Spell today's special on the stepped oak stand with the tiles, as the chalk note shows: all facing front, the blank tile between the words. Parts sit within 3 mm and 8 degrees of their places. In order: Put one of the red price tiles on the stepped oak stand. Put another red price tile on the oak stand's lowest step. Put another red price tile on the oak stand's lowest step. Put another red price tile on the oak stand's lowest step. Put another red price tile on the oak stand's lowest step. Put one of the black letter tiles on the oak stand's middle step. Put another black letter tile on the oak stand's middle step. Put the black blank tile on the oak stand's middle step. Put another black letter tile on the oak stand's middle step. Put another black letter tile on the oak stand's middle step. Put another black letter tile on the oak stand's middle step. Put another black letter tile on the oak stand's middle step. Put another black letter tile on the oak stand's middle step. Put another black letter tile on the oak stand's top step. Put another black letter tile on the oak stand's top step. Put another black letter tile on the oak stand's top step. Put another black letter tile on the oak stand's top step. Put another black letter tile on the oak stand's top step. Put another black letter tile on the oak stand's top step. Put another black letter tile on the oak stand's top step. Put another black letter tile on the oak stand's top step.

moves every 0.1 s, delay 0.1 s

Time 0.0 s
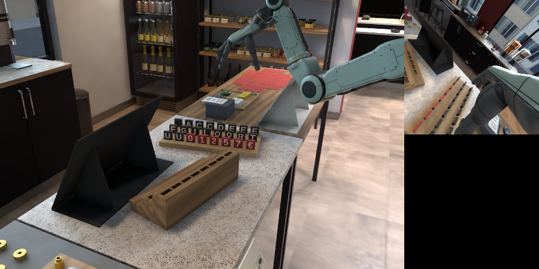C525 R535582586500600500401500517115t519487648i527625649m505626650r484626645e598588538

hold
Rm500498500
Ri497500500m500477498r500488501
Ri495500500m501448482r500451492
Ri493500499m502435455r502430465
Rm502453449r503439438
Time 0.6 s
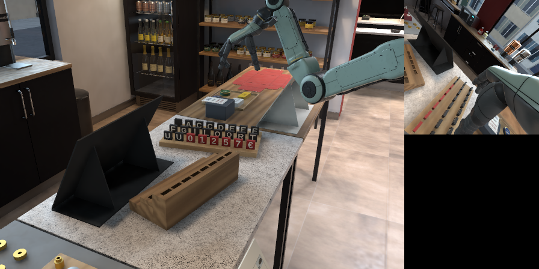C525 R535582586500600500401500517092t519487648i522623649m506573631r483577636e598588538

Rm502479464r504471444
hold
Rm501498492
Ri500501500m500500494
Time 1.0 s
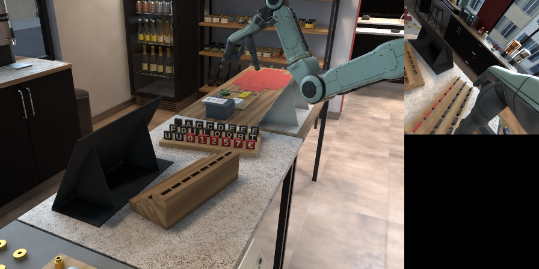C525 R535582586500600500401500517080t520487647i520621650m508552595r487548581e598588538

R497499498499501500500t500503501i500497500
R492499496498503500500t500507501i500494500
R482497492495507501500t500510501i500491500
R472496487492511502500t500511500i500490500
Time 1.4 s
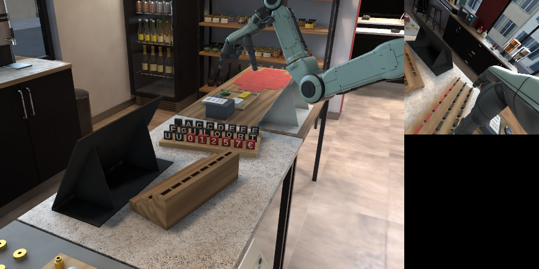C525 R531581584499600496403500522070t520494649i520614650m508553590r487548580e596587537

R460494481490516502500t500510500i500490500
R451493476487520502500t500510500i500489500
R445491473485522503500t500511500i500489500
R443492471484523503500t500512500i500489500
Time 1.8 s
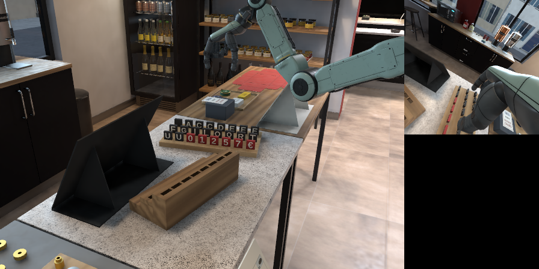C525 R510578573493597477413505548051t520507649i520601650m508553590r487548580e585583531

R442492471483524502500t500511500i500489500
R442492472483524501500t500510500i500489500
R442491472484524500500t500510500i500489500
R444492472484524499500t500510500i500495500
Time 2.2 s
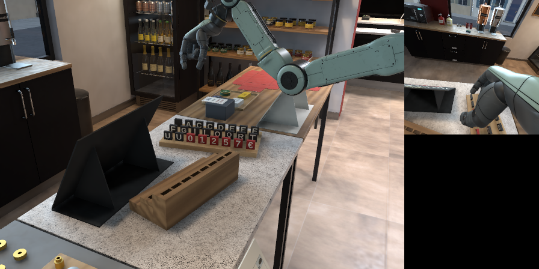C525 R484574560480588457435521573031t520520649i520587650m508553590r487548580e571573524

R450493474486521497500t500510500i500495500
R459494479488518496500t500502499i500495499m500500499r500500499
R471495486491513496500t501510498i502485497m500500497r500500497
R483497492495508496500t500501500i499500500m500500501r500500499
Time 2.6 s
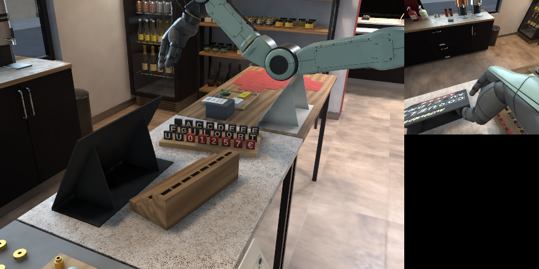C525 R466571550473580447457540581018t520528648i521579649m508552588r487548579e561559518

R492498497497504497500t500501500i499500500m500500501
Rt499498501i498507501
Rr500500501
Ri500503501
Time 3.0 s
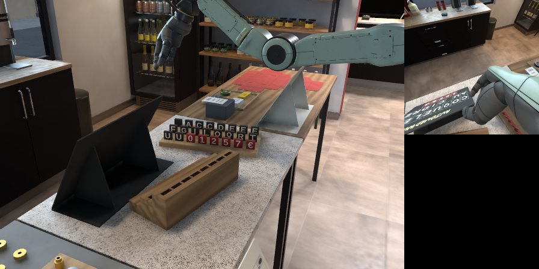C525 R464571549474580446461543582018t520529648i520581650m508553590r487548579e559555517

hold
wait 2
R500499500
R500496500e500497500
R500490500e500491500
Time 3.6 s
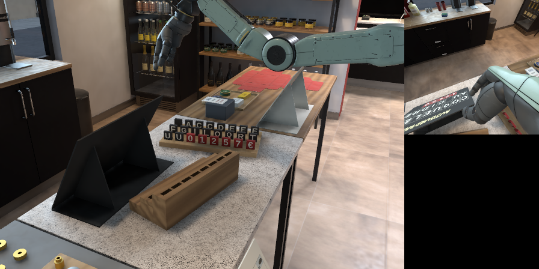C525 R464570549474580446461543582019t519529649i520583650m508552590r487548580e559554518

R501484500e500485500
R501478500e500480500
R500477500e500478500
R500479500e500480499
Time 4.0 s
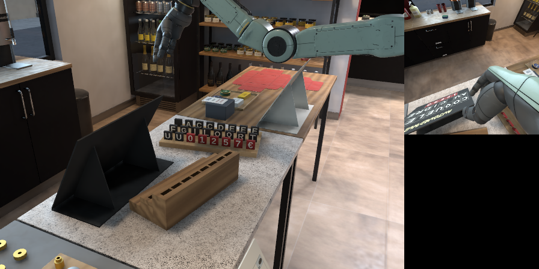C525 R464563550473580446461543582019t519529649i520583650m508552590r487548580e559549518

R500481499e500482499
R500481499e500482499
R500482500e500482499
R500481500e500481500
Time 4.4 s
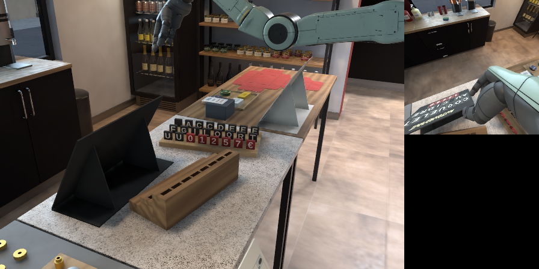C525 R464554549474580446461543582019t519529649i520583650m508552590r487548580e559540518

R500482500e500482500
R500482500e500483500
R500485500e500485499
R500485500e500485499
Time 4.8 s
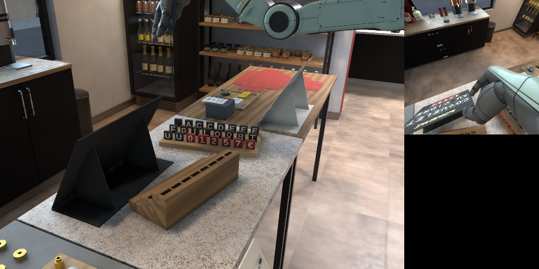C525 R464545549474580446461543582019t519529649i520583650m508552590r487548580e559530518

R500483500e500484499
R500483500e500484500
R500485500e500485499
R500485500e500485499
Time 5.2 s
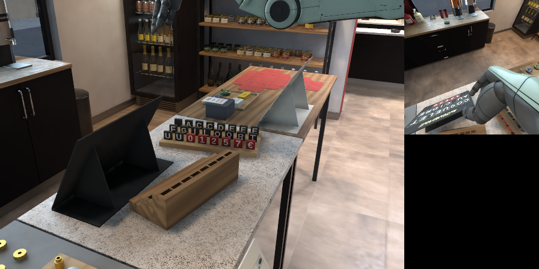C525 R464539549474580446461543582019t519529649i520583650m508552590r487548580e559525518

R500485500e500485499
R500485500e500485499
R500487500e501487499
R500493500e501491498
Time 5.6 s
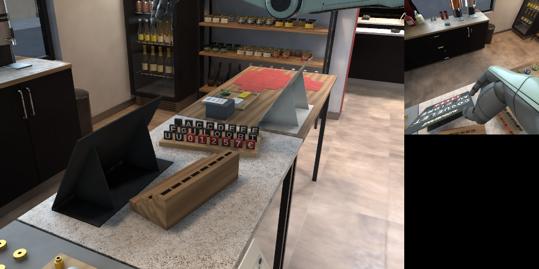C525 R464532549473580446461543582019t519529649i520583650m508552590r487548580e559517518

hold
hold
hold
hold
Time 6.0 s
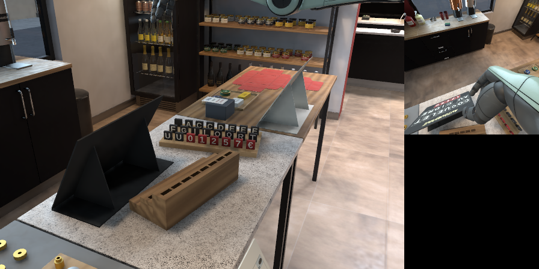C525 R464532549474580446461543582019t519529649i520583650m508552590r487548580e560516517

hold
B496500495
B485500483
B472501469
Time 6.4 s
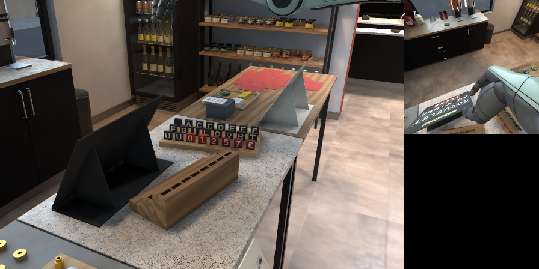C525 R467533553473580447463543583019t519529649i520583650m508552590r487548580e563516519

R508496502 B462501457
R510494503500501501500 B457502452
B458502453
B465501461
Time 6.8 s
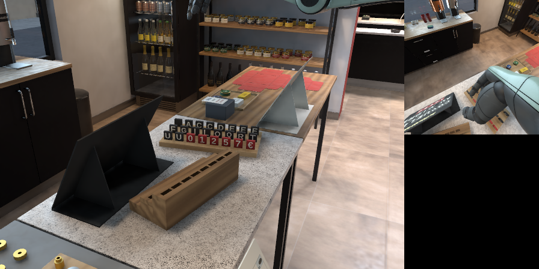C525 R497531574466580451474543587019t519529649i520583650m508552590r487548580e583516527

B477501475
R491504497 B490500488
B503500495
R495502500 B513500490
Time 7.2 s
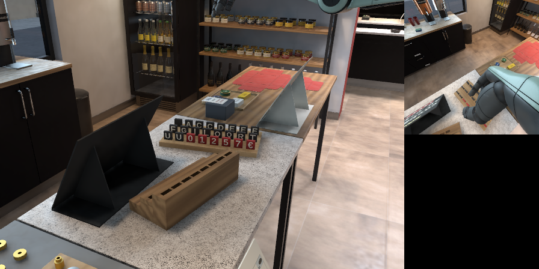C525 R512531582462580453480542588019t519529649i520583650m508552590r487548580e598516531

B522500480
R500501503 B530499471
R501501504 B538499464
B545499458
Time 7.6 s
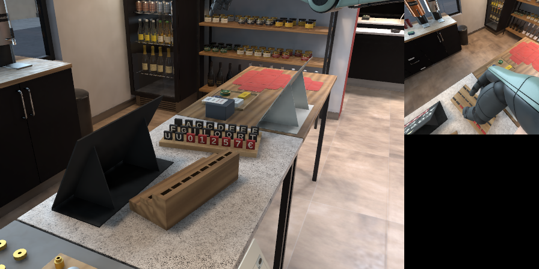C525 R512531602459580457487542590019t519529649i520583650m508552590r487548580e593516544

B550498453
B555498448
B558497446
B560497443
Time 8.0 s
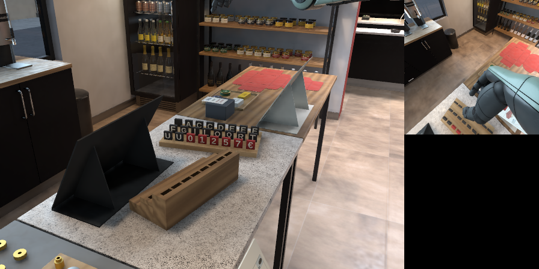C525 R513532633453580462499542591019t519529649i520583650m508552590r487548580e588516561

R502500502 B560497444
B560497445
B558497446
B554497449
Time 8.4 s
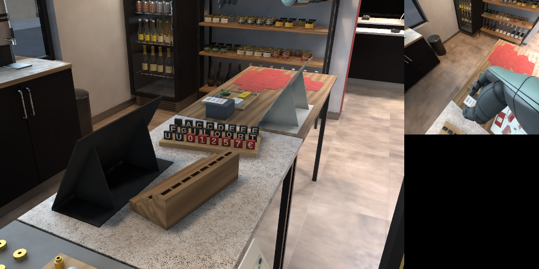C525 R523532673448580471515543589019t519529649i520583650m508552590r487548580e584516589

B549498454
B544498461
B537498466
B529499473
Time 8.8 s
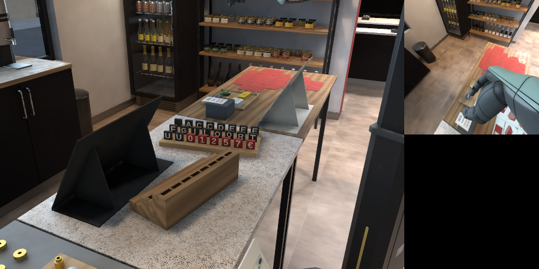C525 R537532706444580479528543586019t519529649i520583650m508552590r487548580e585516617

R500499497 B521499483
R498498496 B512499490
hold
hold
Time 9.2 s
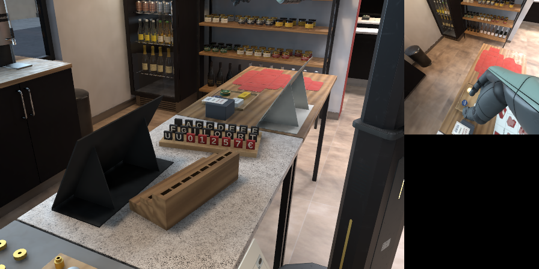C525 R540532714443580481531543585019t519529649i520583650m508552590r487548580e585516623

hold
hold
hold
hold
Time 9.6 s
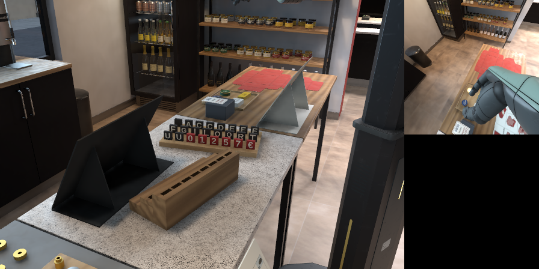C525 R541532713443580481531543585019t519529649i520583650m508552590r487548580e585516623

hold
hold
R500497497502496499500 B500500500
R498497495504492498500
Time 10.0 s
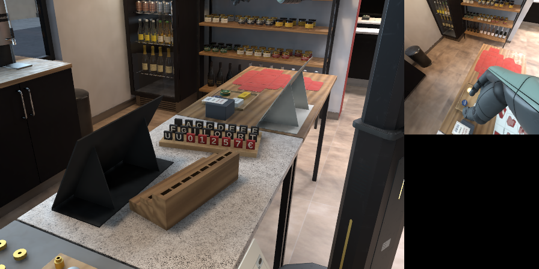C525 R541531713443580481531542585019t519529649i520583650m508552590r487548580e585516623

R495499490509487498500
R493501484514483498500
R491504476516479497500
R490505469517477495500
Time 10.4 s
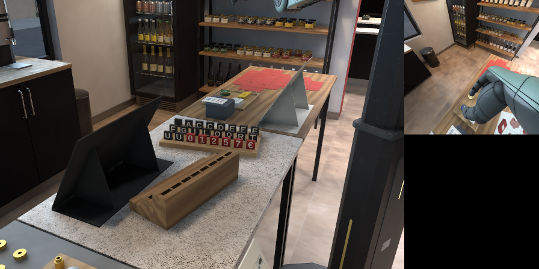C525 R538532706452586484508523597019t519529649i520583650m508552589r487548580e585529619

R488507465517476494500
R485510459518474493500
R484514454519472492500
R482517448519471491500
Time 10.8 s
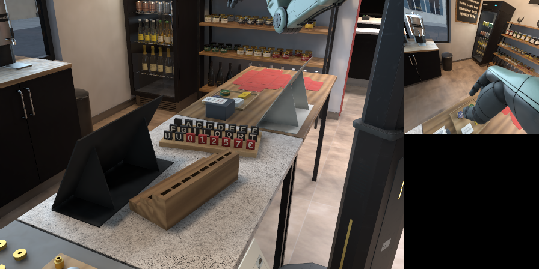C525 R533536689467594494471496596019t519529649i520583650m508552590r487548580e583548608

R481519442520469490500
R480521438520468489500
R480523438519469488500
R480525439517469489500
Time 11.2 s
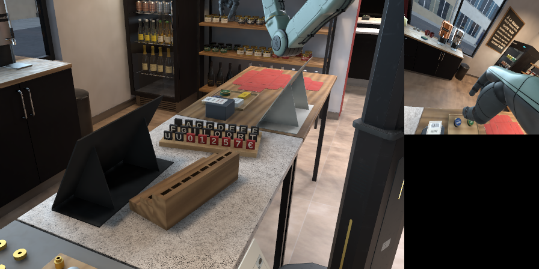C525 R526545664482597514430477568019t519529649i520583650m508552590r487548580e581565592

R481527440516469489500
R482528440515469489500
R482530440514469489500
R482531441513469490500
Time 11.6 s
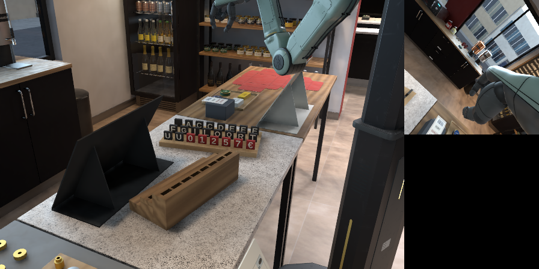C525 R518557638488594531405480523019t519529649i520583650m508552590r487548580e581578575

R483532443513469490500
R484534444512469490500
R484537445510468491500
R485539448509468491500
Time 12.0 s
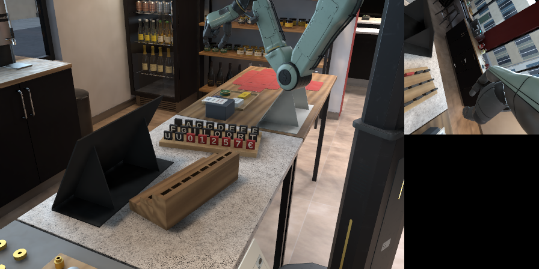C525 R512570617485589542402492481019t519529649i520583650m508552590r487548580e582584563

R486541450508468491500
R486545453506468491500
R487548456504468492500
R489551461502470492500
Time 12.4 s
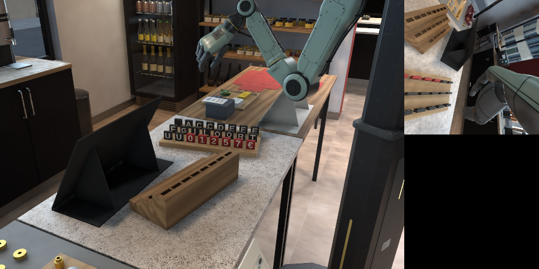C525 R505588596476586544422510438019t519529649i520583650m508552590r487548580e586589550

R490554467499472492500
R491557474496475491500
R493560480494478490500
R495557487491483489500
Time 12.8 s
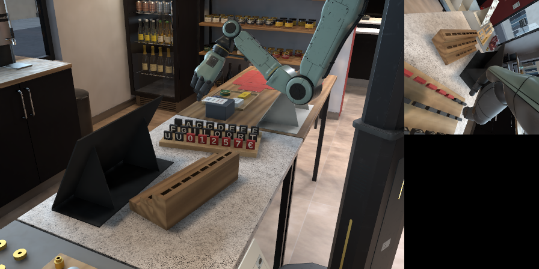C525 R501613582472591531455517412019t519529649i520583650m508552590r487548580e587591544

R496549494490489489500
R497543498490493489500
R498538499490496489500
R498532501490498489500
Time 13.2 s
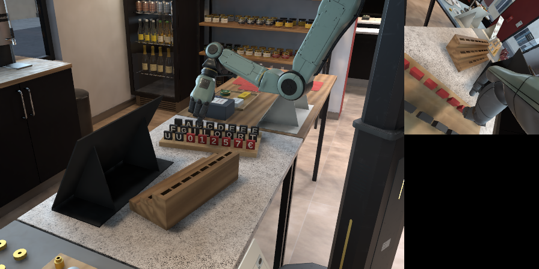C525 R500637578486598512473508404019t519529649i520583650m508552590r487548580e578587550

R498525501491499490500
R499517501493499491500
R500510501496500494500
R500504501
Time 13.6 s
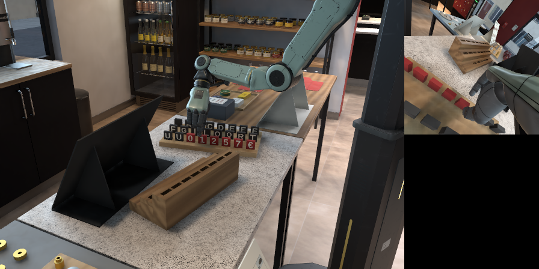C525 R499645578499600501475501403019t519529649i520583650m508552590r487548580e571583556

hold
R500499500500500500500
hold
hold
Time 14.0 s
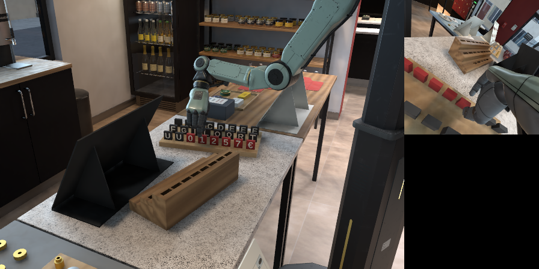C525 R500645578500600500475500403019t519529649i520583650m508552590r487548580e570582557

R500500500
hold
hold
R501505498t500504500i500495500
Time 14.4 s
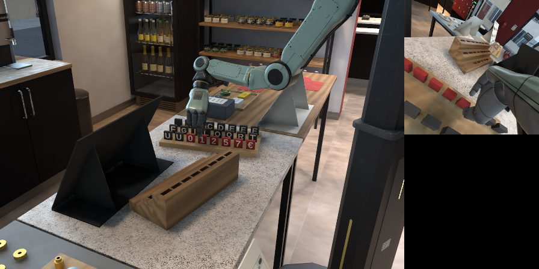C525 R500645578500600500475500403019t519529649i520583650m508552590r487548580e570582557

R501510497t500505500i500494500
R501511497t500505500i500493500
R501510498t500504500i501493500
R501508499t500504500i501493500
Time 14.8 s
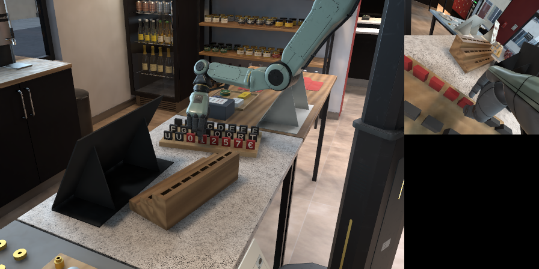C525 R500649577500600500475500403011t520534649i521576651m508552589r487548580e570582556

R500506500t500504500i501493500
Rt500504500i501493500
Rt500504500i501493500
Rt500504500i501493500
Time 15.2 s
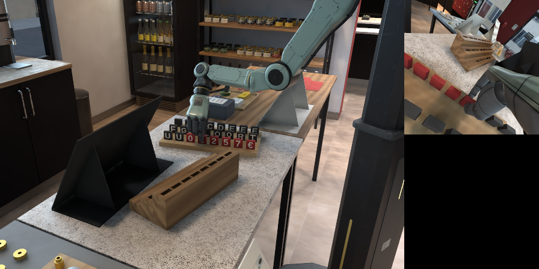C525 R500651577500600500475500403002t520539649i522568651m508552589r487548580e570582556

Rt500503499i500496498
Rt500508497i501491496m500500498r500501498
Rt501514495i502487494m500500496r500500496
R500499500t501515496i502486495
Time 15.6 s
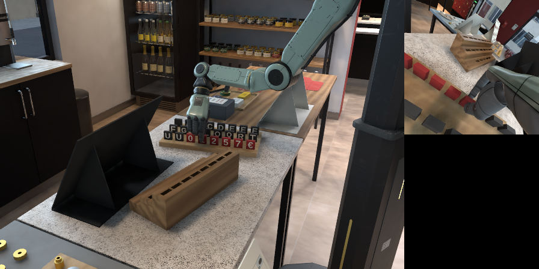C525 R500651577500600500475500403000t520540648i522566650m508553588r487549578e570582556

R500493500m500500496r500500496
R500487499m500500496r500500497
R500481498504503502500m500500496r500500497
R501478496509506504500t502513496m500500496r500500497
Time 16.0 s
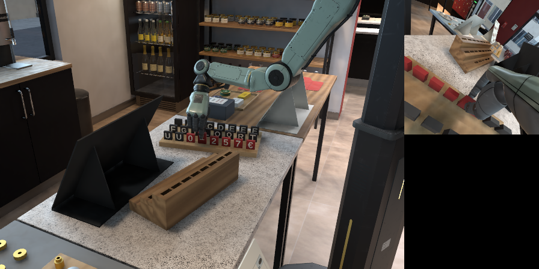C525 R500646577499600503473502404000t519541648i522566651m508553582r487548573e572584554

R499477489512513500500
R496479481512522494500m500500496r500501497
R494482476511527492500
R492487473510529492500
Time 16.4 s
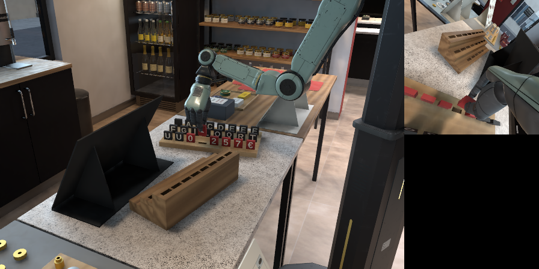C525 R499638572506598518451519415000t519541648i522566651m508553579r487549570e578588547

R492491471508530492500m500501498r499501498
R493493469506531494500
R493494468505531496500
R493496467505530498500r500502499
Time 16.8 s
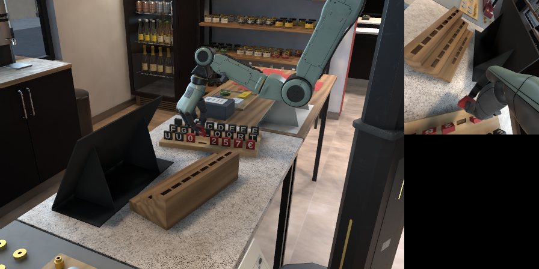C525 R497633557528594521419535453000t519541648i522566651m508554576r486550568e581590536

R493497467504529501500
R494498467504529503500
R495499468503529504500
R495499469502529506500
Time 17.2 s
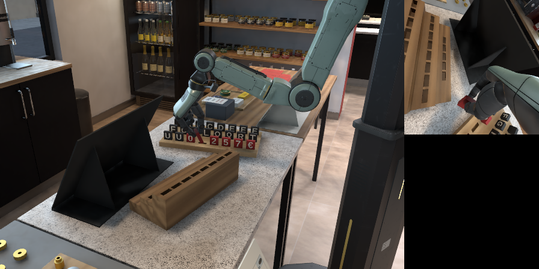C525 R494632544533593515407535490000t519541648i522566651m508554576r486552567e584591531

R496500469502529507500
R496500470501528509500
R497501472501527511500
R498502474500526512500
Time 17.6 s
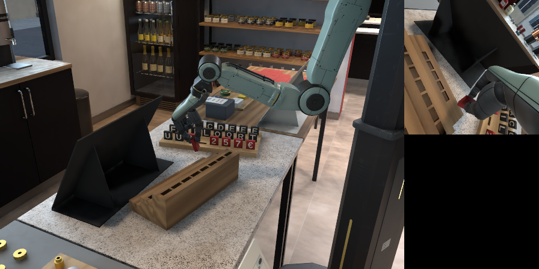C525 R492633529524597503409521537000t519541648i522566651m508554576r486552567e590593525

R499502477500526513500
R500503482499523513500
R500504489499517510500
R500504495500510505500
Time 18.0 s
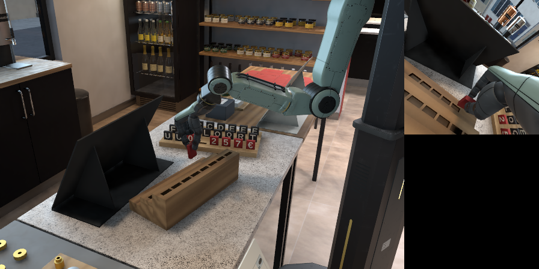C525 R491634521506600497424506565000t519541648i522566651m508554576r486552567e596594523

R499502499500504502500
hold
hold
hold
hold
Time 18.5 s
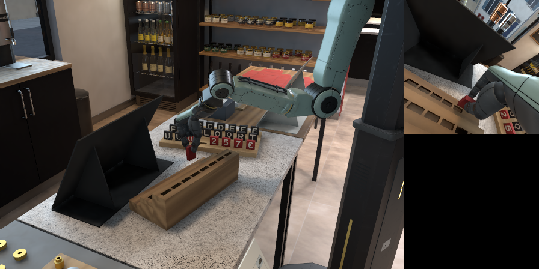C525 R490635520504600497427505568000t519541648i522566651m508554576r486552567e596594523

hold
Rt503513496
hold
hold
R503506500502501502500
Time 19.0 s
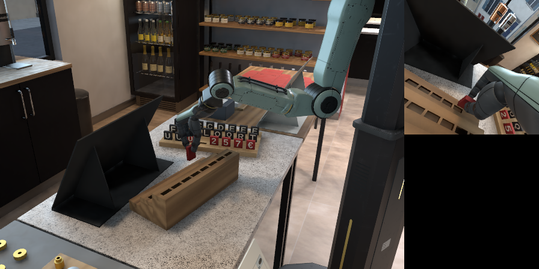C525 R490635520504600497427505568000t519541648i522566651m508554576r486552567e596594523

R504512500504502503500
R504515500503501502500
R502515500
R500513500500500501500
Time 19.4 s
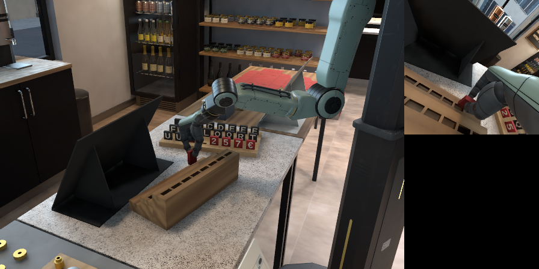C525 R492640521501600501427500569000t519541648i522566651m508554576r486552567e599594523

R500511500
R500509500
R500506500
R500504500
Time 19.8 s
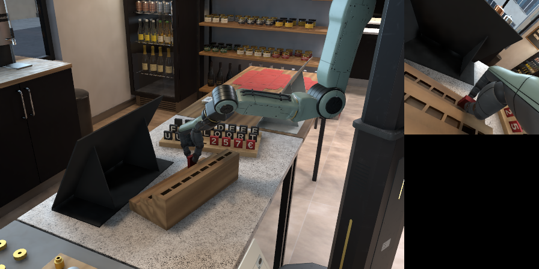C525 R492645521500600501428500569000t519541648i522566651m508554576r486552567e600594523

R500504500
R500504501
R500504501500500499500
hold
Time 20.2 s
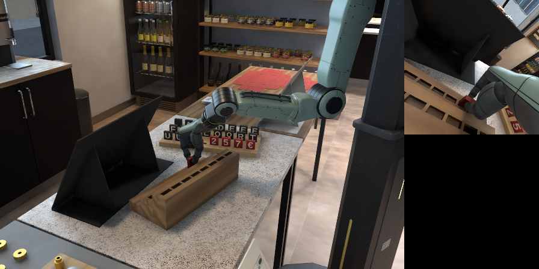C525 R491646521500600501428500569000t519541648i522566651m508554576r486552567e600594524

hold
hold
R500502500t502507498i501493498
R500504500t500501500i500499500
R501504499500500501500t500499500i500501500
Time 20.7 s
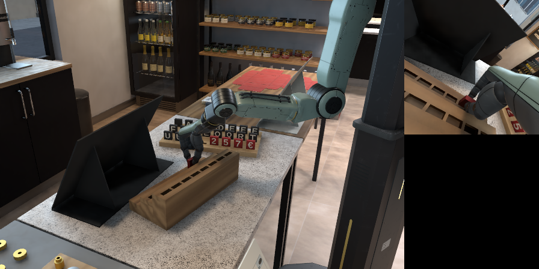C525 R491647521501600501428500569001t519540648i522567651m508554576r486552567e599594523

R501503499501500502500
Rt500498500i500500499
Ri500500499
Rt500493500i499503499
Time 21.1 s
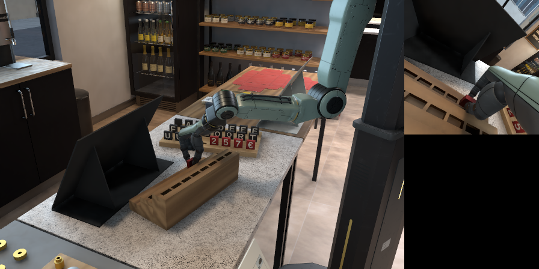C525 R491648521499600502428498569001t519541648i522569651m508554576r486552567e600594524

Rt500492500i499503499
R502501499t501491501i500503500
Rt501490501i500501500
Rt500489502
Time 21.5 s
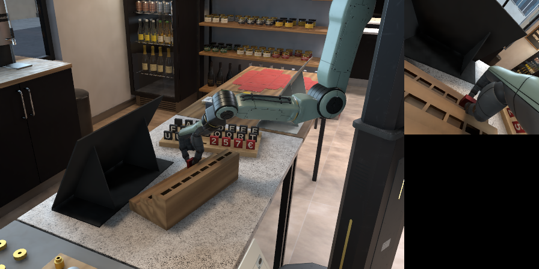C525 R491648521499600502428498569004t520539647i521572650m508554576r486552567e600594524

Rt500488502
R502501498t500487502
Rt500487502
Rt500486503
Rt500486503
Rt500485503
Rt500485502
Rt500484502
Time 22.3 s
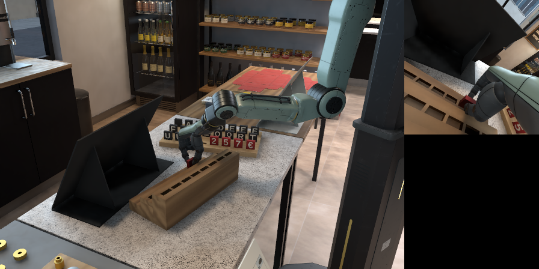C525 R491648521499600502428498569006t519537648i521572650m508554576r486552567e600594524

hold
Rt500483502
hold
Rt500482502
hold
Rt500481503
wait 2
Rt500481502
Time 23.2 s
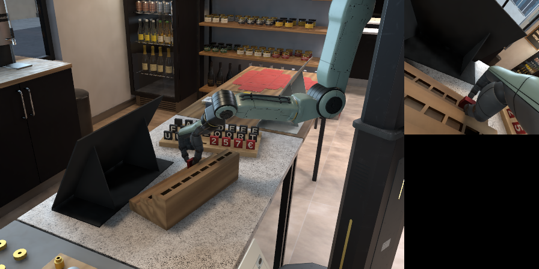C525 R491648521499600502428498569008t519536649i521572650m508554576r486552567e600594524

R504499497t500477501i499507500m500498504r500498505
R504493497t501472500i499510500m500497506r500497508
R503487498501498499500t501471500i499510500m500499508r500497508
R502483499501496497500t500473500r500499506
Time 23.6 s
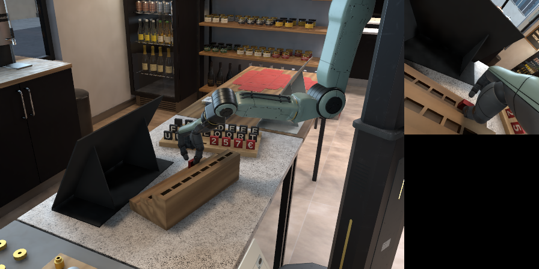C525 R491645521499600502427498569017t520529649i521579650m508551581r486549573e600594524

R503484504500491493500m500500504r500500505
R504490511500484488500t498495500m500500503
R503493517500479485500t499516500m500500503r500500502
R505496522499477484500t500521500m500500503
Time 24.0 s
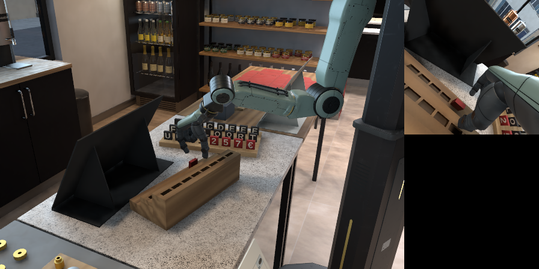C525 R493640524512599503417508554040t520508649i520583650m508551586r486549579e598594524

R507498525498476484500t500518500m500501502
R508498526497474486500m500501502
R510499528497473487500
R511500529496473489500
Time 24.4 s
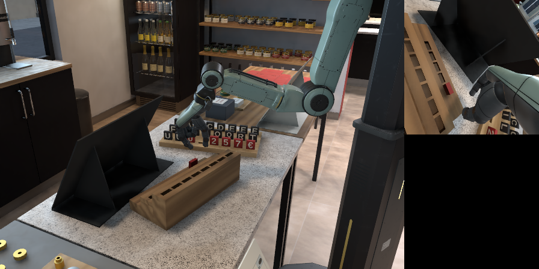C525 R497639537534594510406532514020t519529649i520583650m508552589r486549580e591593527

R511500530495472491500
R511500530494471493500
R512500530493471496500
R513502531492470498500
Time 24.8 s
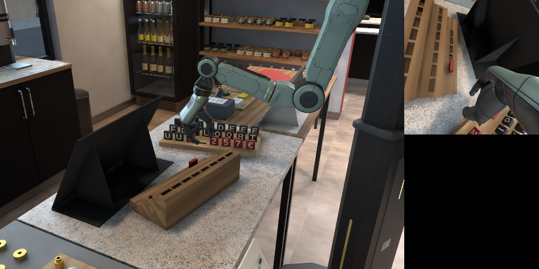C525 R502639549538591517412541476019t519529649i520583650m508552589r486549580e587592531

R513502530492470500500
R513502530491470503500
R513503529490470505500
R513504527490471508500
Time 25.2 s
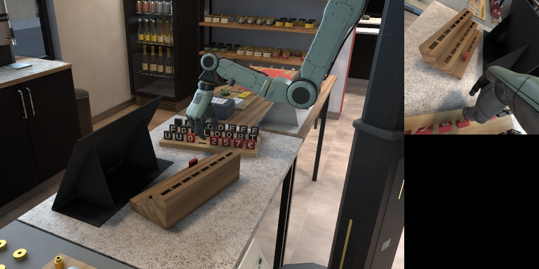C525 R508640564524595519436530429019t519529649i520583650m508552589r486549580e585591539

R512505525489472510500
R511507521488473510500
R508509518488476510500
R505510511490483507500
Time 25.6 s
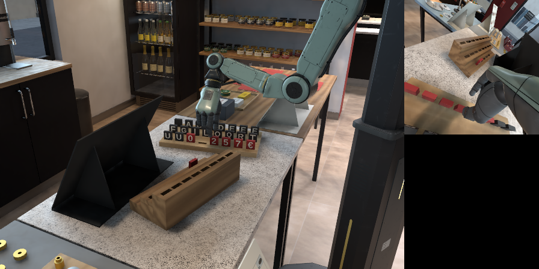C525 R512643573503600506467507406019t519529649i520583650m508552589r486549580e583589547

R502509505493491503500
R500506501
hold
R500500500500500499500
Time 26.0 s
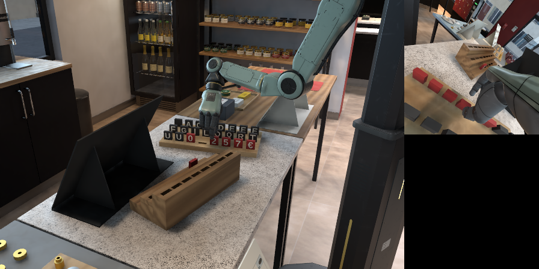C525 R512646574499600500475500403019t519529649i520583650m508552589r486549580e581588550

R501500500
hold
R500500500
hold
hold
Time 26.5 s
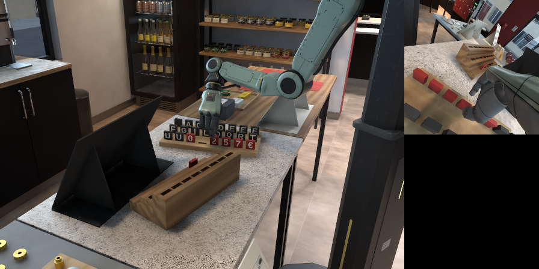C525 R512646574500600500475500403019t519529649i520583650m508552589r486549580e581588550

R500504500t500504499i500498500
R500509500t500506499i500495500
R501511500
R501510500t500504500i500495500
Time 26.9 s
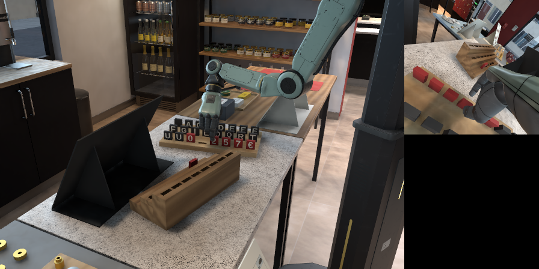C525 R512649574500600500475500403013t519534648i520579650m508552589r486549580e580588550

R500508500t500503500i500495500
R500505500t500503500i501495500
R500502500t500503500i501495500
Rt500503500i501495500
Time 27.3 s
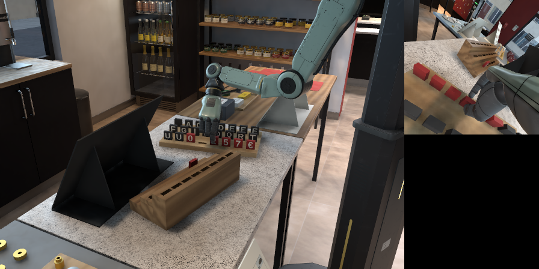C525 R512651574500600500475500403007t520537648i521574650m508552589r486549580e580588550

Rt500503500i500495500
Rt500504500i500495500
Ri500495500
Rt500499500
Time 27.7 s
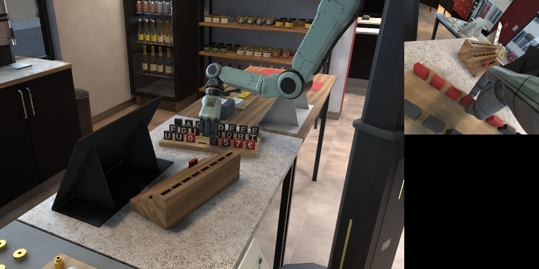C525 R512651574500600500475500403001t520540649i521569651m508552589r486549580e580588550

Rt500504499i501495498m500500499r500500499
Rt501510497i502491496m500500496r500500496
Rt501516495i502488495
Rt501514496m500500496r500500496
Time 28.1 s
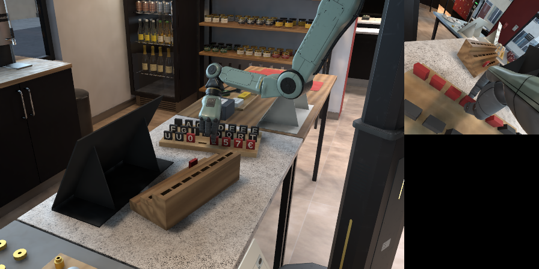C525 R512651574500600500475500403000t520540648i522567650m508553587r486549577e580588550

R500500500t501514496i502488496m500500496r500500497
Rm500500496r500500497
Rt501513496m500500496r500501497
R500499500m500500496r500501497
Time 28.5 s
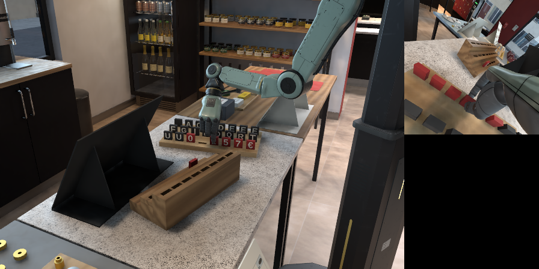C525 R512652574500600500475500403000t520541648i522567650m508553582r486549573e580588550

R500494500
R500488500501500501500m500500497r500501497
R500480498504502502500
R500475496508505503500m500501497r500501497
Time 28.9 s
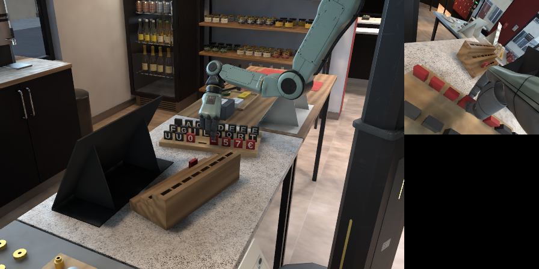C525 R512646574499600503473502404000t519542648i522567650m508553578r486551569e582589549

R496473489512513499500
R492473481513522494500
R487478475512526492500
R485485472509527492500
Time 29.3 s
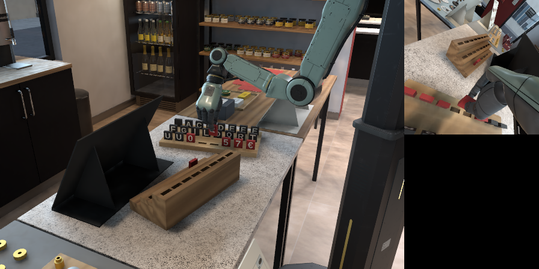C525 R509635567509597521448522417000t519542648i522567650m508554576r486551567e587591540

R483490470507528493500
R483492468506529495500
R484493466505529496500
R484495465504529498500
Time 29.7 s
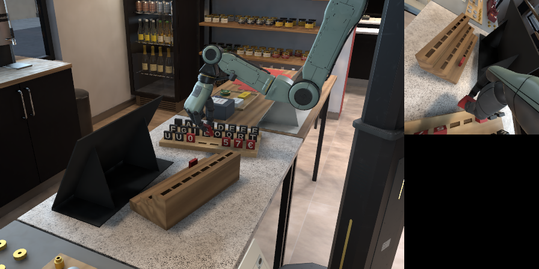C525 R503631556525594523424534445000t519542648i522567650m508554576r486551567e586592535

R483496465504529500500t503513496r500501500
R483498465504529503500
R483499465503529505500
R485499465502529506500
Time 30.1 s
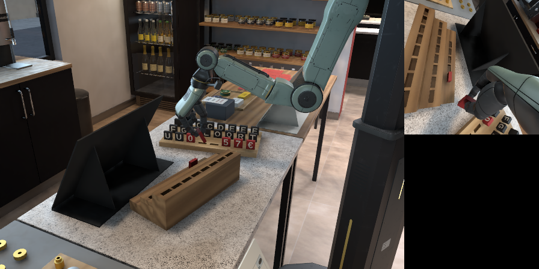C525 R495630538533593514407535491000t520542648i522567650m508554576r486552567e585592529

R485499466502529508500
R486501467501528509500
R487502470500527510500
R489503472500527512500
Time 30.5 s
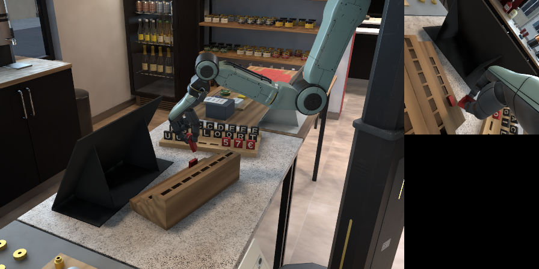C525 R489630523525597503408523532000t520542648i522567650m508554576r486552567e586592524

R491505475500526513500
R493506479500524513500
R496507485499519511500
R498508492500513507500
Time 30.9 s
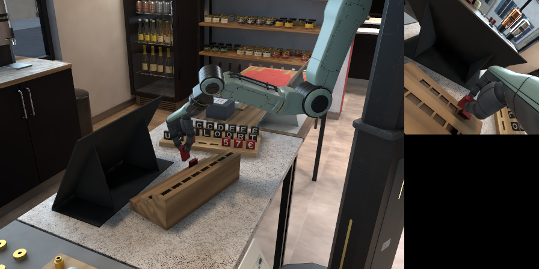C525 R485633513507600497423507563000t520542648i522567650m508554576r486552567e588593521

R499507498500507503500
hold
hold
hold
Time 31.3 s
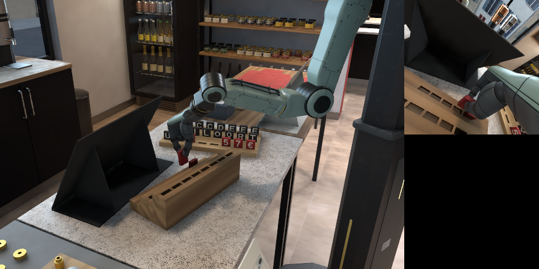C525 R484635513504600497427505568000t520542648i522567650m508554576r486552567e589593520

hold
hold
R504505499503501503500
R507511498506502506500
R505515498505502505500t504513496
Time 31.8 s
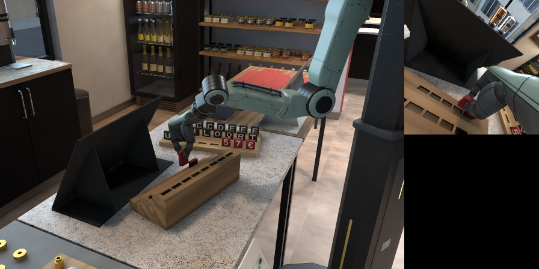C525 R485637512499600501427499569000t520542648i522567650m508554576r486552567e592593520

R502515499
R500514500
R500512500
R500508500
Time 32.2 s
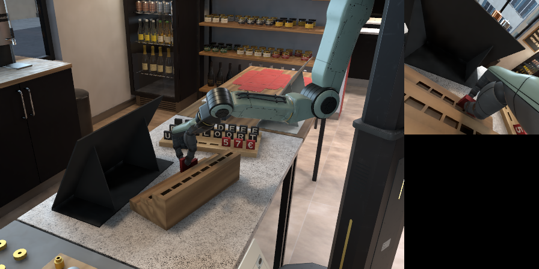C525 R486643512498600503428496569000t521542648i522567650m508554576r486552567e593593520

R500505500
R500504500
R500504500
R500504500499500500500
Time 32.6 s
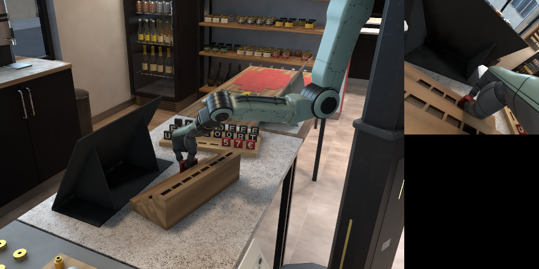C525 R486645512498600503428496569000t521542648i522567650m508554576r486552567e593593520

R500504500
hold
R500501500
hold
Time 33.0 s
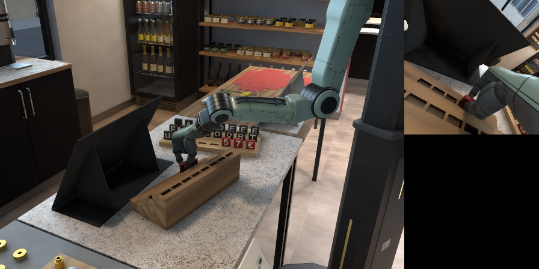C525 R486646512498600502428497569000t521542648i522567650m508554576r486552567e593594521

hold
R499502501497500496500t502510497i501491497
R498503502494500492500t500503499i500497499
R496503503492500491500t500499500i500501500
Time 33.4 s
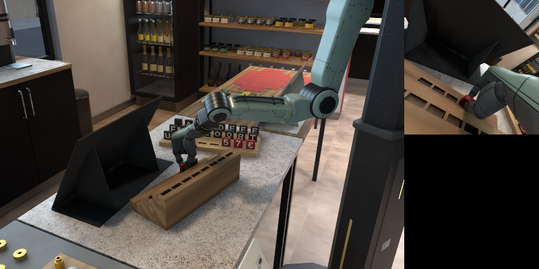C525 R486647512502600499428502569000t520541648i522567650m508554576r486552567e592593521

R497502503492500491500
R498500502495500494500t501500500i500501500
Rt501500500i500501500
Rt501498500i500503500
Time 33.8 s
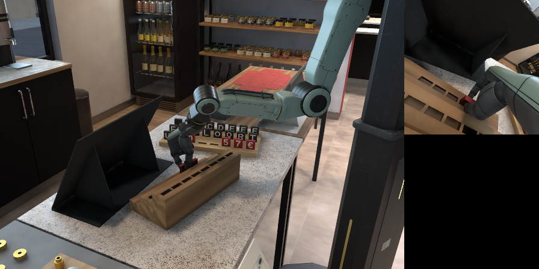C525 R485648513513599490429516568003t520539649i522569650m508554576r486552567e586592521

hold
R500499500t500499499i500501500
R499494500t500497500i499505500m500500502r500499503
R499488501t499493500i498509500m500497505r500499506
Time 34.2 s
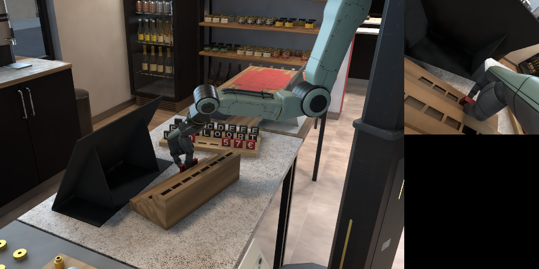C525 R485647513512599490429516568006t521537648i522571650m508554576r486552568e586592521

R500482502500497500500t499492500i498511500m500499508r500499506
R502480503501493498500t499494500m500500505r500499507
R508483508502484493500t499498500m500500503r500499506
R515488514502475489500m500500503r500498505
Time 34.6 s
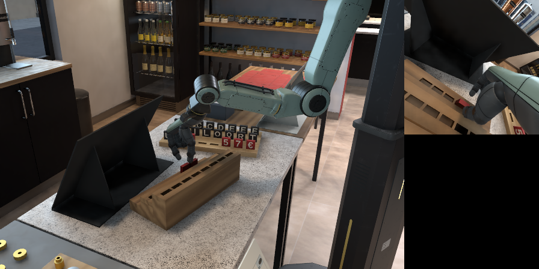C525 R486639515518598494421518559019t520529648i520582650m508552583r486550577e586592521

R522492519502472488500
R527495522502471488500m500500503
R531497524502470489500m500500503r500500501
R533498526501470490500
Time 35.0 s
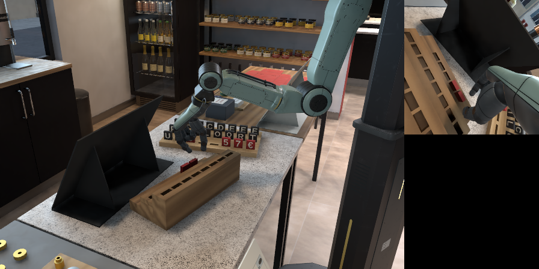C525 R498636525534594508407532521018t519530648i520583650m508552587r486548579e591593525

R535499527501471490500m499500503
R535499528500471490500m499501502
R537500528499470491500
R538501529499471493500
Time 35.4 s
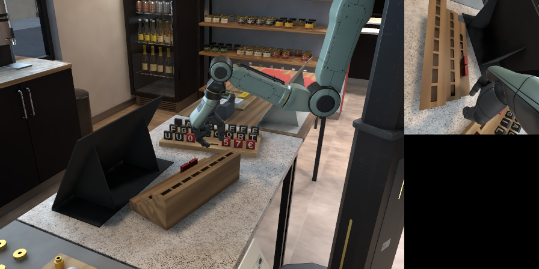C525 R515636538539589525413544479019t519530648i520583650m508552589r486549580e600594527

R538502529498472494500
R538502529497472494500
R537503528497472496500
R535504527496473497500
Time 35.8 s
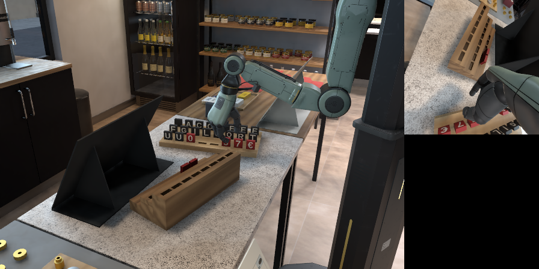C525 R529636549532588536430547447019t519530648i520583650m508552589r486549580e607595527

R533505526495474499500
R532507525494475500500
R528510522494476501500
R522513518493477501500
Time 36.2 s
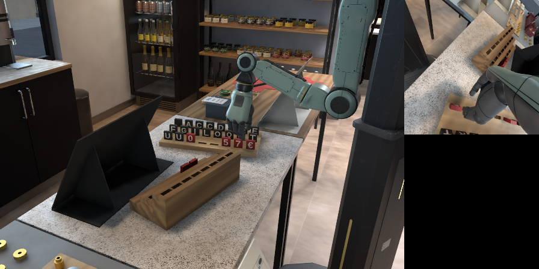C525 R543639560516591537456541420019t519530648i520583650m508552589r486549580e613595524

R513514511493482500500
R505512506495490499500
R501508502498496498500
hold
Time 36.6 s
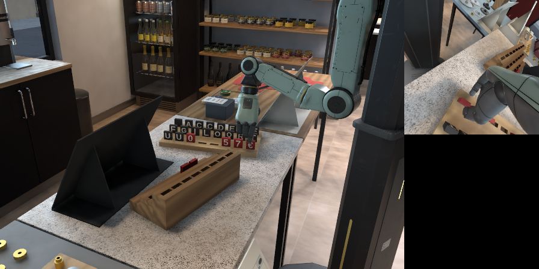C525 R547645564508595531476532409019t519530648i520583650m508552589r486549580e612595524

R500501500
R500500500500500500500
hold
hold
R500505502496500501500t500501500i500498500
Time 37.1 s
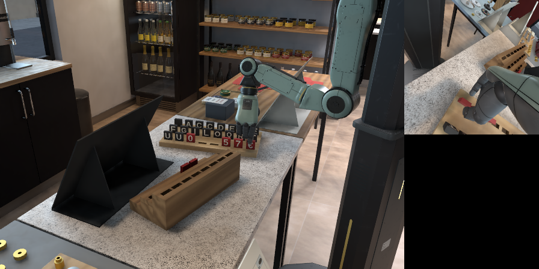C525 R547645564508595531476533408019t519530648i520583650m508552589r486549580e612595524

R501510503492500502500t500504500i500495500
R501512503490500503500
R501511503490500503500t500504500i500495500
R501509502493500502500t500504500i500495500
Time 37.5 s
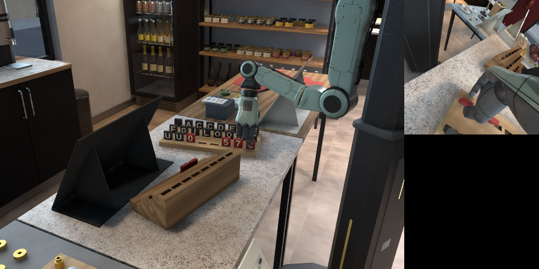C525 R548649565505598520475520405013t519533648i520579650m508553589r486549580e610595526

R500506501495500501500i501495500
R500503500t500503500i501494500
Rt500503500i501494500
Rt500504500i500495500
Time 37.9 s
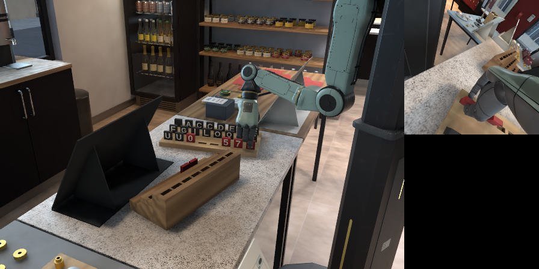C525 R548651565503599513475514404007t519536648i521573650m508553589r486549580e609595527

Rt500504500i500495500
Rt500504500i501495500
Rt500501500i500498499
Rt500505498i501494497m500500499r500500499
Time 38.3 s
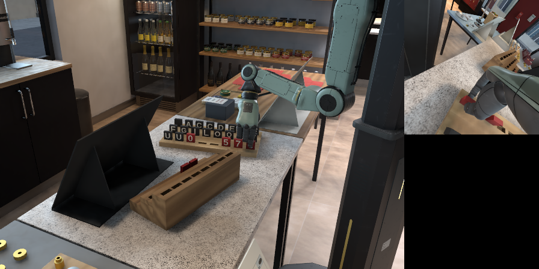C525 R548651565503599514475514404001t520540649i522568651m507553589r486549580e609595527

Rt501511497i502489496m501500496r500500496
Rt501514495i502487495
Rt501513496m500500496r500500496
Rt501513496i502487495m500500496r500500497
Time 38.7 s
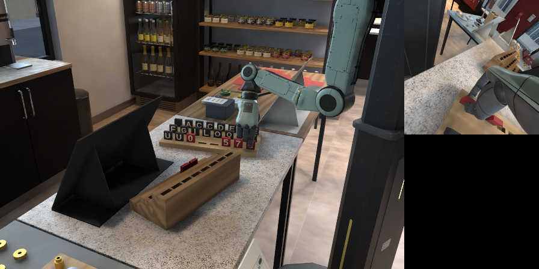C525 R548651565503599514475514404000t520541648i522567650m508553586r486549576e609595527

Rm500500496r500500497
Rm500500496r500501497
R500499500m500500496r500501497
R500495499503500499500
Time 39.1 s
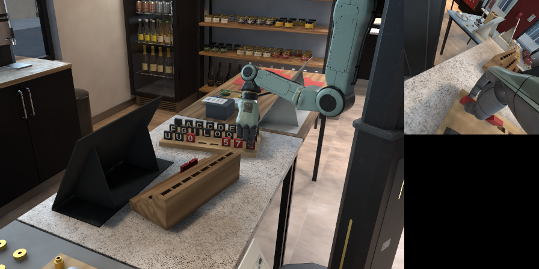C525 R548651565503599514475514404000t520541648i522567650m508553581r486549572e609595527

R499489498507500499500m500500497r500501497
R499480496510502500500m500500497r500501497
R498471494512505501500
R490468488513513500500m500501498r500501498
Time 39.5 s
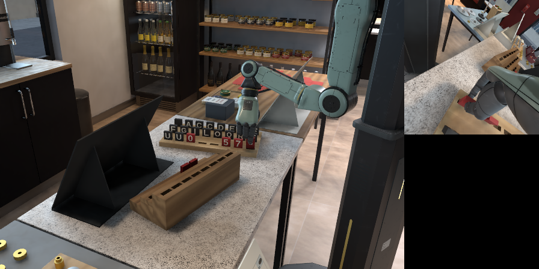C525 R547645564504597525473525407000t519541648i522567650m508553577r486551569e613595523

R480469482512520499500
R472474477510523500500
R468482474507524500500
R465488472505524501500
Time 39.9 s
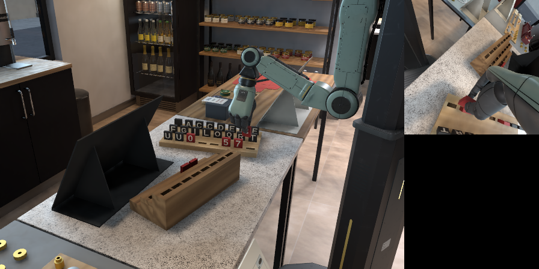C525 R540633558513592538451540422000t519541648i522567650m508554576r486551567e614595523

R463491470503524502500
R462493469502525503500
R460494468501526505500
R460496468500527506500t503513497i502487496
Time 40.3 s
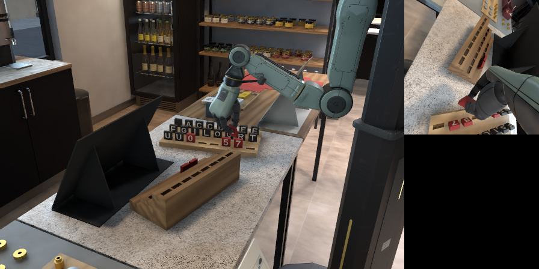C525 R523628543527589536423543453000t519541648i522567650m508554576r486551567e604595527

R460498467499528506500
R460499468498528507500
R460499468498528508500
R461501469498529509500
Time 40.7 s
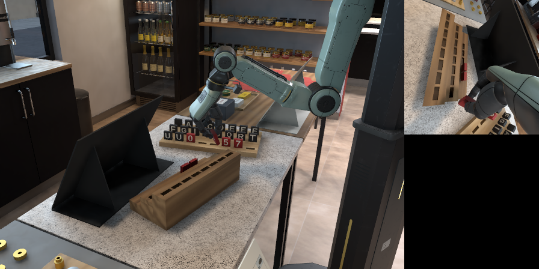C525 R505627528532592522407535489000t519542648i522567650m508554576r486551567e593594525

R463502470497529510500
R465503471497529511500
R468505473497529511500
R471507476496529512500
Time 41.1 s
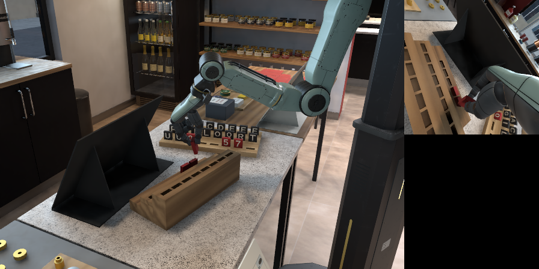C525 R489628514524597506407521531000t519542648i522567650m508554576r486551567e584591520

R476510480496527512500
R482512484497524511500
R490513491499517507500
R496511497500510503500
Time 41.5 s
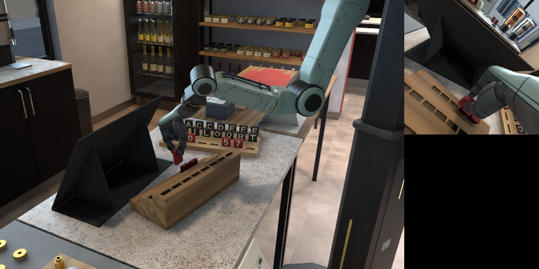C525 R479632505509599495423510563000t519542648i522567650m508554576r486551567e580590517

R499507500
hold
R500500500500500500500
R500500500
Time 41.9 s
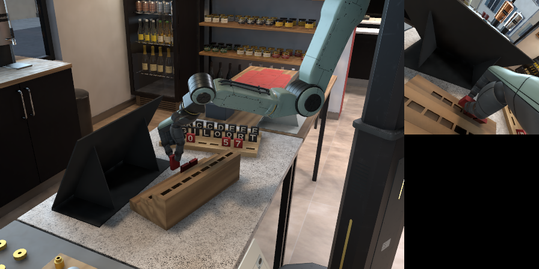C525 R478635504507600494427509568000t519542648i522567650m508554576r486551567e580590516

hold
hold
hold
R502505500500501500500
R504511500500501501500
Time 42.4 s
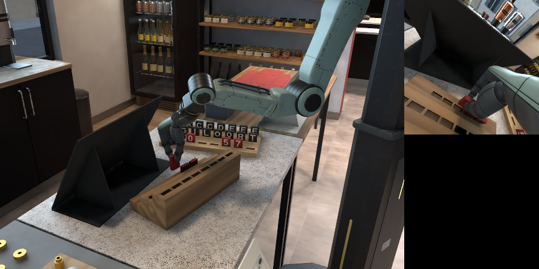C525 R478635504507600494427509568000t519542648i522567650m508554576r486551567e580590516

R503515500
R501515500
R500513500
R500511500t503512496
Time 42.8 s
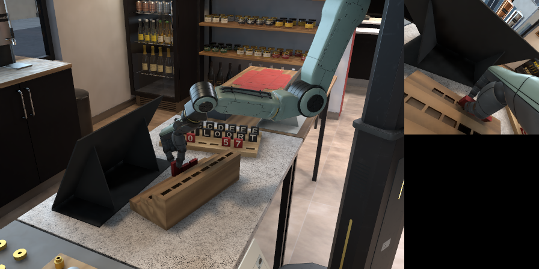C525 R479642504506600494427508568000t519542648i522567650m508554576r486551567e582591517

R500509500
R500506500
R500504500
R501504500
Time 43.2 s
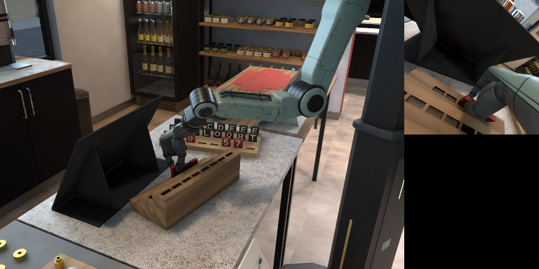C525 R479645504506600494427508568000t520542648i522567650m508554576r486551567e582591517

R500504500
R500504500
hold
hold
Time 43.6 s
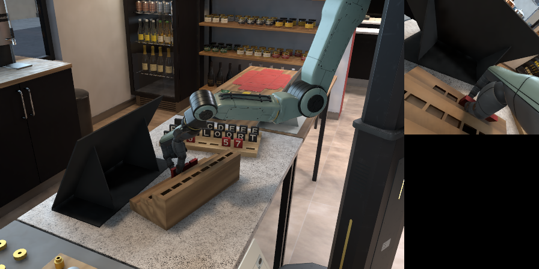C525 R479647504506600494427508568000t520542648i522567650m508554576r486551567e582591517

hold
R499502501498500498500t502506498i501493498
R499503501497500497500t501500500i500499500
R498503501497501496500t500499500i500501500
R498502501498500496500
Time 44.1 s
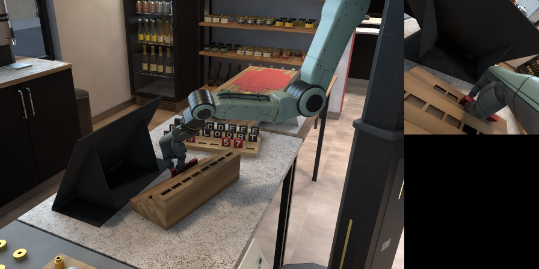C525 R479647504508599492428511568001t520541648i522568651m508554576r486551567e581590517

R499500501498500498500t500499500i500501500
Ri500501500
R501500500500500500500t500497500i499504500
hold
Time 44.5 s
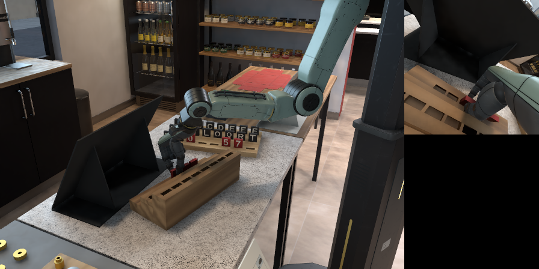C525 R478648505512599489429516568004t519539649i522569651m508554576r486551567e579590517

Rm500499502r500499502
Rt501500500i500503500m500500502r500498506
Ri500501500m500500502
R500496501t500497500i499504499m500500502r500499505
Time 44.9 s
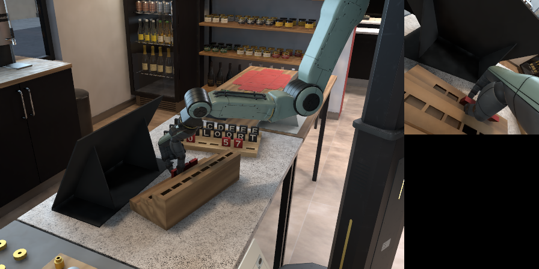C525 R478648505512599490428516568007t519537648i521573651m508553577r486550570e579590517

R499490501t500493500i499507499m500497506r500499505
R499484502500498499500t500492500i499508500m500499505r500499505
R499482503500494497500t500495500i499506500r500499504
R503485509499486493500m500500503r500500503
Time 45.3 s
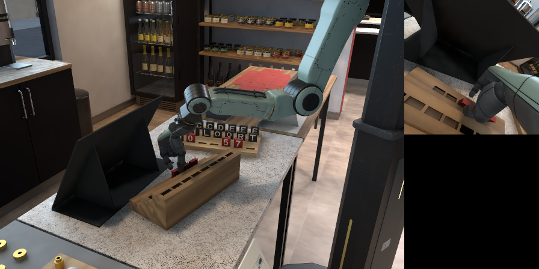C525 R478644505512599490428516567015t520532648i520580650m508552582r486549577e579590517

R509491517499478488500m500500503
R514495524499473486500
R517497528498472487500m500500503
R520498531497472488500
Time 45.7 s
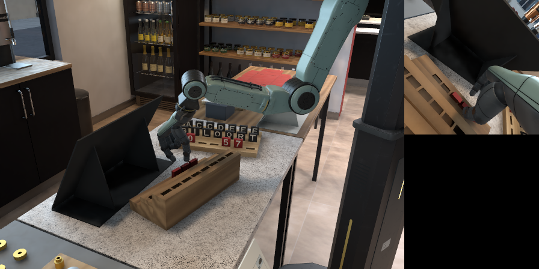C525 R482639512530595495414529543018t519529648i520583650m508552586r486548580e577589520

R523499533496471490500m499500503
R524500535495471492500
R526501537494471493500m500501502
R527500538493471495500
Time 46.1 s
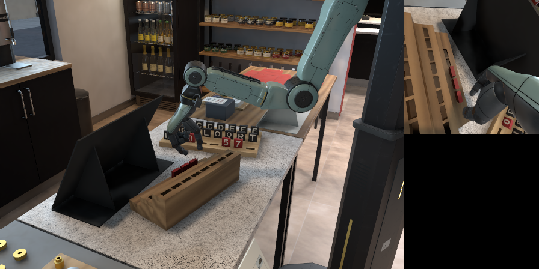C525 R494639529544589507411545496019t519529648i520583650m508552589r486549580e580591528

R527500538493471497500
R527501537492472499500
R528501537492472501500
R528502537492472504500
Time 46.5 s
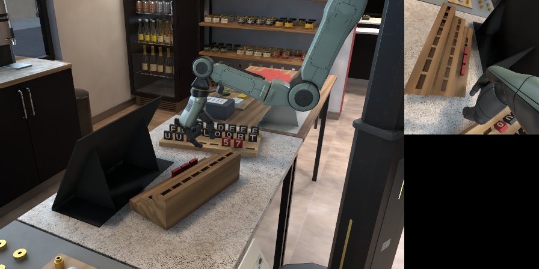C525 R505639544542589515421544458019t519529648i520583650m508553590r486549580e584591532

R528502537491473506500
R526503535491474508500
R524504532491474511500
R522506529491475512500
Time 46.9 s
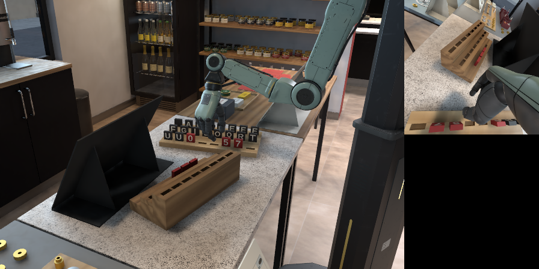C525 R517640562522596516445526421019t519529648i520583650m508553590r486549580e591592538

R519509524491476511500
R514510518491480510500
R507510511493487506500
R502508505496493502500
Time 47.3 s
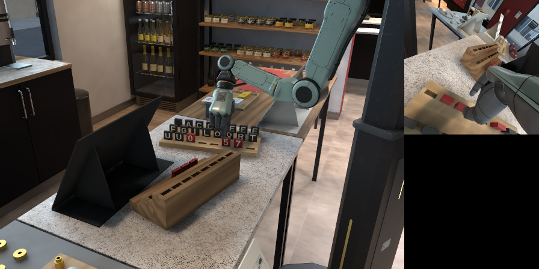C525 R524644571501600506471506404019t519529648i520583650m508553590r486549580e591592542

R500504501
hold
R500500499500500499500
hold
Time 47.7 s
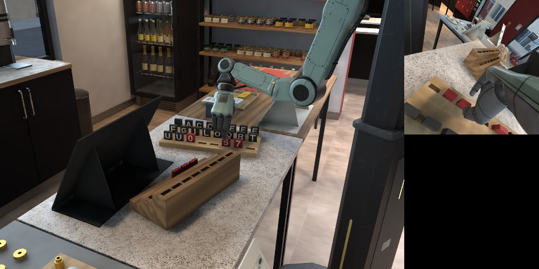C525 R524646571500600504475504403019t519529648i520583650m508553590r486549580e590592543

hold
R500504501499500500500
R501509500t500504500i500497500
R501511500499500500500i500496500
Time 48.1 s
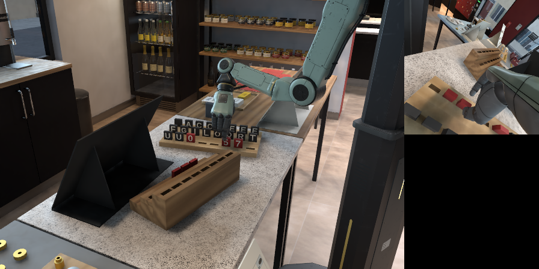C525 R524647571501600502475503403019t519529648i520583650m508553590r486549580e590592544

R500510500498500501500t500504500
R500507501t500504500i501496500
R500505501i501496500
Rt500503500i501496500
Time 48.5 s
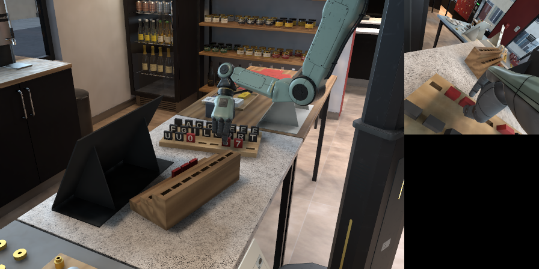C525 R524651571500600500475500403012t520534648i520579650m508553590r486549580e590591544

Rt500503500i500496500
Rt500503500i500496500
Rt500504500i500496500
Ri500496500
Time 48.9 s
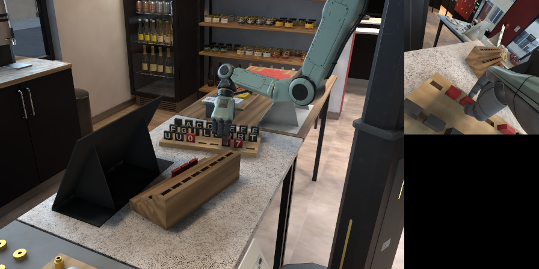C525 R524651571500600501475501403005t520538648i521573650m508553590r486549580e590591544

Rt499504500i500496500
Rt500504500i501496500
Rt500501500i501495500
Rt501504499i501496499m500500499
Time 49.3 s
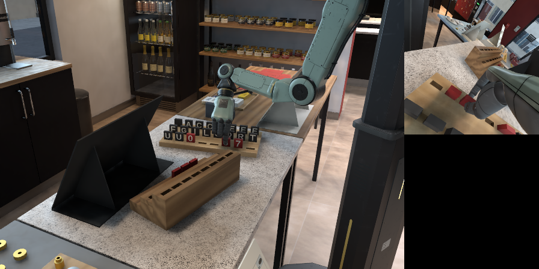C525 R524651571500600501475501403001t520541649i521570650m508553590r486549580e590591544

Rt501509497i501491497m500500496r500500497
Rt501514495i502488495r500500496
Rm500500496
Rt501514496i502487495m500500496r500500497
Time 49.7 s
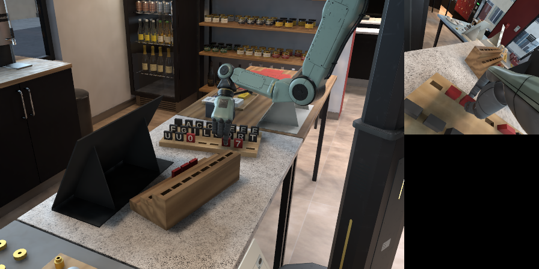C525 R524651571500600501475501403000t520542648i522568650m508553586r486549577e590591544

Rm500500496r500500497
R500499500m500500496r500500497
R500493500m500500496r500501497
R500486499m500500496r500501497
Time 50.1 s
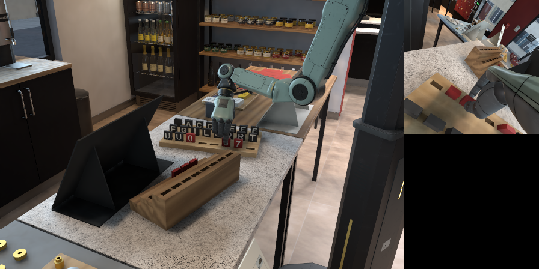C525 R524651571500600501475501403000t520543648i522568650m508553581r486549573e590591544

R500478498504502502500
R498472495509506503500m500501497r500501497
R493469486513514499500
R485469477514521494500
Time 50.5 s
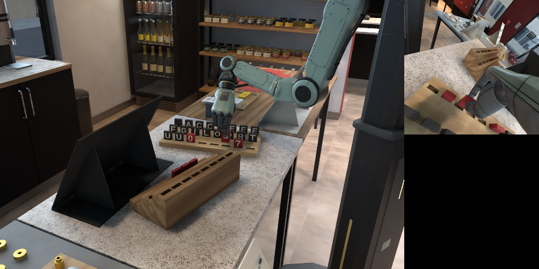C525 R523640570498599510468509406000t519543648i522568650m508554577r486550569e594593539

R478475470512525492500m500500499r500501498
R475483467509526493500
R473488465507526494500
R471491462505527496500
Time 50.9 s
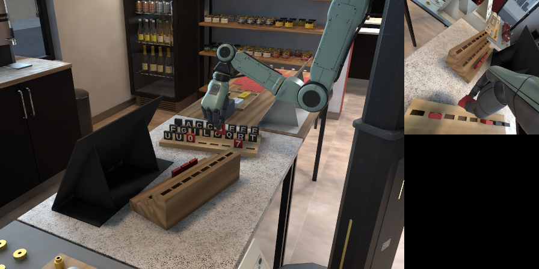C525 R516631559514596524442528424000t519543648i522568650m508554576r486551567e594593534

R471493461505527497500
R471495460504527499500
R469496459503528501500
R470497458502528503500
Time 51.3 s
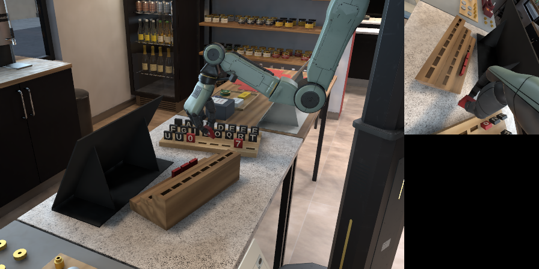C525 R502627540531593522416537461000t519543648i522568650m508554576r486551567e586592529

R471498459502528505500
R471499460502529506500
R472501460501529507500
R473502461500528509500
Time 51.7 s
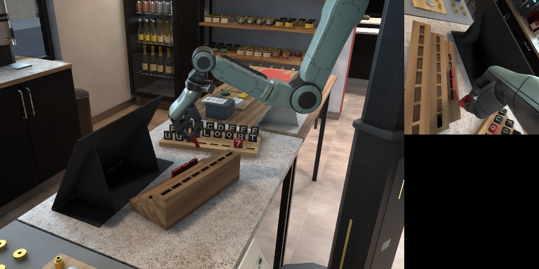C525 R489626521532594511405532502000t519543648i522568650m508554576r486551567e579590523

R475503463500528510500t503514496
R478505466500528511500
R480506469500527512500
R484509473499525513500
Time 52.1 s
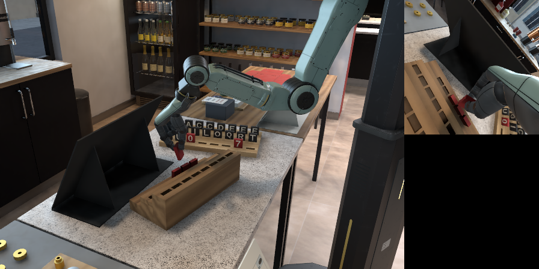C525 R478628505520598500411518542000t519543648i522568650m508554576r486551567e575588516

R487511478499523513500
R492512487500517509500
R497511495501510504500
R500507499
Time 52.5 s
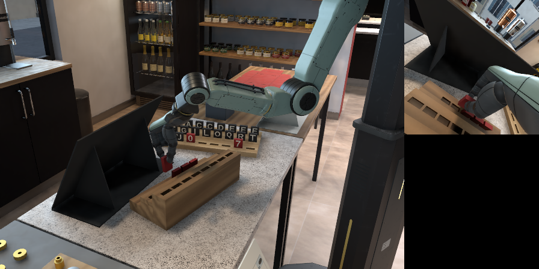C525 R472633496505600497426506567000t520543648i522568650m508554576r486551567e574588512

R500502500
hold
hold
hold
R501506500501500502500
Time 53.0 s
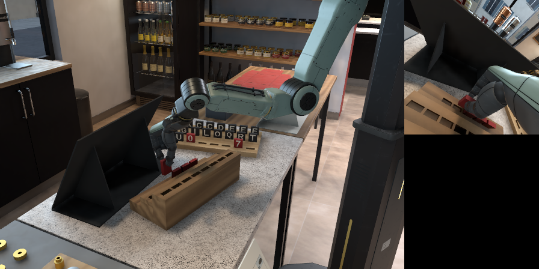C525 R472634496504600497427505568000t520543648i522568650m508554576r486551567e574587512

R503512499503500504500
R503515499
R501515499
R500513500500500501500
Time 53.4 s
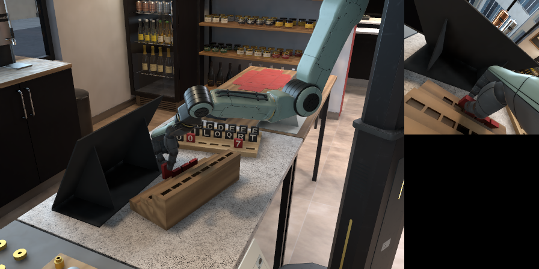C525 R473640496501600500427501568000t520543648i522568650m508554576r486551567e576588512

R500511500
R500508500
R500506500
R500504500
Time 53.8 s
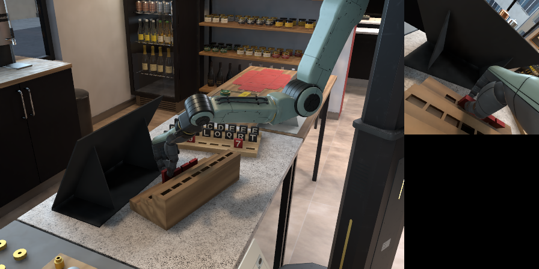C525 R472644496500600500427500568000t520543648i522568650m508554576r486551567e577589512

R500504501
R500504501
R500504501499500499500
hold
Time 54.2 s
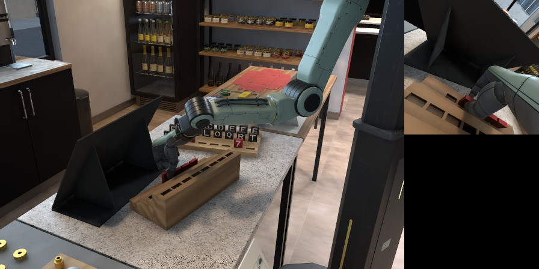C525 R472646496500600500427500568000t520543648i522568650m508554576r486551567e577589512

hold
hold
R499502500498500497500t502507498i501494498
R498504501496500494500t501500500i500499500
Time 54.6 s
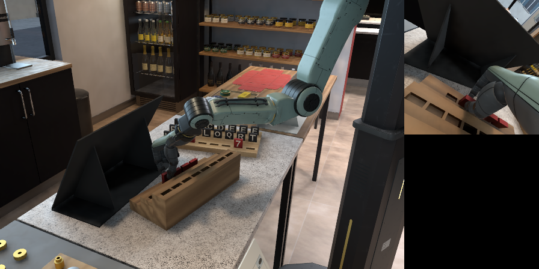C525 R472646496501600499427501568000t520543648i522568650m508554576r486551567e577589512

R497503502494500493500t500499500i500501500
R498502503494500493500
R499500502496500496500t500499500i500501500
Ri500501500
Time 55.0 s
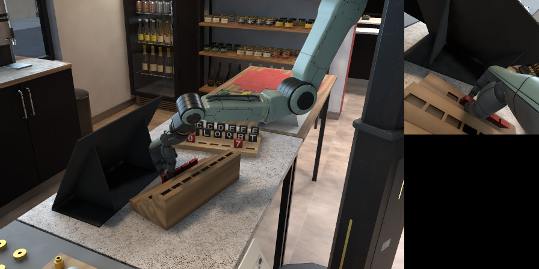C525 R472648497511599491428515568002t519540649i522570650m508554576r486551567e572587513

R500500500t500498500i499503500
hold
hold
R499493500i500501500m500500502r500499504
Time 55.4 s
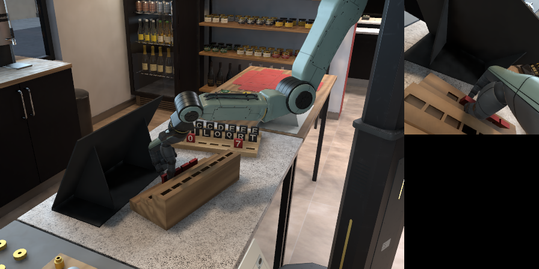C525 R472648497512599490428515567005t519538649i521572650m508554576r486551567e571587513

R499486501500499499500t500497500i499505500m500500505r500499506
R501481503500496499500t500493500i499508500m500499505r500499506
R505480507499491498500t500492500i499509500m499499509r500499507
R511483517499483495500m499500505r500499506
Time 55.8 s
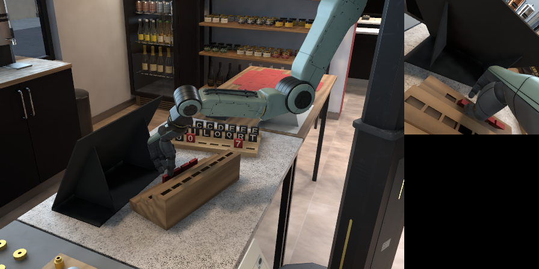C525 R472642498513599490425516564012t519534649i520578650m508553581r486550573e572587514

R515488526499476492500m500502504r500499505
R518493532499474491500m500500503
R518495536499473492500m500500503
R518497538500473493500r500500501
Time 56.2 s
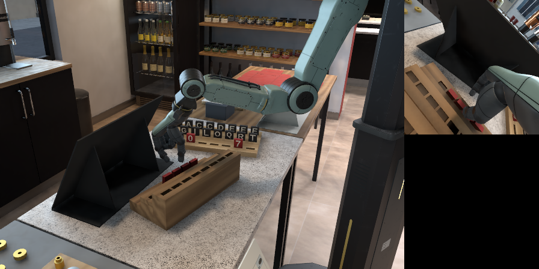C525 R479637510526596496410526534019t519530649i520583650m508553587r486549579e577590521

R516498540500473494500m500500502
R516498541499473495500
R515499542499474496500m500499501
R513500543499473498500
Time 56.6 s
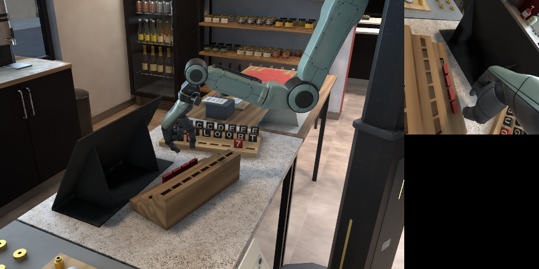C525 R487636528533594508406534495019t519530649i520583650m508553589r486549580e580591528

R511500544498473499500
R509501544498473501500
R507502544498473502500
R506502543498473503500
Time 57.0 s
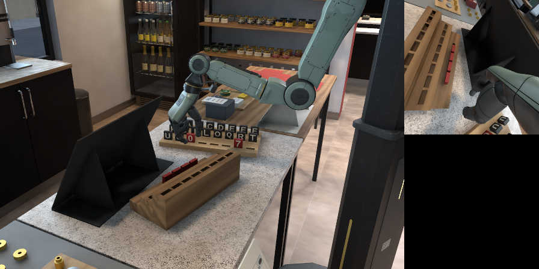C525 R491636548527595518416532456019t519530649i520583650m508552589r486549580e579590535

R504503542497473505500
R502504542497473506500
R500506541496472507500
R497508539494472508500
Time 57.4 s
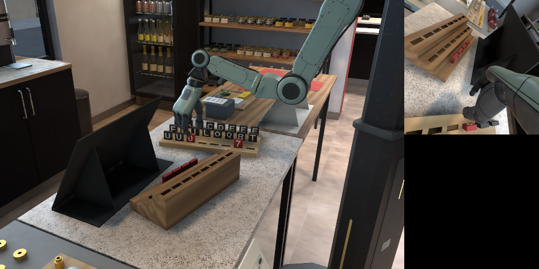C525 R492638566511597521439523424019t519530649i520583650m508552589r486549580e575587544

R496510534492475508500
R495511523492481504500
R495512515492486501500
R495511510492489500500
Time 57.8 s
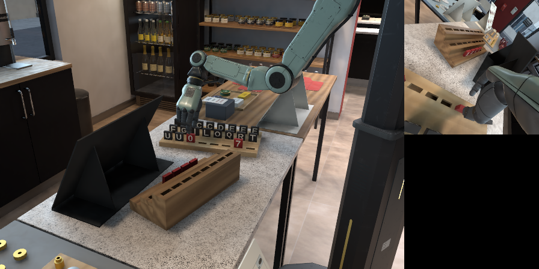C525 R490642578497599511465509407018t519530649i520583650m508552589r486549580e569582554

R497508506493494497500
R498504502495498496500
hold
R501500500500500499500
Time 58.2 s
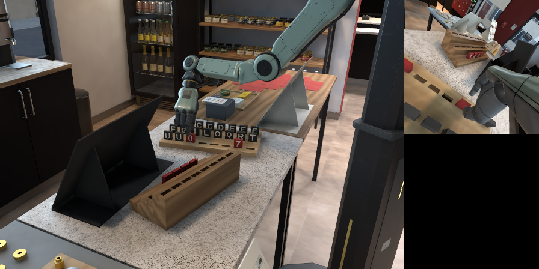C525 R488646580499600500475500403018t519530649i520583650m508552589r486549580e560575562

R501500500
hold
hold
R500504500t500503500i500497500
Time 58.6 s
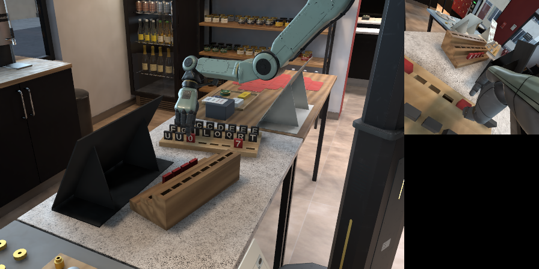C525 R488646580500600500475500403018t519530649i520583650m508552589r486549580e560574562

R500509500t500506500i500495500
R501510500i500495500
R500509500t500505500i500495500
R500508500t500505500i500495500
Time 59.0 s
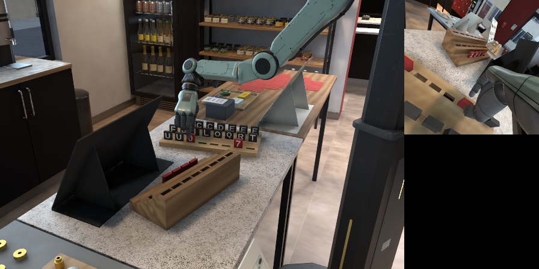C525 R488649580500600500475500403012t519534649i520579650m508552589r486549580e559574562

R500505500t500505500i501495500
R500503500t500505500i501494500
Rt500505500i501494500
Rt500505500i500495500
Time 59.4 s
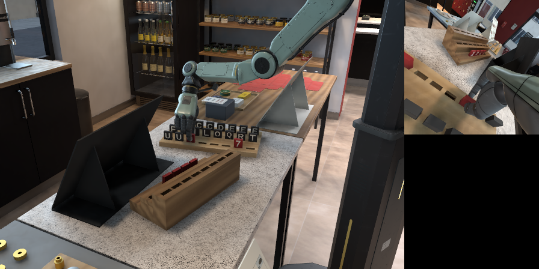C525 R488651580500600500475500403003t519540649i521573650m508552589r486549580e559573563

Rt500500499i500494500
Rt500504498i500496498
Rt501510497i502491497m500500497r500500497
R500499500t502516495i502488495m500500496
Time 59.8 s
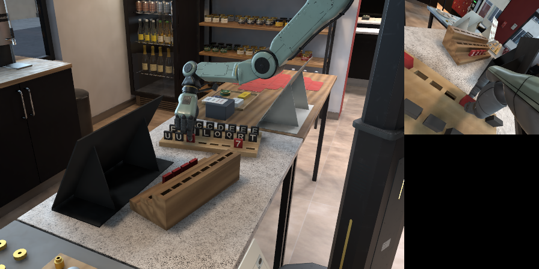C525 R488651580500600500475500403001t519540649i521568651m508552589r486549580e559573563

R500493500r500500496
R501488500500500501500i502486495m500500496r500500497
R501485500503501504500m500500496r500500497
R502485499506501507500m500500496r500500497
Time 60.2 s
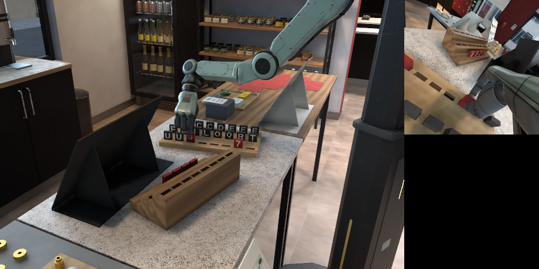C525 R488648581499600501475500403000t519543648i522569650m508552584r486549575e562576561

R502483496508503508500m500500496r500501497
R502481493509506506500
R503479491509508504500m500500496r500501497
R502478486509511503500
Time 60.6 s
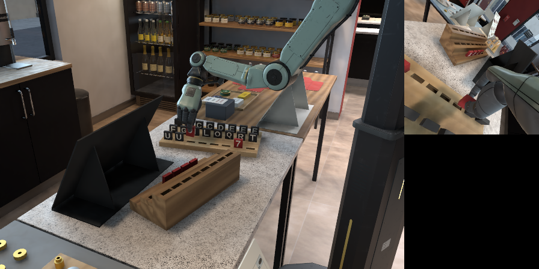C525 R489640579489598514468510406000t519543648i522568650m508552580r486550572e572584552

R500477476508517500500m500501497r500501497
R499477466507523497500
R497480460505526495500
R495485457502527495500m500501499r500501498
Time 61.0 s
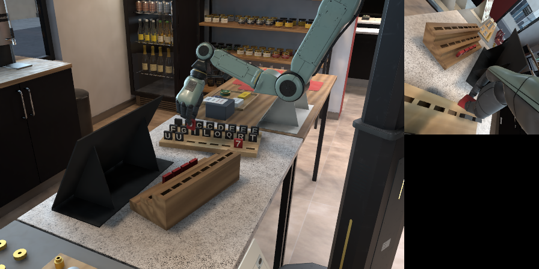C525 R490629568497596528443521420000t519543648i522568650m508553576r486551569e579589541

R494488456501527496500
R492491456500527498500
R491493454498527499500
R490494453497527500500
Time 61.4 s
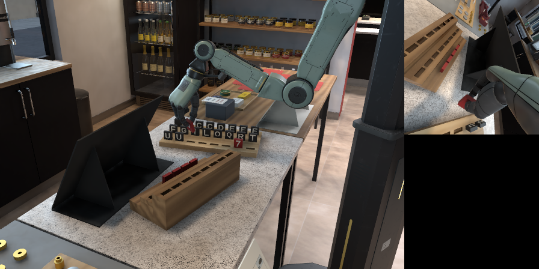C525 R487625548514595526417526450000t519543648i522568650m508554576r486552567e580590532

R488496454498526501500
R487498454497526502500
R485499454496527503500
R485501455497527504500
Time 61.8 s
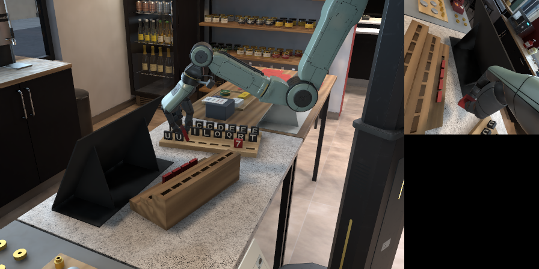C525 R482623527521597515404523487000t519543648i522568650m508554576r486552567e579590526

R484502455497526505500
R484503456496526506500
R483504457496526507500
R483507459497526508500
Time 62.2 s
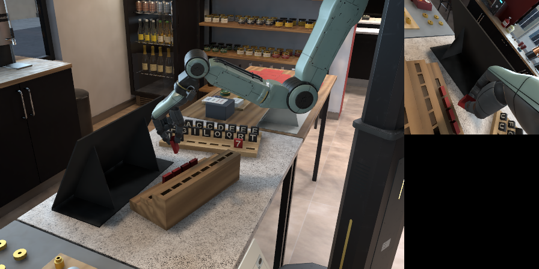C525 R476624510518598504404517521000t519543648i522568650m508554576r486552567e576589520

R483510462498526508500
R484513468498525508500
R486516475499523507500
R491516485501516504500
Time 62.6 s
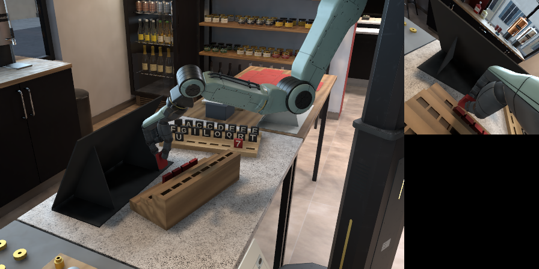C525 R467630491506600496420507560000t519543648i522568650m508554576r486552567e569585509

R496513494502508501500
R499508499
hold
hold
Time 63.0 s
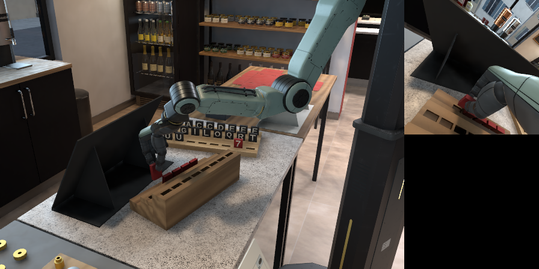C525 R465634488504600497427505568000t519543648i522568650m508554576r486552567e567584507

hold
hold
R502506498503499504500
R504512497506498507500
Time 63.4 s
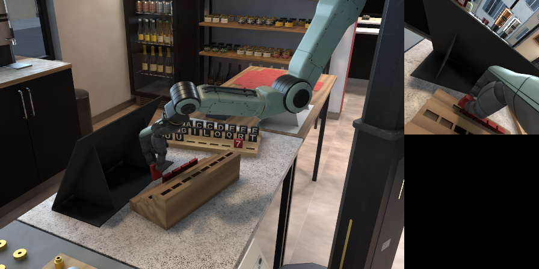C525 R465635488502600497427504568000t519543648i522568650m508554576r486552567e568584507

R504515498505499505500
R501514499
R500514500500500501500
R500512500
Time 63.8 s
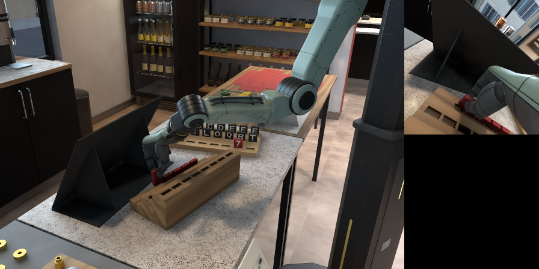C525 R466641488497600503426495567000t519543648i522568650m508554576r486552567e571585507

R500509500
R501506500
R501504500
R500504500
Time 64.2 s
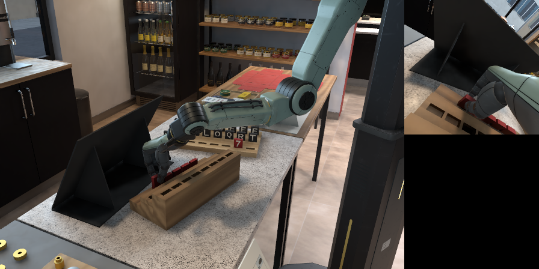C525 R466645488496600503426495567000t519543648i522568650m508554576r486552567e571585507

R499504500
R499504501499500499500
R500502501
hold
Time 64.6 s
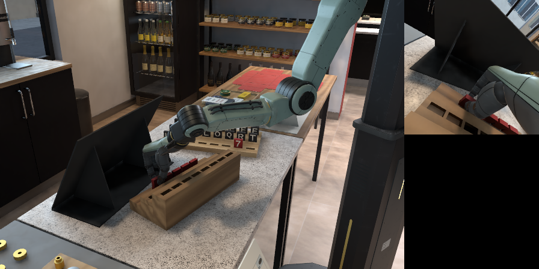C525 R466647488497600502426496567000t519543648i522568650m508554576r486552567e570585507

hold
hold
R499502501497500496500t502510497i502489496
R498504502494500492500t501503499i501496499
R496503503492500491500t500499500i500501500
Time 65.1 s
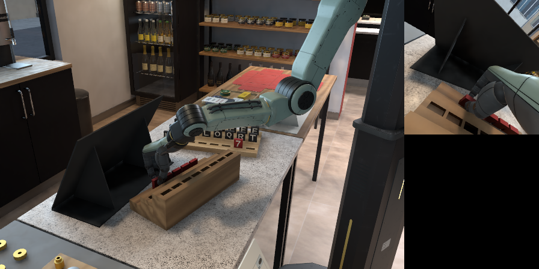C525 R466647488501600499426501567000t519543648i522568650m508554576r486552567e568584507

R496501503491500491500
R498500502494500494500i500501500
Rt500500499i500501500
Rt500498500i499504500
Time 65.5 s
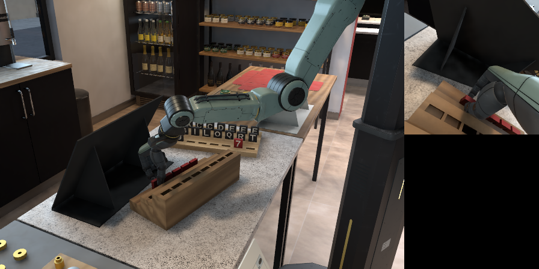C525 R465648489511599490427515567002t519540649i522570650m508554576r486552567e564582508

Ri499503500
R500499501t500499500i499502500
R500494501t500496500i499504500m500498503r500499504
R500487502500500499500t500493500i499508500m500499505r500497507
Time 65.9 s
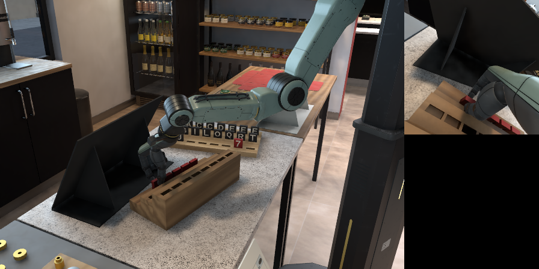C525 R465647489511599489427516567006t519539648i521573650m508554576r486552567e564583509

R501481505499499498500t500491500i499509500m500499509r500497509
R503477510498497498500t500494500m500501506r500498508
R513480524494493495500m500500503
R523485537490488492500m500500503r500500503
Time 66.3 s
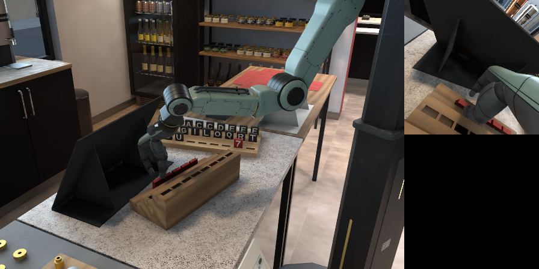C525 R466639492514598487425519563018t519530648i520582650m508553584r486548577e566584512

R529488546487482493500
R532488549487478495500r500500501
R532488548489475498500m500500503
R529488545491473501500
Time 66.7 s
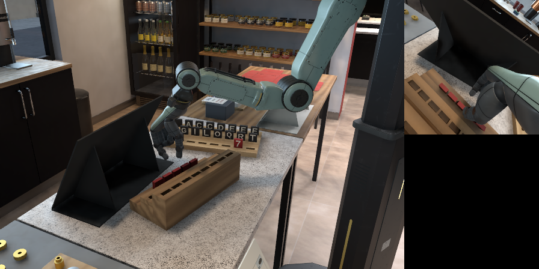C525 R480633512528593476413535535019t519530648i520582650m508553586r486548579e577590525

R525489544494473503500
R520491545497473506500m499500502
R517492545498473507500
R514495546500473508500m500500501
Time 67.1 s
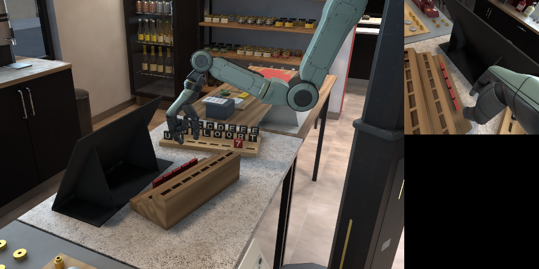C525 R489629529530593480405530499019t519530648i520582650m508553589r486548579e582591531

R509497548503474509500
R505500550505474509500
R501503552507474509500
R498506555508475509500
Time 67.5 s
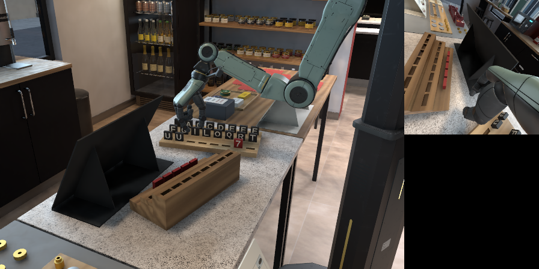C525 R493627550522597494410518461019t519530648i520582650m508552590r486548579e582590538

R496509559509475507500
R494510562511475506500
R491511563511475504500
R490512562511476502500
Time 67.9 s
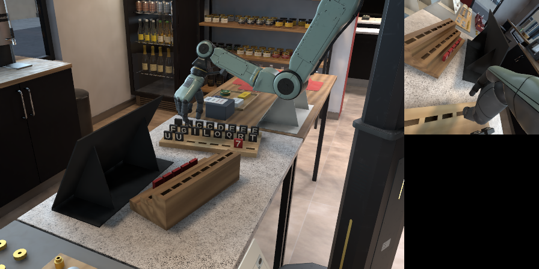C525 R490632581507599515432516429019t519530648i520582650m508552590r486548579e572584552

R491512557511478500500
R493512552511479498500
R494512545509481496500
R495513538508483494500
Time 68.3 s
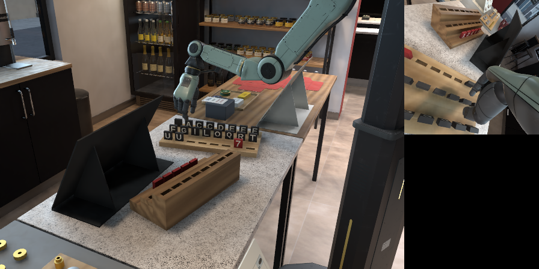C525 R487637603501596529456527414019t519530648i520582650m508552590r486548579e563576562

R496513527507486495500
R498512514504492497500
R500509505502497499500
R500503501502499500500
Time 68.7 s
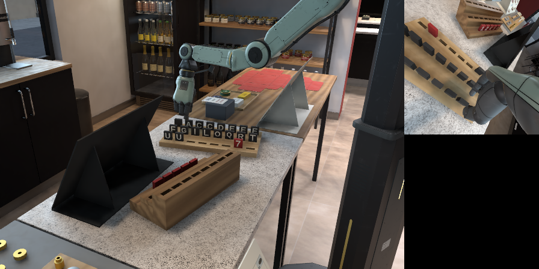C525 R485643617501593537476536410019t519530648i520582650m508552590r486548579e553565571

hold
R500500499
R500501500500500500500
hold
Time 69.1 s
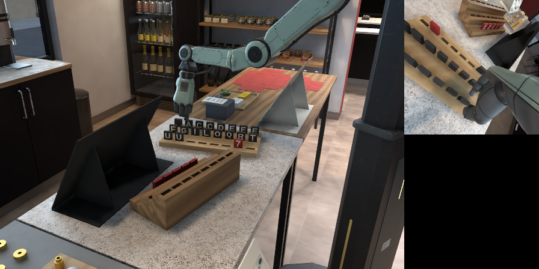C525 R485643617501592538477538410019t519530648i520582650m508552590r486548579e553566571

hold
R500499500
hold
hold
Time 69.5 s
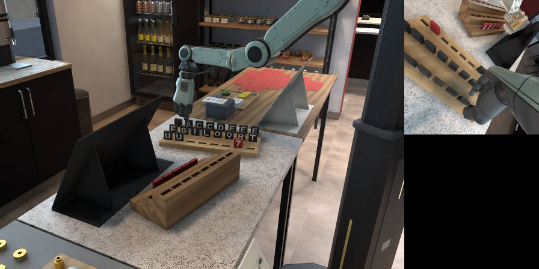C525 R485643617501592538477538410019t519530648i520582650m508552590r486548579e553566571

R500506500t501501500i500497500
R500513500t501504500i501494500
R501516500
R500515500t500504500i500494500
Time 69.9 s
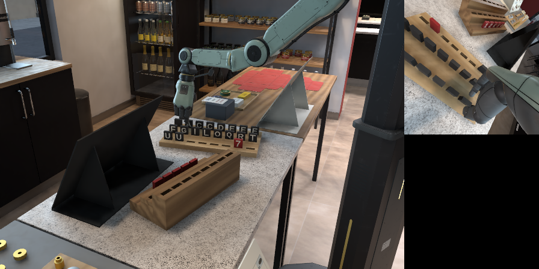C525 R485648617501592538477538410013t520533648i521578650m508552590r486548579e552564571

R500512500t500503500i500494500
R500507500t499503500i500494500
R500503500t500503500i501494500
Rt500504500i501494500
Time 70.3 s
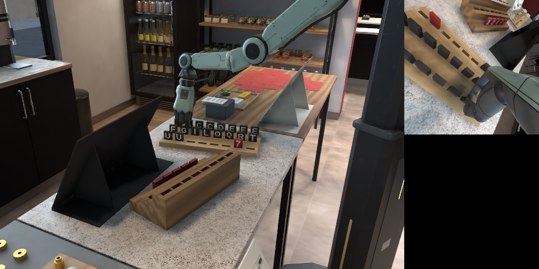C525 R485652617501592538477538410007t519536648i521572651m508552590r486548579e552563572

Rt500504500i501494500
Rt500504500i500497500
Rt500504499i501494498m500500499
Rt501509497i502489496m500500496r500501497
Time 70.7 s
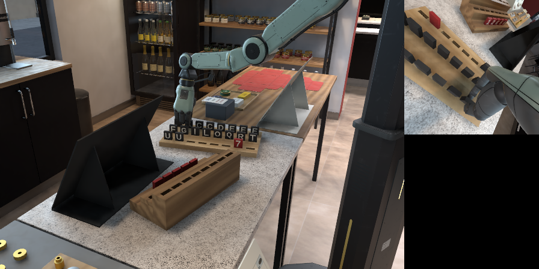C525 R485652617501592538477538410003t519538649i522568651m508553590r486548579e551563572

R500500500t502513496i503485494r500500496
R500494499t501513496m500500496
R500487498499500499500t501514496i502485494m500500496r500500497
R499485498497500496500i502485495m500500496r500500497
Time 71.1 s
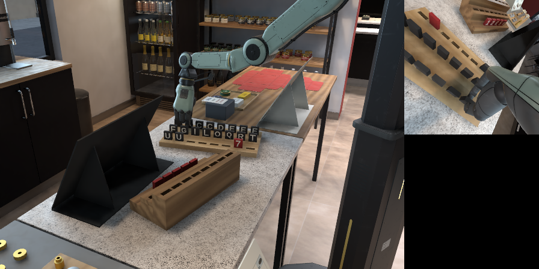C525 R485649616501593538477537410001t520539648i522567650m508553584r486548575e552564571

R498485500495501493500m500500496r500501497
R498488500m500500496r500501497
R500490499502501501500m500500496r500501497
R502493498505502505500
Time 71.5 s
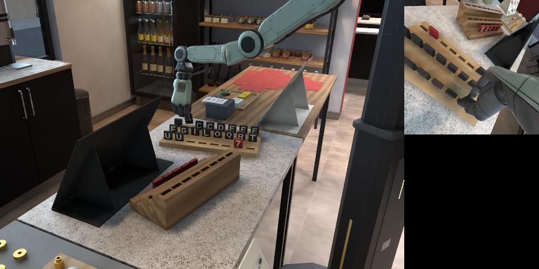C525 R485644616507594534478535409000t519540648i522566650m508553580r486550572e548558575

R503494497507502507500m500501497r500501497
R503497498508501509500
R502499497508501510500
R502492494508506509500t503513497r500501499
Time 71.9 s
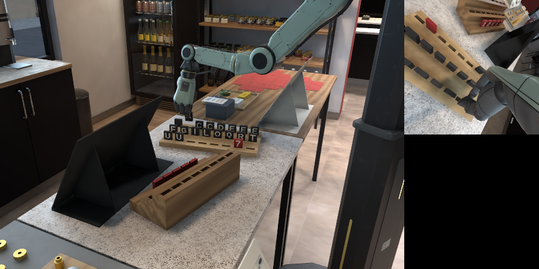C525 R485642615495589545470542414001t519540648i522566650m508554576r486551568e560573564

R503484490508511508500
R504479483507516507500
R506478471504523504500
R508479462502529503500
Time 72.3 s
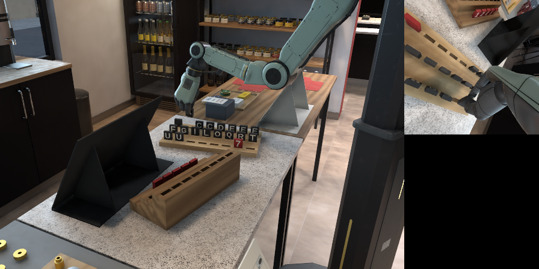C525 R487633608499584554446545429000t519540648i522566650m508554576r486551568e570583553

R510483456500530503500
R511488453498530503500
R513490451497530503500
R514492449496529503500
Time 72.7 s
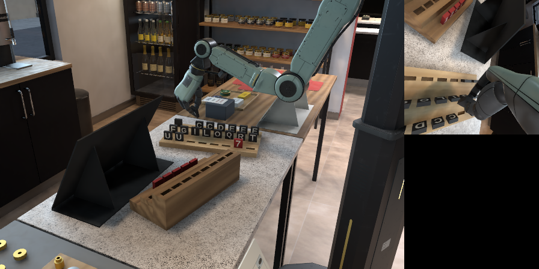C525 R492627590517585550421542455000t519540648i522566650m508554576r486551568e576588544

R514494447495529504500
R515496447495528505500
R515497448496527505500
R515498449495527505500
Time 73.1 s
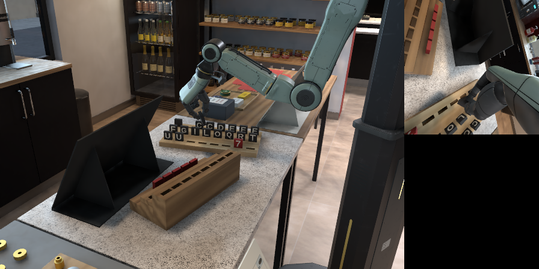C525 R500625563529590532405532496000t519540648i522566650m508554576r486551568e589593531

R515498450495526506500
R515499451495526506500
R515501453495526506500
R514501455495526507500
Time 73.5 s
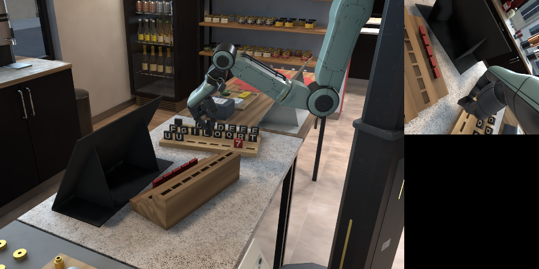C525 R507624541529595513408524532000t519540648i522566650m508554576r486551568e599594526

R513502460495525508500
R512503467496525508500t504512496m500500499
R509504477496522506500
R504504487497516504500
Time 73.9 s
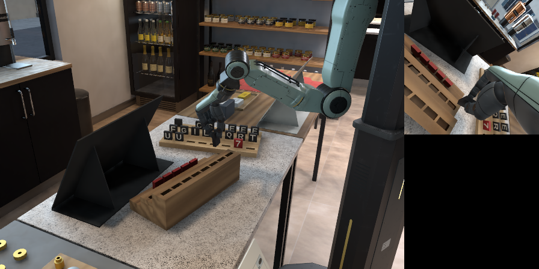C525 R512626525519598499423516562001t520540648i522566650m508554576r486551568e605595525

R501503495499509502500
hold
hold
hold
hold
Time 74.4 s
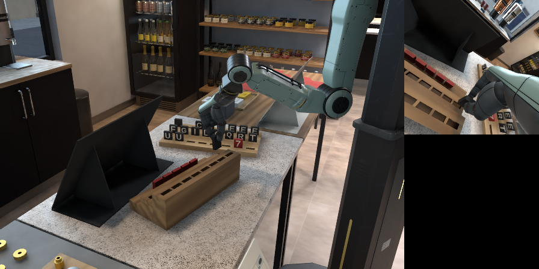C525 R512626524517598497428515568001t520540648i522566650m508554576r486551568e606595525

hold
R501506500501499503500
R502511500503498506500
R503514500502498505500
R502515500
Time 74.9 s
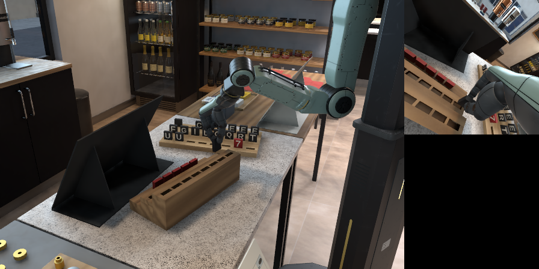C525 R512629524513599499427511567001t520540648i522566650m508554576r486551568e609595526

R500514500
R499512500
R500509500
R501505500
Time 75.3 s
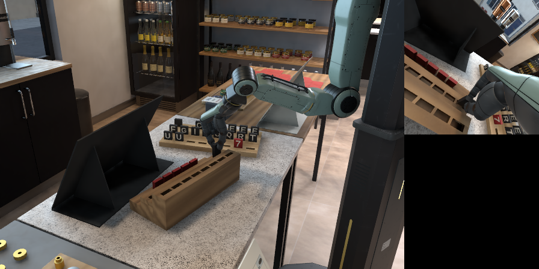C525 R512636524512599500426509566001t520540648i522566650m508554576r486551568e613595527

R501504500
R500504500
R499504501
R499504501500500499500
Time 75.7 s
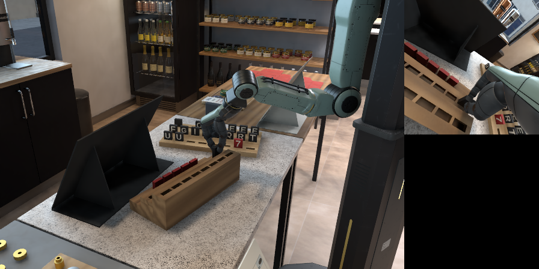C525 R512637524512599499426509566001t520540648i522566650m508554576r486551568e613595527

R500503500
hold
hold
hold
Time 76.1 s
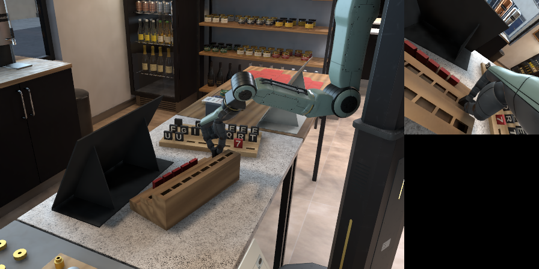C525 R512638524512599499426510566001t520540648i522566650m508554576r486551568e613595527

R500501500499500499500t501506499i501493498
R500503500498500498500t499500500i500499500
R500504500497500497500t500499500i500501500
R499502501497500497500
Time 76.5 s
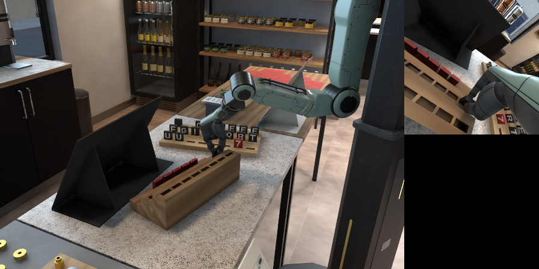C525 R512640524515599497426513566002t520539648i522567651m508554576r486551568e612595527

Rt501499500i500501500
R500500500
Rt501497499i500503499
hold
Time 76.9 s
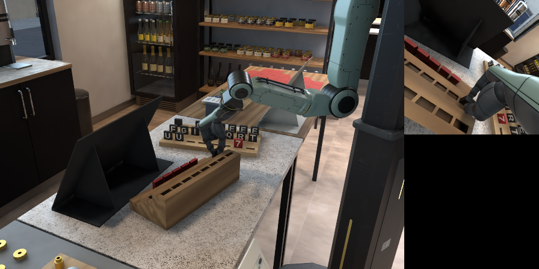C525 R512640524516599495426515566004t521538648i522569651m508554576r486551568e611595526

Rt500496500
Rt500495500
R500495500t499490501i499507500m500500502r500498505
R500488500t499485501i498511500m500499509r500499506
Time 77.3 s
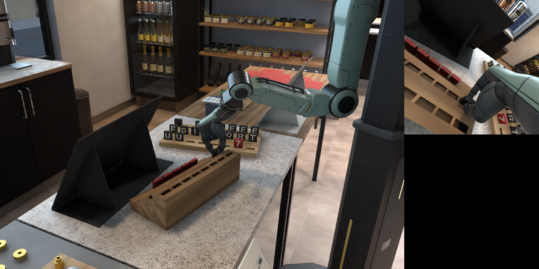C525 R512640524517599495426515566006t521537647i522571650m508554576r486551568e611595526

R500482501500498500500t499483501i498511500m500499506r500499506
R500478502500495500500t499484501m500497506r500499506
R498480509500486498500t499494501m500500506r500499505
R495486516501477495500t500505501m499500506r500499505
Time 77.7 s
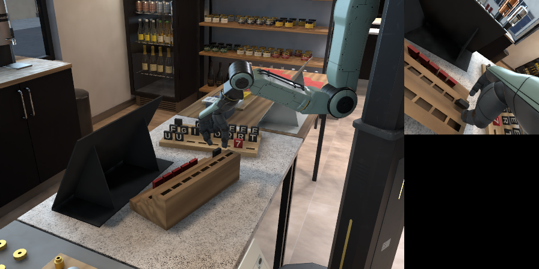C525 R512630526518598497420516557029t519519648i520583650m508551585r486549577e609595526

R492491521502473494500t500509500
R487494525503472495500t500508500m500501502
R484496528503472496500t500505500i500499500
R481498530504472497500t500503500
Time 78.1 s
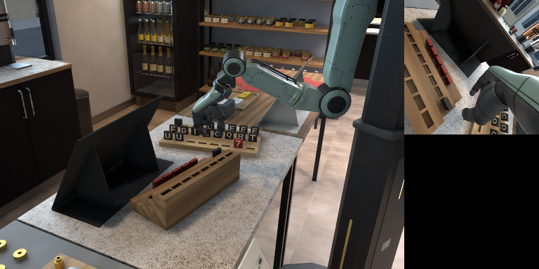C525 R507627537524596510405522520021t519528649i520583650m508552589r486549580e603595526

R479498531505471498500t500502500m500500501
R477499532505471498500
R474501534505470499500
R472502535506470500500
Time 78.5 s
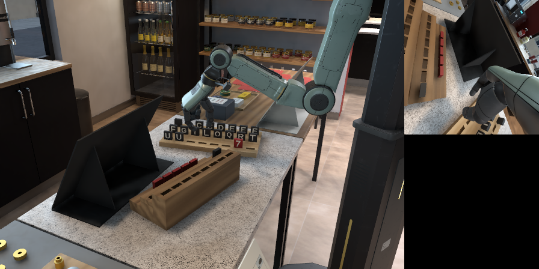C525 R496627552519594527406525478019t520529649i520583650m508552589r486549580e591593530

R471503535506470500500
R471504536505469501500
R470506536504469502500
R470508535504469503500
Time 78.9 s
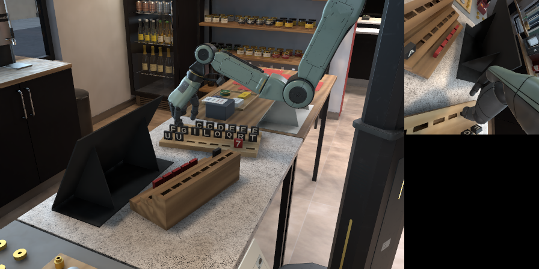C525 R484629567505592538422527444019t520530649i520583650m508552589r486549580e581590536

R471510534503470503500
R475513529501474502500
R479515524499477501500
R481516521499479501500
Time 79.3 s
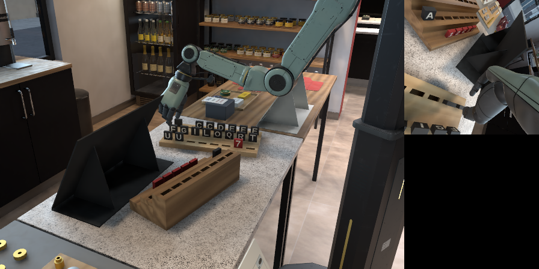C525 R470635582484591538455527415019t520530649i520583650m508552589r486549580e564581549

R486515515497484499500
R492515508495490496500
R495515505495493494500
R497512503495496494500
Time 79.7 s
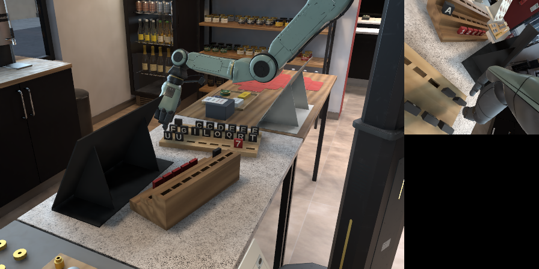C525 R465642586483594528473523407019t520530649i520583650m508552589r486549580e553572558

R498506501496498494500
R499502500497500496500
R500500500
hold
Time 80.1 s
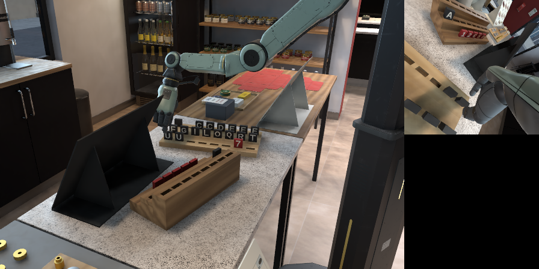C525 R465644586489596524475521405019t520530649i520583650m508552589r486549580e548566561

hold
hold
R500501500
R500505500t500503500i500497500
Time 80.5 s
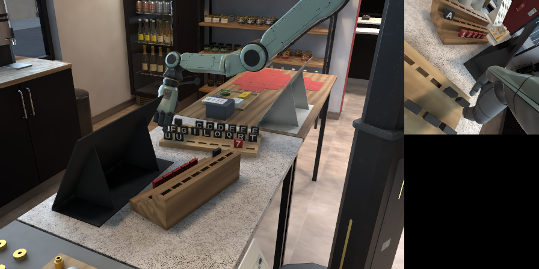C525 R465644586488596524475521405019t520530649i520583650m508552589r486549580e548566561

R500510500t500505500i500496500
R500512500i500496500
R500512500t500504500i501496500
R500510500t500504500i501496500
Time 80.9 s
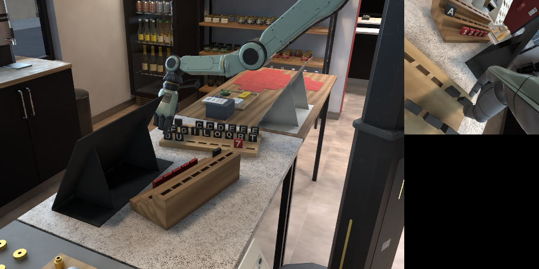C525 R465649586489596524475521405012t520534649i521578650m508552589r486549580e546565562

R500507500t500504500i501496500
Rt500504500i500496500
Rt500504500i500496500
Rt500504500i500496500
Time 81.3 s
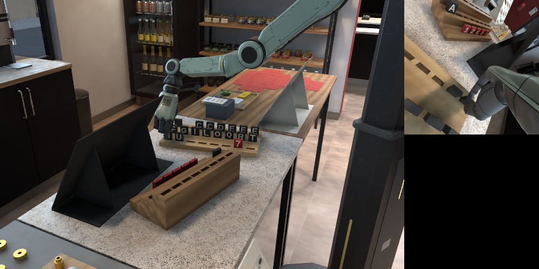C525 R465651586488596524475521405005t520539649i521574650m508552590r486549580e546564562

Rt499504500i500496500
Rt499504500i500496500
Rt499500500i501495500
Rt501504498i501496498m500500499r500500499
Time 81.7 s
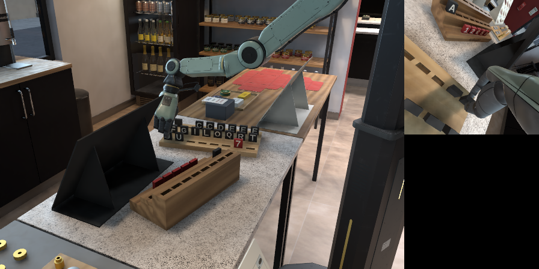C525 R465651586488596524475521405001t519542649i521570651m508552590r486549580e546564562

Rt501510497i501491497m500500496r500500496
Rt502516495i502488495
Rt501514496m500500496r500500496
Ri502487496m500500496r500500497
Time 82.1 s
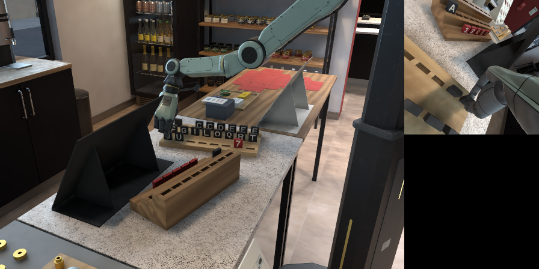C525 R465651586488596524475521405000t520543648i522569650m508553586r486549576e546564562

Rm500500496r500500497
Rm500500496r500501497
R500499500m500500496r500501497
R500494499
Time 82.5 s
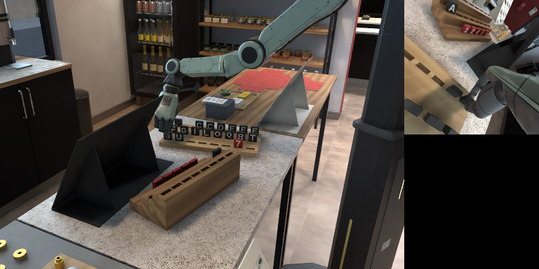C525 R465651586488596524475520405000t520543648i522569650m508553581r486549572e546564562

R499488498m500500497r500501497
R501487498503500503500m500500497r500501497
R502488499505500507500
R503486498505501509500t502513496m500501498r500501498
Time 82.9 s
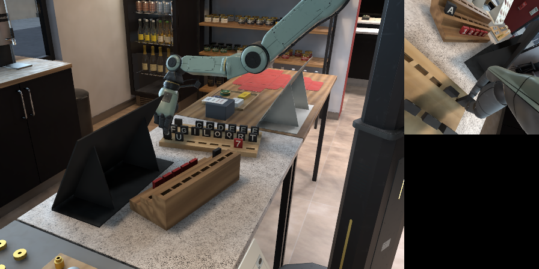C525 R465646586483595528474523406000t519543648i522569650m508553577r486551568e552571558

R503481497506502509500
R504479497506503509500
R504477496506504509500
R508474492505508507500
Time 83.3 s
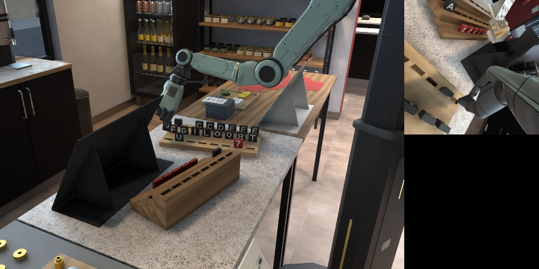C525 R466636585472589537466526410000t519543648i521569650m508554576r486551567e563580552

R511470487504512504500
R512469485503514503500
R515470479501518503500
R522471470498524501500
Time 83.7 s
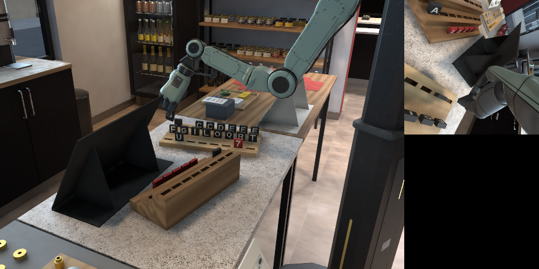C525 R472623578476586546446527420000t519543648i521569650m508554576r486551567e573587543

R526473463496528500500
R526479461494529500500
R526485461493529500500
R526489461492529500500
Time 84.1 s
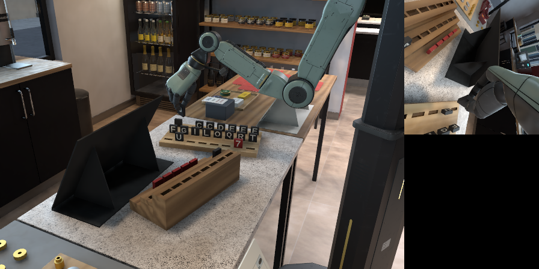C525 R484613561495589545417521448000t519543648i521569650m508554576r486551567e583591534

R525492461491529500500
R524494462491529500500
R522497462491529501500
R520500463491529502500
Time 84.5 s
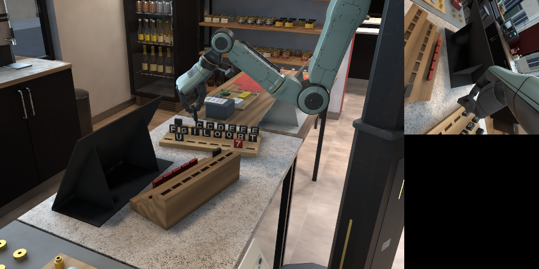C525 R495610544510595531402515487000t519543648i521569650m508554576r486551567e592593528

R519503464492528502500
R517505465493528502500t503513496i502487495
R514507467493528502500
R511512468494529502500
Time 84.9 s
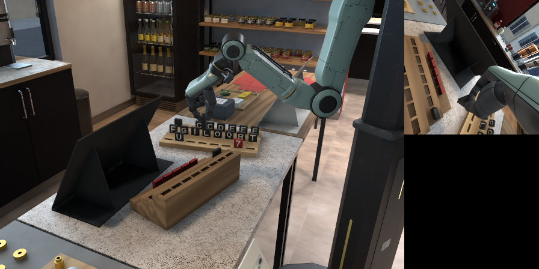C525 R502612530516597516403512523000t519543648i522569650m508554576r486551567e597594525

R508516470496529503500
R504520476499526502500
R501525483501523500500
R498523490501516498500
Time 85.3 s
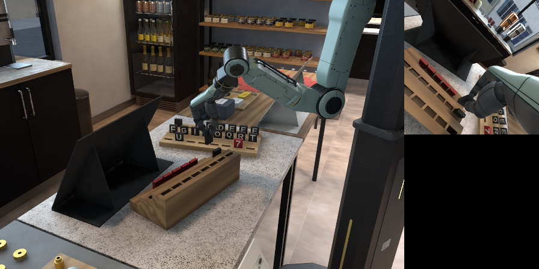C525 R506620517517598506420510560000t520543648i522569650m508554576r486551567e599594523

R498517496501507497500
R499509500501502498500
hold
hold
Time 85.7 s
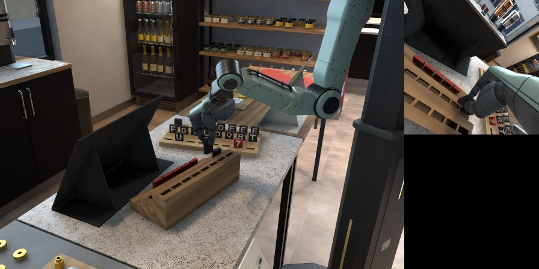C525 R505626516520598506428511569000t520543648i522569650m508554576r486551567e595594521

hold
hold
R501506499500499501500
R503511498501498502500
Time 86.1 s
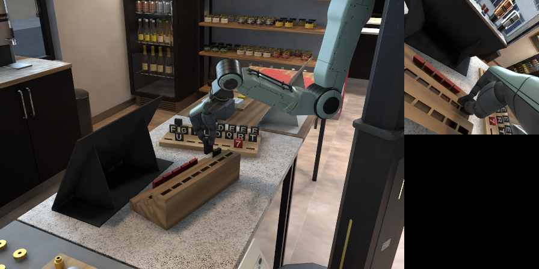C525 R505627516519598506428510568000t520543648i522569650m508554576r486551567e596594522

R503514499501498502500
R502514500
R500513500
R499511500
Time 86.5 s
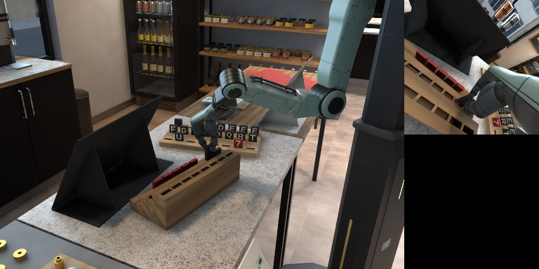C525 R506633515518598507426509567000t520543648i522569650m508554576r486551567e600594522

R500508500
R500506500
R500505500
R501504500
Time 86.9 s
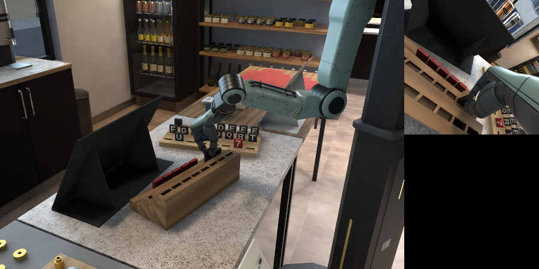C525 R506636515518598507426509567000t520543648i522569650m508554576r486551567e600594523

R500503501
R500504501499500499500
hold
hold
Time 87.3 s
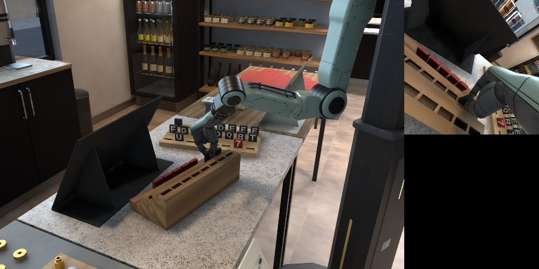C525 R506638515519598506426510567000t520543648i522569650m508554576r486551567e600594523

hold
R499502500498500498500t502506498i501494498
R498503501496500495500t499500500i500499500
R498503501495500494500t500499500i500501500
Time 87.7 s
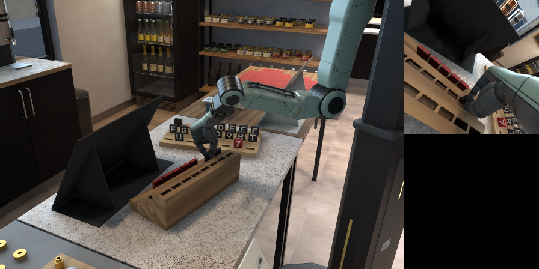C525 R506639515522597503427515566000t520543648i521570650m508554576r486551567e598594523

R498502501495500494500
R499501501497500496500t500499500i500501500
hold
Rt500498500i499502500
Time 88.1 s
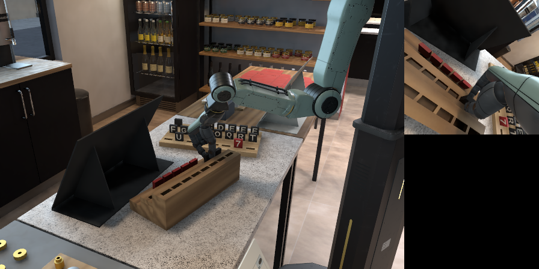C525 R505639516528596498428522566002t519541649i521571650m508554576r486551567e595594522

Ri499503499
Ri500502500
Rt500499500i500501500m500501504r500498505
R500499500t501498500i500502500m500500506r500497507
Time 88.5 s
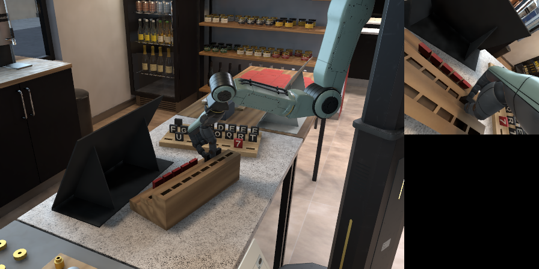C525 R505639516528596499428522566005t519539649i521574650m508554577r486551568e596594522

R500494501t500494500i499505500m500497507r500498509
R499488502t500491500i499508500m500498507r500499507
R498483504499500500500t500490500i499507500m499501504r500500505
R496481509499498500500t500495500m499502504
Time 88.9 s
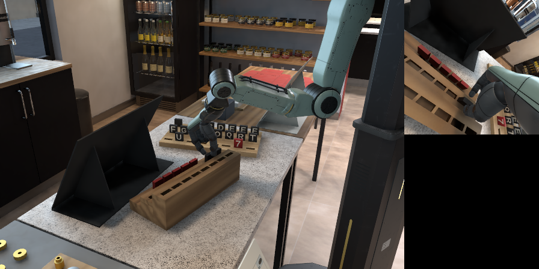C525 R505634517528596498428522566016t519531649i520581650m508552585r486548578e594594522

R492487523500491498500m500500503
R488494536500485494500m500500502r500500501
R484499545500480492500m500500502
R482501550500477491500m500500502
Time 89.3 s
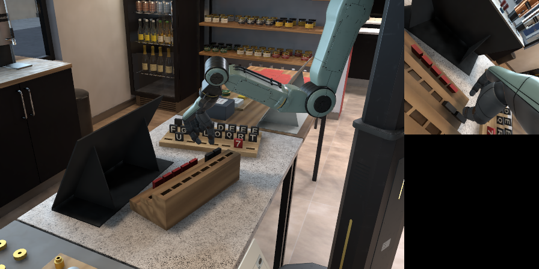C525 R500631531535594504418528549019t519529649i520583650m508553588r486549580e589593524

R483502553501475492500
R483502554501475493500
R483502553501474494500
R484502553501473494500
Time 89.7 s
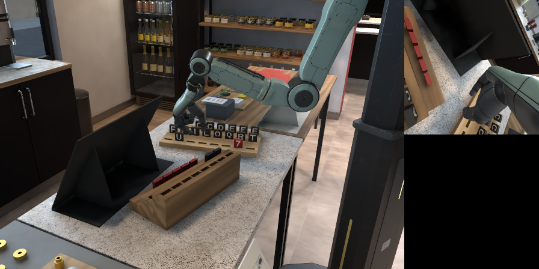C525 R493632555542589519409539515019t519529649i520583650m508553590r486549580e579590531

R484503553501472495500
R484504553501472496500
R485504553501471496500
R485504552501470497500
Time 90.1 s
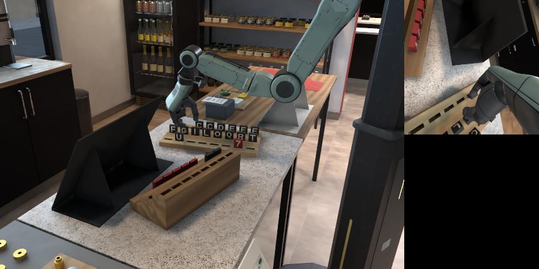C525 R486633576538586535413546482019t519529649i520583650m508553590r486549580e571586538

R486504551501470498500
R488505548501470499500
R489505546500469500500
R490506543500469501500
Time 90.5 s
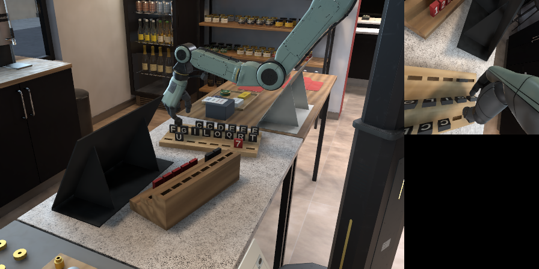C525 R479636602519584550435549441019t519529649i520583650m508553590r486549580e559578553

R491507539500470502500
R493509535500470503500
R495510528500472503500
R497511519500477503500
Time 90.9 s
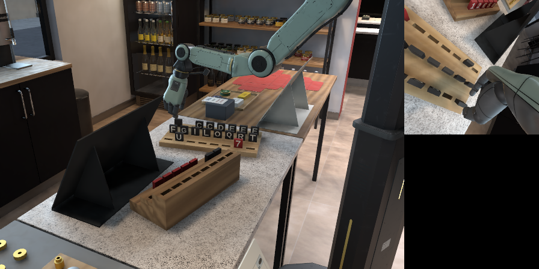C525 R475639616496585553462547420019t519529649i520583650m508553590r486549580e556572562

R498509510499486501500
R500506503498494498500
hold
R500501499
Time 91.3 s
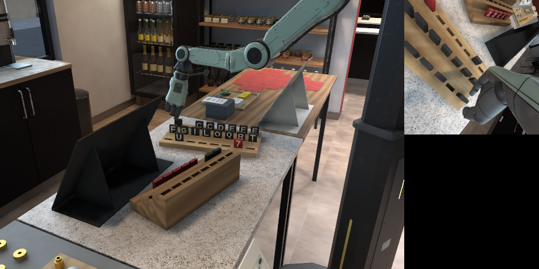C525 R474643620486586549477546414019t519529649i520583650m508553590r486549580e552566568

R500500500500500500500
hold
hold
hold
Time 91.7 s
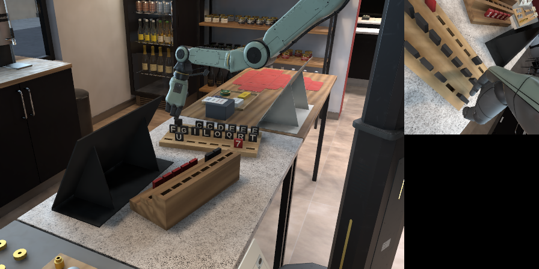C525 R474643620486586549478546414019t519529649i520583650m508553590r486549580e552566568

R500507500t500502500i500498500
R500514500t500505500i500496500
R500517500i500496500
R500517500t500504500i500495500
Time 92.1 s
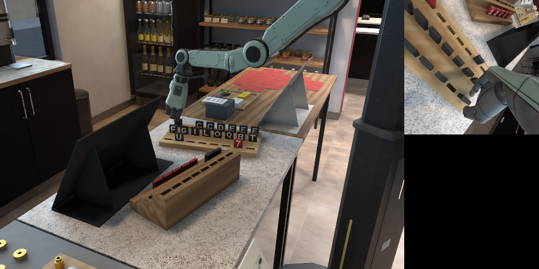C525 R474647620486586549477546414015t519532649i520580650m508553590r486549580e551565569

R501513500t500504500i500495500
R500508500t500504500i501495500
R500504500t500504500i501495500
Rt500504500i501495500
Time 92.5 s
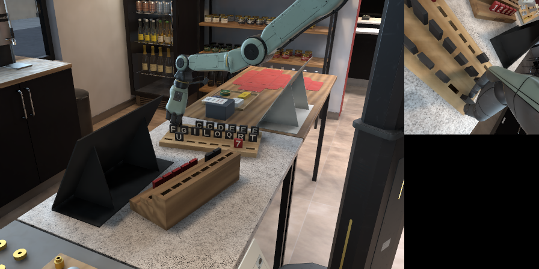C525 R474652620486586549477546414006t520538649i521574650m508553590r486549580e550563570

Rt500504500i500495500
Rt500504500i500495500
Rt500502499i500497499
Rt500507497i501493497m500500497r500500498
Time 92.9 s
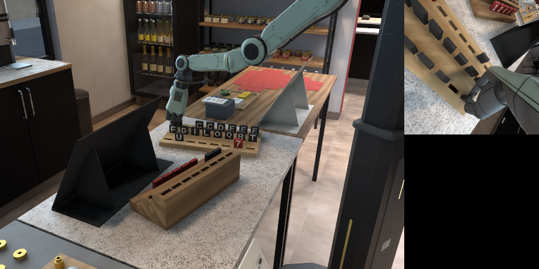C525 R474652620486586549477546414003t520540649i521571651m508553590r486549580e550563570

R500499500t501512496i502488495m500499496r500500496
R500494498t501513496i502487495
R499488496m500500496r500500496
R499485497503500504500m500500496r500500497
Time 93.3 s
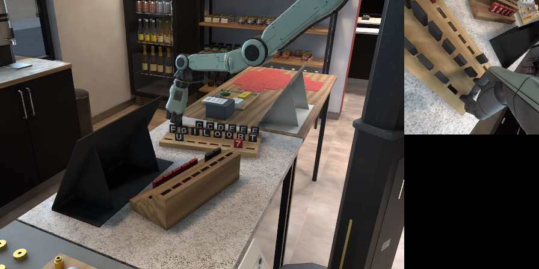C525 R474650619486586549477545414000t519542648i522570649m508552586r486549575e551565569

R501485497505500507500i502488496m500500496r500500497
R503485495506502507500t502510497m500500496r500501497
R504480492506507507500
R505478488505510507500m500500496r500501497
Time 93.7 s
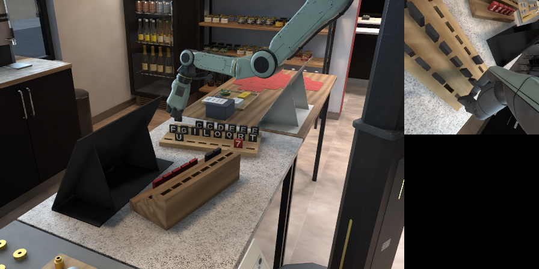C525 R474643618480581555471549418000t519543648i522569649m508552581r486549572e558573563

R505477486504511506500
R508477476502515505500m500500497r500501497
R512478464500520504500
R514480456498524503500m500501498r500501498
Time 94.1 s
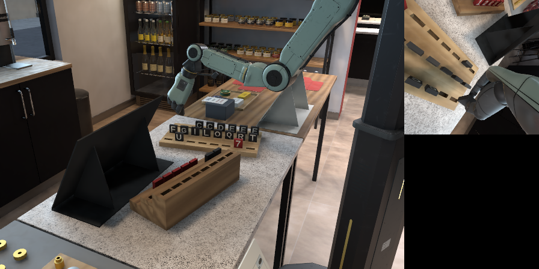C525 R478631607487577563447548430000t519543648i522569649m508553577r486550568e570584550

R515483450496526502500
R516486445495526502500
R517489442494527503500
R517491440493527503500
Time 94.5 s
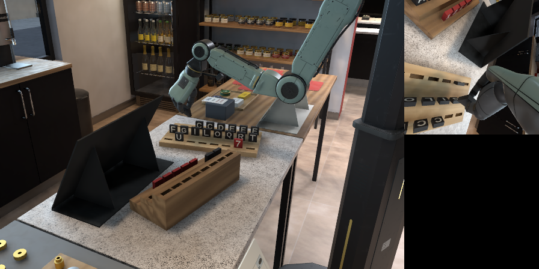C525 R486625583508581558422541453000t519543648i522569649m508553576r486551567e579590538

R517493439493527502500
R515495441494526502500
R513497442494526503500
R512498443494525504500
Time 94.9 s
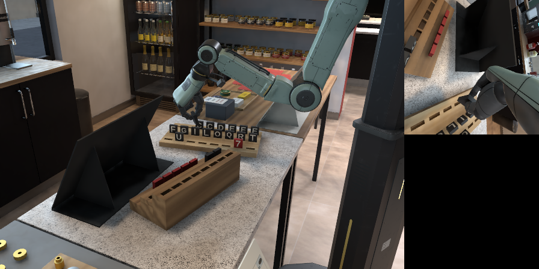C525 R494622556524587543407534484000t519543648i522569649m508553576r486551567e586592529

R511499444494525504500
R509500445495526504500
R508501446496526504500
R505502449496526505500
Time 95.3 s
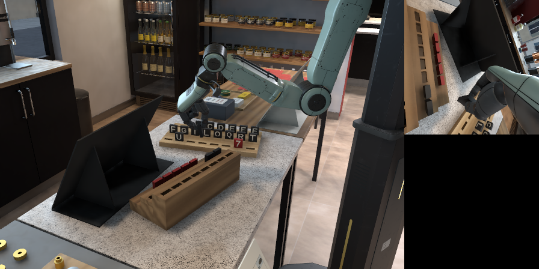C525 R499622531531591526406527519000t519543648i522569649m508553576r486551567e589593524

R503503452497527506500
R501504457499527506500
R499506464500526506500
R498507474501522505500
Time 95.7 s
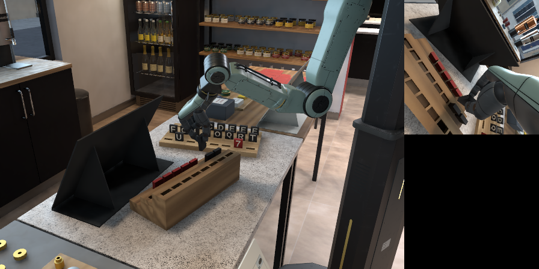C525 R499624513530594514416519551000t519543648i522569649m508553576r486551567e587592519

R498507485501516503500
R498506494501509501500
Rt503510497m500501500r500501500
hold
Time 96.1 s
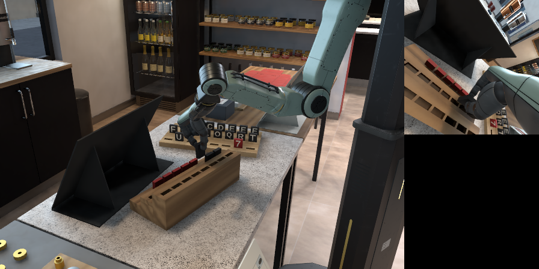C525 R498627507529595509428515568000t519543648i522569649m508554576r486551567e583591515

hold
hold
hold
R502506500501501502500
R503511499502502503500
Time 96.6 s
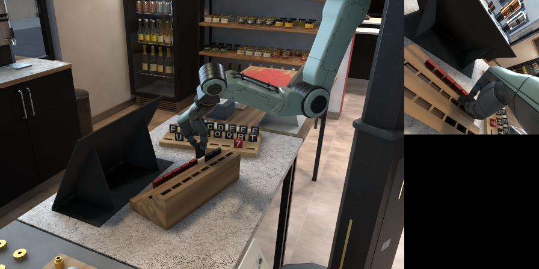C525 R498627507528596509428515568000t520543648i522569649m508554576r486552567e584591516

R502514499
R501515499
R500514500500500501500
R500511500
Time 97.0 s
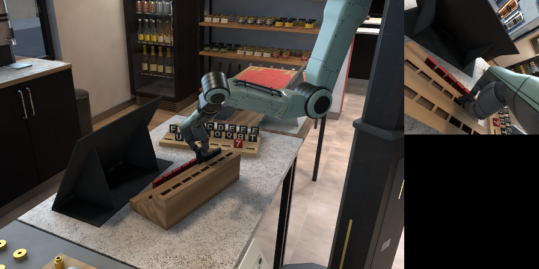C525 R499633507526596511429512569000t520543648i522569649m508554576r486552567e586592516

R500508500
R500506500
R501505501
R500504501
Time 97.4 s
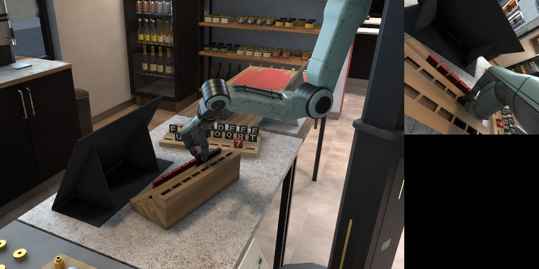C525 R499637507526596511429511569000t520543648i522569649m508554576r486552567e587592516

R499504500
R500503500499500499500
R500502500
hold
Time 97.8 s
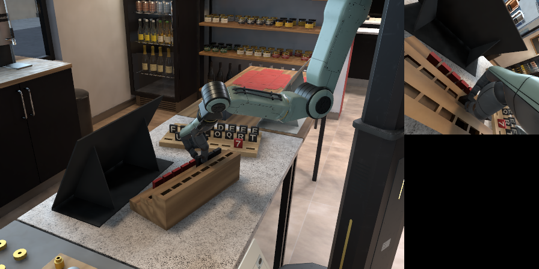C525 R499639507526596510429512569000t520543648i522569649m508554576r486552567e587592517

hold
hold
R500502500499500499500t502505499i501494499
R499503501497500497500t500501500i500499500
R499503502496500495500t500499500i500501500
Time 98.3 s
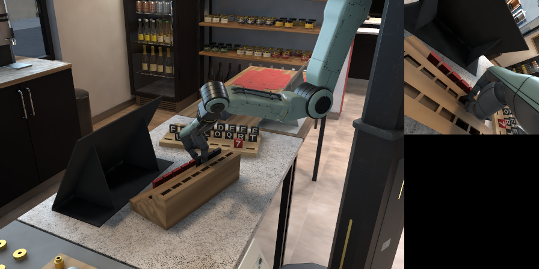C525 R499639507527596509429513569000t520543648i522569650m508554576r486552567e587592517

R499501501496500495500
hold
hold
R500500500
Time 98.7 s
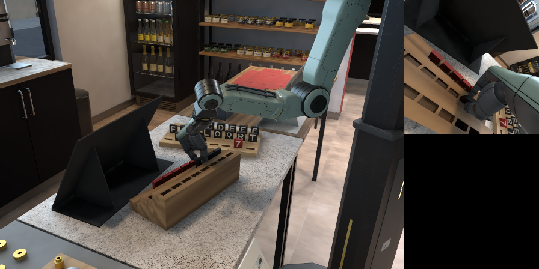C525 R499640508533594505430521568002t520541648i522571650m508554576r486552567e584591517

hold
R500499500t500499499i499500499
R500493501t500495500i499504499
R499486502t500489500i498511499m500498504r500498505
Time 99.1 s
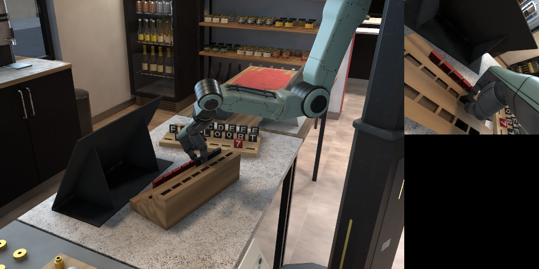C525 R499639508533594505430521568003t520540647i521571649m508554576r486552567e584591517

R499481505t500490501i498511501m500499504r500497508
R499480511499498500500m500500507r500497508
R498486525497492495500m500500504r500499506
R498495540495484489500m500497506r500500505
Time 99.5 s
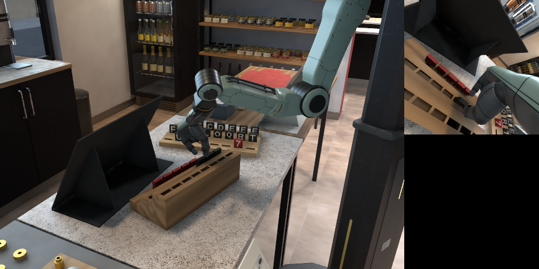C525 R498632510532595504429521567018t519530648i520582650m508553580r486549575e583591517

R497500550494479487500m500498505
R497501555494477488500
R498502556494477489500m499500503
R499502555494476490500m499501502
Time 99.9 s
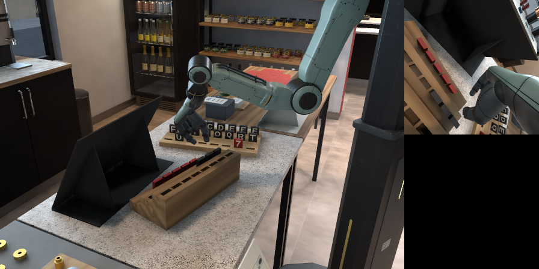C525 R498631531547588508418540542018t519529648i520583650m509551587r486549579e580590524

R499503555493475491500
R499504556493474493500m500501501
R499504556493474495500m500501501
R500503555493474497500
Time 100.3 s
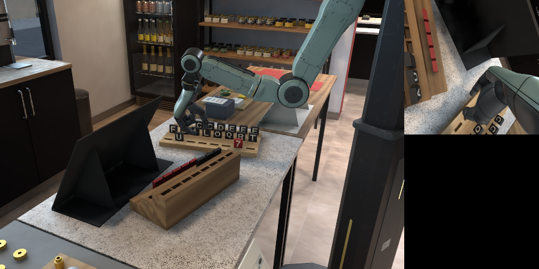C525 R497632556554582518416554505018t519529648i520583650m508552588r486549580e574588533

R501504554492473499500
R502504553492472500500
R502504551492472502500
R502505549492472504500
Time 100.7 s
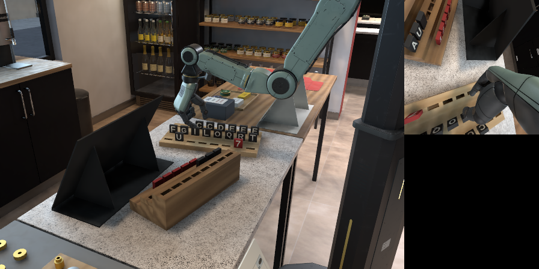C525 R497634580547584529424555464019t519529648i520583650m508552589r486549580e568584545

R502506546493472506500
R502506543493472508500
R503506540493472508500
R503507533492475506500
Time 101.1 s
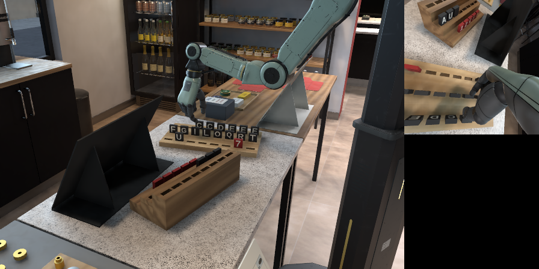C525 R497638603523591534447541426019t519530648i520583650m508552589r486549580e565578560

R501507525490481503500
R499504514490489498500
R498501506492496494500
R499500502493499493500
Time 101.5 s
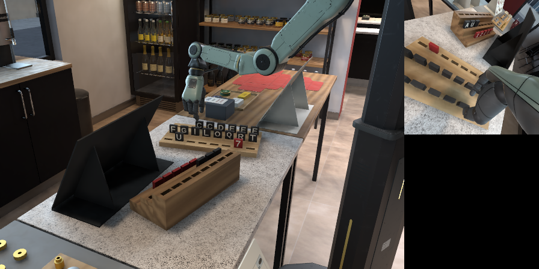C525 R497640612513596526465529411019t519530648i520583650m508552589r486549580e560571570

R500501502493498495500
R501505505495493503500
R502509507498491509500
R502509504501494509500
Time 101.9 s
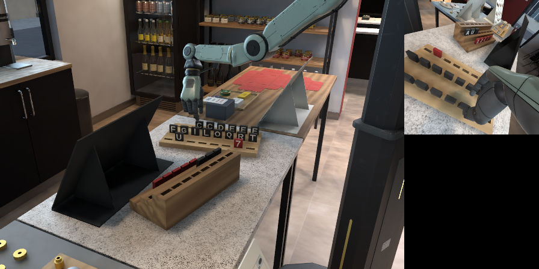C525 R497642613514598517473520406019t519530648i520583650m508552589r486549580e555562577

R502504501503497507500
hold
hold
hold
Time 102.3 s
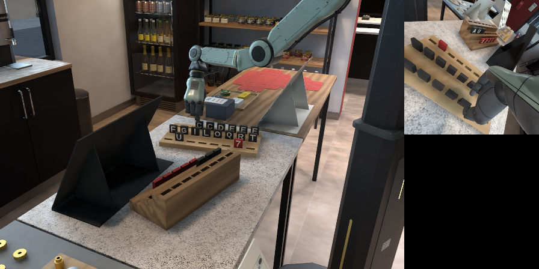C525 R498644614505598520476521405019t519530648i520583650m508552589r486549580e558566575

hold
hold
R500500500
hold
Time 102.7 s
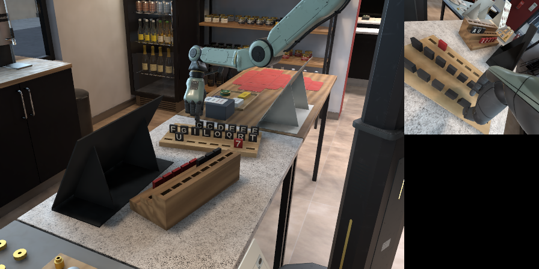C525 R497644614505598520476521405019t519530648i520583650m508552589r486549580e558566575

hold
R500505500t500501500i500497500
R500511500t500504500i501495500
R500513500i501495500
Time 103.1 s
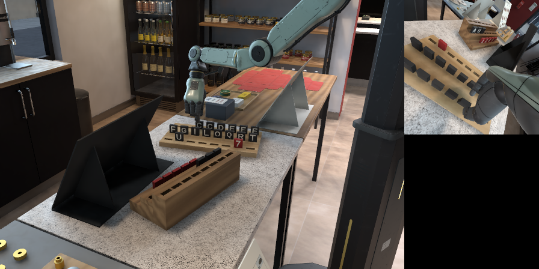C525 R497645614505598520476521405018t519530648i520583650m508552589r486549580e558566575

R500512500t500504500i501495500
R500510499t500503500i500495500
R500507500t500503500i500495500
Rt500503500i500495500
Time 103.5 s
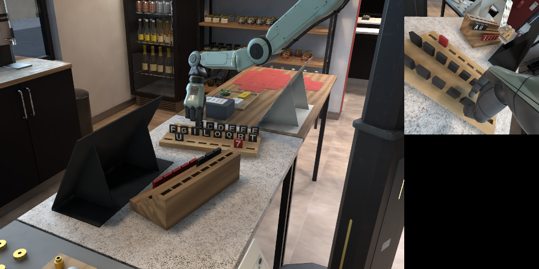C525 R497650614506598520476521405011t520534648i521576650m508552589r486549580e557564576

Rt500503500i501495500
R500500500t500503500i501495500
Rt500503500i501495500
Rt499504500i500495500
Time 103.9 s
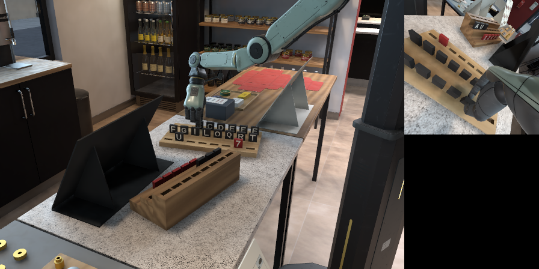C525 R497651614505598520476521405004t520538648i522570650m508552589r486549580e556564577

Rt500501500i500498500
Rt500504499i500495498r500500499
Rt501509497i502490496m500500496r500500496
Rt501514496i502486495
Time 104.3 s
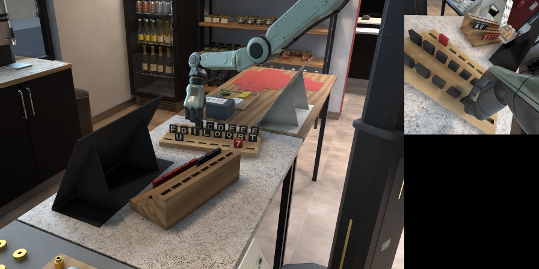C525 R497651614505598520476521405002t519539649i522567650m508552589r486549579e556564577

Ri502487495m500500496r500500496
Ri502486495m500500496r500500497
Rm500500496r500500497
Rm500500496r500501497
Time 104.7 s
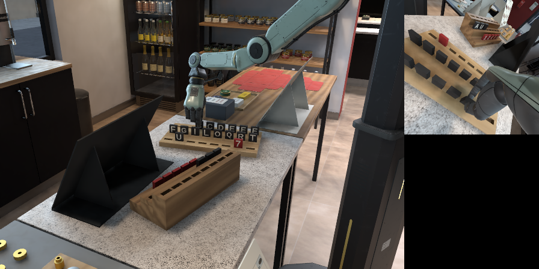C525 R497651614505598520476521405000t519540648i522567650m508553584r486549574e556564577

R500499500i502487495m500500496r500501497
R500494499
R499487498m500500497r500501497
R497478497501501500500m500501497r500501497
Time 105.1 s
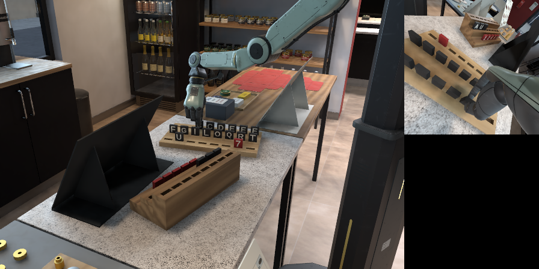C525 R497650614505598520476521405000t519540648i522567650m508553579r486550571e557564576

R496471495501502500500
R494468487502504499500
R493469479503507497500
R492471473504508497500
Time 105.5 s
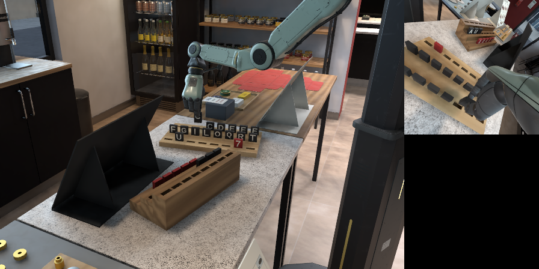C525 R495638611506597522472523407001t519540648i522566650m508554577r486551568e559569572

R493474466504511496500t503513496m500500499r500501499
R495476459505514495500
R496477452506517495500
R498478444507520495500
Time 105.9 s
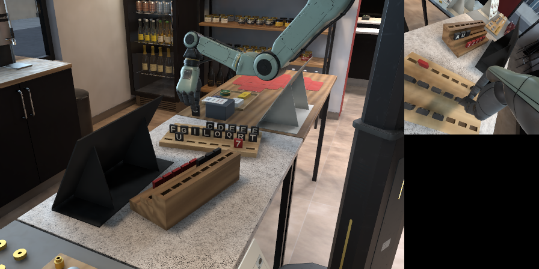C525 R493625595517595528456532416000t519541648i522567650m508554576r486552567e562578557

R500480439507524496500
R502483437507526497500
R503486438506528498500
R503488439505529499500
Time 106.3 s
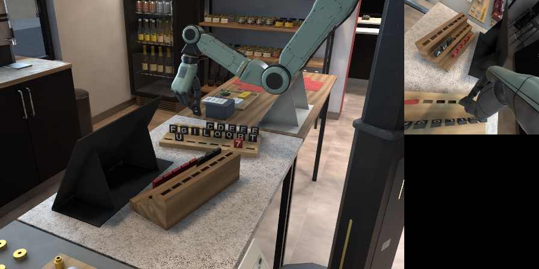C525 R494616568532590529432543441000t519541648i522567650m508554576r486552567e567584542

R503490442504530501500
R503493445504530502500
R503495447504530504500
R501496450503531506500
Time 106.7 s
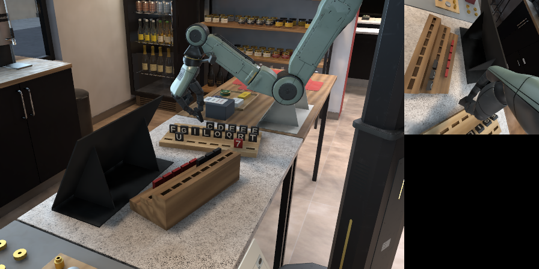C525 R495612545540589520414545476000t519541648i522567650m508554576r486552567e571587533

R500498452502531507500
R499500455501530508500
R498503457501529510500
R497505460501528511500
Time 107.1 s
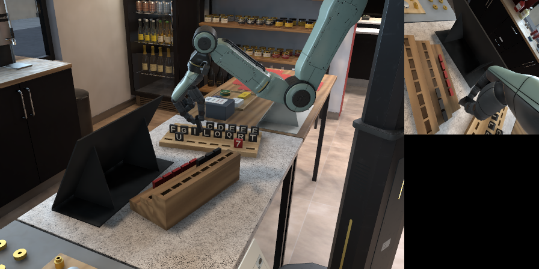C525 R495612521535594504409533525000t519541648i522567650m508554576r486552567e578590522

R496509462500527512500
R495513465500525513500
R496520471500521512500
R498526479500516510500
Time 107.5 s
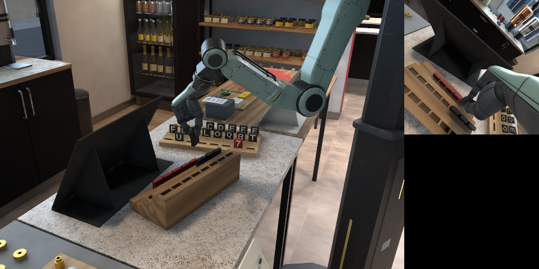C525 R493615506519598495419519556000t519541648i522567650m508554576r486552567e582591518

R500524488500509506500
R501517495
R501509499
R500503500499500500500
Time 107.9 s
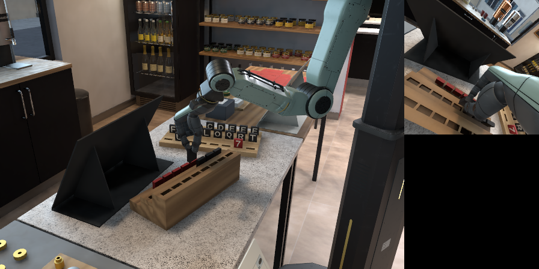C525 R492625500509599494428511568000t519541648i522567650m508554576r486552567e587592517

hold
hold
hold
R500505501497501499500
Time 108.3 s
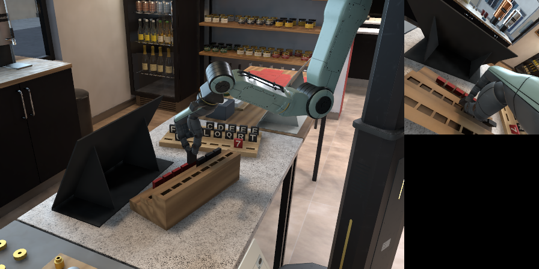C525 R492626500509599493428511568000t519541648i522567650m508554576r486552567e587592517

R499512502495502497500
R499515502
R500515501t504512497
R501513500
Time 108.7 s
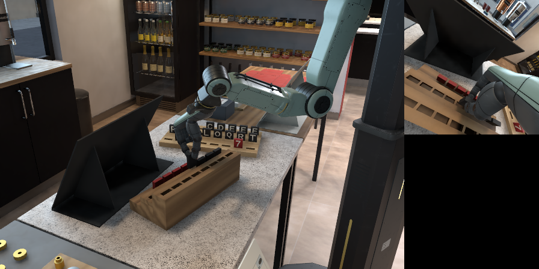C525 R491632500511599488430516569000t519541648i522567650m508554576r486552567e588592518

R501511499
R500508499
R500506500
R500505501
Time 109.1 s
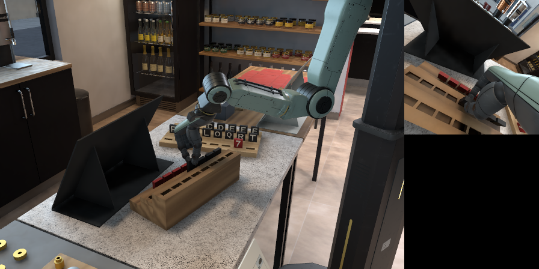C525 R492636500511599488430516569001t520541648i522567650m508554576r486552567e588592518

R500504501
R500504500
R500504500499500500500
hold
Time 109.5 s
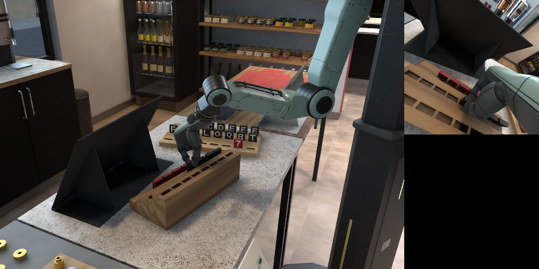C525 R492638500511599488429516569000t520541648i522567650m508554576r486552567e589592518

hold
hold
R500502500500500498500t501506498i501494498
R500504500499500497500t501500500i500499500
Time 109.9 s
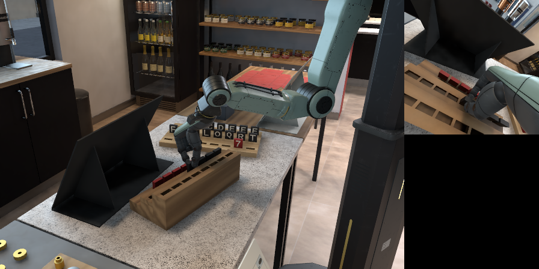C525 R492638500513598487430518569001t520541648i522567650m508554576r486552567e588592518

R500503500498500497500t500499500i500501500
R500502501497500498500
R500501501498500499500t501500500i500501500
R500500500t501499500i500501500
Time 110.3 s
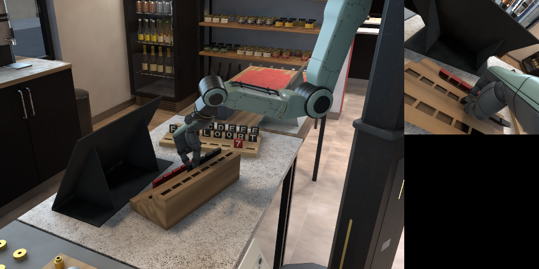C525 R492639500516598484430522568003t520539648i522568650m508554576r486552567e587592518

Rt500498500i499503500
Rt500498500
Rm500500501r500500501
Ri500503500m500500502r500498504
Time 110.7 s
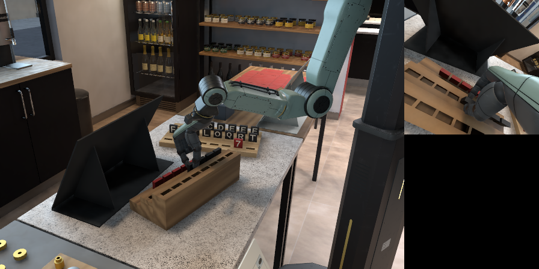C525 R492639500516597484430522568006t520537648i521571650m508554576r486552567e587592518

R500499500
R500494500t499495500i499506500m500498504r500498505
R499487501500500499500t500492500i499509500m500499504r500499506
R499481503t500491500i499509500m500497506r500499506
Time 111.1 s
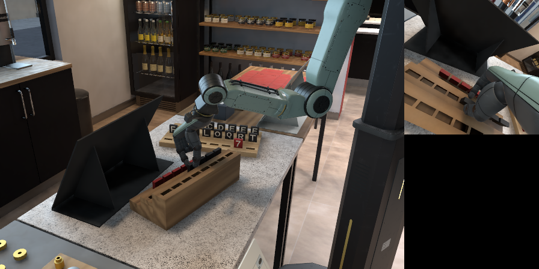C525 R492637500516597484430522568010t520535648i521575650m508553579r486549572e587592518

R500478506500498497500t500495500m500500508r500499505
R503486516500491490500t500499500r500499504
R507497528500484483500t500501500m500502504
R509505535498479479500m500501502
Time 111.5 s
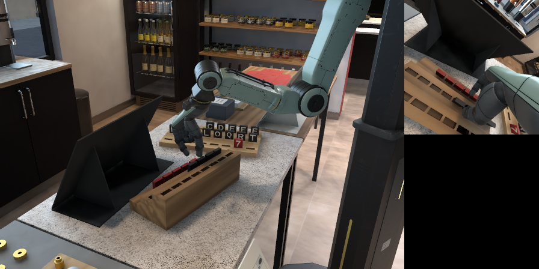C525 R494631507531594487426533559020t520529648i520583650m508552588r486548579e581591519

R509509539495476479500m500500502
R508509540492475481500
R508508540490474484500
R507506540488473487500
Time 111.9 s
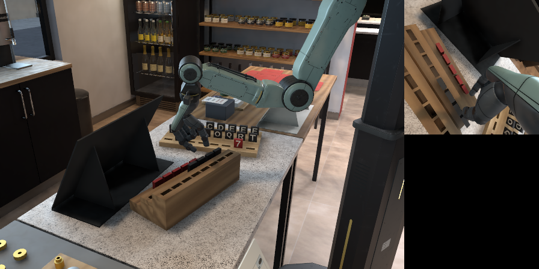C525 R499634525561579495423560524019t520529648i520583650m508552590r486548579e572588526

R506505541486472490500
R505504543484472493500
R503504544482472497500
R501503545482472502500
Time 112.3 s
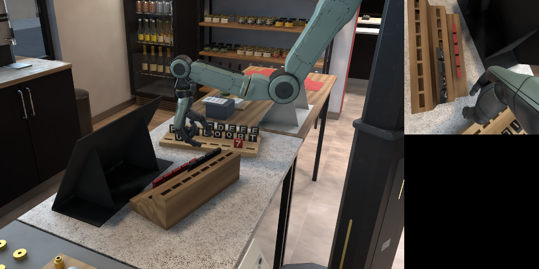C525 R501635541569572504430569482019t520529648i520583650m508552590r486548579e567585533

R500502545482473505500
R499502545482474508500
R498502546482474511500
R497503546484476515500
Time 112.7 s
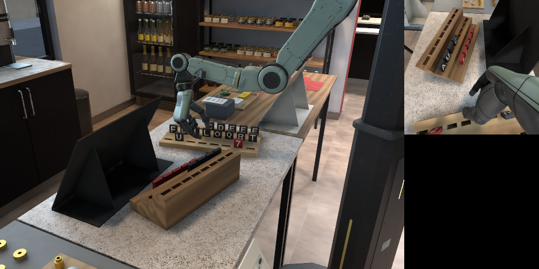C525 R500637564557582509443547432019t520529648i520583650m508552590r486548580e560579548

R496503546485478518500
R495502545487478520500
R494502544490480522500
R493504543492482522500
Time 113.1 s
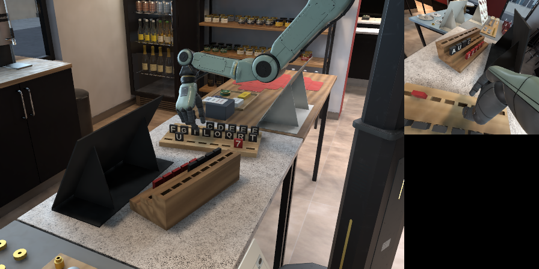C525 R497639582532595506458520411019t520529648i520583650m508552590r486548580e559575558

R493508538494485520500
R494510530497489517500
R497511518499494511500
R499510508500497506500
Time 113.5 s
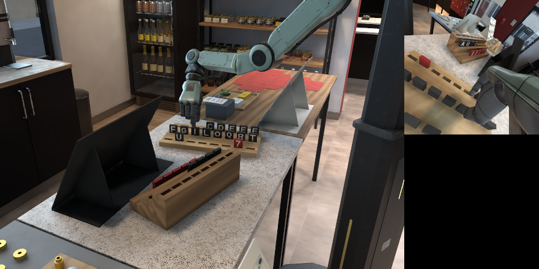C525 R493643597502600501474501403019t520529648i520583650m508552590r486548580e558568572

R500506502
hold
hold
hold
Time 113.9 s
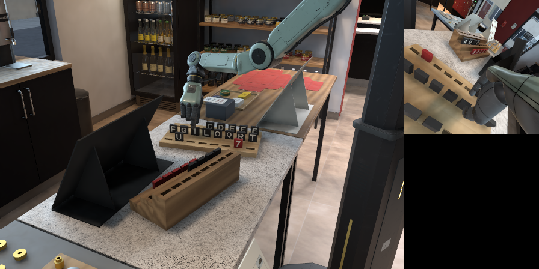C525 R493645598500600501475501403019t520529648i520583650m508552590r486548580e558568572

hold
R500504500t500501500i500498500
R499509499t499504500i500495500
R499511500i500495500
R500511500t499504500i500494500
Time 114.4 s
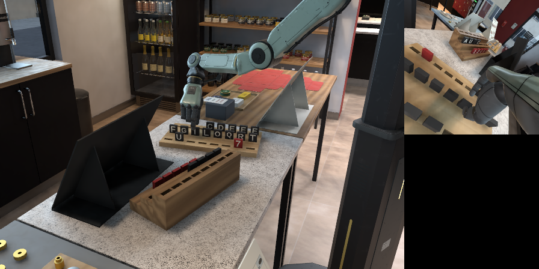C525 R493647597500600501475501403017t520530648i520581650m508552590r486548580e557567573

R500508500t500503500i500494500
R500505500t500503500i500494500
Rt501503500i501494500
Rt500504500i501494500
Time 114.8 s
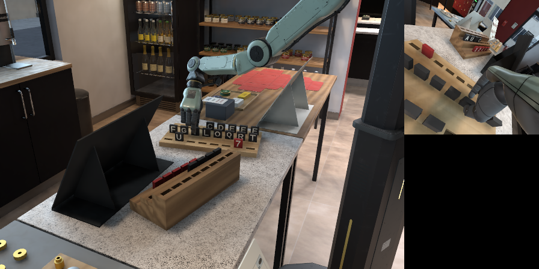C525 R493651597500600501475501403008t519535648i521573650m508552590r486548580e556566574

Rt500504500i501494500
Rt500504500i501494500
Rt500504500i501494500
Rt500502500i500496499
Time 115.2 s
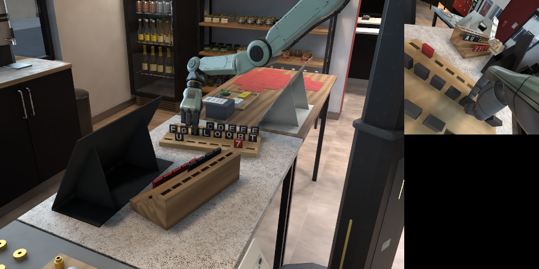C525 R493651597500600501475501403002t519539649i522568651m508552590r486548580e556566574

R500499500t501507498i501492497m500500497r500501498
R500494500t501513496i502488495m500499496r500500496
R500486500t501514495i502487494
R497476499501501500500t501515496i502485495m500500496r500500496
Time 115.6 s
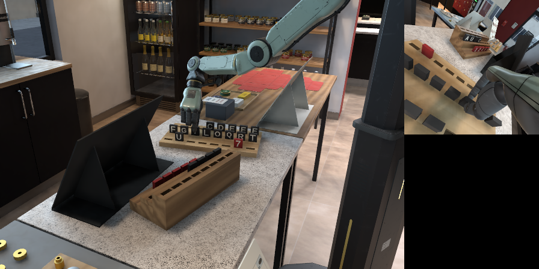C525 R493649597500600501475501403000t519540648i522566650m508552587r486548577e557567573

R494469495502502499500m500500496r500500497
R494468486503504497500m500500496r500500497
R494471478504507495500t503514496i503485494m500500496r500501497
R494473473505508494500
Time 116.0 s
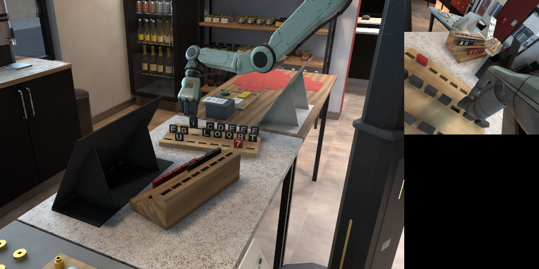C525 R491637595502600505472505404000t518540648i522566651m508552582r486548573e559571568

R496475467506510493500m500500496r500501497
R498477460508513491500
R499479455509516490500m500501497r500501497
R500481450509520491500
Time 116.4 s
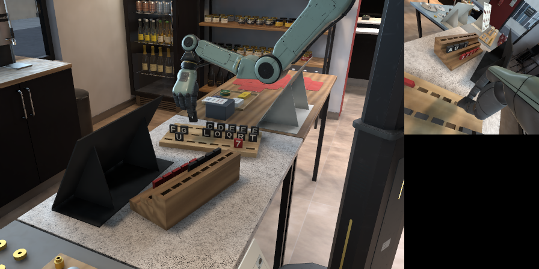C525 R490625579516598515456521413000t519540649i523565650m508552578r486550570e562579554

R501483446509523492500
R502485445509525493500t504514496m500502499r500502499
R502487446509527494500
R502489447509529496500
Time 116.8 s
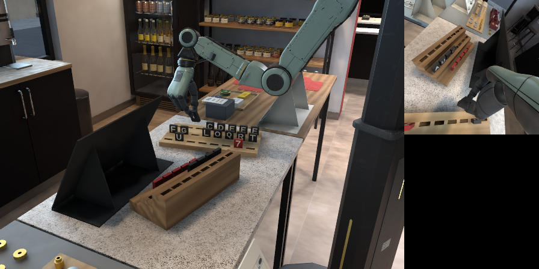C525 R491617555533592520432538438000t519540649i523565650m508554576r486551567e566584539

R502492448508530499500
R501493449507531501500
R500495452507531503500
R498496454506531505500
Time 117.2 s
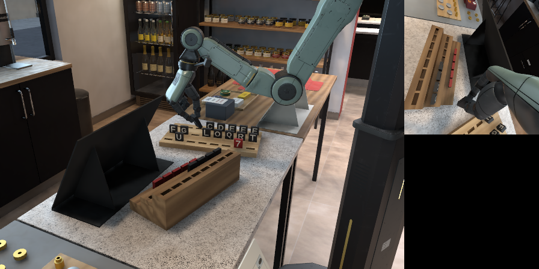C525 R492614535542590515414544475001t519540649i523565650m508554576r486552567e569587531

R497498455505531507500
R496500457504530509500
R495502459504530511500
R494504460503529513500
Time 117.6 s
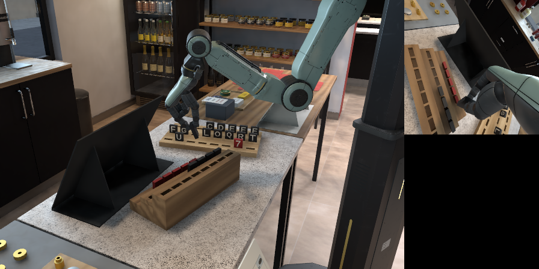C525 R490613513535594502409533526001t519540649i523565650m508554576r486552567e574588519

R493507462503527515500
R493512466502524515500
R494519471501519514500
R496523479501513511500
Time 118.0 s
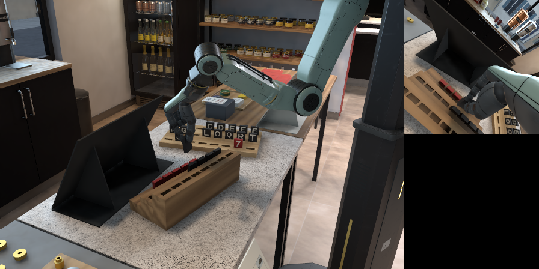C525 R487616498516599497420515558001t519540649i523565650m508554576r486552567e578589514

R499520489500507507500
R500514496
R501507500
Rt504515495i501486495
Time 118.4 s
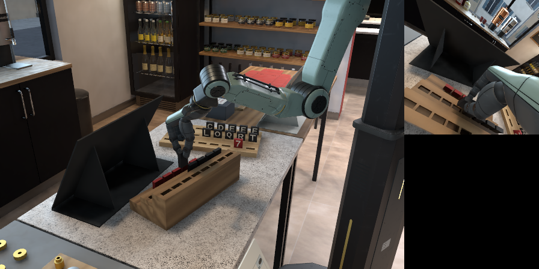C525 R485625492504600497427506568001t519540649i523565650m508554576r486552567e582590512

R500500500
hold
R500499500500501500500
hold
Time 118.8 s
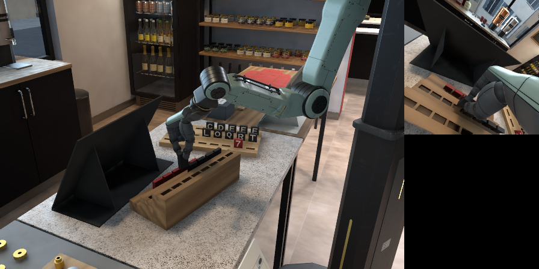C525 R485625492504600496427506568000t520541648i522566651m508554576r486552567e582590513

R500500500
hold
R500502500501499501500
R501507500503498503500
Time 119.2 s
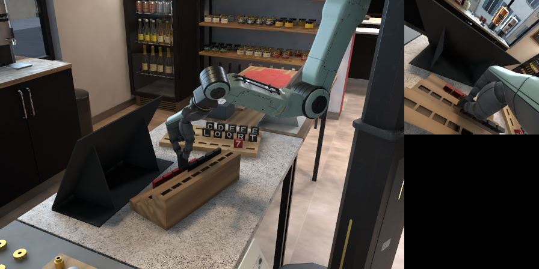C525 R485626492504600497427505568000t520541648i522566651m508554576r486552567e582590513

R502512500503497504500
R501514501502498502500
R501515501
R500513500
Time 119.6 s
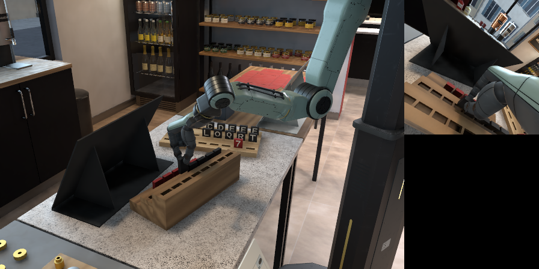C525 R485631492501600500425500567000t520541648i522566651m508554576r486552567e585591513

R500511500
R500507500
R500505500
R500504500
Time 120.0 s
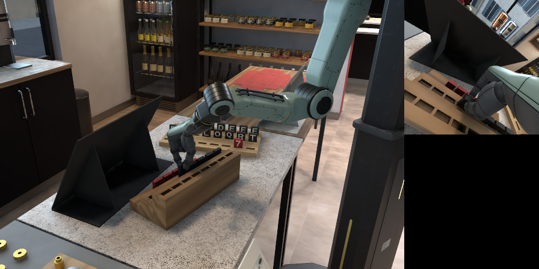C525 R485635492501600500425501567000t520541648i522566651m508554576r486552567e586591514

R500504500
R500504500
R500503500499500500500
R500502500
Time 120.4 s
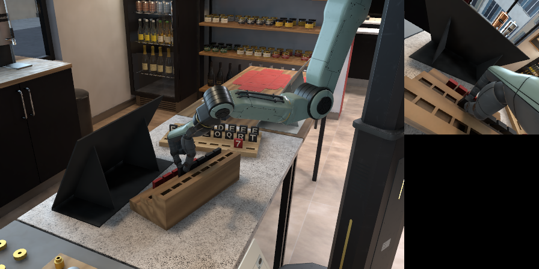C525 R485637492501600500425501567000t520541648i522566651m508554576r486552567e586592514

Rt503513496
hold
hold
R500502501498500497500t502508498i502491497
R499503502496500494500t500501500i500498500
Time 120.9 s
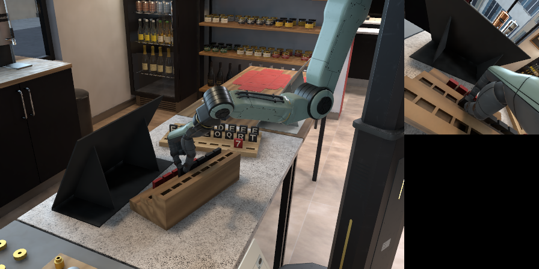C525 R485637492501600499425501567000t520541648i522566651m508554576r486552567e586592514

R498503502494500493500t500499500i500501500
R498502501494500493500
R500501500496500495500t500500499i500501499
R500499500t501500500
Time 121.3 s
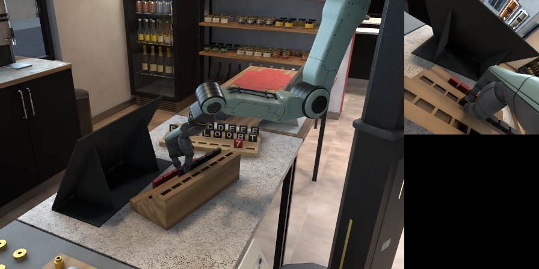C525 R485639492512599491426515566003t520539649i522568651m508555576r486552567e582590514

R500499500t500496500i499504500
Ri499505500
Rt500497500m500500501r500500501
R500499500m500500502r500499503
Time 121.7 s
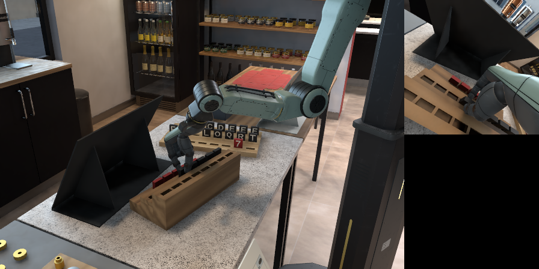C525 R485639492512599490426516566007t520537648i521571651m508555576r486552567e582590514

R500494501t500495500i499505500m500498505r500497507
R500488501t500490500i499508499m500498509r500497508
R499484503500497498500t500488500i499509499m500499505r500498508
R499483507500491496500t499495500i499506500m500500503
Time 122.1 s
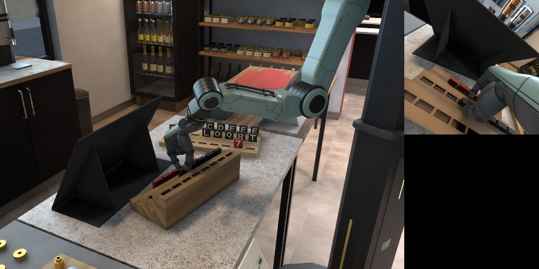C525 R485636492512599490426516566013t520532648i521577650m508553581r486549574e581590514

R502488517501484492500t500501500m500500503r500500503
R507495528501477489500t500504500m500500503
R510499538500475488500r500500501
R512500544500475488500m500500503
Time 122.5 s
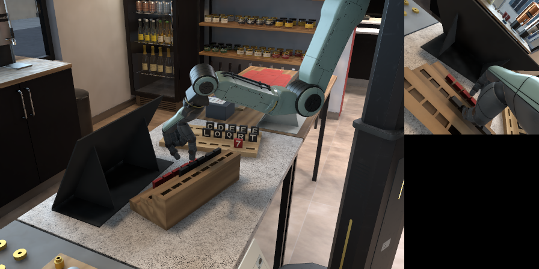C525 R487631500525597496415524547021t520528648i520583650m508552586r486549579e580590517

R514501548500475489500
R516502552499475490500
R517503555498475491500m499500501
R518503557497475492500
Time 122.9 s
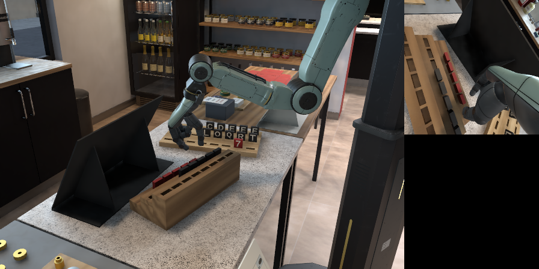C525 R493631521540591507409539513019t520529648i520583650m508552589r486549579e581591524

R518503559497476494500
R519504560496476495500m500500501
R520505561495476497500
R520504561494477499500
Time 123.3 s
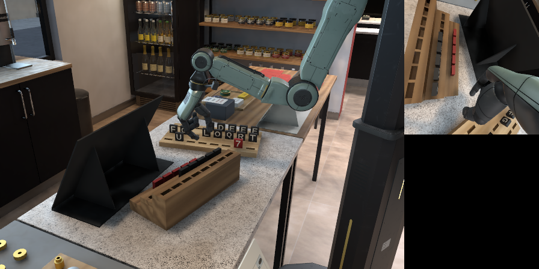C525 R503633551543588519416547472019t520529648i520583650m508552589r486549579e582591534

R520504559494477500500
R520505558494476502500
R519505557494476505500
R519506555493476507500
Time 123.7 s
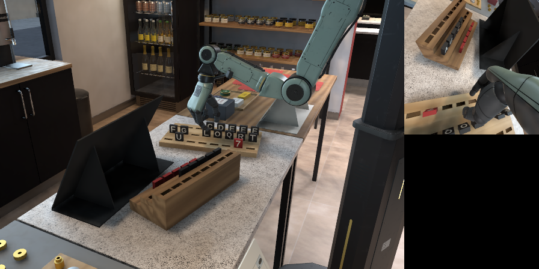C525 R511635577533591523431540440019t520529648i520583650m508552590r486549579e581589544

R519507553492476508500
R518509548492476510500
R516510544491476511500
R513511534490479510500
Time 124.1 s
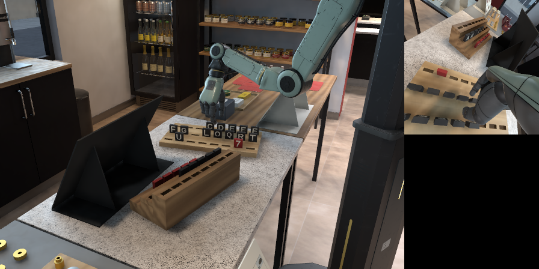C525 R518639600511598519454522414019t520529648i520583650m508552590r486549579e580585558

R508512523489483508500
R504512515490487504500
R501509507492493500500
R500505502495498498500
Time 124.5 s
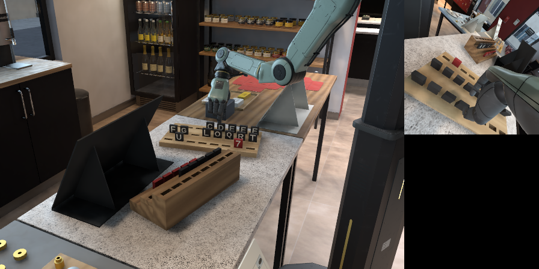C525 R521644609498600503474503403019t520529648i520583650m508552590r486549579e576578570

hold
hold
R500500499500500500500
hold
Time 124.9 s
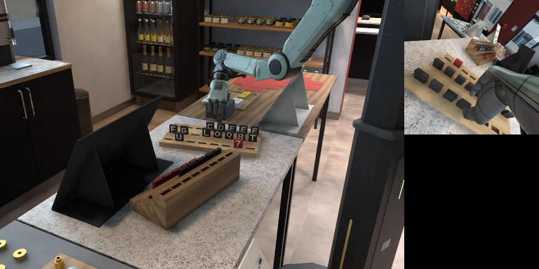C525 R521645608500600500475500403019t520529648i520583650m508552590r486549579e575578572

hold
hold
hold
R500504500i500498500
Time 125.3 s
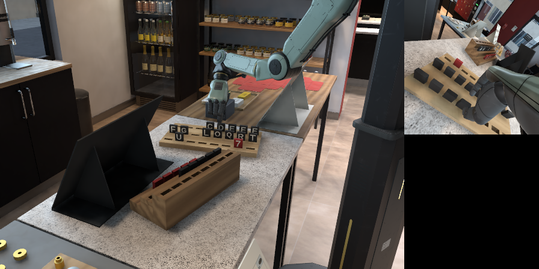C525 R521645609500600500475500403019t520529648i520583650m508552590r486549579e575577572

R500509500t500503500i501494500
R500511500t500504501
R500510500i501494500
R500508500t500504500i501494500
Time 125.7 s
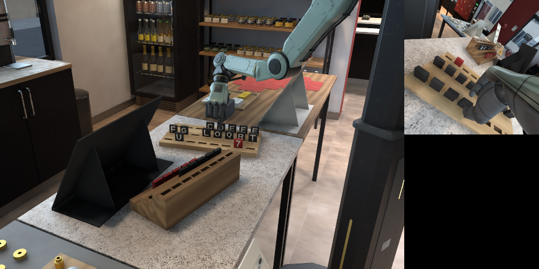C525 R521648608500600500475500403015t520531649i521579650m508552590r486549579e575577572

R500505500t499506500i500494500
Ri500494500
Rt500505500i501494500
R500500500t500506500i501494500
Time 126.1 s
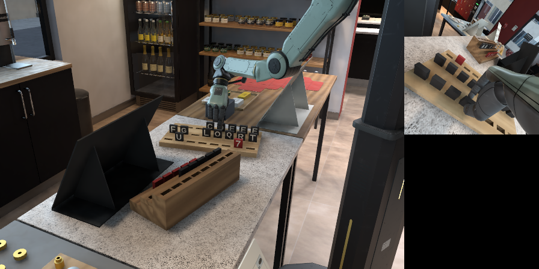C525 R521651608500600500475500403005t519538649i521571651m508552590r486549579e574577573

Rt500506500i501494500
Rt500502499i500498499
Rt501506498i501493497m500500498r500500499
R500500500t501511496i502488495m500499496r500500496
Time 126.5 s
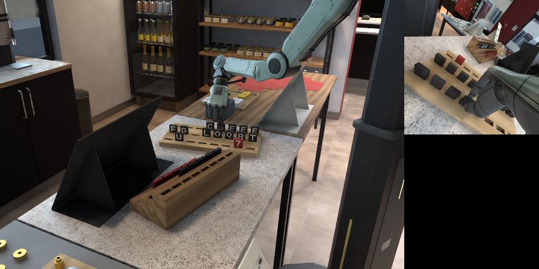C525 R521651608500600500475500403001t519540649i522568651m508552590r486549579e574577572

R500494500t501515495i502485494
R500488500i502486495m500500496r500500496
R500485500504500503500t502514496m500500496r500500497
R501484498509501506500m500500496r500500497
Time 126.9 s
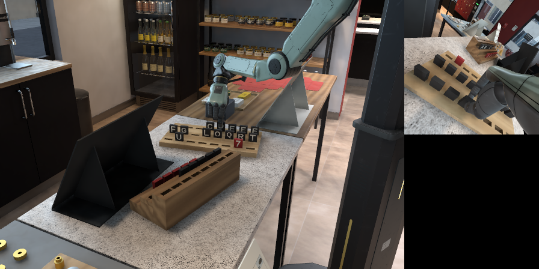C525 R521647609499600501475501403000t519541648i522567650m508552585r486549575e576579570

R501482495511503506500m500500496r500501497
R500479493511505504500
R499478493512506503500m500500496r500501497
R496477488512509501500
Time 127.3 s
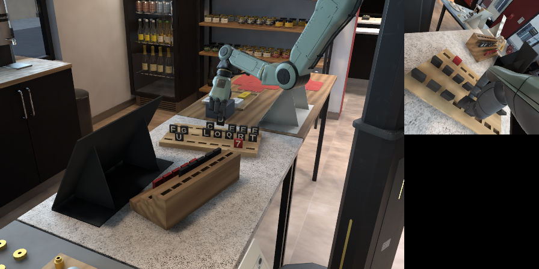C525 R521639607492598518469515406000t519541648i522567650m508552580r486550571e583586559

R491475477511515498500m500501497r500501497
R488473468510520496500
R485475459508523496500
R482480451506524496500m500501498r500501499
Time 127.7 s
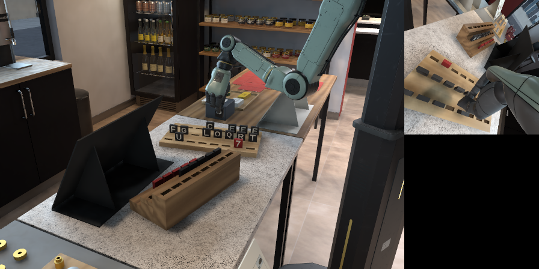C525 R518629599500594534452529418000t519541648i522567650m508553577r486551568e586589549

R479485446504525497500
R478487443502525499500
R478490441500524500500
R478492440500524501500
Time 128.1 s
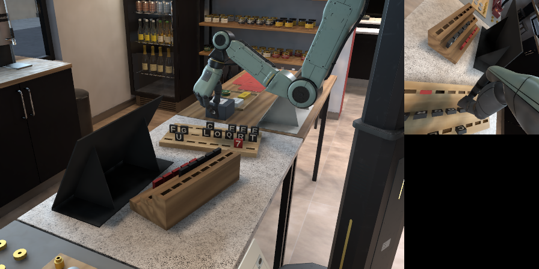C525 R509620573520591536424538447000t519541648i522567650m508554576r486552567e587592536

R478494439499523502500
R479495439499522503500
R479497440498522504500
R478498440497523505500
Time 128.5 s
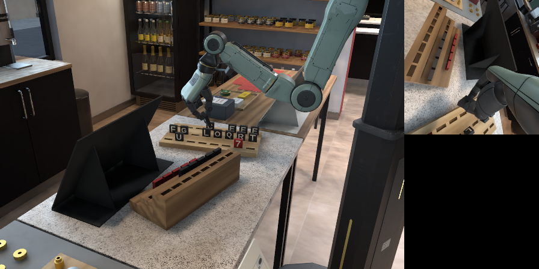C525 R499618545529592528409535477000t519541648i522567650m508554576r486552567e584592529

R479499441497523506500
R479500440497524507500
R480501441497524508500
R482502444497524508500
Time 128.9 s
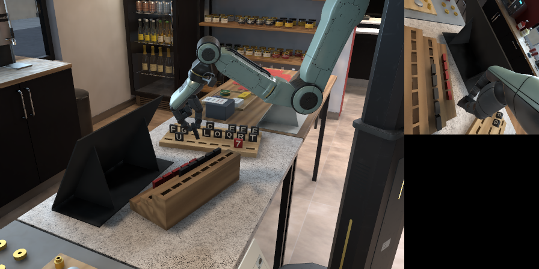C525 R490618518528595514404527510000t519541648i522567650m508554576r486552567e580590521

R483503447497525509500
R484505450496525511500
R486506455496525511500
R489508463497524511500
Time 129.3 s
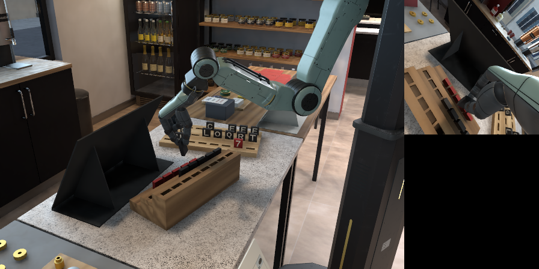C525 R483619497519598503410516540000t519541648i522567650m508554576r486552567e577589514

R492510472498522510500
R496511483499515507500
R498510493500508503500
R500506499500504501500
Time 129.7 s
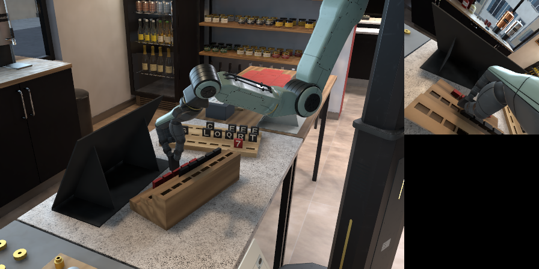C525 R478624484505600497426506567000t519541648i522567650m508554576r486552567e575587508

R500502500
hold
hold
hold
R501505500502501501500
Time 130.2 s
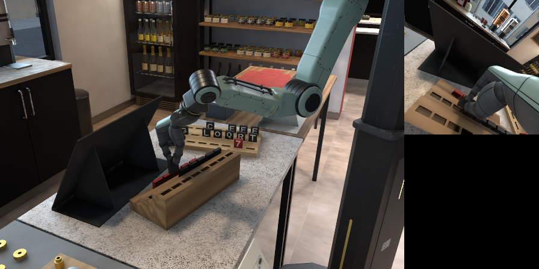C525 R478625484504600497428505569000t519541648i522567650m508554576r486552567e575587507

R502512500503502503500
R502515500
R501515500
R500514500
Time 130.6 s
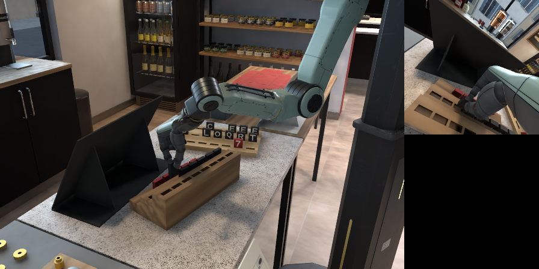C525 R479630484501600499429502570000t519541648i522567650m508554576r486552567e576588507

R500512500
R500508500
R500505500t503514496
R500504500
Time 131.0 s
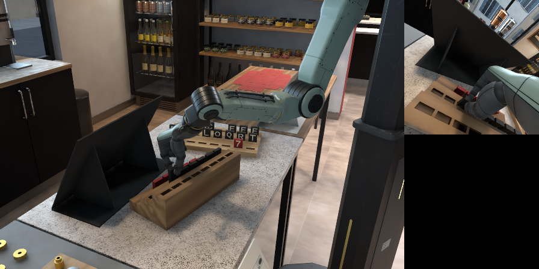C525 R479635484501600499429502570000t519541648i522567650m508554576r486552567e577588508

R501504500
R500504501
R500504501
R500502500499501499500
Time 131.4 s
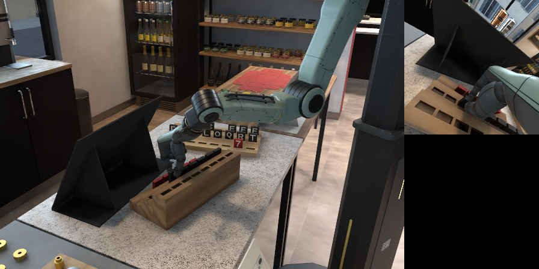C525 R479637484501600499429502570000t519541648i522567650m508554576r486552567e577588508

hold
R499500500500500500500
hold
Rt503511497i502490497
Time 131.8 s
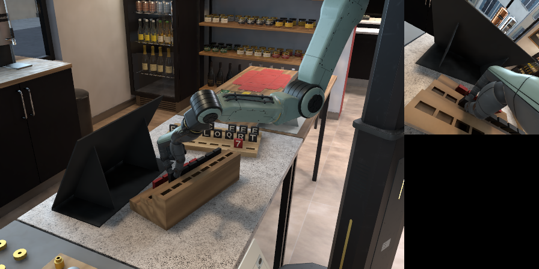C525 R478638484502600499429502570000t519541648i522567650m508554576r486552567e577588508

R500501501498500497500t501504499i501497499
R500503501496500495500t500499500i500501500
R499503501494500494500
R498502501494500493500t500499500
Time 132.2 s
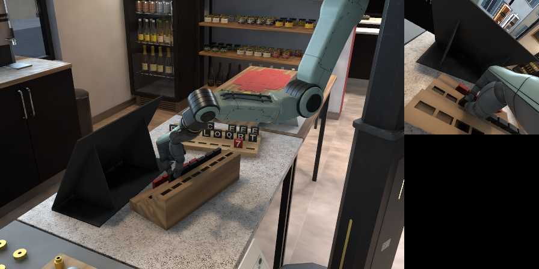C525 R479638484506600496429507570001t519541649i522568650m508554575r486552567e576587508

Rt500499500i500501500
Rt500497500i499503500
R501500500t500496500i499504500
Rt500498500m500500501r500499501
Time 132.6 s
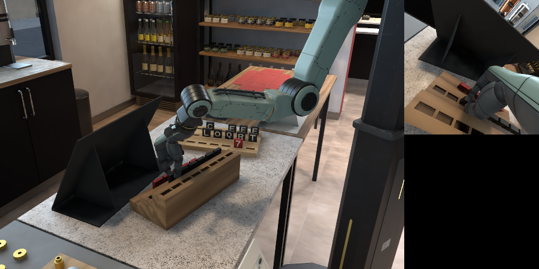C525 R478639484512599490430515570005t519538649i521570650m508554575r486552567e573587508

Ri500503500m500499506r500498505
R500499500
R500494501t500496500i499505500m500500505r500499506
R500487501500499499500t501491500i499508500m500501505r500499506
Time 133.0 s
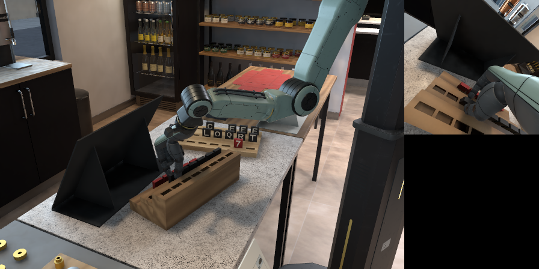C525 R478638484512599491430515570007t519537649i521574650m508553581r486550572e573587508

R500483503500495498500t501493500i499508500r500499506
R501483507501490496500
R507489517502483492500m500500503r500500502
R514495526502476488500r500500501
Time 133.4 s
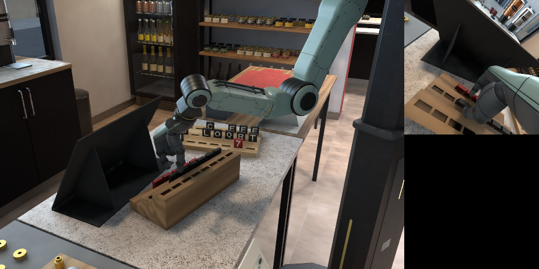C525 R479631487517598493423518562019t520529649i520582650m508554585r486549578e572587510

R520499534503473487500r500500501
R523500539503472488500t500501500m500500502
R527501543502472488500
R529502547501473489500
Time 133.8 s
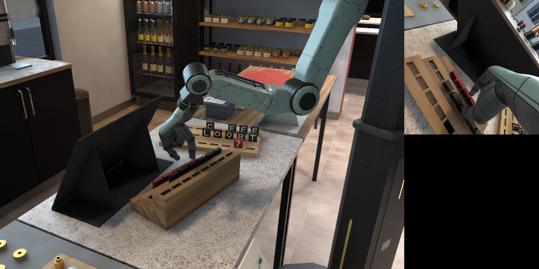C525 R487631500534594506410530532020t520529649i520583650m508553587r486549579e576589516

R531503549501473489500m500499501
R532503551501473490500m500499501
R533504552500474490500
R534505553499475491500
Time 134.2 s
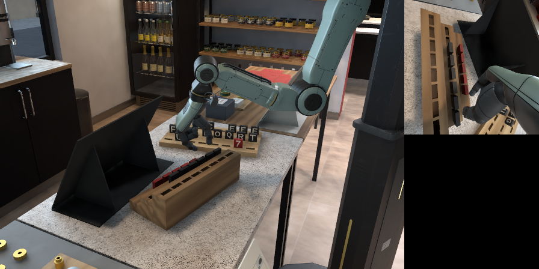C525 R503632526542587525412546490018t520530649i520583650m508552589r486549579e588593525

R534504553499476492500
R533504552498477493500
R532505551497477494500
R532506550497478495500
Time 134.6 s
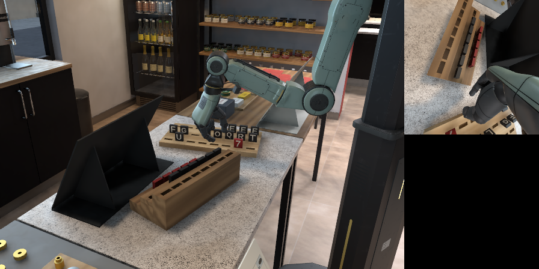C525 R518634549539584537426553458018t520530649i520583650m508552589r486549579e596594529

R532506549496478496500
R531507547495477498500
R529508544495477500500
R526509540494477501500
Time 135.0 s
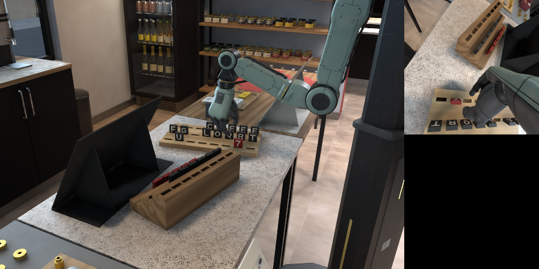C525 R530636568530586542445551435018t520530649i520583650m508552589r486549579e600594531

R522511534494477501500
R517512527494478502500
R510512515495484501500
R504510506496491499500
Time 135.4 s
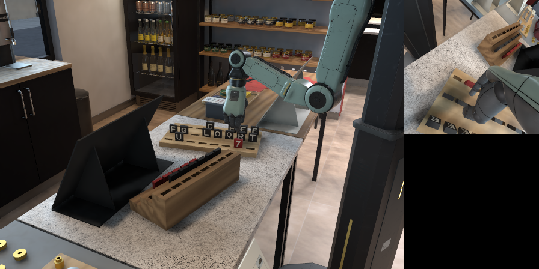C525 R540642584510591539472541413018t520530649i520583650m508552589r486549579e600594534

R501506502
hold
hold
hold
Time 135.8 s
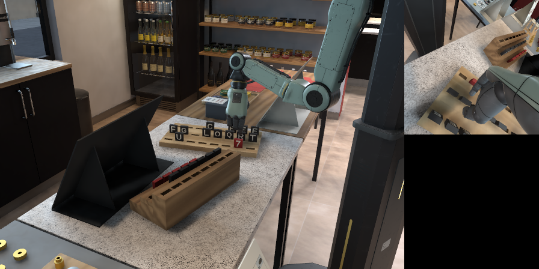C525 R540644585510592538477539411018t520530649i520583650m508552589r486549579e600594535

hold
R500505501495500501500t499503500i500495500
R500510503490500502500t500505500i501494500
R500512504488500503500i501493500
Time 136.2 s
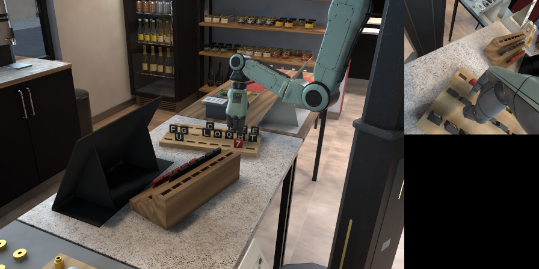C525 R540646585509594533476534409016t519531649i520581651m508552589r486549579e599594536

R500512503489500503500t500504500i501493500
R501510502491500502500t500504500i500494500
R501506501494500502500i500494500
R500503500t500504500i501494500
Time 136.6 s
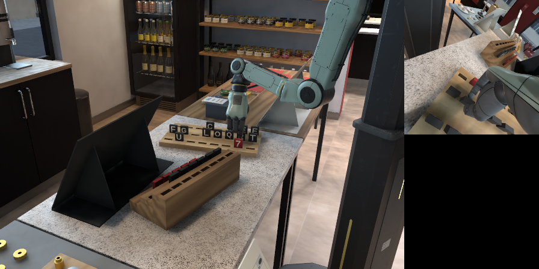C525 R540651585505598518476519405006t520537649i521572651m508552589r486549579e597593541

Rt500504500i501494500
R500500500500500500500t500505500i501493500
Rt500502499i500496498
Rt500507497i501491496m500500498r500500498
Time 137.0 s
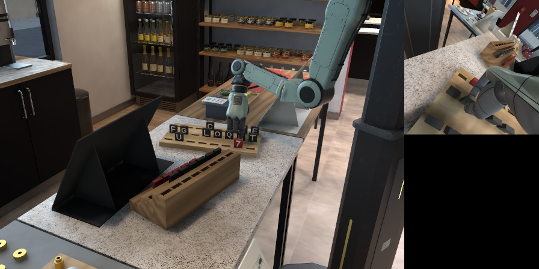C525 R540651585504598517475517405002t520539649i522567651m508552589r486549579e596593541

Rt501513495i502487494m500500496r500500496
R500499500t501515496i502486495
R500496498503500499500m500500496r500500497
R499490497507500498500m500500496r500500497
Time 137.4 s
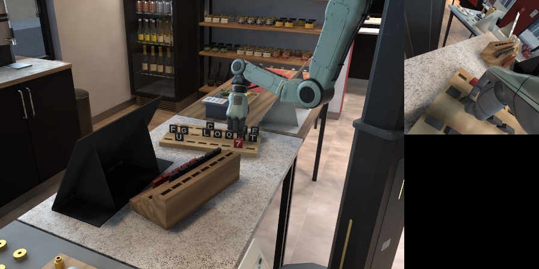C525 R540650585505598519475519405000t520541648i522567650m508552585r486549575e597593541

R499479496511501500500m500500496r500500497
R499469494514504503500t501512496m500500496r500501497
R494461486515512504500m500500496r500501497
R487457477515519503500
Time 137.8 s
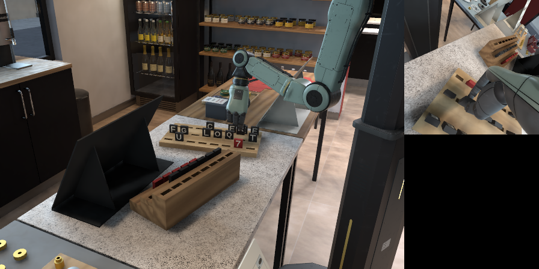C525 R539640583505594534470534411000t519541648i522567650m508553581r486549572e600594535

R479463468511522502500m500500497r500501497
R474473462507522502500
R471481458504521503500t503512497m500501498r500501498
R470485454502520504500
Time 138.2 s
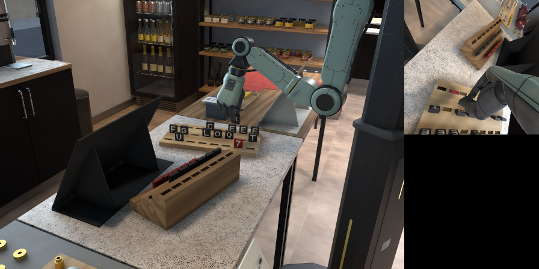C525 R529624567516587546440545434000t519541648i522567650m508553577r486551569e604595529

R469488452501520504500m500501499r500501499
R467490450499521504500
R465492448498521505500
R464494446497521506500
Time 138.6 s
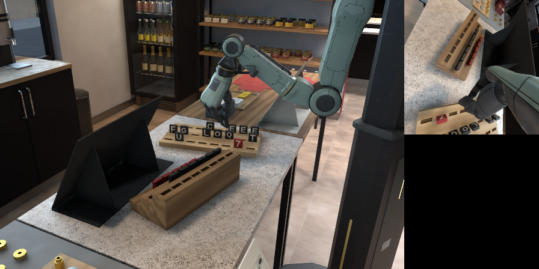C525 R517620548524588541422543454000t519541648i522567650m508554576r486551568e600594528

R463495445496522507500
R463497444495524507500
R464498444495524507500
R464499444495525507500
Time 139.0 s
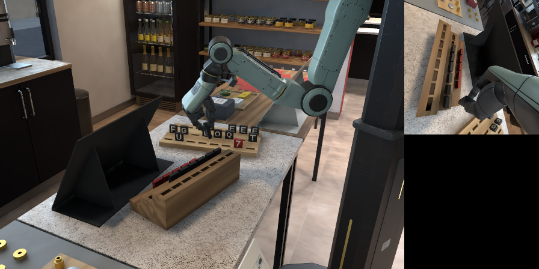C525 R501618523528592528407534483000t519541648i522567650m508554576r486551568e590593525

R464500445494526507500
R466502447495527508500
R468503450495527508500
R471504453495527509500
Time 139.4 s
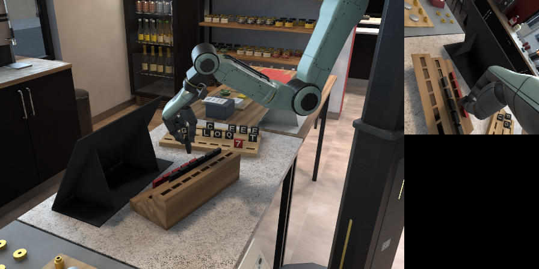C525 R484619496525596508406523524000t519541648i522567650m508554576r486551568e575588514

R473506456496528510500
R477508462496527510500
R482510470497525510500
R488511480498520507500
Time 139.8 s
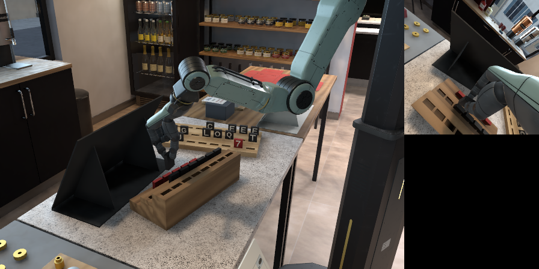C525 R473622479512599495420512559000t519541648i522567650m508554576r486551568e568584505

R494511490499512504500
R498508496500506502500
hold
hold
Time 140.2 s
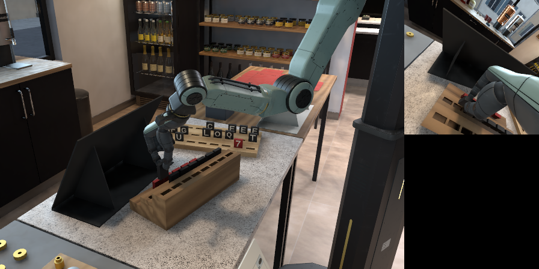C525 R472626476508600494428510568000t519541648i522567650m508554576r486551568e566582502

hold
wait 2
R500506501498500499500
R500512502497500498500
R500515502498500498500
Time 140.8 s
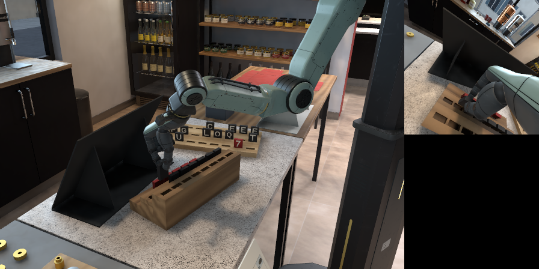C525 R472627476509599492428512568000t519541648i522567650m508554576r486551568e566582503

R500515501
R500513500
R500511499
R501508499
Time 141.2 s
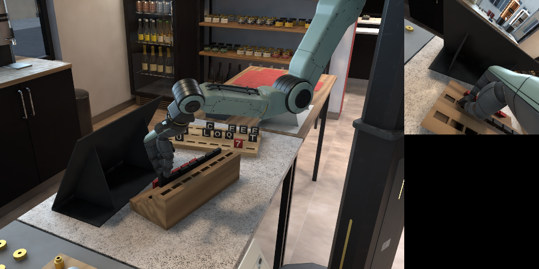C525 R472633476510599491428514568000t519541648i522567650m508554576r486551568e567583504

R501506500
R500504500
R500503500
R500504501499500500500
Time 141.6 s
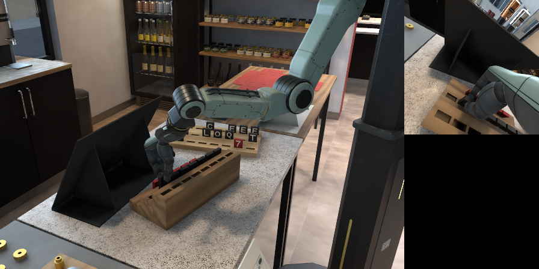C525 R472636476510599491428513568000t519541648i522567650m508554576r486551568e567583504

R500504501
hold
hold
hold
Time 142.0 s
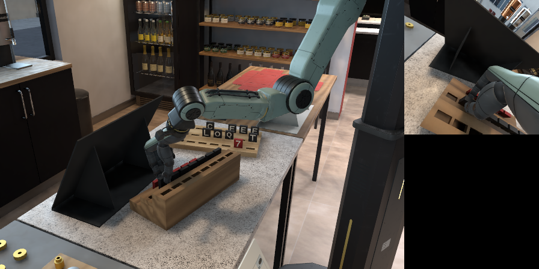C525 R472638476510599490428514568000t519541648i522567650m508554576r486551568e567583504

R500502500500500499500t501506499i501493498
R500504500t501500500i500499500
R500503500499500499500t500499500i500501500
R500501500
R500500500t500499500i500501500
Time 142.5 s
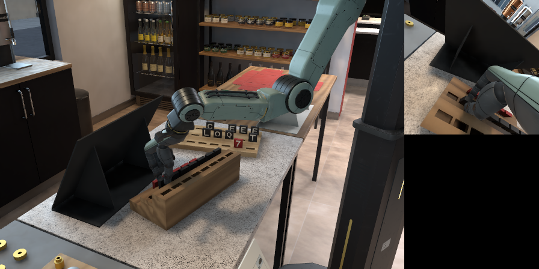C525 R472639476512599489428516568003t519539649i522569651m508554576r486551568e567583504

R500500500
Rt500497499i499503499
hold
Rt500498500
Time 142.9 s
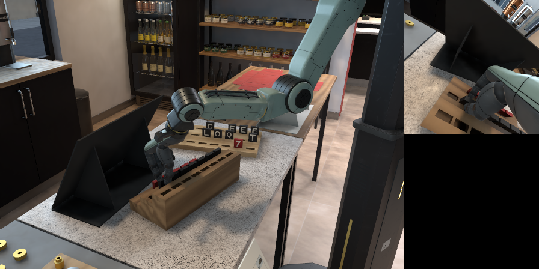C525 R472639476512599489428516568004t519538648i521570651m508554576r486551568e567583504

R500499500t500497500i500502500
R500494500t500493501i499507500m500501504r500498505
R500488501t500488501i499510500m500500505r500499506
R500483503500496499500t500486501i499509500m500499509r500499506
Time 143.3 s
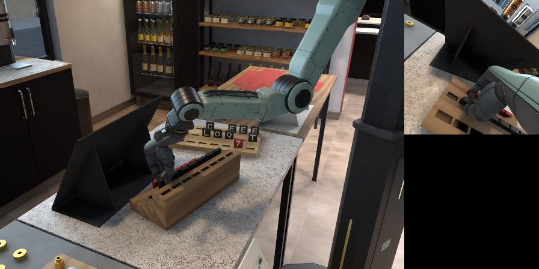C525 R472638476512599489428516568008t519536648i521573650m508554577r486551569e566583504

R501483507501492496500m500499504r500499506
R505488518502484492500t500498500m500498506r500499505
R511494529503477489500t500504500m500499504r500499505
R518499540503475488500t500506500
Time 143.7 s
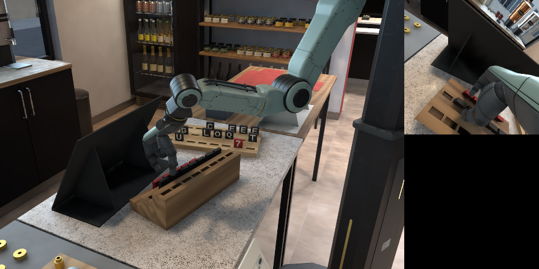C525 R474631482521598494418521554024t519524649i520582650m508552586r486549578e567584508

R522500547502474488500m499500503
R524501552502474489500m499501502
R526502555502475490500t500501500
R527503556501476490500
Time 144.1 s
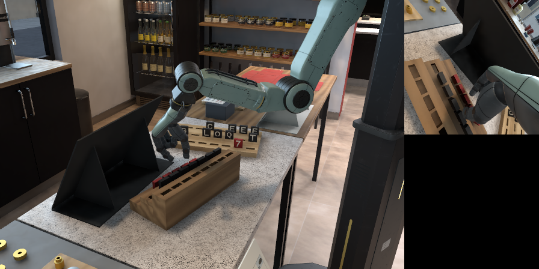C525 R484631504536593509408534520019t519529649i520583650m508552589r486549580e574588518

R527503556501477491500
R527503557500478492500
R528503557500479492500
R528503557499480493500
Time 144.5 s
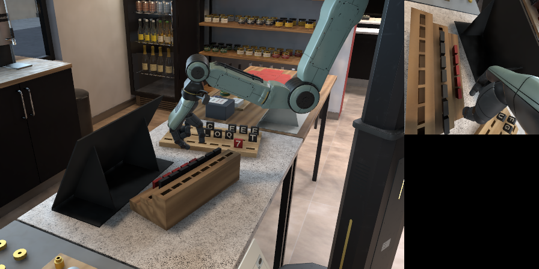C525 R495632526542588522411544492019t519529649i520583650m508553589r486549580e580590525

R528504557499481493500
R528504558498481494500
R528505558497481495500
R529505558497481496500
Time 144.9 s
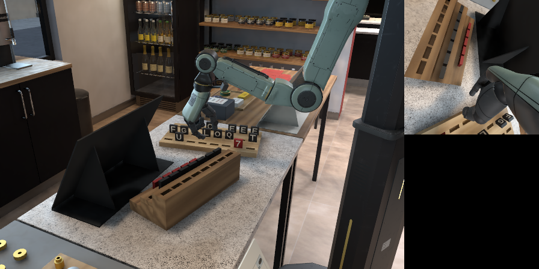C525 R509634555541585532423551462019t519529649i520583650m508553589r486549580e587592533

R529505558496481498500
R529505558495479499500
R528506558495478500500
R527508554494477502500
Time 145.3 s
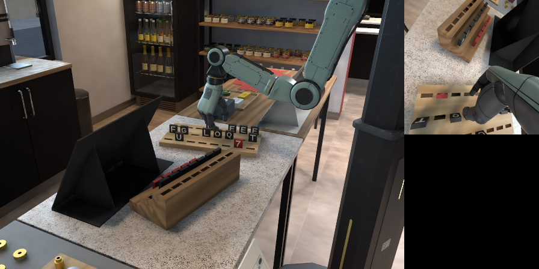C525 R520636578533587536437549439019t519529649i520583650m508553589r486549580e589592538

R526509550493476503500
R521510541492477504500
R516511531492478504500
R510512520493483503500
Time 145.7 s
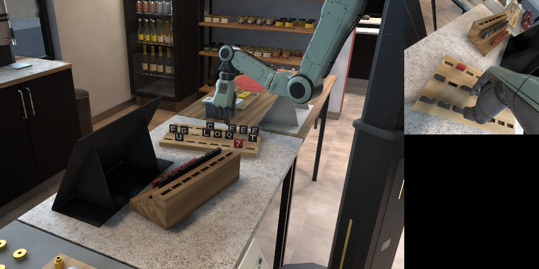C525 R531641601513593533464536414019t519529649i520583650m508553589r486549580e588590550

R504511509495490501500
R501507503497496499500
R500502500499499499500
hold
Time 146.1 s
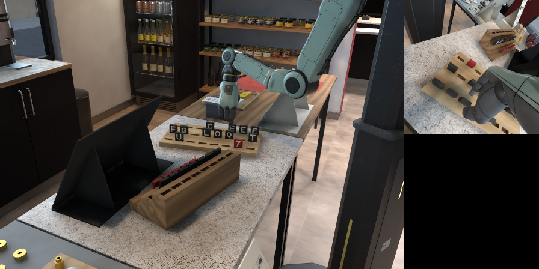C525 R533645605507596528476529407019t519529649i520583650m508553589r486549580e586588554

hold
hold
R500501500499500500500
R500505501495500501500t500504500i500497500
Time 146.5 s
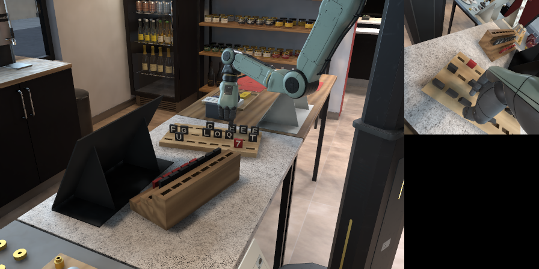C525 R533645605507596528476529407019t519529649i520583650m508553589r486549580e586588553

R500509503490500503500t500505500i500495500
R501510504488500503500t500505500
R501510503488500503500t500505500i500495500
R500508502490500503500t500504500i501495500
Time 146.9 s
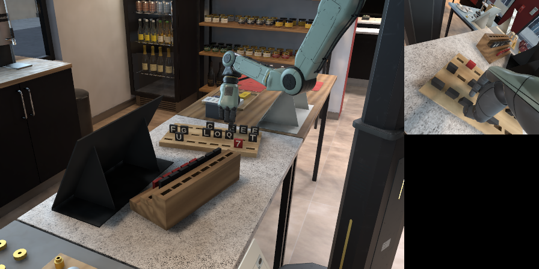C525 R533649605504599514475514404012t520534649i520579650m508553589r486549580e584586561

R500505501494500502500t500504500i501495500
R501503500497500501500t500504500i501495500
Rt500504500i500495500
Rt500504500i500495500
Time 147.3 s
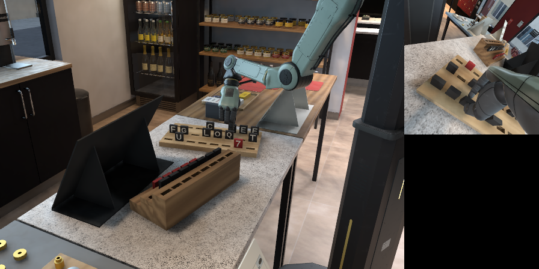C525 R533651605501600505475505403004t520539649i522573650m508553590r486549580e584584563

Rt500505500i500495500
Rt499502500
Rt500505498i501495498m500500499r500500499
R500499500t501510496i502490496m500500496r500500496
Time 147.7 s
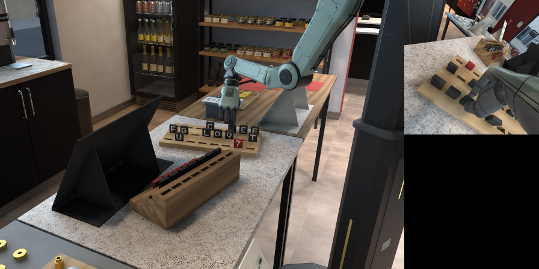C525 R533651605501600505475505403001t520541649i521570651m507553590r486549580e584584563

R499496499503500499500t501514495i502487495
R499492498507500498500m500500496r500500496
R500485497511500500500t501513496m501500496r500500497
R501478496514501502500r500500497
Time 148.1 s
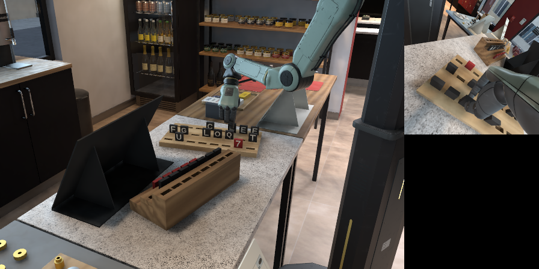C525 R532648605503599512475513404000t520542648i522568650m508553585r486549575e585587558

R498474493515505502500t502513496m500500496r500501497
R494471487514511501500m500500496r500501497
R492468482513514501500
R487470473512517501500m500500497r500501497
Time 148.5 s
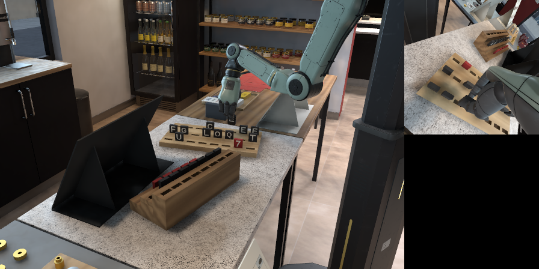C525 R531638603502595531467530411000t519543648i522568650m508553581r486550572e590590550

R480474461510521500500m500500497r500501497
R475478452507523500500
R472482448505522501500m500501498r500501498
R471487447503520502500
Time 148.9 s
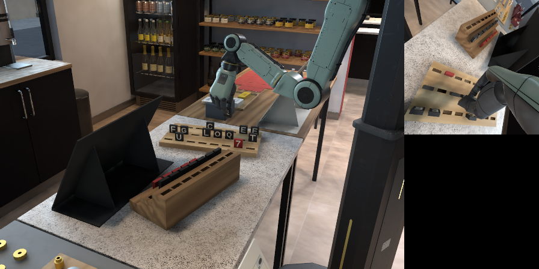C525 R523624584515589544439543433000t519543648i522568650m508553577r486551568e593593537

R471490444501519503500
R471492443500519504500
R471494443499518504500
R471494443498517505500
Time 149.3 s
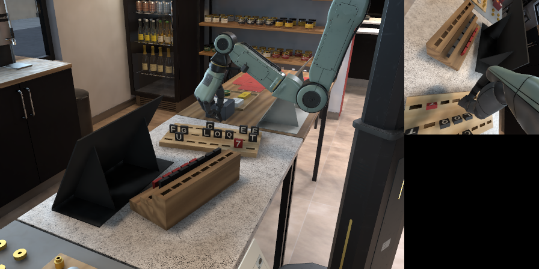C525 R512620563524588541423543453000t519543648i522568650m508554576r486551567e592593532

R471496443497518505500
R471497443496518505500
R470498443496518506500
R471498444496518506500
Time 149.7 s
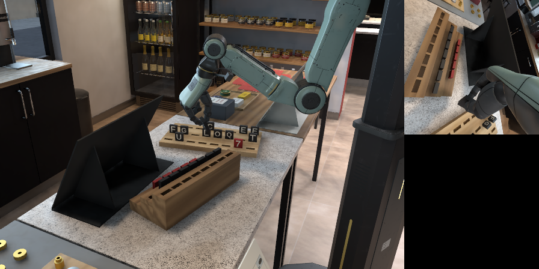C525 R497618534528591530409535478000t519543648i522568650m508554576r486551567e584592526

R471499444496519506500
R471500443496520507500
R472501443496521507500
R472502444495522507500
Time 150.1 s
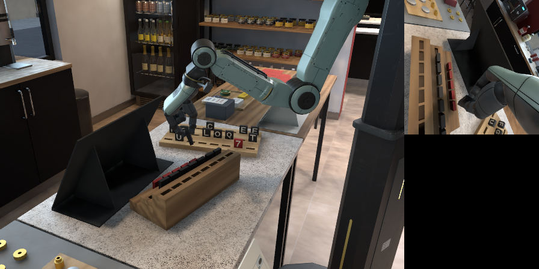C525 R485618508527595517404526505000t519543648i522568650m508554576r486551567e574588517

R472502444495524508500
R473504445496525509500
R475506448496525509500
R478507454496525510500
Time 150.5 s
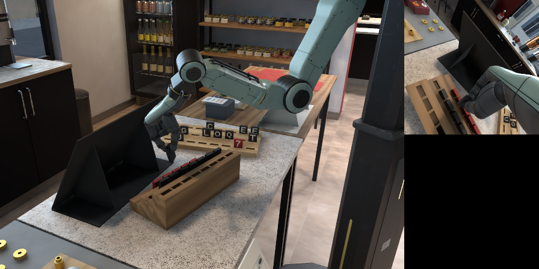C525 R474619486521598505408518535000t519543648i522568650m508554576r486551567e567584508

R483509464497523510500t503513496
R489510475499520508500
R494511487500513505500
R498509496500507503500
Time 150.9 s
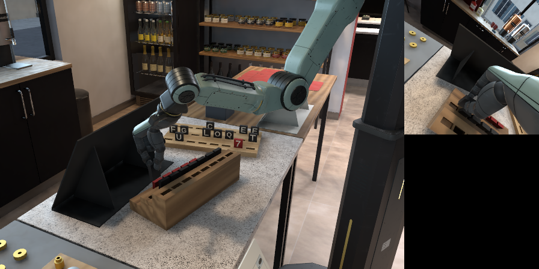C525 R465624468507600496425508566000t520543648i522568650m508554576r486551567e560577497

R500505500500503501500
hold
hold
hold
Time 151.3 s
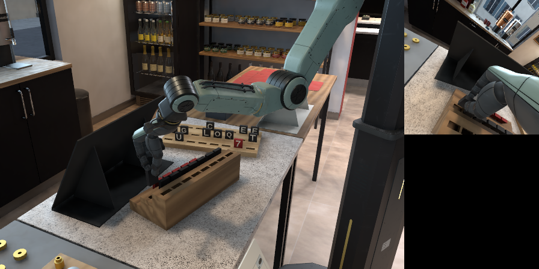C525 R465626468505600496428506569000t520543648i522568650m508554576r486551567e560577496

hold
R501506500501499502500
R502512500502499503500
R503515500502499502500
R501514500
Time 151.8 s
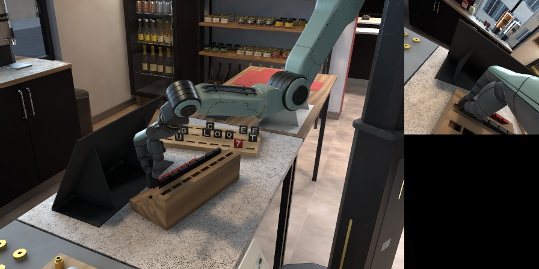C525 R465629468503600498427504568000t520543648i522568650m508554576r486551567e562578496

R500513500
R500511500
R500508500
R500506500
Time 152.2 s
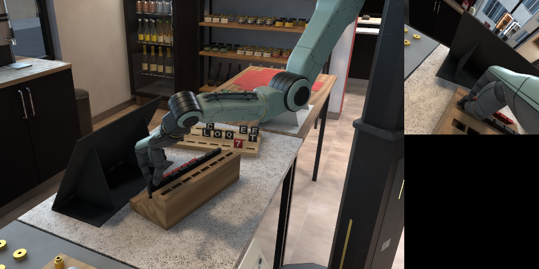C525 R465635468502600499426503568000t520543648i522568650m508554576r486551567e563579497

R500504500
R500503500
R500504501
R500504501
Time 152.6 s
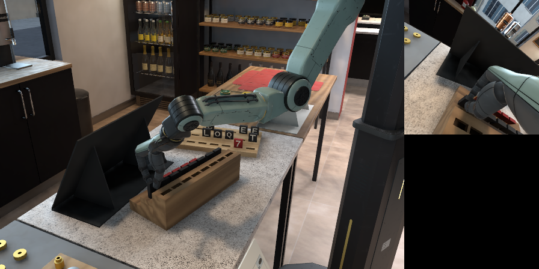C525 R465637467502600498426503568000t520543648i522568650m508554576r486551567e563579497

hold
R500500500
hold
hold
R499502500497500497500t502507498i501494498
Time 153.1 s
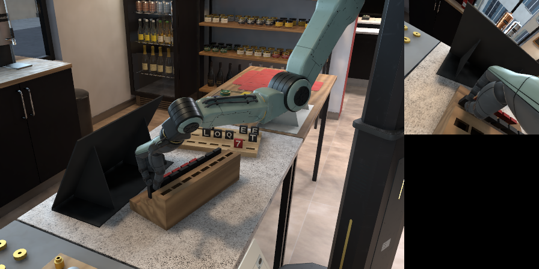C525 R465638468502600498426503568000t520543648i522568650m508554576r486551567e563579497

R499504501495500495500t499500500i500499500
R498503502495500494500t500499500i500501500
R499502502495500494500
R499500501497500496500t500499500i500501500
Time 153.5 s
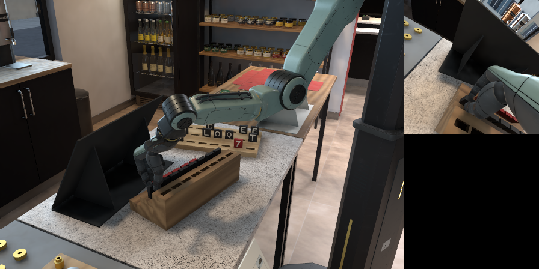C525 R465639468511599491427514567002t519541649i522570650m508554576r486551567e559577498

Ri500501500
Rt500498500i499502500
hold
R500499500t501500500i500501500m500500501r500500501
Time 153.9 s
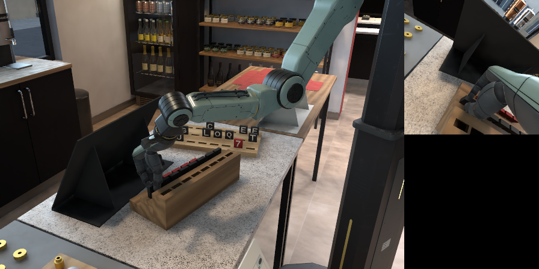C525 R465639468512599490427515567004t519539649i521571650m508554576r486551567e559577498

R500494501t500496500i499505500m500501504r500498506
R499487502t500493500i499508500m500498508r500497508
R500482506499500498500t500491500i499510500m500496507r500497508
R503480512497498496500m500499507r500499506
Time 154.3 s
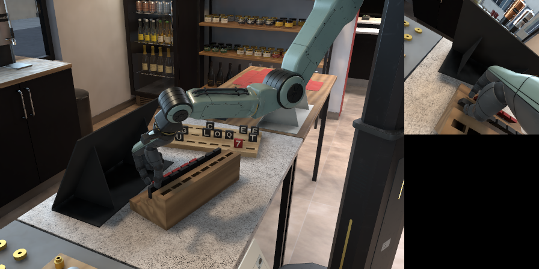C525 R465634469513599490428517567013t519533649i520579650m508552583r486548575e558577498

R509486528494494493500m500500506r500500504
R516494543490491490500
R523498554487486489500r500500502
R528498559485481489500
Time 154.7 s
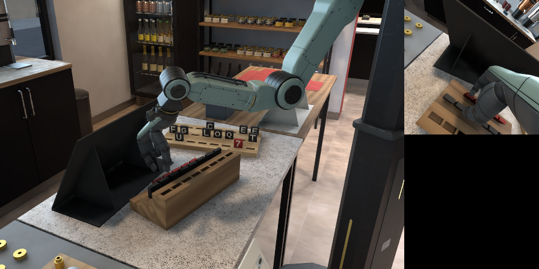C525 R472630485527594479422534553018t520530648i520583650m508552589r486548579e563582511

R531497558485478492500
R531495555485477496500
R531494554486475500500
R530493553488474503500
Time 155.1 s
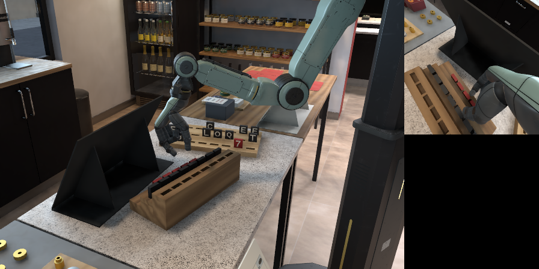C525 R484628507541587472414547519019t520530649i520583650m508552589r486548580e570587523

R527494552489474506500
R524495551491474508500
R522496551493475510500
R520498551494475512500
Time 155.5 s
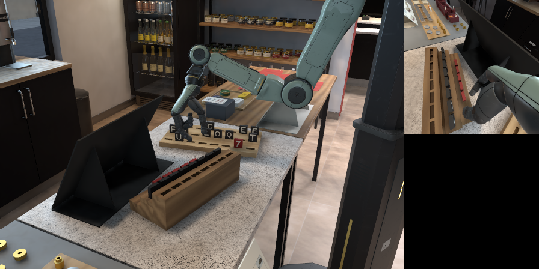C525 R497625533540588476410534472019t520530649i520583650m508552589r486548580e579590535

R517501552496475514500
R514503554498476515500
R511505555499477515500
R509508557501478515500
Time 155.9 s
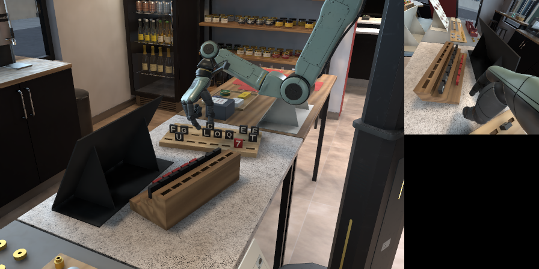C525 R503626556526595484421511440019t520530649i520583650m508552589r486548580e580589544

R506511559503479515500
R505513561503479514500
R505515562504479512500
R505516560505481510500
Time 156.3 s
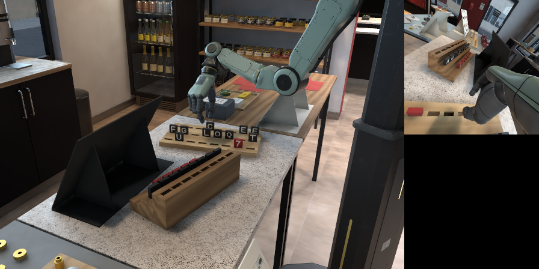C525 R505632584508599493443499418019t520530649i520583650m508552589r486548580e576584558

R505516555505482508500
R506516549504483506500
R506516540504485503500
R506516532503487501500
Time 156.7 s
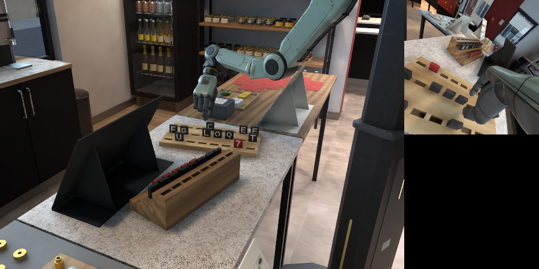C525 R507640606499600498466498406019t520530649i520583650m508552589r486548580e569574573

R505515521502491500500
R504513510502495499500
R502508503
R501502500
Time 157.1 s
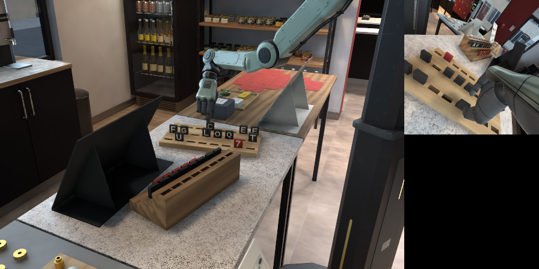C525 R509645612500600499475499403019t520530649i520583650m508552589r486548580e565568579

hold
hold
hold
R500505500t500502500i500497500
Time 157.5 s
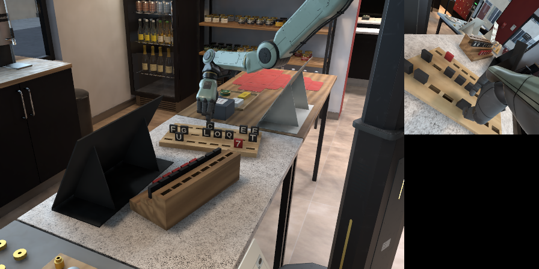C525 R509645612500600500475500403019t520530649i520583650m508552589r486548580e566569579

R500509499t500505500i500495500
R500510500500499500500i500495500
R500509500t500504500i501495500
R500508500t500504500i501495500
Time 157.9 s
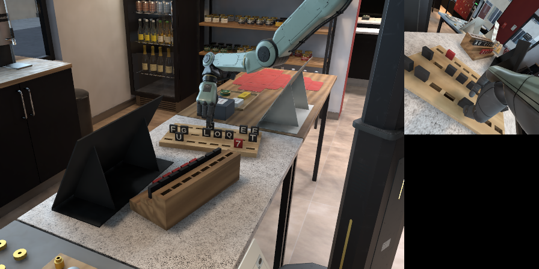C525 R509649612500600500475500403011t520534649i521578650m508552589r486548580e564567580

R500506500i501495500
Rt499504500i500495500
R500500500t499504500i500495500
Rt500504500i500495500
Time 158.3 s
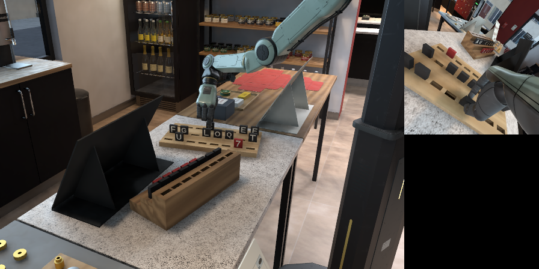C525 R509651612500600500475500403004t519539649i521571650m508552589r486548580e564566580

Rt500504500i500495500
Rt501504500i501494500
Rt501503499i501496499r500500499
R500499500t501508497i502491496m500500497r500501497
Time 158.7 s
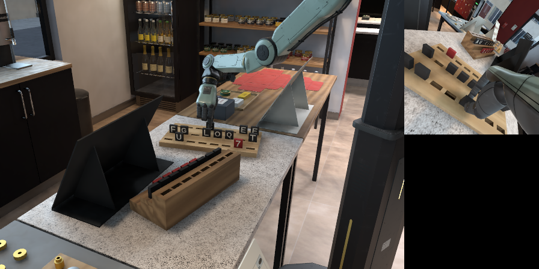C525 R509651612500600500475500403001t519540649i522568651m508552589r486548580e564566580

R500494500t501514495i502487494m500499496r500500496
R499486499501501499500
R496478496503503496500t501514496m500500496r500500497
R491473490505505493500m500500496r500500497
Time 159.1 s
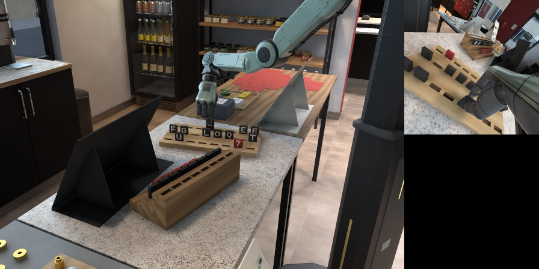C525 R508645611503600502473503404000t519542648i522567650m508552585r486548576e565569577

R487475481509508490500t502513496m500500496r500500497
R486480473512512487500m500500496r500501497
R486483469513515486500m500500496r500501497
R487485463514518487500
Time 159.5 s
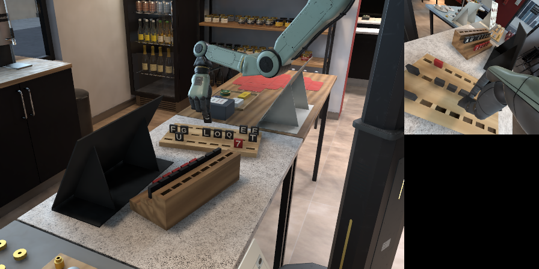C525 R503635601522596517460524412000t519542648i522567650m508552580r486549572e564575565

R489486457515520489500t503513496m500501497r500501497
R491486453516522491500
R493485449516525494500
R495486445516527497500m500501498r500501498
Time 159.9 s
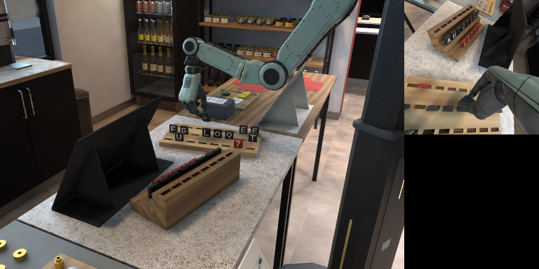C525 R500628581542586528439550439000t519542648i522567650m508553577r486550569e566582549

R500487444515528501500
R504488445514528504500
R507488446512528506500
R510488447510528509500
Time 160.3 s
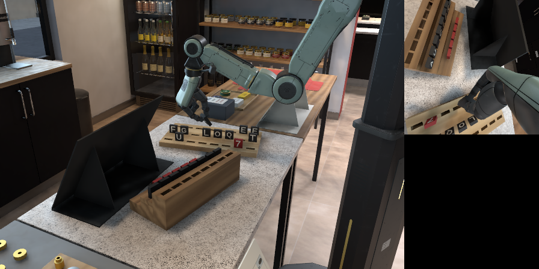C525 R502622557550583526418555482000t519542648i522567650m509554575r486551567e575588534

R512489449508529511500
R515489453506528513500
R518489457504527515500
R520490460502526516500
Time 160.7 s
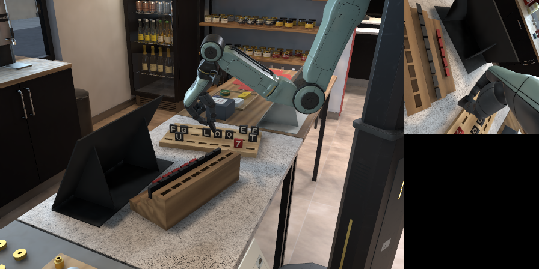C525 R508617535540590516410536524000t519542648i522567650m509554575r486551567e589593526

R522491465500524516500
R523491469499524517500
R523494473497523517500
R524499477495521517500
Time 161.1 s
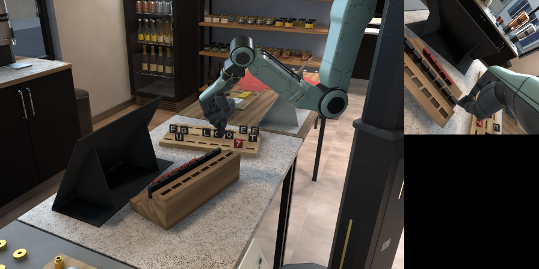C525 R517614520518598504418513556000t519542648i522567650m509554575r486551567e606595525

R520505484495516514500
R513510492497509507500
R506510497498504502500
R501506499
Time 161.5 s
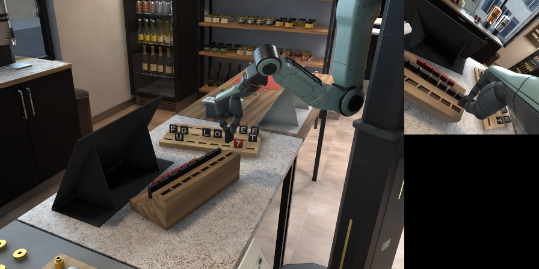C525 R522616516504600498427505568000t519542648i522567650m509554575r486551567e616595529

hold
hold
hold
hold
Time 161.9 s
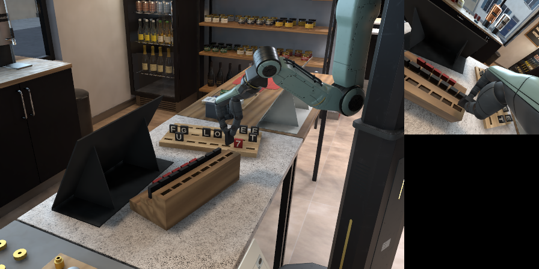C525 R522617515504600497427505568000t519542648i522567650m509554575r486551567e617595529

hold
hold
R501506500501501501500
R502512500502501502500
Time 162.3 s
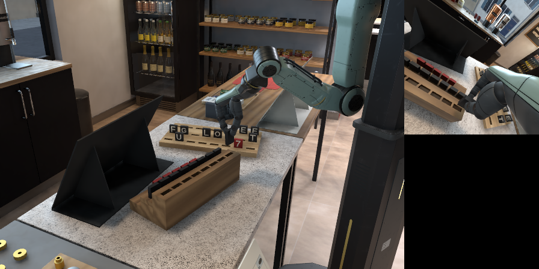C525 R522618515504600497428504569000t519542648i522567650m509554575r486551567e618595530

R502515500
R501515500
R500513500
R500511500500501500500
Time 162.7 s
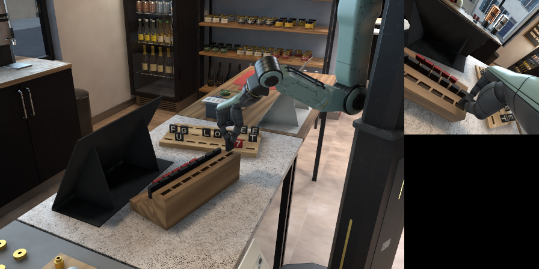C525 R523624515503600499428503569000t519542648i522567650m509554575r486551567e620594531

R500509500
R500506500
R500504500
R500504500
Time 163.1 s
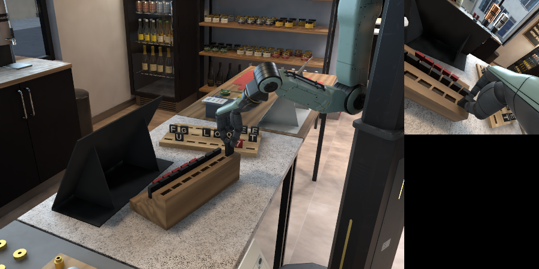C525 R523627515503600499428503570000t519542648i522567650m509554575r486551567e621594531

R500504500
R500504500499500500500
hold
hold
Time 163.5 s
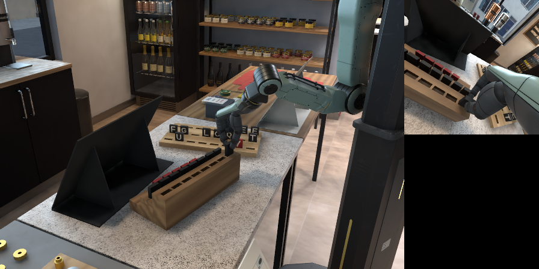C525 R523629515503600498428503570000t519542648i522567650m509554575r486551567e622594532

hold
R500502500t502507498i501494498
R500504500t500501500i500499500
R500504500501500501500t500499500i500501500
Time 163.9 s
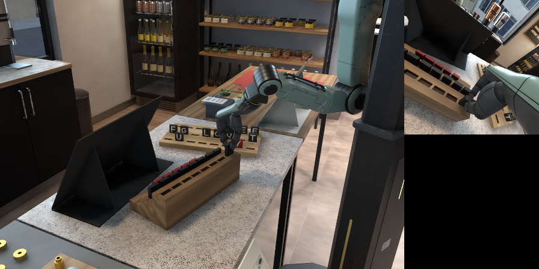C525 R523630515503600498428503570000t519542648i522568650m509554575r486551567e622594532

R501502499502500502500t500499500
R501501499t500499500i500501500
Rt500499500i500501500
Rt500498500i499502500
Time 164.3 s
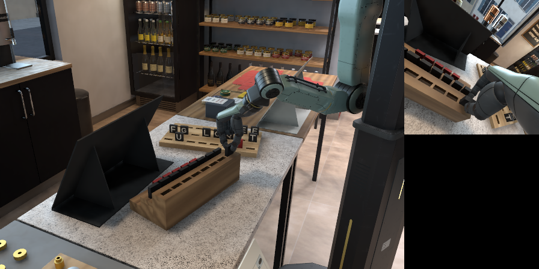C525 R523631515501600500428501570003t519540648i522570650m509554575r486551567e623594532

hold
R500499500t501499500i500502500m500500502r500499502
R500493501t501496500i500505500r500499506
R499487501500499500500t501493500i499509500m500500506r500499507
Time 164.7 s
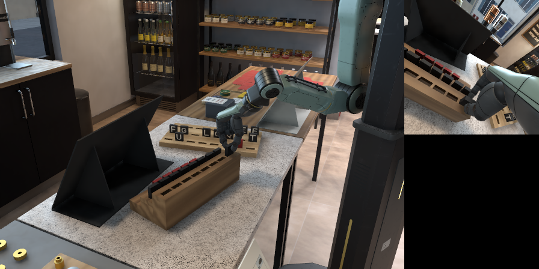C525 R523629515501600499428501570006t519537648i521572650m509554577r486550569e623594532

R498483503500496498500t500491500i498510500m499499510r500499507
R497483506500492494500t500495500r500499506
R496489514501486490500m499501505r500499505
R495496522501482487500i500501500m500500503
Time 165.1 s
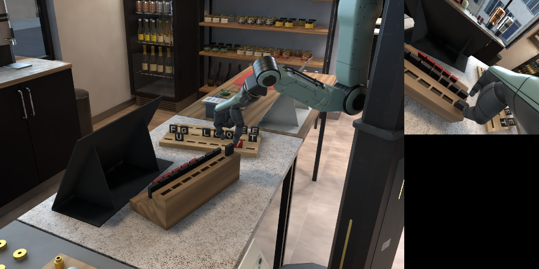C525 R522623518507600500422505563018t519530648i520582650m508553586r486549577e621594531

R495499527501480485500
R495501531501478486500m500500502
R495503534500478487500m500500502
R496504536500477489500
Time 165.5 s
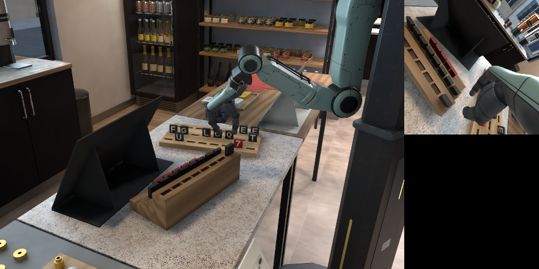C525 R521623530527596506410523536019t519530648i520583650m508553588r486549579e614595527

R496505538499476490500
R496505539498475491500
R496506540497474492500
R497506540496473494500
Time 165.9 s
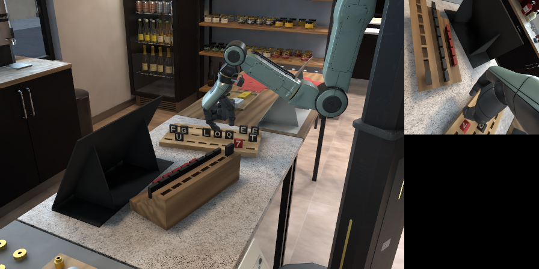C525 R519626550538591516408539495018t519530648i520583650m508552589r486549579e601595528

R497507540496472496500
R498508540495472498500
R499508540494471500500
R499509539494471502500
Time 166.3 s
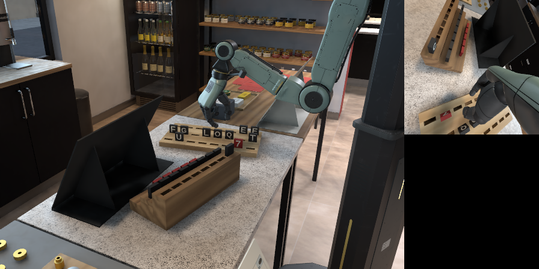C525 R518629568532592524421540453018t519530648i520583650m508552589r486549579e593593535

R499510537493471504500
R500511536491470506500
R500513534490470509500
R501516532489471510500
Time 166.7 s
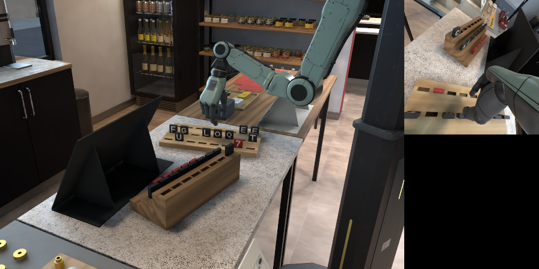C525 R517635584512597522448525419018t519530648i520583650m508552589r486549579e586590546

R501518525488476509500
R500520517488481506500
R500518510489487503500
R499514505492494499500
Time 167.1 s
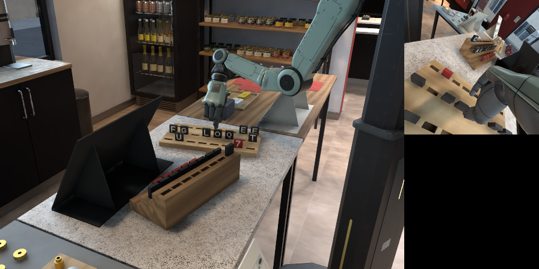C525 R517643591498600504473504404018t519530648i520583650m508552589r486549579e580585557

R499508502495498498500
hold
hold
hold
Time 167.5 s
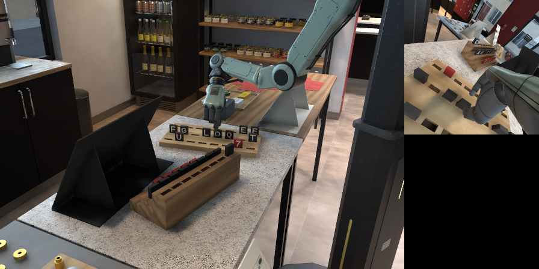C525 R516645592500600500475500403018t519530648i520583650m508552589r486549579e578584560

hold
hold
R500505500t500501500i500497500
R501509500t500504500i500494500
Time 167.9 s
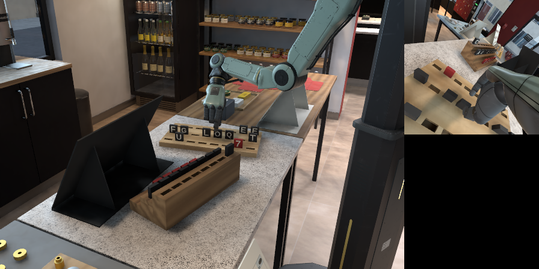C525 R516646592500600500475500403018t519530648i520582650m508552589r486549579e578584560

R501510500
R500509500t500504500i501494500
R500508500t500504500i501494500
R500505500i501494500
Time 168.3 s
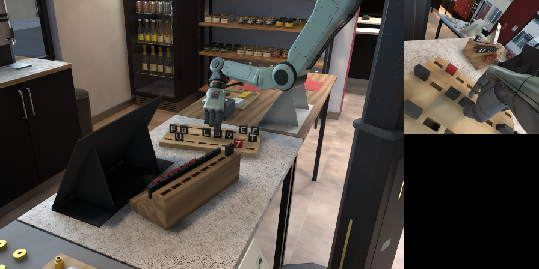C525 R517650592500600500475500403010t520535648i521575650m508553589r486549579e578584560

R500502500t500503500i501494500
Rt500504500i501494500
Rt500504500i501494500
Rt500504500i500494500
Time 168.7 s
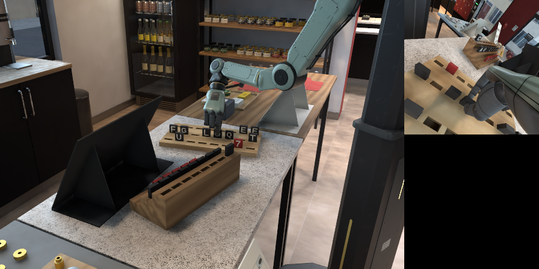C525 R517651592500600500475500403003t520538649i522569651m508553590r486549579e578583560

Rt500501500i500498499
Rt501505498i501494497m500500499r500500499
R500500500t501511496i502489495m500500496r500500496
R500495500t501514496i502486495
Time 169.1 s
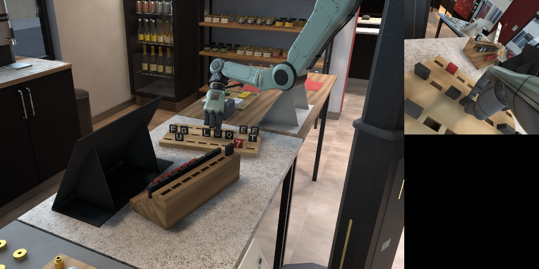C525 R517651592500600500475500403001t520539648i522566650m508553589r486549579e578584560

R500488500501500500500m500500496r500500496
R501481499505500503500m500500496r500500497
R501476497509501506500m500500496r500500497
R501472495511504506500m500500496r500501497
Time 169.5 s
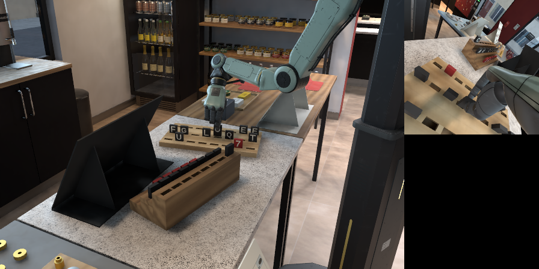C525 R517645592497600505474504403000t519540648i522566650m508553583r486549574e579585558

R501470493511507505500
R501470491511509503500m500500496r500501497
R499469484511514500500
R497468476511522497500m500500497r500501497
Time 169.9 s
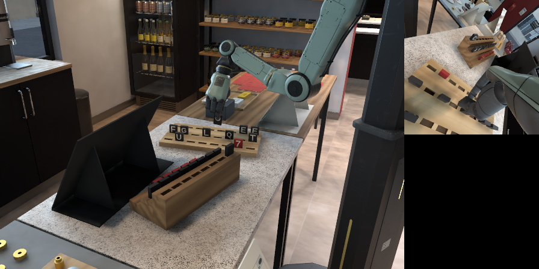C525 R517629588494597525459521411000t519540648i522566650m508553578r486550570e588591546

R497469469509526495500m500501497
R497474463506528496500
R497481460504529497500
R497486458502529497500
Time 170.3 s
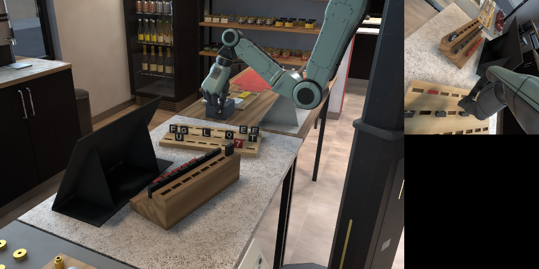C525 R516619575510593535432532434001t519540648i522566650m508554576r486551568e592593538

R497488457501529499500
R498490456500528500500
R498493454499528502500
R499495454499528503500
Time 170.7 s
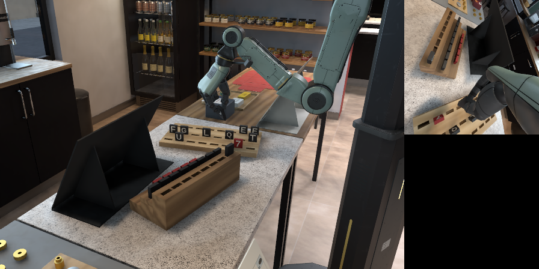C525 R516613553527593527409534475001t519540648i522566650m508554576r486551568e597594530

R499496455499527504500
R499497456498526505500
R500499457497526507500
R501501458497525508500
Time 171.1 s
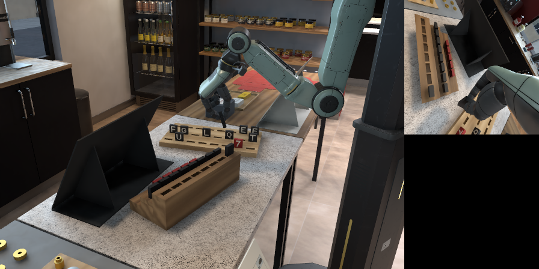C525 R516612532528595513404526513001t519540648i522566650m508554576r486551568e602595526

R501501459497525509500
R501502462497525509500
R501504465497524510500
R501506470497523511500
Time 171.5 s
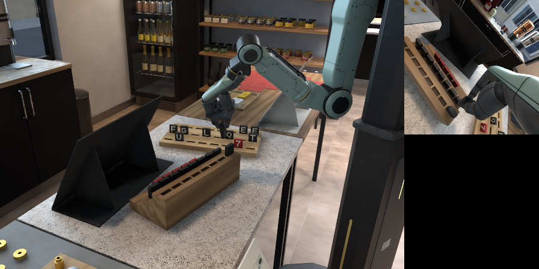C525 R516613517518598503411515544001t519540648i522566650m508554576r486551568e605595525

R502507476497522511500
R502508486498517507500
R501508494499510503500
R499505498499505501500t503513496i502488495r500501499
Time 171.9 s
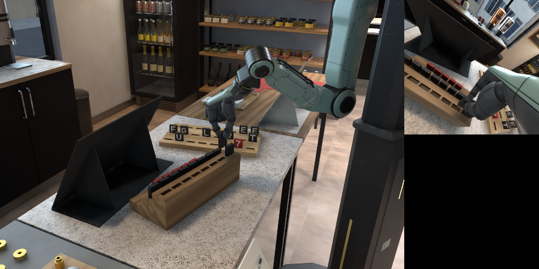C525 R516617508504600497427505568001t519540648i522566650m508554576r486551568e608595526

hold
R500500500500500500500
hold
hold
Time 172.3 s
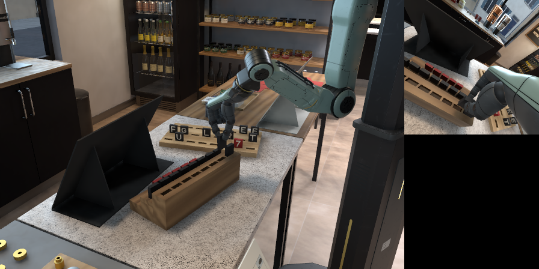C525 R516617507504600497428505569000t519541648i522566650m508554576r486552567e608595526

hold
hold
R500506501
R500512501
R500514500
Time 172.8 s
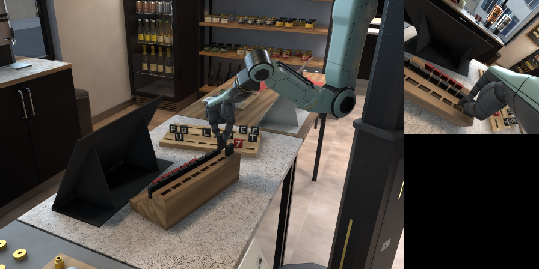C525 R516619508504600497428505569000t519541648i522566650m508554576r486552567e609595526

R500514500
R500513500
R500511500
R500508500
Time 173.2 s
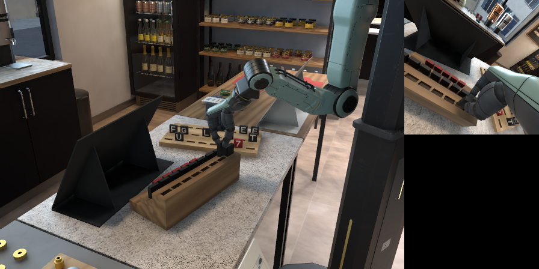C525 R516625508504600497428506569000t519541648i522566650m508554576r486552567e611595527

R500506500
R501505500
R501504500
R500504501
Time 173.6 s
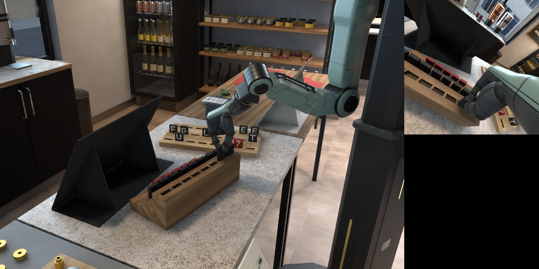C525 R516628508504600497428505569000t520541648i522566650m508554576r486552567e612595527

R499504501
hold
R500500500
hold
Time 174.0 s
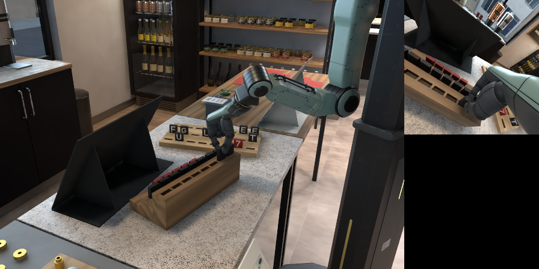C525 R515629508504600497428505569000t520541648i522566650m508554576r486552567e612595527

hold
R500502500t501506498i501494498
R500504500t501500500i500499500
R501504499501501501500t500499500i500501500
R502503499502500502500
Rt500499500i500501500
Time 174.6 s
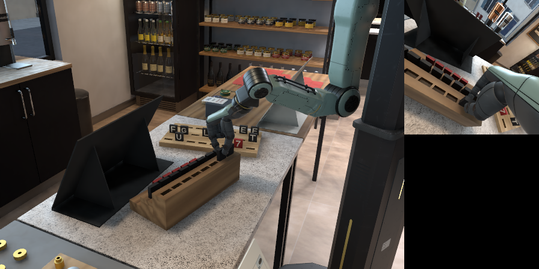C525 R516630508503600498428504569003t520539648i522568650m508554576r486552567e613595528

Ri500501500
Rt500498500i499502500
hold
R499499500t500499500i500501500
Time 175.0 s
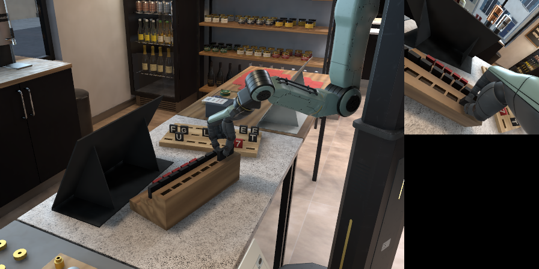C525 R516631508502600498427503569005t519537648i522569650m508554576r486552567e614595528

R499494500t500496500i499507500m500499506r500498505
R499488501t500493500i499510500m500499505r500497508
R499482502500498499500t500492500i498512500m500499509r500497508
R499478505500495498500m500500505r500499507
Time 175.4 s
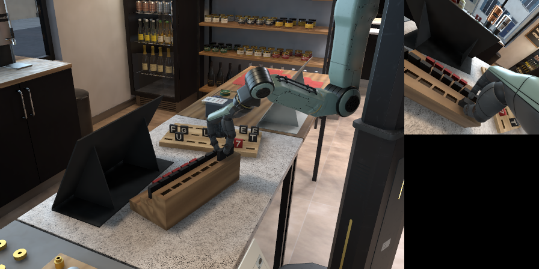C525 R515627508503600498427503569013t519532648i521577650m508553581r486549573e612595527

R500482512501487493500t500499500m500501505r500500505
R501488520503480488500i500501500m500500503
R502492527504477487500m500500503
R503494532504476487500
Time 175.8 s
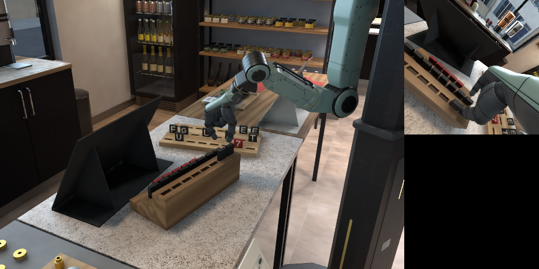C525 R516620515515599503414511551019t519530648i520583650m508553587r486549579e610595526

R505496536504476488500m500500502
R505498538503477489500m500500502
R506499540503477489500
R506500542503475490500
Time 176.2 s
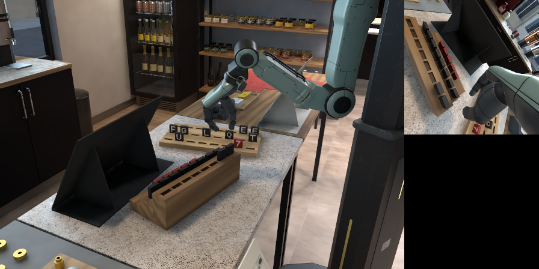C525 R519618531529594515405526518018t519530648i520583650m508553589r486549579e607595526

R506501543502475491500
R507503543502475492500
R508504543501474493500
R509505543501473493500
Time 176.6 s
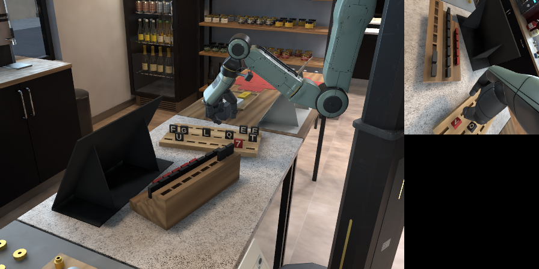C525 R522619551533590530409539482018t519530648i520583650m508553589r486549579e603595528

R509507542500473495500
R508509542499472496500
R508511541498471497500
R508514539497471498500
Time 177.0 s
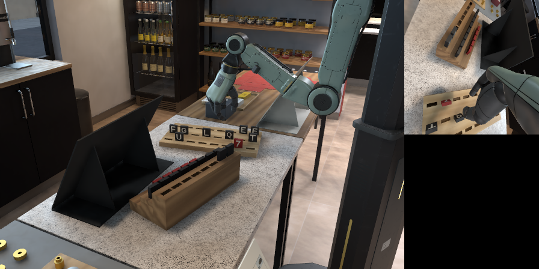C525 R525622568525588539425544451018t519530648i520583650m508553589r486549579e600594531

R508519535495471499500
R507526531493470500500
R506530526491473500500
R504533517489480498500
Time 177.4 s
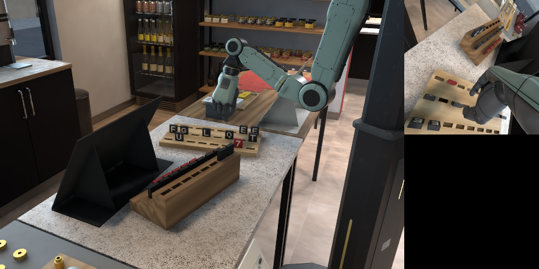C525 R528631583508592540455539420018t519530648i520583650m508553589r486549579e596593537

R501531509490487496500
R499522504493494496500
R499512501496498496500
R500505500498500498500
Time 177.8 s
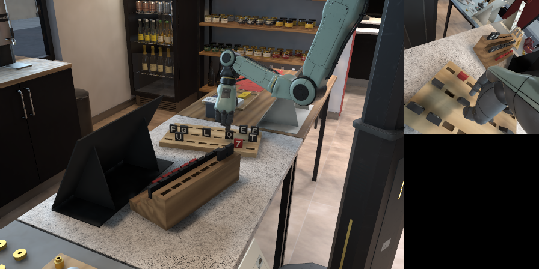C525 R528645588505596526476526407018t519530648i520583650m508553589r486549579e589591545

hold
hold
hold
hold
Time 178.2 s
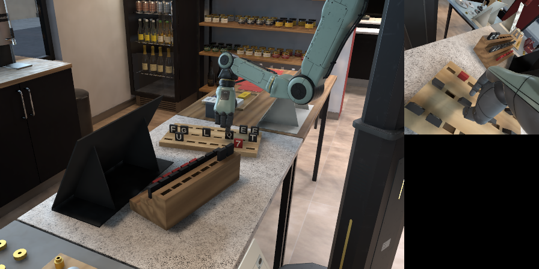C525 R528645588506597525476526406018t519530648i520583650m508553589r486549579e589591545

R501504501495500501500t500501500i500497500
R501508502490500503500t500504500i500495500
R501510503487500504500i500495500
R501510504488500503500t500504500i501495500
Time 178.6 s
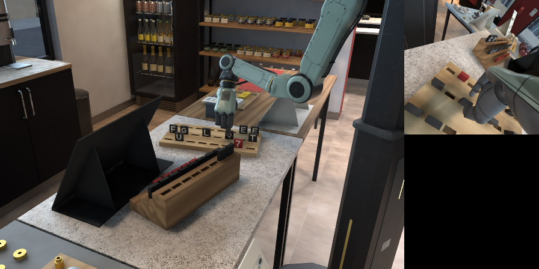C525 R528648588503599512475513404014t519533648i520579650m508553589r486549579e588590549

R500508503490500502500t500503500i501495500
R500505501493500502500t500503500i501495500
Rt500503500i500495500
Rt500503500i500495500
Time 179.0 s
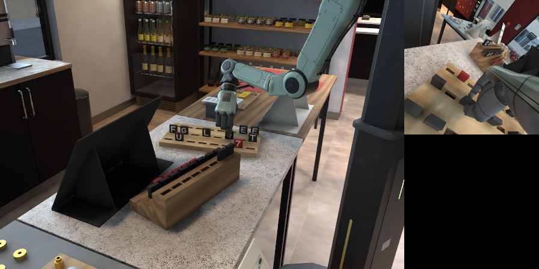C525 R528651589500600502475502403007t520536648i521573650m508553589r486549579e586588553

R500500500t500503500i500495500
Rt500504500i501495500
Rt500504500i501495500
Rt500501500i501497500
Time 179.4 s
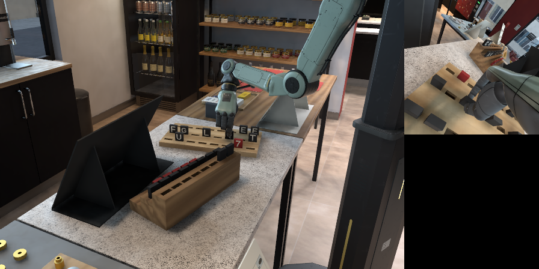C525 R528651589500600502475502403002t520539649i522568651m508553589r486549579e586589553

Rt500504499i501494498m500500499
Rt501509497i502490496m500500496r500500497
Rt501514496i502486495
Ri502487495m500500496r500500496
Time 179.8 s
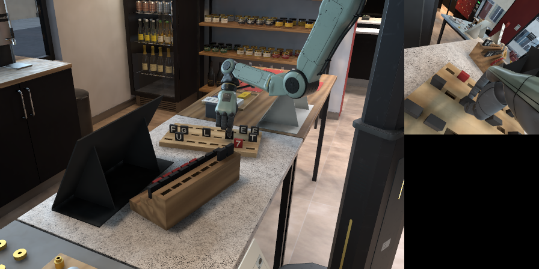C525 R528651589500600502475502403000t520540648i523566650m508553587r486549578e586589553

Ri502486495m500500496r500500497
Rt501513496m500500496r500500497
Rm500500496r500501497
hold
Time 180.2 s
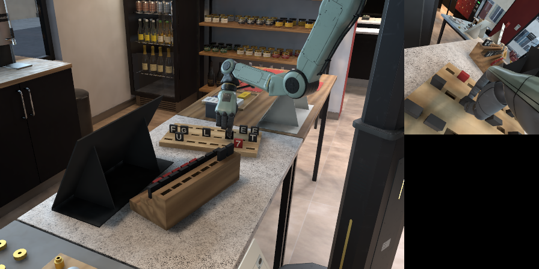C525 R528651589500600502475502403000t520541648i522566650m508553582r486549573e586589553

R500497499503500499500m500500496r500501497
R500491498507500498500
R500482497512501500500m500500497r500501497
R500474496515502502500t502513496m500501498r500501497
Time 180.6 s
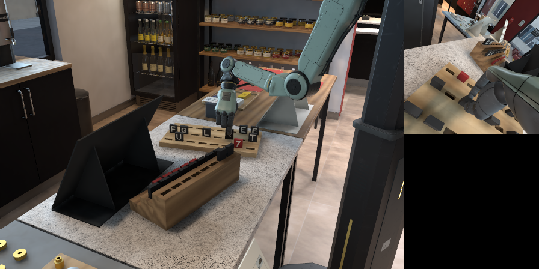C525 R528648588502600509475509404000t520541648i522566650m508553578r486550570e587589551

R500467493515505503500
R499463491514510503500
R497462486513514503500
R493464476511521501500
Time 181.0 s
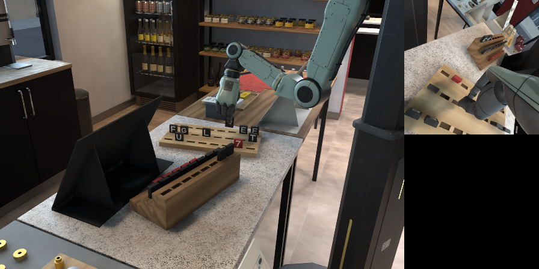C525 R528631585500594534460531414000t519541648i523566650m508554576r486551568e595593539

R491466467509526498500
R489473461506528498500
R488480458504528499500
R488484457502527501500
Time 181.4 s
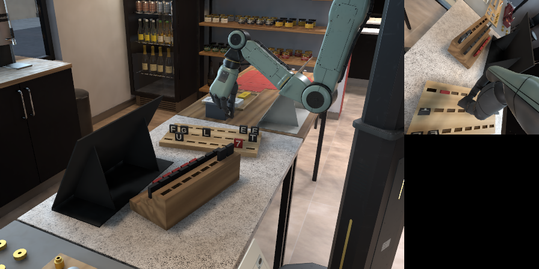C525 R525619571516590540434540437000t519541648i523566650m508554576r486551568e598594534

R488488455501526502500
R489491454500526503500
R489492453499526504500
R488494452498525505500
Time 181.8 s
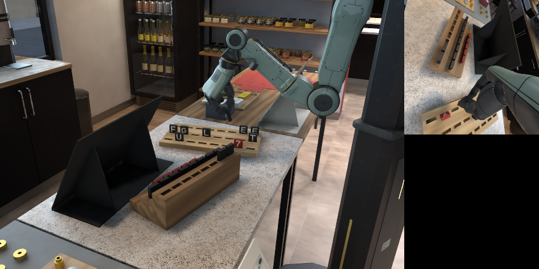C525 R520614548529590532411538473000t519541648i523566650m508554576r486551568e599594528

R488496452498525506500
R489497453497526507500
R491498454497526508500
R491500456497525509500t504513496m500500499r500501499
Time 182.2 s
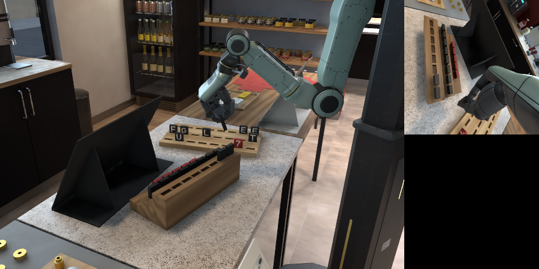C525 R515612527529594517405528509000t519541648i523566650m508554576r486551568e599594525

R491501457496525509500
R492502459496525510500
R493504462496526512500
R495505467496525512500
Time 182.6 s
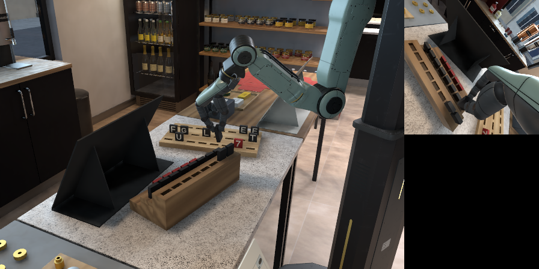C525 R511614508518598503412515545000t520541648i523566650m508554576r486552567e599594522

R497506474496523511500
R498507483497519509500
R499508492498512505500
R499506498499506502500
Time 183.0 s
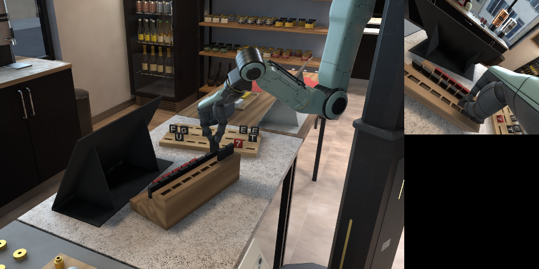C525 R509617499505600496426506567000t520541648i523566650m508554576r486552567e600594521

hold
hold
hold
hold
R500506501
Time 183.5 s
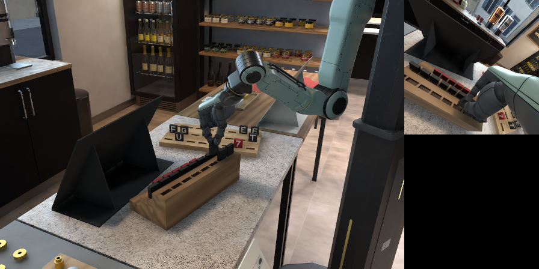C525 R509617499504600496427506568000t520541648i523566650m508554576r486552567e600594521

R500512501501500501500
R500515501
R501515501
R501513500
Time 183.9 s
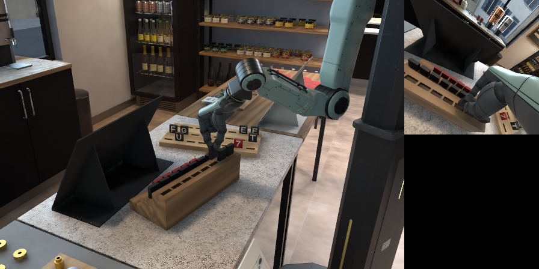C525 R509623500504600497427505569000t520541648i523566650m508554576r486552567e603595522

R500510500
R500508500
R500506500
R500505500
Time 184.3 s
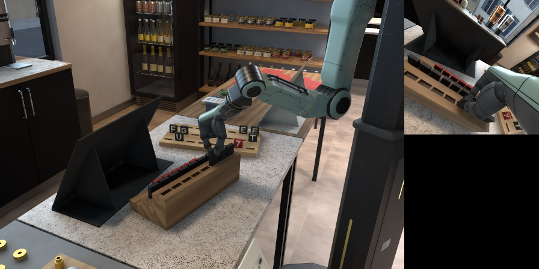C525 R509627500504600497427505569000t520541648i523566650m508554576r486552567e604595523

R500504500
R500504500
R500504501499500500500
hold
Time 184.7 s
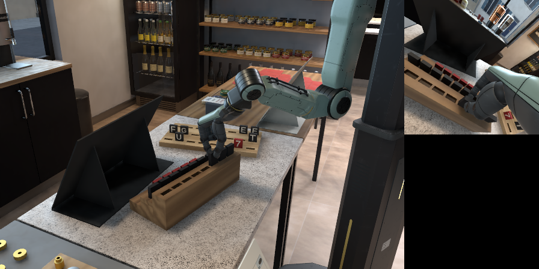C525 R509629500504600497427505568000t520541648i523566650m508554576r486552567e604595523

R500500500
hold
hold
R500502500t503510497i501490496
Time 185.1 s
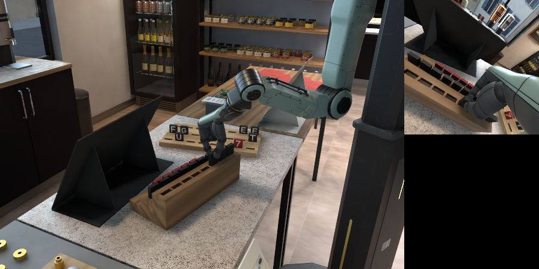C525 R509629500504600496427505568000t520541648i523566650m508554576r486552567e605595523

R500504500t501503499i500497499
R501504500501500501500t500499500i500501500
R501502499502500502500
R501501499t500499500i500501500
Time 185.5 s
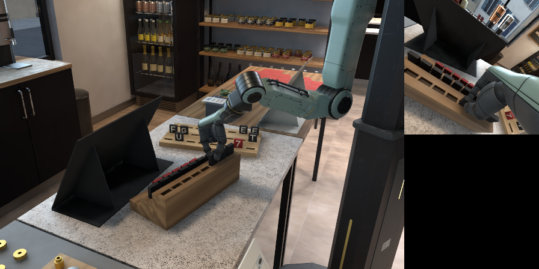C525 R509631500503600497427504568002t520539648i522568650m508554576r486552567e605595524

Ri500501500
Rt500497500i500503500
Ri500503500
R500499500t500499500i500501500m500500501r500500501
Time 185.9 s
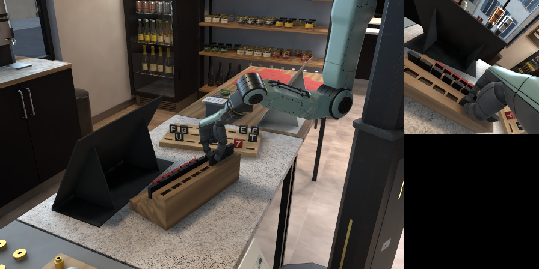C525 R509631500502600498427503569005t520537648i522570650m508554576r486552567e606595524

R500494501t500496500i499506500m500500502r500498506
R499487501t500493500i498509499m500499509
R497479502501500500500t500491500i498511499m500499506r500499506
R495474505503498498500t500494500m500499509r500499506
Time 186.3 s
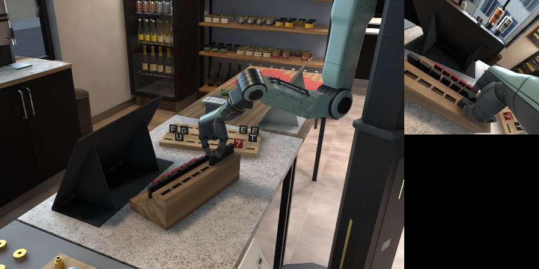C525 R509627500502600498427503568014t520532648i521577650m508553581r486550572e605595524

R492479518508495493500t500498500m500500506r500499506
R490487532513492487500t500501500m499500506r500499505
R491499542515488480500
R492509547515485475500
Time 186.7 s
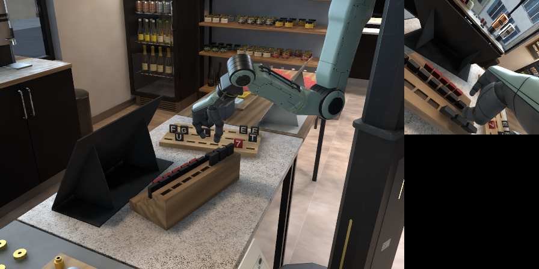C525 R506619511515598513421504562020t520529648i520583649m508552589r486549579e598594520

R494514548512484473500
R496516548508482472500
R497517547505481471500
R498517546500480472500
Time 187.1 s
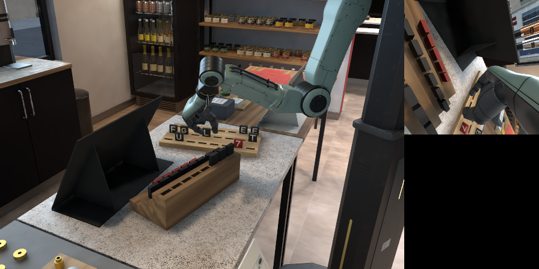C525 R505625535551578537416536539019t520529648i520583650m508552589r486549580e583591521

R498517545495479473500
R497517544491477474500
R495515542486475477500
R494515541482474480500
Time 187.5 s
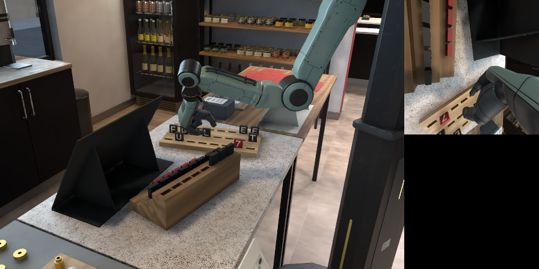C525 R504631553564561547427568510019t520529648i520583650m508552589r486549580e575589525

R491514539478473485500
R488513538474473489500
R485510535472472495500
R480507531470472502500
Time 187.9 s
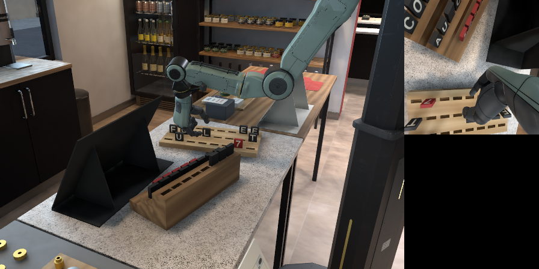C525 R500638570557565550451576458019t520529648i520583650m508552589r486549580e563583536

R475504528469474508500
R470499524470476515500
R468497520472479520500
R470499515477484521500
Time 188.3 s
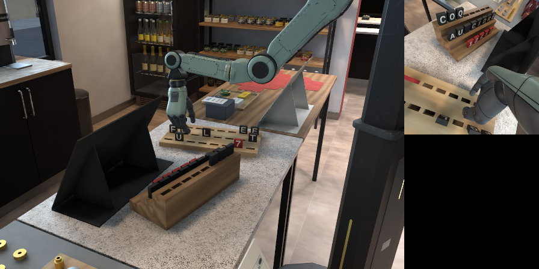C525 R484640582523593528470534411019t520529648i520583650m508552589r486549580e552572556

R475504510484490518500
R486510504491495511500
R495512500496498505500
R499508498
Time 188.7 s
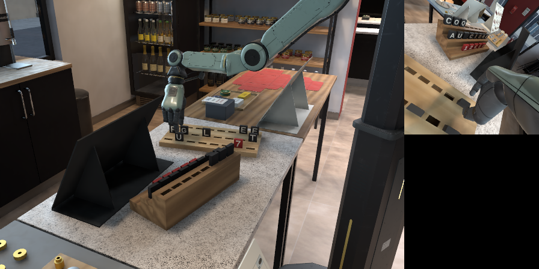C525 R477644584505599513475514404019t520529648i520583650m508552589r486549580e549566563

hold
hold
hold
hold
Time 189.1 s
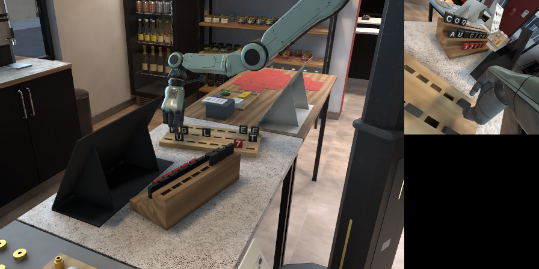C525 R477644584504599513475514404019t520529648i520583650m508552589r486549580e549566563

R500505500t500501500
R500511500t500504500i500497500
R500512500
R500511500t500504500
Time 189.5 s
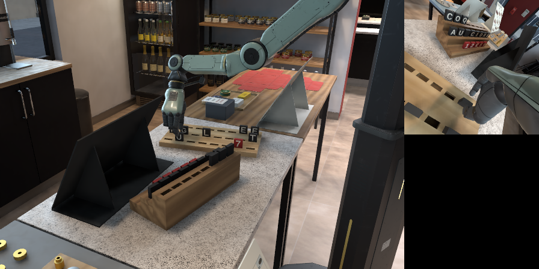C525 R477647583504599513475514404016t520531648i520582650m508552589r486549580e548566563

R500509500t500503500i500497500
R500506500t500503500
R500503500t499503500i500497500
Rt499503500i500497500
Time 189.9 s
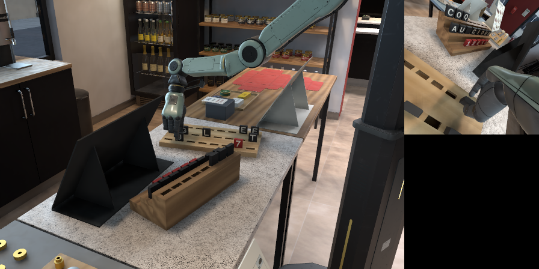C525 R477651583504599513475514404011t520535648i521579650m508552589r486549580e547564564

Rt499503500i500497500
Rt500503500i500497500
Rt500503500i500497500
Rt500503500i500497500
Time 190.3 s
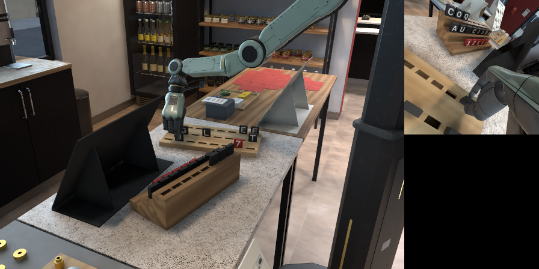C525 R477651584504599513475514404006t519539648i521576650m507553589r486549580e547564564

Rt500503500i500496500
Rt500503500i500496500
Rt500503500i500496500
Rt500501500i500496500
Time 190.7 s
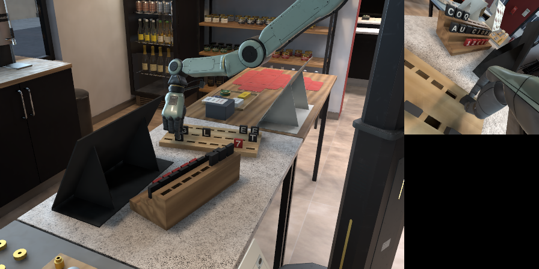C525 R477651584504599513475514404001t519542649i521572650m507553589r486549580e547564564

Rt500501499i500498499
Rt501507498i501494498m500500498r500500498
Rt501513496i502490496m501500496r500500496
Rt501514496i502488496
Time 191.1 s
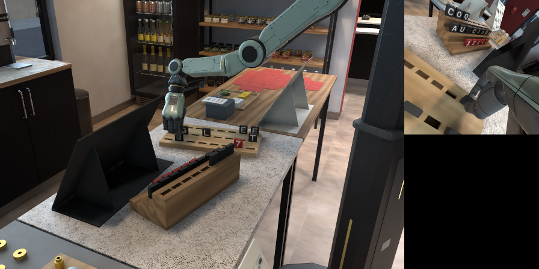C525 R477651583504599513475514404000t520543648i522570650m508553588r486549578e547564564

R500499500m500500496r500500497
R500494500m500500496r500500497
R500487499m500500496r500500497
R501482494500502501500m500500496r500501497
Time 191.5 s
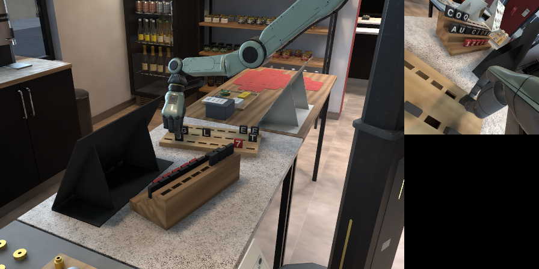C525 R476649584504599513475514404000t519544648i522570650m508553583r486549574e547564564

R503478489498505502500m500500496r500501497
R507477484497507502500
R511481478497509501500t502512496m500500497r500501497
R514485473497510500500m500501497r500501497
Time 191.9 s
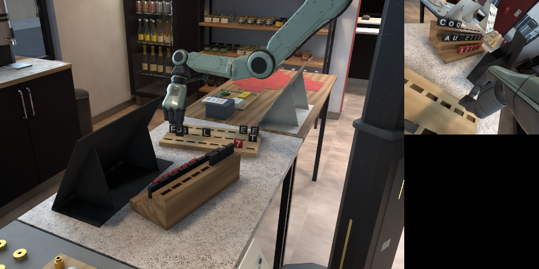C525 R479639576502599510465510407000t519544648i522570650m508553579r486550570e557575557

R515485472497510499500
R518484468497511498500
R522483462496512497500
R526483459497513496500
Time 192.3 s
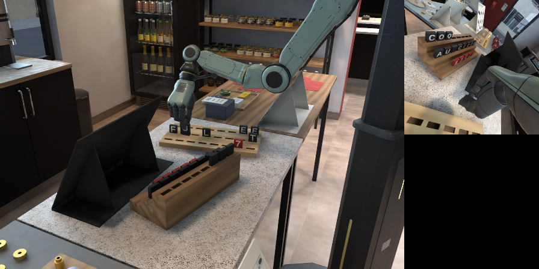C525 R486633564504600507452508412000t519544648i522570650m508554576r486551568e566582550

R529481456497514495500
R531480453497516493500
R534480450498519491500
R534480448499522489500
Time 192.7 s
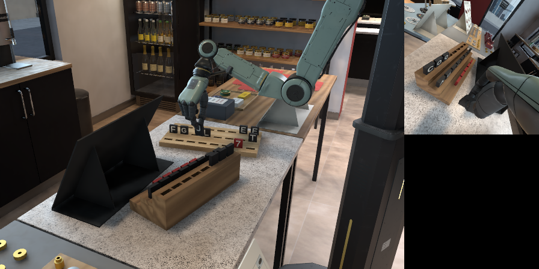C525 R501623542515599501431511428000t519544648i522570650m508554576r486551568e585591536

R532482451500524489500
R527484456501526489500
R522487460502527490500
R515490465503529491500
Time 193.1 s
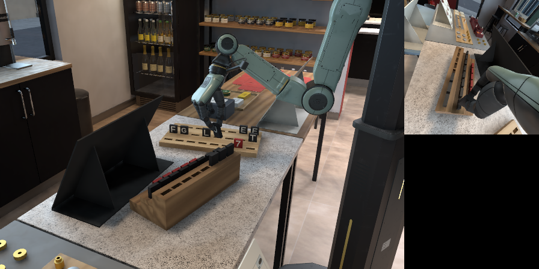C525 R513616524528596495413523455000t519544648i522570650m508554576r486551568e594594530

R509492469504530492500
R502495471505531495500
R495497473506532498500
R490499474507532500500
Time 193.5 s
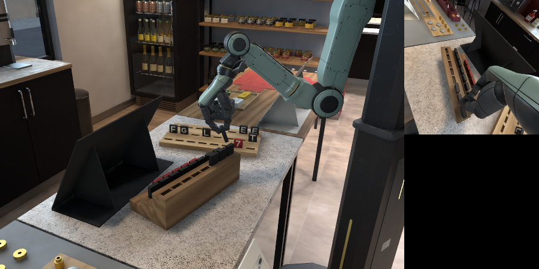C525 R516613510533594488406533501000t519544648i522570650m508554576r486551568e599594526

R484500474508532504500t503511497m500500499r500501499
R479501473509532507500
R478503473510529509500
R479505474510524510500
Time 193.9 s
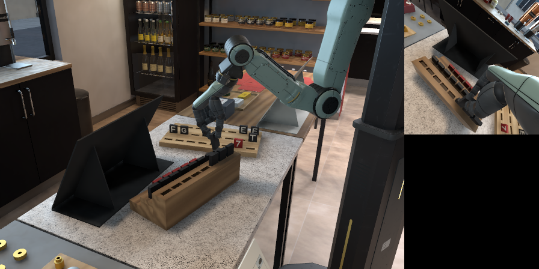C525 R506614497517598489418521554000t520544648i522570650m508554576r486552567e593593519

R486509481507516509500
R494511490504509505500
R499508497
R500503500500501501500
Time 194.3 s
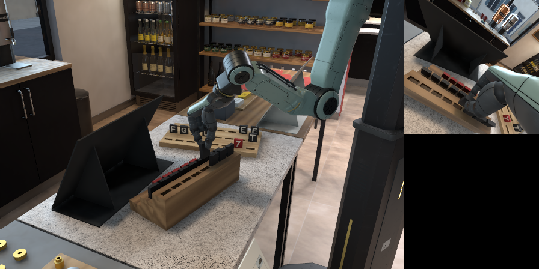C525 R502617491507600494427509568000t520544648i522570650m508554575r486552567e591593516

hold
hold
hold
hold
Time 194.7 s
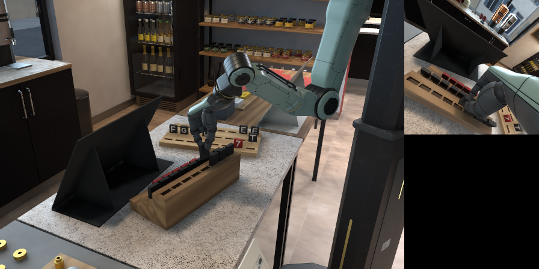C525 R502618491507600494428509568000t520544648i522570650m508554575r486552567e592593516

hold
R501506500501499502500
R502512499501498503500
R502515499
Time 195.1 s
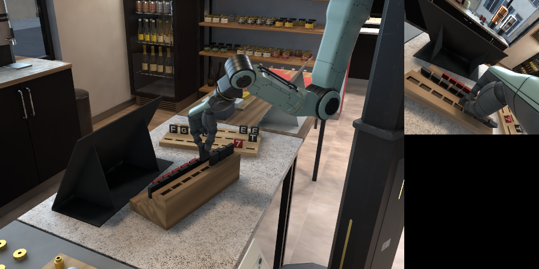C525 R502620491505600495426507567000t520544648i522570650m508554575r486552567e594593517

R501514500
R500513500
R500511500
R501508500
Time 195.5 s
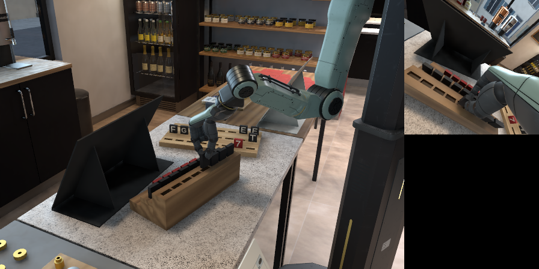C525 R502626491504600495426507567000t520544648i522570650m508554575r486552567e596594518

R501506500
R500504500
R500504501
R500504501
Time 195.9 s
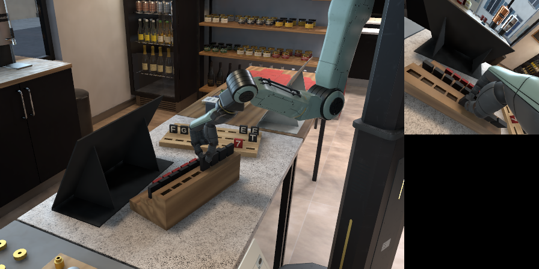C525 R503628491504600495426507567000t520544648i522570650m508554575r486552567e596594518

R500504500
hold
R500500500
hold
hold
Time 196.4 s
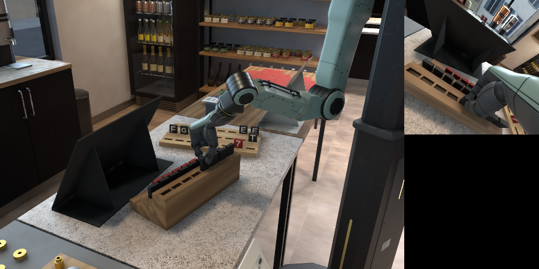C525 R503630491504600495426507567000t520544648i522570650m508554575r486552567e597594519

R500502500t502506498i501494498
R500504500t500499500i500499500
R500504500500500501500i500501500
R501503499501500502500
Rt500499500i500501500
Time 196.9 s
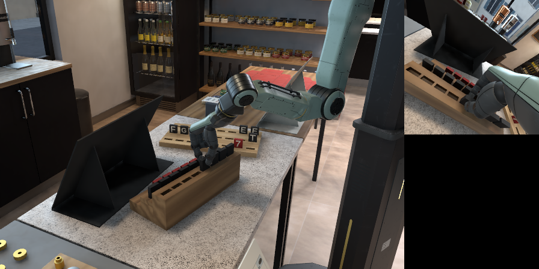C525 R502631491504600495426506567001t520542648i522571650m508554575r486552567e597594519

Ri500501500
Rt500498500i499502500
hold
R500499500t500498500i500501500m500500502r500499502
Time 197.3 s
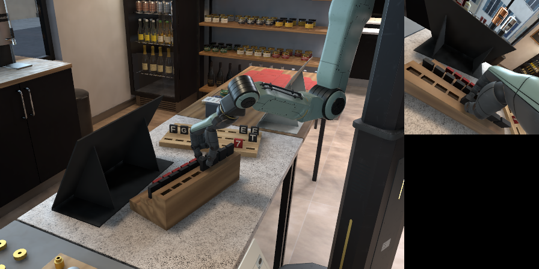C525 R503631491503600496426505567003t519541648i521573650m508554575r486552567e598594519

R500493501t500495500i499505500r500498506
R499487501t500492500i499508500m500499508
R499481502501497499500t500491500i499509500m500497508r500499506
R500478505501493498500i499505500m500499508r500499506
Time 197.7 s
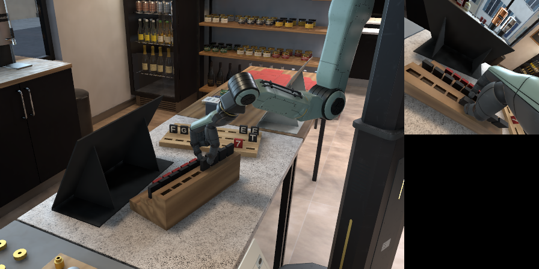C525 R503628491503600496426505567010t519536648i521577650m508554579r486550572e597594519

R505482514504486494500m500501504r500499506
R511487523506478489500m500501504
R515492532507475487500
R518495538508475488500
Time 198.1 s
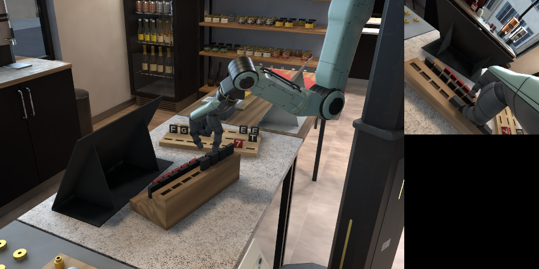C525 R505621497512599503414509550018t519530648i520582650m508553587r486549579e597594520

R521497542508475488500m499500502
R523497545508476487500r500500501
R525498549508476487500
R526500551507477488500
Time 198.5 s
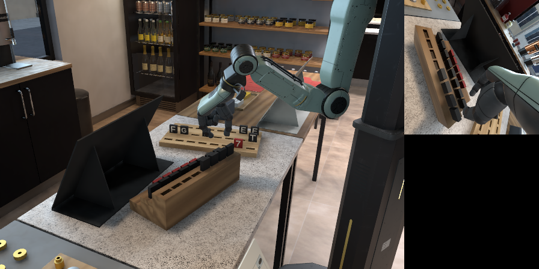C525 R516618519527593524404525513018t519530648i520582650m508552589r486549580e605595525

R526501551506478488500
R527502552505479488500
R527503554505480488500
R527504553504481488500
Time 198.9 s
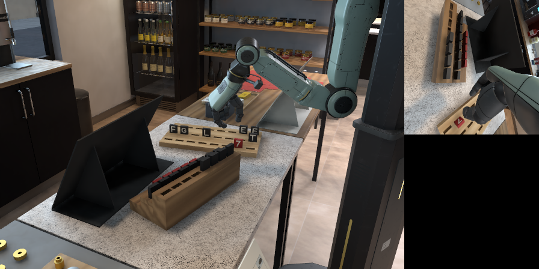C525 R528619543532586541410541484018t519530648i520582650m508552590r486549580e612595526

R526504550503482489500
R525505549502482490500
R525507547501483491500
R524508546500483492500
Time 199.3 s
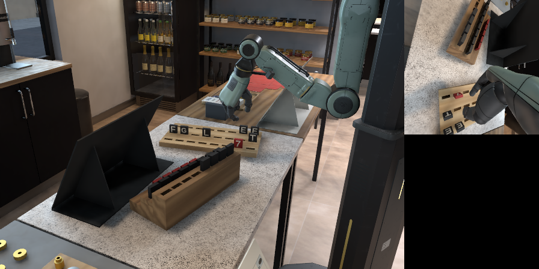C525 R540621566531580552425554461018t519530648i520582650m508552590r486549580e613595524

R523510545499481492500
R522512543498481493500
R522516541496480494500
R520521538494477494500
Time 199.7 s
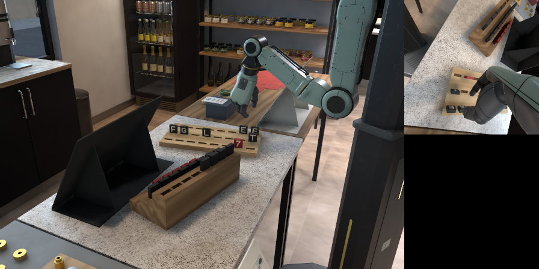C525 R549625583525579556442559443018t519530648i520582650m508552590r486549580e611595525

R517525533493476495500
R512530523491480495500
R507531514491485495500
R502524506493492496500
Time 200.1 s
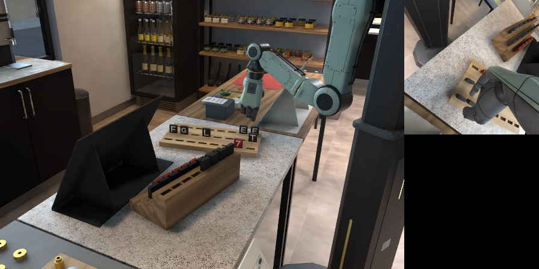C525 R556636597512584553469554421018t519530648i520582650m508552590r486549580e607595530

R500514502496497497500
R499506500498499498500
hold
hold
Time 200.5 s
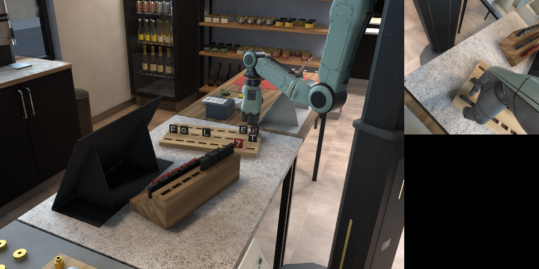C525 R556643599512587547478549415018t519530648i520582650m508552590r486549580e604595533

hold
hold
R500506501496500501500t500501500i500498500
R501512502492500502500t500504500i500495500
R501514503490500503500
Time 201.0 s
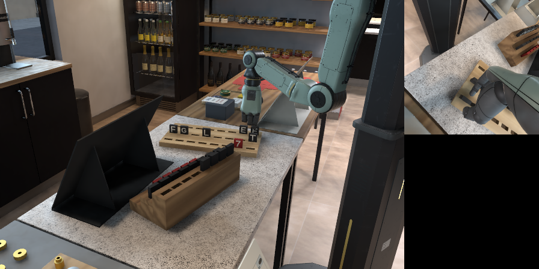C525 R556644598512589545478547414018t519530648i520582650m508552590r486549580e603594534

R500513502490500503500t500504500i501495500
R500510501492500502500t500503500i501495500
R500507501495500501500t500503500i501495500
Rt500503500i500495500
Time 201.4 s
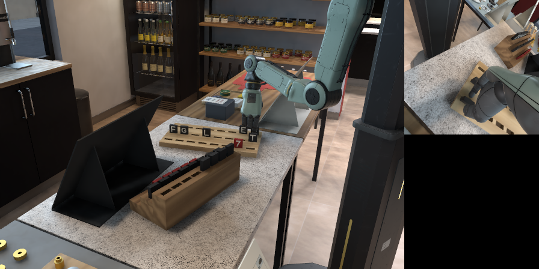C525 R556651599508595531477532408010t519535648i521575650m508552590r486549580e601594539

Rt500504500i500495500
Rt500504500i500495500
Rt500504500i501495500
Rt500501500i500499500
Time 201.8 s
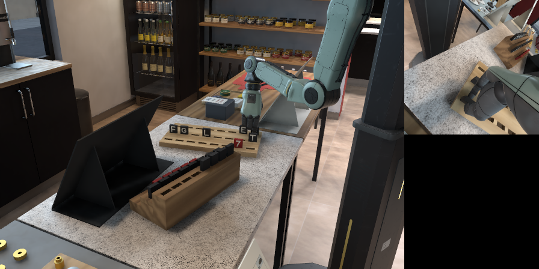C525 R556651599508595530476531408003t520539649i521570650m507552590r486549580e601594539

Rt500504499i501495498m500500499r500500499
R500500499t501509497i502490496m501500496r500500496
R500496498502500500500t501513496i502486495
R500490497506500499500m500500496r500500496
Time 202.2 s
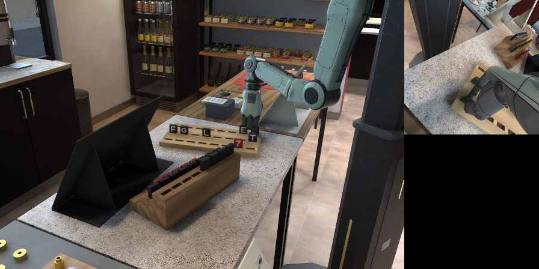C525 R556651599508595531476532408001t520540648i522568650m508553587r486549578e601594539

R500481496510501500500m500500496r500500497
R499471495513503502500m500500496r500500497
R497461491514508504500t502512497m500500496r500501497
R494454486514513505500m500500496r500501497
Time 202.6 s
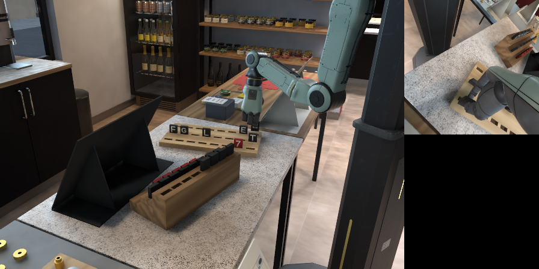C525 R556640597508589545472546415000t519541648i522567650m508553583r486549574e606595531

R487455476512518505500
R481461467509522505500m500500497r500501497
R477469461506522505500m500500497r500501497
R476478458503519506500
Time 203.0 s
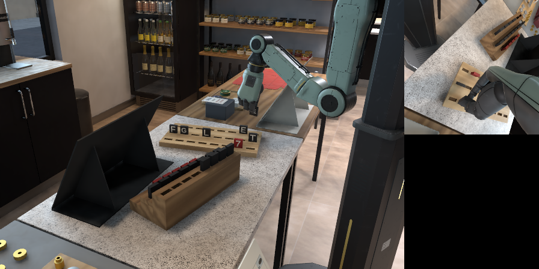C525 R550621586516581556447556436000t519542648i522568650m508553579r486550570e611595525

R476483458501517506500m500501498r500501498
R476486457500517506500
R475488455499516507500
R473491452497516508500
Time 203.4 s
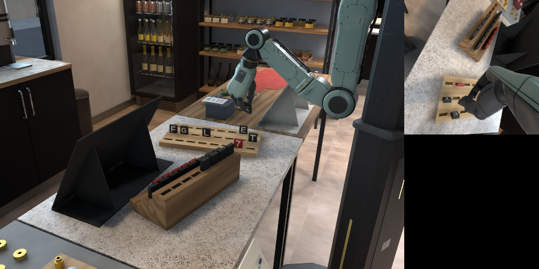C525 R540614567524581553428552454000t519542648i522568650m508554576r486551568e612595525

R472492450496516508500
R471493448495517508500
R470495447494518508500
R469497446493519508500
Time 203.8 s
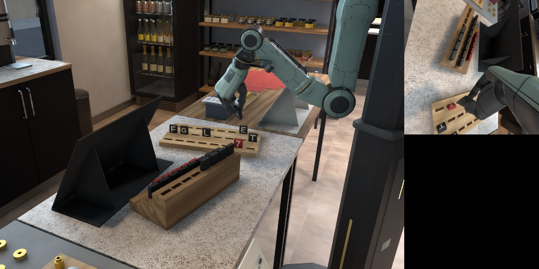C525 R528611544527586543413541472000t519542648i522568650m508554576r486552568e607595526

R468497445492521508500
R469498444492523508500
R470500444492524508500
R470502446492525508500
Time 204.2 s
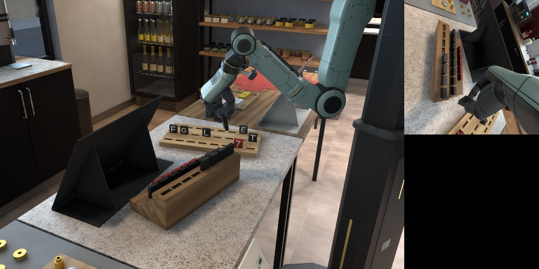C525 R514610519527593525404528500000t519542648i522568650m508554576r486552568e596594523

R471503449491526508500
R474504452492527508500
R477506456493528508500
R480507461493528509500
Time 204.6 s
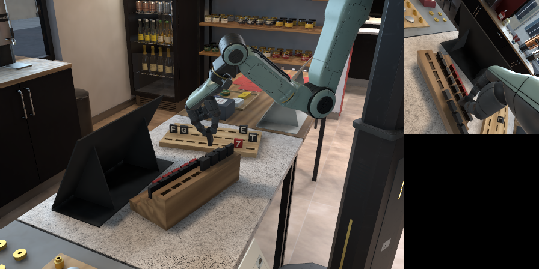C525 R503611499523597506407520531000t519542648i522568650m508554576r486552568e588592518

R484509470494526508500
R490510479496522506500
R495511489498514503500
R498509496500507501500
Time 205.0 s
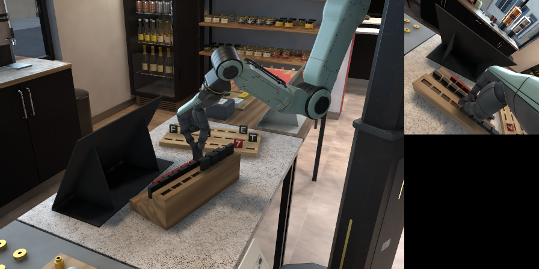C525 R496616484511599491425514565000t519542648i522568650m508554576r486552568e583590511

R500505500500503500500
hold
hold
Rt503511497
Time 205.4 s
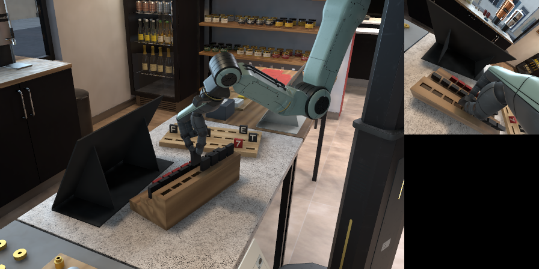C525 R495618484511599491428514568000t519542648i522568650m508554576r486552568e583590511

hold
hold
R500506501500501501500
R500512502499501502500
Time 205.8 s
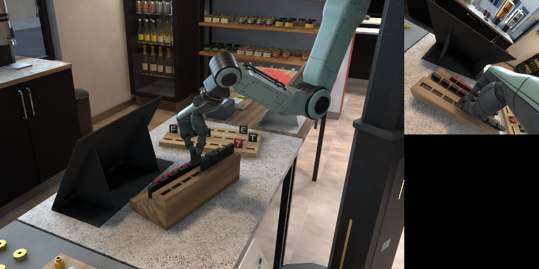C525 R495618484511599491428514568000t520542648i522568650m508554576r486552568e583590511

R501514501
R501514500
R500513500
R500511500
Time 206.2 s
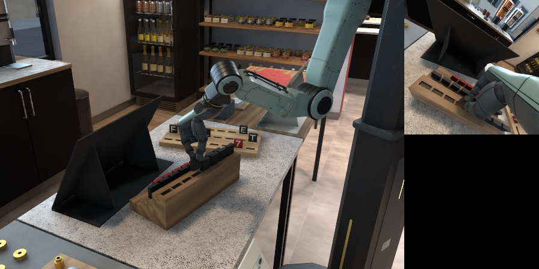C525 R495624484509599490429514569000t520542648i522568650m508554576r486552568e586591512

R500508500
R500505500
R500504500
R500504500
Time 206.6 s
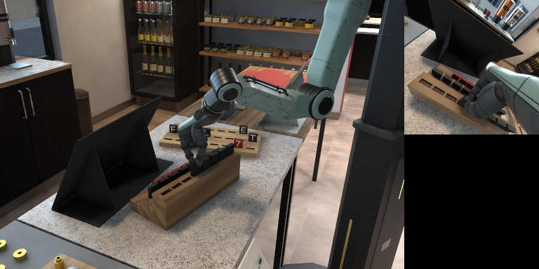C525 R495628484509599490429514569000t520542648i522568650m508554576r486552568e586591513

R500504501
R500504501
hold
hold
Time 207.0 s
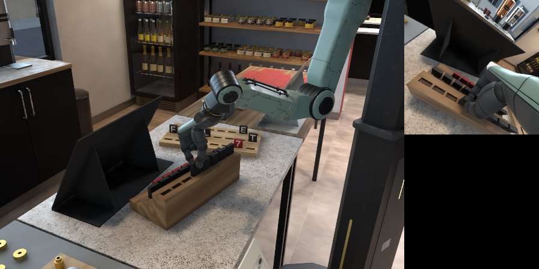C525 R495629484509599490429514569000t520542648i522567650m508554576r486552568e587592513

hold
R500502500500501499500t502506498i501494498
R500504500t499500500i500499500
R500504500501500501500t500499500i500501500
R501503499502500502500
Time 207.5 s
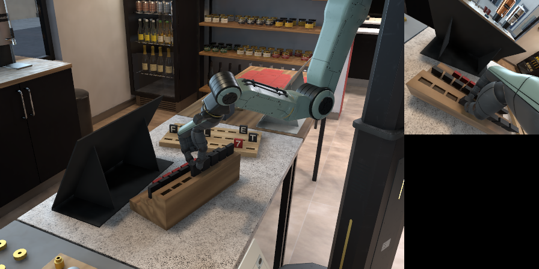C525 R495630484510599490429514569001t520541648i522568650m508554576r486552568e587591513

R501502499501500502500t501499500i500501500
Ri500501500
Rt500498500i499502500
hold
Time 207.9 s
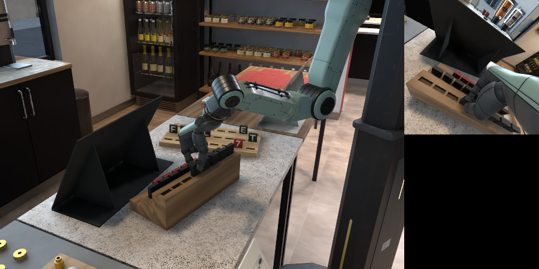C525 R495631484507599491429511569003t520539648i522569650m508554576r486552568e588592513

R500499500t500499500i500502500m500500501r500500501
R500493501t500496500i499506500m500501504r500498505
R500487501500499500500t500493500i499510500m500499508r500497508
R499483503500496498500t500492500i499510500m500499505r500497508
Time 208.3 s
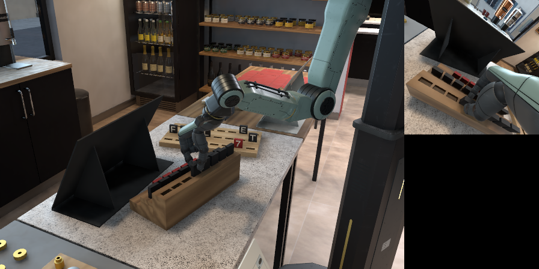C525 R495629484508599491429512569009t520536648i521574650m508554579r486550570e587592513

R498482507500492496500t500495500i499507500m500498507r500499506
R498487517500484492500r500500504
R499494528501476488500m500499505r500500503
R501499538501473488500
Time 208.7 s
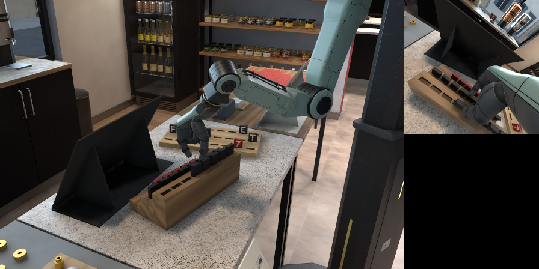C525 R495623490518598494418518555018t520530648i520583650m508552587r486548578e585591515

R502501544500473488500m500501502
R503503548500474489500
R504504551500474491500
R504504554499474492500
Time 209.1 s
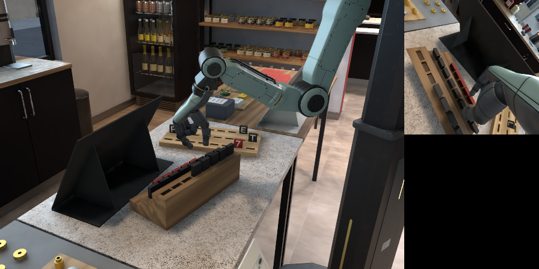C525 R497623507534594504408532523019t520529648i520583650m508552589r486548580e584591520

R504505556498474493500
R505506557498475494500
R506506557497475496500
R506506557496475498500
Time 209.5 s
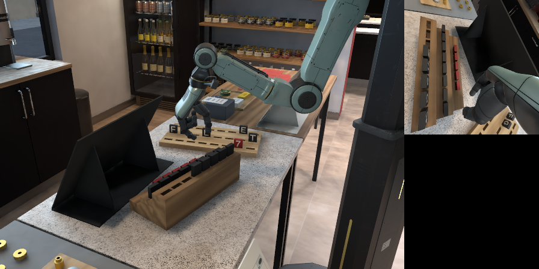C525 R499626532540590516411542485019t520529648i520583650m508553589r486548580e582591528

R506507557496475500500
R507508557496474502500
R507508557495474503500
R507509555494474505500
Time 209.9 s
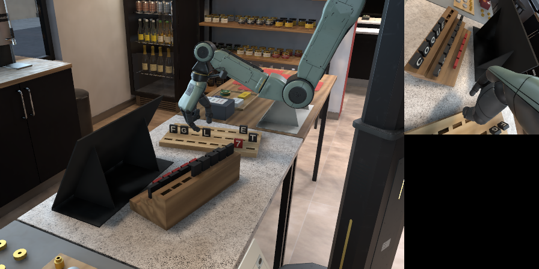C525 R502629561531592524426539445019t520529648i520583650m508553589r486548580e579589539

R507511552494475507500
R507513549493475509500
R506514545492475510500
R506516540492476510500
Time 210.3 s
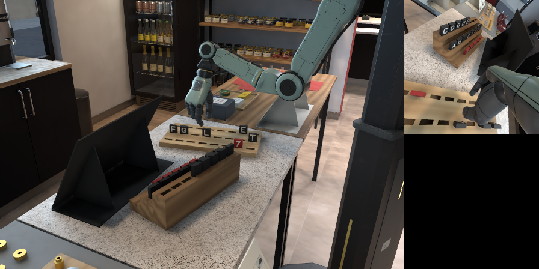C525 R503634581513597522446526420019t520529648i520583650m508553589r486548580e578587548

R504517529491481507500
R502518518490486504500
R501517511490490501500
R500512506492495498500
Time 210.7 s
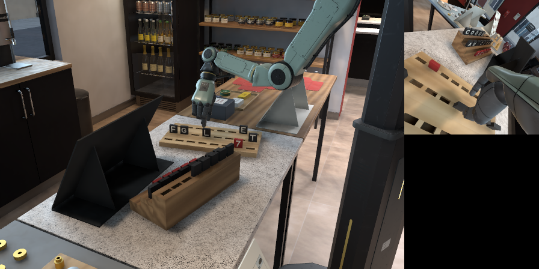C525 R505643594497600507472505404019t520529648i520583650m508553589r486548580e571580563

R499506502495498497500
R500502500
hold
hold
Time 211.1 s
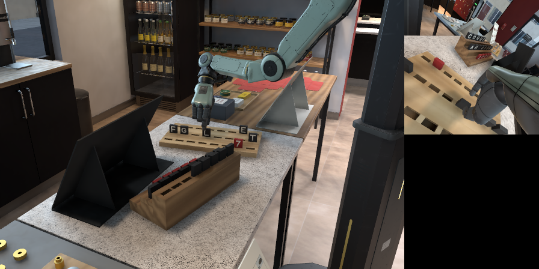C525 R505645595500600500475500403019t520529648i520583650m508553589r486548580e568577566

hold
hold
R500505500i500499500
R501509500t500504500i500496500
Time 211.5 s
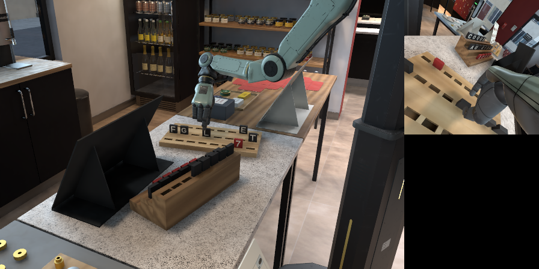C525 R505645595500600500475500403019t520529648i520583650m508553589r486548580e568577566

R501510500i500495500
R500509500t500504500i501495500
R500508500t500503500i501495500
R499505500t500503500i501495500
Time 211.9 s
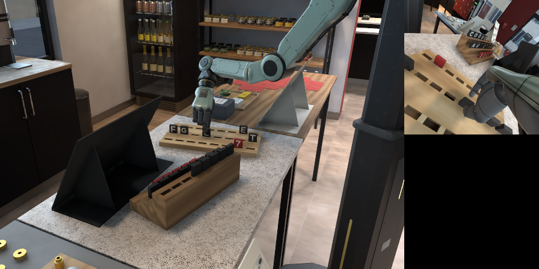C525 R505650595500600500475500403012t520534648i521578650m508553589r486548580e568577567

R500502500t500503500i500495500
Rt500503500i500495500
Rt499504500i500495500
Rt500504500i501495500
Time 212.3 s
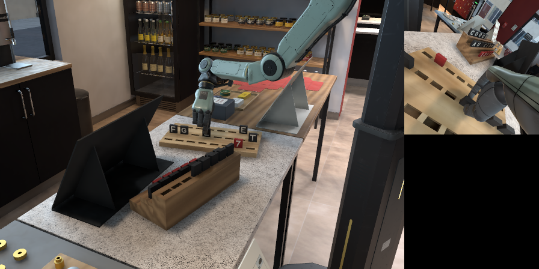C525 R505651595500600500475500403007t520536648i521572650m508553589r486548580e568577567

Rt500504500i501495500
Rt500504500i501495500
Rt500502499i500497499
Rt501507498i501492497m500500498r500501498
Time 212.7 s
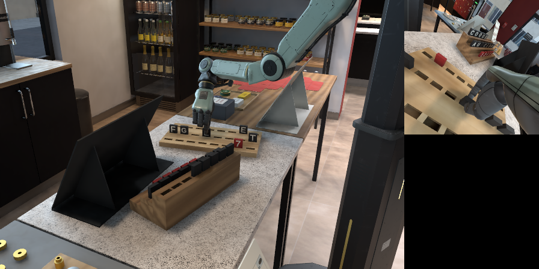C525 R505651595500600500475500403001t519540649i522568651m508553589r486548580e568577567

Rt501513496i502488495m500500496r500500496
Rt501514496i502488495
Rt501514496i502487496m500500496r500500497
Rm500500496r500500497
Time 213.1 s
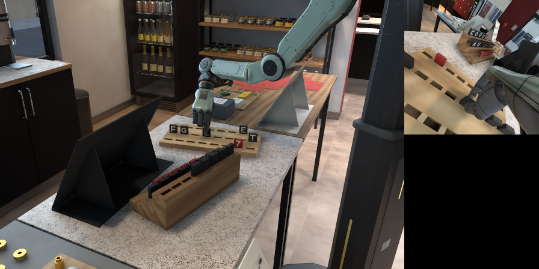C525 R505651595500600500475500403000t519541648i522567650m508553585r486548576e568577567

Ri502487495m500500496r500500497
R500499500t502513496m500500496r500501497
R500494500m500500496r500501497
R500487500501500500500
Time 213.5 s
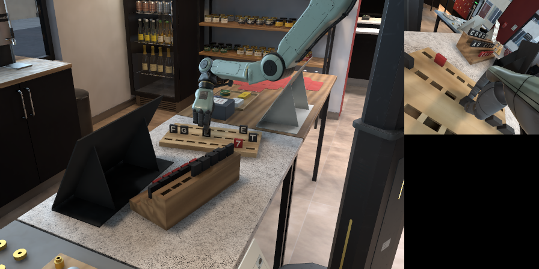C525 R505651595500600500475500403000t519541648i522566650m508553581r486549573e568577567

R500484499504500503500m500500497r500501497
R501483498507501507500
R502480495509502507500m500501498r500501497
R502476493511504506500
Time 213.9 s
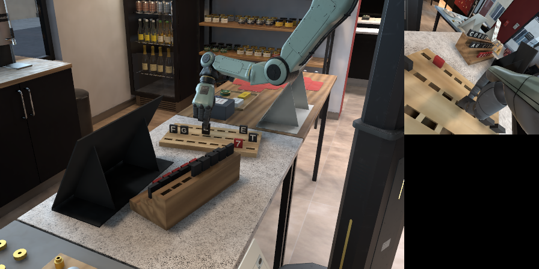C525 R505643595493599508474506404000t519541648i522567650m508553577r486550569e574583560

R500474493511506505500
R499473490510509503500
R496471479509514500500
R494470467509520497500
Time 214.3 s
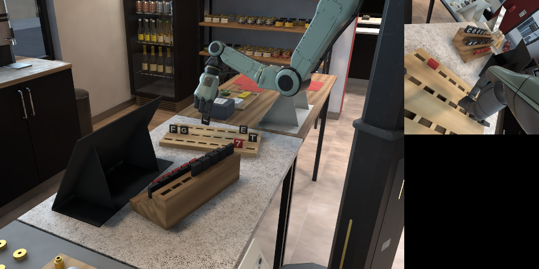C525 R505633592488597523465518408000t519541648i522567650m508554576r486551567e580587552

R493471459507523496500
R491476452504524496500
R490481447503525496500
R490485444501526496500
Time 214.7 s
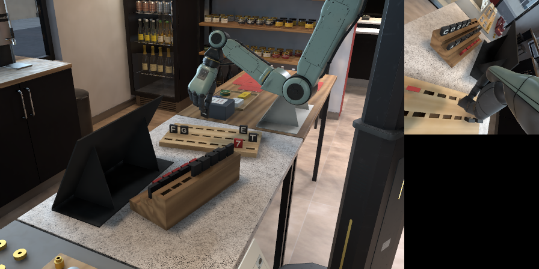C525 R502619572506593535435530430000t519541648i522567650m508554576r486551567e583591539

R490488442499525498500
R490491440499524499500
R490492439498525500500
R490494439498525501500
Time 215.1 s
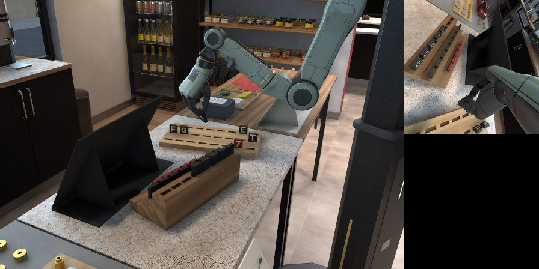C525 R498614546522593530415533460000t519541648i522567650m508554576r486551567e583591530

R491496439498524503500
R491497439497525504500
R491498439497526504500
R492499440497526505500
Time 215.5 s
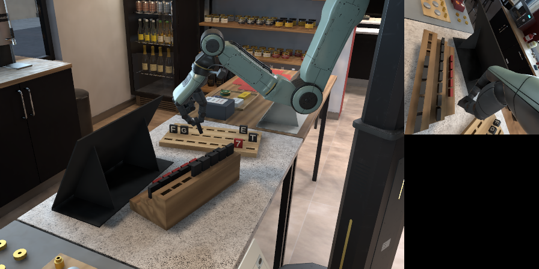C525 R494612518527595518404529495000t519541648i522567650m508554576r486551567e581591522

R493501442497525507500
R493501446497526508500
R495503450497526509500
R495504453497526510500
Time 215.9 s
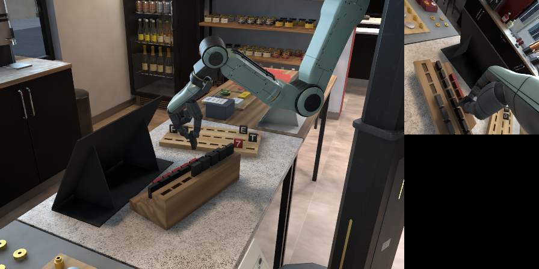C525 R491613495523597506406521527000t519541648i522567650m508554576r486551567e579590515

R496505461498525510500
R498506470498524510500
R499507481499518508500
R500507491500511505500
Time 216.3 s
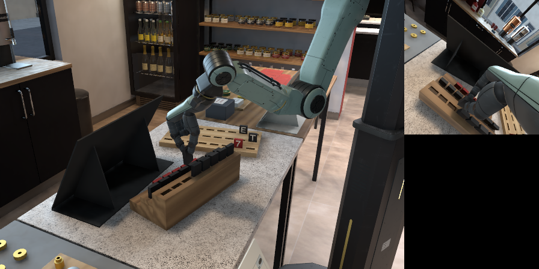C525 R489615476507600497423507563000t519541648i522567650m508554576r486551567e578588505

R500505498500505502500
hold
hold
hold
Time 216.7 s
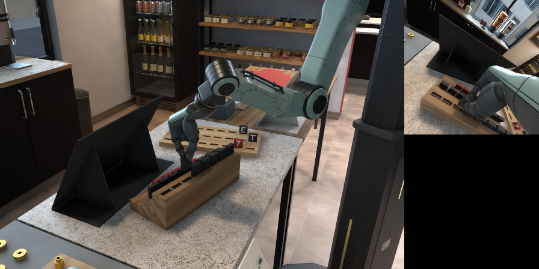C525 R488617475504600497427505569000t519541648i522567650m508554576r486551567e578588505

hold
R500506501
R500512502
R500515501
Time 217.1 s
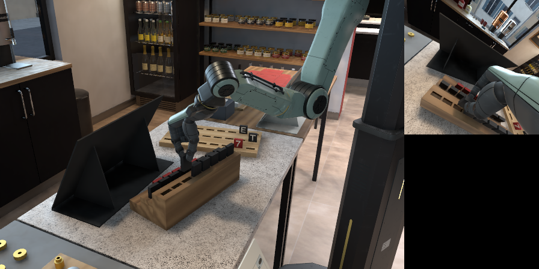C525 R488620476504600497427505568000t519541648i522567650m508554576r486551567e579588505

R500514500
R500513500500500500500
R500511500
R500508500
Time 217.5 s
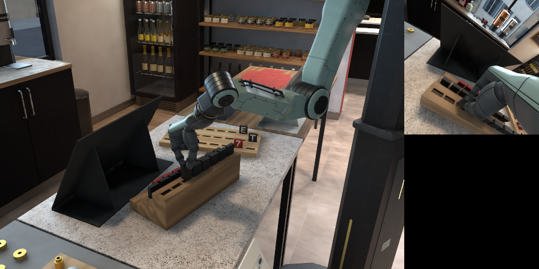C525 R488626476504600497427505568000t519541648i522567650m508554576r486551567e580589506

R500506500
R500504500
R500504500
R500504500
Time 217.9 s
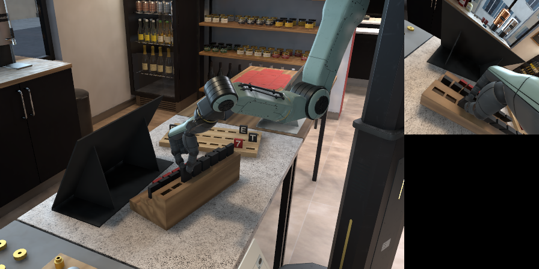C525 R488628476504600497427505568000t519541648i522567650m508554576r486551567e581589506

R500504501500500499500
Rt503514496i502488496r500501500
hold
hold
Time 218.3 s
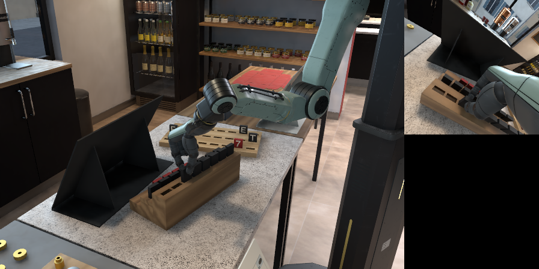C525 R488629476505600497427506568000t519541648i522567650m508554576r486551567e580589507

R500502500t501507498i501493498
R500504500t500499500i500499500r500499500
R501504500501500501500i500500499
R502502499501500502500t500499500i500500499
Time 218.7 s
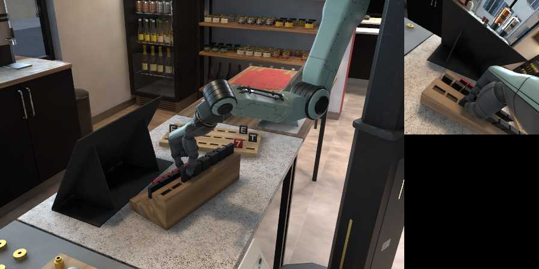C525 R488630476504600497427505568002t519540648i522568650m508554576r486551567e581589507

R501501499501500502500t500499500i500501500
Rt500499500i500501500
Rt501497500i500502500
hold
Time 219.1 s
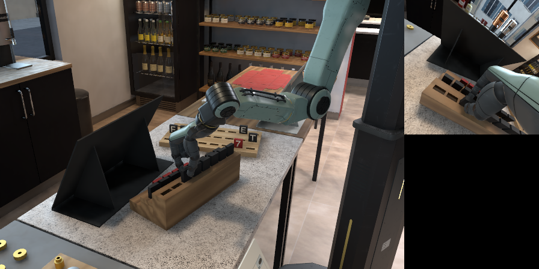C525 R488631475503600498427503569004t519538648i522569650m508554576r486551567e581589507

Rt500499500i499503500m500500501r500500501
R501500500i499503500m500498504r500498506
R501499500i499504500m500499504r500499508
R500494501t500496500i499507500m499499508r500500508
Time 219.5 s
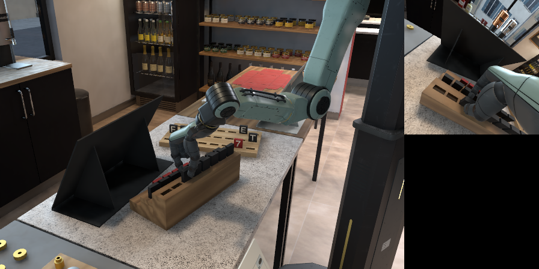C525 R489631475503600498427503569006t519537648i521573650m509553580r486549573e582589507

R499487501t500493500i499509500r500499506
R499481502500498499500i499508500m500500504r500499504
R500479506500493497500m500500503r500499503
R505483517502485493500m500500503
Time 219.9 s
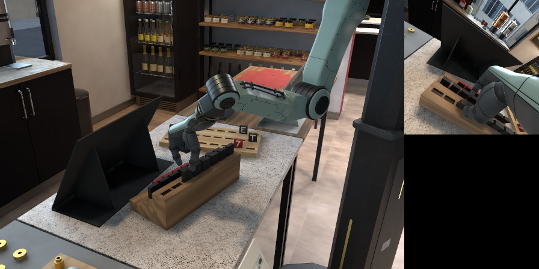C525 R488623477505600498424505565017t519531648i520582650m508553586r486548579e581589507

R511488528505478489500
R516492538506475488500m500500503
R519494546506474488500m500500502
R522496551506474488500
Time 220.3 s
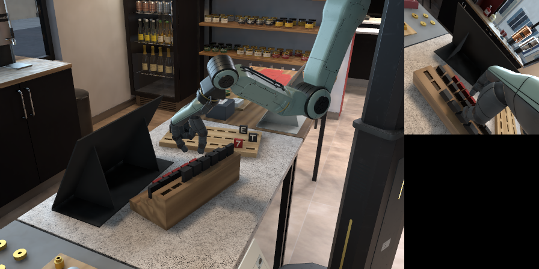C525 R495619493520597511407515535018t519530648i520583650m508552589r486548580e585591515

R524498553506475488500
R526499555506477488500
R527500557506478489500
R526501558505478489500
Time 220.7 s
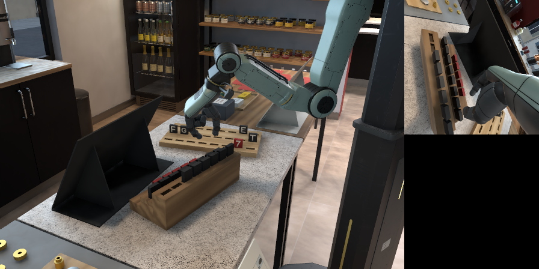C525 R507618518529592528405530502018t519530648i520583650m508552589r486548580e594594523

R526501558505479489500
R527502559504481490500
R527504559504481491500
R527504558503482491500
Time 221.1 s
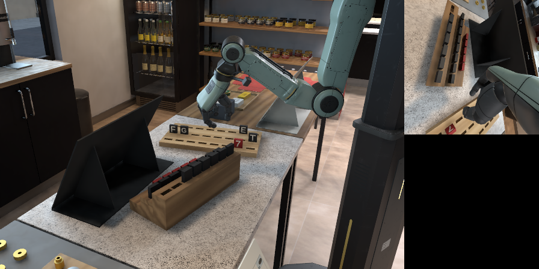C525 R517619542531586540412542478018t519530648i520583650m508552589r486548580e600594526

R526505557502483491500
R525506555501483492500
R525508553501482492500
R524509551500482493500
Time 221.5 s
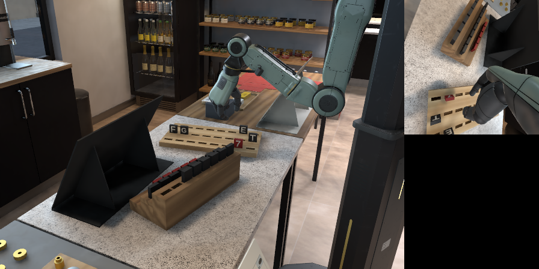C525 R530621570528582550429553454018t519530648i520583650m508552589r486548580e604595529

R523511550498482494500
R523513549497480495500
R521518546496478496500
R520523542494476496500
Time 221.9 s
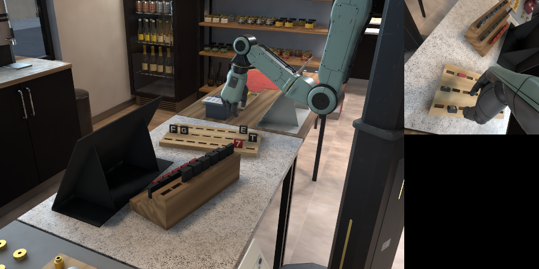C525 R539626589519583553447554435018t519530648i520583650m508552589r486548580e602595531

R516528534491478496500
R509531522490482495500
R504529511491488495500
R501520504494494496500
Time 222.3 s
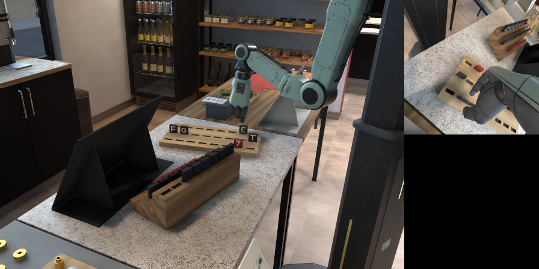C525 R545639601509589545473546415018t519530648i520583650m508552589r486548580e598593539

R500511501497498497500
hold
hold
hold
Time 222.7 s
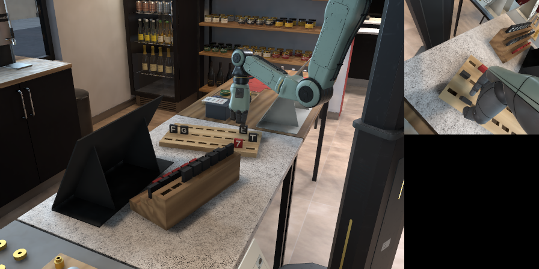C525 R545644602511590541478543412018t519530648i520583650m508552589r486548580e596593542

hold
hold
R500505501495500502500t500503500i500497500
R500510502491500503500t500504500i500496500
R500513503489500503500t500504500i500496500
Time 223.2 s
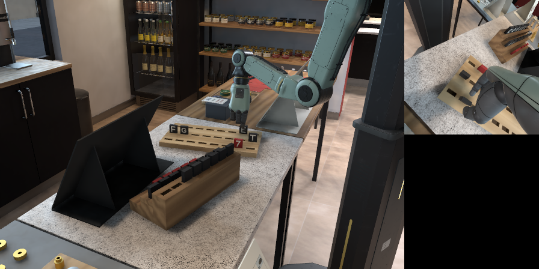C525 R545645602509592537477538410016t519531648i520582650m508552589r486548580e595593543

R500512503489500503500t500504500i500496500
R501509502491500502500t500503500i500496500
R501506501494500501500t500503500i501495500
R500503500t500503500i501495500
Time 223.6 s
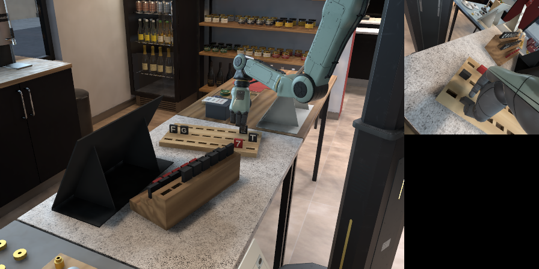C525 R545650602506597523476524406009t519536648i521577650m508552590r486548580e593591549

Rt500503500i501495500
Rt500504500i500495500
Rt500504500i500495500
Rt500504500i500495500
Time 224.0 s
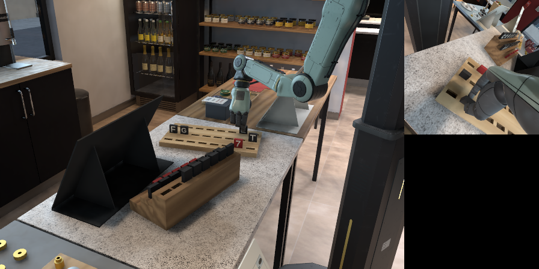C525 R545651602506597522476523406002t520540649i521570650m508552590r486548580e593591550

Rt500499500i500499500
Rt500505498i501495498m500500499r500500499
Rt501510497i502490496m500499496r500500496
Rt501514495i502487495
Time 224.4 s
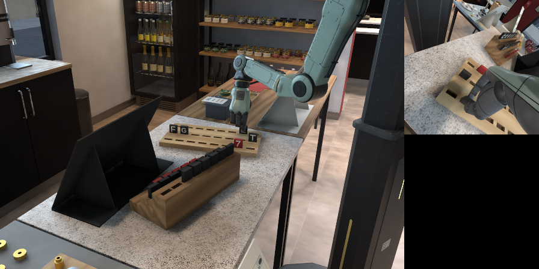C525 R545651602506597522476523406001t520541648i522569650m508552589r486548579e593591550

Rt501513496m500500496r500500496
Rm500500496r500500497
Rm500500496r500500497
Rm500500496r500501497
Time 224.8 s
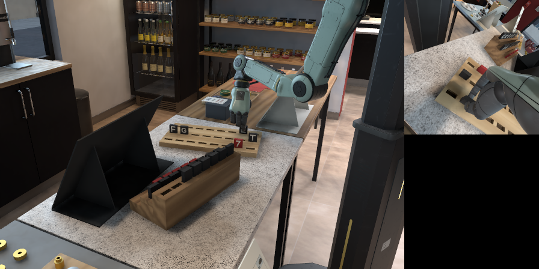C525 R545651602506597522476522406000t520542648i522568650m508552583r486548574e593591550

R500499500m500500496r500501497
R500496499503500499500
R500491498507500499500m500500496r500501497
R500481496512501501500
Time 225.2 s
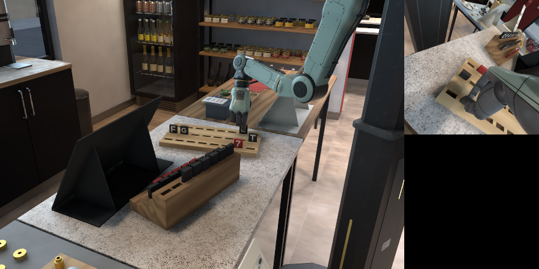C525 R545650602507597525476526406000t520542648i522568650m508552579r486549571e593591549

R499470495515502502500
R497462490515507503500m500502498r500501498
R495458487514512505500
R490459477512517505500
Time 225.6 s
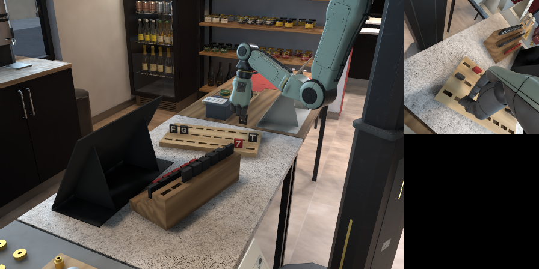C525 R544635599506589544467544416000t519542648i522568650m508553576r486551568e598593540

R483462465510521505500
R478468456507522504500
R476475452503520505500
R476481451501518505500
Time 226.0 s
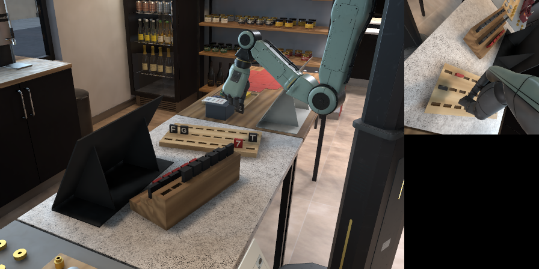C525 R536619584515583553441551437000t519542648i522568650m508554576r486551567e603595531

R475486450500517505500
R475489449498516506500
R474490447497515506500
R473491445496515507500
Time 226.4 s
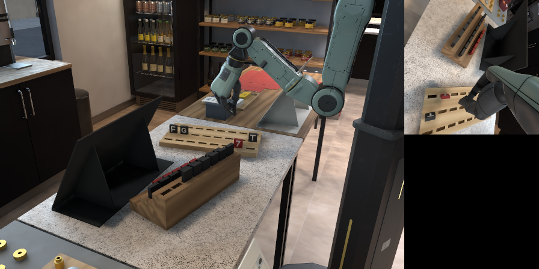C525 R524612558522585548422545457000t519542648i522568650m508554576r486551567e602595528

R473493443495516507500t503512497r500501500
R472495443494516507500
R471496442493517506500
R471497442493518506500
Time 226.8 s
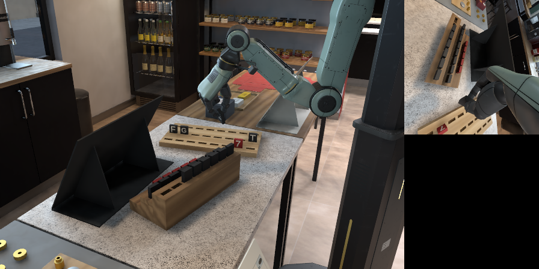C525 R514610536523589538411535472000t520542648i522568650m508554576r486552567e598594527

R472498442493519506500
R472499442493520506500
R472500442493521506500
R472501443492522506500
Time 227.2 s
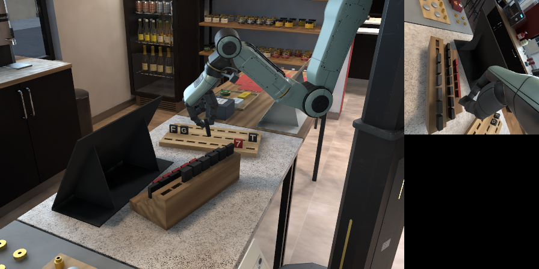C525 R500609507525595520403525502000t520542648i522568650m508554576r486552567e585592519

R472502443492524506500
R473503443493526506500
R475505447494527507500
R477507451495528508500
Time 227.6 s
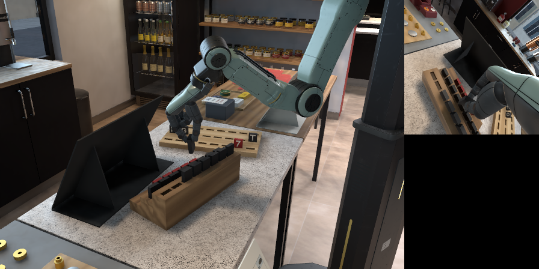C525 R490611484521598504407519532000t520542648i522568650m508554576r486552567e577589511

R483508460496526508500
R488510471497523507500
R493511484498517505500
R497510493499510503500
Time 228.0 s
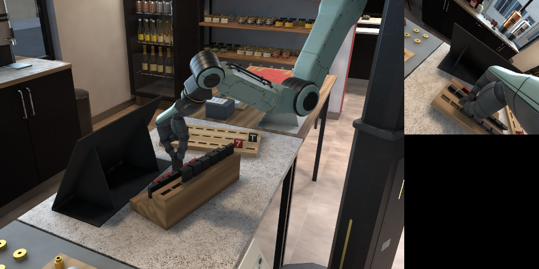C525 R482615468510599493425512565000t520542648i522568650m508554576r486552567e570583500

R499506498500505501500
hold
hold
hold
hold
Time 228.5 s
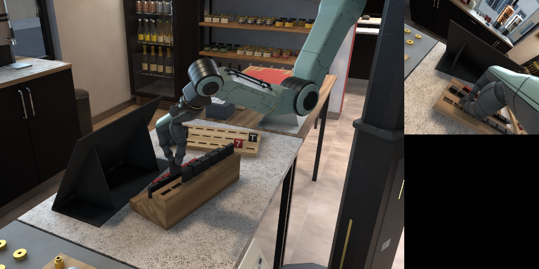C525 R482617467509599493428511569000t520542648i522568650m508554576r486552567e570583499

R501506501498499499500
R501511502496498498500
R500514502497499498500
R500515501
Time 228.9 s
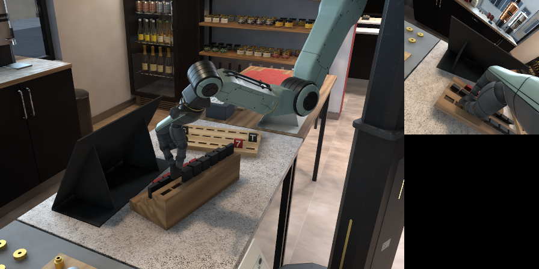C525 R482620467511599489427515567000t520542648i522568650m508554576r486552567e570584501

R500514500
R500511500
R501508500
R501506500
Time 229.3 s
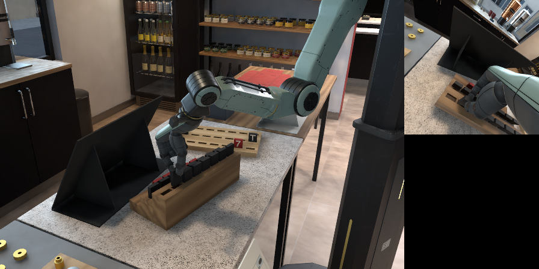C525 R482626467511599489427516567000t520542648i522568650m508554576r486552567e571584502

R500504500
R500503500
R500504500
R500504500499500500500
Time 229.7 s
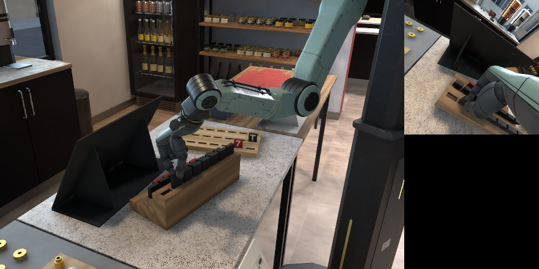C525 R482628467511599489427516567000t520542648i522568650m508554576r486552567e572584502

hold
R500500501
hold
hold
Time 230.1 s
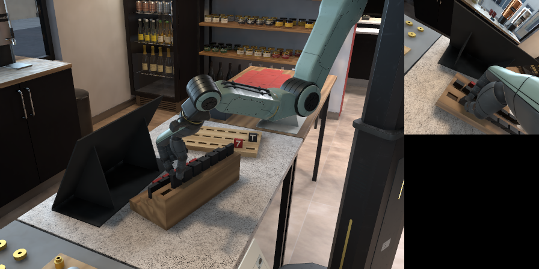C525 R482629468511599488427516567000t520542648i522568650m508554576r486552567e572585502

R500502500t502509497i501491497
R500504500t501503499i501497499
R501504500501500501500t500499500i500501500
R501502499502500502500
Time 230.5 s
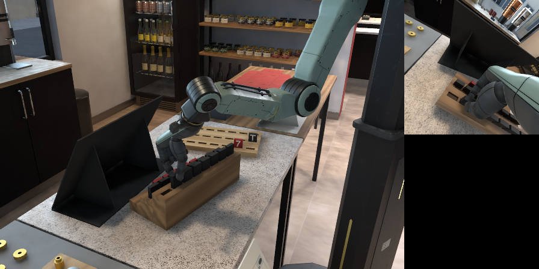C525 R482630468511599489427515567001t520542648i522570650m508554576r486552567e572585502

R501501499t500499500
Rt500499500i500501500
Rt500498500
Ri499502500
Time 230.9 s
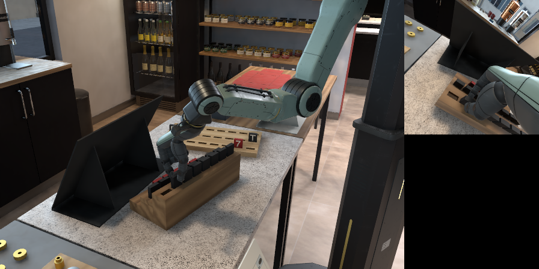C525 R482630467510599490427514567003t519540648i522571650m508554576r486552567e573585502

R500499500
R500493500t500496500i499506500m500500502r500498505
R499487501500499500500t500492500i499509500m500498508r500499506
R500483503501496498500t500492500i499509500m500499506r500499506
R502483507502491496500i499506500m500499509r500499506
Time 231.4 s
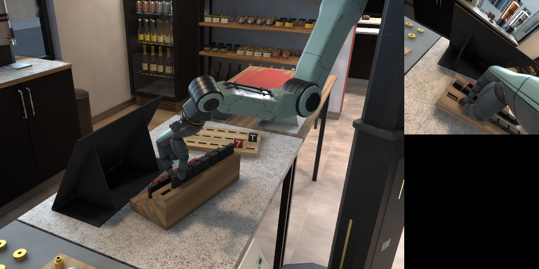C525 R482628468509599490427514567010t519536648i521576650m508554578r486550571e572585502

R508488517503482493500m500500506r500499505
R515495528504474490500m500500506r500498505
R522499537505471489500
R526501543505472489500
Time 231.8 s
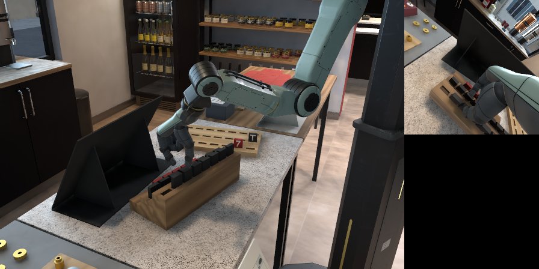C525 R487622477523597501411521542018t519530648i520582650m508552588r486549579e576588508

R529503546505472490500m499500501
R532504549505472490500
R534504552505473490500
R535505555504474490500
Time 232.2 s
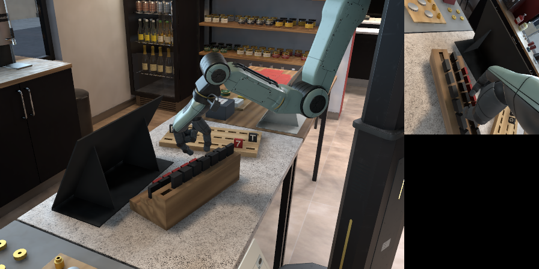C525 R501623499533592520406533504018t519530648i520582650m508552589r486548579e587592519

R535506556504474490500
R535506555504476491500
R536507555503478491500
R536508556503478491500
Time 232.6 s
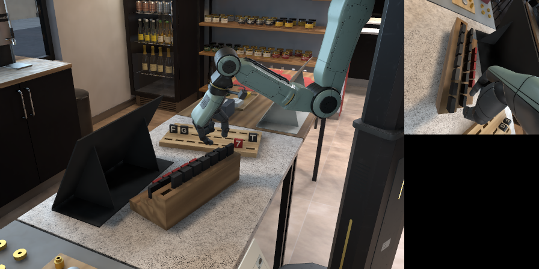C525 R516626524533587537415545471018t519530648i520582650m508552589r486548579e601595525

R535508555502480491500
R534508553500482492500
R532508551499483493500
R530508548499484494500
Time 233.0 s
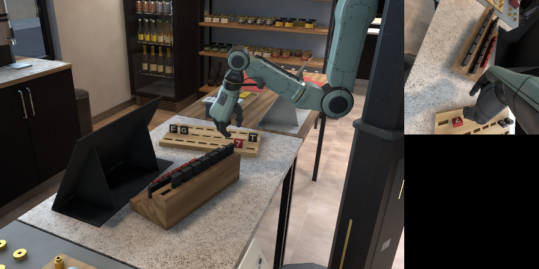C525 R532629549530583547433553448018t519530648i520582650m508552589r486548579e611595526

R529509546498484494500
R527510543497484496500
R526512541496483497500
R524514538496482497500
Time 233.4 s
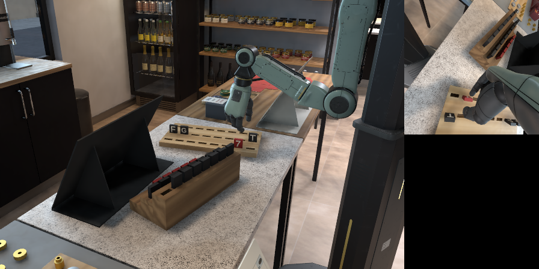C525 R543632566524584549449554433018t519530648i520582650m508552589r486548579e613595524

R520518533495481498500
R516520525494482499500
R509518514494488498500
R502513505496494497500
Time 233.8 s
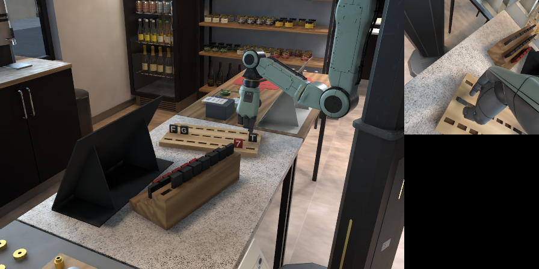C525 R552641581511588545474547416018t519530648i520582650m508552589r486548579e610595526

hold
R500502500
hold
R500500500500500500500
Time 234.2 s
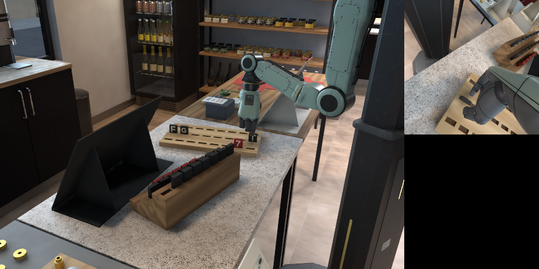C525 R552644581511589544477545414018t519530648i520582650m508552589r486548579e609595526

hold
hold
R500501501t500499500
R500505502496500501500t500502500i500496500
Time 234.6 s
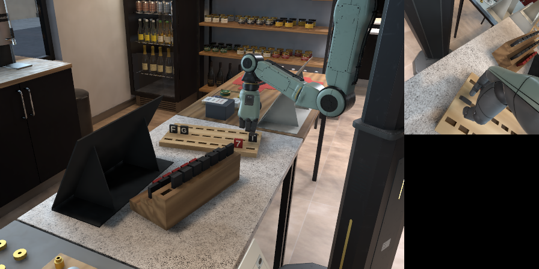C525 R552644581511589544478545414018t519530648i520582650m508552589r486548579e609595527

R500510502492500502500t500504500i500495500
R500513503490500503500
R500513503490500503500t500503500i500495500
R500510501493500502500t500503500i501495500
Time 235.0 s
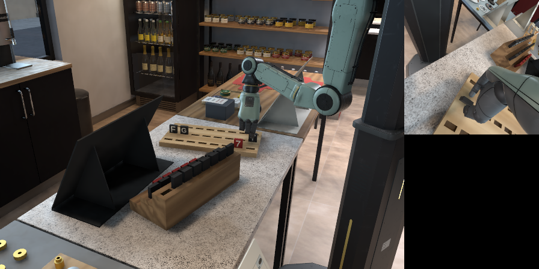C525 R552649582508595531476532408012t519534648i520578650m508552589r486548579e606595530

R500506500495500501500i501495500
R501503500t500503500i501495500
Rt500503500i500495500
Rt500503500i500495500
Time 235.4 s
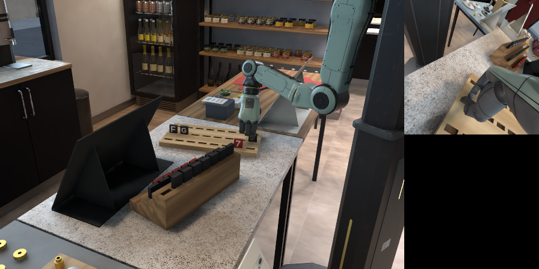C525 R552651582507596527476528407007t519536648i522572650m507552589r486548579e605595531

Rt500503500i500495500
Rt500503500i501494500
Rt500502500i500496499
Rt501507498i502492497m501500498r500501498
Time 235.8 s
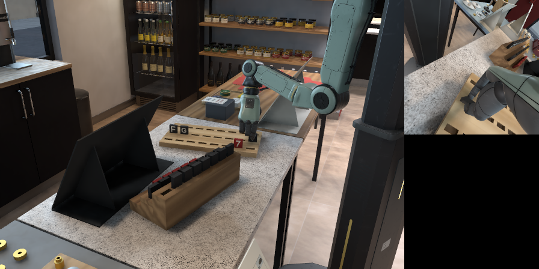C525 R552651582507596527476528407003t519538649i522568651m507552589r486548579e605595531

Rt501513496i502488495m501500496r500500496
Rt501514496i502487495
Rt501514496i502486495m500500496r500500497
Rm500500496r500500497
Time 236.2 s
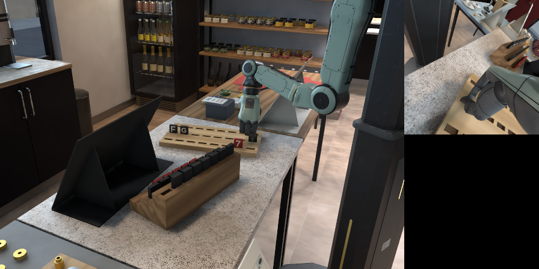C525 R552651582507596527476528407001t520540648i522567650m508553585r486548575e605595531

Rm500500496r500500497
Rm500500496r500501497
R500499500m500500496r500501497
R499495499503500499500
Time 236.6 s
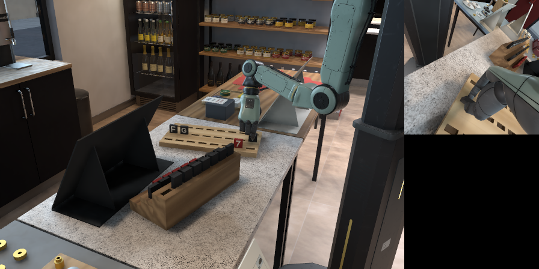C525 R552651582507596527476528407001t520540648i522567650m508553580r486549572e605595531

R499488497506500499500m500500497r500501497
R500477495509501501500
R499467495512503504500m500501498r500501498
R495458488513508506500
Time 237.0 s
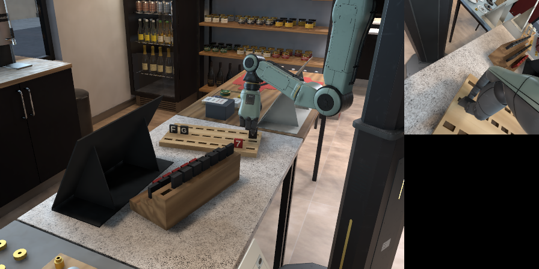C525 R552641581506592539473539412000t519541648i522567650m508553577r486550569e609595526

R490451481513514506500m500501499r500501499
R484457473510517506500
R478468467507516505500
R475475464504515505500
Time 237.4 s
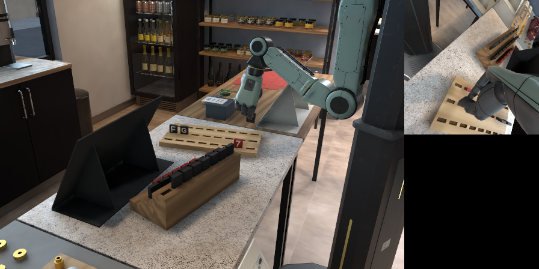C525 R545622570509585552451549428000t519541648i522567650m508554576r486551568e615595522

R474481461501515505500
R473484458500514505500
R472486456498513506500
R470489454497514507500
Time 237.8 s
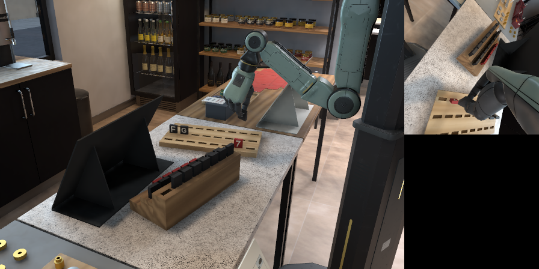C525 R534615552514585551433546441000t519541648i522567650m508554576r486551568e613595525

R468491452496515506500
R466492449494516506500
R464493447493517507500
R463494445493519506500
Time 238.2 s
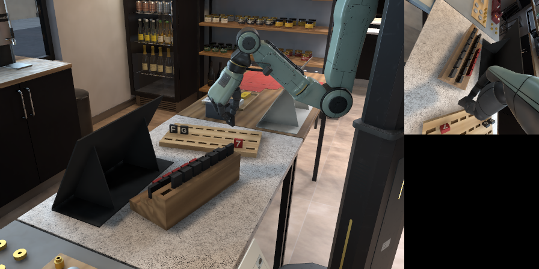C525 R521611533517589543419537455000t519541648i522567650m508554576r486551568e607595526

R463495443492520506500
R462497443491522506500t503512497
R462498443491523505500
R462499444491525505500
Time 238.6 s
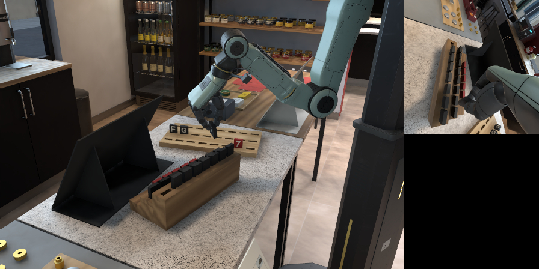C525 R505610507521594527406527481000t519541648i522567650m508554576r486551568e592593522

R463500444492526505500
R464502445492527505500
R465503446493528505500
R468505450494529505500
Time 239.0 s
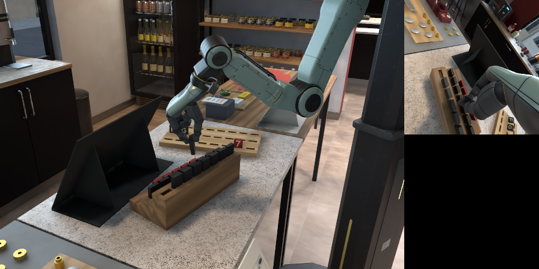C525 R489610482522597507404521517000t519541648i522567650m508554576r486551568e577589512

R471506454495530506500
R476508461496528507500
R481510469497526507500
R488511480499520505500
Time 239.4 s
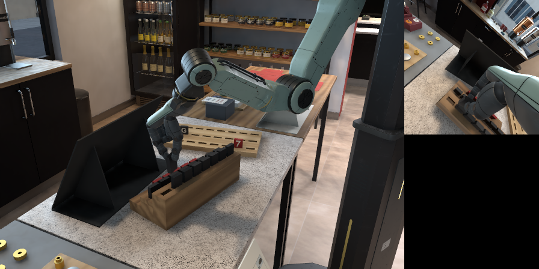C525 R477614463514599493418515555000t519541648i522567650m508554576r486551568e566581499

R495511491500512502500
R499508498500506501500
hold
hold
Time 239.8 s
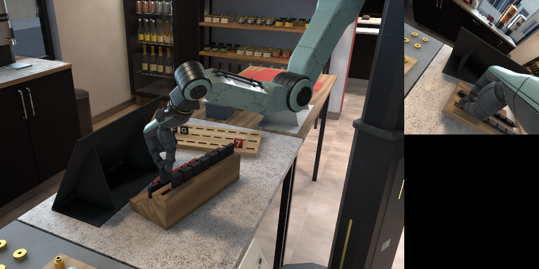C525 R475618459510599491428513568000t519541648i522567650m508554576r486551568e563578494

hold
hold
R499505501
R499511503499500501500
R500515503
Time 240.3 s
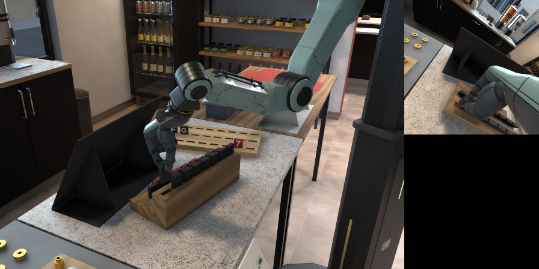C525 R475619459509599491428513568000t519541648i522567650m508554576r486551568e564579495

R500515501
R501513500
R500511500
R500509500
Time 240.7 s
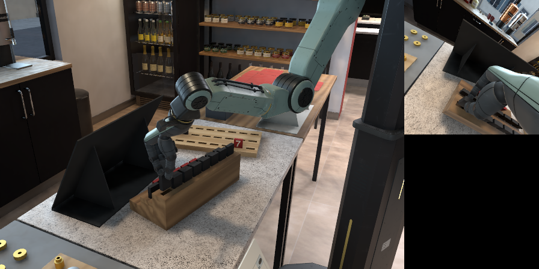C525 R475625460509599490428513568000t519541648i522567650m508554576r486551568e565579496

R500506500
R500504500
R500504501
R500504501
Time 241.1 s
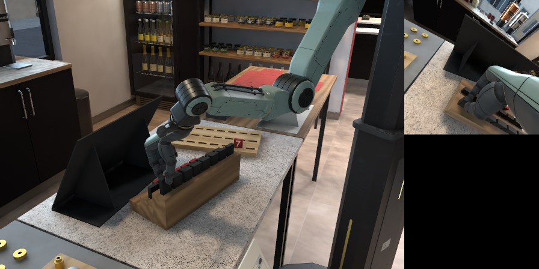C525 R475628460509599490428513568000t520541648i522567650m508554576r486551568e565580496

R500504501499500499500
hold
hold
hold
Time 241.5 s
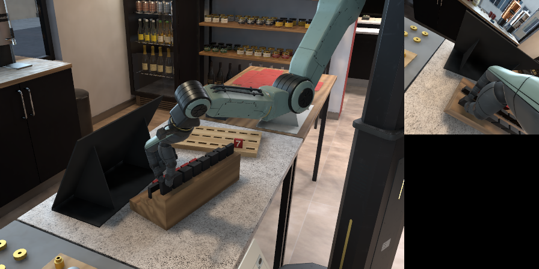C525 R475629460510599489428514568000t520541648i522567650m508554576r486551568e565580496

hold
R500502500t503509497i502490496
R500504500t501503499i501497499
R501504499501500501500t500499500i500501500
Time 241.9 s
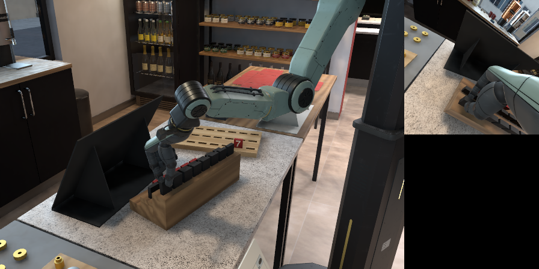C525 R475630460510599489428514568001t520541648i522567650m508554576r486551568e565580496

R501502499502500502500
Rt500499500
Rt500499500i500501500
Rt500497500i499503500
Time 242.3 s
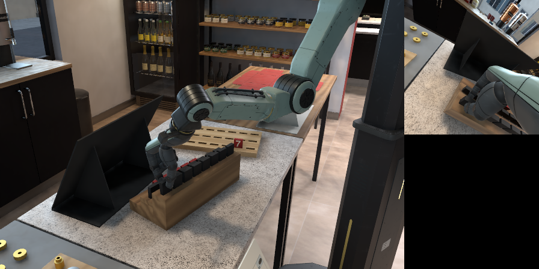C525 R475631460508599491428512568003t520539648i522568650m508554576r486551568e566580496

Ri499504500
R500499500t500499500i499502500m500500501r500499501
R500493500t500496500i499506500m500498504r500498506
R499485501500500501500t500493500i499509500m500497507r500497508
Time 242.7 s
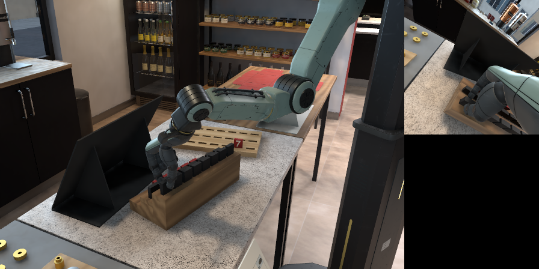C525 R475630460508599491428512568007t520536648i521572650m508554577r486550569e566580496

R499478502499500503500t500490501i499512500m500500506r500498508
R502471502498499504500t500489501i499512500m500500504r500499506
R510460503500499507500t500489500i499511500m500500503r500500504
R519453505503500510500t500490500i499509500m499500503
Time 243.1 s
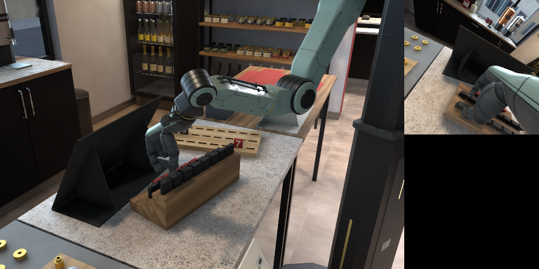C525 R476616461501599490427507567026t519524649i520587650m508552584r486548578e568582497

R529458507507500509500t500494500m499500505
R534468507510500505500t500498500
R526481505510501501500t500501500
R514491503508502499500
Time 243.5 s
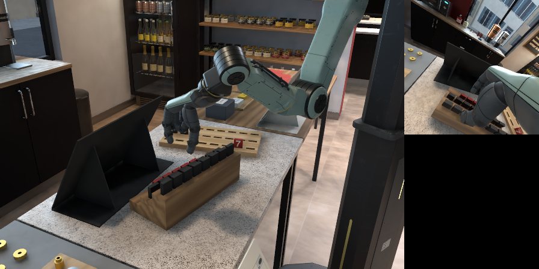C525 R488602464491600501427492568034t519518649i519592650m508552589r486548579e576585497

R505498501
R501500500
R500500500501500499500
hold
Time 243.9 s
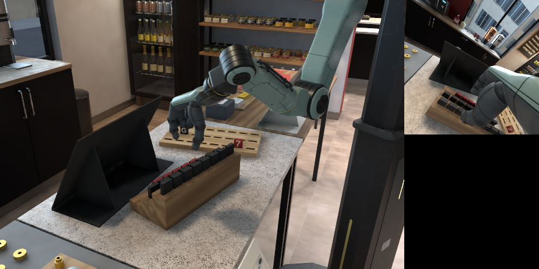C525 R489601465492600506427491568034t519519649i519592650m508552589r486548579e576584496

hold
hold
hold
hold
hold
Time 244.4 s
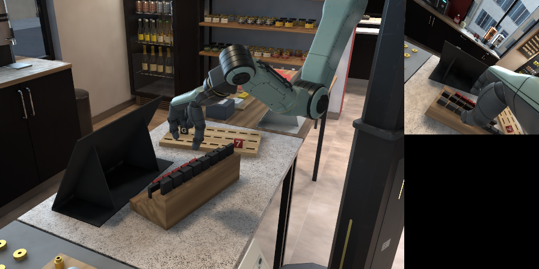C525 R489601464493600506427491568034t519519649i519592650m508552589r486548579e576584496

hold
hold
hold
hold
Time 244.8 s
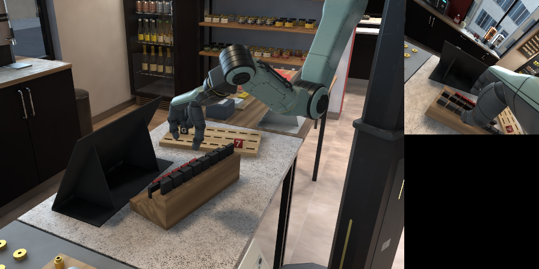C525 R489601465493600506427491568034t519519649i519592650m508552589r486548579e576584496

hold
hold
hold
hold
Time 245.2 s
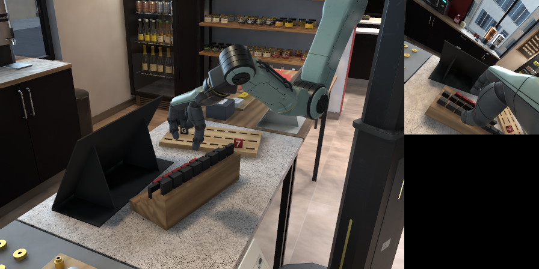C525 R489601465493600506427491568034t519519649i519592650m508552589r486548579e576584496

done
